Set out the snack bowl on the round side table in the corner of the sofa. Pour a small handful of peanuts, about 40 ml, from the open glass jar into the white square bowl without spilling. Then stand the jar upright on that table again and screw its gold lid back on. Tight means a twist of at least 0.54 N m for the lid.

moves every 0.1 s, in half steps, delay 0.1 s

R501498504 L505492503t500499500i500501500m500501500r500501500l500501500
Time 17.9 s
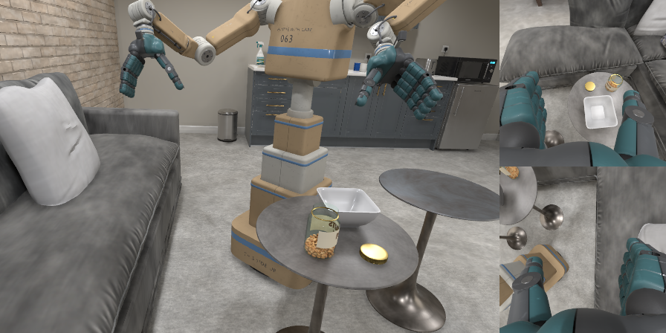C522 R415538529518593469402515489156t500404681i543593684m514593684r486593684l457593684e447508613 L605531465497566425400500504156t500597680i543407683m514407683r486407683l457407683e663427514

L504494501500498502500t500494500i500506500m500506500r500506500l500506500
L506494499499496504500t500488500i500512500m500512500r500512500l500512500
L509492495499490508500t500488500i500512500m500512500r500512500l500512500
L512492488500482514500t500490500i500511500m500511500r500511500l500511500
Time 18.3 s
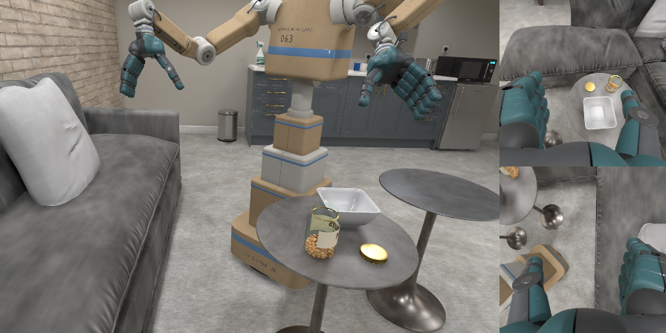C522 R415538529518593469402515489156t500404681i543593684m514593684r486593684l457593684e447508613 L605531464498565424400498502148t500589681i543415684m514415684r486415684l457415684e662426513

L518492483499478520500t500490499i500510500m500510500r500510500l500510500e524520509
L519492481500474524500t500491500i500504500m500504500r500504500l500504500e530524512
L521492479500472526500t500497500i500504500m500504500r500504500l500504500
L519490477498472525500t500497500e500500500
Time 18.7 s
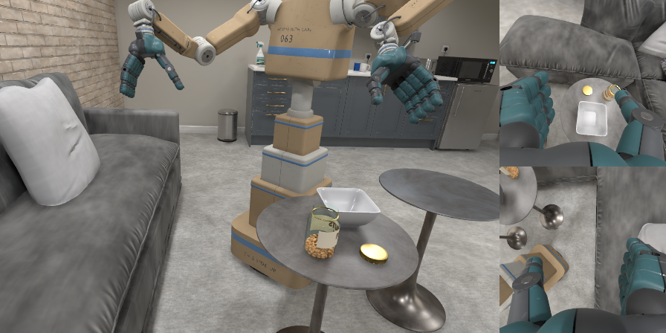C522 R415538529518593469402515489156t500404681i543593684m514593684r486593684l457593684e447508613 L608531460501565424403482483127t500578681i543425684m514425684r486425684l457425684e667430515

L519488479498472525500t500498500i500501500m500501500r500501500l500501500e528532512
L519488479498472525500t500486502i500505501m500505501r500505501l500505501e556572524
L521492481500472526500t500500499i500499500m500499500r500499500l500499500e539560517
R503496504 L522494483498472525500t500490501i500504500m500504500r500504500l500504500e515528506
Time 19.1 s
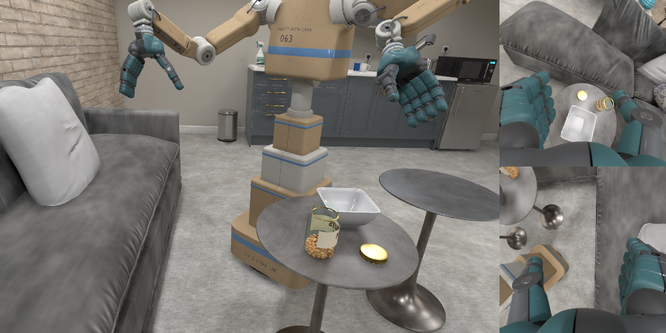C522 R414539529518593469402515489156t500404681i543593684m514593684r486593684l457593684e447508613 L611531454505565424414464463119t500573682i543428684m514428684r486428684l457428684e674438518

L518492483498472525500t500503498i500498499m500498499r500498499l500498499e507516503
L516494484500472526500t500494500i500503500m500503500r500503500l500503500e507516503
L516494486500474526500t500505499i500499500m500499500r500499500l500499500e508514503
L518494487498474527500e504514501
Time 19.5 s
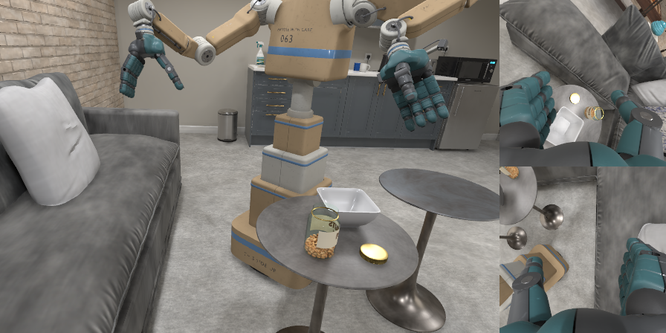C522 R414538529518593469402515489156t500404681i543593684m514593684r486593684l457593684e447508613 L614531449508567426433449447116t500570681i543429684m514429684r486429684l457429684e676442519

L519496489500472526500e504512501
L516494487500472526500e504512501
L516494487500474524500e504512501
L516496487500474524500e504514501
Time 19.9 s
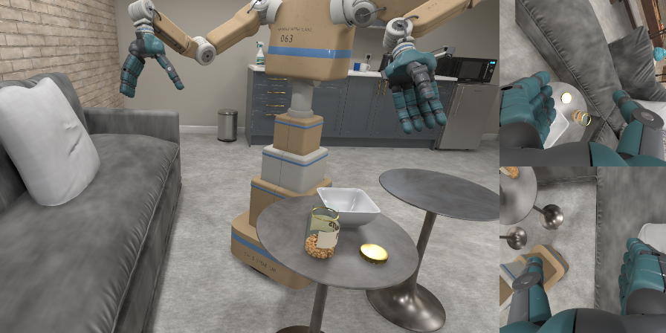C522 R415538529518593469402515489156t500404681i543593684m514593684r486593684l457593684e447508613 L617532445511568428460437434121t500575681i543428684m514428684r486428684l457428684e677444519

L517496489500472526500e507520503
L515496490500472526500e511528504
L513498492500474526500e510534503
L513500492500472526500e511536504
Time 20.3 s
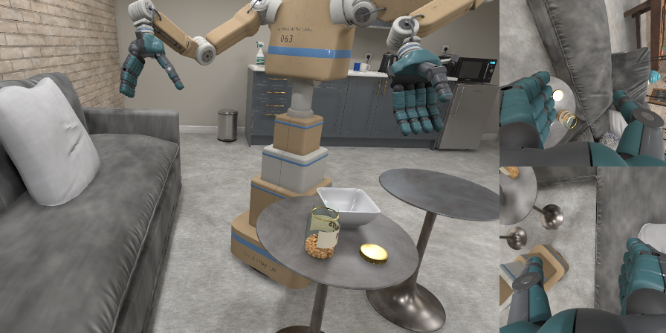C522 R415538529518593469402515489156t500404681i543593684m514593684r486593684l457593684e447508613 L619533442512571431488432428121t500575681i543428684m514428684r486428684l457428684e678447520

L511500492500472526500e513536506
L511500492500472526500e511536506
L511500494500474526500e507532503
L511500494502474526500e504530501
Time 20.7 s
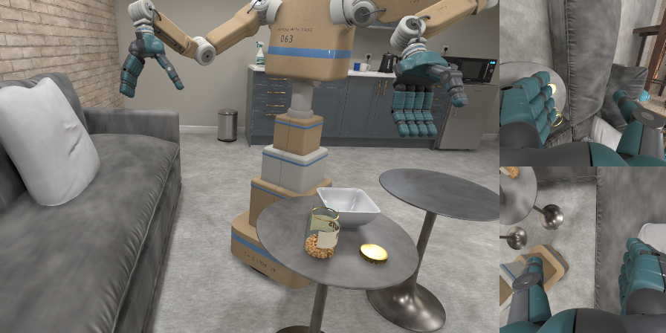C522 R415538529518593469402515489156t500404681i543593684m514593684r486593684l457593684e447508613 L621535439512573433514432428121t500575681i543428684m514428684r486428684l457428684e679450520

L511500492502474524500e507532503
L509500493500472526500e507536503
L505502495500472526500e509540505
L505502495502474526500
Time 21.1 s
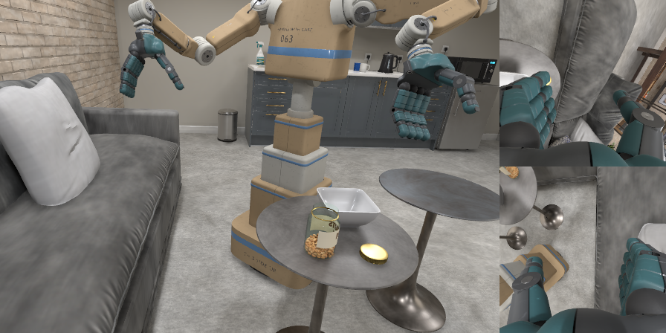C522 R415538529518593469402515489156t500404681i543593684m514593684r486593684l457593684e447508613 L622537436511576436542438433121t500575681i543428684m514428684r486428684l457428684e679453520

L503504495504474526500
L503504495502472526500
L502504498502472526500
L502506498502472526500
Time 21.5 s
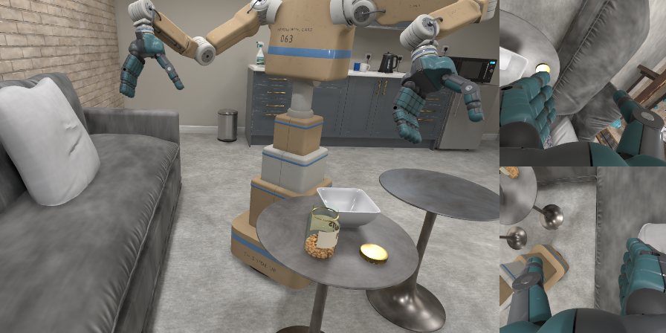C522 R415538529518593469402515489156t500404681i543593684m514593684r486593684l457593684e447508613 L622539434508580440569452445121t500575681i543428684m514428684r486428684l457428684e680459521

L501504496504474526500
L501506496504474526500
L499506496504472526500
L498506498504472526500
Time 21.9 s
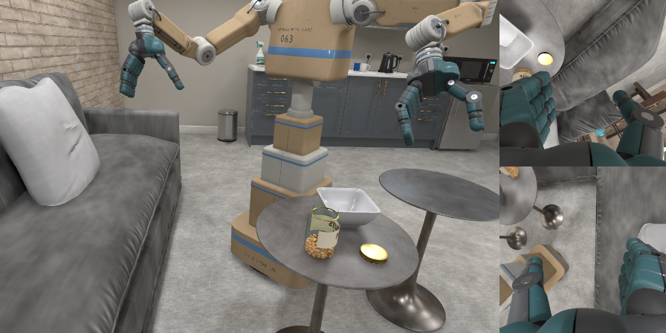C522 R415538529518593469402515489156t500404681i543593684m514593684r486593684l457593684e447508613 L621542433504583444585467458121t500575681i543428684m514428684r486428684l457428684e680462521

L496504499503474524500
L494506499503472524500
L492508497506472525500
L492508497506472525500
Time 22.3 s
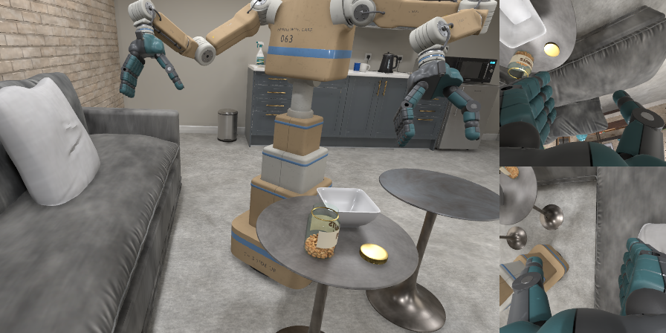C522 R415538529518593469402515489156t500404681i543593684m514593684r486593684l457593684e447508613 L619545431500585448597488480121t500575681i543428684m514428684r486428684l457428684e680470521

L492506497506474525500
L490508499506474525500
L490508497506472525500
L492508497506472525500
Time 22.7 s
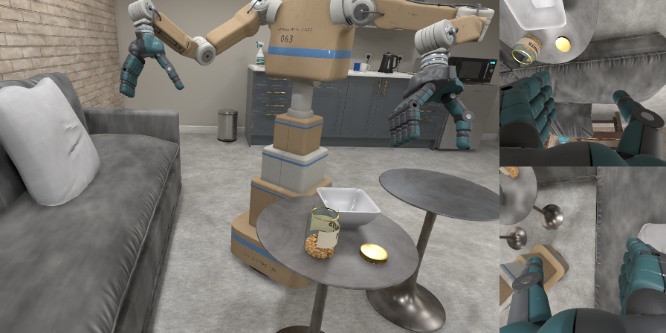C522 R415538529518593469402515489156t500404681i543593684m514593684r486593684l457593684e447508613 L617547430494587451600506498121t500575681i543428684m514428684r486428684l457428684e679473520

L490506497508474525500
L488506500508474525500
L484506500508474525500
L482506499509472523500
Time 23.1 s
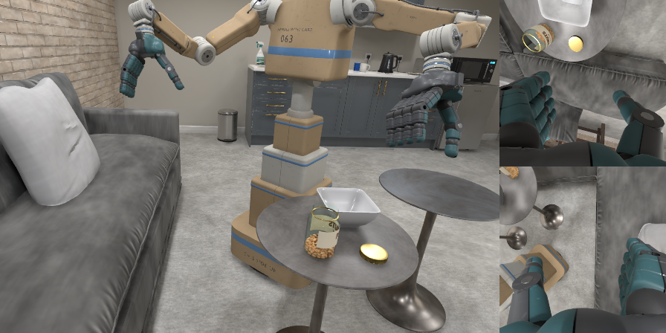C522 R415538529518593469402515489156t500404681i543593684m514593684r486593684l457593684e447508613 L614550429487588455595524520121t500575681i543428684m514428684r486428684l457428684e678478520

L480508499511472523500
L480508499510474525500
L482508501510474525500
L482506499510474525500
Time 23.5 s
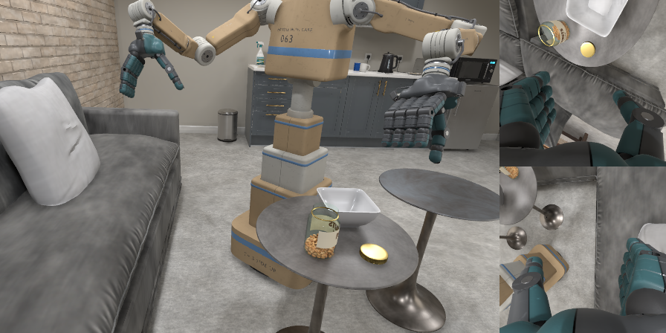C522 R415539529518593469402515489156t500404681i543593684m514593684r486593684l457593684e447508613 L609553428480589459583538541121t500575681i543428684m514428684r486428684l457428684e676484519

L480506499512474525500
L480506499512474525500
L476506502512474525500
L476506500513474522500
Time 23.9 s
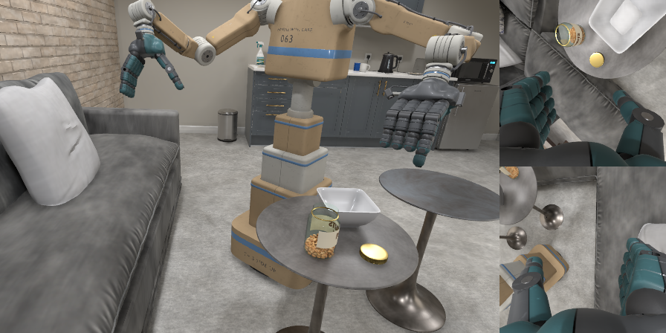C522 R415538529518593469402515489156t500404681i543593684m514593684r486593684l457593684e447508613 L605555427472588462564547560121t500575681i543428684m514428684r486428684l457428684e674489519

L474506502515474522500
L472504500516474524500
L472504500516476524500
L474504500515476522500
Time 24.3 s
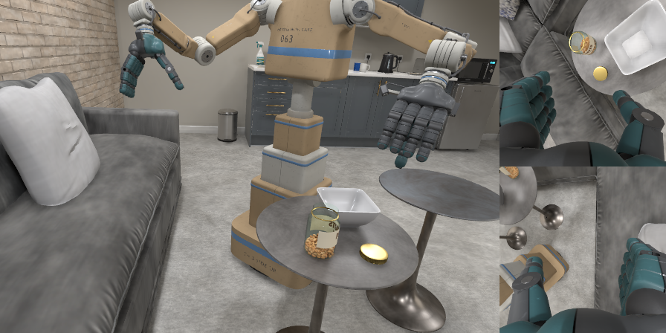C522 R415538529518593469402515489156t500404681i543593684m514593684r486593684l457593684e447508613 L598557426462586466539548579121t500575681i543428684m514428684r486428684l457428684e669495518

L472504502515474522500
L472504502516474524500
L470502500516476524500
L470502500517476522500
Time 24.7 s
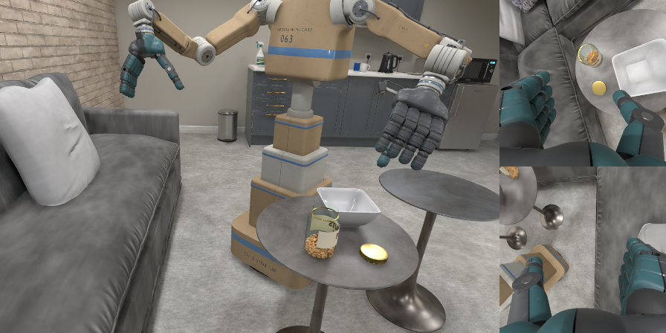C522 R415538529518593469402515489156t500404681i543593684m514593684r486593684l457593684e447508613 L592559426455584469518543589121t500575681i543428684m514428684r486428684l457428684e667499517

L468502501517476522500
L466500501520478523500
L466500503519478521500
L466500503519478521500
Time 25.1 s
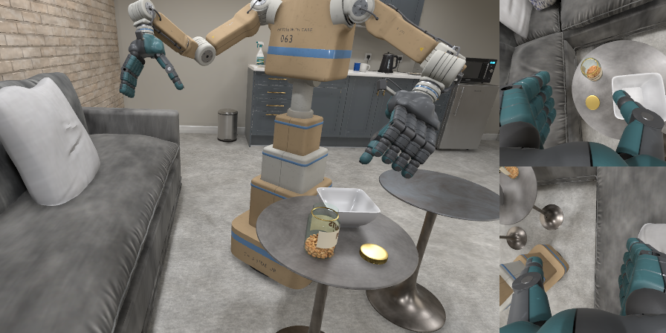C522 R415538529518593469402515489156t500404681i543593684m514593684r486593684l457593684e447508613 L584560425446580472495530595121t500575681i543428684m514428684r486428684l457428684e662504516

L474498504514484516500
L488496504507492507500
hold
hold
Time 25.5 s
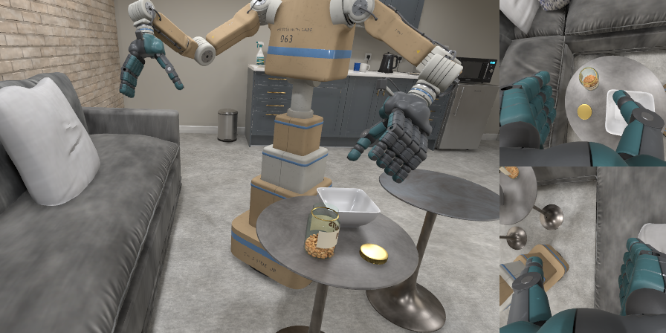C522 R415538529518593469402515489156t500404681i543593684m514593684r486593684l457593684e447508613 L580561425442577474483520597121t500575681i543428684m514428684r486428684l457428684e659506516

L502496502
hold
L490496503505494505500
L476498503514486516500
L470500502517482520500
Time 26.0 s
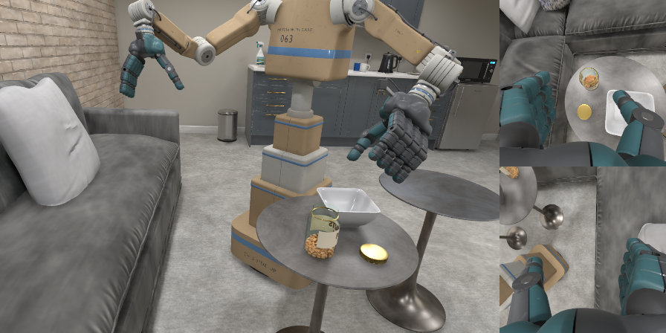C522 R415538529518593469402515489156t500404681i543593684m514593684r486593684l457593684e447508613 L579561425441577474481518596121t500575681i543428684m514428684r486428684l457428684e659507516

L470500502517480518500
L478498503514484514500
L486496502509490509500
L492496503503496506500
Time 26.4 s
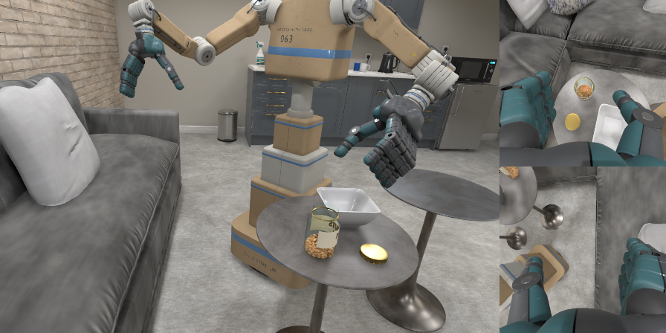C522 R415538529518593469402515489156t500404681i543593684m514593684r486593684l457593684e447508613 L573562425434571475466501594121t500575681i543428684m514428684r486428684l457428684e655510515

hold
L501496504500500500500
hold
hold
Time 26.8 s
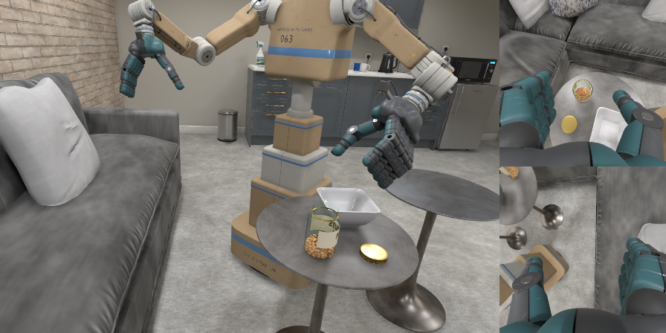C522 R415538529518593469402515489156t500404681i543593684m514593684r486593684l457593684e447508613 L572562425434571475465500594121t500575681i543428684m514428684r486428684l457428684e655511516

R501500504 L500500502
R501512504e501510490 L500512502e487520494
R500528502e501526490 L501526504e489536494
R500542502e501538490 L501540504e489546496
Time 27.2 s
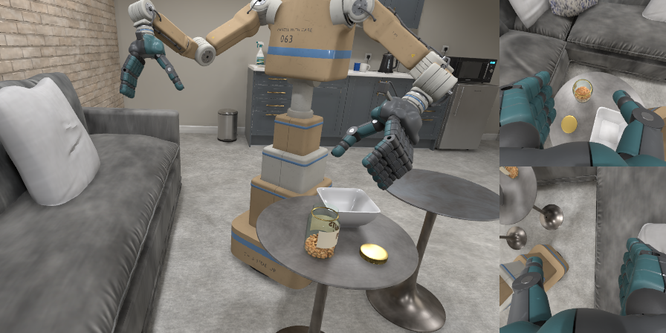C522 R415540529518593469402515489156t500404681i543593684m514593684r486593684l457593684e447509613 L572563425434571475465500594121t500575681i543428684m514428684r486428684l457428684e655512515

R500548502e501542492 L500546502e485550496
R501548504e501542494 L500546502e485550496
R501542504e499540492 L501540504e489546496
R501534504e499536490 L501534504e491542493
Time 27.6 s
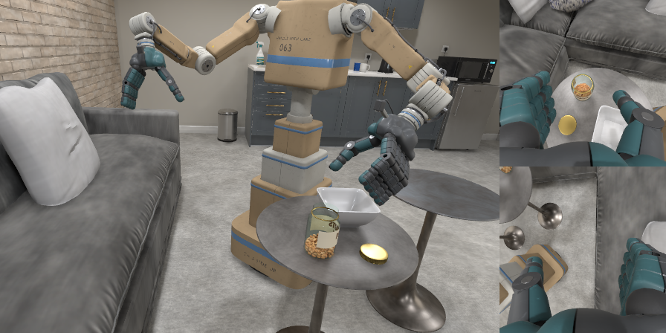C522 R415552529518593469402515489156t500404681i543593684m514593684r486593684l457593684e447522613 L572575425434571475465500594121t500575681i543428684m514428684r486428684l457428684e655524516

R501536504e499536490 L501534504e491542493
R501536504e499536490 L500532502e491542493
R501536504e497536490 L500534502e491542493
R501536504e497536490 L500534502e491542493
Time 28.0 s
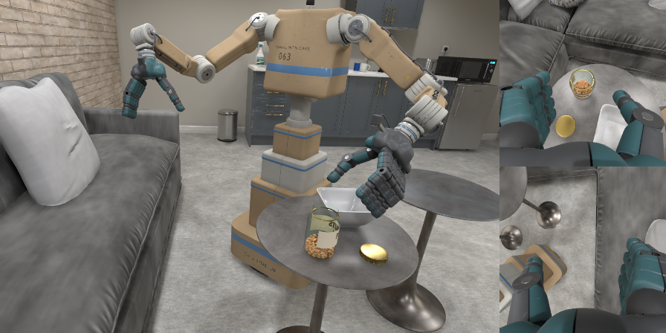C522 R415561529518593469402515489156t500404681i543593684m514593684r486593684l457593684e447531613 L572584425434571475465500594121t500575681i543428684m514428684r486428684l457428684e655532515

R500534502e497536490 L501534504e491542493
R498528502e495534491 L501528504e493540493
R498518502e492528489 L500518502e497532490
hold
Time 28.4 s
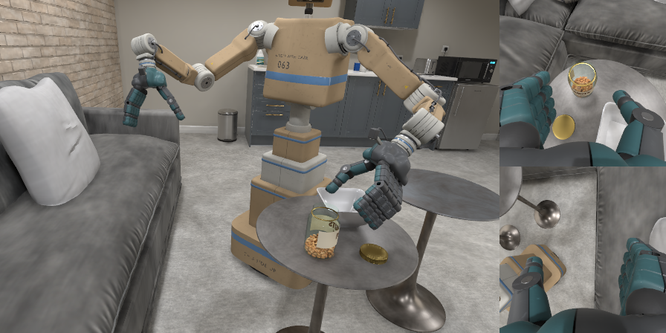C522 R415567529518593469402515489156t500404681i543593684m514593684r486593684l457593684e446538613 L572591425434571475465500594121t500575681i543428684m514428684r486428684l457428684e656537515

R501496504 L500494502
hold
hold
hold
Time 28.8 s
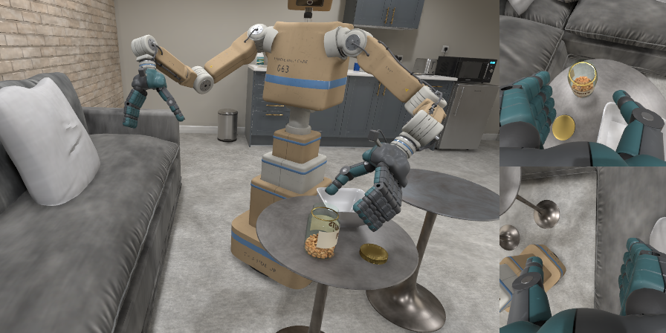C522 R415568529518593469402515489156t500404681i543593684m514593684r486593684l457593684e445540613 L572591425434571475465500594121t500575681i543428684m514428684r486428684l457428684e657539514

L496502501t500497500i500502500m500502500r500502500l500502500
L492508499t500492500i500508500m500508500r500508500l500508500
L483518496t500489500i500511500m500511500r500511500l500511500
L475526492t500489500i500511500m500511500r500511500l500511500
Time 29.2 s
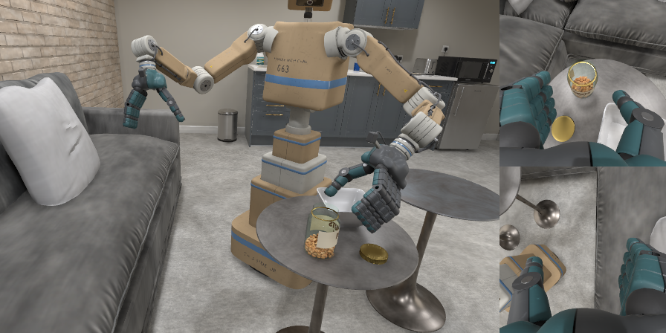C522 R415568529518593469402515489156t500404681i543593684m514593684r486593684l457593684e445540613 L571593425434571475465500594117t500573681i543430684m514430684r486430684l457430684e655540514

L468532489t500498500i500499500m500499500r500499500l500499500
L464534489t500492500i500502500m500502500r500502500l500502500
L464536489t500498500
L466534489t500496500i500504500m500504500r500504500l500504500
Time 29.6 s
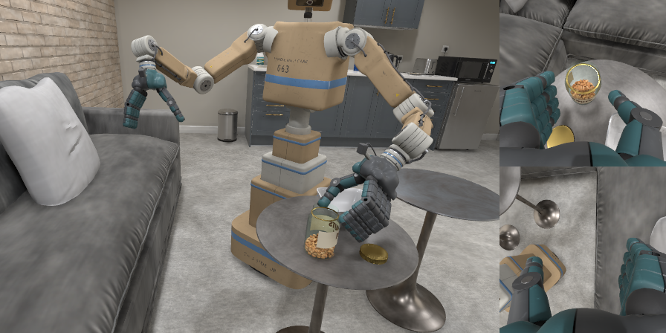C522 R415568529518593469402515489156t500404681i543593684m514593684r486593684l457593684e445540613 L565600422433571476465500594102t500565681i543437684m514437684r486437684l457437684e645546513

L471528492t500496500i500504500m500504500r500504500l500504500
L477522495i500504500m500504500r500504500l500504500
L483514496i500501500m500501500r500501500l500501500
L488508498t500485500i500506500m500506500r500506500l500506500
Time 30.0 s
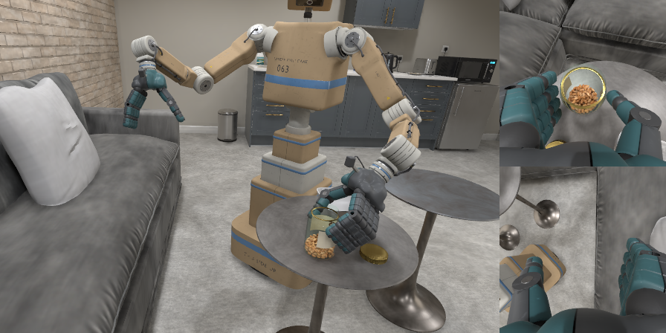C522 R415568529518593469402515489156t500404681i543593684m514593684r486593684l457593684e445540613 L558608419433571476465500594093t500561681i543442684m514442684r486442684l457442684e635551511

L492504499t500499500i500501500m500501500r500501500l500501500
L494500501t500493500i500503500m500503500r500503500l500503500
Lt500505500i500499500m500499500r500499500l500499500
hold
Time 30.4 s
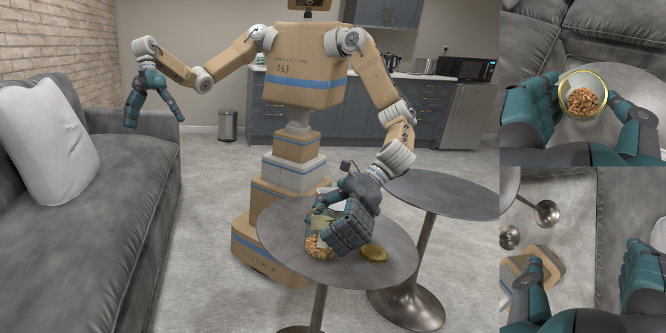C522 R415568529518593469402515489156t500404681i543593684m514593684r486593684l457593684e445540613 L556610419434571475465500594085t500555681i543444684m514444684r486444684l457444684e633551511

hold
hold
hold
L503492504
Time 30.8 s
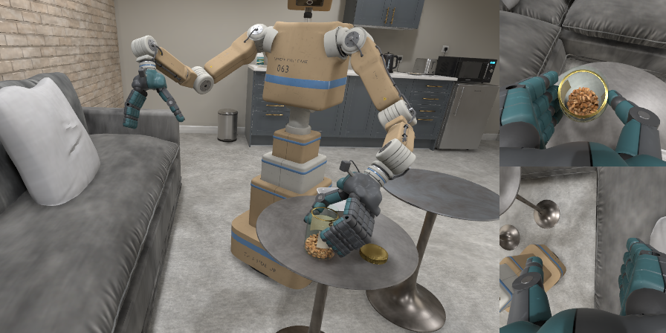C522 R415568529518593469402515489156t500404681i543593684m514593684r486593684l457593684e445540613 L556610419434571475465500594089t500559681i543444684m514444684r486444684l457444684e633551511

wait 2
L499494504
hold
Lt500500499i500500499m500500499r500500499l500500499
L500496502t500496500i500504500m500504500r500504500l500504500
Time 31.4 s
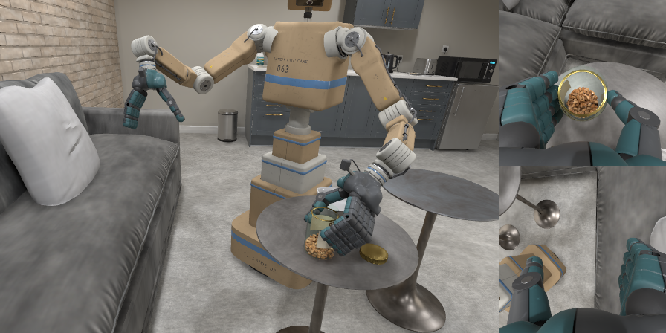C522 R415568529518593469402515489156t500404681i543593684m514593684r486593684l457593684e445540613 L556609419434571475465500594089t500559681i543444684m514444684r486444684l457444684e634551511

hold
Lt500495500i500505500m500505500r500505500l500505500
Lt500495500i500505500m500505500r500505500l500505500
Li500505500m500505500r500505500l500505500
Lt500495500i500505500m500505500r500500499l500505500
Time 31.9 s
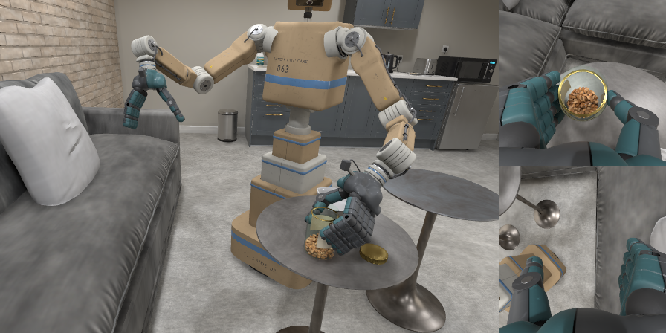C522 R415568529518593469402515489156t500404681i543593684m514593684r486593684l457593684e445540613 L556609419434571475465500594081t500555681i543449684m514449684r486449684l457449684e634551511

Lt500500499i500505500m500505500r500499500l500505500
Li500505500m500505500l500505500
Lm500501500
Lt500499500i500505500l500505500
Lt500499501i500505500m500499500l500505500
hold
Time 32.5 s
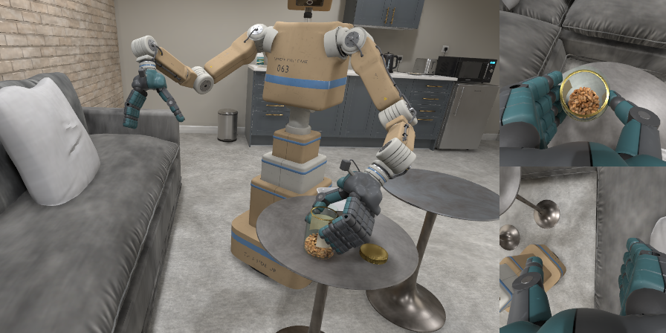C522 R415568529518593469402515489156t500404681i543593684m514593684r486593684l457593684e445540613 L556609419434571475465500594078t500556680i543452684m514452684r486452684l457452684e634551511

hold
Lt500499500
Lt500500499
Li500501500l500501500
Lt500492499i500504499m500504499r500504499l500504499
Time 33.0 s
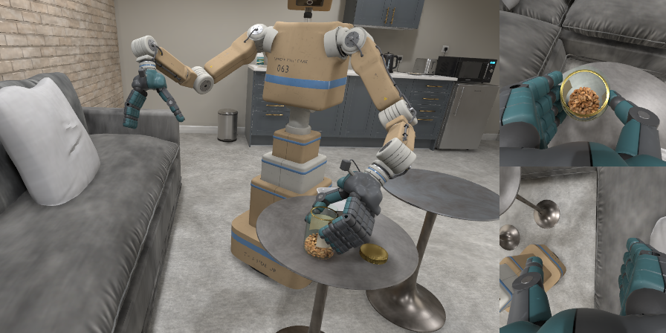C522 R415568529518593469402515489156t500404681i543593684m514593684r486593684l457593684e445540613 L556609419434571475465500594079t500557680i543452684m514452684r486452684l457452684e634551511

Lt500479498i500509499m500509499r500509499l500509499
Lt500468495i500514498m500513498r500513498l500514498
Lt500468494m500513498r500513498
Lt500467494i500515498m500515498r500515498l500515498
Lt500468494m500516498r500516498
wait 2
L500490502
L503484504
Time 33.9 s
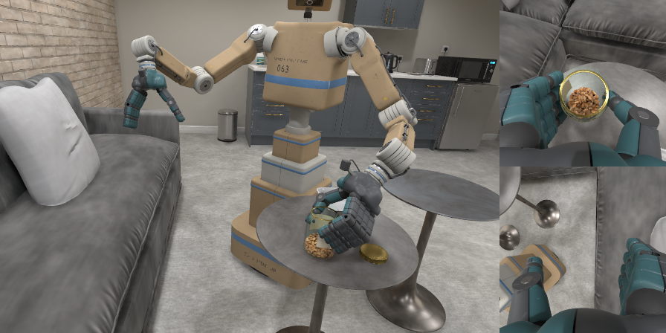C522 R415568529518593469402515489156t500404681i543593684m514593684r486593684l457593684e445540613 L556609419434571475465500594074t500554680i543454684m514454684r486454684l457454684e634551511

L505472505497500496500
L512460510493500493500
L525446517490502485500
L535440521487504480500
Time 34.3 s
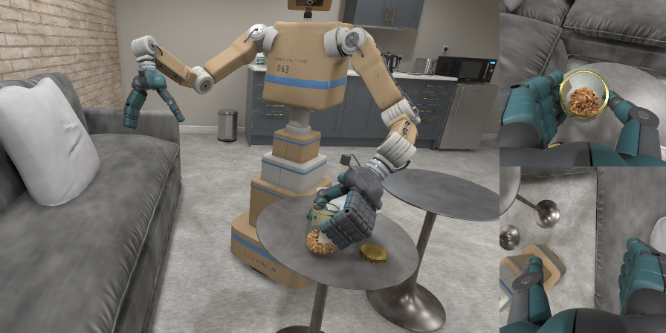C522 R415568529518593469402515489156t500404681i543593684m514593684r486593684l457593684e445540613 L558604420437573473465505594074t500554680i543454684m514454684r486454684l457454684e640549512

L540436524484506476500
L545440528482506474500
L549442529482506472500
L551446531482504472500
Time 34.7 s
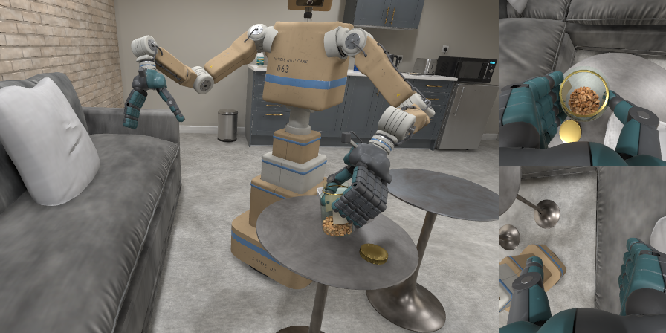C522 R415568529518593469402515489156t500404681i543593684m514593684r486593684l457593684e445540613 L566593425448579467470520593074t500554680i543454684m514454684r486454684l457454684e650544514

L551448531482504472500
L549448531481506470500
L549452529481506470500
L549460529481506470500
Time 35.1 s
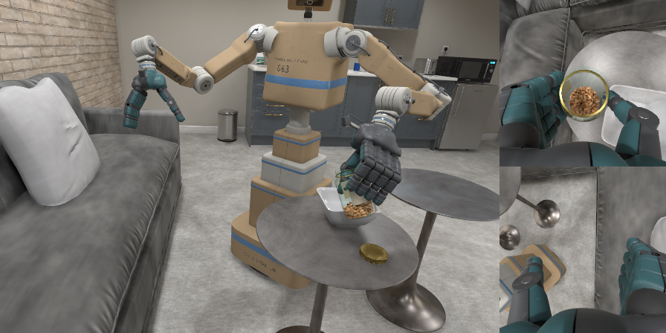C522 R415568529518593469402515489156t500404681i543593684m514593684r486593684l457593684e445540613 L577583431464582456479539590073t500554680i543454684m514454684r486454684l457454684e662535516

L548472527481506470500
L547482528481504470500
L547490528481504470500
L544494526481504470500
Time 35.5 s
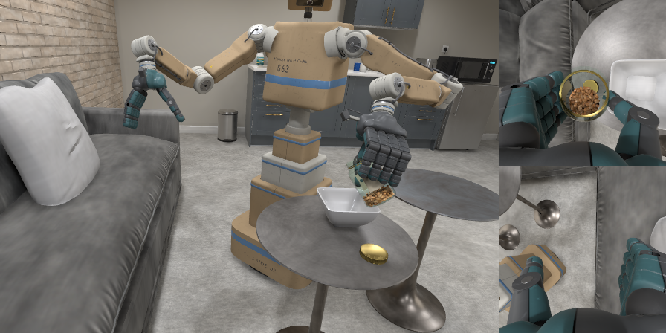C522 R415568529518593469402515489156t500404681i543593684m514593684r486593684l457593684e445540613 L587577436480581446493554584073t500554680i543454684m514454684r486454684l457454684e669527519

L540494522482504474500
L533496521485504478500
L525496517489502483500
L514496510495502491500
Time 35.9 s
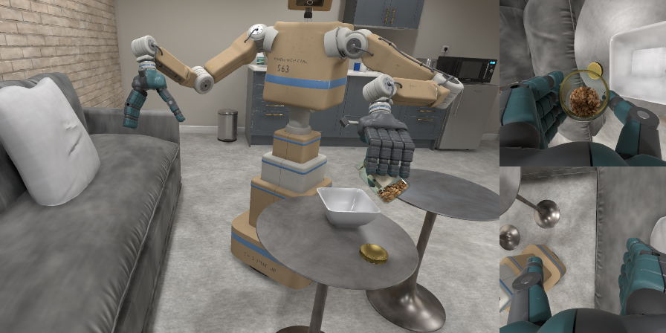C522 R415568529518593469402515489156t500404681i543593684m514593684r486593684l457593684e445540613 L596577441494575435508566575073t500554680i543454684m514454684r486454684l457454684e673529525

L507494505
L505494503500500498500
hold
hold
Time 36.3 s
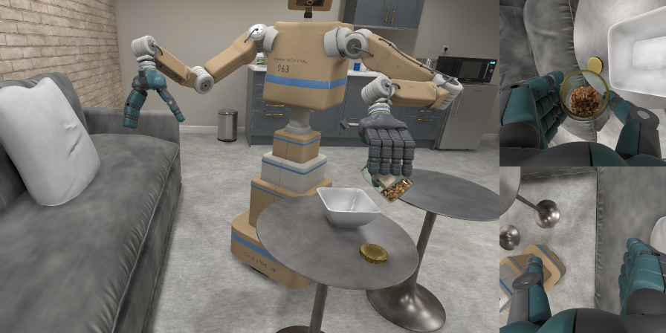C522 R415568529518593469402515489156t500404681i543593684m514593684r486593684l457593684e445540613 L598577442496575434510566574073t500554680i543454684m514454684r486454684l457454684e674528525

hold
hold
hold
hold
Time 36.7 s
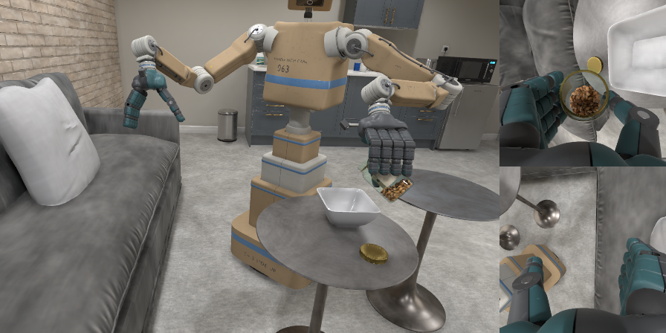C522 R415568529518593469402515489156t500404681i543593684m514593684r486593684l457593684e445540613 L598577442496575434510566574073t500554680i543454684m514454684r486454684l457454684e674528525

hold
hold
hold
L503496504495500495500
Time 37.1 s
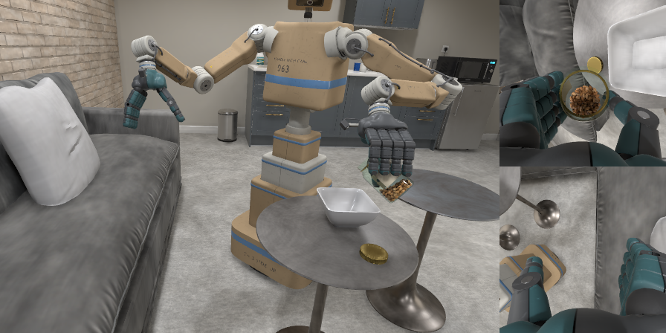C522 R415568529518593469402515489156t500404681i543593684m514593684r486593684l457593684e445540613 L598577442496575434510566574073t500554680i543454684m514454684r486454684l457454684e674528525

L505498505492500489500
L509502509487500484500
L513504508480500477500
L516508510478500473500
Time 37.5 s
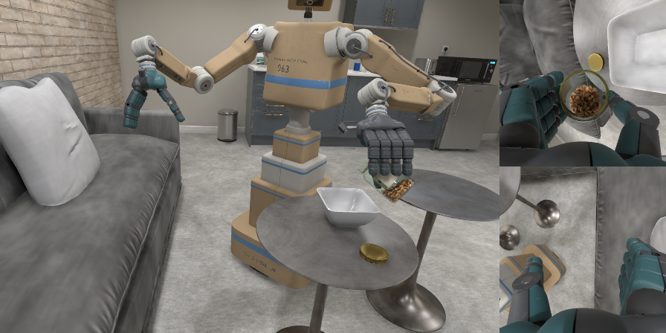C522 R415568529518593469402515489156t500404681i543593684m514593684r486593684l457593684e445540613 L599578442501571430515569571073t500554680i543454684m514454684r486454684l457454684e671536528

L516508510478498473500
L516506510476498471500
L514506510476500471500
L508508511478500471500
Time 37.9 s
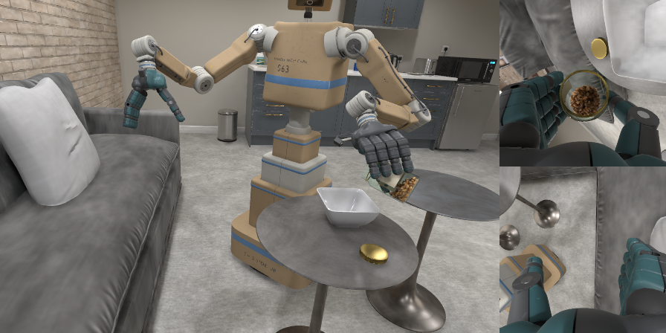C522 R415568529518593469402515489156t500404681i543593684m514593684r486593684l457593684e445540613 L602580443514557419530576558073t500554680i543454684m514454684r486454684l457454684e661557542

L499506510478498473500
L494504511478498475500
L492502511480500477500
L491500509483500478500
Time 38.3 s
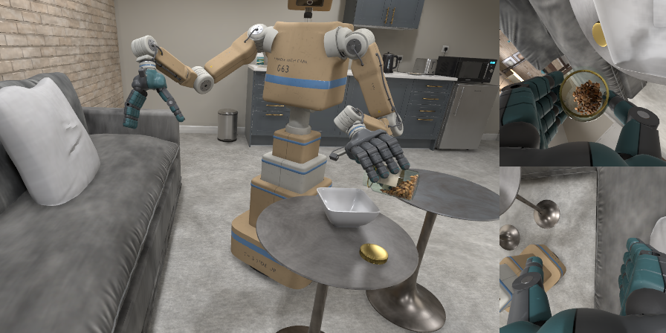C522 R415568529518593469402515489156t500404681i543593684m514593684r486593684l457593684e445540613 L603582445525538411546576545073t500554680i543454684m514454684r486454684l457454684e644573562

L491500509485500482500
L491498509487500484500
L493498507488500486500
L497498505490500489500
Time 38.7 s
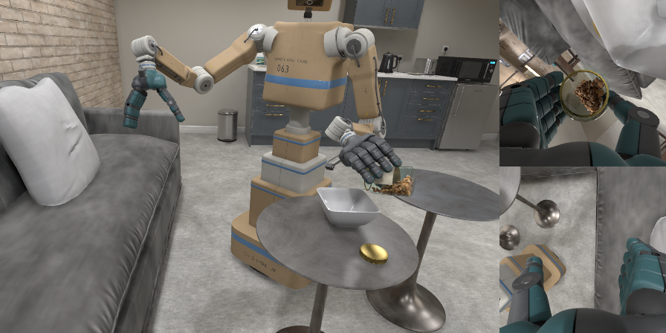C522 R415568529518593469402515489156t500404681i543593684m514593684r486593684l457593684e445540613 L601582447529525408557573538073t500554680i543454684m514454684r486454684l457454684e635577570

L497496507493500493500
L486496514
L480496517
L509494495
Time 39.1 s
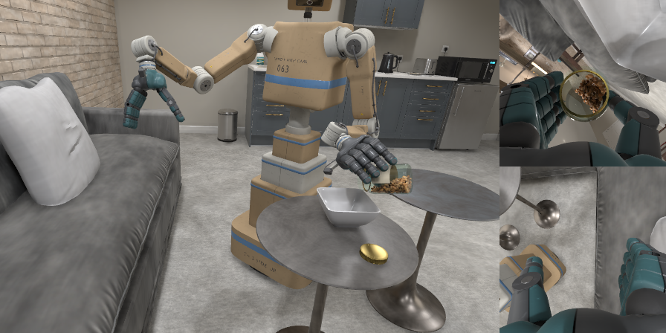C522 R415568529518593469402515489156t500404681i543593684m514593684r486593684l457593684e445540613 L599583448530520407560572535073t500554680i543454684m514454684r486454684l457454684e632578573

L536494472
L511496492
L473496524500500498500
L492494511
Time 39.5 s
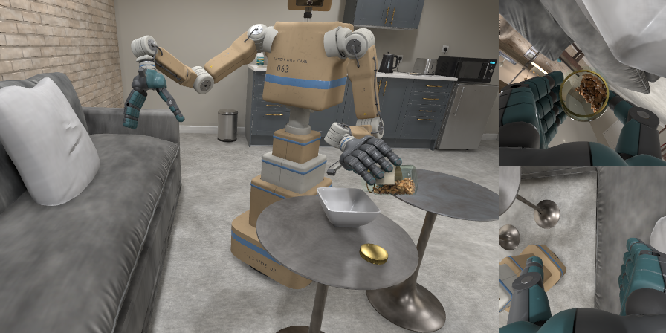C522 R415568529518593469402515489156t500404681i543593684m514593684r486593684l457593684e445540613 L602583446530520407560572535073t500554680i543454684m514454684r486454684l457454684e635577571

L528494482
L509496495
L473498524
L491494509498500498500
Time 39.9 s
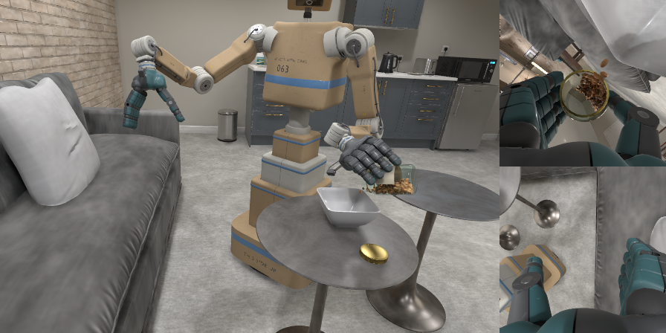C522 R415568529518593469402515489156t500404681i543593684m514593684r486593684l457593684e445540613 L600583447530520407560572535073t500554680i543454684m514454684r486454684l457454684e631578574

L527494480
L509496493
L473498524
L490494512
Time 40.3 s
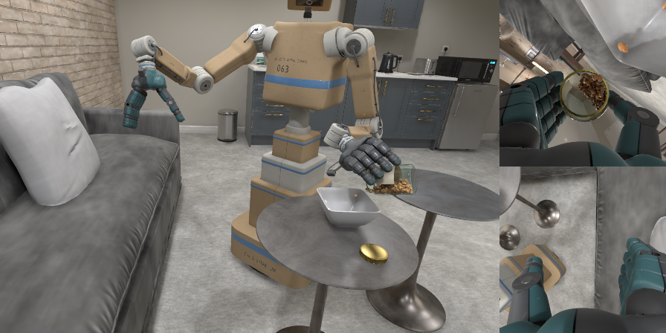C522 R415568529518593469402515489156t500404681i543593684m514593684r486593684l457593684e445540613 L600583447530519407561572534073t500554680i543454684m514454684r486454684l457454684e631578574

L528494482
L511496492498500498500
L475498524
L490494512
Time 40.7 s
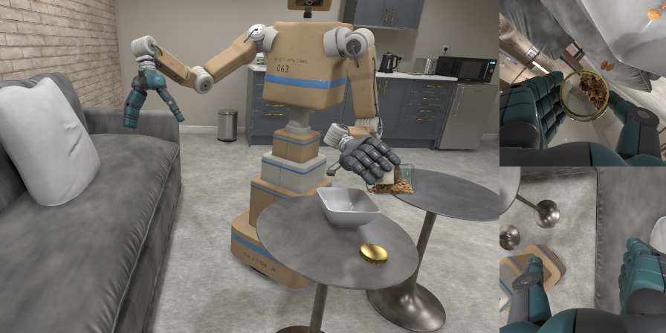C522 R415568529518593469402515489156t500404681i543593684m514593684r486593684l457593684e445540613 L600583447531518406561572534073t500554680i543454684m514454684r486454684l457454684e630578574

L527494480
L511496492
L473498524
L490494512498500498500
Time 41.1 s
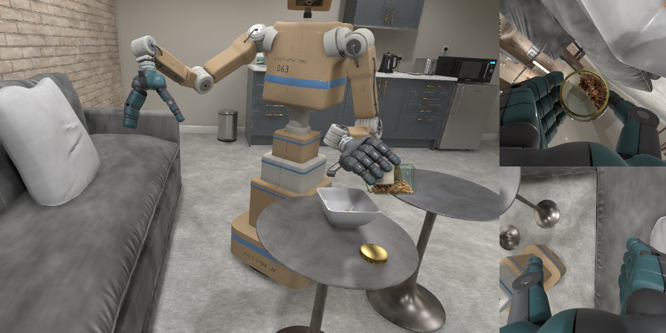C522 R415568529518593469402515489156t500404681i543593684m514593684r486593684l457593684e445540613 L600583447531518406561572534073t500554680i543454684m514454684r486454684l457454684e630578574

L527492480
L511496492
L473498524
L490494512
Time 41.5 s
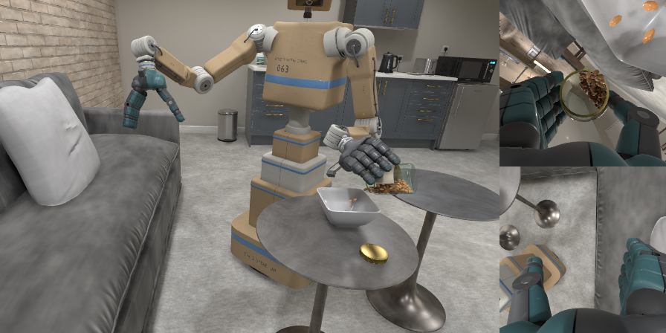C522 R415568529518593469402515489156t500404681i543593684m514593684r486593684l457593684e445540613 L601582446531516406562571533073t500554680i543454684m514454684r486454684l457454684e634577572

L528494482
L509498495
L473498524500500498500
L489494510498500498500
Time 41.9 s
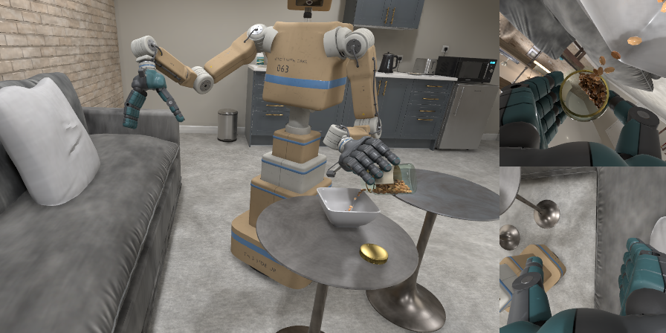C522 R415568529518593469402515489156t500404681i543593684m514593684r486593684l457593684e445540613 L600583447531517406562571533073t500554680i543454684m514454684r486454684l457454684e630578575

L529492478
L524496482
L493498509
L484496516502500502500
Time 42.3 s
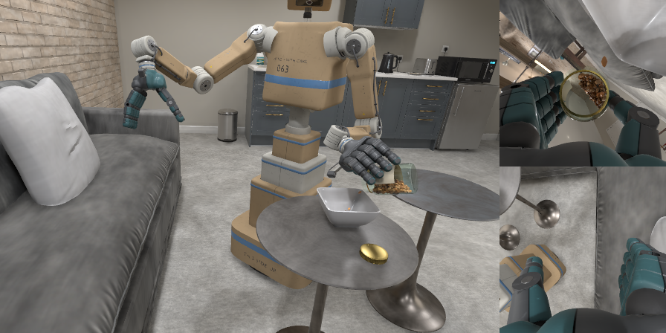C522 R415568529518593469402515489156t500404681i543593684m514593684r486593684l457593684e445540613 L602582445531515406563571532073t500554680i543454684m514454684r486454684l457454684e635577571

L497492507505500507500
L507492495513500516500
L513494492520500523500
L513490490522500527500
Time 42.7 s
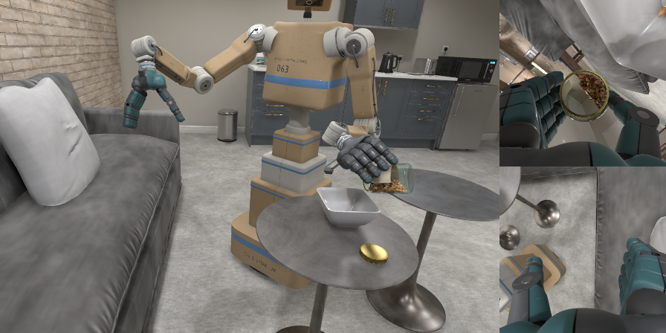C522 R414569529518593469402515489156t500404681i543593684m514593684r486593684l457593684e445540613 L601582447530522407558573536073t500554680i543454684m514454684r486454684l457454684e635577571

L513490492522500529500
L509488493522500529500
L505486493522500529500
L497482492522500529500
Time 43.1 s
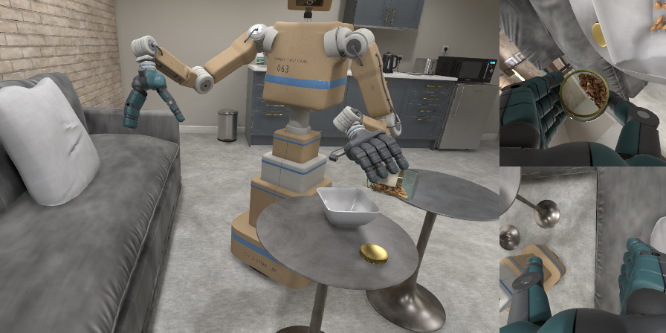C522 R415568529518593469402515489156t500404681i543593684m514593684r486593684l457593684e445540613 L603581444521546414540577550073t500554680i543454684m514454684r486454684l457454684e654565551

L491482493522500527500
L487482494522500529500
L485482496522500529500
L487482496522500527500
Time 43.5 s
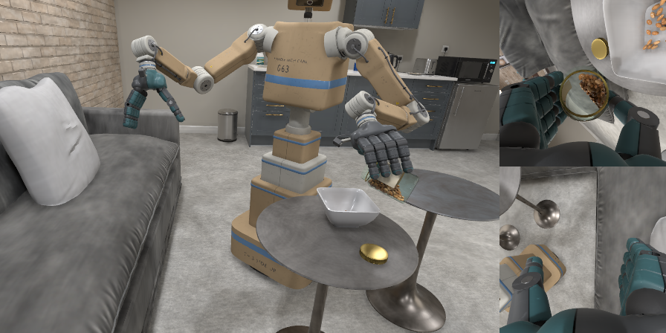C522 R415568529518593469402515489156t500404681i543593684m514593684r486593684l457593684e445540613 L601580443511561422525574562073t500554680i543454684m514454684r486454684l457454684e663553538

L487484496520500525500
L491486495515500520500
L494488499510500513500
L498490502505500507500
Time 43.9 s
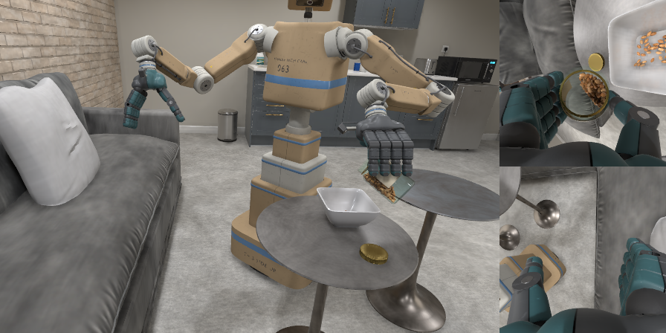C522 R415568529518593469402515489156t500404681i543593684m514593684r486593684l457593684e445540613 L598578442498574432511567573073t500554680i543454684m514454684r486454684l457454684e672532526

hold
hold
hold
L500494502
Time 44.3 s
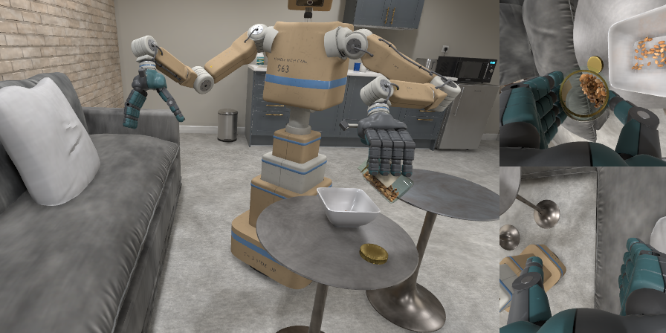C522 R415568529518593469402515489156t500404681i543593684m514593684r486593684l457593684e445540613 L598577442497575434510566574073t500554680i543454684m514454684r486454684l457454684e673530525

hold
hold
hold
L503496504497500496500
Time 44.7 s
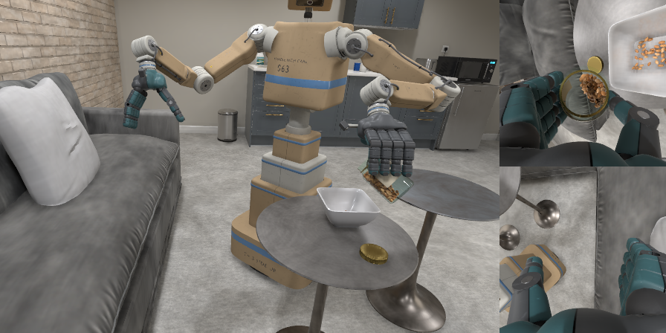C522 R415568529518593469402515489156t500404681i543593684m514593684r486593684l457593684e445540613 L598577442497575433510566574073t500554680i543454684m514454684r486454684l457454684e673530525

L505498505493502491500
L509500507486502484500
L514504510483500478500
L516506510480500475500
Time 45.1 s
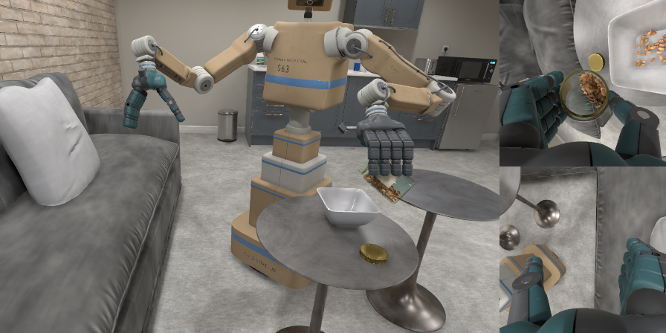C522 R415568529518593469402515489156t500404681i543593684m514593684r486593684l457593684e445540613 L599578442502570428517570569073t500554680i543454684m514454684r486454684l457454684e669542531

L516506510478500473500
L516506510478498473500
L514506510478498473500
L508506511478500473500
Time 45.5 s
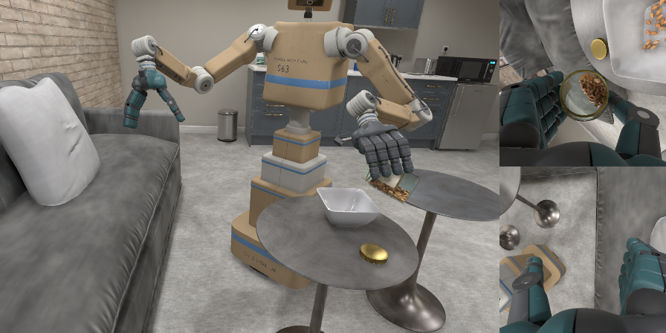C522 R415568529518593469402515489156t500404681i543593684m514593684r486593684l457593684e445540613 L602580443513558420529575559073t500554680i543454684m514454684r486454684l457454684e661556541

L502506512478500473500
L496504511478500475500
L491502509480500477500
L491500509483500480500
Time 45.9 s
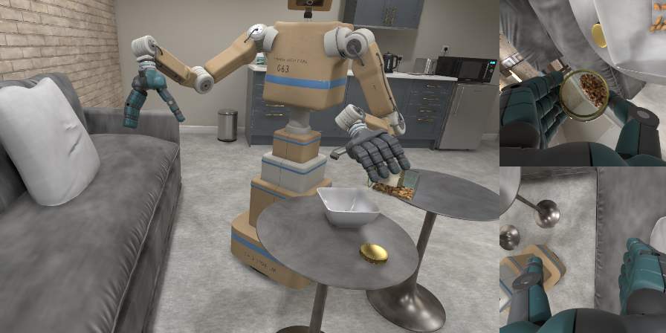C522 R415568529518593469402515489156t500404681i543593684m514593684r486593684l457593684e445540613 L603582445523541412544576547073t500554680i543454684m514454684r486454684l457454684e648570558

L491498509485500482500
L493498509486500484500
L493498509487500484500
L495498507488498486500
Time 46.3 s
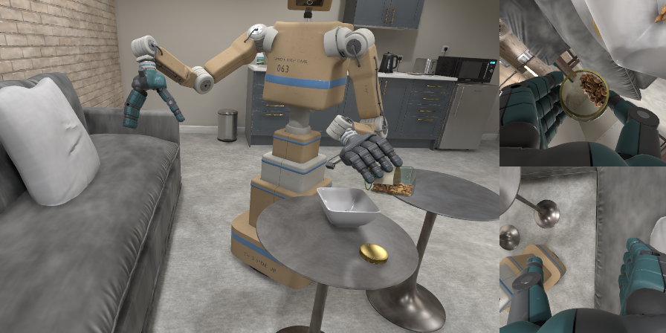C522 R415568529518593469402515489156t500404681i543593684m514593684r486593684l457593684e445540613 L601582446529526408556574538073t500554680i543454684m514454684r486454684l457454684e636576570

L495496507488500488500
L495496505490500489500
L495496507495500493500
L486496514
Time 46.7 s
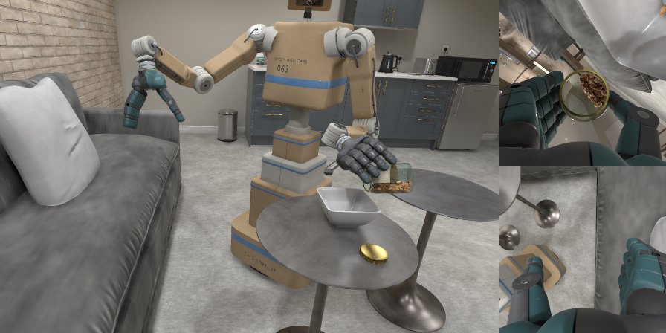C522 R414568529518593469402515489156t500404681i543593684m514593684r486593684l457593684e445540613 L600582447531517406562571533073t500554680i543454684m514454684r486454684l457454684e632578573

L480496517
L509496495
L536496472
L513496492498500498500
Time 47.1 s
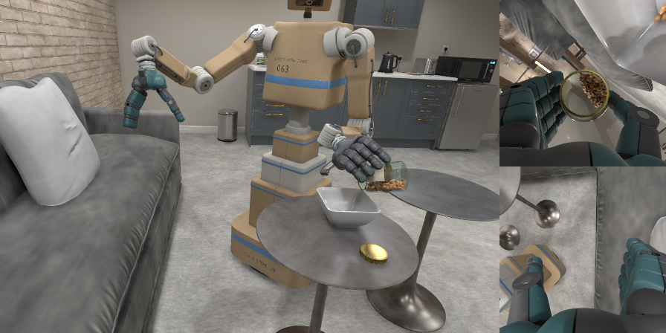C522 R414569529518593469402515489156t500404681i543593684m514593684r486593684l457593684e445540613 L598582448531516406563571533073t500554680i543454684m514454684r486454684l457454684e630578575

L473496524
L490494512
L527494480
L511496492
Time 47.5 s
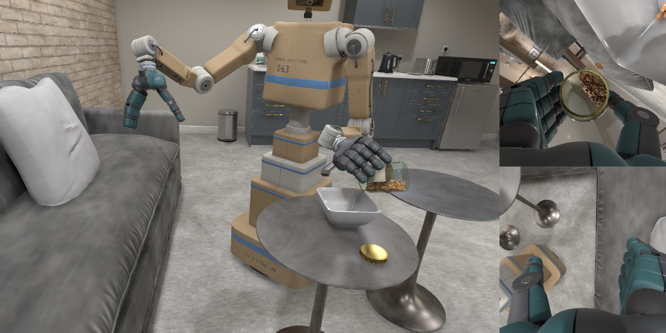C522 R414569529518593469402515489156t500404681i543593684m514593684r486593684l457593684e445540613 L599582448531515406563571532073t500554680i543454684m514454684r486454684l457454684e630578575

L473498524
L490494512500500498500
L528494482
L511496492
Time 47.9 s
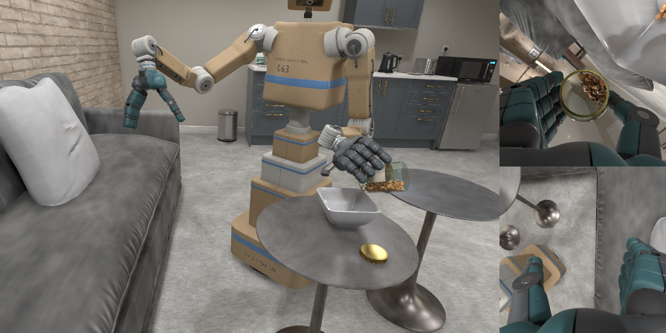C522 R414569529518593469402515489156t500404681i543593684m514593684r486593684l457593684e445540613 L599582449531515406563570532073t500554680i543454684m514454684r486454684l457454684e630578575

L475498524498500500500
L490494512
L527494480
L509496493500500498500
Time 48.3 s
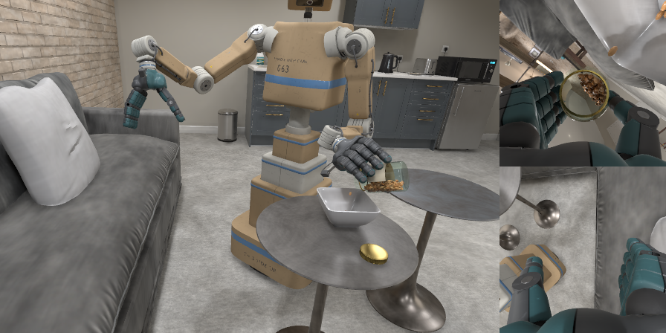C522 R414569529518593469402515489156t500404681i543593684m514593684r486593684l457593684e445540613 L599582449531514406564570532073t500554680i543454684m514454684r486454684l457454684e629578576

L473498524500500498500
L490494512
L527494480
L511496492
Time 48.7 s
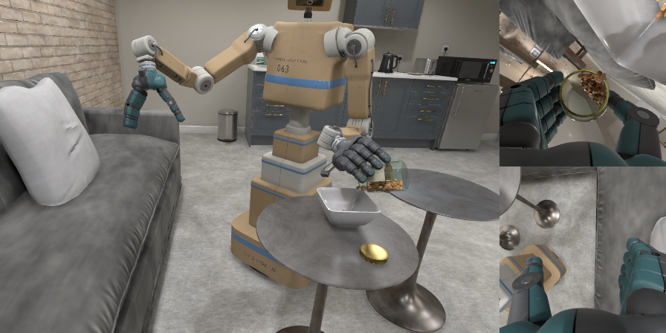C522 R414569529518593469402515489156t500404681i543593684m514593684r486593684l457593684e445540613 L599582448531513406564570531073t500554680i543454684m514454684r486454684l457454684e632578573

L475498524500500498500
L492496511498500498500
L529494480
L524496482
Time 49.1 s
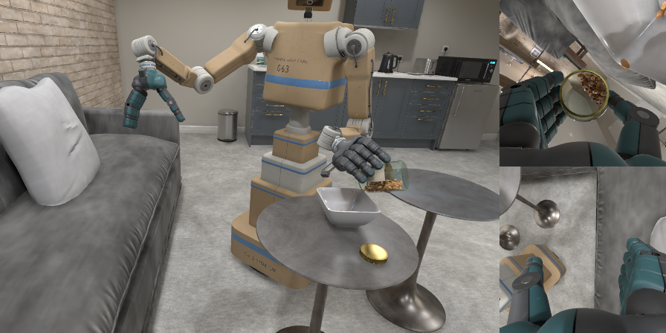C522 R414569529518593469402515489156t500404681i543593684m514593684r486593684l457593684e445540613 L598582449532512406565570531073t500554680i543454684m514454684r486454684l457454684e629578576

L493498507
L484496516503500504500
L497492507507500509500
L509494495513500516500
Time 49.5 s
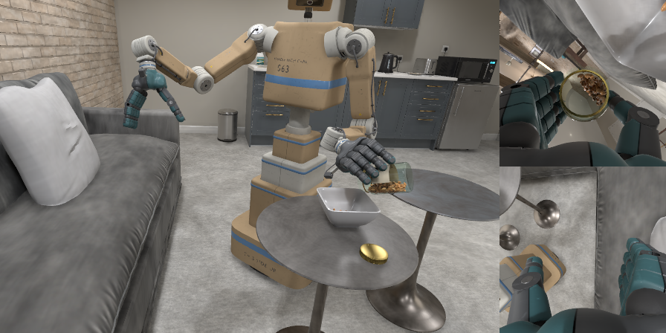C522 R415568529518593469402515489156t500404681i543593684m514593684r486593684l457593684e445540613 L600582447531513406564570531073t500554680i543454684m514454684r486454684l457454684e631578574

L513494490518500524500
L515492490522500527500
L513488492525500531500
L511488492525500531500
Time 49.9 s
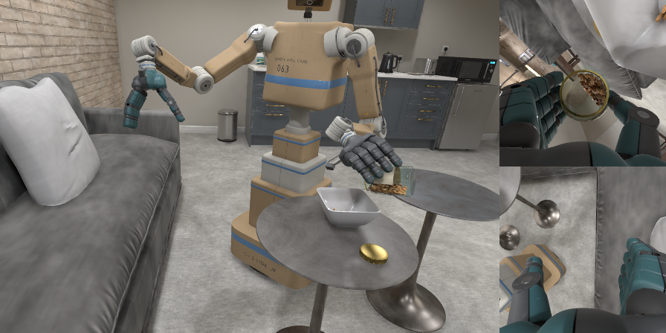C522 R415568529518593469402515489156t500404681i543593684m514593684r486593684l457593684e445540613 L602582445527533409550576542073t500554680i543454684m514454684r486454684l457454684e644573562

L507486493522500529500
L499484492522500529500
L491482493525500531500
L487482494525500531500
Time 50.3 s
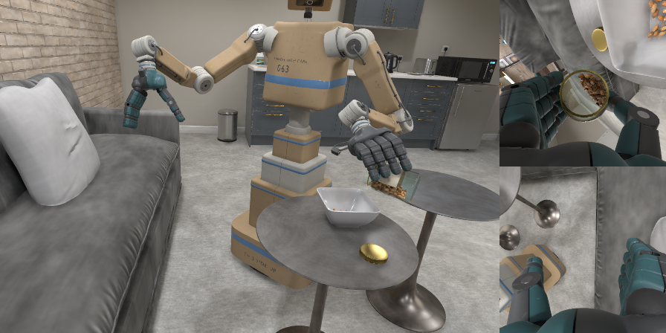C522 R415568529518593469402515489156t500404681i543593684m514593684r486593684l457593684e445540613 L603581444518551416535577554073t500554680i543454684m514454684r486454684l457454684e656563548

L485482494524500529500
L485482494522500529500
L487482494520500527500
L492486497515500520500
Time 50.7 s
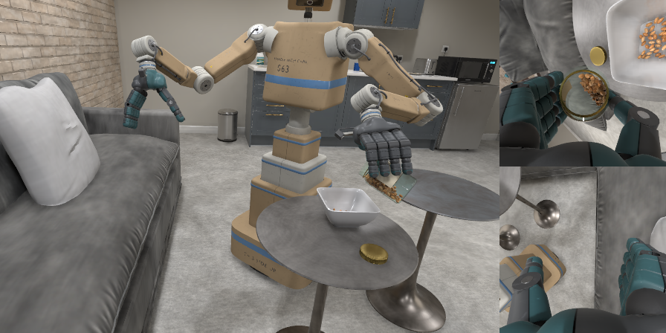C522 R415568529518593469402515489156t500404681i543593684m514593684r486593684l457593684e445540613 L599578442503570428516570569073t500554680i543454684m514454684r486454684l457454684e670538528

L494488499510500513500
L498492500505502507500
hold
L502494502500500500500
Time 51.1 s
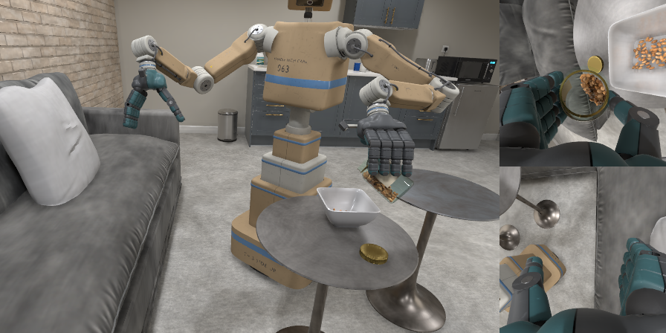C522 R415568529518593469402515489156t500404681i543593684m514593684r486593684l457593684e445540613 L597577442497575433511566574073t500554680i543454684m514454684r486454684l457454684e673531525

hold
hold
hold
L501494504
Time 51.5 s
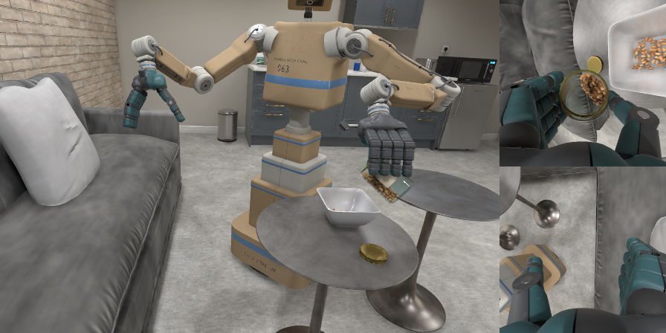C522 R415568529518593469402515489156t500404681i543593684m514593684r486593684l457593684e445540613 L598577442497575434510566574073t500554680i543454684m514454684r486454684l457454684e673530525

hold
L503494504498500498500
L505496505495500495500
L507500507490500487500
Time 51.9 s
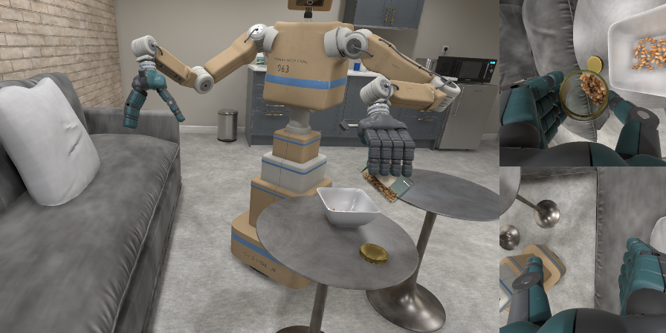C522 R415568529518593469402515489156t500404681i543593684m514593684r486593684l457593684e445540613 L598577442497574433511567574073t500554680i543454684m514454684r486454684l457454684e673531525

L511504508483500480500
L513504508478500475500
L516506510478500471500
L516508512478500471500
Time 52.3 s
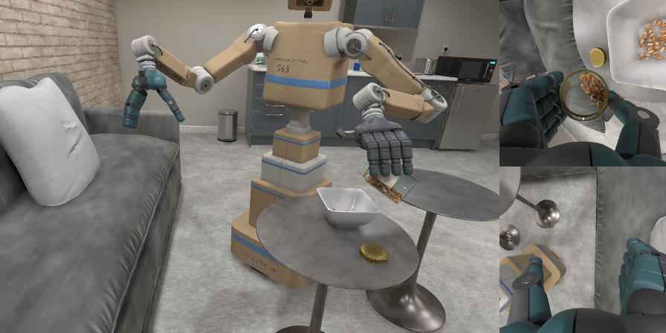C522 R415568529518593469402515489156t500404681i543593684m514593684r486593684l457593684e445540613 L600579442506566425520572566073t500554680i543454684m514454684r486454684l457454684e667545533

L516508512476500471500
L512506510476498471500
L501506510478498473500
L494504511478500475500
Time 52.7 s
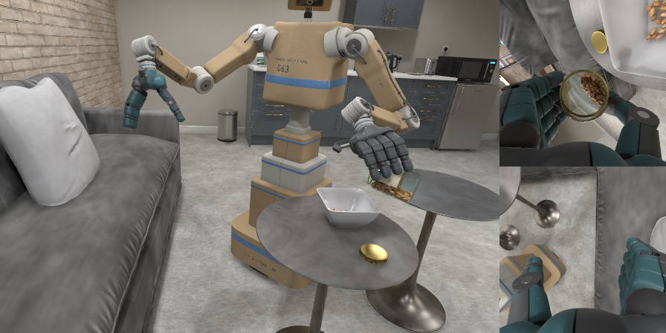C522 R415568529518593469402515489156t500404681i543593684m514593684r486593684l457593684e445540613 L604581444520548415538577552073t500554680i543454684m514454684r486454684l457454684e652567553

L492502511480500475500
L492500511483500478500
L491500509483500482500
L493498509485500482500
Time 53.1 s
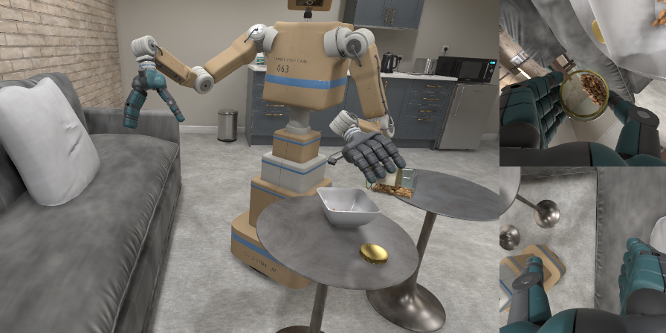C522 R415568529518593469402515489156t500404681i543593684m514593684r486593684l457593684e445540613 L602582446527534410550575543073t500554680i543454684m514454684r486454684l457454684e642574564

L493498507485500482500
L493496507486500484500
L493496509488500486500
L495496507490500487500
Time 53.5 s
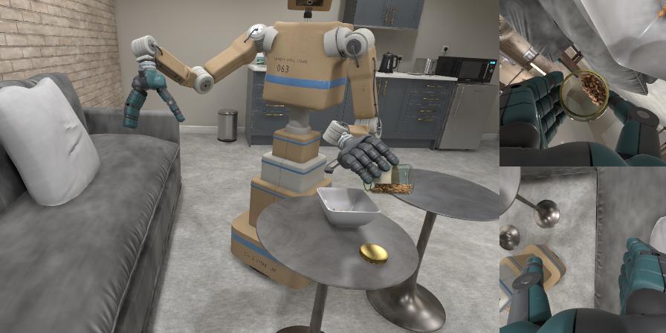C522 R414568529518593469402515489156t500404681i543593684m514593684r486593684l457593684e445540613 L601582447530520407560572535073t500554680i543454684m514454684r486454684l457454684e634577572

L497498505493500491500
L491496509
L481496519
L493496507
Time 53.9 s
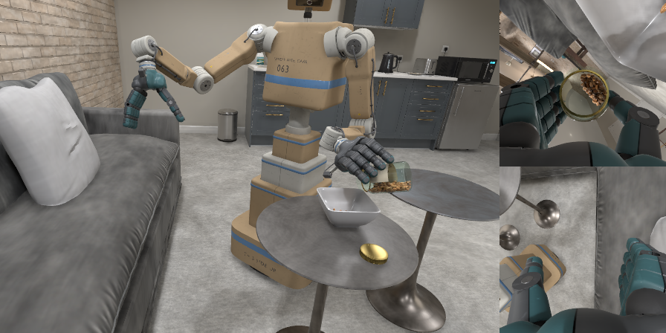C522 R415568529518593469402515489156t500404681i543593684m514593684r486593684l457593684e445540613 L599582448531513406564570531073t500554680i543454684m514454684r486454684l457454684e630578575

L529496478
L529496478498500498500
L486496514
L475496524
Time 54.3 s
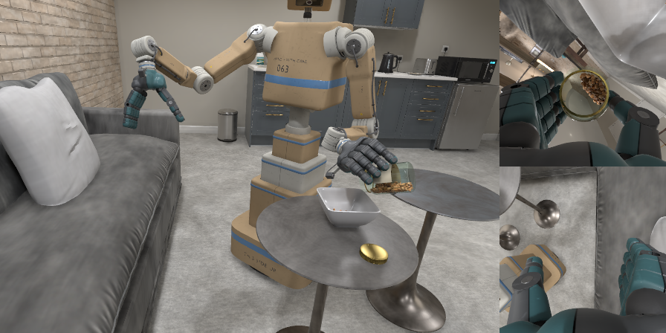C522 R415568529518593469402515489156t500404681i543593684m514593684r486593684l457593684e445540613 L601582446531512406565570530073t500554680i543454684m514454684r486454684l457454684e633577573

L513492492
L526496482
L488498512
L477496522500500498500
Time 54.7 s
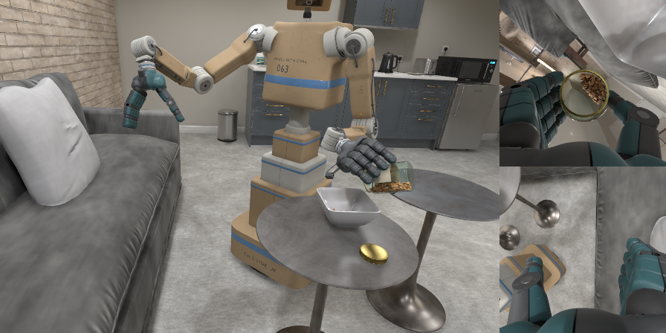C522 R414569529518593469402515489156t500404681i543593684m514593684r486593684l457593684e445540613 L601582446531512406565570530073t500554680i543454684m514454684r486454684l457454684e632578573

L513492492
L524496482
L486498512498500500500
L477496522
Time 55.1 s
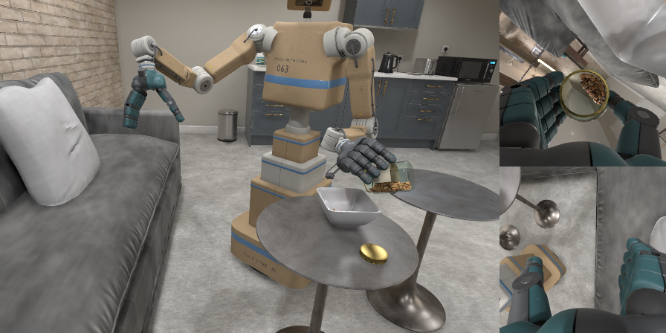C522 R414569529518593469402515489156t500404681i543593684m514593684r486593684l457593684e445540613 L601582446531511406566569530073t500554680i543454684m514454684r486454684l457454684e632578573

L515492492
L526494482500500498500
L486498512
L475498522
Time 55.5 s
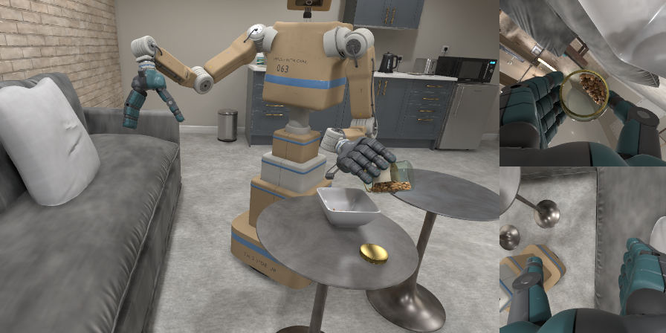C522 R415568529518593469402515489156t500404681i543593684m514593684r486593684l457593684e445540613 L601582447532511406566569530073t500554680i543454684m514454684r486454684l457454684e629578576

L515494492498500498500
L526494482
L488496512
hold
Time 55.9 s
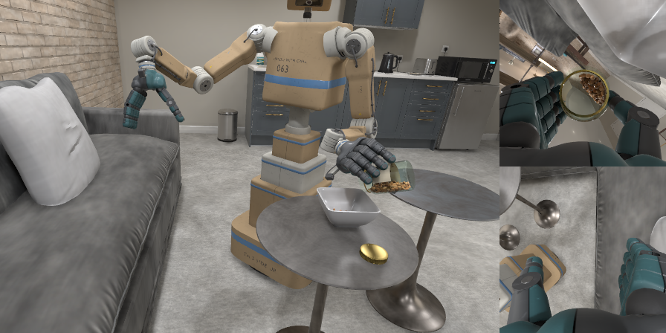C522 R414569529518593469402515489156t500404681i543593684m514593684r486593684l457593684e445540613 L601582447532510406566569529073t500554680i543454684m514454684r486454684l457454684e632578574

L513494492
L533496477
L508498497498500498500
L486496514500500500500
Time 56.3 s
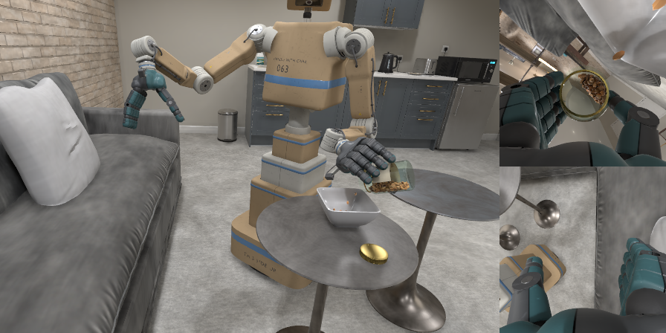C522 R415568529518593469402515489156t500404681i543593684m514593684r486593684l457593684e445540613 L601582446532510406566569529073t500554680i543454684m514454684r486454684l457454684e631578574

L490494512503500506500
L502494500508500513500
L511496492515500518500
L515494490520500523500
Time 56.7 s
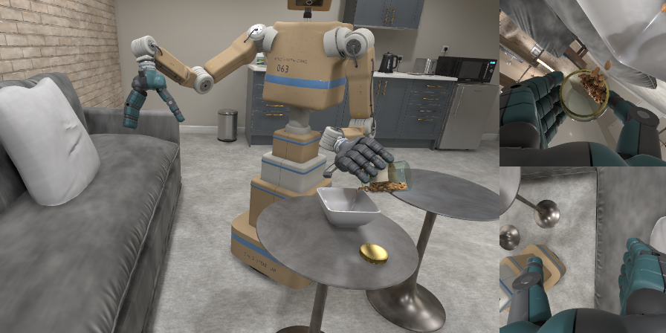C522 R414569529518593469402515489156t500404681i543593684m514593684r486593684l457593684e445540613 L600582448531514406563571531073t500554680i543454684m514454684r486454684l457454684e631578574

L515494492520500525500
L513492492520500527500
L511490492522500527500
L507486493522500527500
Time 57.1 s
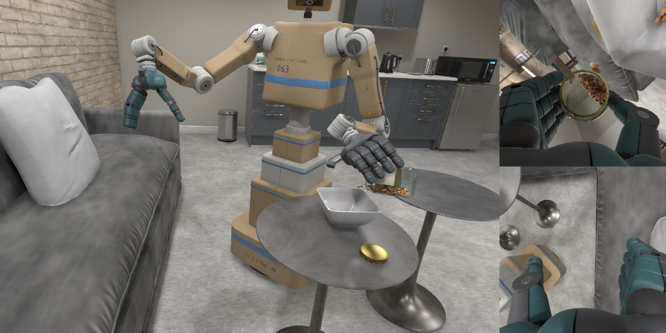C522 R415568529518593469402515489156t500404681i543593684m514593684r486593684l457593684e445540613 L602582445527533410549576543073t500554680i543454684m514454684r486454684l457454684e642574564

L503486493520500527500
L497484494520500527500
L491484495522500525500
L487482496522500525500
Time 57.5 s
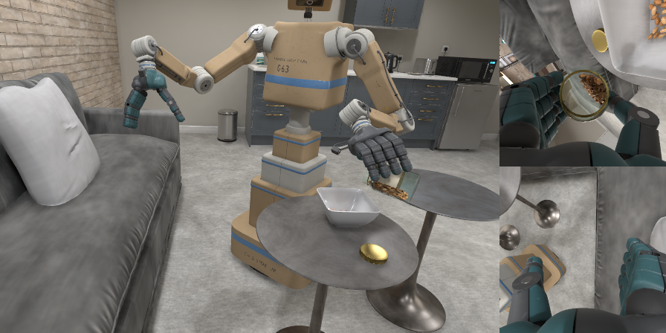C522 R415568529518593469402515489156t500404681i543593684m514593684r486593684l457593684e445540613 L602580444516554418532576556073t500554680i543454684m514454684r486454684l457454684e659559543

L487482494522500527500
L487482494520502527500
L487484496520502525500
L492486497517500522500
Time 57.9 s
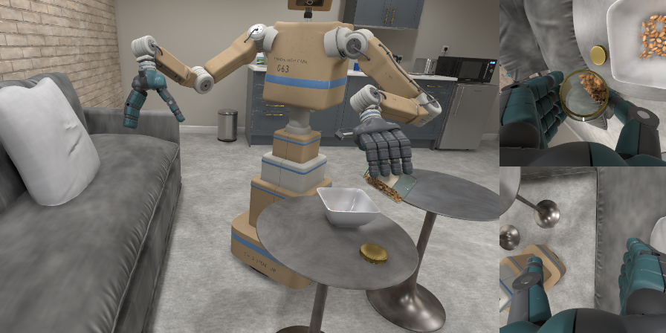C522 R415568529518593469402515489156t500404681i543593684m514593684r486593684l457593684e445540613 L599578442504569428517571568073t500554680i543454684m514454684r486454684l457454684e670539529

L494486499513500516500
L496490501507500509500
hold
hold
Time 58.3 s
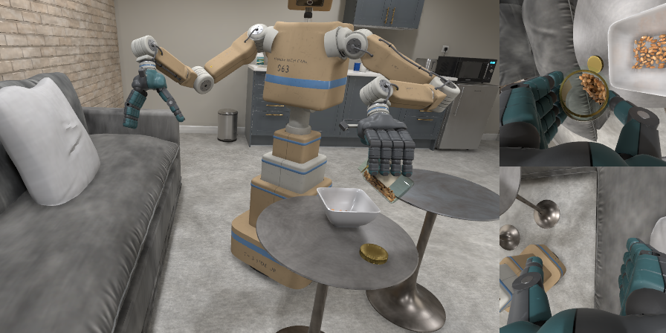C522 R415568529518593469402515489156t500404681i543593684m514593684r486593684l457593684e445540613 L598577442497575434510566574073t500554680i543454684m514454684r486454684l457454684e673530525

hold
hold
hold
hold
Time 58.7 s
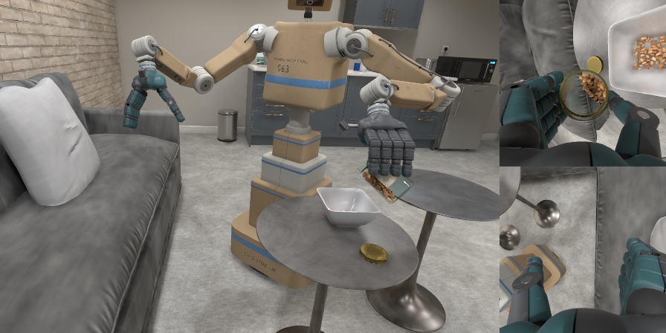C522 R415568529518593469402515489156t500404681i543593684m514593684r486593684l457593684e445540613 L598577442497575434510566574073t500554680i543454684m514454684r486454684l457454684e673530525

hold
hold
hold
L505496505495500497500
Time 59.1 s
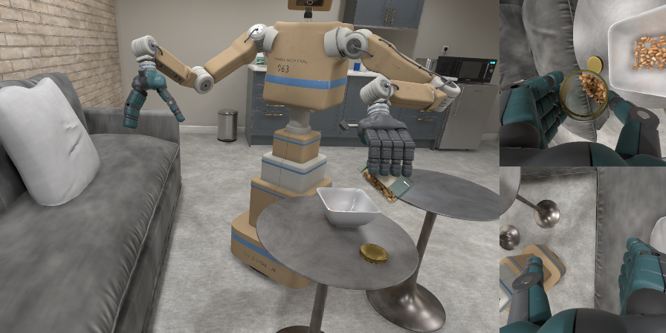C522 R415568529518593469402515489156t500404681i543593684m514593684r486593684l457593684e445540613 L598577442497575434510566574073t500554680i543454684m514454684r486454684l457454684e673530525

L507498505493500491500
L509502507486500484500
L511504508480500477500
L516506512478500473500
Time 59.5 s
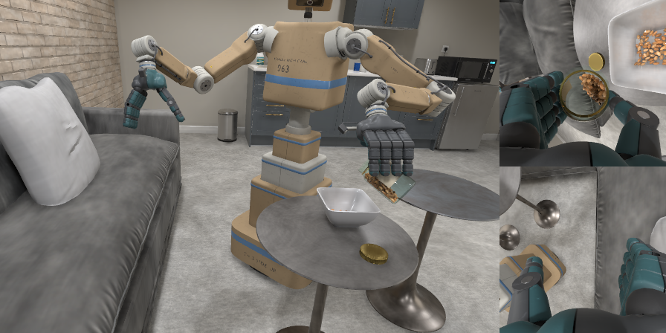C522 R415568529518593469402515489156t500404681i543593684m514593684r486593684l457593684e445540613 L599578442501571429515570570073t500554680i543454684m514454684r486454684l457454684e670538529

L516506512478500471500
L516506512478500471500
L514506510478498471500
L507508509478498473500
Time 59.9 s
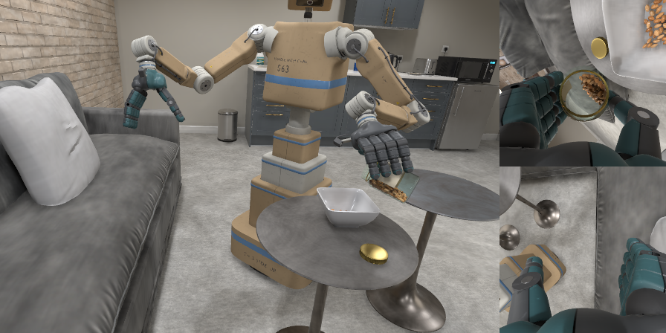C522 R415568529518593469402515489156t500404681i543593684m514593684r486593684l457593684e445540613 L603580444516555418532576557073t500554680i543454684m514454684r486454684l457454684e657561547

L499506510478500473500
L494502511478500475500
L492502511480500477500
L489500510483500480500
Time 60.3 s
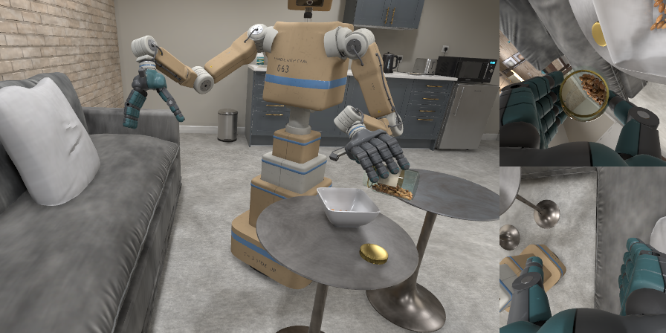C522 R415568529518593469402515489156t500404681i543593684m514593684r486593684l457593684e445540613 L603582445524540411545576547073t500554680i543454684m514454684r486454684l457454684e647571559

L491498509485500482500
L493496509486500484500
L493496509486500484500
L493498507487500484500
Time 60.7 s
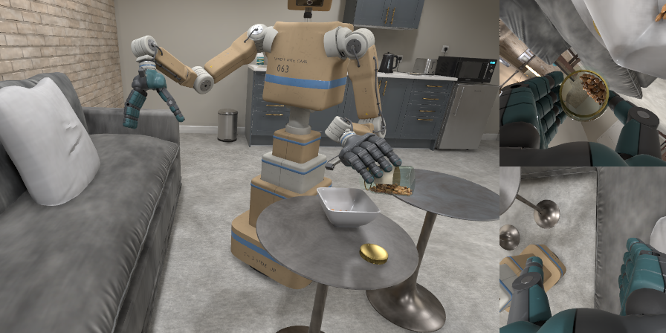C522 R415568529518593469402515489156t500404681i543593684m514593684r486593684l457593684e445540613 L601582447529524407557573537073t500554680i543454684m514454684r486454684l457454684e635577571

L493498507488500486500
L495496505490500489500
L495498507495500493500
L484496514
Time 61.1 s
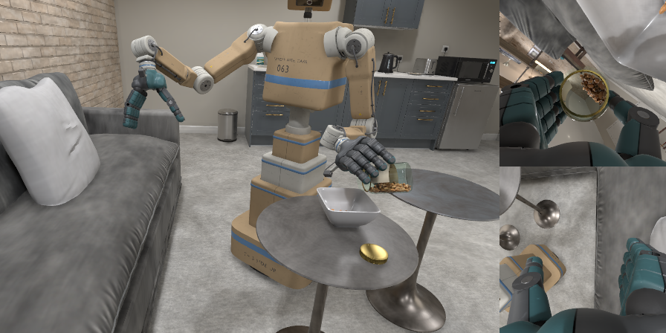C522 R414569529518593469402515489156t500404681i543593684m514593684r486593684l457593684e445540613 L600582448531514406564570532073t500554680i543454684m514454684r486454684l457454684e631578574

L479496519
L511494494
L544494467
L513498492
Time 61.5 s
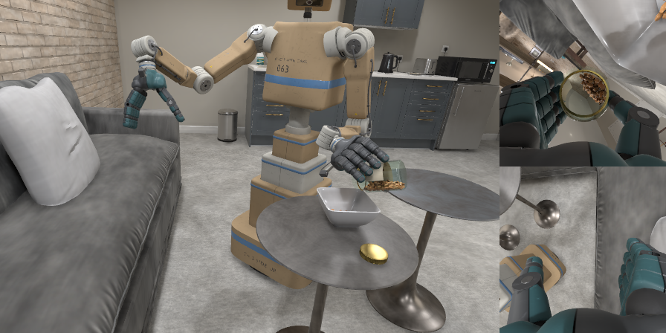C522 R414569529518593469402515489156t500404681i543593684m514593684r486593684l457593684e445540613 L598582449532513406565570531073t500554680i543454684m514454684r486454684l457454684e629579576

L468498529498500500500
L488494512
L531492475
L513496492500502498500
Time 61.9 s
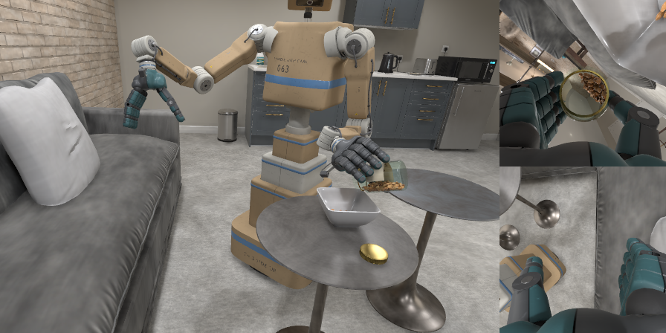C522 R414569529518593469402515489156t500404681i543593684m514593684r486593684l457593684e445540613 L598582449532512406564570531073t500554680i543454684m514454684r486454684l457454684e628579576

L470498529
L490496514
L531494475
L513498490
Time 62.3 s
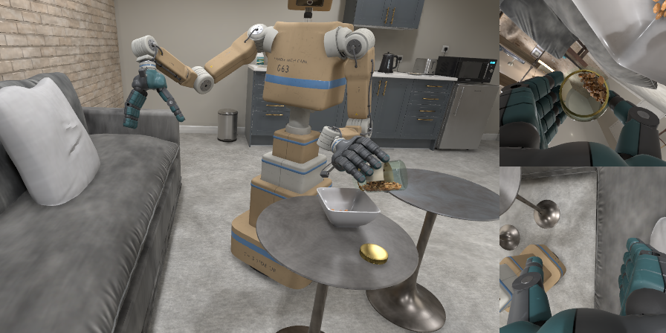C522 R414569529518593469402515489156t500404681i543593684m514593684r486593684l457593684e445540613 L599582448531512406565569530073t500554680i543454684m514454684r486454684l457454684e632578573

L470498527498500498500
L490494514
L531492477
L511496492
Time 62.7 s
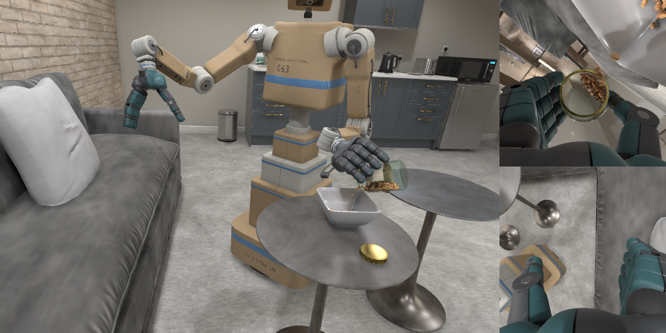C522 R414569529518593469402515489156t500404681i543593684m514593684r486593684l457593684e445540613 L598582449531511406566569530073t500554680i543454684m514454684r486454684l457454684e628579577

L470498527
L490496512
L533492477
L513496492500500498500
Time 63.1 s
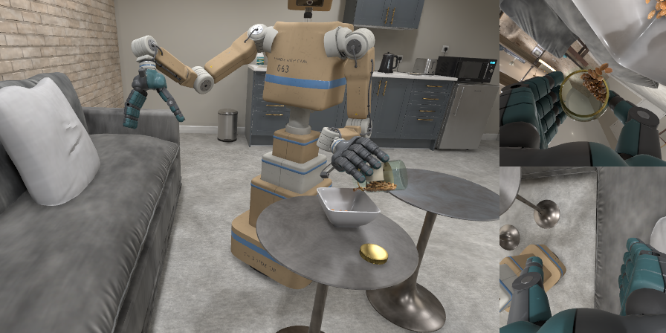C522 R414569529518593469402515489156t500404681i543593684m514593684r486593684l457593684e445540613 L598582449531511406566569530073t500554680i543454684m514454684r486454684l457454684e628579577

L470498527
L488496512
L531492477
L511496492498500500500
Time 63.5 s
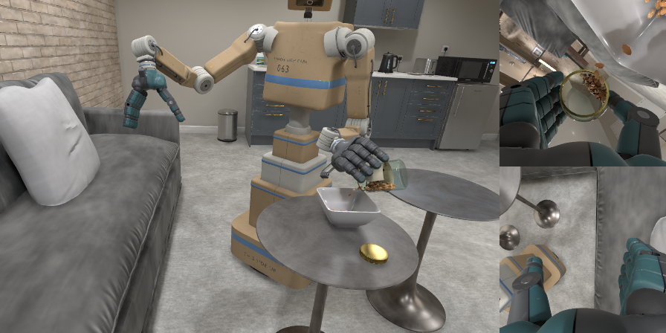C522 R414569529518593469402515489156t500404681i543593684m514593684r486593684l457593684e445540613 L598582449532510406566569530073t500554680i543454684m514454684r486454684l457454684e628579577

L470498527498500498500
L490496512
L535494475
L527496480
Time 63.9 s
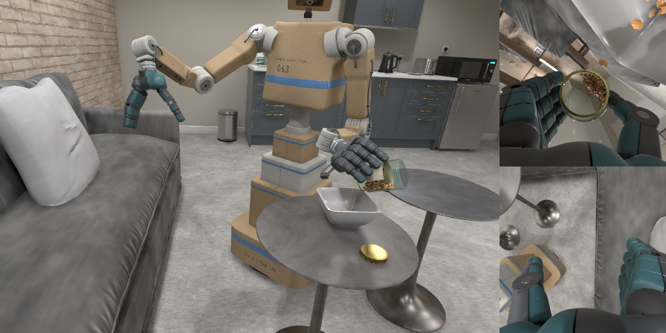C522 R414569529518593469402515489156t500404681i543593684m514593684r486593684l457593684e445540613 L599582448532509406567568529073t500554680i543454684m514454684r486454684l457454684e632578574

L491498509
L481496519503500504500
L495494507505500507500
L508494497510500515500
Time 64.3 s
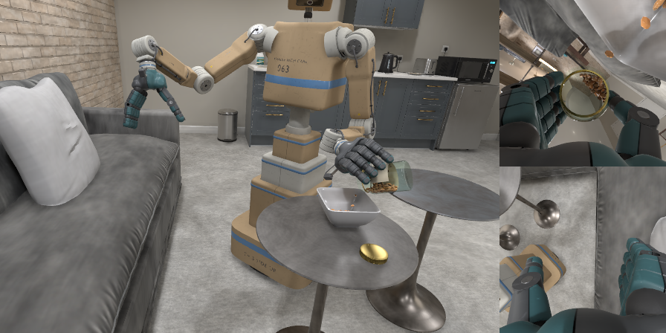C522 R415568529518593469402515489156t500404681i543593684m514593684r486593684l457593684e445540613 L599582448531510406566569530073t500554680i543454684m514454684r486454684l457454684e630578576

L513496492517500522500
L515494490520500527500
L513492490522500527500
L513492492522500527500
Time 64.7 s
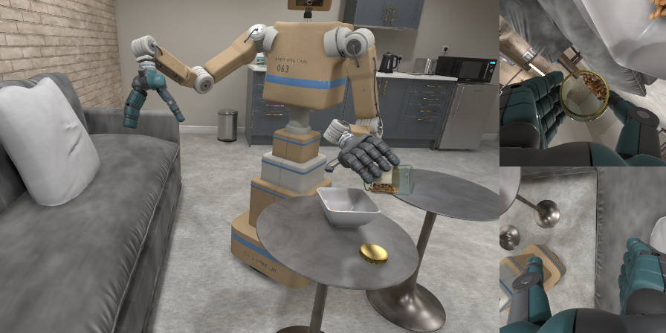C522 R415568529518593469402515489156t500404681i543593684m514593684r486593684l457593684e445540613 L601582446529526408555574538073t500554680i543454684m514454684r486454684l457454684e637576569

L511490492520500527500
L507486493520500527500
L501484494522500527500
L493484495522500525500
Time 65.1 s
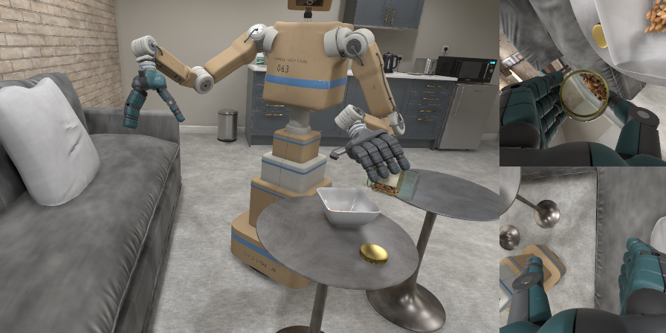C522 R415568529518593469402515489156t500404681i543593684m514593684r486593684l457593684e445540613 L603581444520548414538577552073t500554680i543454684m514454684r486454684l457454684e655564549

L489484496522500525500
L487482496522500527500
L487482496522500527500
L487484494520500527500
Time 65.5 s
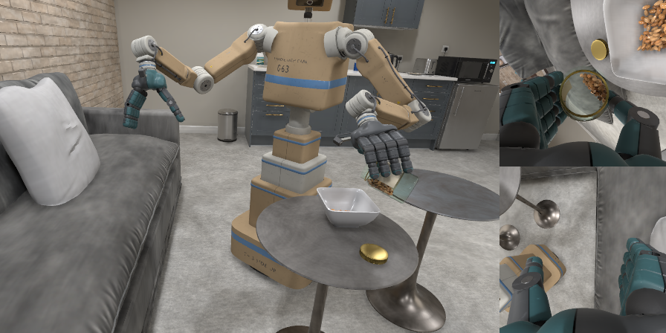C522 R415568529518593469402515489156t500404681i543593684m514593684r486593684l457593684e445540613 L600579443509564424523573564073t500554680i543454684m514454684r486454684l457454684e666547533

L489486496518500526500
L492486497515500518500
L496488501510500511500
hold
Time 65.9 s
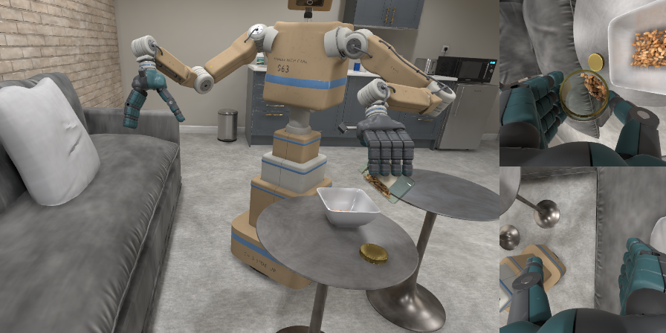C522 R415568529518593469402515489156t500404681i543593684m514593684r486593684l457593684e445540613 L598578442499573432512568573073t500554680i543454684m514454684r486454684l457454684e672534526

L500494502500500502500
hold
L500494502
L500494502500502500500
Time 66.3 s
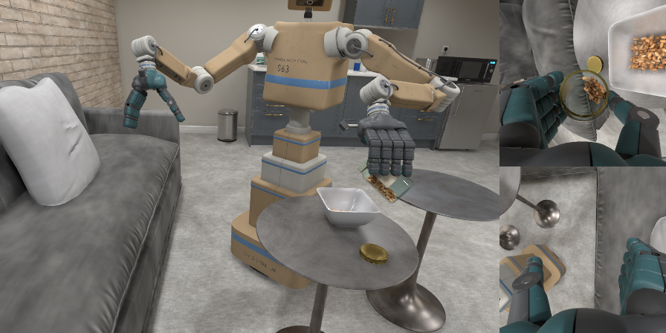C522 R415568529518593469402515489156t500404681i543593684m514593684r486593684l457593684e445540613 L598577442497575433510566574073t500554680i543454684m514454684r486454684l457454684e673531525

hold
L503494504
hold
hold
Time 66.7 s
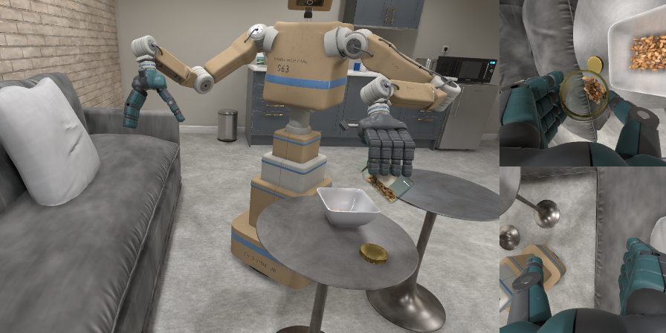C522 R415568529518593469402515489156t500404681i543593684m514593684r486593684l457593684e445540613 L598577442497575434511566574073t500554680i543454684m514454684r486454684l457454684e673530525

hold
hold
R506494497497500496500t500502500i500498500m500498500r500498500l500498500 L490490501503498504500
R511492490493502493500t500508500i500492500m500492500r500492500l500492500 L478482499505498509500
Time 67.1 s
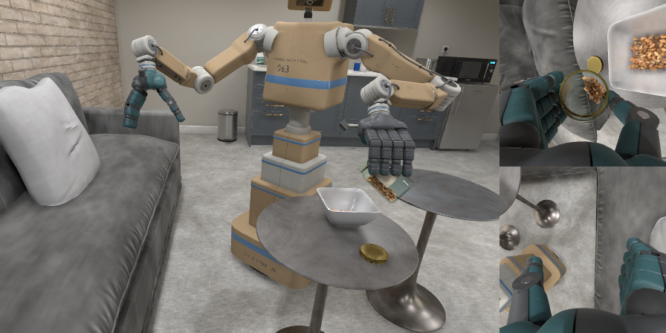C522 R415568529518593469402515489156t500404681i543593684m514593684r486593684l457593684e445540613 L598577442497575434511566574073t500554680i543454684m514454684r486454684l457454684e673530525

R521488477486504488500t500511500i500488500m500488500r500488500l500488500 L461472496511498519500
R532486467481506483500t500511500i500489500m500489500r500489500l500489500 L447466494518498526500
R540482458479506479500t500510499i500489500m500489500r500489500l500489500 L438460493520498527500
R544480453476508475500t500509499i500491500m500491500r500491500l500491500 L434460493520498529500
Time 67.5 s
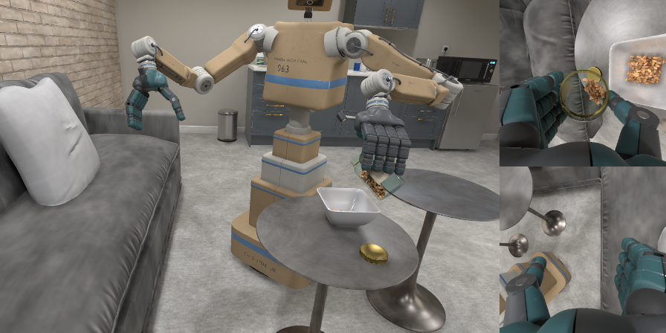C522 R419566523525588460403523490142t500414681i543582684m514582684r486582684l457582684e446540614 L589573441488579440501560580073t500554680i543454684m514454684r486454684l457454684e670527519

R542476453476510473500t500508499i500497499m500497499r500497499l500497499 L432472494520498529500
R540472458476510471500t500503499i500497499m500497499r500497499l500497499 L432490492519498530500
R539466460475510469500i500501500m500501500r500501500l500501500 L428520492518498528500
R535464464477510469500t500506501i500496501m500496501r500496501l500496501 L428544492518498526500
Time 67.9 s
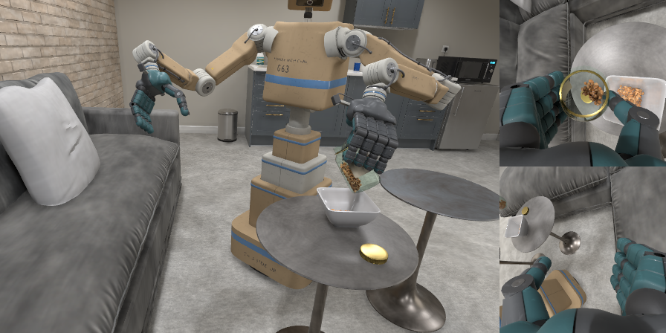C522 R428562512538574444409540491126t500423681i543574683m514574683r486574683l457574683e447543614 L574569438471584453488545588073t500554680i543454684m514454684r486454684l457454684e663528513

R534462467479510469500t500502500i500498500m500498500r500498500l500498500 L426560493516498526500
R532460469479508469500t500506501i500497500m500497500r500497500l500497500 L426564495516498524500
R528458472481508468500t500513501i500495500m500495500r500495500l500495500 L426566495516498524500
R523456474483510468500t500499500i500501500m500501500r500501500l500501500 L426564493516496524500
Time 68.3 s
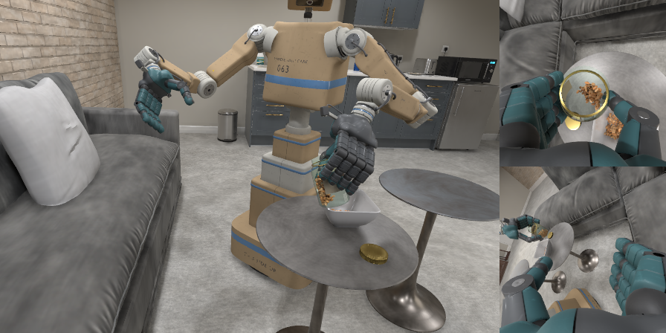C522 R436554504548554431419558489120t500425681i543572684m514572684r486572684l457572684e449545615 L558582436456583464479529593073t500554680i543454684m514454684r486454684l457454684e647545513

R517454479483510468500 L428564494516496526500
R513454482485510468500t500494499 L435562495516498524500
R514454484485510466500 L445558494513498522500
R512454484485510466500 L453552495513496520500
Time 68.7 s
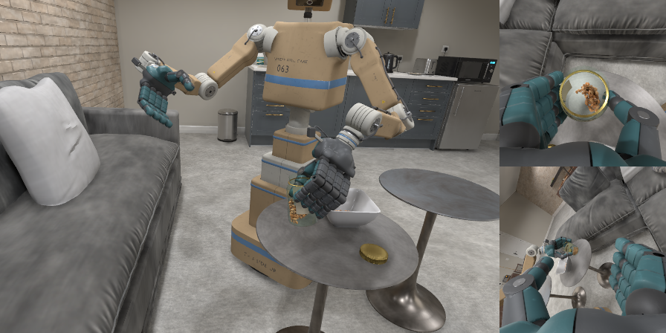C522 R440544498553534423435575488119t500427681i543572684m514572684r486572684l457572684e450547615 L542596434442577474474512596073t500554680i543454684m514454684r486454684l457454684e632556515

R508456487487510466500 L467544499511496517500
R503456490487508466500 L482532501506498511500
R497456492487508466500 L494524501
R493456495489508465500 L500516502
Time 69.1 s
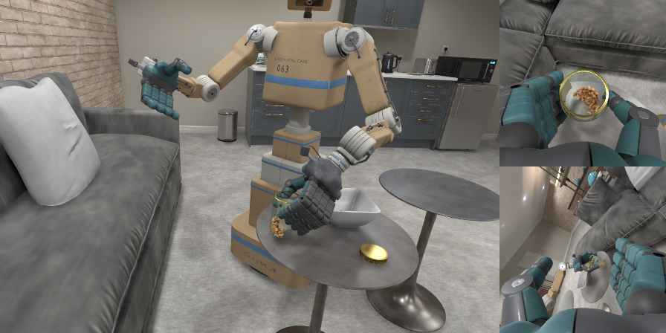C522 R442535494554512417455588484121t500425681i543572684m514572684r486572684l457572684e452549616 L533607433433571480472500596073t500554680i543454684m514454684r486454684l457454684e624559516

R491458495491508465500 L501508504
R489458496491508465500 L503504504
R485462496491508465500
R484464498491508463500
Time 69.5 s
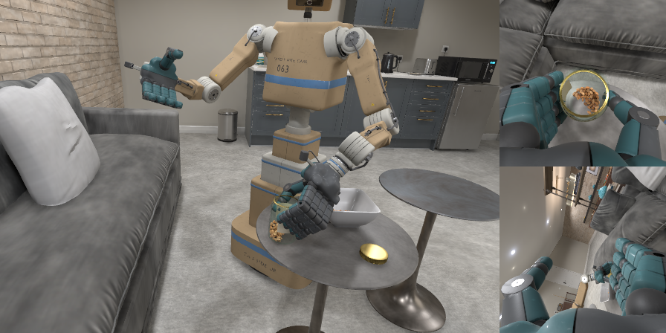C522 R440525493550492413478595479121t500425681i543572684m514572684r486572684l457572684e454551616 L533609433432571479472501596073t500554680i543454684m514454684r486454684l457454684e623559516

R480468499491508463500
R476470502493506465500
R472472504493506465500
R474470504493506465500
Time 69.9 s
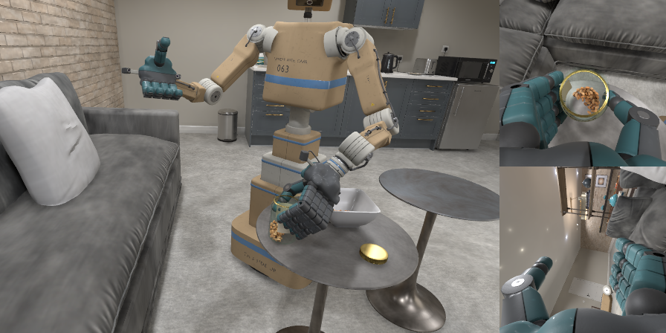C522 R435519492541475412504597474121t500425681i543572684m514572684r486572684l457572684e456553616 L533609433432571479472501596073t500554680i543454684m514454684r486454684l457454684e623560516

R476474503493506467500
R480476503494506473500
R486484504497504480500
R492488503498502488500
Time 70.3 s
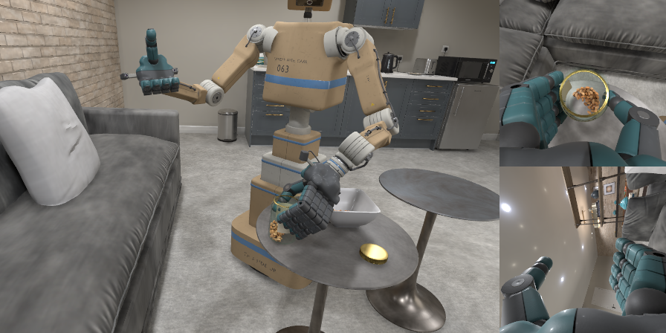C522 R429513492529462412526592469121t500425681i543572684m514572684r486572684l457572684e457555617 L533609433432571479472501596073t500554680i543454684m514454684r486454684l457454684e623560516

hold
hold
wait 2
R501496504
R501492506
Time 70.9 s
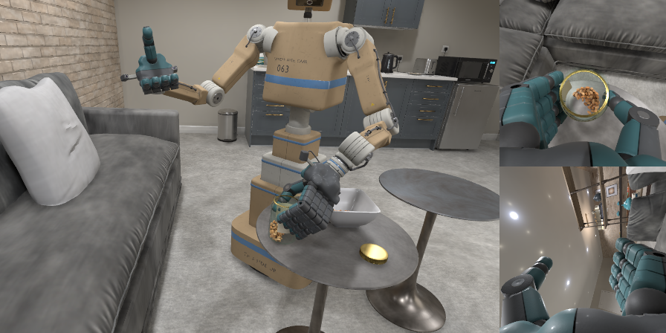C522 R428512492527460412530590469121t500425681i543572684m514572684r486572684l457572684e458555617 L533609433432571479472501596073t500554680i543454684m514454684r486454684l457454684e623560516

hold
hold
hold
R497494505497500496500 L502504502t500480498i500509499m500509499r500509499l500509499
R491490505497500490500 Lt500497500i500502500m500502500r500502500l500502500
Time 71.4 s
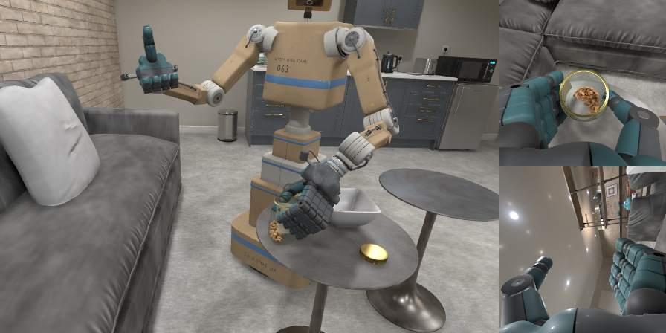C522 R428512492527460412530590469121t500425681i543572684m514572684r486572684l457572684e458555617 L533609433432571479472501596073t500554680i543454684m514454684r486454684l457454684e623560516

R483486507495502482500 L507500503t500501500i500499500m500499500r500499500l500499500
R477482507494502475500 L511496506t500501500i500498500m500498500r500498500l500498500
R469480511493502467500 L520484509t500501500i500498500m500498500r500498500l500498500
R465478511493502465500 L528470510t500502500i500497500m500497500r500497500l500497500
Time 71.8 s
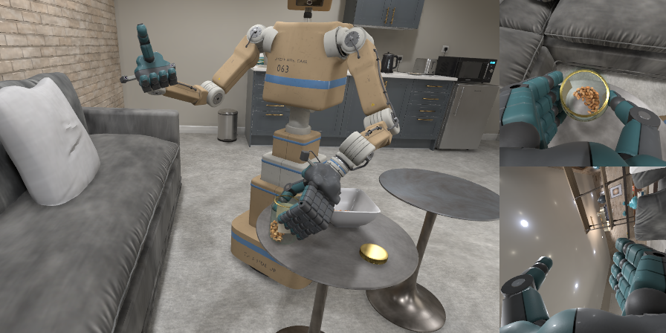C522 R424510493521455413541584466121t500425681i543572684m514572684r486572684l457572684e458556618 L534609433433571479471501596078t500556680i543453684m514453684r486452684l457453684e624559516

R464480513492502463500 L534452511500504500500t500507500i500491500m500491500r500490500l500491500
R464484513492502461500 L538444513497508496500t500514501i500486500m500486500r500484500l500486500
R463492511494502460500 L536434511495514495500t500516501i500483500m500483500r500482500l500483500
R461494512494500462500 L530432512495522491500t500518501i500482500m500482500r500482500l500482500
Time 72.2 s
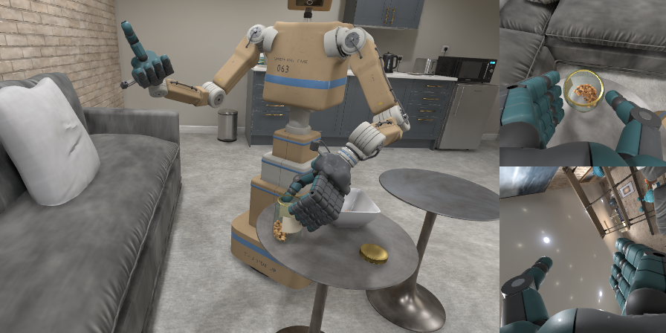C522 R415506495504446416565565461121t500425681i543572684m514572684r486572684l457572684e460557618 L541599436433572481475503597096t500564680i543441684m514441684r486441684l457441684e636554515

R461498512494500462500 L526438510492528489500t500518500i500482500m500482500r500482500l500482500
R461502512494500462500 L524450513490532487500t500517500i500482500m500482500r500482500l500482500
R465504511492500463500 L529470516492534485500t500519499i500482499m500482499r500482499l500482499
R465506511492500463500 L529486518492534485500t500515499i500484499m500484499r500484499l500484499
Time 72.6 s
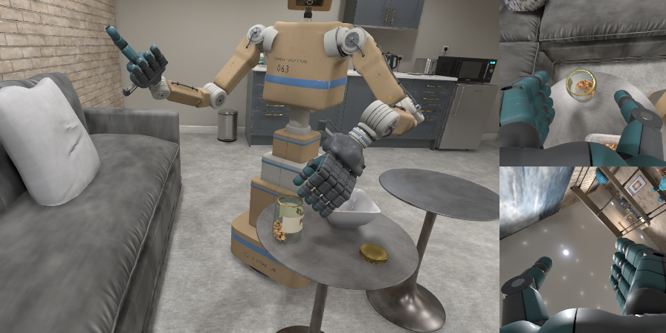C522 R407506497491444418579546460121t500425681i543572684m514572684r486572684l457572684e461558619 L547589438436576489493509599132t500581681i543422684m514422684r486422684l457422684e639548511

R465512511494498462500 L531496520490532487500t500510500
R465516511496498462500 L533502521490532487500t500506500
R467518511496498462500 L534502523492532485500i500499500m500499500r500499500l500499500
R471522508494498462500 L533502521492532485500
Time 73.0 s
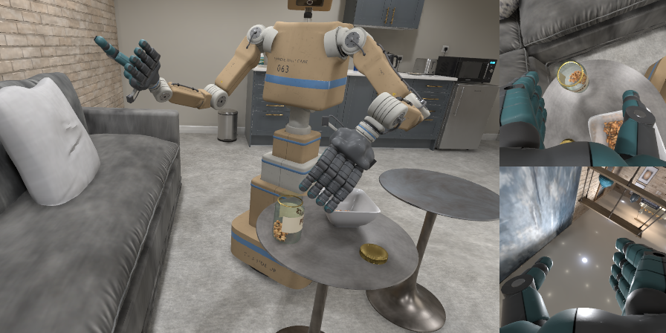C522 R399509498476446419589520460121t500425681i543572684m514572684r486572684l457572684e462559619 L554588442442582498519516597156t500596681i543406683m514406683r486406683l457406683e642545509

R473526508494498462500 L533502521490532485500
R473528506496498462500 L534502523490532485500
R475528506496496462500 L532502524492532485500
R479532507494496462500 L531502522492532485500
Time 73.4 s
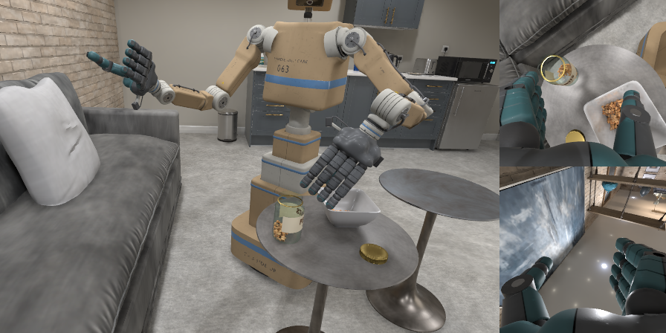C522 R392516499462453420592489463121t500425681i543572684m514572684r486572684l457572684e464561620 L562590447453588505547520586156t500597680i543406683m514406683r486406683l457406683e643543508

R481538507496496462500 L531502522492532485500
R482540505496496462500 L534502523490532485500
R486540504496496462500 L532502524490530485500
R488544502496496462500 L530502522492530485500
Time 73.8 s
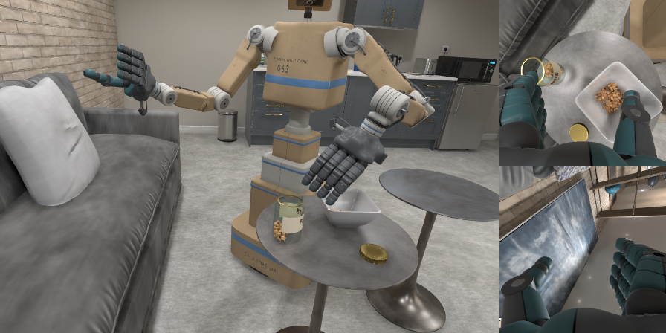C522 R388525500453463420586462467121t500425681i543572684m514572684r486572684l457572684e466563621 L569591451465593508568519570156t500597680i543406683m514406683r486406683l457406683e645542509

R492544501496496462500 L525502519492532485500
R494546501496494462500 L523502517490532485500
R498548502497494464500 L518500515490532487500
R500550502499494464500 L518500515492532485500
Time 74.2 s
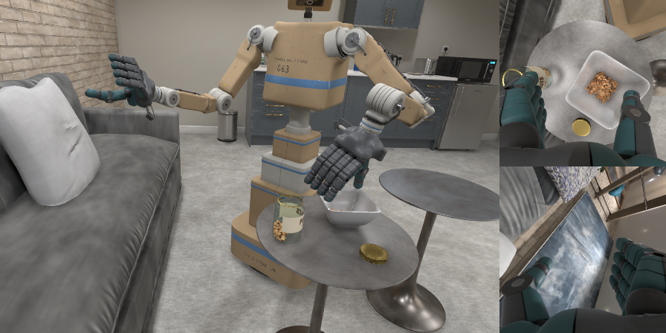C522 R386536499447475419573438472121t500425681i543572684m514572684r486572684l457572684e468564622 L575593455477597509585516551156t500597680i543406683m514406683r486406683l457406683e645543510

R506548499498494462500 L516500516492532485500
R510548499496494462500 L516500514490530485500
R512550498499494464500 L518500515490530485500
R514550498499494464500 L518500515492530487500
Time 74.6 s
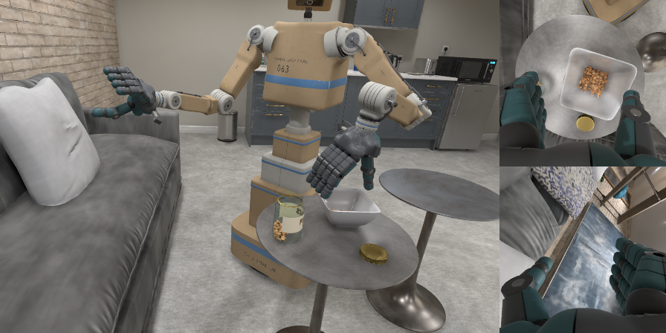C522 R387548498446489417554419476121t500425681i543572684m514572684r486572684l457572684e470566622 L579594457489599505596509528156t500597680i543406683m514406683r486406683l457406683e643546511

R518548497498492462500 L516500512492528487500
R522552499498492462500 L514500510492524489500
R524550498499494464500 L507498509495518493500
R528548498499494464500 L505498507497510494500
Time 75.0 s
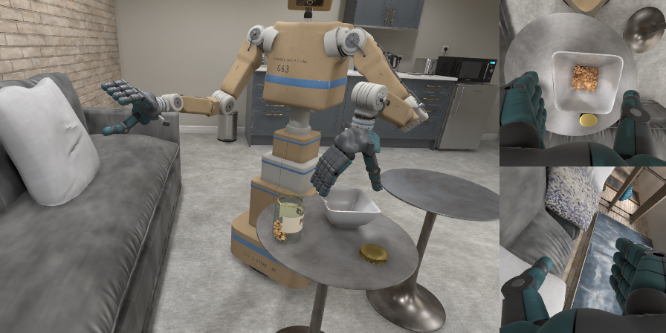C522 R391561497449503414530407480121t500425681i543572684m514572684r486572684l457572684e472567623 L582594459499600501600501508156t500597680i543406683m514406683r486406683l457406683e643549513

R530548498498492462500
R532548497498492462500 L503496504
R536546499499492464500 L500496502500500500500
R538544498499492464500 L500496502
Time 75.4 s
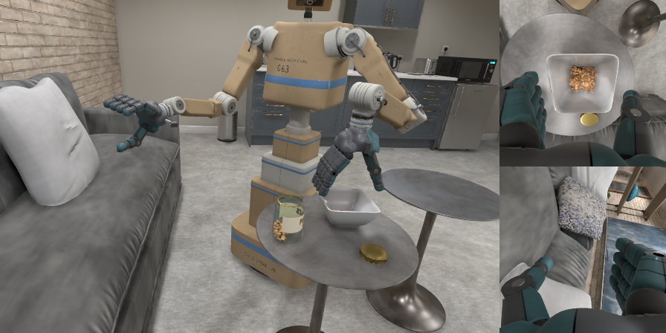C522 R397571496455514412507402482121t500425681i543572684m514572684r486572684l457572684e474568623 L583594460500600500600500505156t500597681i543406683m514406683r486406683l457406683e642549513

R540542498498492462500
R542540500498490462500
R545540502498490462500
R547540501499492464500
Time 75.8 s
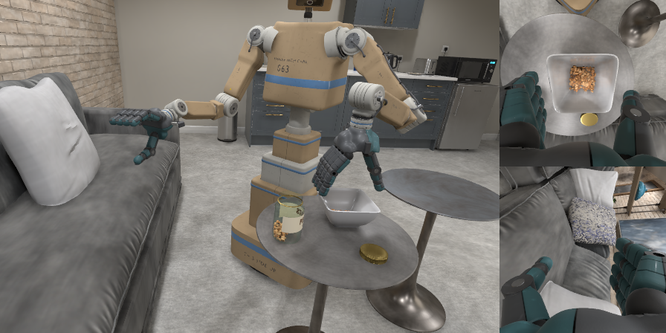C522 R406581495466524409480404482121t500425681i543572684m514572684r486572684l457572684e476569624 L583594460500600500600500504156t500597681i543406683m514406683r486406683l457406683e642549513

R551536501499492464500
R551532501499490464500
R553530500500490462500
R555528502500490462500
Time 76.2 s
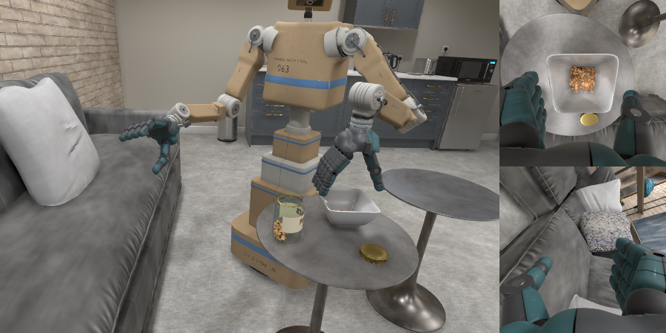C522 R417590495479530407455413482121t500425681i543572684m514572684r486572684l457572684e478571625 L583594460500600500600500504156t500597681i543406683m514406683r486406683l457406683e642549513

R555524504499490464500
R555522506499490464500
R555518506499490464500
R557516506498488462500
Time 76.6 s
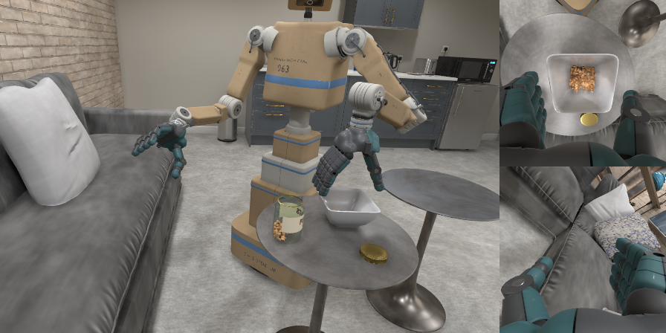C522 R429596495495534406434428478121t500425681i543572684m514572684r486572684l457572684e480572626 L583594460500600500600500504156t500597681i543406683m514406683r486406683l457406683e642549513

R557512506498488462500
R558508508499490464500
R556504508499490464500
R556504510499488464500
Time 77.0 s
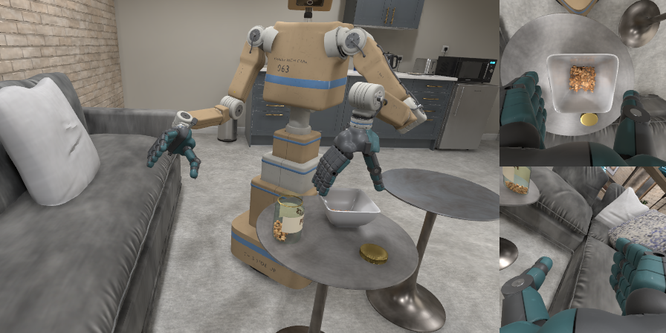C522 R442600496511532406418449473121t500425681i543572684m514572684r486572684l457572684e483573626 L583594460500600500600500504156t500597681i543406683m514406683r486406683l457406683e642549513

R554500510499488464500
R554496512499488464500
R554490512497488464500
R550490513497488464500
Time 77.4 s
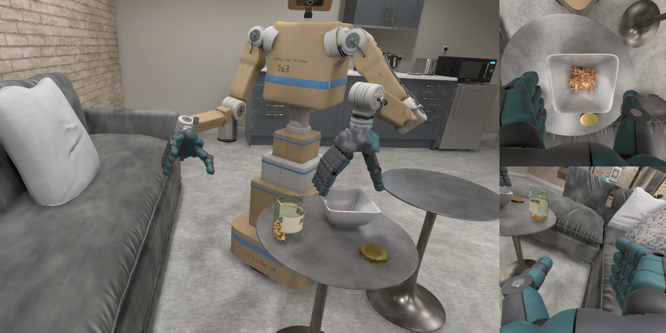C522 R456600498529525408409476465121t500425681i543572684m514572684r486572684l457572684e485574627 L583594460500600500600500504156t500597681i543406683m514406683r486406683l457406683e642549513

R544490514497488468500
R540490512498490472500
R530490510499492480500
R517492506500496488500
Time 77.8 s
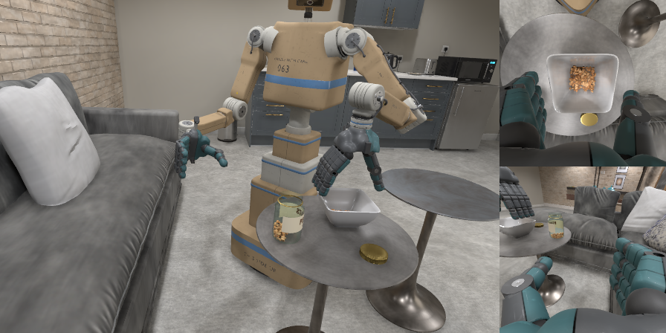C522 R466599500540515410409497459121t500425681i543572684m514572684r486572684l457572684e487574627 L583594460500600500600500504156t500597681i543406683m514406683r486406683l457406683e642549513

R507496503499498494500
hold
hold
hold
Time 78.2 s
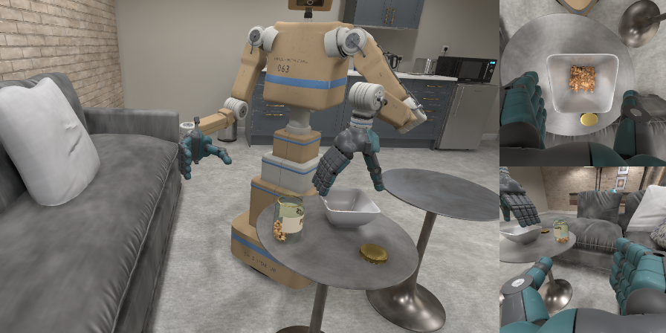C522 R467598501542513410409500458121t500425681i543572684m514572684r486572684l457572684e487574627 L583594460500600500600500504156t500597681i543406683m514406683r486406683l457406683e642549513

hold
Lt500504497i500496498m500496498r500496498l500496498
Lt500514492i500486493m500486493r500486493l500486493
Lt500521485i500479487m500479487r500479487l500479487
Lt500521484i500477485m500477485r500477485l500477485
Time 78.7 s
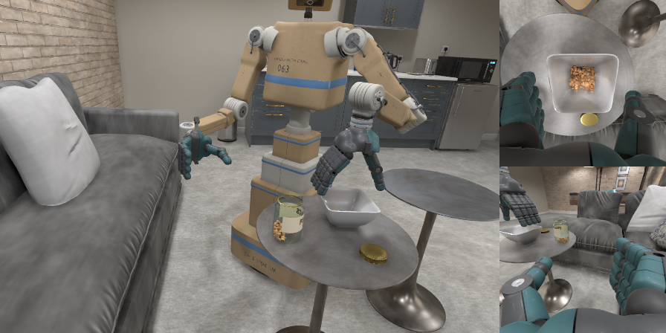C522 R467598501542513410410500457121t500425681i543572684m514572684r486572684l457572684e487574627 L583594460500600500600500504156t500606675i543395677m514395677r486395677l457395677e642549513

Lt500518485
hold
Li500496497m500496497r500496497l500496497
hold
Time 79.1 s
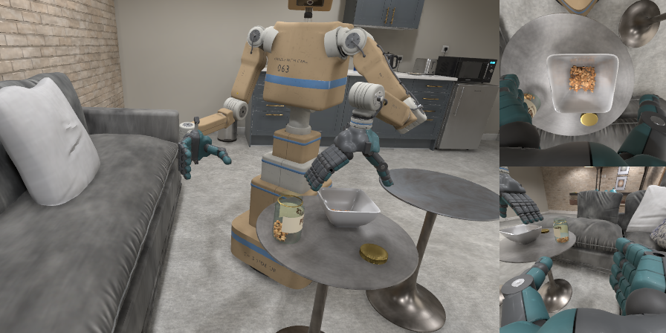C522 R467598501542513410410500457121t500425681i543572684m514572684r486572684l457572684e487574627 L583594460500600500600500504156t500621663i543380667m514380667r486380667l457380667e642549513

Lt500497503i500502501m500502501r500502501l500502501
L501504504t500490508i500509505m500509505r500509505l500509505
L500512502t500488510i500513508m500513508r500513508l500513508
L502526502498502500500t500493506i500512508m500512508r500512508l500512508
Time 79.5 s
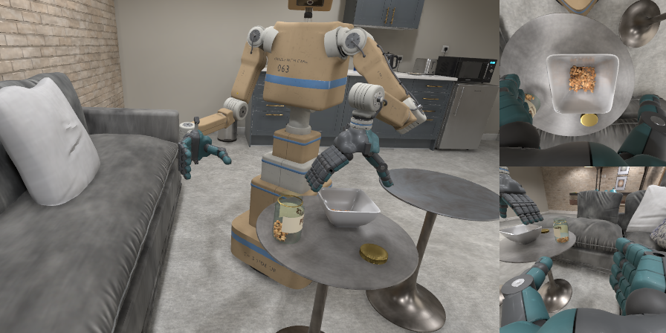C522 R467598501542513410410500457121t500425681i543572684m514572684r486572684l457572684e487574627 L583596460501600500600499504156t500618665i543384669m514384669r486384669l457384669e642549514

L502534502t500495504
L502538502i500502501m500502501r500502501l500502501
L500536502t500493504i500503501m500503501r500503501l500503501
L500530502t500497502i500501501m500501501r500501501l500501501
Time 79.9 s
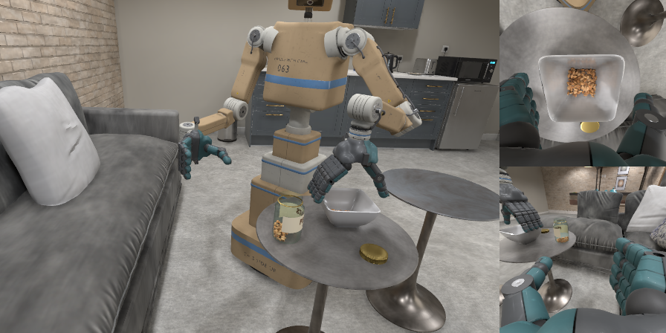C522 R467598501542514410410500457121t500425681i543572684m514572684r486572684l457572684e487574627 L583604460500600500600500504156t500613670i543393675m514393675r486393675l457393675e641553517

L500524502t500496502i500502501m500502501r500502501l500502501
L500516502t500491505i500504502m500504502r500504502l500504502
L500508502t500483509i500508504m500508504r500508504l500508504
Lt500484508
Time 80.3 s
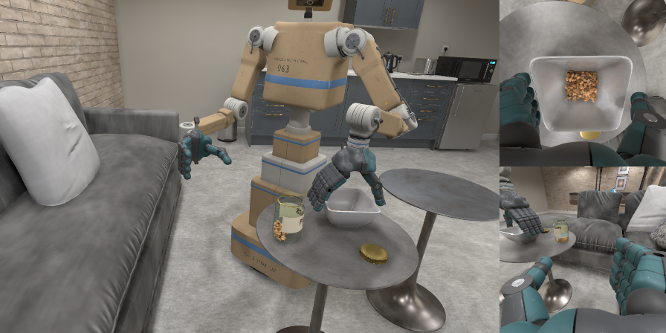C522 R467598501542514410410500457121t500425681i543572684m514572684r486572684l457572684e487574627 L583609460500600500600500504156t500606673i543396676m514396676r486396676l457396676e639556519

Lt500487506
Lt500508497i500497499m500497499r500497499l500497499
Lt500515492i500493496m500492496r500492496l500493496
Lt500517491i500493496m500492495r500492495
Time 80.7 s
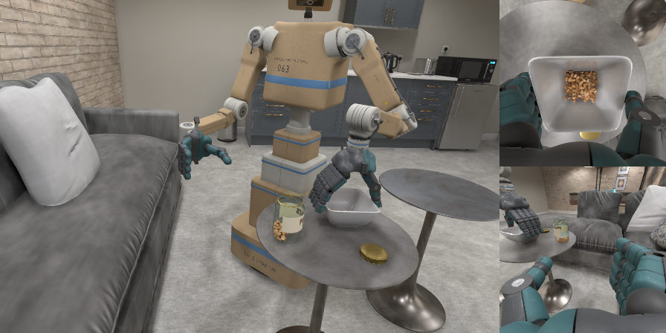C522 R467598501542513410410500457121t500425681i543572684m514572684r486572684l457572684e487574627 L583609460500600499600500504156t500600678i543399678m514399678r486399678l457399678e639556519

Lt500509495i500496498m500495498r500495498l500496498
Lt500496503i500503503m500503503r500503503l500504503
Lt500491505i500504503m500504503r500504503l500504503
Lt500490506i500506504m500506504r500506504l500506504
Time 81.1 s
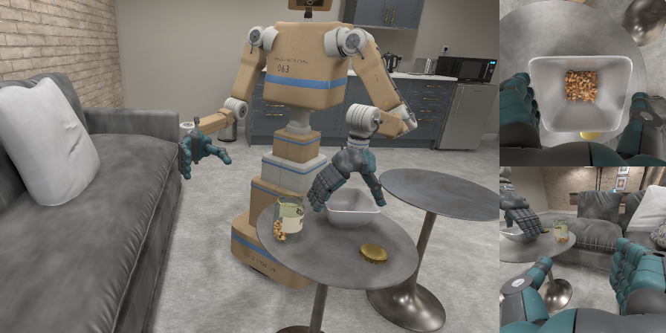C522 R467598501542513410410500457121t500425681i543572684m514572684r486572684l457572684e487574627 L583609460500600499600500504156t500609673i543395677m514395677r486395677l457395677e639556519

Lt500492505i500506504m500506504r500506504l500506504
Lt500495503i500506503m500506503r500506503l500506503
Lt500495503i500506503m500502501r500502501l500506503
Lt500498501i500502501l500507503
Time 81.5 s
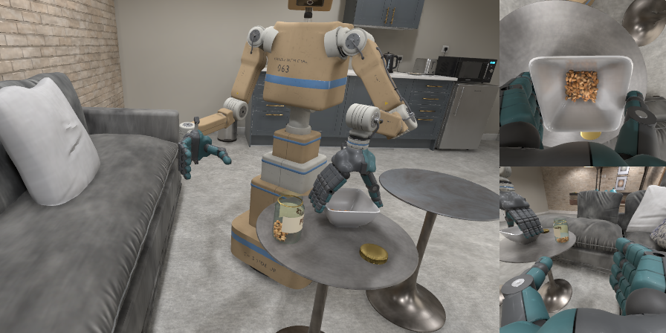C522 R467598501542513410410500457121t500425681i543572684m514572684r486572684l457572684e487574627 L583609460500600499600500504156t500601678i543402681m514402681r486402681l457402681e639556519

Lt500494503i500502501m500502501r500502501l500502501
Lt500484507i500506503m500506503r500506503l500506503
Lt500475510i500510504m500510504r500510504l500510504
Lt500475509i500511504m500511504r500511504l500511504
Lt500481507i500509503m500509503r500509503l500509503
R500496502 Lt500486506i500507503m500507503r500507503l500507503
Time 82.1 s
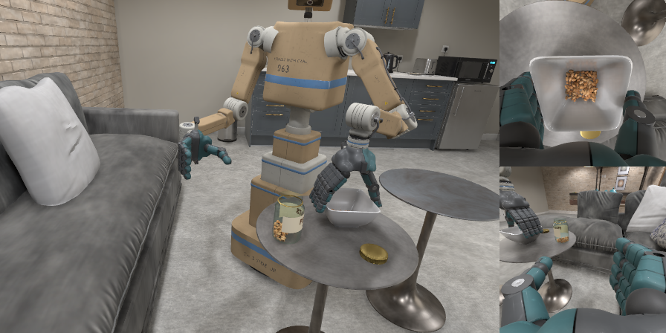C522 R467598501542513410410500457121t500425681i543572684m514572684r486572684l457572684e487574627 L583609459501600499600499504156t500596680i543404682m514404682r486404682l457404682e639556519

L501502504
L501502504500500502500
L503500504
L503496504t500489505i500505502m500505502r500505502l500504502
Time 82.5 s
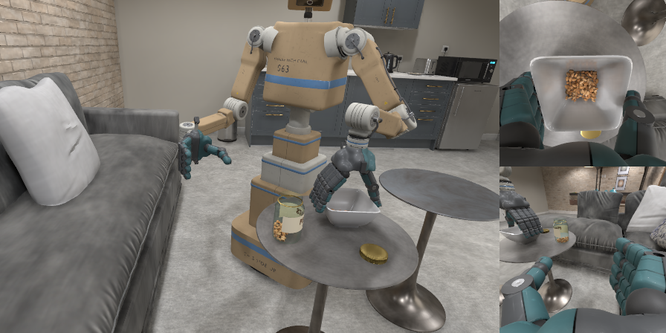C522 R467598501542513410410500457121t500425681i543572684m514572684r486572684l457572684e487574627 L583609459501600499600499503156t500597680i543404682m514404682r486404682l457404682e639556519

L503492504t500493503i500503501m500503501r500503501l500503501
L501484504t500497501i500502500m500502500r500502500l500502500
L500480502
L498480502
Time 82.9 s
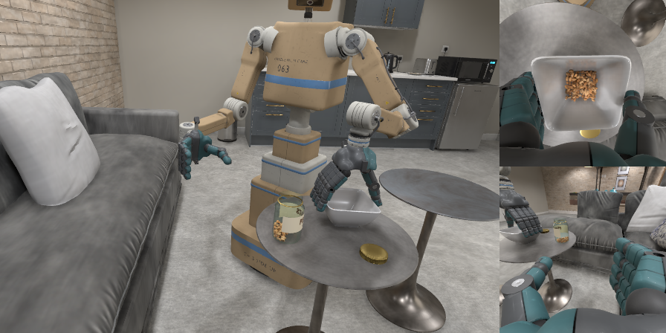C522 R467598501542513410410500457121t500425681i543572684m514572684r486572684l457572684e487574627 L583607460500600500600500504156t500596680i543404682m514404682r486404682l457404682e640556519

L500486502t500493502i500505503m500506503r500506503l500505503
Lt500491503i500505503l500505503
hold
Lt500492503i500504502l500504502
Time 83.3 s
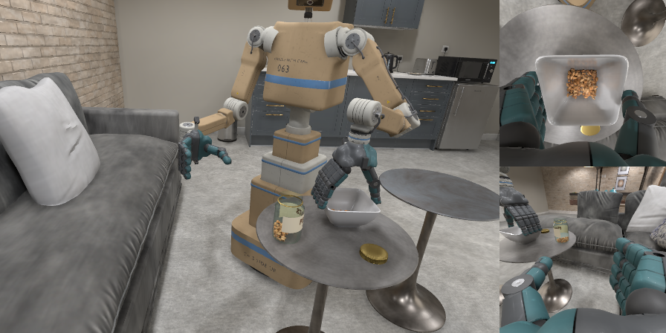C522 R467598501542513410410500457121t500425681i543572684m514572684r486572684l457572684e487574627 L583605460500600499600500503156t500593681i543407683m514407683r486407683l457407683e640554518

Lt500491503
Lt500490503r500504502
Lt500489504i500505502m500504502l500504502
Lt500490503i500504501
Lt500494502i500503501m500503501r500503501l500503501
Lt500499501i500501500m500501500r500501500l500501500
Lt500501501i500499500m500499500r500499500l500499500
Lt500500501
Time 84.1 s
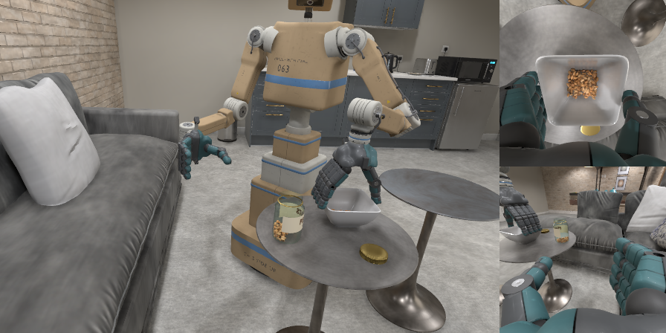C522 R467598501542513410410500457121t500425681i543572684m514572684r486572684l457572684e487574627 L583605460500600500600500503156t500594681i543407683m514407683r486407683l457407683e641554518

Lt500500501
Lt500502499
hold
Lt500502499
L500492502t500501500
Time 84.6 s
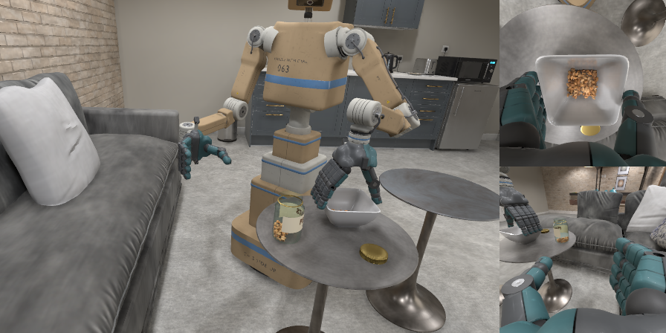C522 R467598501542513410410500457121t500425681i543572684m514572684r486572684l457572684e487574627 L583606460500600500600500503156t500596680i543406684m514406684r486406684l457406684e640554518

L500486502
L500478502
L501470504
L501468504t500499500
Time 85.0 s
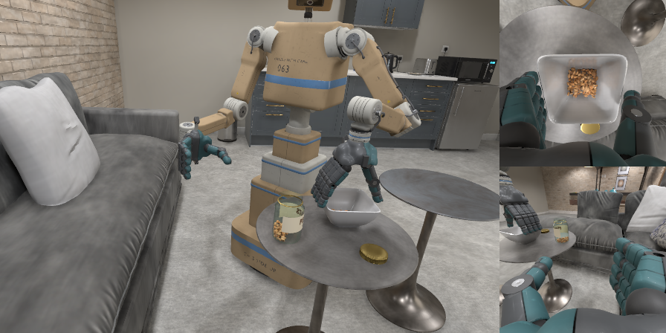C522 R467598501542513410410500457121t500425681i543572684m514572684r486572684l457572684e487574627 L583604459500600499600500503156t500597680i543406684m514406684r486406684l457406684e641553517

L500472502
L500482502
hold
hold
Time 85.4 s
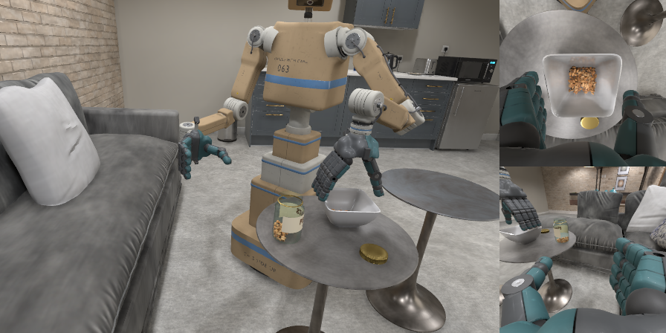C522 R467598501542513410410500457121t500425681i543572684m514572684r486572684l457572684e487574627 L583599460500600499600500503156t500596680i543406684m514406684r486406684l457406684e642551515

hold
L501496504500504498500t500494500i500506500m500506500r500506500l500506500
L499494506498508498500t500489500i500512500m500512500r500512500l500512500
L499492508495512497500t500488500i500511500m500511500r500511500l500511500
L500492512495518497500t500490499i500511499m500511499r500511499l500511499
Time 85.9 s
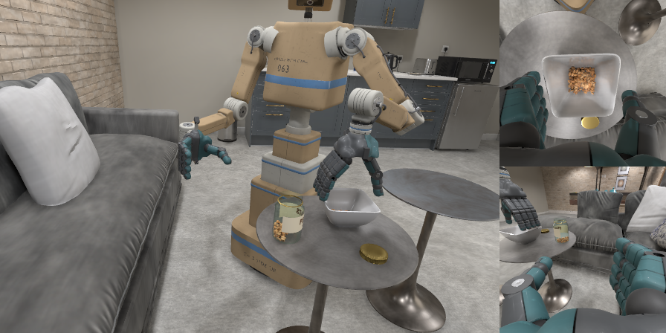C522 R467598501542513410410500457121t500425681i543572684m514572684r486572684l457572684e487574627 L583598460501600499600499501153t500591681i543412684m514412684r486412684l457412684e642551515

L498492516495522495500t500490499i500511499m500511499r500511499l500511499
L499490518495526493500t500490500i500511500m500511500r500511500l500511500
L499490518493526493500t500489500i500512500m500512500r500512500l500512500
L500490516493526493500t500489500i500512500m500512500r500512500l500512500
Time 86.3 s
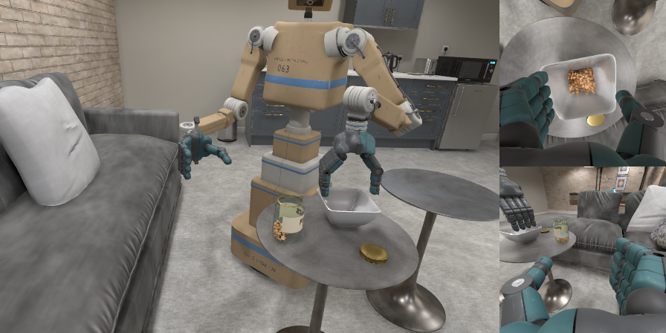C522 R467598501542513410410500457121t500425681i543572684m514572684r486572684l457572684e487574627 L583597463504600495599495484127t500579681i543426683m514426683r486426683l457426683e641554517

L501490518493526493500t500489500i500512500m500512500r500512500l500512500
L498490516493526493500t500489500i500512500m500512500r500512500l500512500
L498490516495526493500t500489500i500512500m500512500r500512500l500512500
L499490518495528491500t500489500i500512500m500512500r500512500l500512500
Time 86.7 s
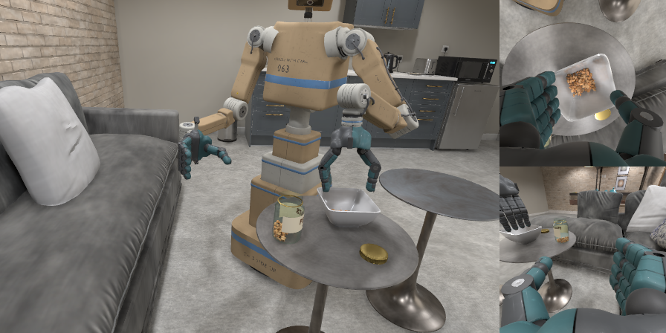C522 R467598501542513410410500457121t500425681i543572684m514572684r486572684l457572684e487574627 L583596466508599487592488463099t500567681i543442684m514442684r486442684l457442684e640557521

L501490518493526493500t500489500i500512500m500512500r500512500l500512500
L501492518493526493500t500489500i500512500m500512500r500512500l500512500
L502492516493526495500t500489500i500512500m500512500r500512500l500512500
L502494516493526495500t500489500i500505500m500505500r500505500l500505500
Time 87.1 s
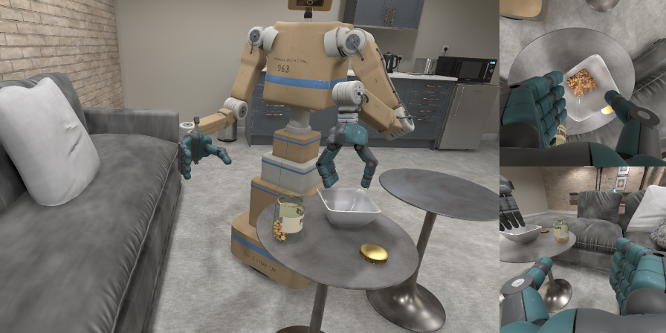C522 R467598501542513410410500457121t500425681i543572684m514572684r486572684l457572684e487574627 L583594469510598481583482448076t500557681i543454684m514454684r486454684l457454684e640560525

L500494516493526493500t500488500i500505500m500505500r500505500l500505500
L498496516493528493500t500488500i500503500m500503500r500503500l500503500
L498496516493528493500t500494498i500505499m500505499r500505499l500505499
L499498518493526491500t500498500i500502500m500502500r500502500l500502500
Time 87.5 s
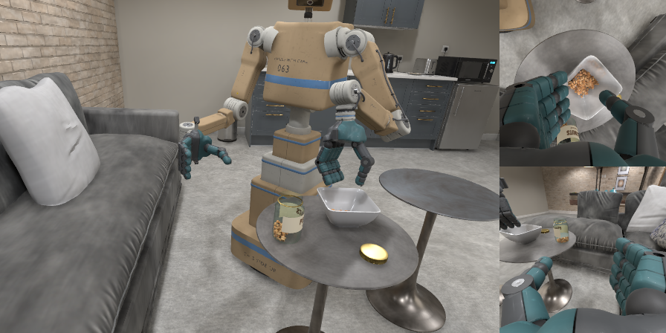C522 R467598501542513410410500457121t500425681i543572684m514572684r486572684l457572684e487574627 L583594472510596474570475433057t500545681i543462684m514462684r486462684l457462684e640563530

L499498520493524491500t500497500i500501500m500501500r500501500l500501500
L499498518495526491500t500488497i500504499m500504499r500504499l500504499
L499500518495526493500t500498500i500499500m500499500r500499500l500499500
L501500518493526493500t500499500i500499500m500499500r500499500l500499500
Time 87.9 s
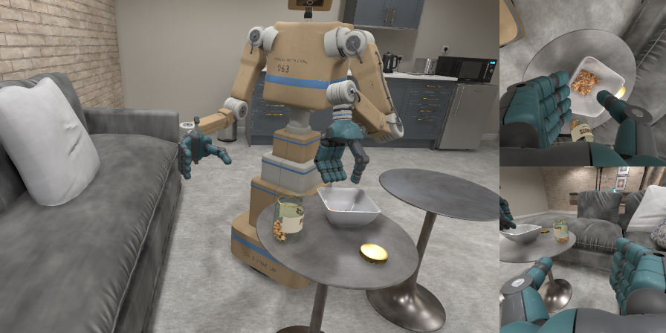C522 R467598501542513410410500457121t500425681i543572684m514572684r486572684l457572684e487574627 L583594476510594468553468422050t500540680i543464683m514464683r486464683l457464683e638568537

L501500518493526493500
L500500516493526493500
L500500516493526493500
L499500518493526493500
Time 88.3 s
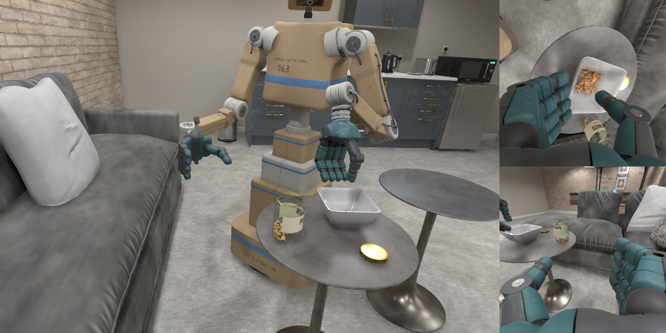C522 R467598501542513410410500457121t500425681i543572684m514572684r486572684l457572684e487574627 L583595479508592461535461415049t500539680i543464683m514464683r486464683l457464683e638571546

L499500518493526493500
L500502516493526493500
L502502516495524493500
L502500514495520495500
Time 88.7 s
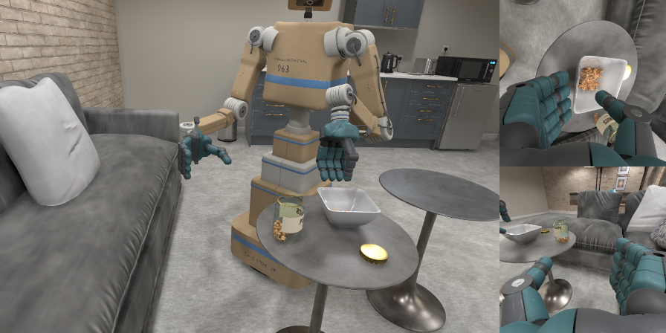C522 R467598501542513410410500457121t500425681i543572684m514572684r486572684l457572684e487574627 L583596482504589455513455412049t500539680i543464683m514464683r486464683l457464683e638574557

L499498510495514497500
L499498506498508498500
L499496504498504500500
hold
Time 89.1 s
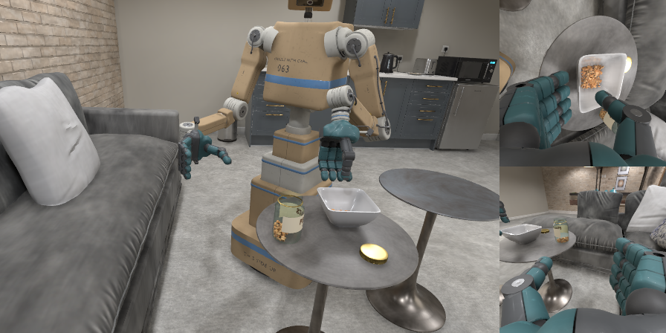C522 R467598501542513410410500457121t500425681i543572684m514572684r486572684l457572684e487574627 L583596484502588453503453412049t500539680i543464683m514464683r486464683l457464683e639575561

L500498502500500500500
L500498502
hold
hold
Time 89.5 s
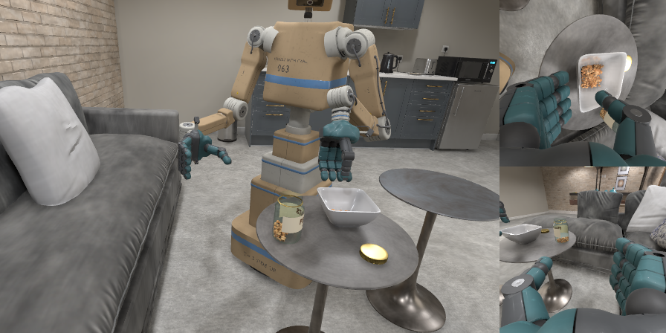C522 R467598501542513410410500457121t500425681i543572684m514572684r486572684l457572684e487574627 L583596484501588453503453412049t500539680i543464683m514464683r486464683l457464683e639575561

L500504500t500495500i500505500m500505500r500505500l500505500
L501514496502500500500t500489500i500511500m500511500r500511500l500511500
L501530492t500493500i500507500m500507500r500507500l500507500
L500540488502500500500t500493499i500502500m500502500r500502500l500502500
L500546488504500499500t500499500i500501500m500501500r500501500l500501500
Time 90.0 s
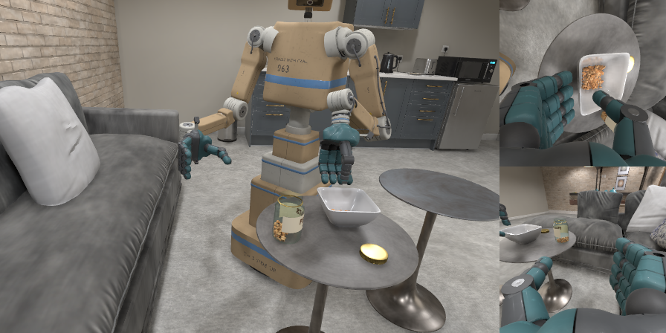C522 R467598501542513410410500457121t500425681i543572684m514572684r486572684l457572684e487574627 L583600482501589454503454411035t500532680i543472683m514472683r486472683l457472683e639575562

L500542488t500499500i500501500m500501500r500501500l500501500
L501534490502500502500t500489497i500505499m500505499r500505499l500505499
L501526494t500499500i500501500m500501500r500501500l500501500
L499518496t500497500i500501500m500501500r500501500l500501500
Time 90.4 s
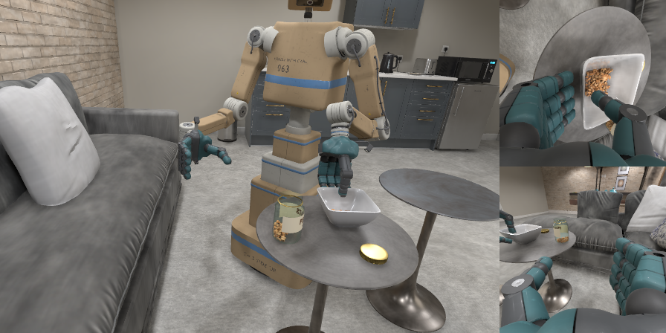C522 R467598501542514410410500457121t500425681i543572684m514572684r486572684l457572684e487574627 L583610479502590456503456410031t500529679i543473683m514473683r486473683l457473683e639575562

L500510500t500489497i500505499m500505499r500505499l500505499
Lt500501500i500499500m500499500r500499500l500499500
Lt500491497i500504499m500504499r500504499l500504499
Lt500505502i500500501m500500501r500500501l500500501
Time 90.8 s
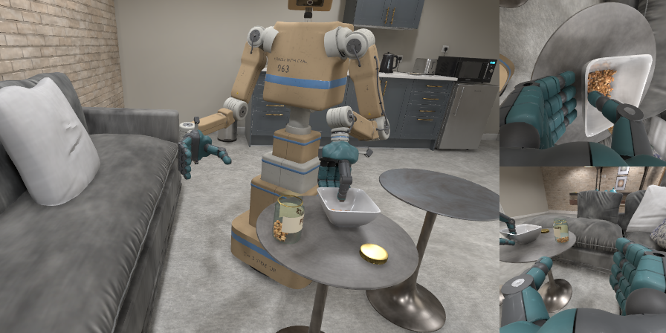C522 R467598501542513410410500457121t500425681i543572684m514572684r486572684l457572684e487574627 L583613479501590456503456410021t500523678i543476683m514476683r486476683l457476683e639575563

Lt500498500i500501500m500501500r500501500l500501500
Lt500503503i500499501m500499501r500499501l500499501
Lt500499502i500503501m500503501r500503501l500503501
hold
Lt500497500i500505500m500505500r500505500l500505500
Lt500495500i500506500m500506500r500506500l500506500
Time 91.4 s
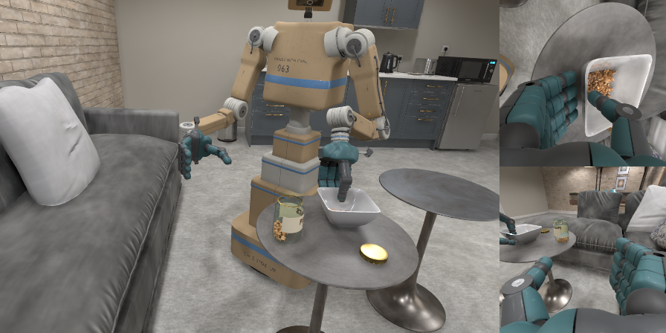C522 R467598501542513410410500457121t500425681i543572684m514572684r486572684l457572684e487574627 L583613479501590456503456410019t500523680i543478684m514478684r486478684l457478684e639575563

Li500506500m500506500r500506500l500506500
Lt500496500i500505500m500505500r500505500l500505500
Lt500496500i500505500m500505500r500505500l500505500
Lt500496500i500505500m500505500r500505500l500505500
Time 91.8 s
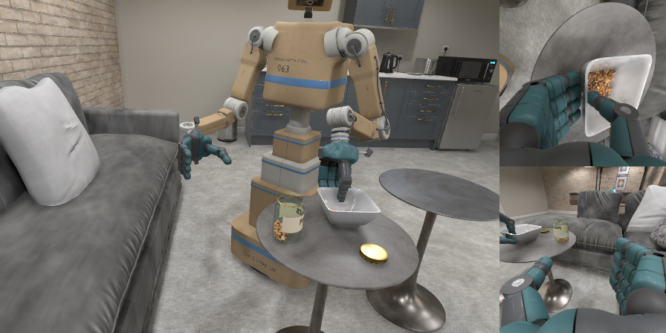C522 R467598501542513410410500457121t500425681i543572684m514572684r486572684l457572684e487574627 L583613479501590456503456410008t500519680i543485684m514485684r486485684l457485684e639575563

Lt500496500i500505500m500505500r500505500l500505500
Lt500496500i500505500m500502500r500505500l500505500
Lt500495498i500503499m500502499r500502499l500503499
Lt500484493i500506497m500506497r500506497l500506497
Lt500475487i500511495m500511495r500511495l500511495
Lt500473485i500512494m500512494r500512494l500512494
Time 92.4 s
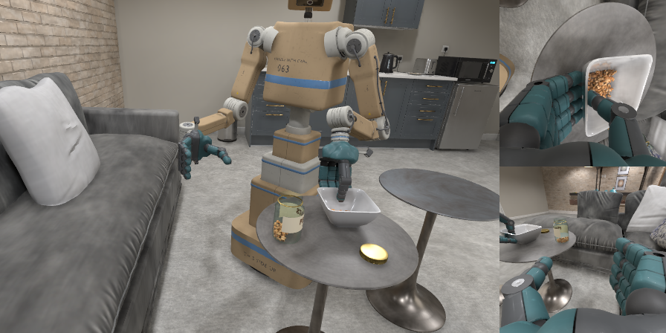C522 R467598501542513410410500457121t500425681i543572684m514572684r486572684l457572684e487574627 L583613479501590456503456410000t500515680i543490683m514490683r486490683l457490683e639575563

Lt500473486i500512495m500512495r500512495l500512495
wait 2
Li500512495l500512495
hold
L498494500
hold
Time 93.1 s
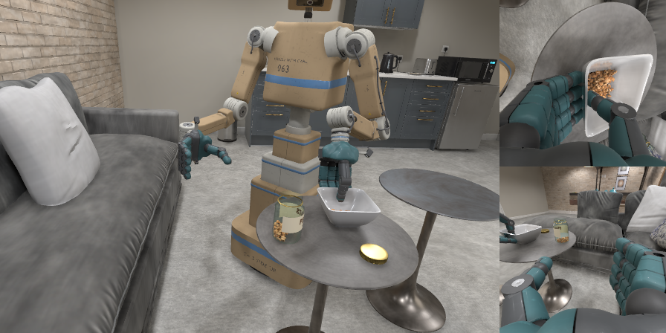C522 R467598501542513410410500457121t500425681i543572684m514572684r486572684l457572684e487574627 L583613479501590457503457410000t500515679i543490683m514490683r486490683l457490683e639575563

hold
hold
L500492502
L500488502
L500482502
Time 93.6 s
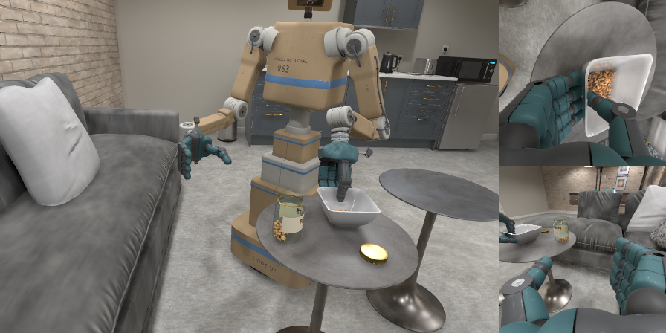C522 R467598501542513410410500457121t500425681i543572684m514572684r486572684l457572684e487574627 L583613478501590457503457410000t500515679i543490683m514490683r486490683l457490683e639575562

L500478502
L500474502
L500474502
L498474502
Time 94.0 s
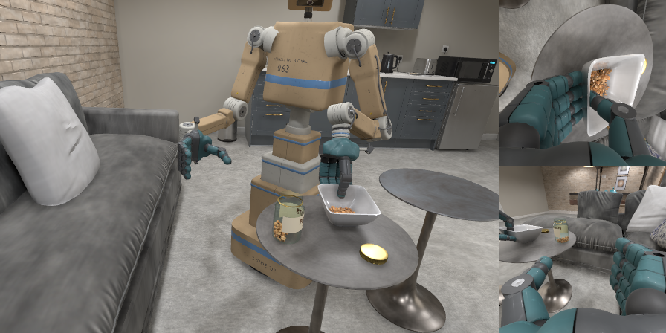C522 R467598501542513410410500457121t500425681i543572684m514572684r486572684l457572684e487574627 L583609478501590457503457410000t500515680i543490683m514490683r486490683l457490683e640574560

L498472502
L500476502
L500484502
hold
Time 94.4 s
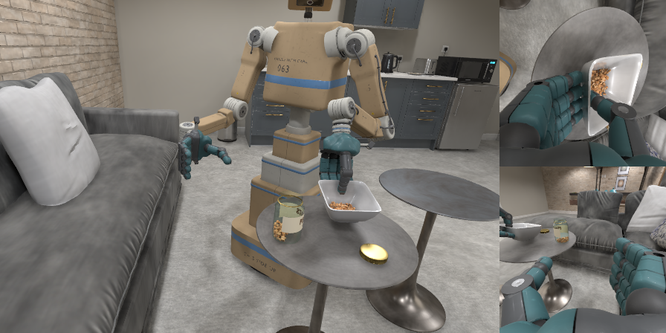C522 R467598501542513410410500457121t500425681i543572684m514572684r486572684l457572684e487574627 L583606478501590457503457410000t500515680i543490683m514490683r486490683l457490683e641573558

L500492502496500501500
hold
L500494502496500499500
hold
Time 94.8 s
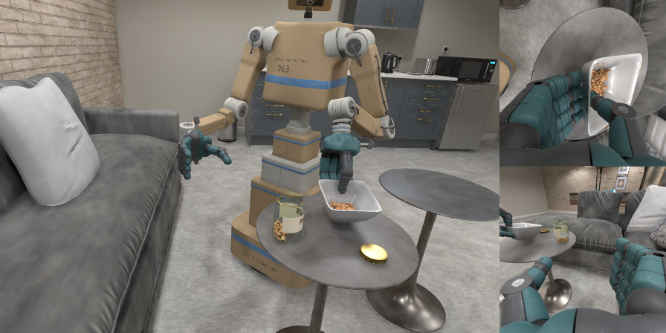C522 R467598501542513410410500457121t500425681i543572684m514572684r486572684l457572684e487574627 L583605478501590457503457410000t500515680i543490683m514490683r486490683l457490683e641573558

L500492502496500501500
hold
hold
hold
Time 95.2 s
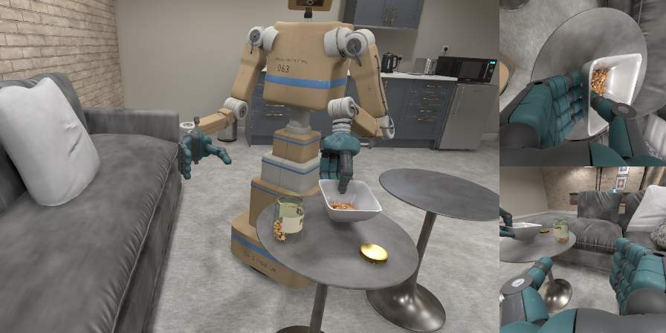C522 R467598501542513410410500457121t500425681i543572684m514572684r486572684l457572684e487574627 L583605478501590456503456410000t500516680i543490683m514490683r486490683l457490683e641573558

hold
hold
hold
L498492502
L498490500499496504500
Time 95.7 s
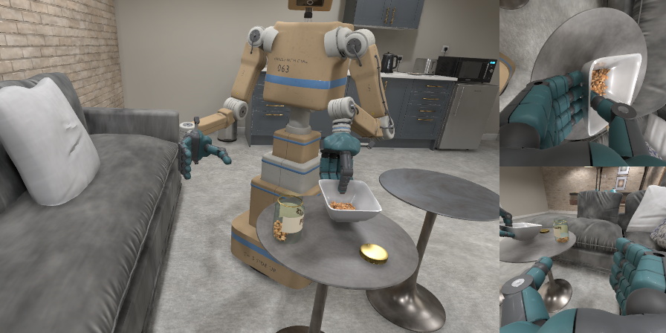C522 R467598501542513410410500457121t500425681i543572684m514572684r486572684l457572684e487574627 L583605478501590456503456410000t500515680i543490683m514490683r486490683l457490683e641573558

L497486496499494508500
L497484494502492512500
L497480492504490516500
L497478492504488516500
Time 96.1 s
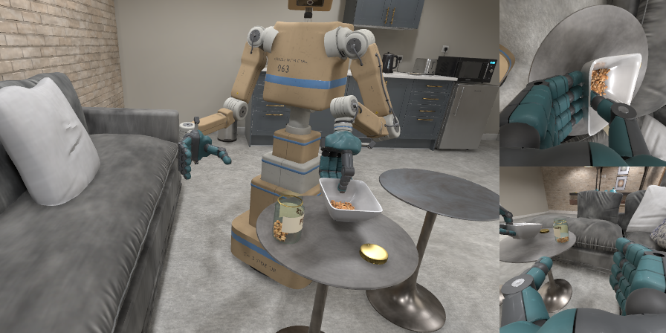C522 R467598501542513410410500457121t500425681i543572684m514572684r486572684l457572684e487574627 L582604477497591458511459409000t500516680i543490683m514490683r486490683l457490683e644571554

L495478491505488518500
L495478491505488518500
L497478490503490518500
L495478493503490518500
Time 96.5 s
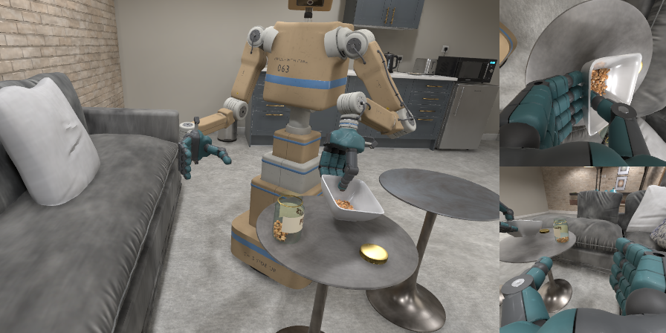C522 R467598501542513410410500457121t500425681i543572684m514572684r486572684l457572684e487574627 L581600475489592463524466409000t500516680i543490683m514490683r486490683l457490683e653563544

L495478493505488518500
L497478490505488518500
L497480490505488518500
L497480492505488518500
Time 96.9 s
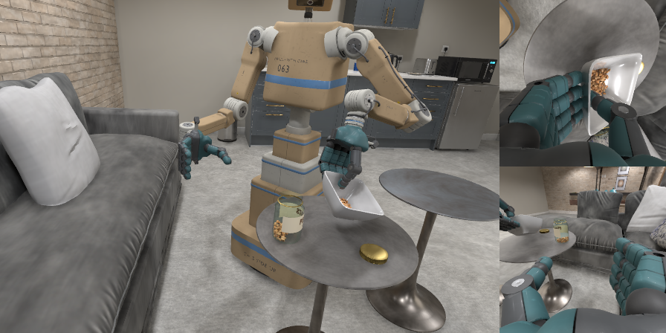C522 R467598501542513410410500457121t500425681i543572684m514572684r486572684l457572684e487574627 L579597472480592466536475410000t500516680i543490683m514490683r486490683l457490683e661554537

L495478493505490518500
L495478493503490518500
L497478492503488518500
L497478492504488516500
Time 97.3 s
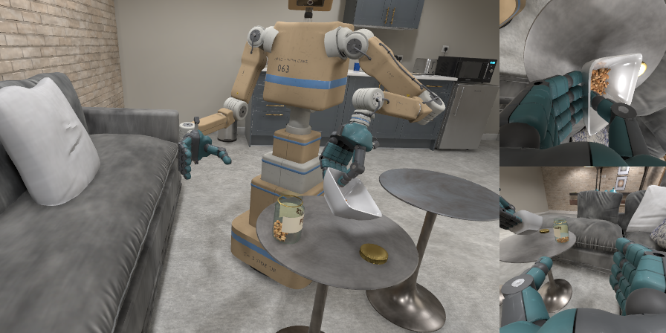C522 R467598501542513410410500457121t500425681i543572684m514572684r486572684l457572684e487574627 L578594470471590468547485413000t500516680i543490683m514490683r486490683l457490683e668544533

L497480492504490516500
L497482494502492514500
L499486496499494508500
L498488498499496504500
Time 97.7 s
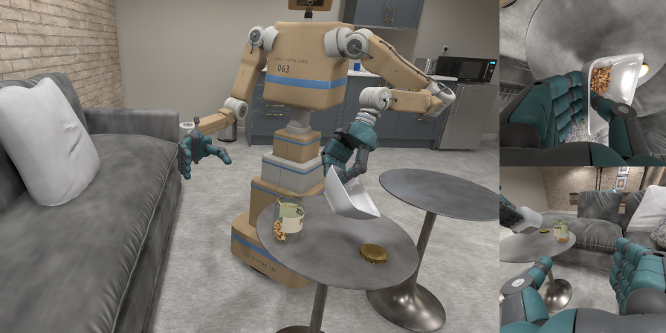C522 R467598501542513410410500457121t500425681i543572684m514572684r486572684l457572684e487574627 L577592468463588470554494416000t500515680i543490683m514490683r486490683l457490683e673536530

hold
hold
hold
hold
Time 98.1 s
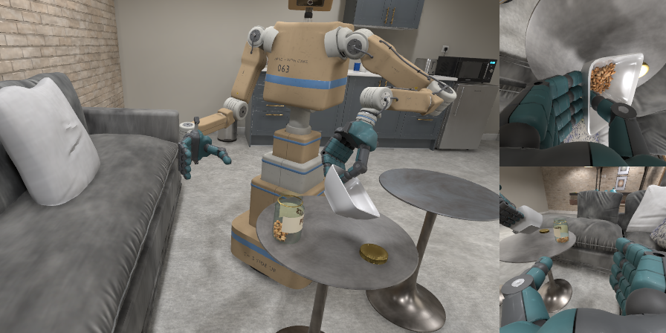C522 R467598501542513410410500457121t500425681i543572684m514572684r486572684l457572684e487574627 L577591468463588470555495417000t500515680i543490683m514490683r486490683l457490683e673535529

hold
hold
L501492504498500500500
L498490502
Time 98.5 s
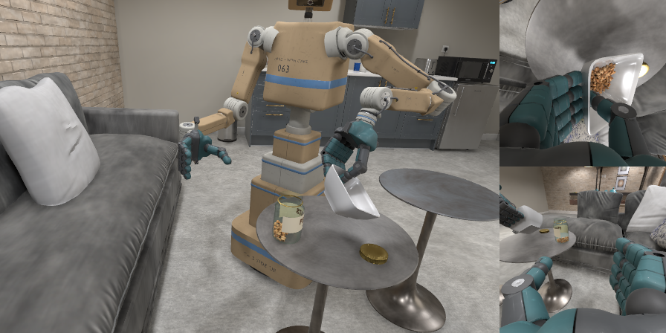C522 R467598501542513410410500457121t500425681i543572684m514572684r486572684l457572684e487574627 L577591468463588470555495417000t500515680i543490683m514490683r486490683l457490683e673535529

L494486501
L485478496498498502500
L475466494499494504500
L466456489499492504500
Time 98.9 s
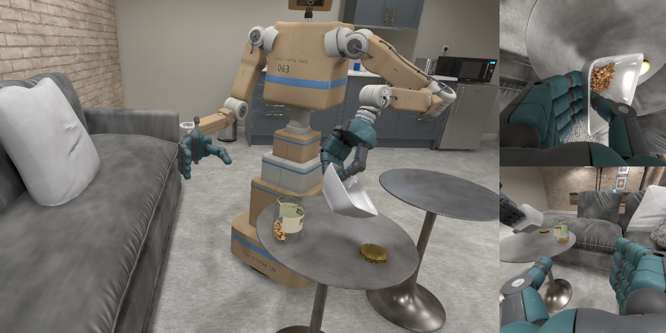C522 R467598501542513410410500457121t500425681i543572684m514572684r486572684l457572684e487574627 L574589467462587470556496417000t500515680i543490683m514490683r486490683l457490683e672535528

L460450488497492505500
L456448486497492505500
L456446486497490507500
L456446486499490506500
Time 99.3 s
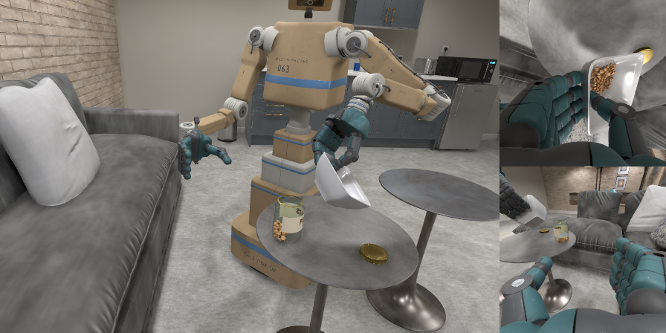C522 R467598501542513410410500457121t500425681i543572684m514572684r486572684l457572684e487574627 L564578463460586467563499422000t500515680i543490683m514490683r486490683l457490683e663539521

L456448486499490504500
L456448486497490505500
L454448487497490507500
L454450487497490507500t500472485m500511496r500511496
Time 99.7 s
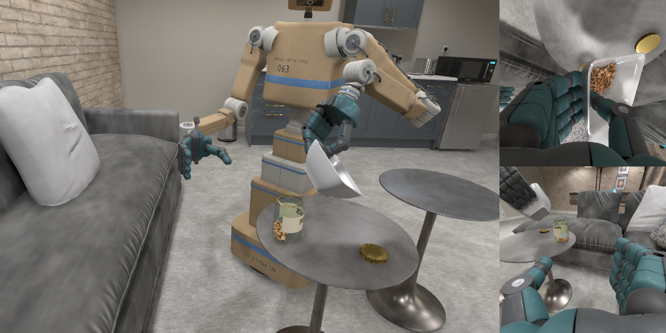C522 R467598501542513410410500457121t500425681i543572684m514572684r486572684l457572684e487574627 L554568460459584464568502427000t500515680i543490683m514490683r486490683l457490683e650544514

L451456485499490506500
L449460483499488508500
L445462482497484510500
L445466482497484508500
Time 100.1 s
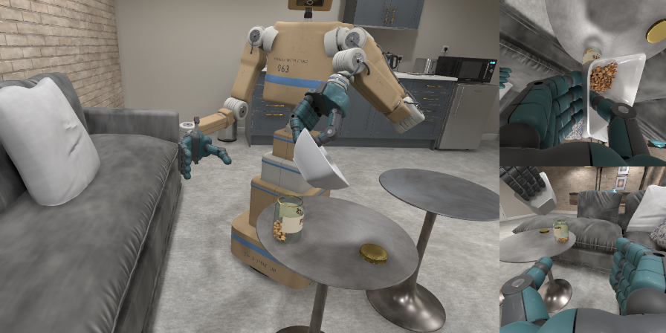C522 R467598501542514410409500457121t500425681i543572684m514572684r486572684l457572684e487574627 L544561456458582462574507433000t500515680i543490683m514490683r486490683l457490683e638548510

L445466484497484508500
L445466484497484508500
L445466484497484510500
L445472484497486508500
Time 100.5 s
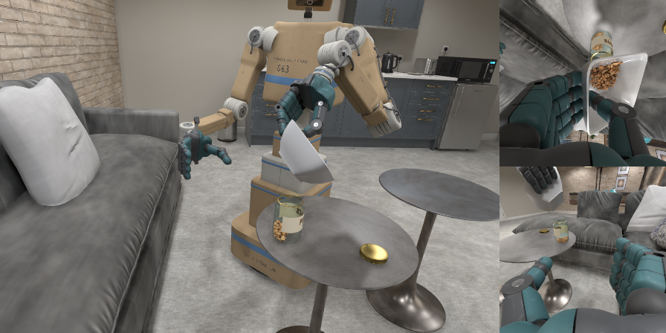C522 R467598501542513410409500457121t500425681i543572684m514572684r486572684l457572684e487574627 L532555451457580457581512443000t500515680i543490683m514490683r486490683l457490683e620553509

L449478485497488508500
L451486485499488508500
L454492487499488506500
L454498487497488507500
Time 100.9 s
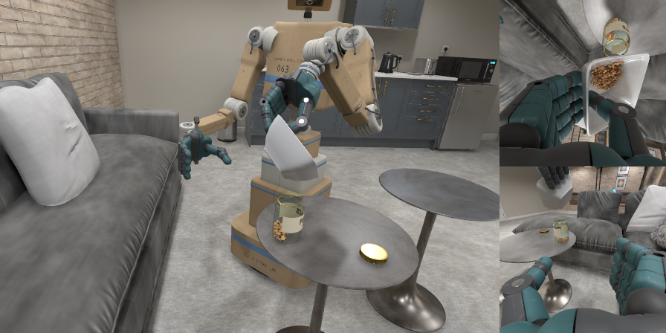C522 R467598501542514410409500457121t500425681i543572684m514572684r486572684l457572684e487574627 L519553446457577453586519452000t500515680i543490683m514490683r486490683l457490683e601555509

L456500486497488507500
L458500488497490507500
L456500488497490507500
L458500488497490507500
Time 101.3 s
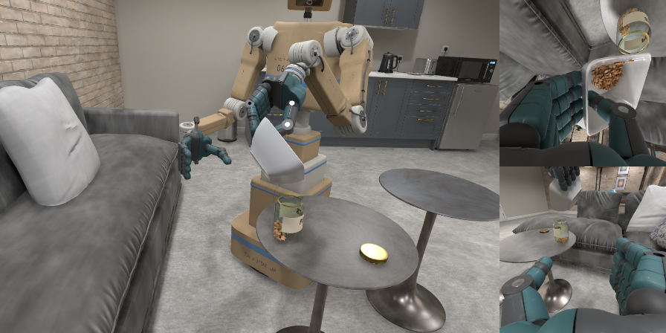C522 R467598501542514410409500457121t500425681i543572684m514572684r486572684l457572684e487574627 L510554443457575450588523458000t500515680i543490683m514490683r486490683l457490683e593556512

L462500489499492504500
L473498492498494502500
L483496496496496503500
L494494499
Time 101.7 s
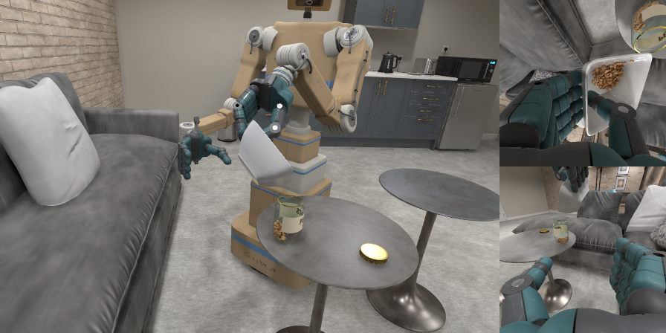C522 R467598501542513410410500457121t500425681i543572684m514572684r486572684l457572684e487574627 L503555440458574448590526464000t500515680i543490683m514490683r486490683l457490683e584556514

L498494502498498500500
hold
Li500513494r500510496
hold
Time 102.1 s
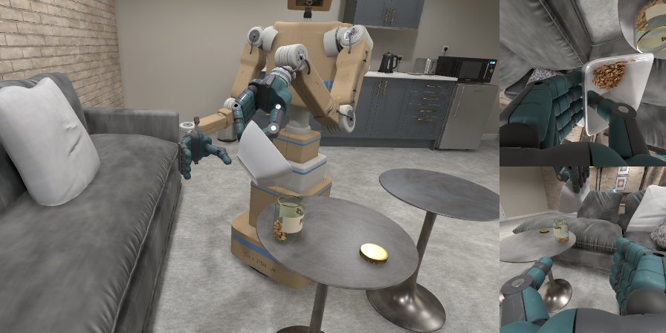C522 R467598501542513410410500457121t500425681i543572684m514572684r486572684l457572684e487574627 L502556440458573447590527465000t500515680i543490683m514490683r486490683l457490683e583556515

hold
hold
hold
L503494504
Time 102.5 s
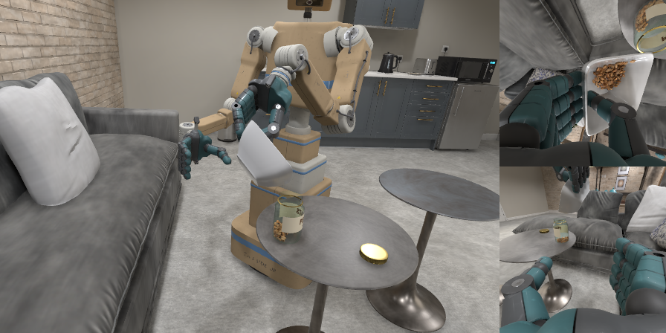C522 R467598501542513410410500457121t500425681i543572684m514572684r486572684l457572684e487574627 L502556440457573447590527465000t500515680i543490683m514490683r486490683l457490683e583556515

hold
hold
hold
hold
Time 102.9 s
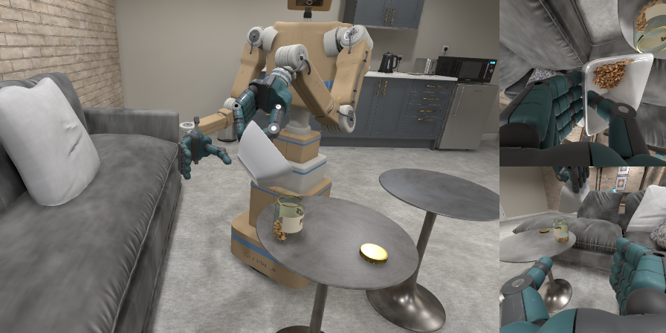C522 R467598501542513410410500457121t500425681i543572684m514572684r486572684l457572684e487574627 L502556440457573447590527465000t500515680i543490683m514490683r486490683l457490683e583556515

hold
hold
L502496502498502498500
L504498501498504500500
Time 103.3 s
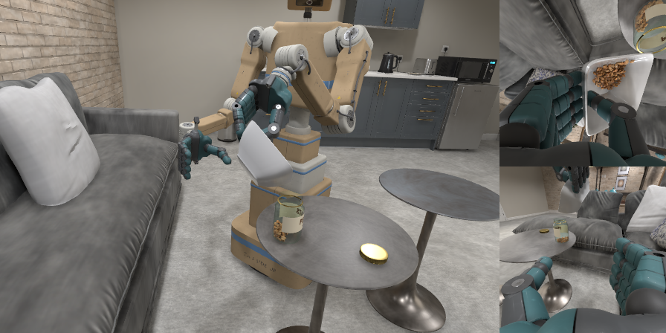C522 R467598501542513410410500457121t500425681i543572684m514572684r486572684l457572684e487574627 L502556440457573447590527465000t500515680i543490683m514490683r486490683l457490683e583556515

L506500501498506502500
L506502501498508502500
L508504499498508502500
L508506499499508504500
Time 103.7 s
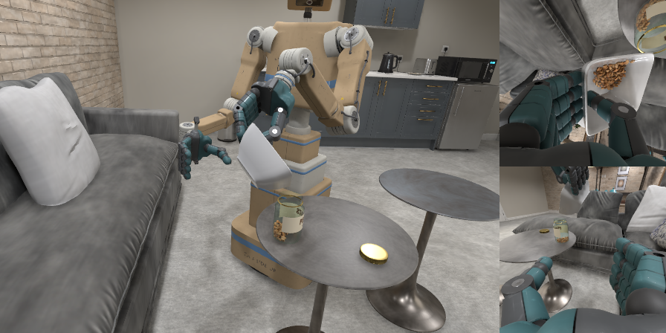C522 R467598501542513410410500457121t500425681i543572684m514572684r486572684l457572684e487574627 L503557439454573449587528460000t500515680i543490683m514490683r486490683l457490683e587557514

L508504501497508505500
L510500503497508507500
L508494503497506508500
L508492503497502508500
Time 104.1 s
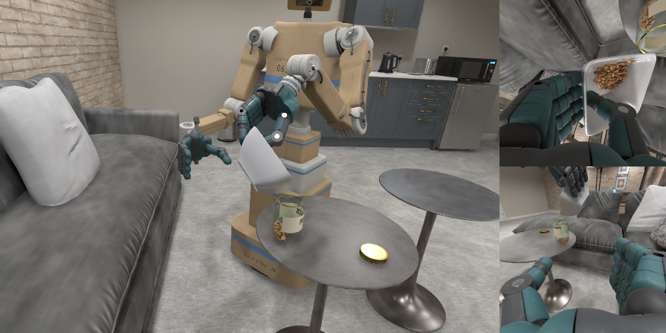C522 R467598501542513410410500457121t500425681i543572684m514572684r486572684l457572684e487574627 L505559439447570452583532455000t500515679i543490683m514490683r486490683l457490683e593558514

L509490505495502509500
L509492507495502509500
L509494507497502508500
L509490505497502508500
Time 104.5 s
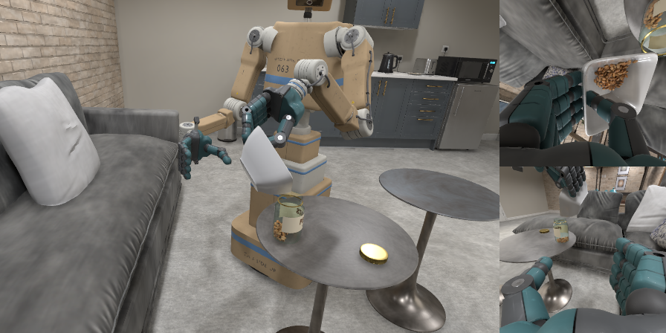C522 R467598501542513410410500457121t500425681i543572684m514572684r486572684l457572684e487574627 L506559440441565452580538454000t500515679i543490683m514490683r486490683l457490683e600559514

L509492505497504508500
L509492505497504508500
L509492505497502507500
L507490503495502507500t500474486i500514493m500510496
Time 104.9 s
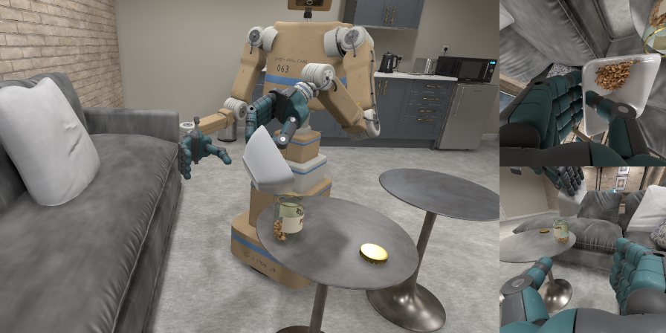C522 R467598501542513410410500457121t500425681i543572684m514572684r486572684l457572684e487574627 L508558440436560453576543452000t500514679i543490683m514490683r486490683l457490683e607560515

L505492503
L505494503498500502500
L503492504498500502500
hold
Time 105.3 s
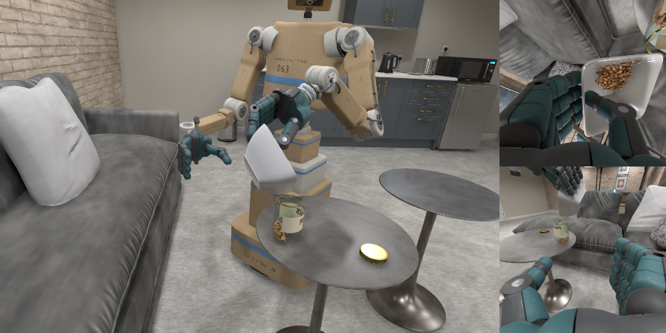C522 R467598501542513410410500457121t500425681i543572684m514572684r486572684l457572684e487574627 L509558440433558453574545451000t500514679i543490683m514490683r486490683l457490683e610561515

hold
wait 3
L499494504
hold
hold
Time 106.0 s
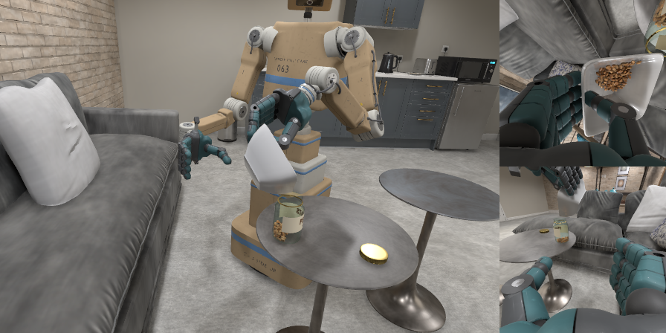C522 R467598501542513410410500457121t500425681i543572684m514572684r486572684l457572684e487574627 L509558440433558453574545451000t500514679i543490683m514490683r486490683l457490683e610561515

hold
hold
L501492504498502500500
L501492504496504503500
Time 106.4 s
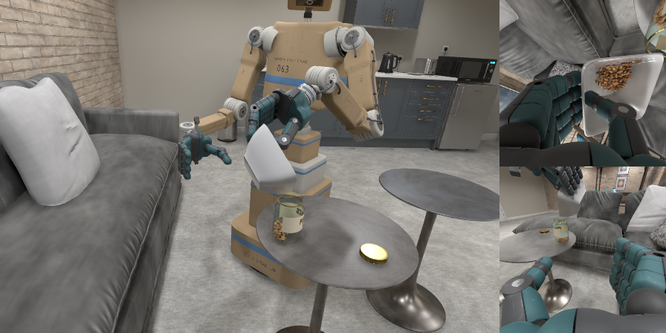C522 R467598501542513410410500457121t500425681i543572684m514572684r486572684l457572684e487574627 L509558440433558453574546451000t500514679i543490683m514490683r486490683l457490683e610561515

L503494504497504505500
L503496504497504505500
L500494502497504505500
L501494504
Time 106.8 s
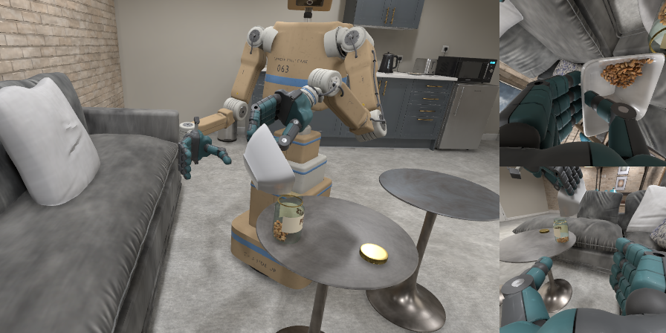C522 R467598501542513410410500457121t500425681i543572684m514572684r486572684l457572684e487574627 L509558440430555455571548448000t500514679i543490683m514490683r486490683l457490683e612561516

L501492506498502502500
L498492514498502502500
L498492516t500475487i500515493
L504494497498500500500
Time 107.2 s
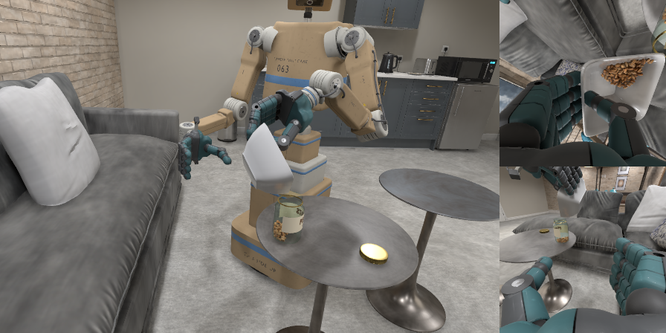C522 R467598501542513410410500457121t500425681i543572684m514572684r486572684l457572684e487574627 L508558442428553456569549447000t500514679i543490683m514490683r486490683l457490683e614561516

L511494478498500502500
L505494495496502503500
L497492523
L500490512496500503500
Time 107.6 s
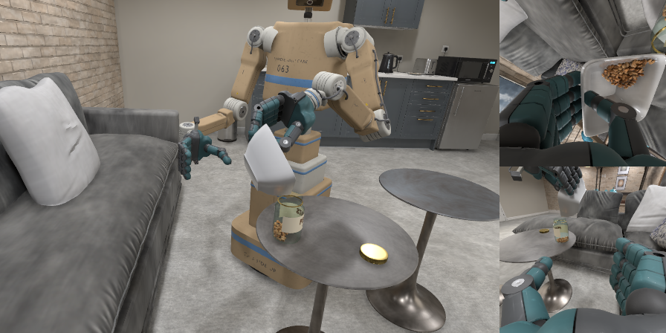C522 R467598500542514410410500457121t500425681i543572684m514572684r486572684l457572684e487574627 L509558440427552456568550446000t500514679i543490683m514490683r486490683l457491683e616560515

L508490485
L506494497
L497494523498502502500
L500492512i500512495
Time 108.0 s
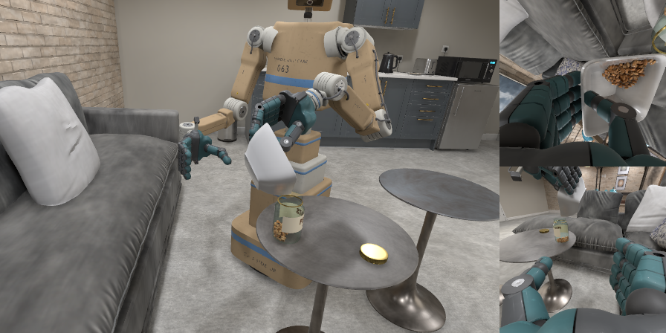C522 R467598500542514410410500457121t500425681i543572684m514572684r486572684l457572684e487574627 L510558441426551456567551446000t500514679i543490683m514490683r486490683l457491683e617560516

L508492483
L506494487498500500500
L501494508
L498492514
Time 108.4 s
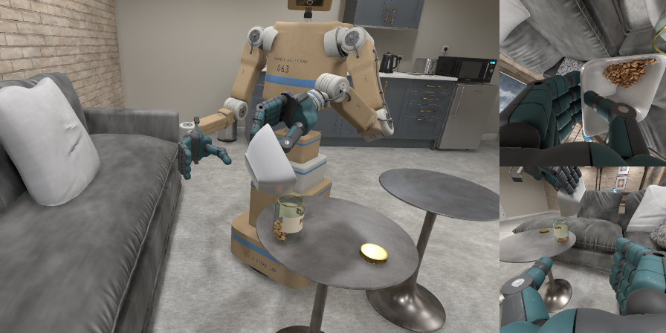C522 R467598501542514410410500457121t500425681i543572684m514572684r486572684l457572684e487574627 L510558439425550457566552446000t500514679i543490683m514490683r486490683l457490683e618560515

hold
L501494504
hold
hold
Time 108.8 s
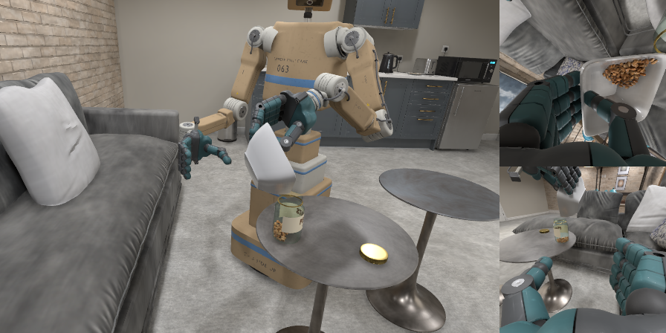C522 R467598501542513410410500457121t500425681i543572684m514572684r486572684l457572684e487574627 L510557441425550456566552446000t500514679i543490683m514490683r486490683l457490683e618560516

hold
hold
hold
hold
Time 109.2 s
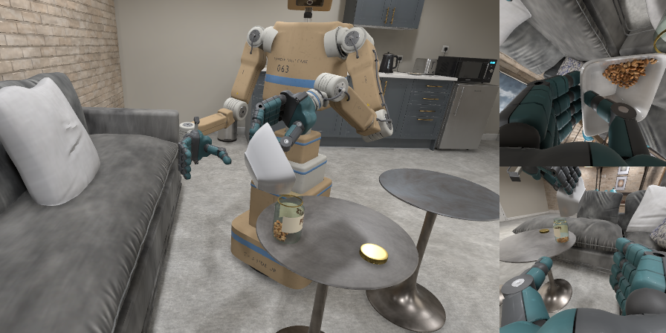C522 R467598501542513410410500457121t500425681i543572684m514572684r486572684l457572684e487574627 L510557441425550456566552446000t500514679i543490683m514490683r486490683l457490683e618560516

hold
hold
hold
Li500513493m500511495
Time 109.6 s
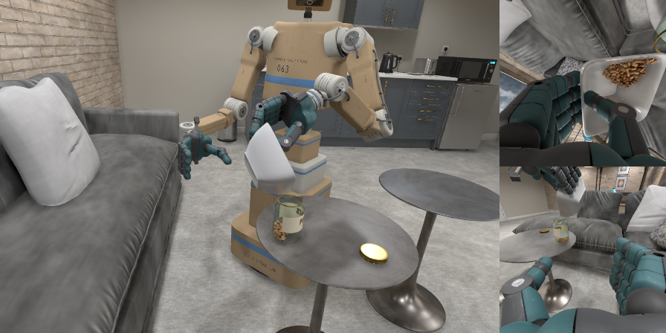C522 R467598501542513410410500457121t500425681i543572684m514572684r486572684l457572684e487574627 L510557441425550456566552446000t500514679i543490683m514490683r486490683l457490683e618560516

hold
L501494504496500501500
L503494504496502503500
L505496503496502503500
L507496503497500505500
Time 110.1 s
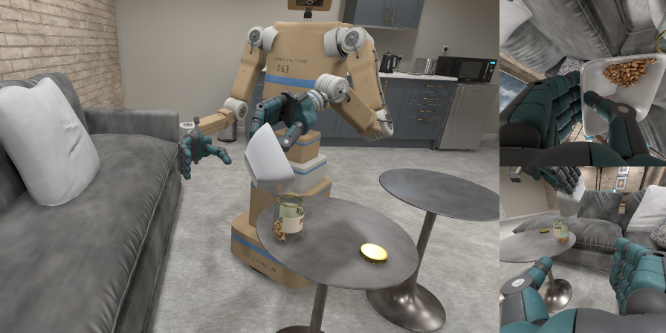C522 R467598501542513410410500457121t500425681i543572684m514572684r486572684l457572684e487574627 L510557441424548457565552445000t500514679i543490683m514490683r486490683l457491683e618561517

L505494503497500505500
L505494503497502505500
L505494503
L505496505496500503500
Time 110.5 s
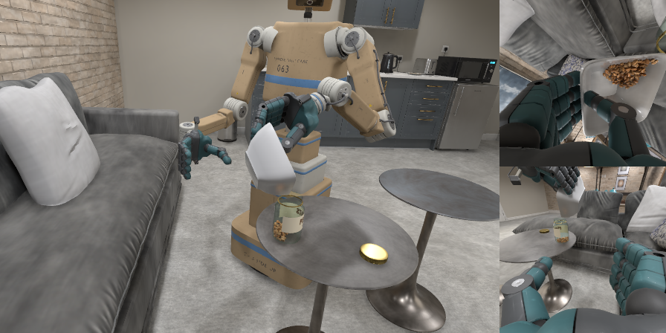C522 R467598501542513410410500457121t500425681i543572684m514572684r486572684l457572684e487574627 L511558441422545457562554444000t500514679i543490683m514490683r486490683l457491683e622561518

L500492512496500503500
L498494514498502502500
L504492497498502502500
L510492482
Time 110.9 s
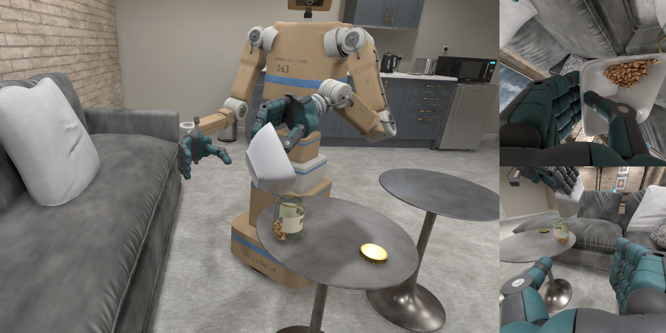C522 R467598501542513410410500457121t500425681i543572684m514572684r486572684l457572684e487574627 L511558442421543457561556443000t500514679i543490683m514490683r486490683l457491683e623561518

L504492499496500503500
L499492520
L501492508496502503500
L506492489
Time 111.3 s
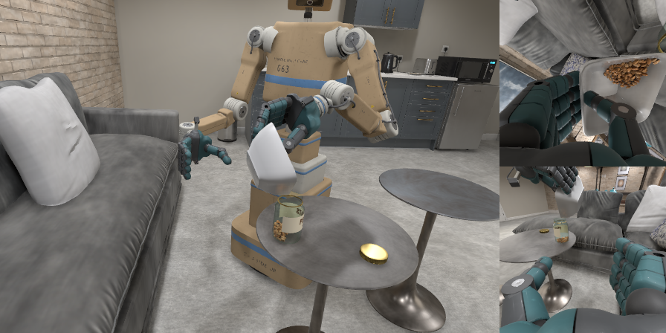C522 R467598501542513410410500457121t500425681i543572684m514572684r486572684l457572684e487574627 L512557442420541457560556443000t500514679i543490683m514490683r486490683l457491683e624561519

L504494499498500502500
L499494518498500502500
L503492508496500503500
L508492487496502503500
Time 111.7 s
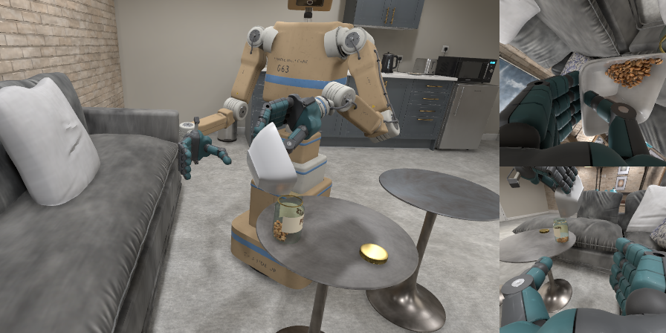C522 R467598501542513410410500457121t500425681i543572684m514572684r486572684l457572684e487574627 L512557442419540458558557442000t500514679i543490683m514490683r486490683l457491683e625561519

L505494491
L499494508t500476488i500514493
L498492514
hold
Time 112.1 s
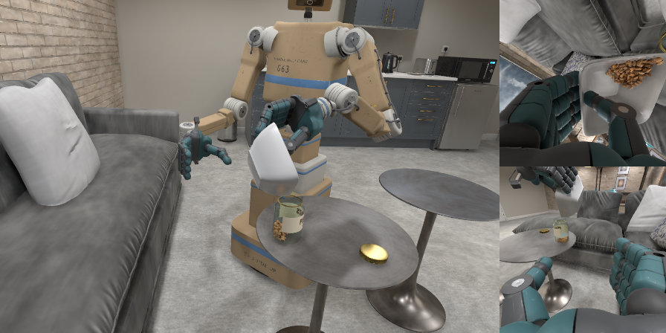C522 R467598501542513410410500457121t500425681i543572684m514572684r486572684l457572684e487574627 L513557441418539458557558441000t500514679i543490683m514490683r486490683l457491683e626560519

hold
hold
hold
hold
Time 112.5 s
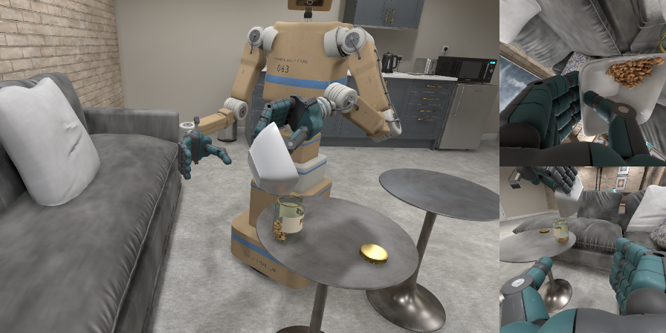C522 R467598501542514410410500457121t500425681i543572684m514572684r486572684l457572684e487574627 L513557441418539458557558442000t500514679i543490683m514490683r486490683l457491683e627561519

hold
L501494504498500500500
hold
L503494504496500503500
L505492505495500505500
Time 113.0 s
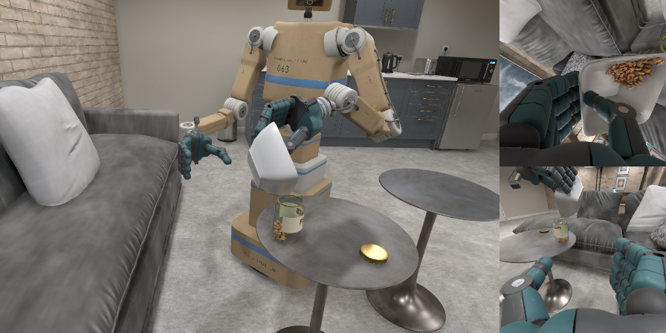C522 R467598501542513410410500457121t500425681i543572684m514572684r486572684l457572684e487574627 L513557441418538458557558442000t500514679i543490683m514490683r486490683l457491683e627561519

L507492505495502505500
L507494505497502505500
hold
L503494506496500503500
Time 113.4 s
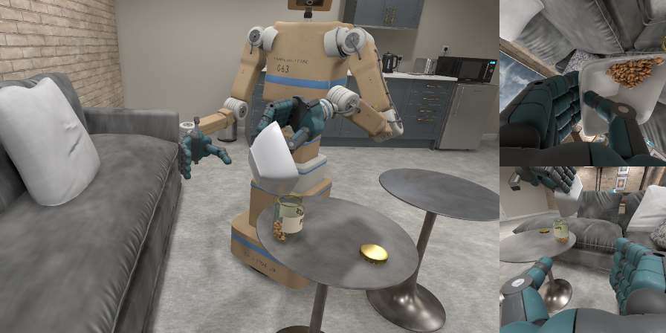C522 R467598501542513410410500457121t500425681i543572684m514572684r486572684l457572684e487574627 L514557442416534458554559440000t500514679i543490683m514490683r486490683l457491683e629561520

L500492512
L498492514496500503500
L504492499
L510494484498502502500
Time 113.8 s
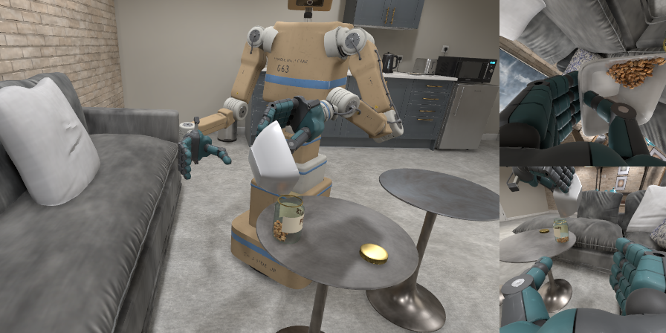C522 R467598501542513410410500457121t500425681i543572684m514572684r486572684l457572684e487574627 L514557443415532458553560440000t500514679i543490683m514490683r486490683l457491683e630562522

L504494497498502502500
L499494518
L499492510496500503500
L506492489
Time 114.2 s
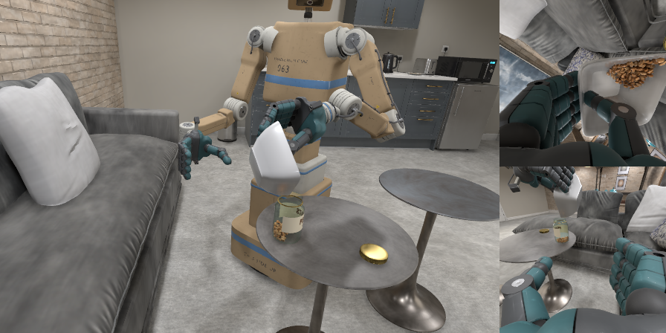C522 R467598501542513410410500457121t500425681i543572684m514572684r486572684l457572684e487574627 L515556443414531459551561439000t500514679i543490683m514490683r486490683l457491683e631561522

L504494497498502502500
L499492518498502502500
L501492510496500503500t500477489i500515492r500511495
L506492489
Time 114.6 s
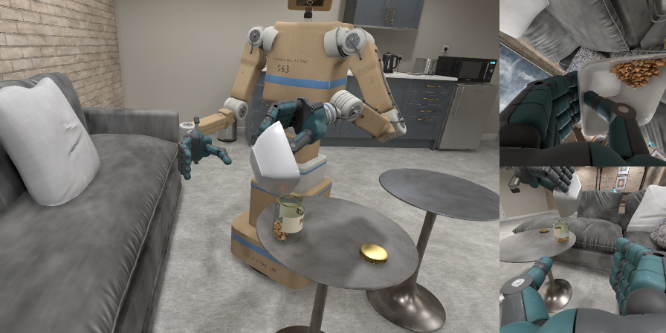C522 R467598501542514410410500457121t500425681i543572684m514572684r486572684l457572684e487574627 L515557443413529460549562439000t500514679i543490683m514490683r486490683l457491683e632561522

L507496491
L499494506
L498492512
hold
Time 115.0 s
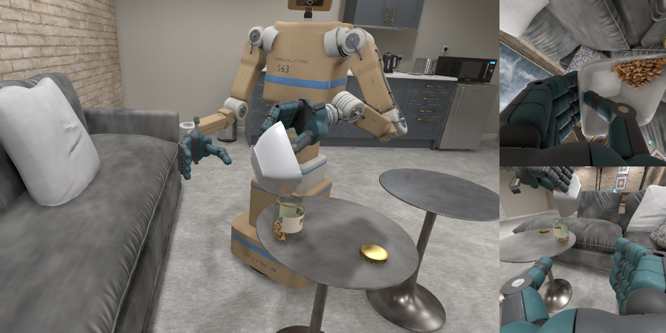C522 R467598501542514410410500457121t500425681i543572684m514572684r486572684l457572684e487574627 L516556441413528459549562438000t500514679i543491683m514491683r486491683l457491683e633561522

hold
hold
hold
L501494504498502502500
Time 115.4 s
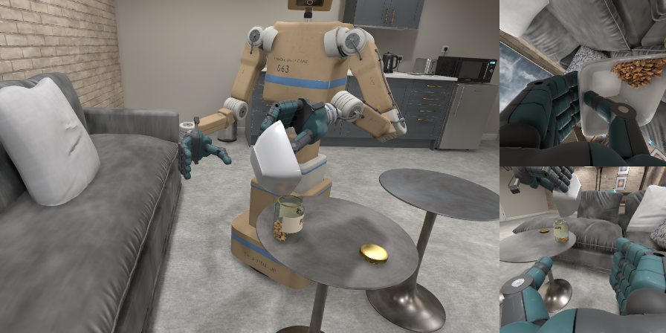C522 R467598501542513410410500457121t500425681i543572684m514572684r486572684l457572684e487574627 L516556442413528459549562438000t500514679i543491683m514491683r486491683l457491683e633561522

L503494504496502503500
L507494505496502503500
L509494505497502505500
L509496505497502505500
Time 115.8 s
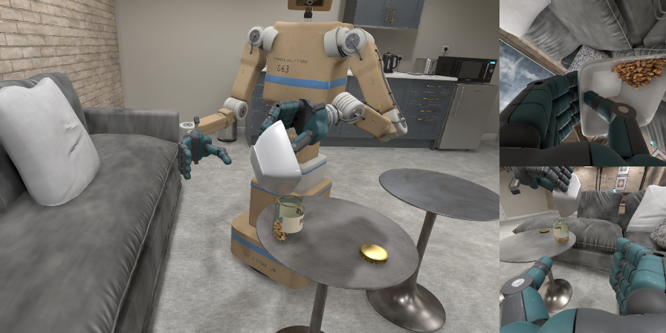C522 R467598501542513410410500457121t500425681i543572684m514572684r486572684l457572684e487574627 L516556442412526460547562437000t500514679i543491683m514490683r486491683l457491683e634561523

hold
L501494510496500503500
L500492512
L502492500498500502500
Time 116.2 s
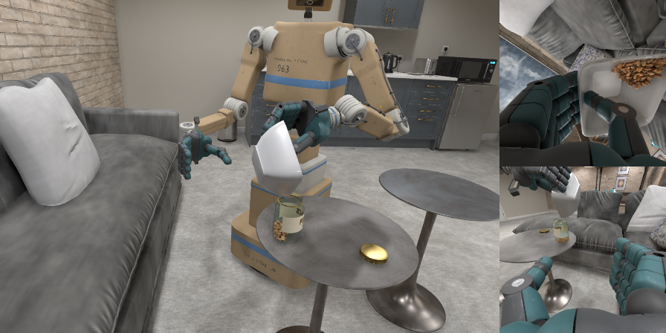C522 R467598501542513410410500457121t500425681i543572684m514572684r486572684l457572684e487574627 L517556443411523461545563436000t500514679i543491683m514491683r486491683l457491683e636561524

L506492487
L504494499496502503500
L499494518
L501492510
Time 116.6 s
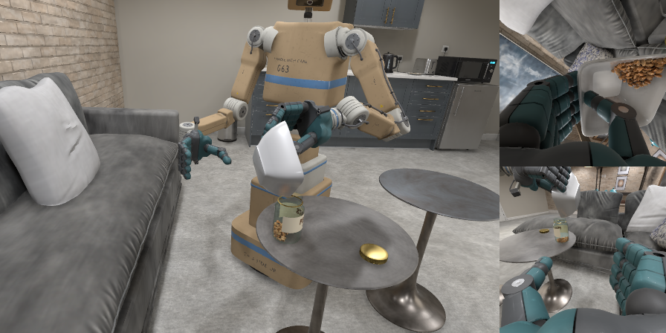C522 R467598501542514410410500457121t500425681i543572684m514572684r486572684l457572684e487574627 L518556442410522461543564436000t500514679i543491683m514491683r486491683l457491683e636560523

L507492491498500500500
L504494497498500502500
L496496515
L499494508496500503500
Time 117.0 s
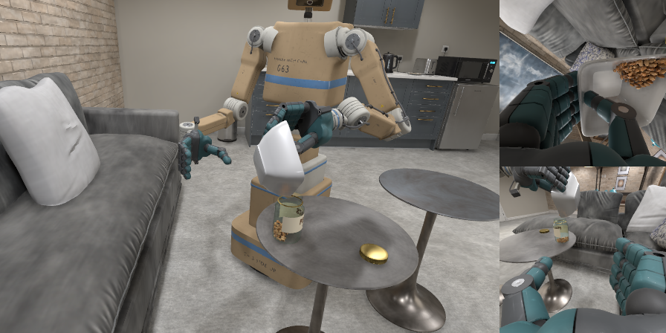C522 R467598501542514410410500457121t500425681i543572684m514572684r486572684l457572684e487574627 L518556442410521462542564436000t500514679i543491683m514491683r486491683l457491683e637560523

L507492491t500478490i500516492
L505494493
L499492506498502500500
L498492512
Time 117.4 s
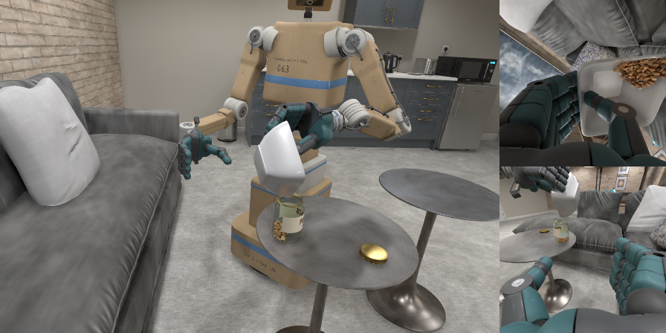C522 R467598501542514410410500457121t500425681i543572684m514572684r486572684l457572684e487574627 L519556442410519462541564435000t500514679i543491683m514491683r486491683l457491683e637560524

L499494508
hold
hold
hold
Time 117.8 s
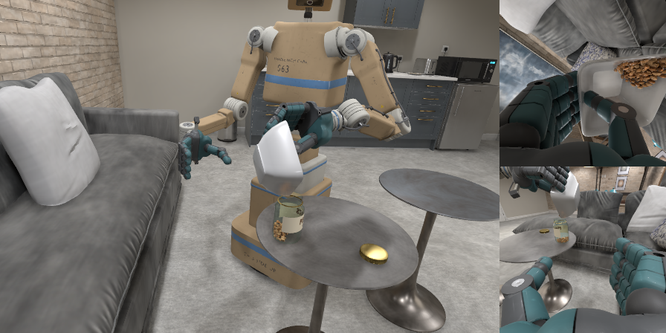C522 R467598501542513410410500457121t500425681i543572684m514572684r486572684l457572684e487574627 L519556443409519462541564435000t500514679i543491683m514491683r486491683l457491683e637561524

hold
hold
L503492504
L503492504496498503500
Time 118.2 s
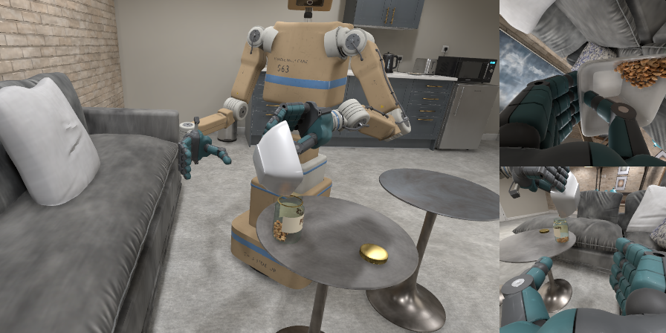C522 R467598501542513410410500457121t500425681i543572684m514572684r486572684l457572684e487574627 L519556443409519462541564435000t500514679i543491683m514491683r486491683l457491683e637561524

L505492505497498505500
L507492507497498505500
L507492507497498505500
L505494507
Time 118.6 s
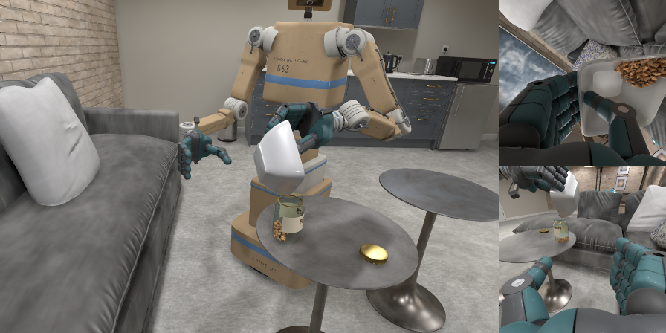C522 R467598501542513410410500457121t500425681i543572684m514572684r486572684l457572684e487574627 L520556443409517461540565435000t500514679i543491683m514491683r486491683l457491683e638561525

L499494510496500503500i500517491
L498492512
L504492499498500502500
L508494487498500502500
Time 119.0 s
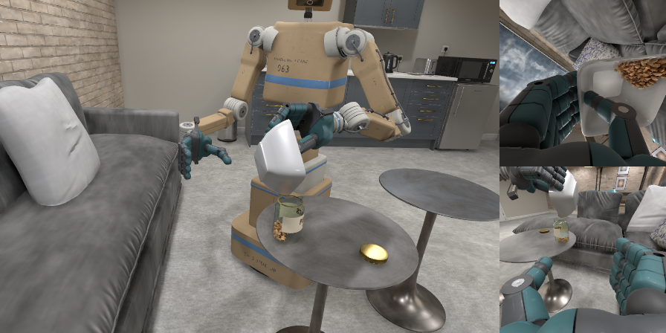C522 R467598501542513410410500457121t500425681i543572684m514572684r486572684l457572684e487574627 L520555445409514461539565435000t500514679i543491683m514491683r486491683l457491683e639562527

L504494497
L496494517496502503500
L499492510
L507492491
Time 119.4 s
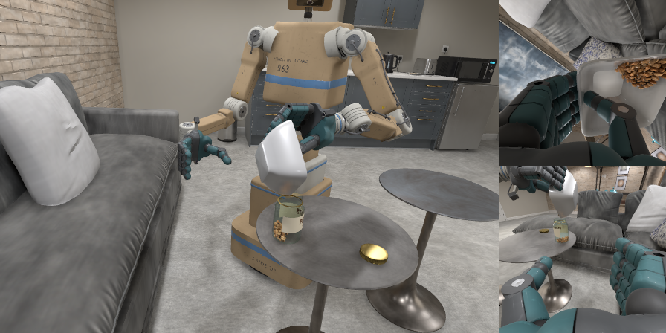C522 R467598501542514410410500457121t500425681i543572684m514572684r486572684l457572684e487574627 L520555444409513461537566434000t500514679i543491683m514491683r486491683l457491683e639562527

L504494499498500502500
L498494516
L499494508496500503500
L504492489
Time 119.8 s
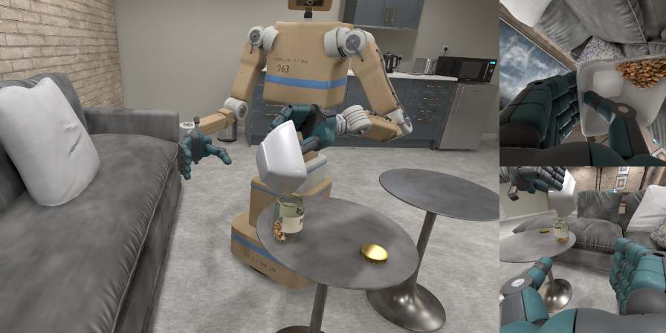C522 R467598501542513410410500457121t500425681i543572684m514572684r486572684l457572684e487574627 L521555445408511461536566434000t500514679i543491683m514491683r486491683l457491683e640562528

L505494493
L501494508
L498494512
hold
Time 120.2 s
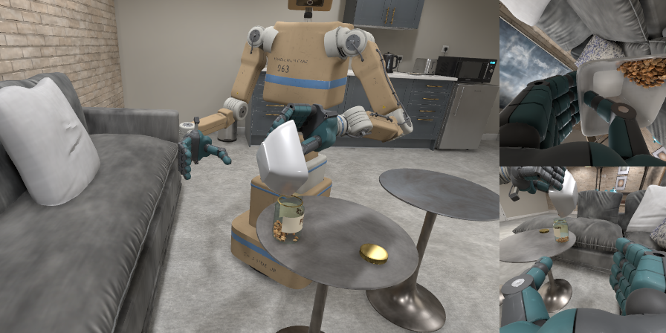C522 R467598501542514410410500457121t500425681i543572684m514572684r486572684l457572684e487574627 L522555443408510461535566434000t500514679i543491683m514491683r486491683l457491683e640561527

hold
hold
hold
hold
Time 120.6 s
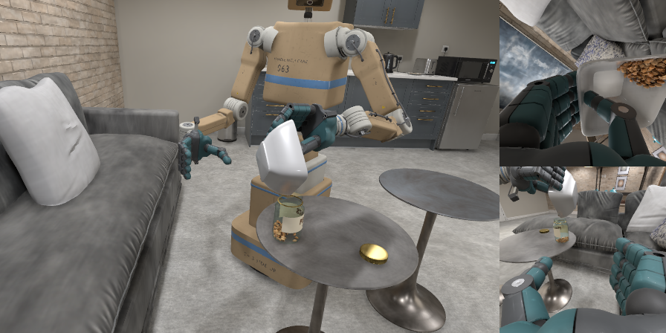C522 R467598501542513410410500457121t500425681i543572684m514572684r486572684l457572684e487574627 L521555444408510461535566434000t500514679i543491683m514491683r486491683l457491683e640561527

hold
hold
hold
hold
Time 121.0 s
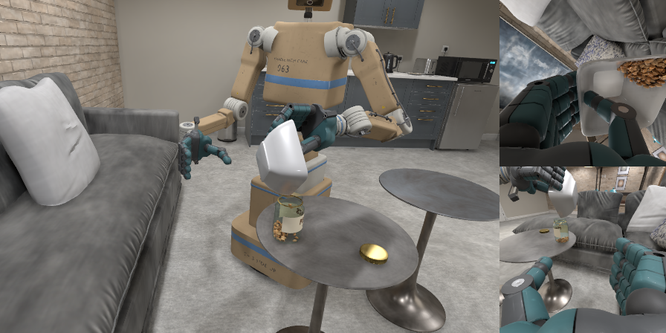C522 R467598501542513410410500457121t500425681i543572684m514572684r486572684l457572684e487574627 L521555444408510461535566434000t500514679i543491683m514491683r486491683l457491683e640561527

hold
hold
hold
L501494504t500479491i500518490
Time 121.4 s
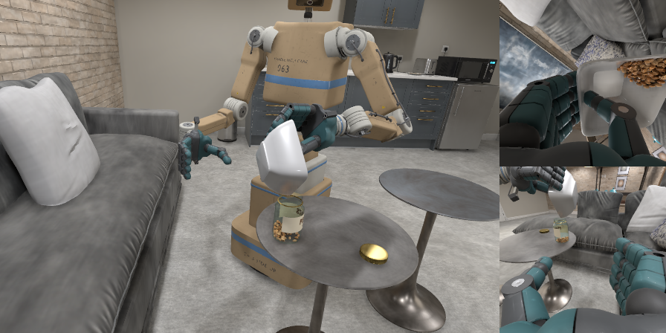C522 R467598501542513410410500457121t500425681i543572684m514572684r486572684l457572684e487574627 L521555444408510461535566434000t500514679i543491683m514491683r486491683l457491683e640561527

L503494506498500502500
L505496505497500505500
L507498505
L505496505496500503500
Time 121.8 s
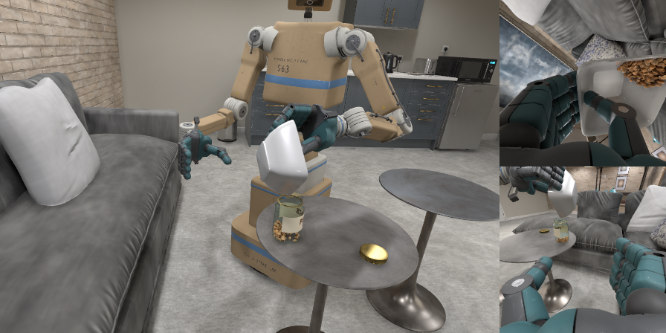C522 R467598501542513410410500457121t500425681i543572684m514572684r486572684l457572684e487574627 L522556444408508461534567434000t500514679i543491683m514491683r486491683l457491683e641562528

L503494506
L501494508498500502500
L499494510
L502494502
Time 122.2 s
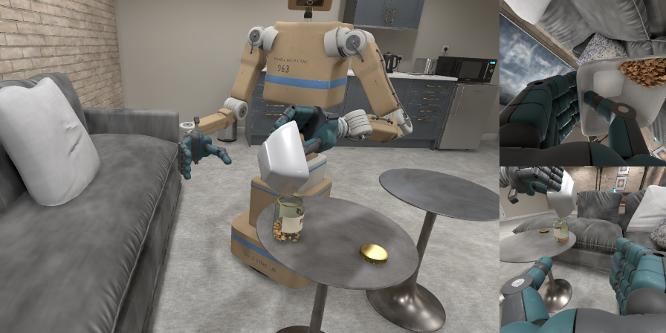C522 R467598501542513410410500457121t500425681i543572684m514572684r486572684l457572684e487574627 L523556445408507461533567433000t500514679i543491683m514491683r486491683l457491683e641562529

L505494491496500501500
L502492500
L498492514496500503500
L499492508
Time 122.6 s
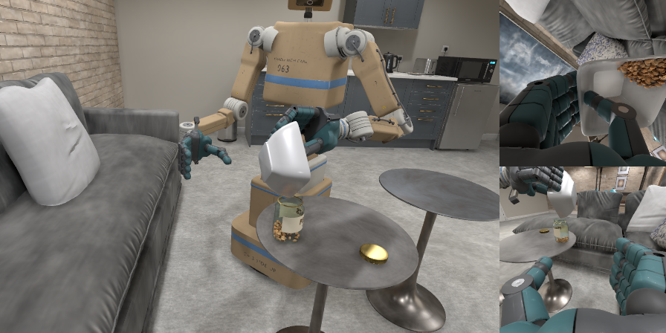C522 R467598501542514410410500457121t500425681i543572684m514572684r486572684l457572684e487574627 L523556444408506461533567433000t500514679i543491683m514491683r486491683l457491683e642562529

L505494493
L502494500498502500500
L498494514
L499494508498500502500
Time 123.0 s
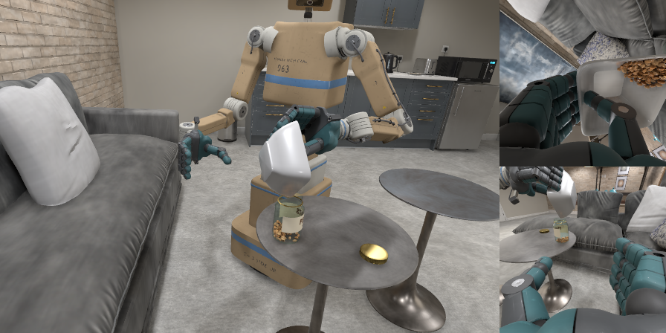C522 R467598501542514410410500457121t500425681i543572684m514572684r486572684l457572684e487574627 L524556445408505462531567433000t500514679i543491683m514491683r486491683l457491683e642562530

L505492493
L503494493
L499494506
L497494510
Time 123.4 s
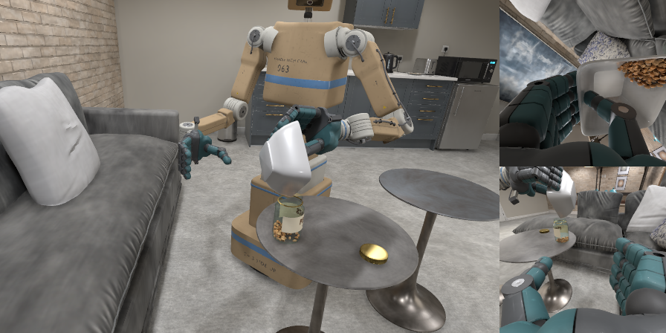C522 R467598501542513410410500457121t500425681i543572684m514572684r486572684l457572684e487574627 L524556444408504462531567433000t500514679i543491683m514491683r486491683l457491683e642562529

hold
hold
hold
hold
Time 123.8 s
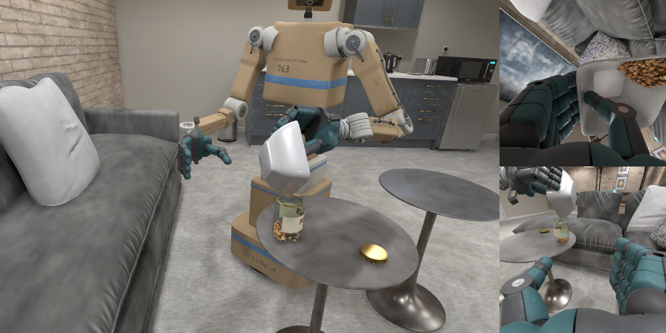C522 R467598501542513410410500457121t500425681i543572684m514572684r486572684l457572684e487574627 L524556445408504462531567433000t500514679i543491683m514491683r486491683l457491683e642562530

L501492506
L503490506498500502500
L503492506
L499492510
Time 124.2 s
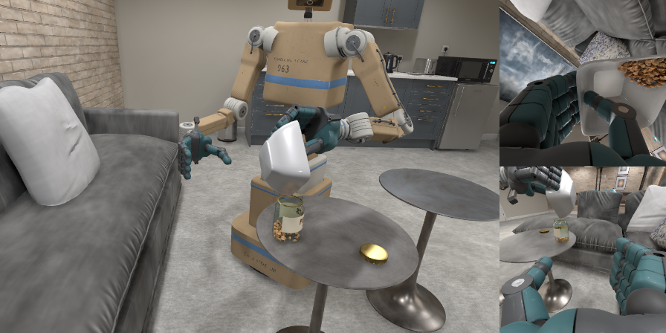C522 R467598501542513410410500457121t500425681i543572684m514572684r486572684l457572684e487574627 L524555445408504462530568433000t500514679i543491683m514491683r486491683l457491683e643562530

L496492515496498501500
L500492500
L506494485498500500500
L502494498
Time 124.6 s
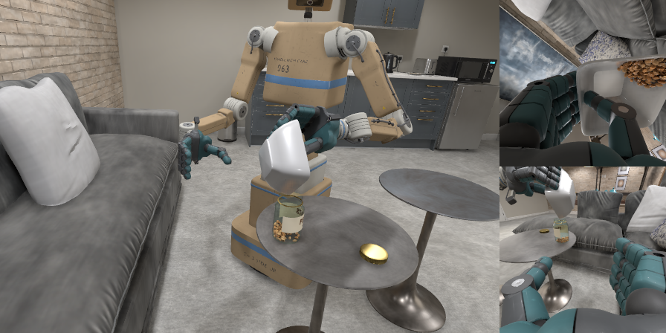C522 R467598501542513410410500457121t500425681i543572684m514572684r486572684l457572684e487574627 L524555446408503461531568433000t500514679i543491683m514491683r486491683l457491683e643562531

L496494517i500519489r500510496
L499492510
L504492489
L503494492
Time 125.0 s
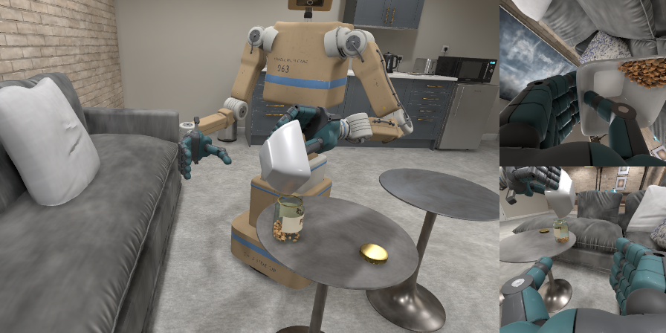C522 R467598501542513410410500457121t500425681i543572684m514572684r486572684l457572684e487574627 L524555446408503461530568433000t500514679i543491683m514491683r486491683l457491683e643562531

L497494507
hold
L499492508
hold
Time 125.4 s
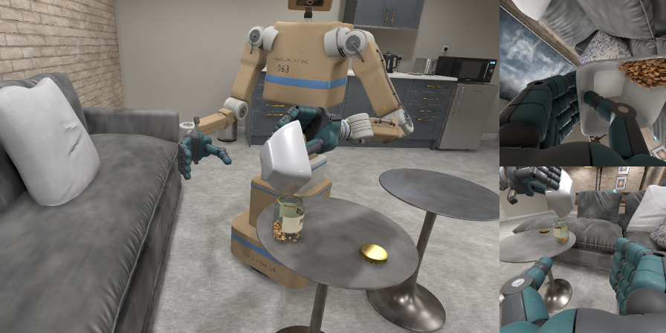C522 R467598501542513410410500457121t500425681i543572684m514572684r486572684l457572684e487574627 L525555445408503461530568433000t500514679i543491683m514491683r486491683l457491683e643562530

hold
L505494503
L507494503
L496494501
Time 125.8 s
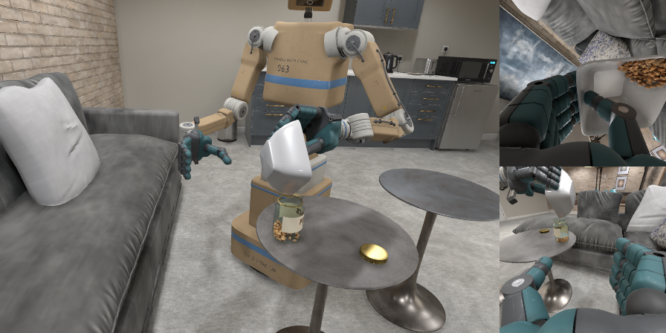C522 R467598501542513410410500457121t500425681i543572684m514572684r486572684l457572684e487574627 L525555445408503461530568433000t500514679i543491683m514491683r486491683l457491683e644561530

L484494498498500502500
L494492503
L513492508
L507494505
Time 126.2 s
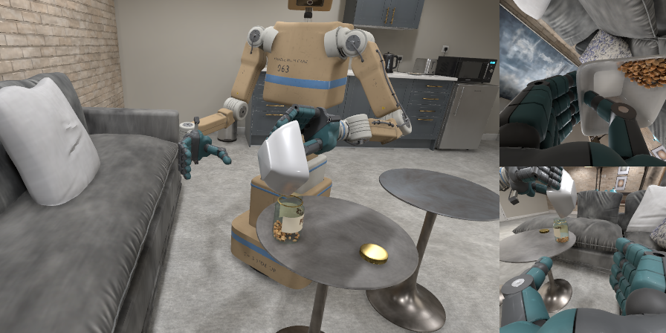C522 R467598501542513410410500457121t500425681i543572684m514572684r486572684l457572684e487574627 L524555445408502461530568433000t500514679i543491683m514491683r486491683l457491683e643562530

L488494500496500501500
L488494500
L503494504
L509494507
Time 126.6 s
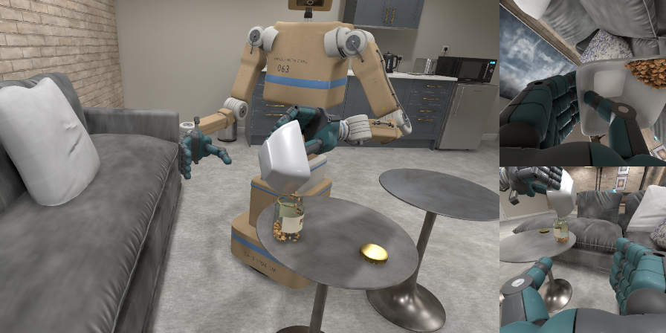C522 R467598501542514410410500457121t500425681i543572684m514572684r486572684l457572684e487574627 L523555445408502461529568433000t500514679i543491683m514491683r486491683l457491683e641563530

L505492505
hold
hold
hold
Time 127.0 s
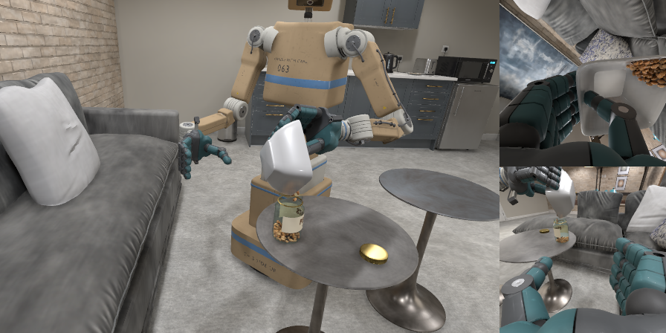C522 R467598501542513410410500457121t500425681i543572684m514572684r486572684l457572684e487574627 L525555445408502461530568433000t500514679i543491683m514491683r486491683l457491683e643562530

hold
hold
hold
hold
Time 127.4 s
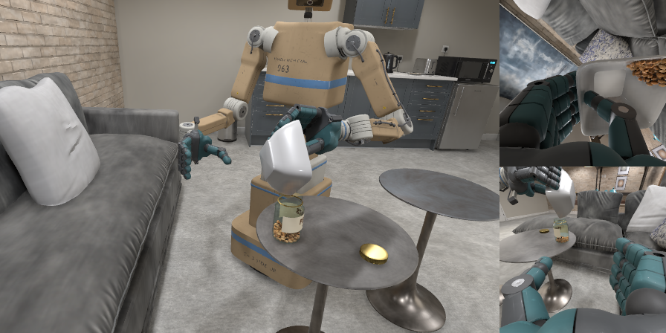C522 R467598501542513410410500457121t500425681i543572684m514572684r486572684l457572684e487574627 L525555445408502461530568433000t500514679i543491683m514491683r486491683l457491683e643562530

hold
hold
hold
L499494504498500498500
L494494503499500496500
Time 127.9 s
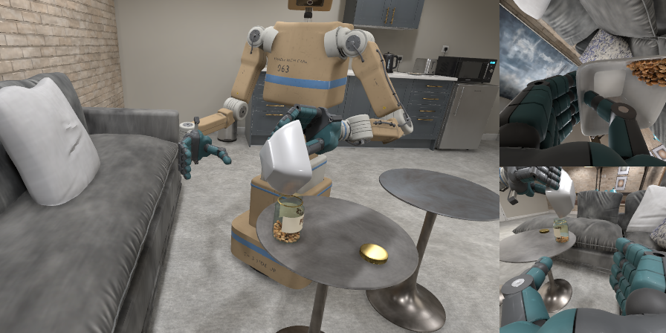C522 R467598501542513410410500457121t500425681i543572684m514572684r486572684l457572684e487574627 L525555445408502461530568433000t500514679i543491683m514491683r486491683l457491683e643562530

L492492503499500494500
L490492503499500494500
L490494503501500492500
L490494503501498492500
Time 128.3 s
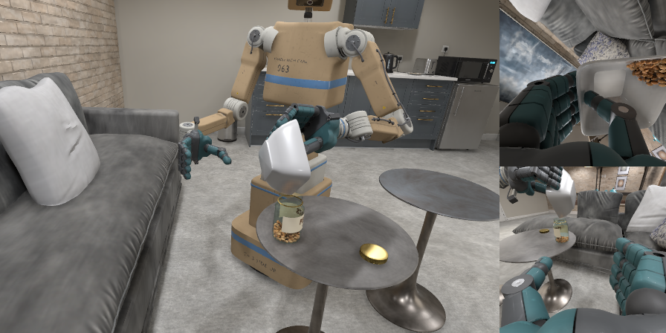C522 R467598501542513410410500457121t500425681i543572684m514572684r486572684l457572684e487574627 L523555445408505461532567433000t500514679i543491683m514491683r486491683l457491683e642562529

L488492502501498490500t500479491i500520488
L486492502501500490500
L486492500500498488500
L486496500502498486500
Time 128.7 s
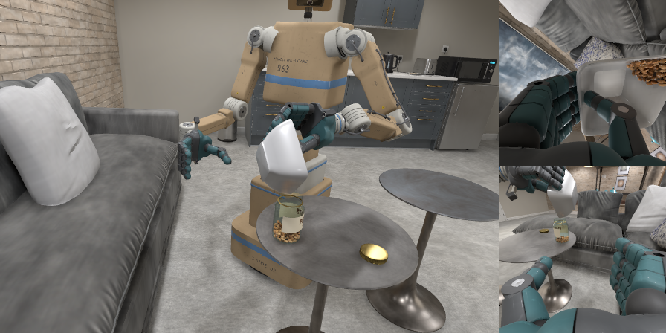C522 R467598501542513410410500457121t500425681i543572684m514572684r486572684l457572684e487574627 L520555445409514461538566435000t500515679i543491683m514491683r486491683l457491683e639562527

L484494500502498488500
L484494500500498488500
L486494500500498486500
L484492500502498486500
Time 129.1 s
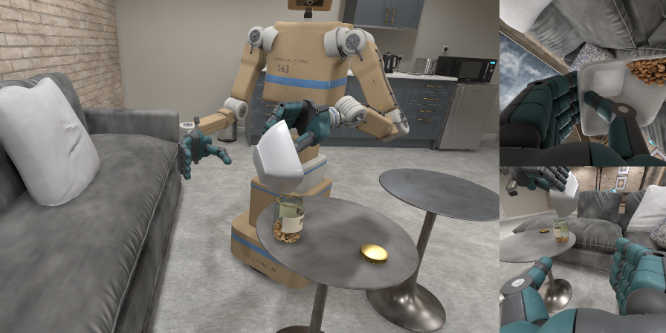C522 R467598501542513410410500457121t500425681i543572684m514572684r486572684l457572684e487574627 L517556444412524460546563438000t500515679i543491683m514491683r486491683l457491683e634561523

L484494500502498484500
L484494500502498484500
L484494498501496482500
L484494498501496482500
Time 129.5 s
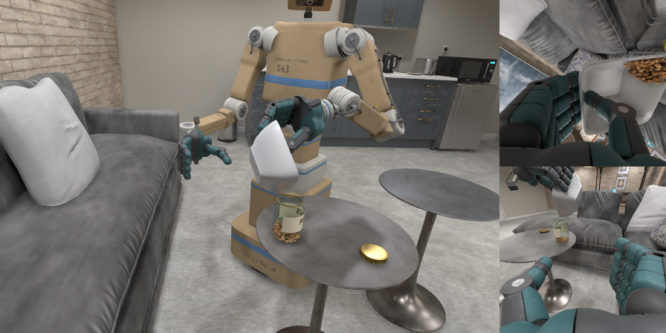C522 R467598501542513410410500457121t500425681i543572684m514572684r486572684l457572684e487574627 L514556443415534459553560440000t500515680i543491683m514491683r486491683l457491683e629561521

L484494500501496482500
L484496500501496482500
L484494498501496482500
L484496498502496484500
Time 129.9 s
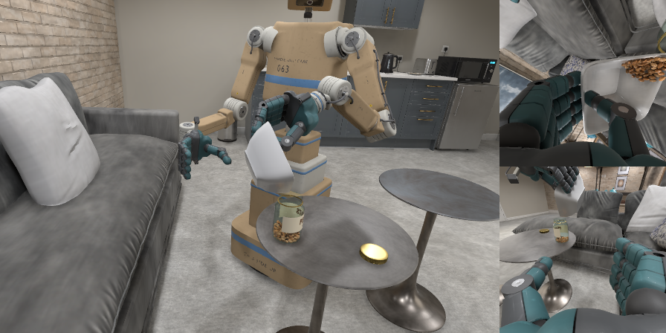C522 R467598501542513410410500457121t500425681i543572684m514572684r486572684l457572684e487574627 L510557442423548457564553444000t500515680i543492683m514491683r486492683l457492683e618561516

L486494500502496486500
L492494501501498490500
L496494503499500494500
L499496504
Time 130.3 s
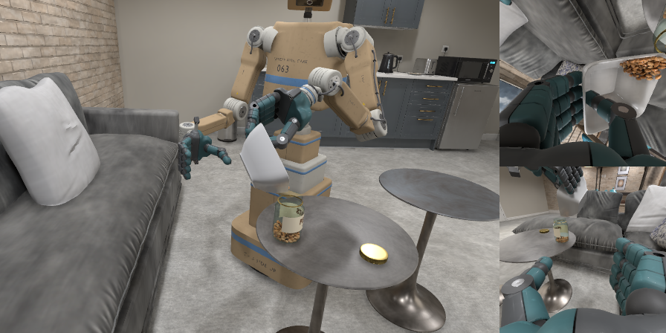C522 R467598501542513410410500457121t500425681i543572684m514572684r486572684l457572684e487574627 L507557441429555457569548446000t500516680i543492683m514492683r486492683l457492683e612560515

L499494504498500498500
hold
hold
Lt500477489m500509496r500508497
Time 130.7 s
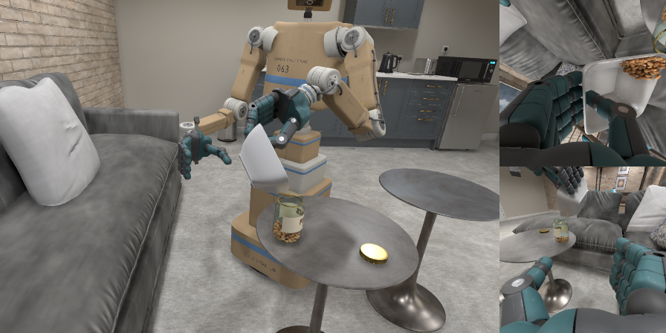C522 R467598501542513410410500457121t500425681i543572684m514572684r486572684l457572684e487574627 L507557441429556457570547446000t500516680i543492683m514492683r486492683l457492683e611560515

hold
hold
L500494502497498496500
L501494504497498494500
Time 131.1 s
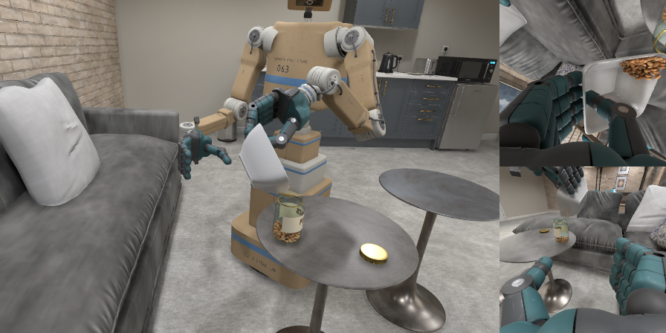C522 R467598501542513410410500457121t500425681i543572684m514572684r486572684l457572684e487574627 L507557441429556457570547446000t500516680i543492683m514492683r486492683l457492683e611560515

L497494505499496490500
L497496505498494486500
L493496507497494482500
L493496507497494480500
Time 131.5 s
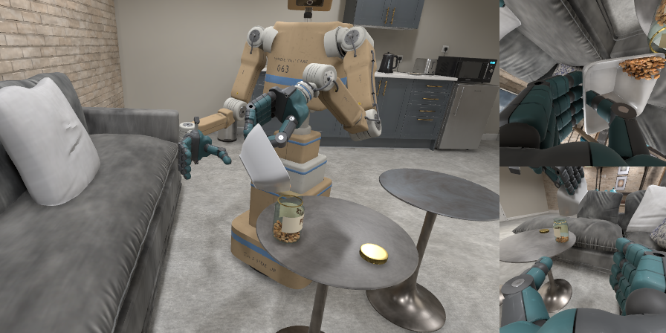C522 R467598501542513410410500457121t500425681i543572684m514572684r486572684l457572684e487574627 L507558441434560455574542448000t500516680i543492683m514492683r486492683l457492683e606560515

L493496507497494480500
L493498507497494480500
L493498507497496480500
L491498507497500478500
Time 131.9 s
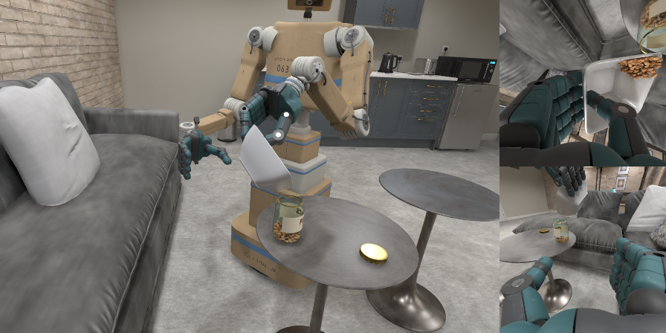C522 R467598501542513410410500457121t500425681i543572684m514572684r486572684l457572684e487574627 L505559442446569452582531452000t500516680i543492683m514492683r486492683l457492683e596560515

L493500509499502478500
L491500509499502478500t500475488i500514494m500511496r500510496
L491500507499500478500i500510496l500513494
L491500507499502478500
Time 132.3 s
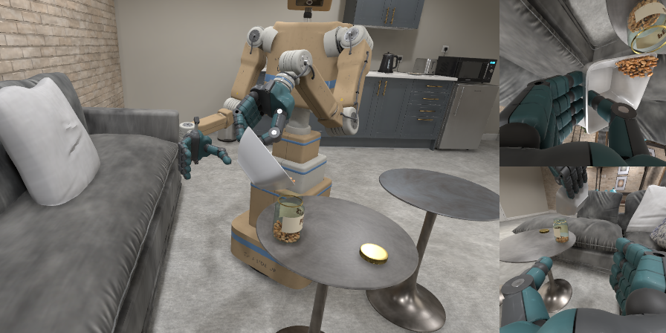C522 R467598501542513410410500457121t500425681i543572684m514572684r486572684l457572684e487574627 L503560443458577452586516451000t500516680i543492683m514492683r486492683l457492683e583557516

L493500509497502478500t500474487m500512494r500511495l500510495
L494502511497504480500m500510495r500510495l500514493
L494500511497504480500m500512494r500511495l500510495
L494502511497504478500
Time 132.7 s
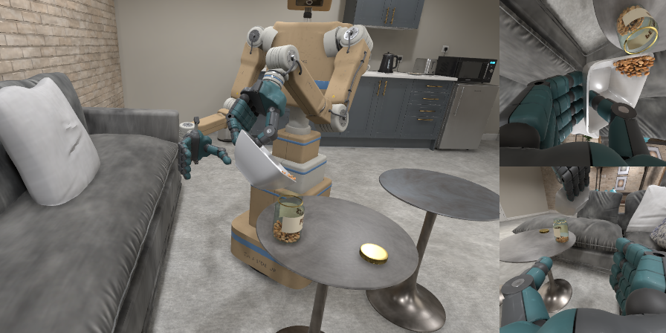C522 R467598501542513410410500457121t500425681i543572684m514572684r486572684l457572684e487574627 L502562445467582453586505449000t500516680i543492683m514492683r486492683l457492683e577556517

L494502511497506478500m500510495r500510496l500514493
L496504513499506480500
L494502513497506480500m500511494r500511495l500510495
L496504513497506478500m500510495r500509496l500514493
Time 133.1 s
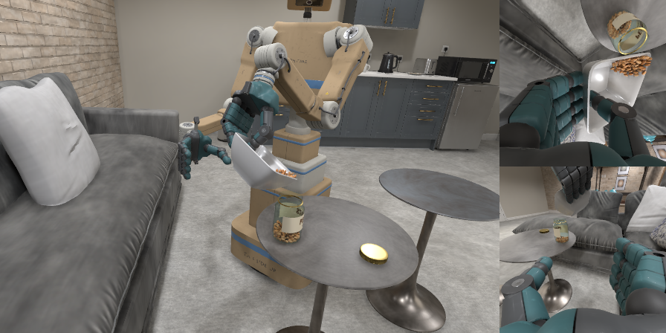C522 R467598501542513410410500457121t500425681i543572684m514572684r486572684l457572684e487574627 L500564447479586454583490445000t500516680i543492683m514492683r486492683l457492683e568553520

L494502513497506480500
L496504513497506480500
L496506513497508480500
L498504512495508481500
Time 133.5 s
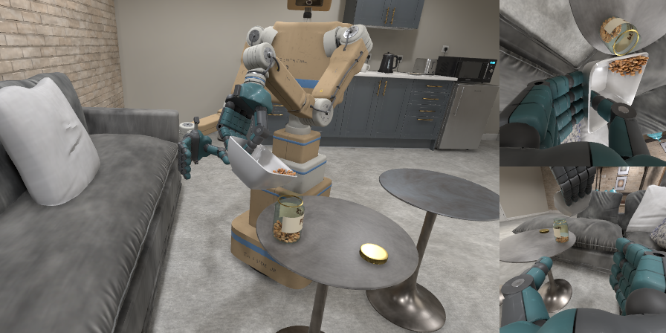C522 R467598501542513410410500457121t500425681i543572684m514572684r486572684l457572684e487574627 L499566449489588454579480442000t500516681i543492683m514492683r486492683l457492683e563552522

L498504512495506482500
L499504510498506484500
L499500508498504488500
L501496506497502492500
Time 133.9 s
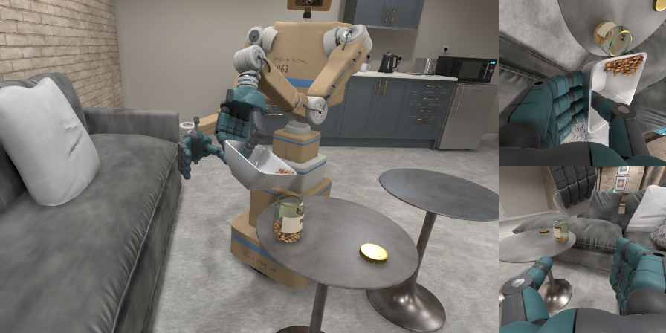C522 R467598501542513410410500457121t500425681i543572684m514572684r486572684l457572684e487574627 L498569451498588453572469438000t500517681i543492683m514492683r486492683l457492683e558550525

hold
L502494502
hold
L502494502498500498500
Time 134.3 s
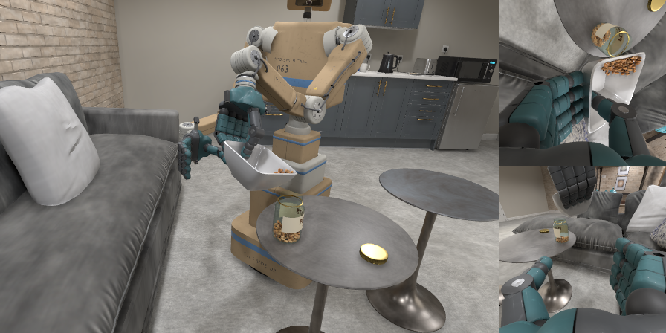C522 R467598501542513410410500457121t500425681i543572684m514572684r486572684l457572684e487574627 L498569451499588453571467437000t500517681i543492683m514492683r486492683l457492683e558550525

hold
Lt500473486m500509496
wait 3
L502494502
hold
Lr500508497
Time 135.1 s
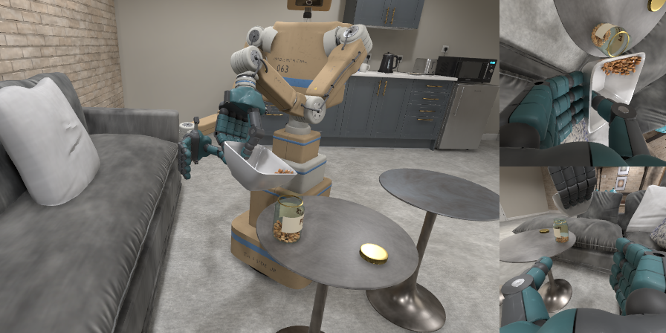C522 R467598501542513410410500457121t500425681i543572684m514572684r486572684l457572684e487574627 L498569451499588453571467437000t500517681i543492683m514492683r486492683l457492683e558550525

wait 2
L509492507498502498500
L516492514497504496500
L530490524495506495500
L541488534495510493500
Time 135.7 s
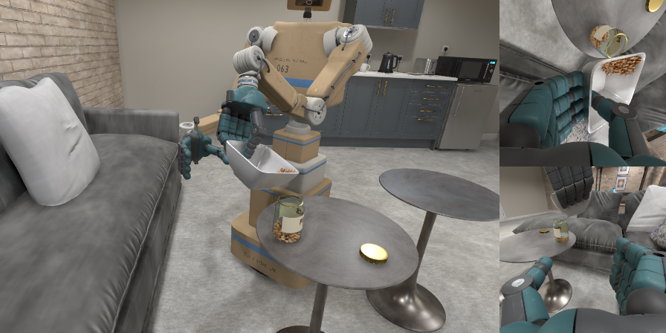C522 R467598501542513410410500457121t500425681i543572684m514572684r486572684l457572684e487574627 L501569453499588452569466436000t500517681i543492683m514492683r486492683l457492683e559552526

L551486541495512491500
L555486546495514491500
L558486548495514491500
L559488546494514489500
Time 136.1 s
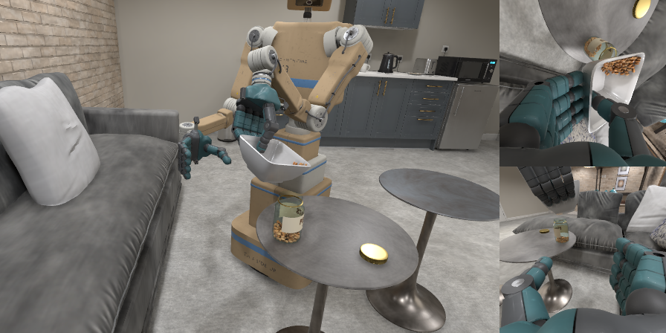C522 R467598501542513410410500457121t500425681i543572684m514572684r486572684l457572684e487574627 L512567462498587450560461430000t500517681i543492683m514492683r486492683l457492683e563559534

L561496542494514489500
L564504535494512489500t500472485m500508497r500507497l500515492
L565512529494512489500
L566518523496514488500
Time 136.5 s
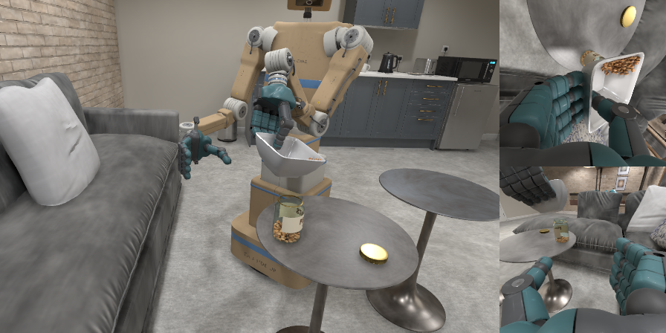C522 R467598501542513410410500457121t500425681i543572684m514572684r486572684l457572684e487574627 L525567470498585448550456426000t500517681i543492683m514491683r486492683l457492683e568567545

L569522518497514490500
L569522516495512491500
L569524518495512491500
L567524518495514491500
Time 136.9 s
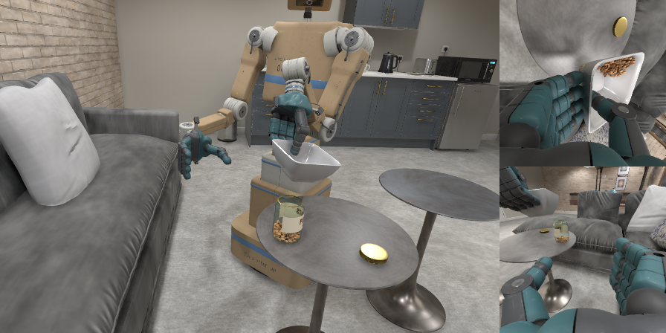C522 R467598501542513410410500457121t500425681i543572684m514572684r486572684l457572684e487574627 L539573474497584446539451422000t500517681i543492683m514491683r486491683l457492683e579574553

L567522518495514491500
L565522517495512491500
L561526513495510491500
L556528512495510493500
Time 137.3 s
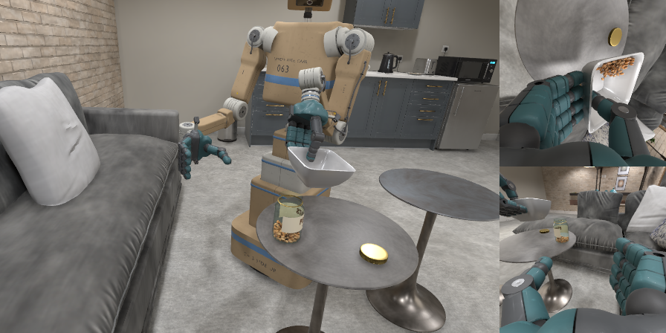C522 R467598501542513410410500457121t500425681i543572684m514572684r486572684l457572684e487574627 L555581478497583444527447420000t500517681i543492683m514491683r486491683l457492683e597580562

L548530509495510495500
L543530506495508495500
L539532504495508495500
L537532505495508495500
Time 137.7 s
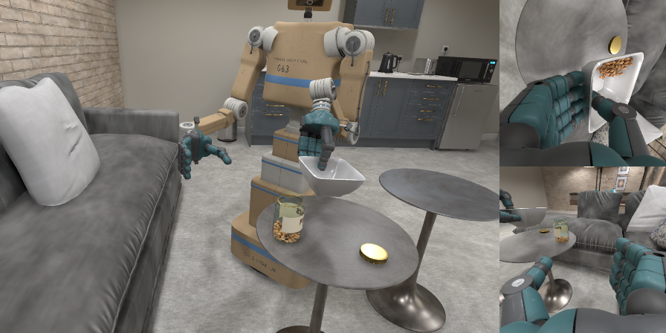C522 R467598501542513410410500457121t500425681i543572684m514572684r486572684l457572684e487574627 L564588479496582443519445419000t500517681i543491683m514491683r486491683l457492683e612581567

L537532505495508495500
L539530502495508495500
L539530502495508495500m500507497r500506498
L537530505495508497500
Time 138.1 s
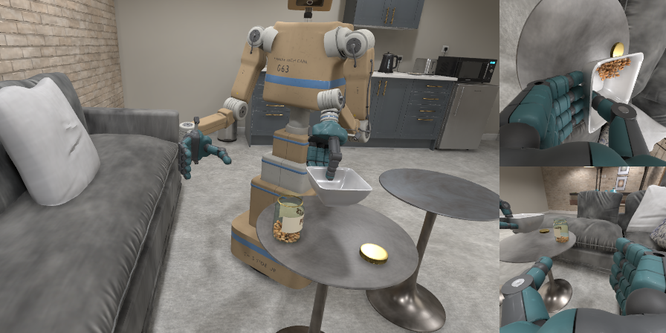C522 R467598501542513410410500457121t500425681i543572684m514572684r486572684l457572684e487574627 L572596479495582442513443419000t500517681i543491683m514491683r486491683l457492683e623580571

L537532505495508497500
L537532505495508495500
L533526505495506495500
L527520504495506497500
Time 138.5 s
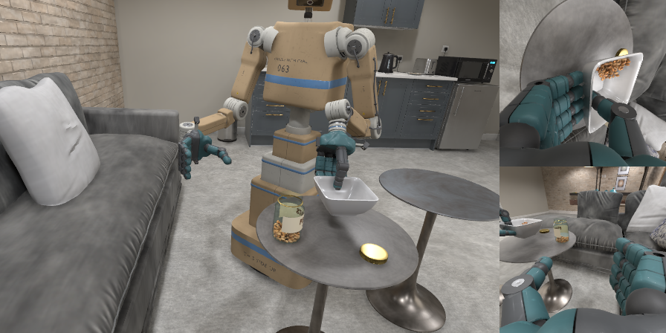C522 R467598501542513410410500457121t500425681i543572684m514572684r486572684l457572684e487574627 L580605479495581441506442419000t500517681i543491683m514491683r486491683l457491683e638576576

L519512503
L512506502496502499500
L507500503
hold
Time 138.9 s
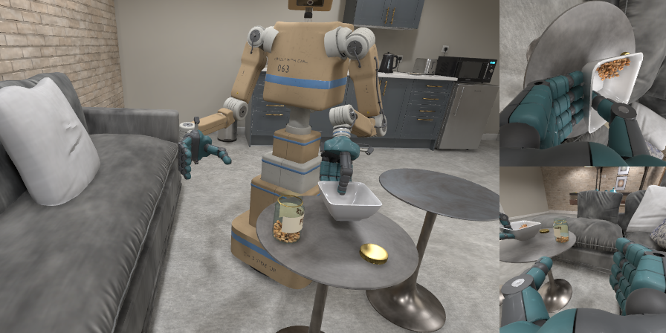C522 R467598501542513410410500457121t500425681i543572684m514572684r486572684l457572684e487574627 L583608479494580441503441419000t500517681i543491683m514491683r486491683l457491683e642574577

Lt500471484m500507498l500516492
L500492502
hold
hold
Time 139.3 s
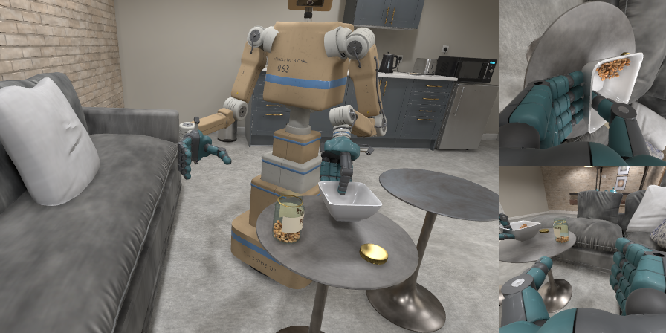C522 R467598501542513410410500457121t500425681i543572684m514572684r486572684l457572684e487574627 L583608479494580441503441419000t500517681i543491683m514491683r486491683l457491683e642574577

hold
hold
hold
L498494502496502501500
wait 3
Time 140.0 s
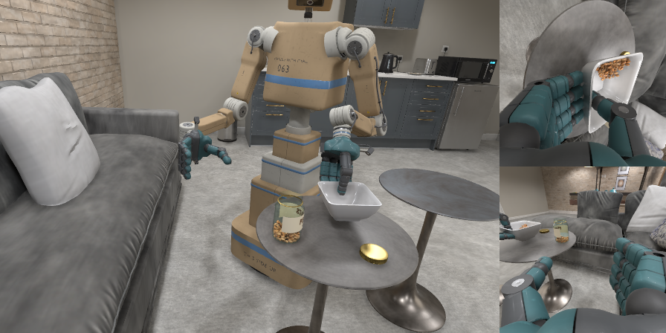C522 R467598501542513410410500457121t500425681i543572684m514572684r486572684l457572684e487574627 L583608479493580441503441420000t500517681i543491683m514491683r486491683l457491683e642574577

L507494495493500497500i500511495m500506498r500505498l500516491
L518494487489500494500
L532494473486500490500
L534496471484498488500
L502496500486498488500
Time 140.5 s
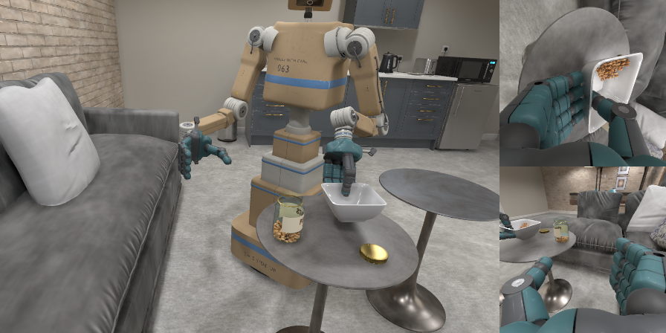C522 R467598501542513410410500457121t500425681i543572684m514572684r486572684l457572684e487574627 L587608476497578437500437422000t500517681i543491683m514491683r486491683l457491683e645573576

L461496540488500490500
L474494528489500492500
L524496482491500495500
L527498478494500499500
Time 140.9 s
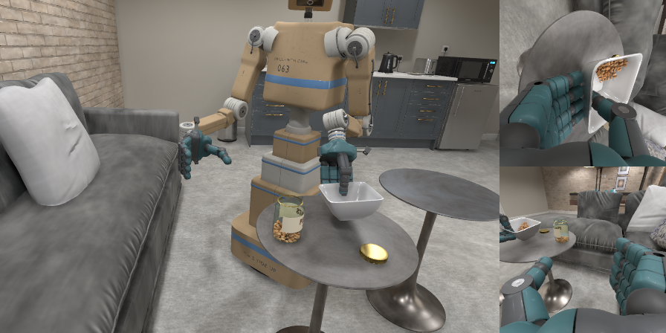C522 R466598501542513410410500457121t500425681i543572684m514572684r486572684l457572684e487574627 L585608478503572431495431428000t500517681i543491683m514491683r486491683l457491683e636576585

L481498521
L474494526
L516490486
L523494478t500470483m500505499r500505499l500517491
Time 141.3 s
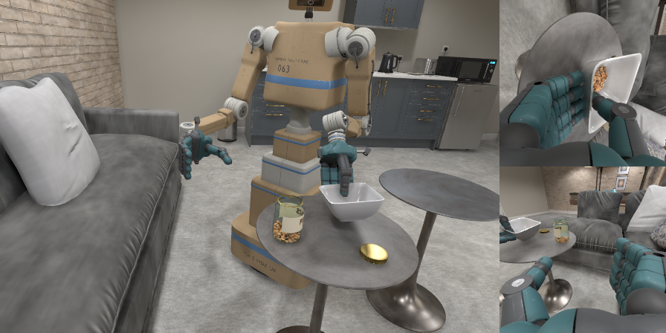C522 R467598501542513410410500457121t500425681i543572684m514572684r486572684l457572684e487574627 L585609478504572430495430428000t500517681i543491683m514491683r486491683l457491683e635576586

L483496519
L474490526498500502500
L514486488500500502500
L534490471503500504500
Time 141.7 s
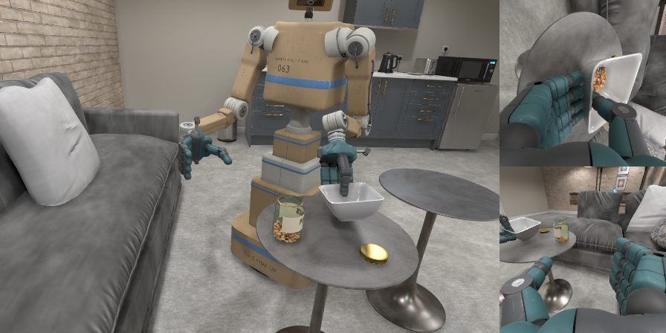C522 R467598501542513410410500457121t500425681i543572684m514572684r486572684l457572684e487574627 L585609478503572431495431428000t500517681i543491683m514491683r486491683l457491683e630577590

L497496507
L468494533499500504500
L495490507501500506500
L523492480505500507500
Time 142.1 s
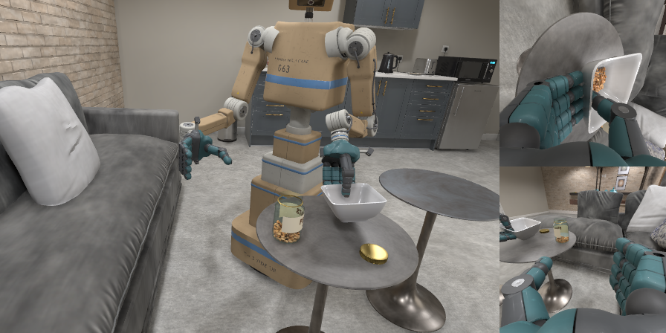C522 R467598500542513410410500457121t500425681i543572684m514572684r486572684l457572684e487574627 L585608478501574433497433426000t500516681i543491683m514491683r486491683l457491683e634576586

L509500495507500509500
L481502519508500511500
R499496504 L474500526505500509500
L483500519503500506500
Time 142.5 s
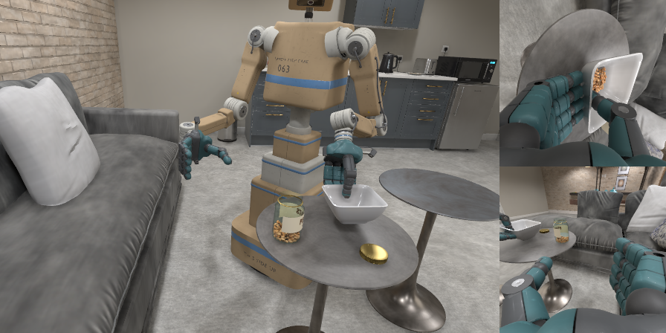C522 R467598500542514410410500457121t500425681i543572684m514572684r486572684l457572684e487574627 L586609477496578438501438422000t500516681i543491683m514491683r486491683l457491683e642574579

L495504509501500504500r500504500
L501502504501500504500
hold
hold
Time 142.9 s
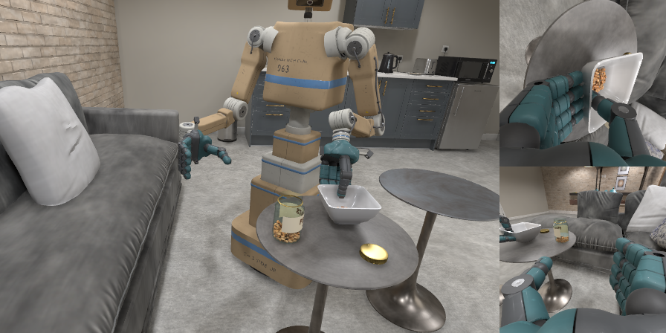C522 R467598501542513410410500457121t500425681i543572684m514572684r486572684l457572684e487574627 L583611479493580440504440420000t500516681i543491683m514491683r486491683l457491683e642574579

hold
hold
hold
hold
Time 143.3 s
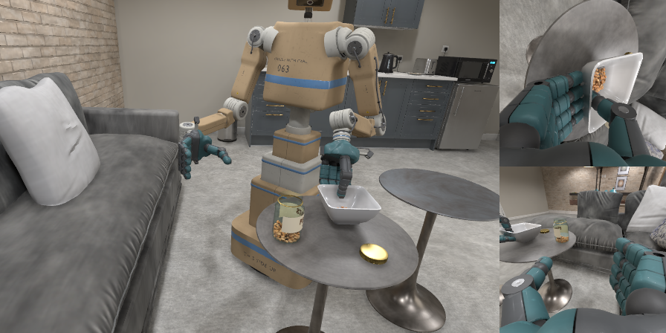C522 R467598501542513410410500457121t500425681i543572684m514572684r486572684l457572684e487574627 L583611480493580441504441420000t500516681i543491683m514491683r486491683l457491683e642574579

hold
L500496502
L500498502
L500500502
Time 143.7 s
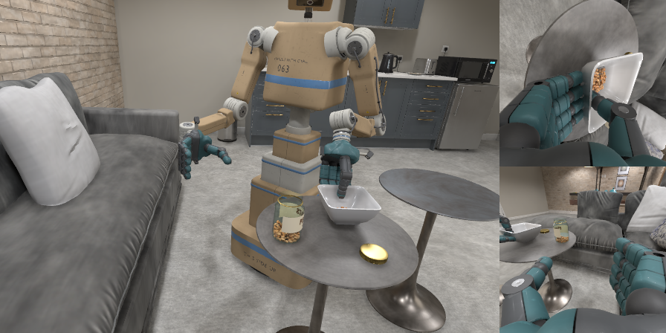C522 R467598501542513410410500457121t500425681i543572684m514572684r486572684l457572684e487574627 L583611479493580441504441420000t500516681i543491683m514491683r486491683l457491683e642574579

L500502502
L500504502
L500504502
L498500502t500470482m500504499r500503500l500518490
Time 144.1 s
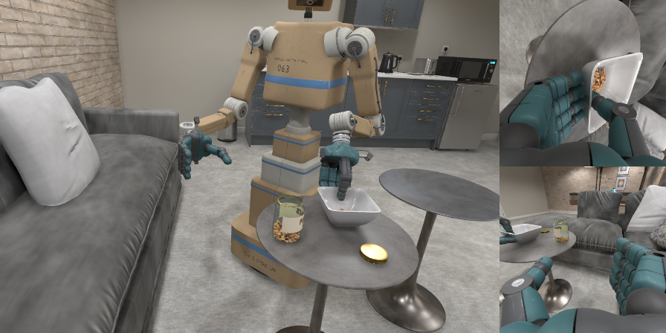C522 R467598501542513410410500457121t500425681i543572684m514572684r486572684l457572684e487574627 L583613479493580441504441420000t500516681i543491683m514491683r486491683l457491683e641574580

L499498504
hold
hold
hold
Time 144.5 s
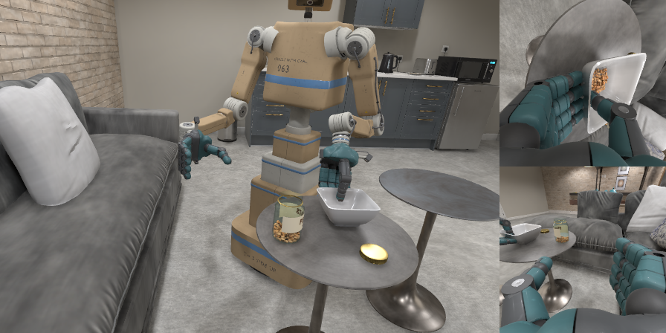C522 R467598501542513410410500457121t500425681i543572684m514572684r486572684l457572684e487574627 L583614480493580440504441420000t500516680i543491683m514491683r486491683l457491683e641575581

L500498500500500500500t500484493i500506498m500502500r500502500l500510496
Lt500501500i500499500m500499500r500499500l500499500
hold
Lt500501500i500498500m500498500r500498500l500498500
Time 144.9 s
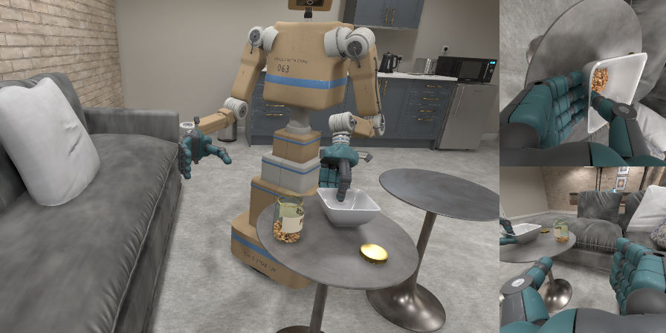C522 R467598501542513410410500457121t500425681i543572684m514572684r486572684l457572684e487574627 L583614479493580441504441419002t500518681i543490683m514490683r486490683l457490683e641575580

Lt500501499i500498500m500497500r500497500l500498500
Lt500501499i500497500m500497500r500497500l500497500
Lt500507499i500490500m500490500r500490500l500490500
Lt500514499i500485500m500485500r500485500l500485500
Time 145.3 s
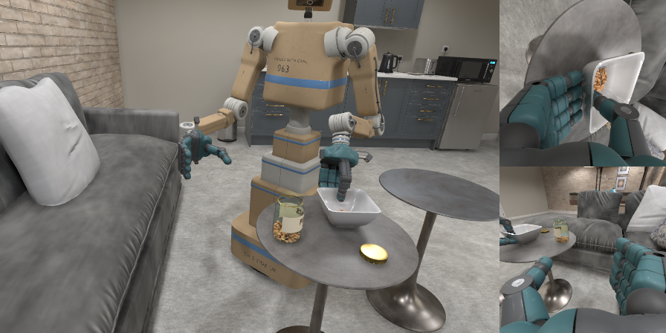C522 R467598501542513410410500457121t500425681i543572684m514572684r486572684l457572684e487574627 L583614479493580440504441420008t500521681i543487683m514487683r486487683l457487683e641575580

Lt500521498i500482500m500482500r500482500l500482500
Lt500520499i500481500m500481500r500481500l500481500
Lt500519500i500481500m500481500r500481500l500481500
L500496502t500518500i500481500m500481500r500481500l500481500
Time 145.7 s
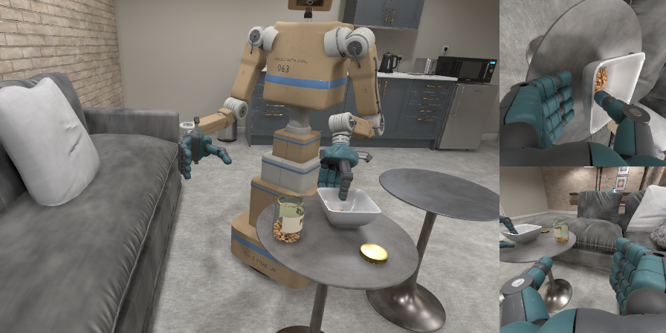C522 R467598501542513410410500457121t500425681i543572684m514572684r486572684l457572684e487574627 L583614479493580441504441420047t500539680i543466683m514466683r486466683l457466683e641575580

Lt500519500i500481500m500481500r500481500l500481500
Lt500515500i500485500m500485500r500485500l500485500
Li500489500
Li500491500
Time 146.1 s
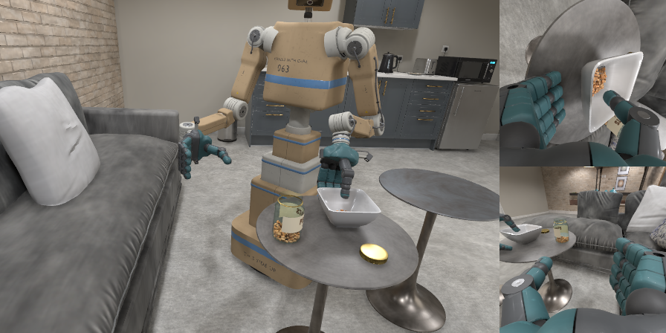C522 R467598501542513410410500457121t500425681i543572684m514572684r486572684l457572684e487574627 L583613479493580440503440420082t500556680i543448683m514448683r486448683l457448683e641575580

Li500491500
Li500491500
Li500490500
hold
Li500489500
hold
Li500488500
hold
Li500487500
hold
Li500486500
hold
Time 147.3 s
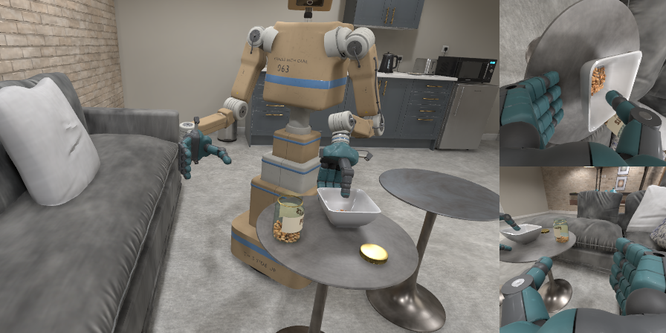C522 R467598501542513410410500457121t500425681i543572684m514572684r486572684l457572684e487574627 L583613479494580440502440420089t500560680i543445683m514445683r486445683l457445683e640575580

Li500485500
hold
Li500485500
Li500484500
hold
Li500483500
hold
Li500483500
L503504506i500482500
L503502508
L501494510502498502500
L502482512504498501500
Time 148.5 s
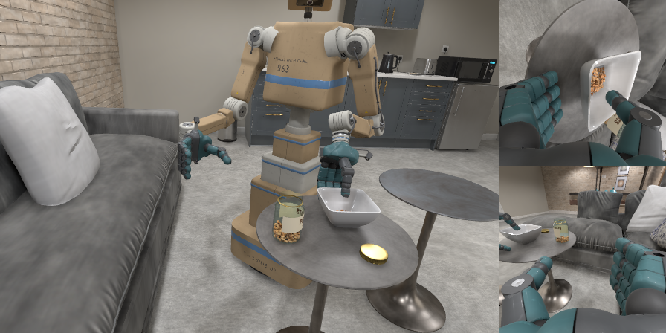C522 R467598501542513410410500457121t500425681i543572684m514572684r486572684l457572684e487574627 L583612479494580441503441420091t500560680i543443684m514443684r486443684l457443684e641575580

L499464510510496499500i500487500
L497450510519494495500i500499500
L496446503524492497500i500502500
L501446492523488503500
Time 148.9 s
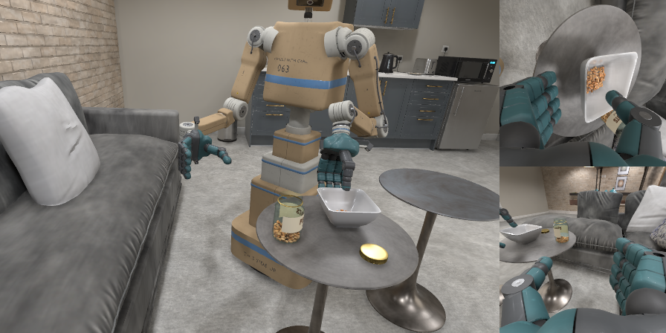C522 R467598501542513410410500457121t500425681i543572684m514572684r486572684l457572684e487574627 L583605482497586449504449414094t500560680i543440683m514440683r486440683l457440683e641575572

L505450477518482512500i500502500
L507456465513476518500
L508466456509472521500
L505476453509468519500
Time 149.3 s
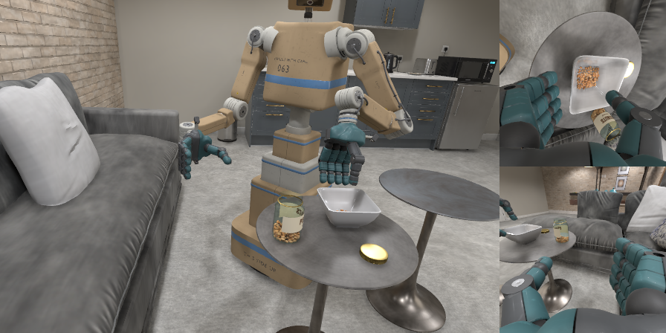C522 R467598501542513410410500457121t500425681i543572684m514572684r486572684l457572684e487574627 L584596476495591459522461411092t500560680i543442683m514442683r486442683l457442683e652565546

L503484451509466517500
L501488449508466513500
L503490449508466511500
L503492449508466513500
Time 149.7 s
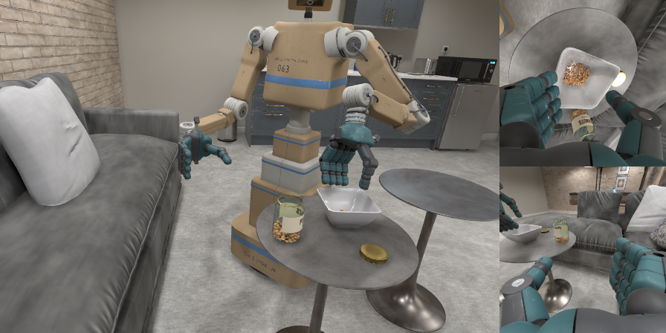C522 R467598501542513410410500457121t500425681i543572684m514572684r486572684l457572684e487574627 L584594465494593464548471417092t500560680i543442683m514442683r486442683l457442683e656554531

L503492451508466513500
L501492451508466511500
L501492451508466511500
L501492453508466511500
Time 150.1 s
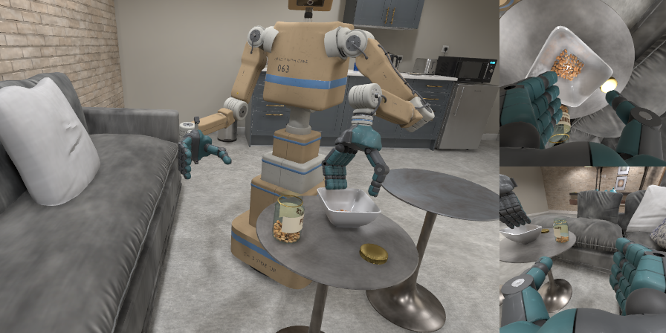C522 R467598501542514410410500457121t500425681i543572684m514572684r486572684l457572684e487574627 L584593454495595469571482432092t500560680i543442683m514442683r486442683l457442683e654549522

L502492461505472509500
L502494475503482506500
L502494488503490504500
hold
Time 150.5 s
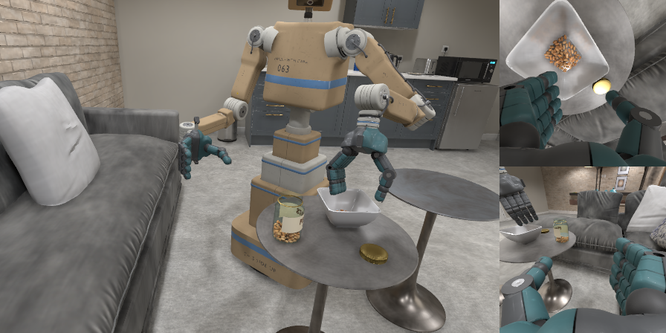C522 R467598501542513410410500457121t500425681i543572684m514572684r486572684l457572684e487574627 L585593446495596473583490446092t500560680i543442683m514442683r486442683l457442683e650546516

L500496500
hold
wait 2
L501492494500496500500
L505490479500492500500
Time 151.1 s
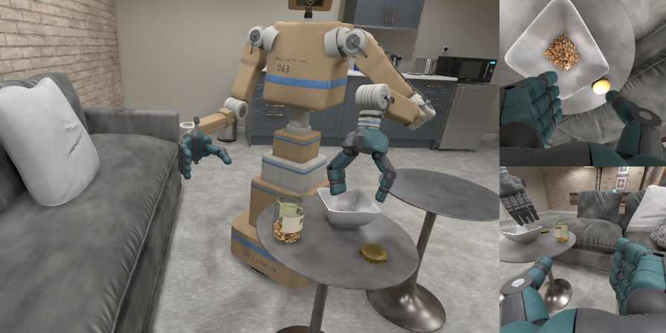C522 R467598501542513410410500457121t500425681i543572684m514572684r486572684l457572684e487574627 L585593445494596473583490446092t500560680i543442683m514442683r486442683l457442683e650546516

L508486456502486502500
L513486437507480503500
L515496423508474503500
L516512419508470503500
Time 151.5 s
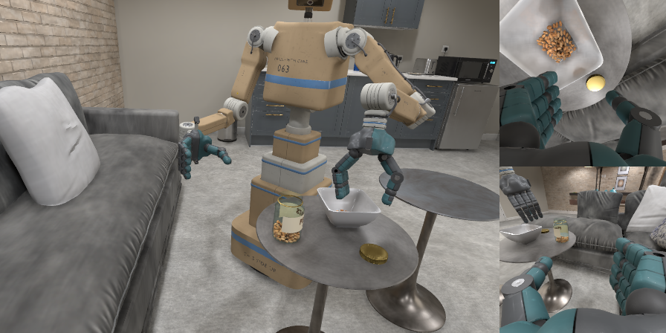C522 R467598501542514410410500457121t500425681i543572684m514572684r486572684l457572684e487574627 L586591436496597475589492454092t500560680i543442683m514442683r486442683l457442683e646543510

L516536427510470502500
L515554439510472503500
L512566458510476503500
L508564473508482501500
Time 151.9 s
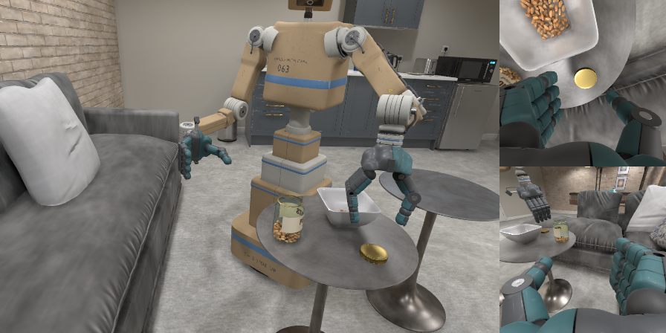C522 R467598501542514410409500458121t500425681i543572684m514572684r486572684l457572684e487574627 L590599419498599484597498474092t500560680i543442683m514442683r486442683l457442683e632542502

L504548485504488499500
L501528496500494500500
L502512502
hold
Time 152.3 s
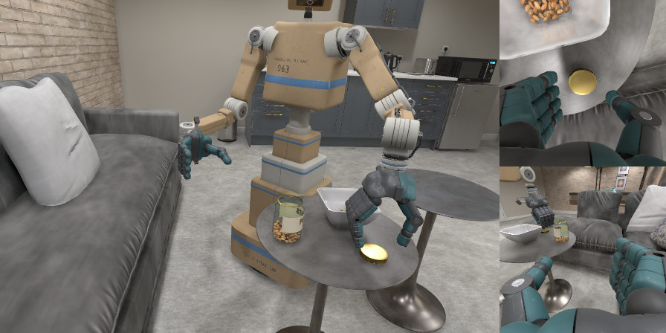C522 R467598501542513410410500457121t500425681i543572684m514572684r486572684l457572684e487574627 L591611415499599489599500484092t500560680i543442683m514442683r486442683l457442683e623542499

hold
L498494502500498500500
hold
hold
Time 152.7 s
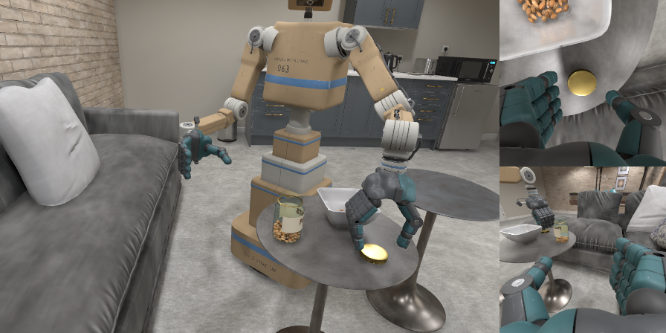C522 R467598501542513410410500457121t500425681i543572684m514572684r486572684l457572684e487574627 L591611415499599489599500485092t500560680i543442683m514442683r486442683l457442683e623542499

L501496504
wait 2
L501494506
hold
L503496504
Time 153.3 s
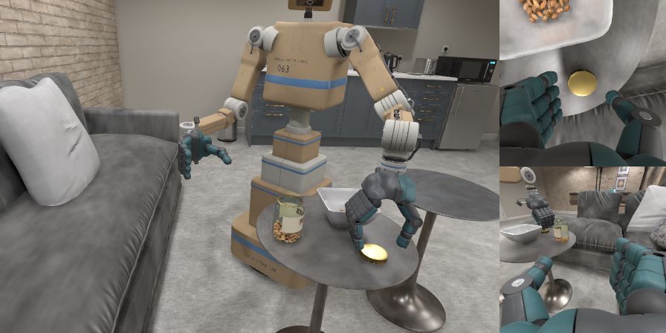C522 R467598501542513410410500457121t500425681i543572684m514572684r486572684l457572684e487574627 L591611415499599489599500485092t500560680i543442683m514442683r486442683l457442683e623542500

hold
hold
L499500504502500500500t500495500i500505500m500505500r500505500l500505500
L499508504506500499500
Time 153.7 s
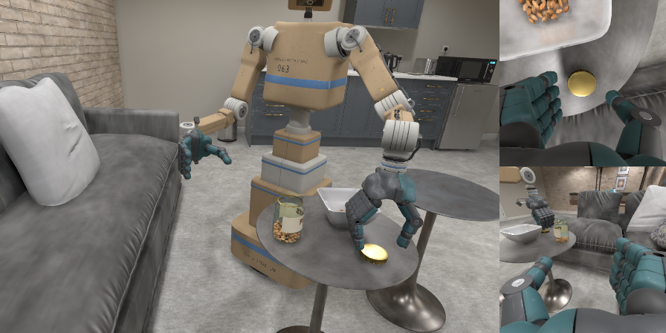C522 R467598501542513410410500457121t500425681i543572684m514572684r486572684l457572684e487574627 L592611415499599489599500485092t500560680i543442683m514442683r486442683l457442683e623542500

L499518504512500498500i500505500m500505500r500505500l500505500
L497526507514500498500t500492500
L497530508510502499500t500498500i500502500m500502500r500502500l500502500
L499528508506500497500t500492500i500503500m500503500r500503500l500503500
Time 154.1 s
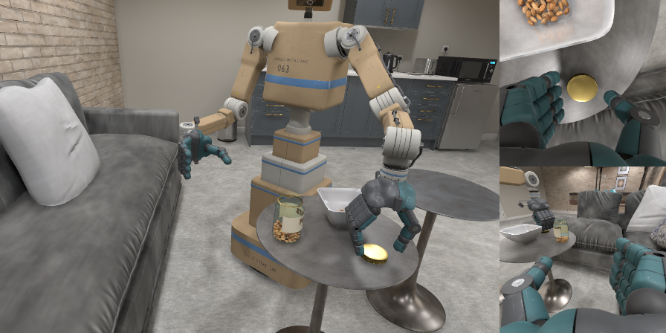C522 R467598501542514410409500457121t500425681i543572684m514572684r486572684l457572684e487574627 L591616415499600497599500485082t500555680i543447683m514447683r486447683l457447683e616539496

L501520506t500501500i500501500m500501500r500501500l500501500
L499512504500500500500
L501506506
L503504506
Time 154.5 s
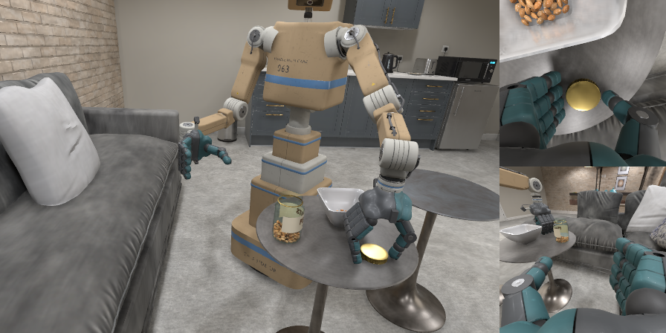C522 R467598501542513410410500457121t500425681i543572684m514572684r486572684l457572684e487574627 L591621416500600500599500484078t500553680i543449683m514449683r486449683l457449683e610537495

hold
hold
Lt500497500i500503500m500503500r500503500l500503500
Lt500495500i500505500m500505500r500505500l500505500
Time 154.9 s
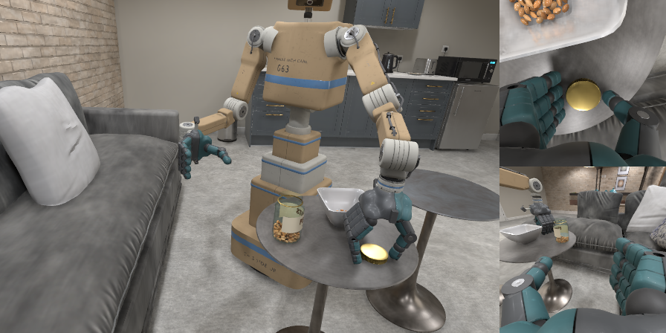C522 R467598501542513410410500457121t500425681i543572684m514572684r486572684l457572684e487574627 L591622416500600500599500484078t500553680i543449683m514449683r486449683l457449683e610537495

hold
Li500505500m500505500r500505500l500505500
Lt500495500i500505500m500505500r500505500l500505500
Li500505500m500505500r500505500l500505500
Lt500495500i500505500m500505500r500505500l500505500
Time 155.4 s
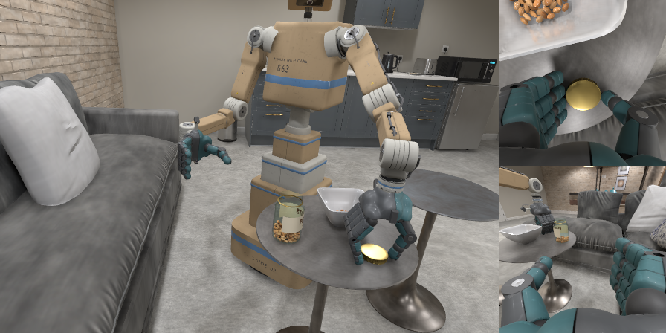C522 R467598501542513410410500457121t500425681i543572684m514572684r486572684l457572684e487574627 L591621415500600500599500484070t500550680i543454683m514454683r486454683l457454683e610537494

Li500505500m500505500r500505500l500505500
Lt500495500i500505500m500505500r500505500l500505500
Lt500500501i500505500m500499500r500505500l500505500
L503504508i500505500m500499500r500499500l500505500
Li500505500r500499500l500505500
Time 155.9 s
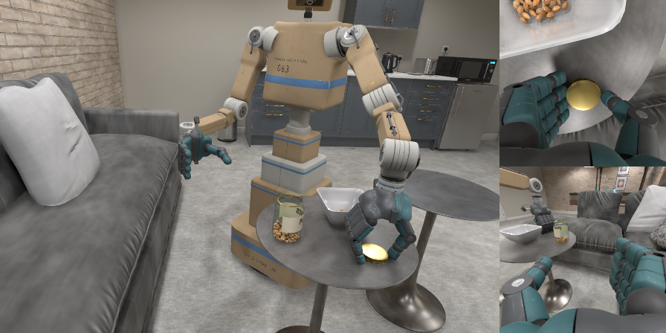C522 R467598501542513410410500457121t500425681i543572684m514572684r486572684l457572684e487574627 L591621415500600500599500484065t500550680i543459683m514459683r486459683l457459683e610537494

hold
hold
hold
hold
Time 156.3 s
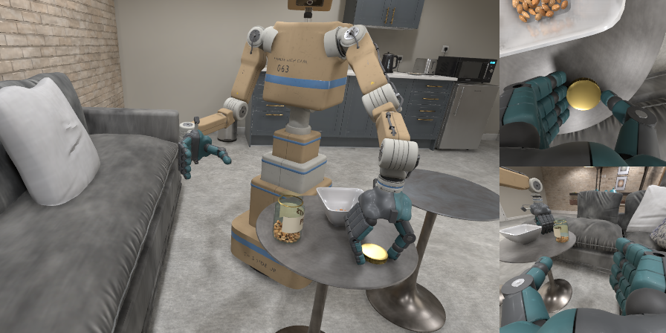C522 R467598501542513410410500457121t500425681i543572684m514572684r486572684l457572684e487574627 L591621416500600500599500484065t500550680i543459683m514459683r486459683l457459683e610537494

hold
Lt500494500i500502500m500502500r500502500l500502500
Lt500482497i500507499m500507499r500507499l500507499
Lt500471493i500512498m500512498r500512498l500512498
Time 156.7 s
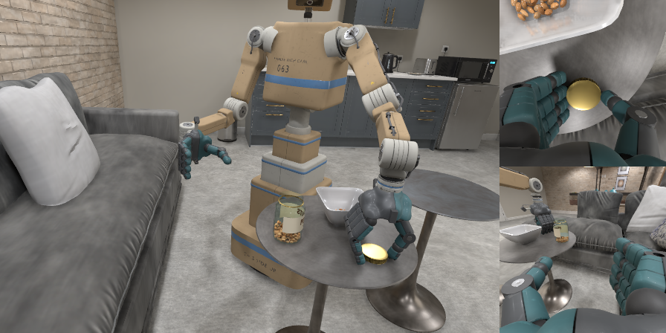C522 R467598501542513410410500457121t500425681i543572684m514572684r486572684l457572684e487574627 L591621416500600500599500484065t500549680i543459683m514459683r486459683l457459683e610537494

Lt500469492i500514497m500514497r500514497l500514497
Lt500469492i500515497m500515497r500515497l500515497
Li500516497m500516497r500516497
hold
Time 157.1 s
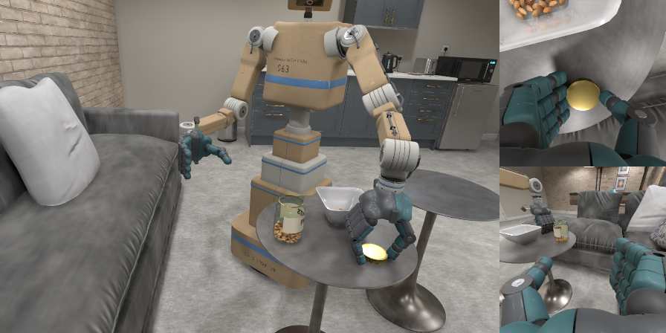C522 R467598501542513410410500457121t500425681i543572684m514572684r486572684l457572684e487574627 L591621415500600500599500484061t500546679i543459683m514459683r486459683l457459683e610537494

Ll500515497
hold
hold
hold
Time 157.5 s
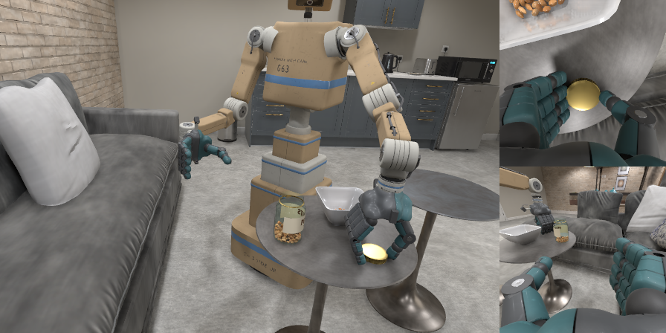C522 R467598501542513410410500457121t500425681i543572684m514572684r486572684l457572684e487574627 L591621416500600500599500484061t500546679i543460683m514460683r486460683l457460683e610537494

hold
hold
hold
hold
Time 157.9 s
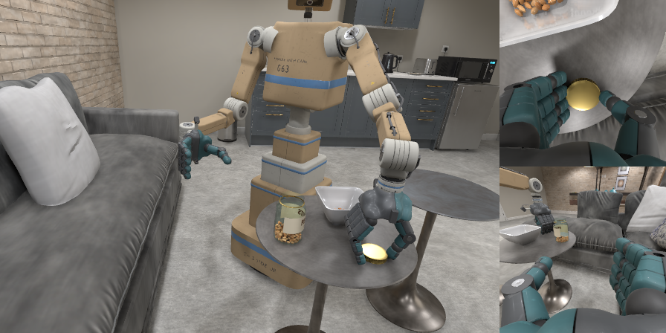C522 R467598501542513410410500457121t500425681i543572684m514572684r486572684l457572684e487574627 L591621416500600500599500484061t500546679i543460683m514460683r486460683l457460683e610537495

hold
hold
hold
hold
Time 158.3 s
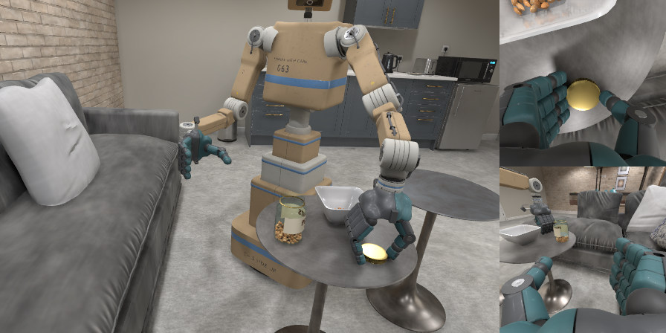C522 R467598501542513410410500457121t500425681i543572684m514572684r486572684l457572684e487574627 L591621416500600500599500484061t500546679i543460683m514460683r486460683l457460683e610537495

hold
hold
hold
hold
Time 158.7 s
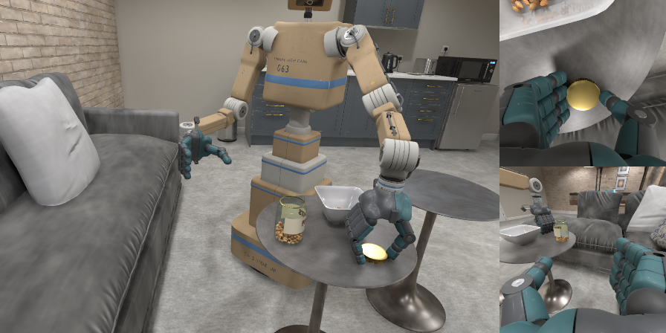C522 R467598501542513410410500457121t500425681i543572684m514572684r486572684l457572684e487574627 L591621416500600500599500484061t500546679i543460683m514460683r486460683l457460683e610537494

hold
hold
hold
hold
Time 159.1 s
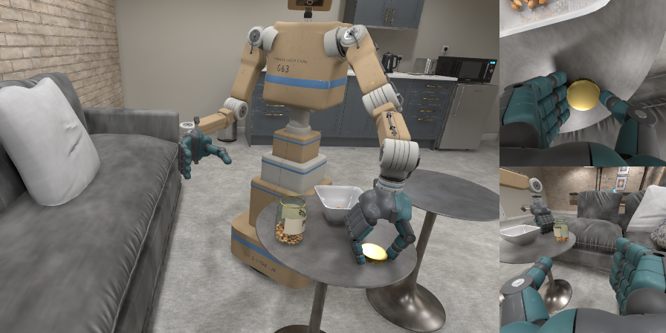C522 R467598501542513410410500457121t500425681i543572684m514572684r486572684l457572684e487574627 L591621416500600500599500484061t500546679i543460683m514460683r486460683l457460683e610537494

hold
hold
hold
hold
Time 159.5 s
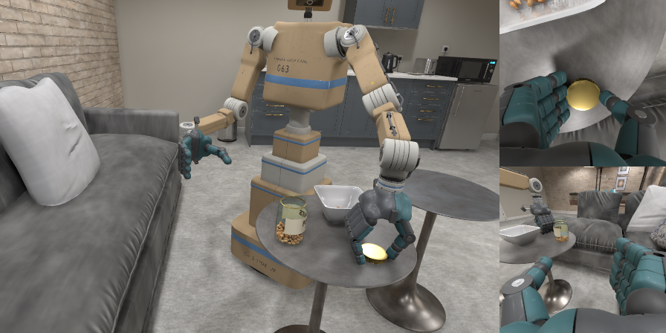C522 R467598501542513410410500457121t500425681i543572684m514572684r486572684l457572684e487574627 L591621416500600500599500484061t500546679i543460683m514460683r486460683l457460683e610537494

hold
hold
hold
hold
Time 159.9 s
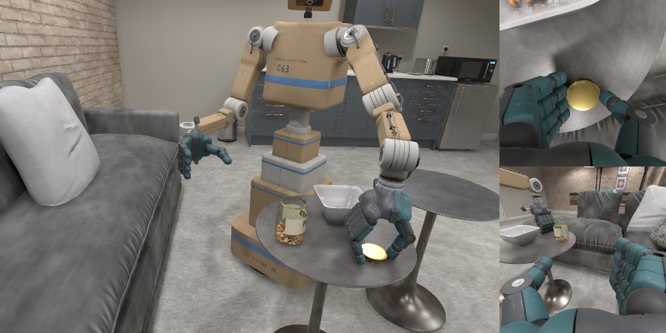C522 R467598501542513410410500457121t500425681i543572684m514572684r486572684l457572684e487574627 L591621416500600500599500484061t500546679i543460683m514459683r486460683l457460683e610537494

hold
hold
hold
hold
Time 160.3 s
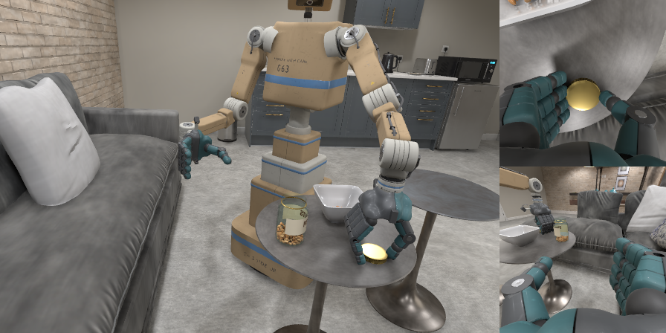C522 R467598501542513410410500457121t500425681i543572684m514572684r486572684l457572684e487574627 L591621416500600500599500484061t500546679i543460683m514460683r486460683l457460683e610537494

hold
hold
hold
hold
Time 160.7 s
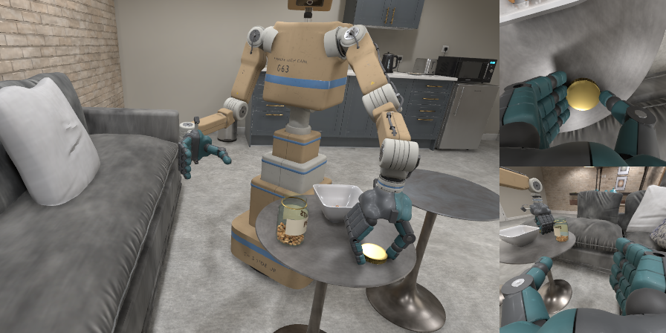C522 R467598501542513410410500457121t500425681i543572684m514572684r486572684l457572684e487574627 L591621416500600500599500484061t500546679i543460683m514460683r486460683l457460683e610537495

hold
hold
hold
hold
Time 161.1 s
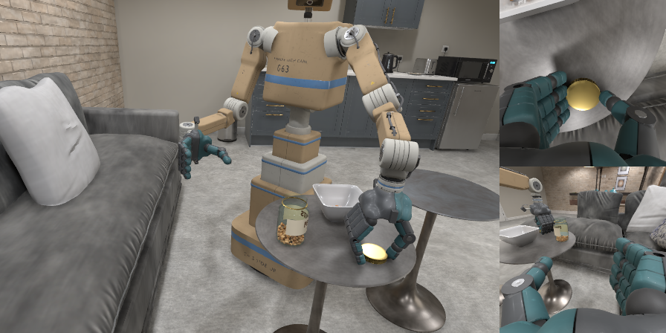C522 R467598501542513410410500457121t500425681i543572684m514572684r486572684l457572684e487574627 L591621416500600500599500484061t500546679i543460683m514459683r486460683l457460683e610537495

hold
hold
hold
hold
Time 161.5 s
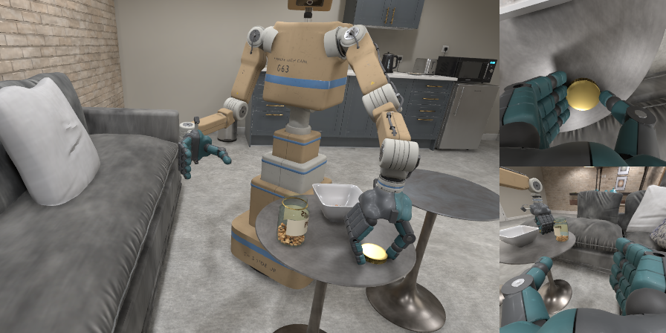C522 R467598501542513410410500457121t500425681i543572684m514572684r486572684l457572684e487574627 L591621416500600500599500484061t500546679i543460683m514459683r486460683l457460683e610537494

hold
hold
hold
hold
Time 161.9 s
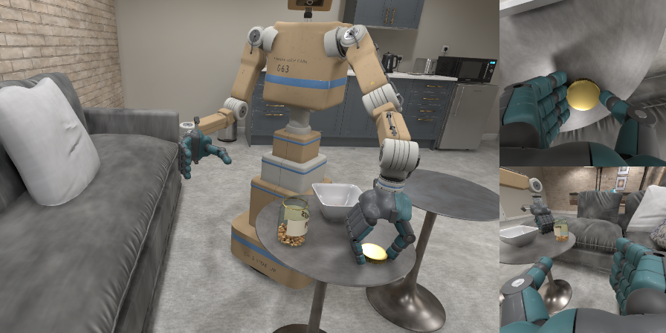C522 R467598501542513410410500457121t500425681i543572684m514572684r486572684l457572684e487574627 L591621416500600500599500484061t500546679i543460683m514459683r486460683l457460683e610537494

hold
hold
hold
hold
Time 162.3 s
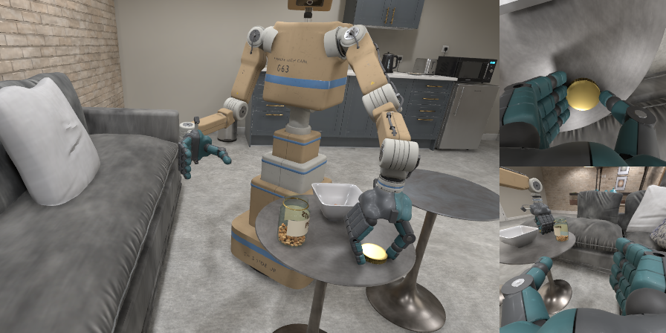C522 R467598501542513410410500457121t500425681i543572684m514572684r486572684l457572684e487574627 L591621416500600500599500484061t500546679i543460683m514459683r486460683l457460683e610537495

hold
Lt500471493
hold
hold
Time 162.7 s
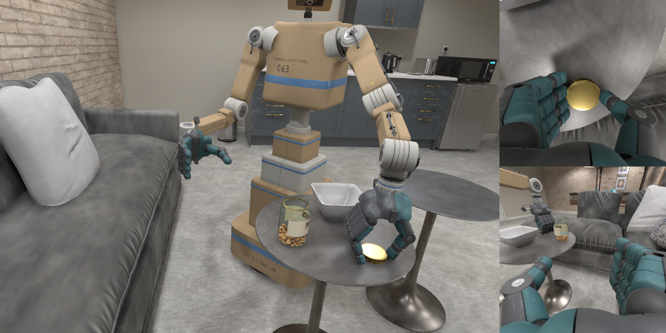C522 R467598501542513410410500457121t500425681i543572684m514572684r486572684l457572684e487574627 L591621416500600500599500484061t500546679i543460683m514460683r486460683l457460683e610537495

hold
hold
hold
hold
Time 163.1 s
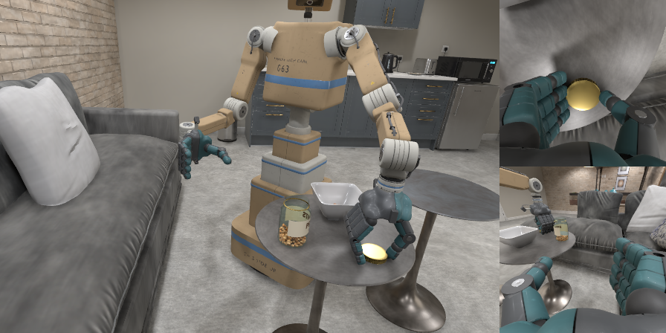C522 R467598501542513410410500457121t500425681i543572684m514572684r486572684l457572684e487574627 L591621416500600500599500484061t500546679i543460683m514460683r486460683l457460683e610537495

hold
hold
hold
hold
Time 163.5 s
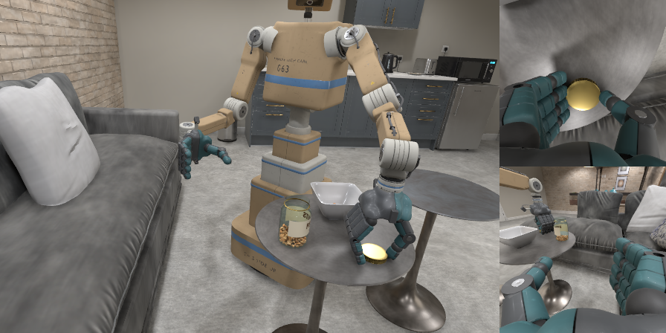C522 R467598501542513410410500457121t500425681i543572684m514572684r486572684l457572684e487574627 L591621416500600500599500484061t500546679i543460683m514460683r486460683l457460683e610537494

L503500506
L503494506
L499482508498496500500i500514498l500515497
L495466509498492500500
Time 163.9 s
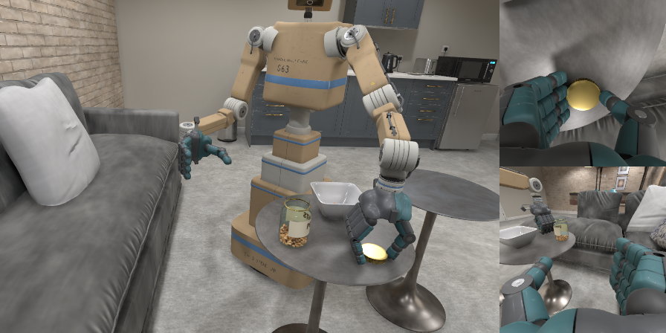C522 R467598500542514410410500457121t500425681i543572684m514572684r486572684l457572684e487574627 L591621416500600500599500485061t500546679i543460683m514460683r486460683l457460683e610537495

L485448510496484503500
L473436512494476503500
L468432515492468503500
L464428515491464505500
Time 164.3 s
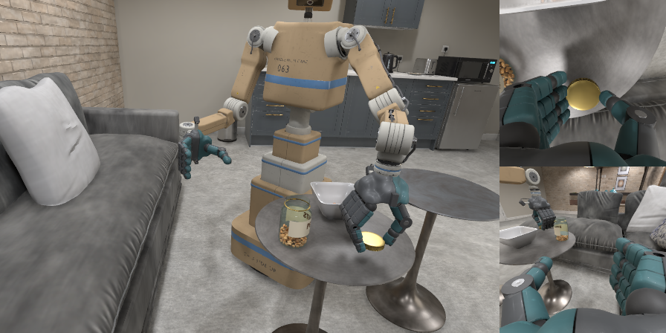C522 R467598501542513410410500457121t500425681i543572684m514572684r486572684l457572684e487574627 L586609418499600495600501502061t500546679i543460683m514460683r486460683l457460683e618541498

L462428516493464507500
L462428516493464507500
L460430514493464505500
L460436516495464505500
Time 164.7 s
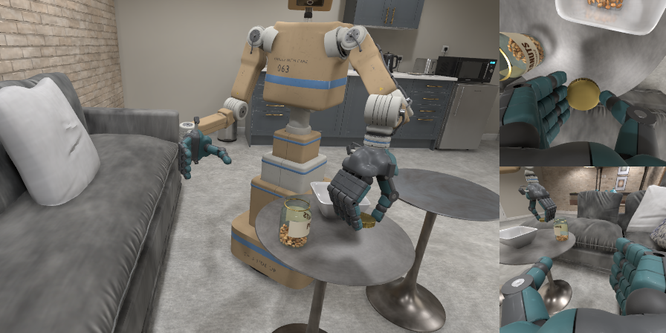C522 R467598501542513410410500457121t500425681i543572684m514572684r486572684l457572684e487574627 L577594420497599488595507529061t500546679i543460683m514460683r486460683l457460683e622541499

L454448517497464507500
L450460517501462506500
L444474518503462506500
L440482519505464505500
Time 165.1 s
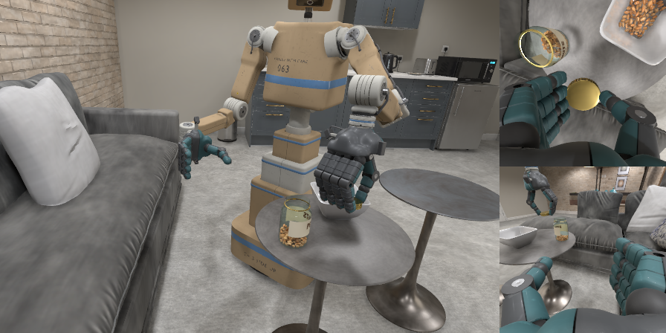C522 R467598501542513410410500457121t500425681i543572684m514572684r486572684l457572684e487574627 L566586423497599486583511555061t500546679i543460683m514460683r486460683l457460683e616541498

L438488521507466505500
L438488521507466503500
L436492521506468501500
L431494522508470501500
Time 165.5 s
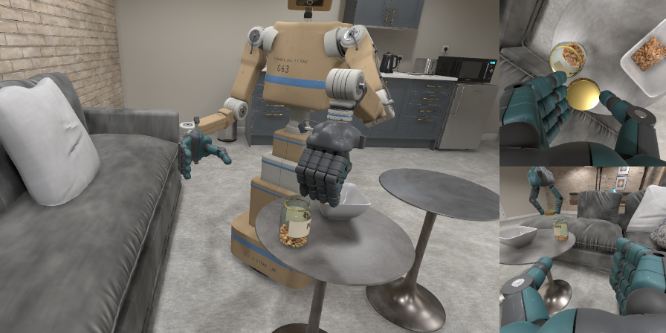C522 R467598501542513410410500457121t500425681i543572684m514572684r486572684l457572684e487574627 L553584427497599490565509575061t500546679i543460683m514460683r486460683l457460683e603541497

L429498523508472501500
L429498523510472499500
L436498521510474497500
L444496518506478499500
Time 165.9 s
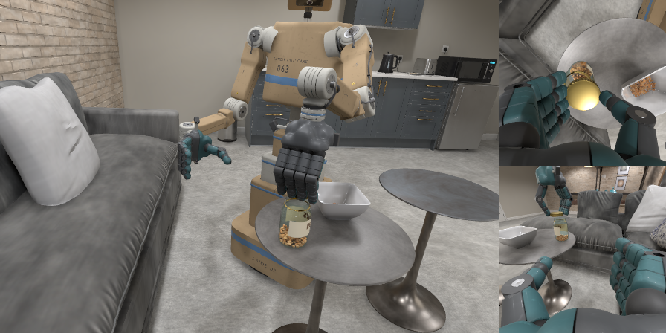C522 R467598501542513410409500457121t500425681i543572684m514572684r486572684l457572684e487574627 L539585431500600497550503587061t500546679i543460683m514460683r486460683l457460683e591539497

L462498516504486499500
L477496509502492500500
L491496505
L497496505500498502500
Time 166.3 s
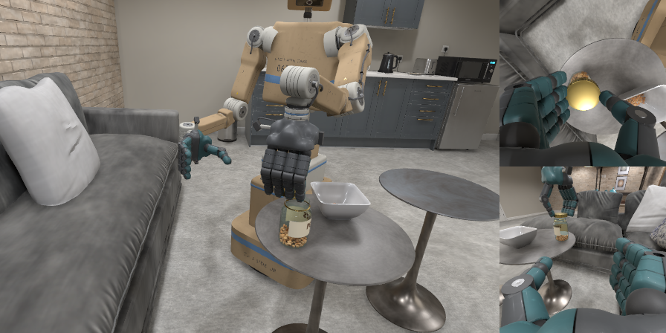C522 R467598501542513410410500457121t500425681i543572684m514572684r486572684l457572684e487574627 L532585433501600500541500591061t500546679i543460683m514460683r486460683l457460683e582536498

L501496504
hold
hold
hold
L502496502500496500500
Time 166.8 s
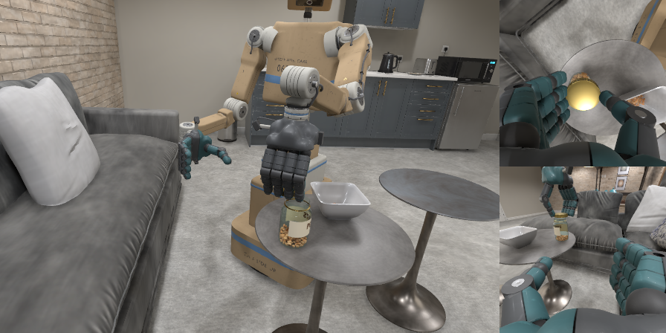C522 R467598501542513410410500457121t500425681i543572684m514572684r486572684l457572684e487574627 L531585433500600500540500592061t500546679i543460683m514460683r486460683l457460683e582536498

L504496499500490500500
L508496499498482500500
L512494496498474500500
L516496496500468500500
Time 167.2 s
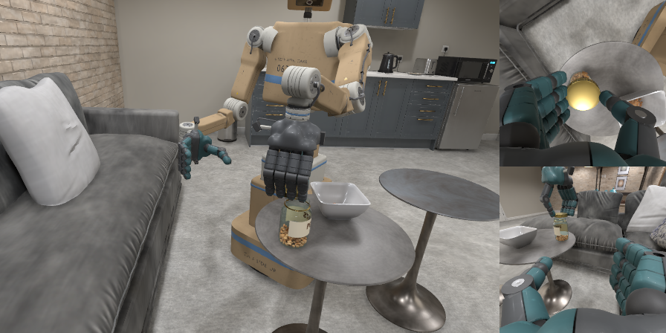C522 R467598501542513410410500457121t500425681i543572684m514572684r486572684l457572684e487574627 L533585432500600500528500596061t500546679i543460683m514460683r486460683l457460683e583536497

L513494494500468500500
L513496494500468500500
L514496496500468500500
L514496496500470500500
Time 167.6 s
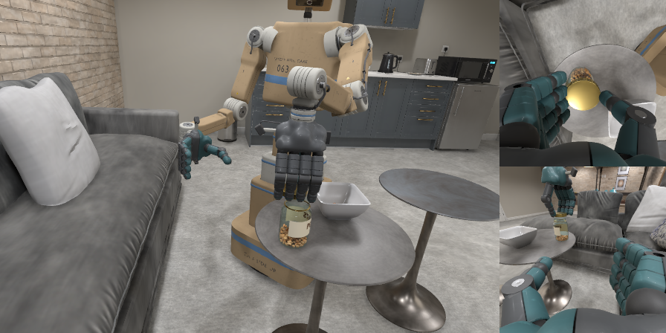C522 R467598501542513410410500457121t500425681i543572684m514572684r486572684l457572684e487574627 L535585431500600500507500600061t500546679i543460683m514460683r486460683l457460683e584535496

L512496496500472500500
L508494499498478500500
L506494501498486500500
hold
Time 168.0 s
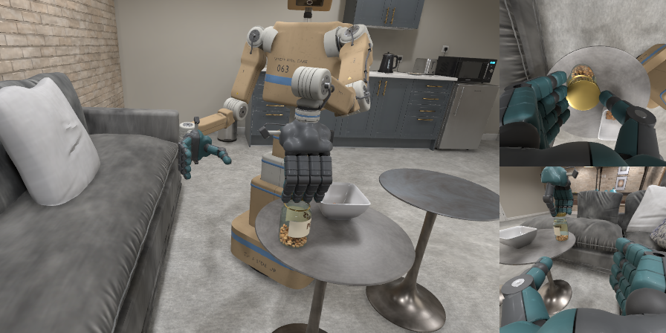C522 R467598501542513410410500457121t500425681i543572684m514572684r486572684l457572684e487574627 L538585429500600500488500599061t500546679i543460683m514460683r486460683l457460683e585535496

hold
hold
L504496499500488500500
L506496497500476500500
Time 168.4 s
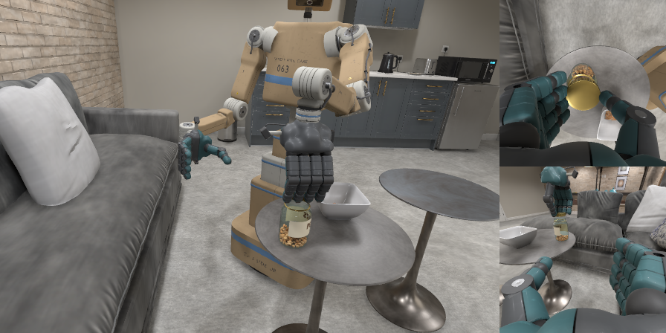C522 R467598501542513410410500457121t500425681i543572684m514572684r486572684l457572684e487574627 L538585429500600500485500599061t500546679i543460683m514460683r486460683l457460683e586535496

L506496499500466500500
L503496504500458500500
L501494504500440500500
L501494504498420500500
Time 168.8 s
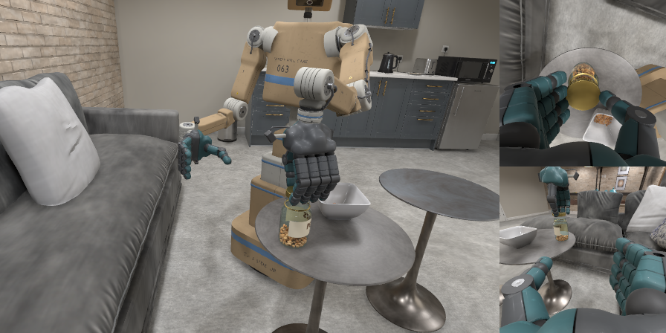C522 R467598501542513410410500457121t500425681i543572684m514572684r486572684l457572684e487574627 L539585428500600500457500590061t500546679i543460683m514460683r486460683l457460683e586534495

L501496504498412500500
L501496506500410500500
L499496504500410500500
L499496504500410500500
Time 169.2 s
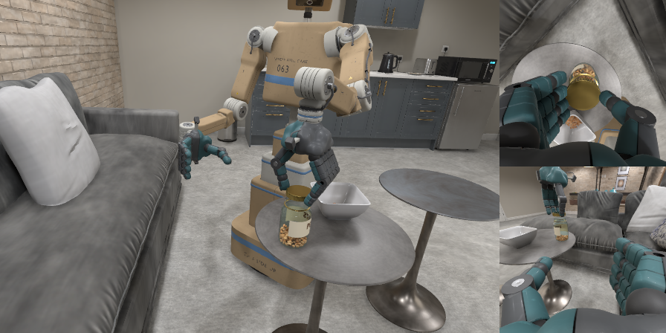C522 R467598501542513410410500457121t500425681i543572684m514572684r486572684l457572684e487574627 L539585429500600500407500537061t500546679i543460683m514460683r486460683l457460683e586534495

L499496504500410500500
L501496504500414500500
L501494504498432500500
L501496504498452500500
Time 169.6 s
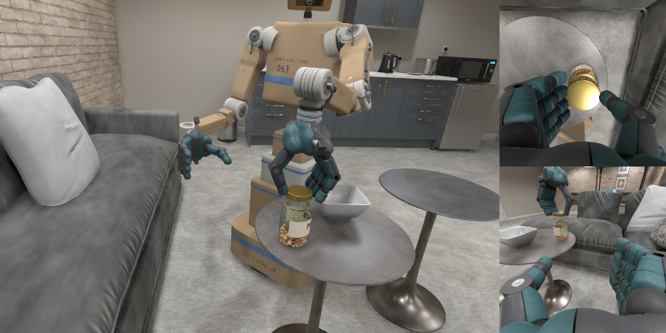C522 R467598501542513410410500457121t500425681i543572684m514572684r486572684l457572684e487574627 L539585429500600500402500481061t500546679i543460683m514460683r486460683l457460683e586534495

L501496504500476500500
hold
L501494504500500500500
hold
hold
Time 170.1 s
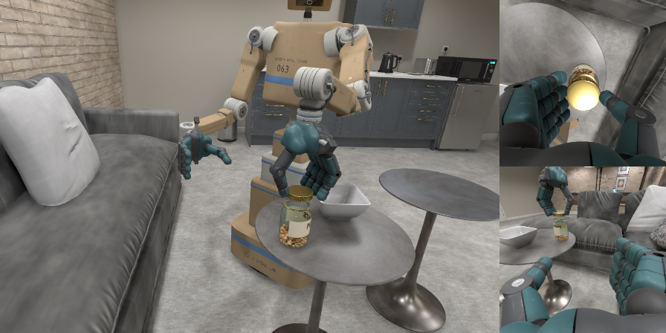C522 R467598501542513410410500457121t500425681i543572684m514572684r486572684l457572684e487574627 L539585429500600500406500465061t500546679i543460683m514460683r486460683l457460683e586534495

hold
L499502504500498500500
L497508507
L497508507
L499504504
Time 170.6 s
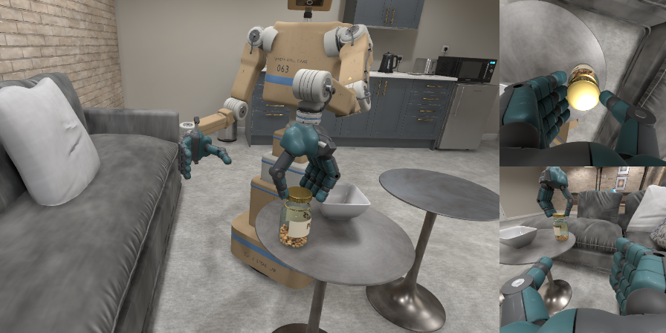C522 R467598501542513410410500457121t500425681i543572684m514572684r486572684l457572684e487574627 L538587429500600500407500464061t500546679i543460683m514460683r486460683l457460683e586535496

L501504504
L501506504
L501506504
L501506504
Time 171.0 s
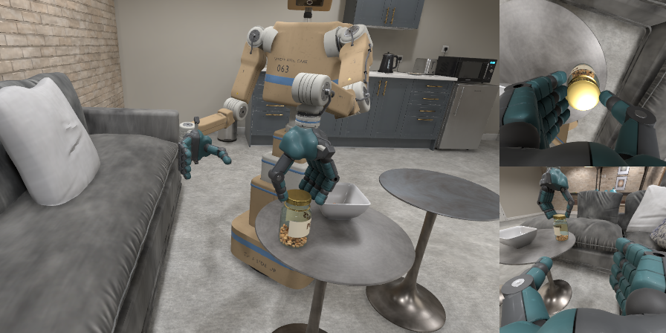C522 R467598501542513410410500457121t500425681i543572684m514572684r486572684l457572684e487574627 L538589429500600500407500464061t500546679i543460683m514460683r486460683l457460683e585536496

L501506504
L500504502
L503504504
L503508504
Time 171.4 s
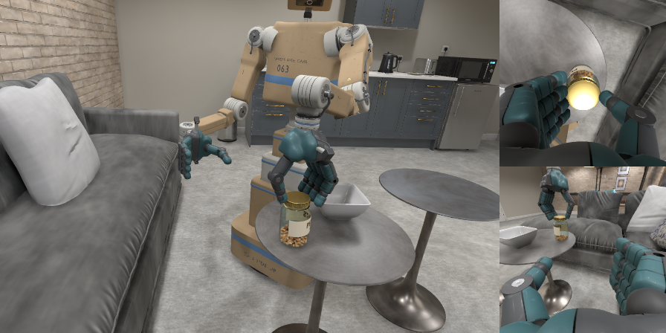C522 R467598501542513410410500457121t500425681i543572684m514572684r486572684l457572684e487574627 L538590429500600500406500465060t500546679i543461683m514460683r486460683l457461683e585536496

hold
hold
hold
hold
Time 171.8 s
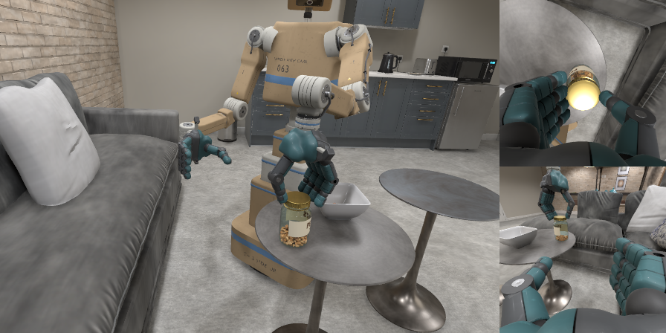C522 R467598501542513410410500457121t500425681i543572684m514572684r486572684l457572684e487574627 L538590429500600500406499465060t500546679i543460683m514460683r486460683l457461683e585536496

L503510506
L503512506
L503514506
L503516504500502498500t500471494m500515496r500515496l500513497
L503516504500514498500
L503516506502530498500t500470492m500514497r500514497
L505516507502550498500
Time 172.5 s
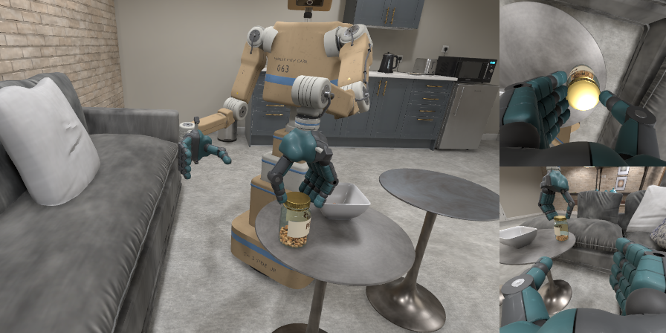C522 R467598501542513410410500457121t500425681i543572684m514572684r486572684l457572684e487574627 L538590429499600499404499472060t500546679i543460683m514460683r486460683l457460683e585536496

L505516507502566498500
L507516507502574498500
L507514507501576496500
L507514507501576496500
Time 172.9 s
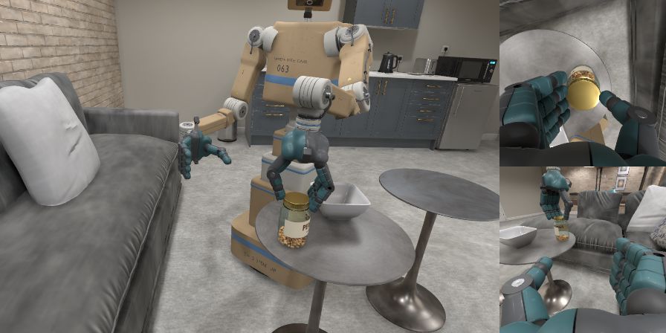C522 R467598501542513410410500457121t500425681i543572684m514572684r486572684l457572684e487574627 L538590428499600499404499527060t500546679i543460683m514460683r486460683l457460683e586536496

L507514507501574496500
L509514507499574496500
L509514507499576496500
L509514507499576496500
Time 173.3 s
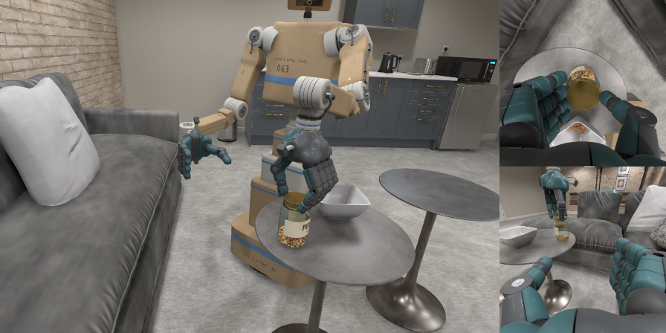C522 R467598501542513410410500457121t500425681i543572684m514572684r486572684l457572684e487574627 L538590428499600500428499570060t500546679i543460683m514460683r486460683l457460683e586536496

L509514505499574496500
L507514505499574496500
L507514503500576498500
L507514503500576498500
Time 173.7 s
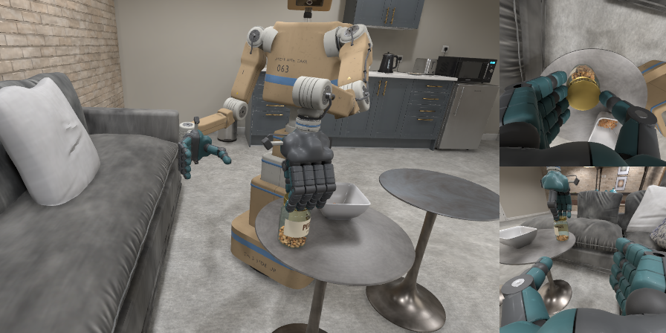C522 R467598501542513410410500457121t500425681i543572684m514572684r486572684l457572684e487574627 L538590428500600500477500597060t500546679i543460683m514460683r486460683l457460683e585535496

L507514503498574498500
L507514503498574498500
L507514503498576498500
L505514503498576500500
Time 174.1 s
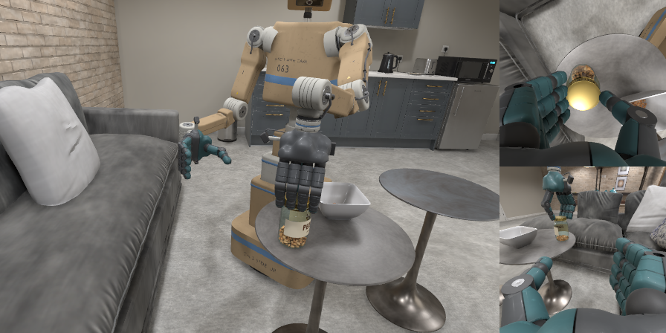C522 R467598501542513410410500457121t500425681i543572684m514572684r486572684l457572684e487574627 L538590428500600501532499595060t500546679i543460683m514460683r486460683l457460683e585534496

L505514503498574500500
L507514503498576500500
L505514503498576500500
L505514503500576500500
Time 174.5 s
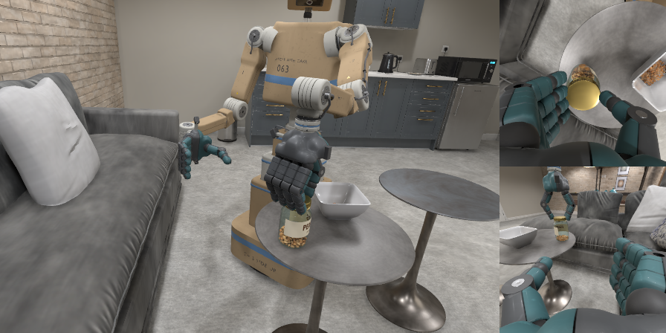C522 R467598501542513410410500457121t500425681i543572684m514572684r486572684l457572684e487574627 L538591428500600500578500562060t500546679i543460683m514460683r486460683l457460683e584534496

L505514503500576500500
L505514503500574502500
L503514504500574502500
L503514504500576502500
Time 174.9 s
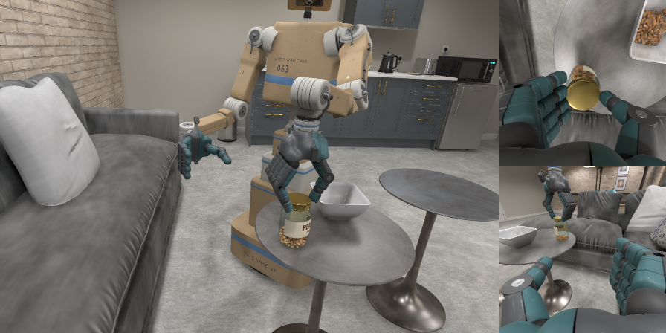C522 R467598501542513410410500457121t500425681i543572684m514572684r486572684l457572684e487574627 L538591428501600500599499511060t500546679i543460683m514460683r486460683l457460683e584534496

L503514504500576502500
L503514504500576502500
L501514506500576502500
L501514506502576502500
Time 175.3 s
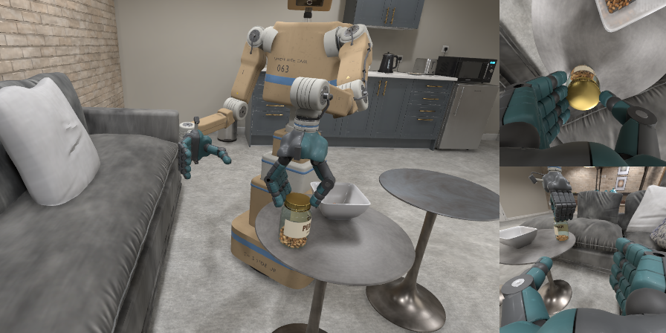C522 R467598501542513410410500457121t500425681i543572684m514572684r486572684l457572684e487574627 L538591428501600499586499450060t500546679i543460683m514460683r486460683l457460683e584535496

L501514506502576500500
L501514506502574502500
L501514508502576502500
L503514508504576499500
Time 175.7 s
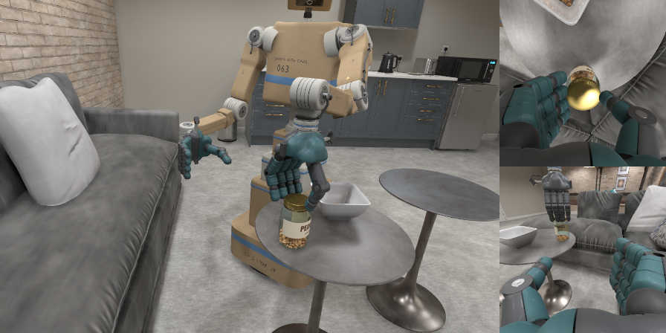C522 R467598501542513410410500457121t500425681i543572684m514572684r486572684l457572684e487574627 L537591428500600498553498415060t500546679i543460683m514460683r486460683l457460683e584535496

L503514510504572499500
L501514510504558499500
L503514510504542499500
L503514508504522499500
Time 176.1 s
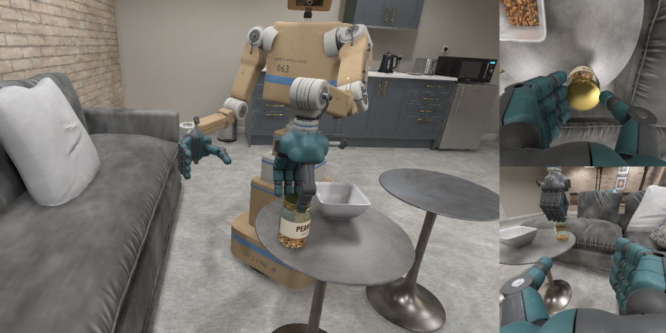C522 R467598501542513410410500457121t500425681i543572684m514572684r486572684l457572684e487574627 L537591428501600498504498400060t500546679i543460683m514460683r486460683l457460683e584535496

hold
hold
L503510508t500477496i500510498m500510498r500510498l500510498
L503506508t500492499i500503499m500503499r500503499l500503499
Lt500501500i500499500m500499500r500499500l500499500
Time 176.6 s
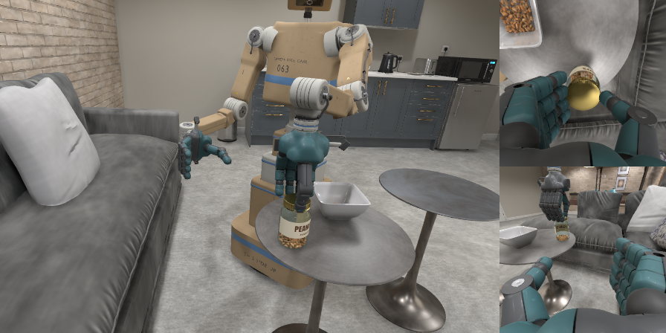C522 R467598501542513410410500457121t500425681i543572684m514572684r486572684l457572684e487574627 L537591428500600498502498400061t500547679i543460683m514460683r486460683l457460683e584535496

Lt500501500i500499500m500499500r500499500l500499500
Lt500501500i500498500m500498500r500498500l500498500
Lt500502500i500498500m500498500r500498500l500498500
Li500498500m500497500r500497500l500498500
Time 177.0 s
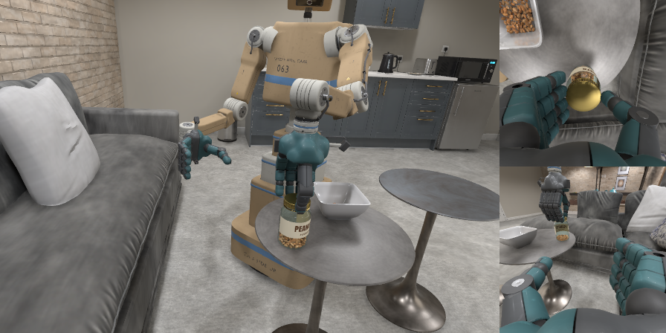C522 R467598501542513410410500457121t500425681i543572684m514572684r486572684l457572684e487574627 L537592428501600499502499400066t500549679i543458683m514458683r486458683l457458683e584535496

hold
Lm500499500
Lr500499500
Lt500500502i500503500m500502500r500502500l500503500
Li500505500m500505500r500505500l500505500
hold
Li500505500m500505500r500499500l500505500
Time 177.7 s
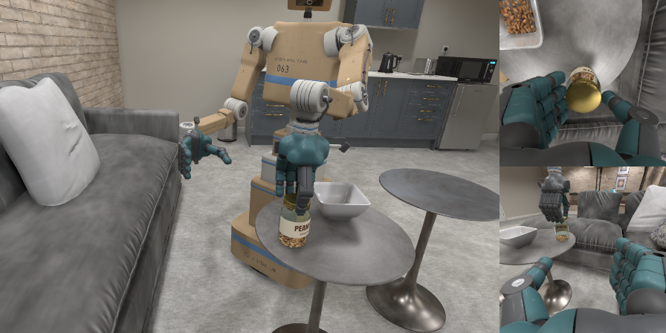C522 R467598501542513410410500457121t500425681i543572684m514572684r486572684l457572684e487574627 L538592428501600500502500400067t500551680i543458683m514458683r486458683l457458683e584536497

L501496504i500505500m500499500r500498500l500505500
Lt500499500
Lt500499500i500505500l500505500
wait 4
Lt500489498m500504499r500504499
Lt500477496i500509498m500509498r500509498l500509498
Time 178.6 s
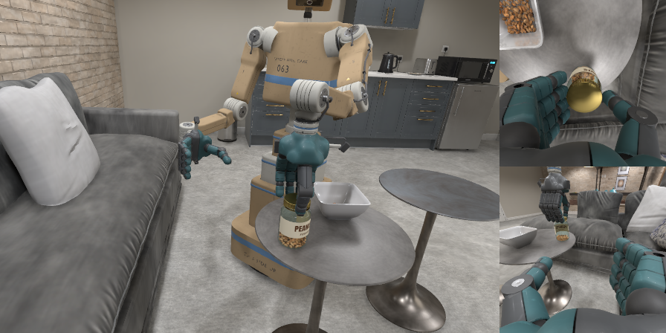C522 R467598501542513410410500457121t500425681i543572684m514572684r486572684l457572684e487574627 L537592429501600500502500400066t500552680i543460683m514460683r486460683l457460683e584536497

Lt500468492i500513497m500513497r500513497l500513497
Lt500469493m500513497r500513497
Lt500469493i500514497m500515497r500515497l500514497
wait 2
R504498497t500502500 L501492504
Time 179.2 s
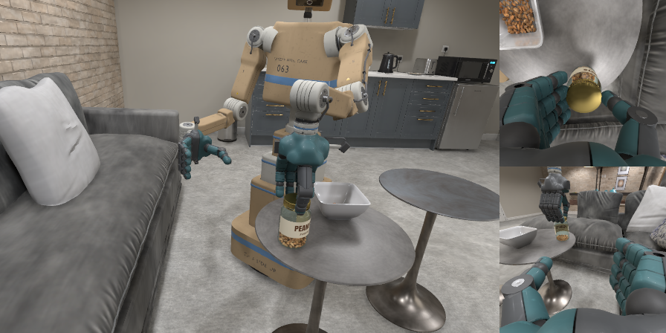C522 R467598501542513410410500457121t500425681i543572684m514572684r486572684l457572684e487574627 L538592429501600500502500400062t500549679i543461683m514461683r486461683l457461683e584536497

R509500493t500509501i500497500m500497500r500497500l500497500 L501490504
R516502484t500502500i500499500m500499500r500499500l500499500 L499484504
R521504477t500510501i500496500m500496500r500496500l500496500 L495478509500496500500
R524504472t500498500i500499500m500499500r500499500l500499500 L484474514500488500500
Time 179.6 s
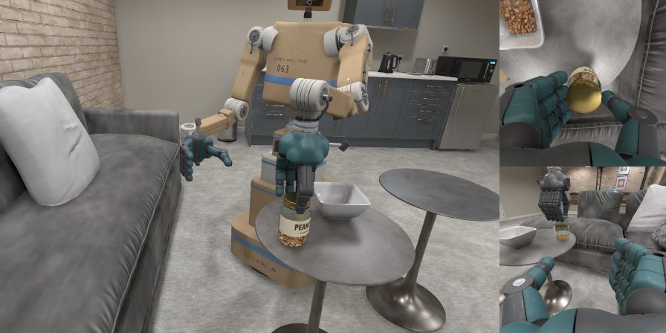C522 R469599498542513410410500457116t500429681i543571684m514571684r486571684l457571684e488574625 L537591429501600500502500400062t500549679i543461683m514461683r486461683l457461683e584536497

R522504472 L475472522498480500500
R517502479 L464470530498472500500
R511500490t500497499 L459472536500466500500
L457474537500464500500
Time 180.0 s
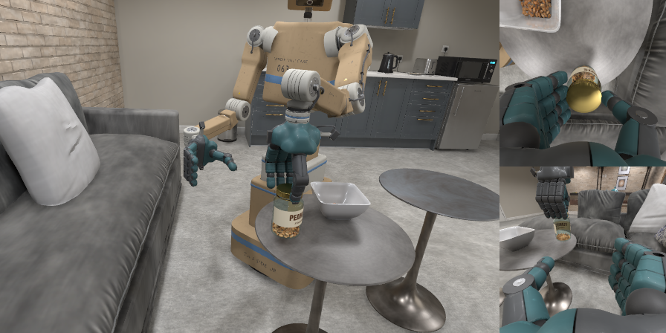C522 R474601492542513410410500457116t500428681i543570684m514570684r486570684l457570684e490573620 L530586434501600499523499403061t500549679i543461683m514461683r486461683l457461683e581536498

L457478539500464500500
R500496502 L457484537500466500500
L455488537502466500500
L455492537500464500500
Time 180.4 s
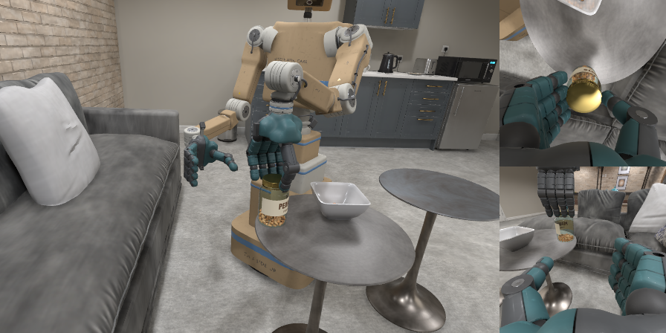C522 R474601492542513410410500457117t500427680i543570684m514570684r486570684l457570684e490573620 L521583441501600499545499411061t500549679i543461683m514461683r486461683l457461683e576537501

L457494539500464502500
L457494539500466502500
L457494537500466500500
L455494537500464500500
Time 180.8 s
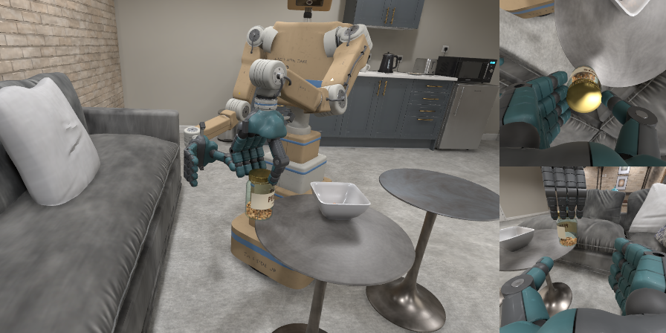C522 R474601492542513410410500457117t500427680i543570684m514570684r486570684l457570684e490573619 L512583448500600500568500426061t500549679i543461683m514461683r486461683l457461683e570538504

L455496537500464500500
L457496537500466500500
L457494537500466500500
L457494537500464502500
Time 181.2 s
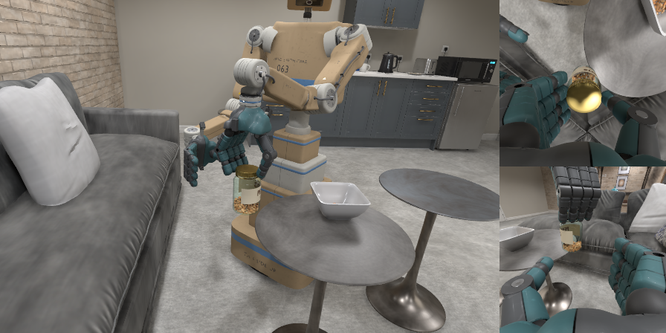C522 R474601492542513410410500457117t500427680i543570684m514570684r486570684l457570684e491573620 L502583456501600500585499447061t500549679i543461683m514461683r486461683l457461683e562538509

L457494537500464502500
L457496537500464500500
L457494537500466500500
L463494534500470500500
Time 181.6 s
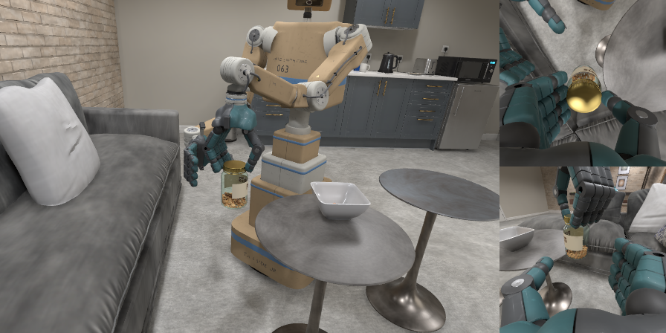C522 R474601492542513410410500457117t500427680i543570684m514570684r486570684l457570684e491573620 L491583464501600500597499476061t500549679i543461683m514461683r486461683l457461683e554536514

L470494529498474502500
L479494519498480502500
L488496512500488502500
L495496507
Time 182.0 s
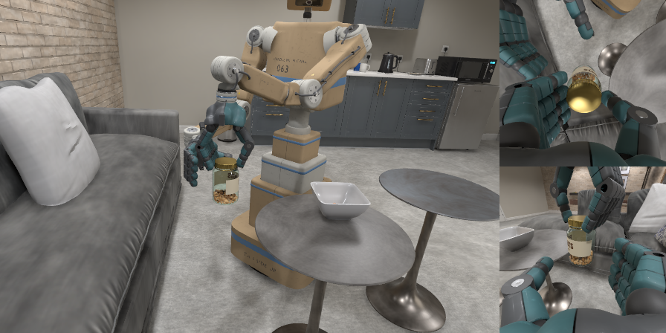C522 R474601492542513410410500457117t500427680i543570684m514570684r486570684l457570684e491573620 L485583468500600499600500491061t500549679i543461683m514461683r486461683l457461683e551536517

L501494504500500500500
hold
L505494503500500500500
hold
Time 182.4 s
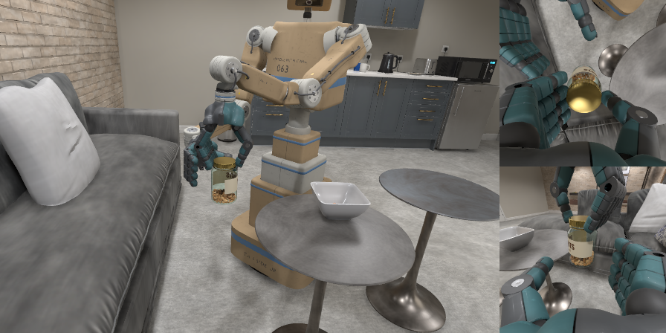C522 R474601492542513410410500457117t500427680i543570684m514570684r486570684l457570684e491573620 L485583468500600500600500492061t500549679i543461683m514461683r486461683l457461683e550535517

hold
hold
hold
R504496499 L504496499
hold
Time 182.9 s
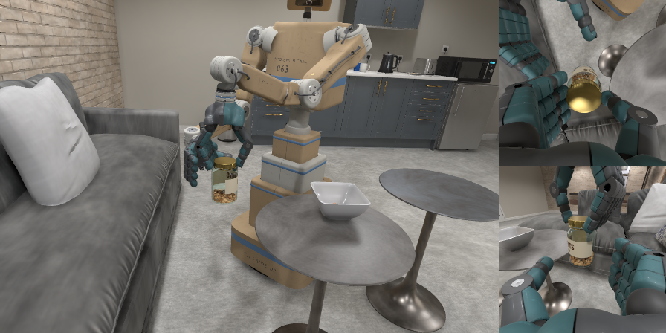C522 R474601492542513410410500457117t500427680i543570684m514570684r486570684l457570684e491573619 L485583468500600500600500492061t500549679i543461683m514461683r486461683l457461683e550535517

hold
hold
hold
R505496495t500503500i500498500m500498500r500498500l500498500
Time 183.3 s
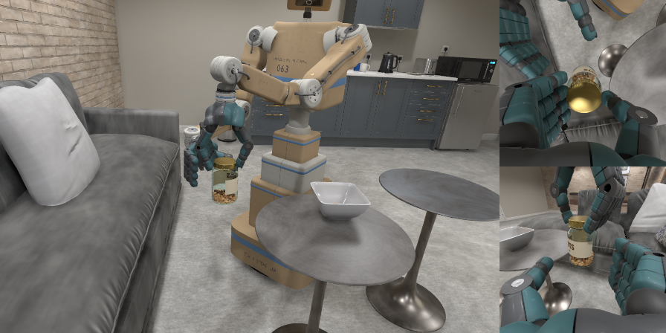C522 R474601491542513410410500457117t500427680i543570684m514570684r486570684l457570684e491573619 L485583468500600500600500492061t500549679i543461683m514461683r486461683l457461683e550535517

R510496484t500509500i500492500m500492500r500492500l500492500
R515498467500500502500t500512500i500489500m500489500r500489500l500489500
R522500454t500503500i500499500m500499500r500499500l500499500
R527502448502500502500t500514500i500496500m500496500r500496500l500496500
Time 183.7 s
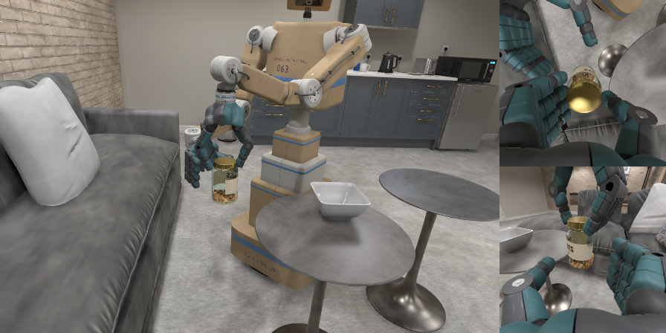C522 R476601486542514410410500457102t500434680i543562684m514562684r486562684l457562684e491571613 L485583468500600500600500492061t500549679i543461683m514461683r486461683l457461683e550535517

R527502448t500504500i500496500m500496500r500496500l500496500
R524502454t500509500i500496500m500496500r500496500l500496500
R521502463t500520499i500490500m500490500r500490500l500490500
R516498473t500501500i500500499m500500499r500500499l500500499
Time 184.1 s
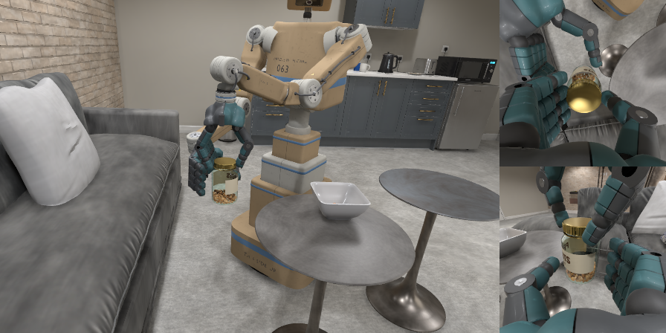C522 R481603475542514411410500457092t500441680i543559684m514559684r486559684l457559684e490566603 L485583468500600500600500492061t500549679i543461683m514461683r486461683l457461683e550535517

R512498482t500495500i500500499m500500499r500500499l500500499
R508496489t500490500i500502500m500502500r500502500l500502500
R505496493t500491500
hold
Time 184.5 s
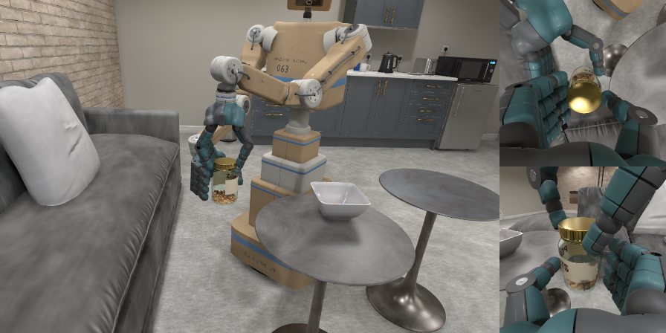C522 R483603470542514411410500457091t500441680i543558683m514558683r486558683l457558683e490564600 L485583468500600500600500492061t500549679i543461683m514461683r486461683l457461683e550535517

R503494504t500498500
Rt500501500
hold
hold
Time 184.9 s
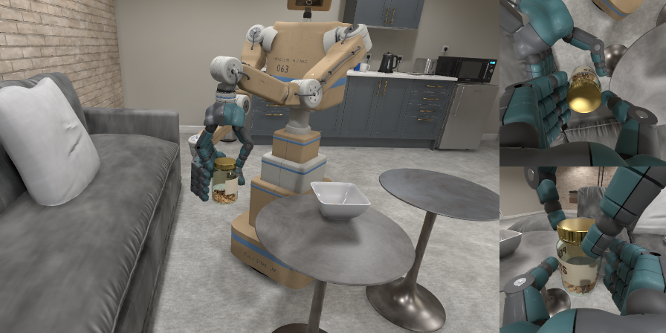C522 R483603470542515411410500457093t500438680i543558684m514558684r486558684l457558684e490564600 L485583468500600500600500492061t500549679i543461683m514461683r486461683l457461683e550535517

hold
hold
hold
R503494506
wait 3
Rt500505500i500495500m500495500r500495500l500495500
hold
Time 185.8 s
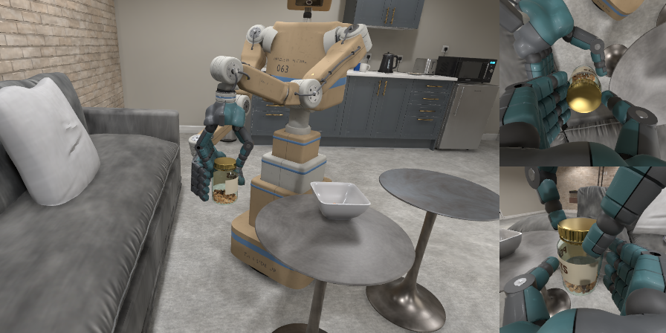C522 R483603470542515411410500457093t500438680i543557684m514557684r486557684l457557684e490564600 L485583468500600500600500492061t500549679i543461683m514461683r486461683l457461683e550535517

Ri500495500m500495500r500495500l500495500
Rt500505500i500495500m500495500r500495500l500495500
Rt500505500i500495500m500495500r500495500l500495500
Rt500499500i500495500m500495500r500495500l500495500
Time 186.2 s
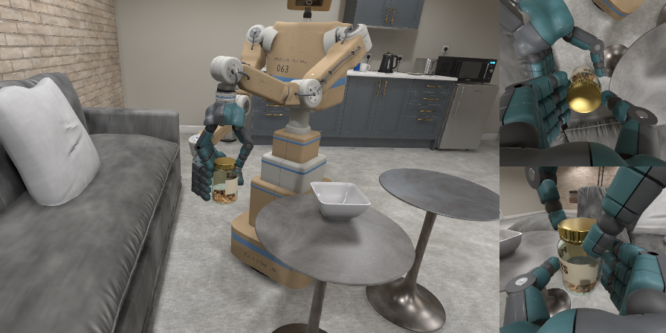C522 R483603470542515411410500457081t500443680i543551684m514551684r486551684l457551684e490564600 L485583468500600500600500492061t500549679i543461683m514461683r486461683l457461683e550535517

R501494504t500499500i500495500m500495500r500495500l500495500
Ri500499500m500495500r500495500l500495500
Ri500501500m500495500r500495500l500495500
Rm500495500r500495500l500495500
Rm500499500r500495500l500495500
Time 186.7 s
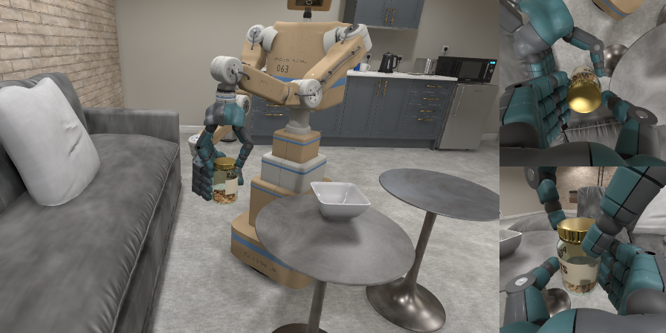C522 R483603470542515411410500457079t500441680i543546684m514546684r486546684l457546684e490564600 L485583468500600500600500492061t500549679i543461683m514461683r486461683l457461683e550535517

Rr500495500l500495500
Rr500495500l500495500
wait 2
Ri500499500r500499500l500499500
Rt500512499i500495499m500495499r500495499l500495499
Rt500524497i500490498m500490498r500490498l500490498
Rt500533494i500486497m500486497r500486497l500486497
Ri500486498m500486498r500486498l500486498
Rt500532495i500484498m500484498r500484498l500485498
Rl500484498 L503494504500500498500
hold
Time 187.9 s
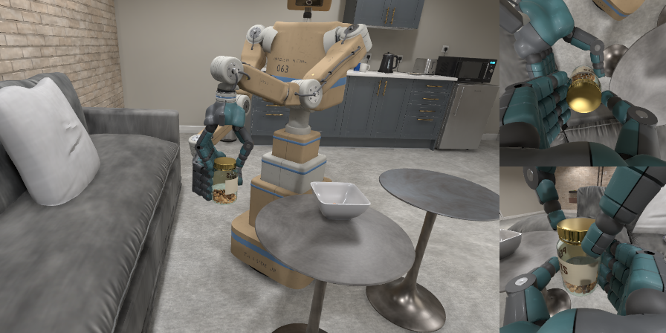C522 R483603470542515410409500458074t500444680i543545684m514545684r486545684l457545684e490564600 L485583468500600500600500492062t500549679i543461683m514461683r486461683l457461683e550536517

hold
hold
L502496502500510498500
L500496502500522498500
L500494502500536500500
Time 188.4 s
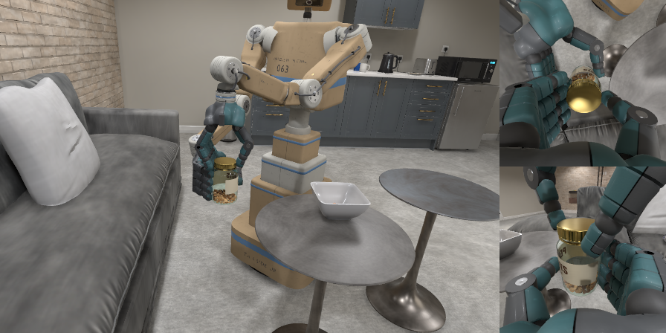C522 R483603470542515410409500458074t500444680i543545684m514545684r486545684l457545684e491564600 L485583468500600500599500488062t500549679i543461683m514461683r486461683l457461683e550535517

L501494504500546500500
L503494504500552498500
L501494504500550498500
L501494504500538498500
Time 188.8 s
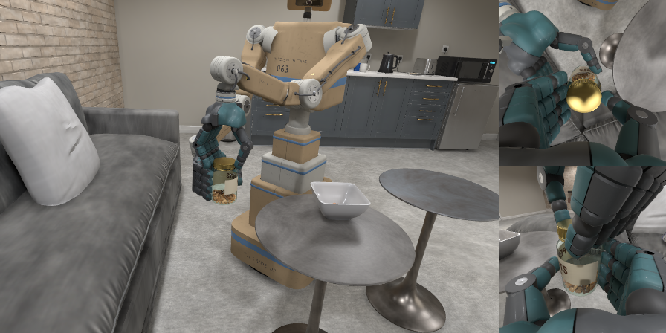C522 R483603470541515410409500459074t500444680i543545684m514545684r486545684l457545684e491564600 L485583468500600500592500461062t500549679i543461683m514461683r486461683l457461683e550535517

L501496504500526500500
hold
hold
hold
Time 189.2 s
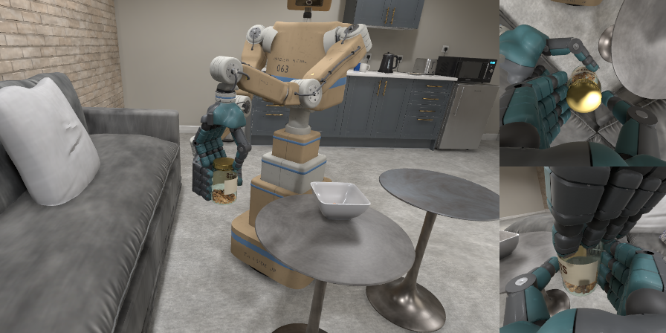C522 R483604470539514409408500460075t500444680i543544684m514544684r486544684l457544684e492565601 L485583468500600500584500446062t500549679i543461683m514461683r486461683l457461683e550535517

Rt500517499i500492499m500492499r500492499l500492499 L501494504500508498500
Rt500499500i500499500m500499500r500499500l500499500
Ri500501500m500501500r500501500l500501500
Rt500499500i500502500m500502500r500502500l500502500
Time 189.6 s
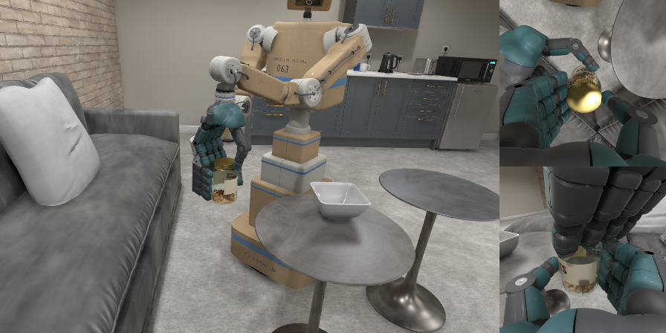C522 R483603470540514409408501460078t500441680i543545684m514545684r486545684l457545684e492565601 L485583468501600500583499445061t500549679i543462683m514461683r486461683l457462683e550535517

Rt500499500i500502500m500502500r500502500l500502500
Rt500498500i500503500m500503500r500503500l500503500 L501494504
Rt500492500i500513500m500513500r500511500l500511500 Lt500470494m500516496r500516496
Rt500492500i500515500r500511500l500511500
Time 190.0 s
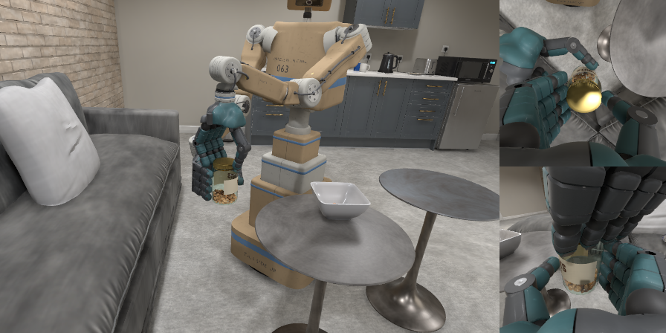C522 R483603470542514410409500458082t500440680i543549684m514549684r486549684l457549684e491564600 L485583468501600500582499443061t500549679i543461683m514461683r486461683l457462683e550535517

Rt500495500m500509500
Rt500499500i500505500
Rt500502500i500501500
hold
hold
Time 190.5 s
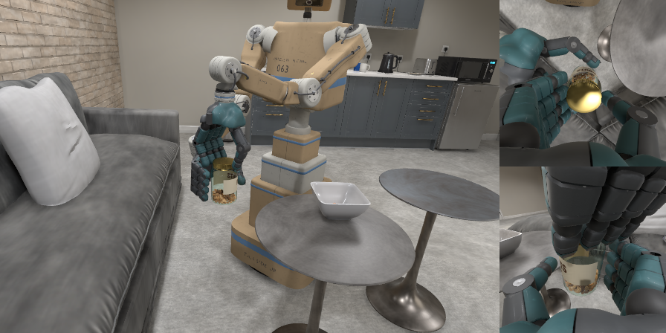C522 R483603470542515411410500457097t500436680i543559684m514559684r486559684l457559684e490564600 L485583468501600500582499443061t500549679i543462683m514461683r486461683l457462683e550535517

R501494508 L506494497
R498492512 L509494491
R493492521t500501500 L518494483
R489490532 L527494478498498502500
R484488545 L545494477
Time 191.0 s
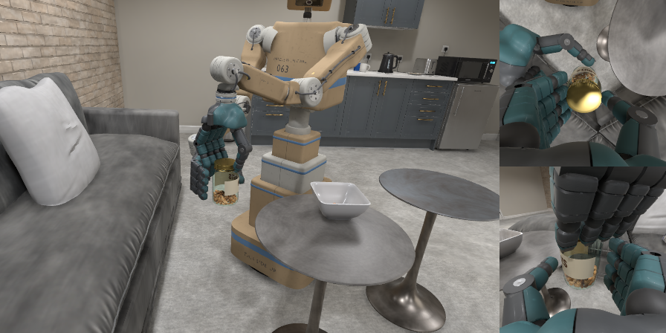C522 R482603473542515411410500457097t500437680i543559684m514559684r486559684l457559684e491566604 L487583465501600500582499443061t500549679i543462683m514461683r486461683l457462683e552535515

R480486554 L562496479500500500500
R476482558 L568496478
R474480558 L569496476
R476476556 L569496474
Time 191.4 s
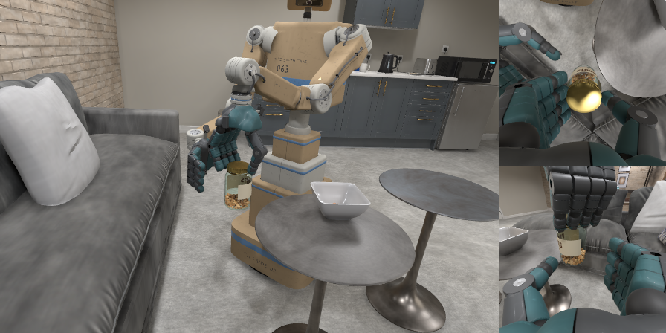C522 R477601483542515410409500458097t500437680i543559684m514559684r486559684l457559684e491571612 L498583460500600500582500443061t500549679i543462683m514461683r486461683l457462683e559540512

R479474552 L569496472
R484472543 L566496468
R485476535 L566496468
R490482526 L560500471
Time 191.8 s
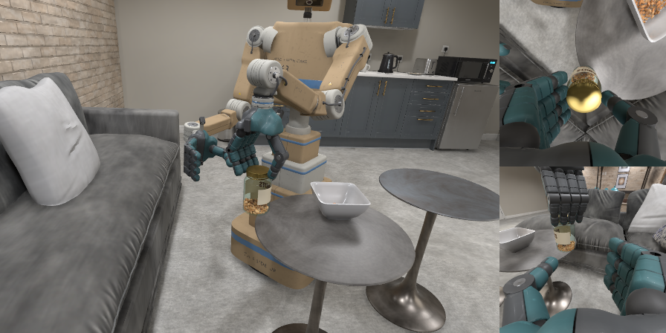C522 R472596495542515410409500458096t500437680i543559684m514559684r486559684l457559684e491574624 L515583453500600500582500443061t500549679i543462683m514461683r486461683l457462683e573543506

R494488517 L555506474
R497492508 L545516479
L536522485
L523522491
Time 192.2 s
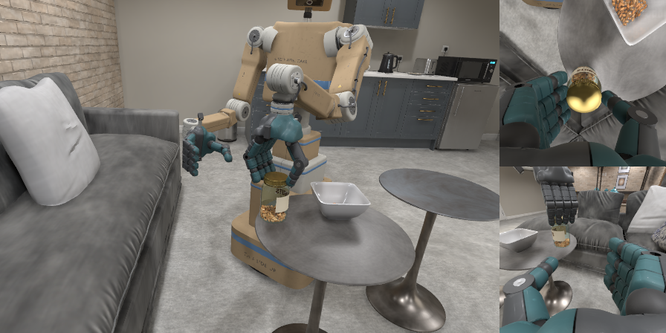C522 R471594497542515411410500457096t500437680i543559684m514559684r486559684l457559684e490575625 L526586447500600500582500443061t500549679i543462683m514461683r486461683l457462683e581545504

L516520496
L508514499
L504510501
L501504504
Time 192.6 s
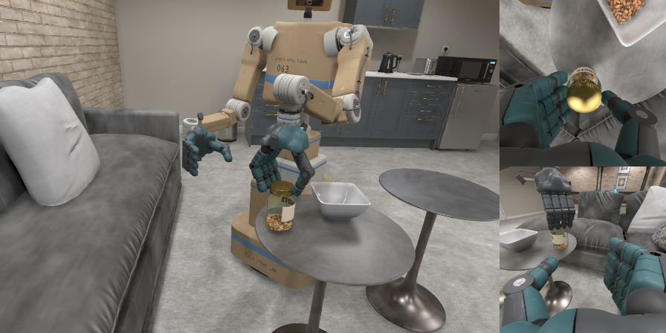C522 R471594497542515411410500457096t500437680i543559684m514559684r486559684l457559684e490575625 L529591445500600500582500443061t500549679i543462683m514461683r486461683l457462683e583546505

L499500504
hold
L500498502
hold
L501498504
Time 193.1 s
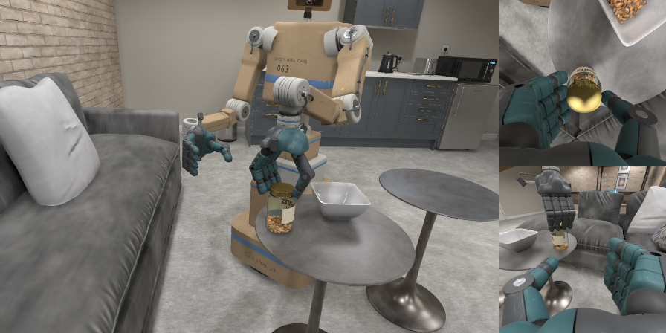C522 R471594497542515411410500457096t500437680i543559684m514559684r486559684l457559684e490575625 L529592445500600500582500443061t500549679i543462683m514462683r486462683l457462683e583546505

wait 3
R500498500
hold
R500496502
hold
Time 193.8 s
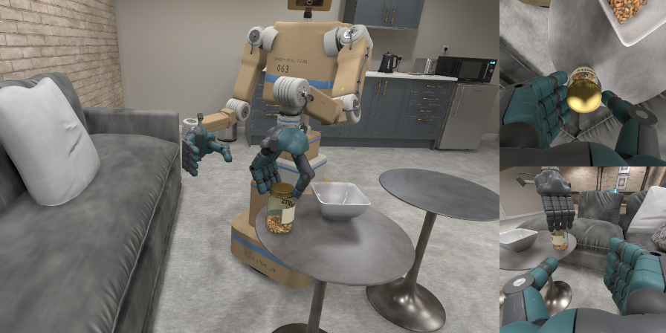C522 R471594497542515411410500457096t500437680i543559684m514559684r486559684l457559684e490575625 L529592445500600500582500443061t500549679i543462683m514462683r486462683l457462683e583546505

hold
L501500504t500485498i500507499m500508498r500508498l500507499
Lt500499500i500500499m500500499r500500499l500500499
Lt500501500i500499500m500499500r500499500l500499500
Lt500501500i500498500m500498500r500498500l500498500
Lt500501500i500498500m500498500r500498500l500498500
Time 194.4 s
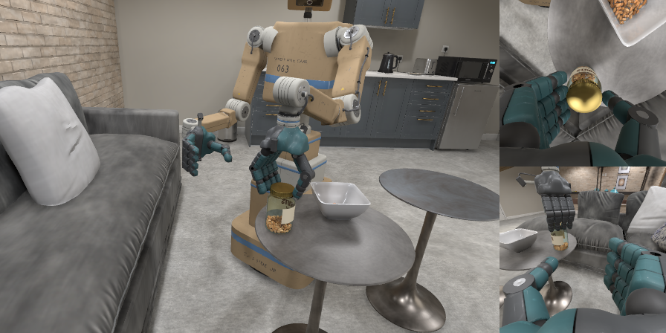C522 R471594497542515411410500457096t500437680i543559684m514559684r486559684l457559684e490575625 L529593445500600500582500443065t500551680i543460683m514460683r486460683l457460683e583546505

Lt500502500i500497500m500497500r500497500l500497500
Lt500508500i500488500m500488500r500487500l500488500
L500496502t500514500i500484500m500484500r500483500l500484500
Lt500512500r500486500
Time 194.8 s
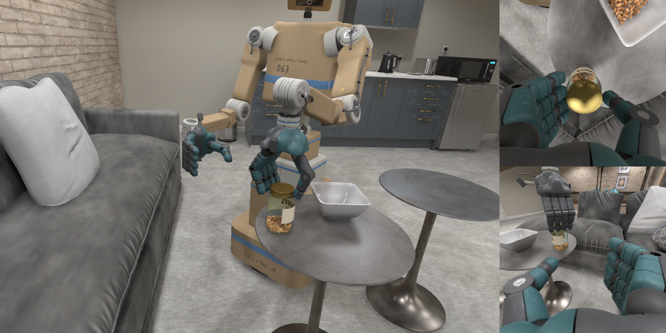C522 R471594497542515411410500457096t500437680i543559684m514559684r486559684l457559684e490575625 L529593445500600500582500443072t500554680i543456683m514456683r486456683l457456683e583547505

Lt500505500i500493500m500493500r500493500l500493500
Lt500500501
Lt500498500
L500492502
L501488504498500500500t500498500
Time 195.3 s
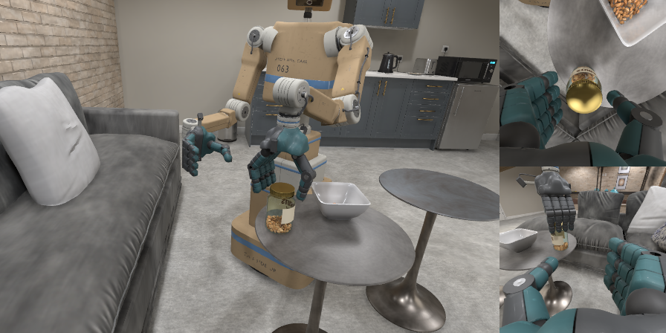C522 R471594497542515411410500457096t500437680i543559684m514559684r486559684l457559684e490575625 L529593445500600500582500443093t500562680i543443683m514443683r486443683l457443683e583546505

L501482504496500503500
L503474506493500505500
L505464505489500508500
L509458509485500508500
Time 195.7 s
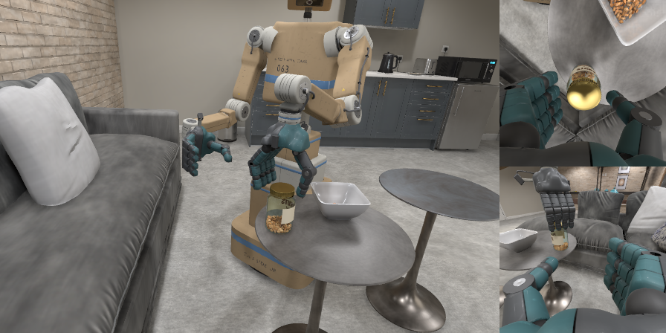C522 R471594497542515411410500457096t500437680i543559684m514559684r486559684l457559684e490575625 L529590445498600497582499443091t500561680i543443683m514443683r486443683l457443683e584547505

L516454514481500511500
L523454519478500513500
L527454520476500516500
L527454520474500516500
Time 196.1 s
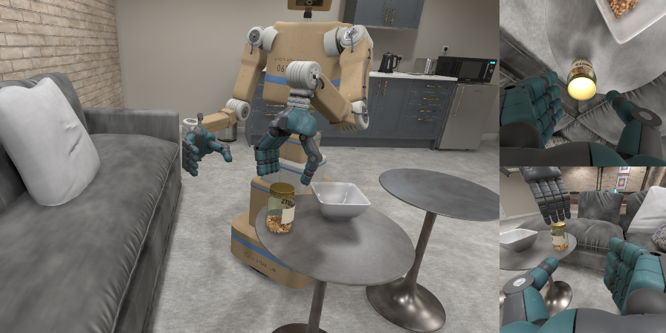C522 R471594497542515411410500457096t500437680i543559684m514559684r486559684l457559684e490575625 L532581448490598483582498443091t500561680i543443683m514443683r486443683l457443683e594553508

L525458521476500516500
L523462519478500513500
L518470513483500511500
L512480510489500508500
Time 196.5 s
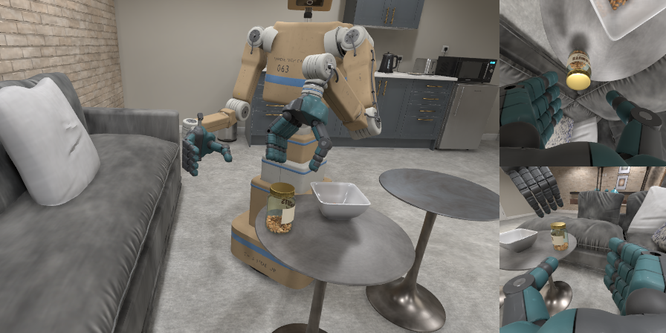C522 R471594497542515411410500457096t500437680i543559684m514559684r486559684l457559684e490575625 L537572451479591465583498444091t500561680i543443683m514443683r486443683l457443683e607559513

L507486507
L503492504498500500500
hold
hold
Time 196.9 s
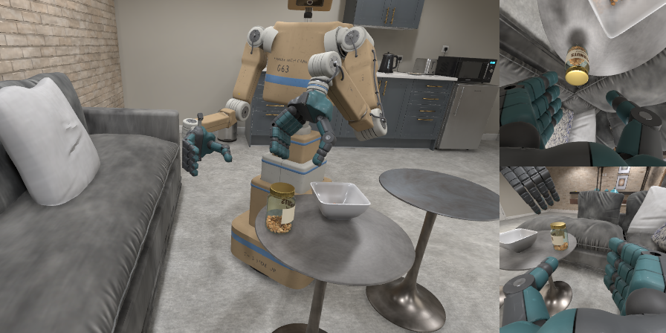C522 R471594497542515411410500457096t500437680i543559684m514559684r486559684l457559684e490574625 L539569452475588460583498444091t500561680i543443683m514443683r486443683l457443683e611559514

hold
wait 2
L497496505
hold
hold
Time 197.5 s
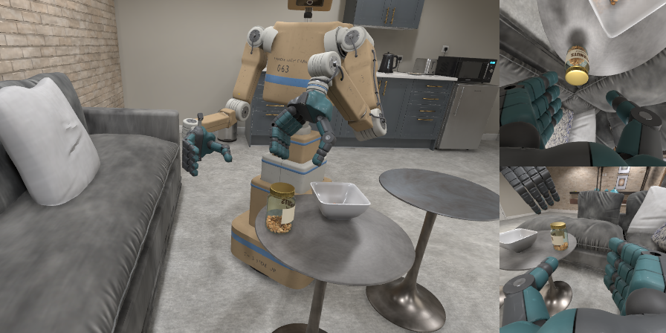C522 R471594497542515411410500457096t500437680i543559684m514559684r486559684l457559684e490575625 L539569453476588460583498444091t500561680i543443683m514443683r486443683l457443683e611560514

L500496502
hold
hold
hold
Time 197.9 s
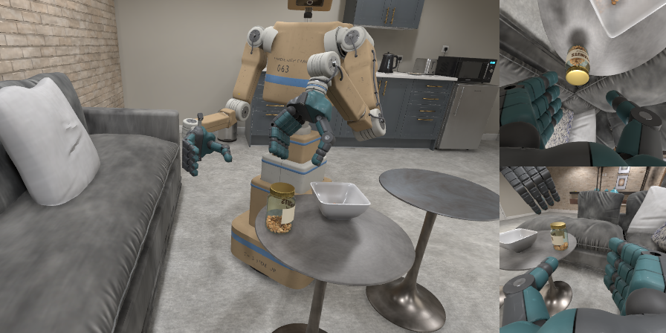C522 R471594497542515411410500457096t500437680i543559684m514559684r486559684l457559684e490575625 L539569453476588460583497444091t500561680i543443683m514443683r486443683l457443683e611560514

hold
hold
hold
hold
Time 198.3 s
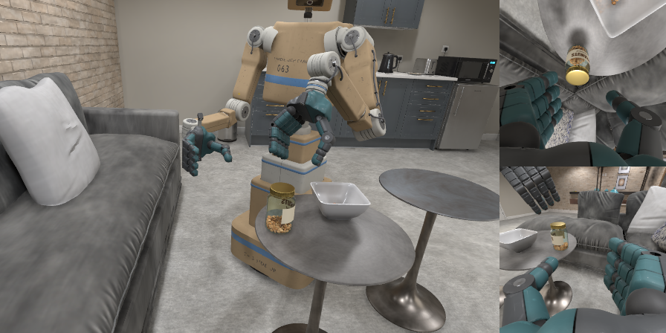C522 R471594497542515411410500457096t500437680i543559684m514559684r486559684l457559684e490575625 L539569453476588460583497444091t500561680i543443683m514443683r486443683l457443683e611560514

done
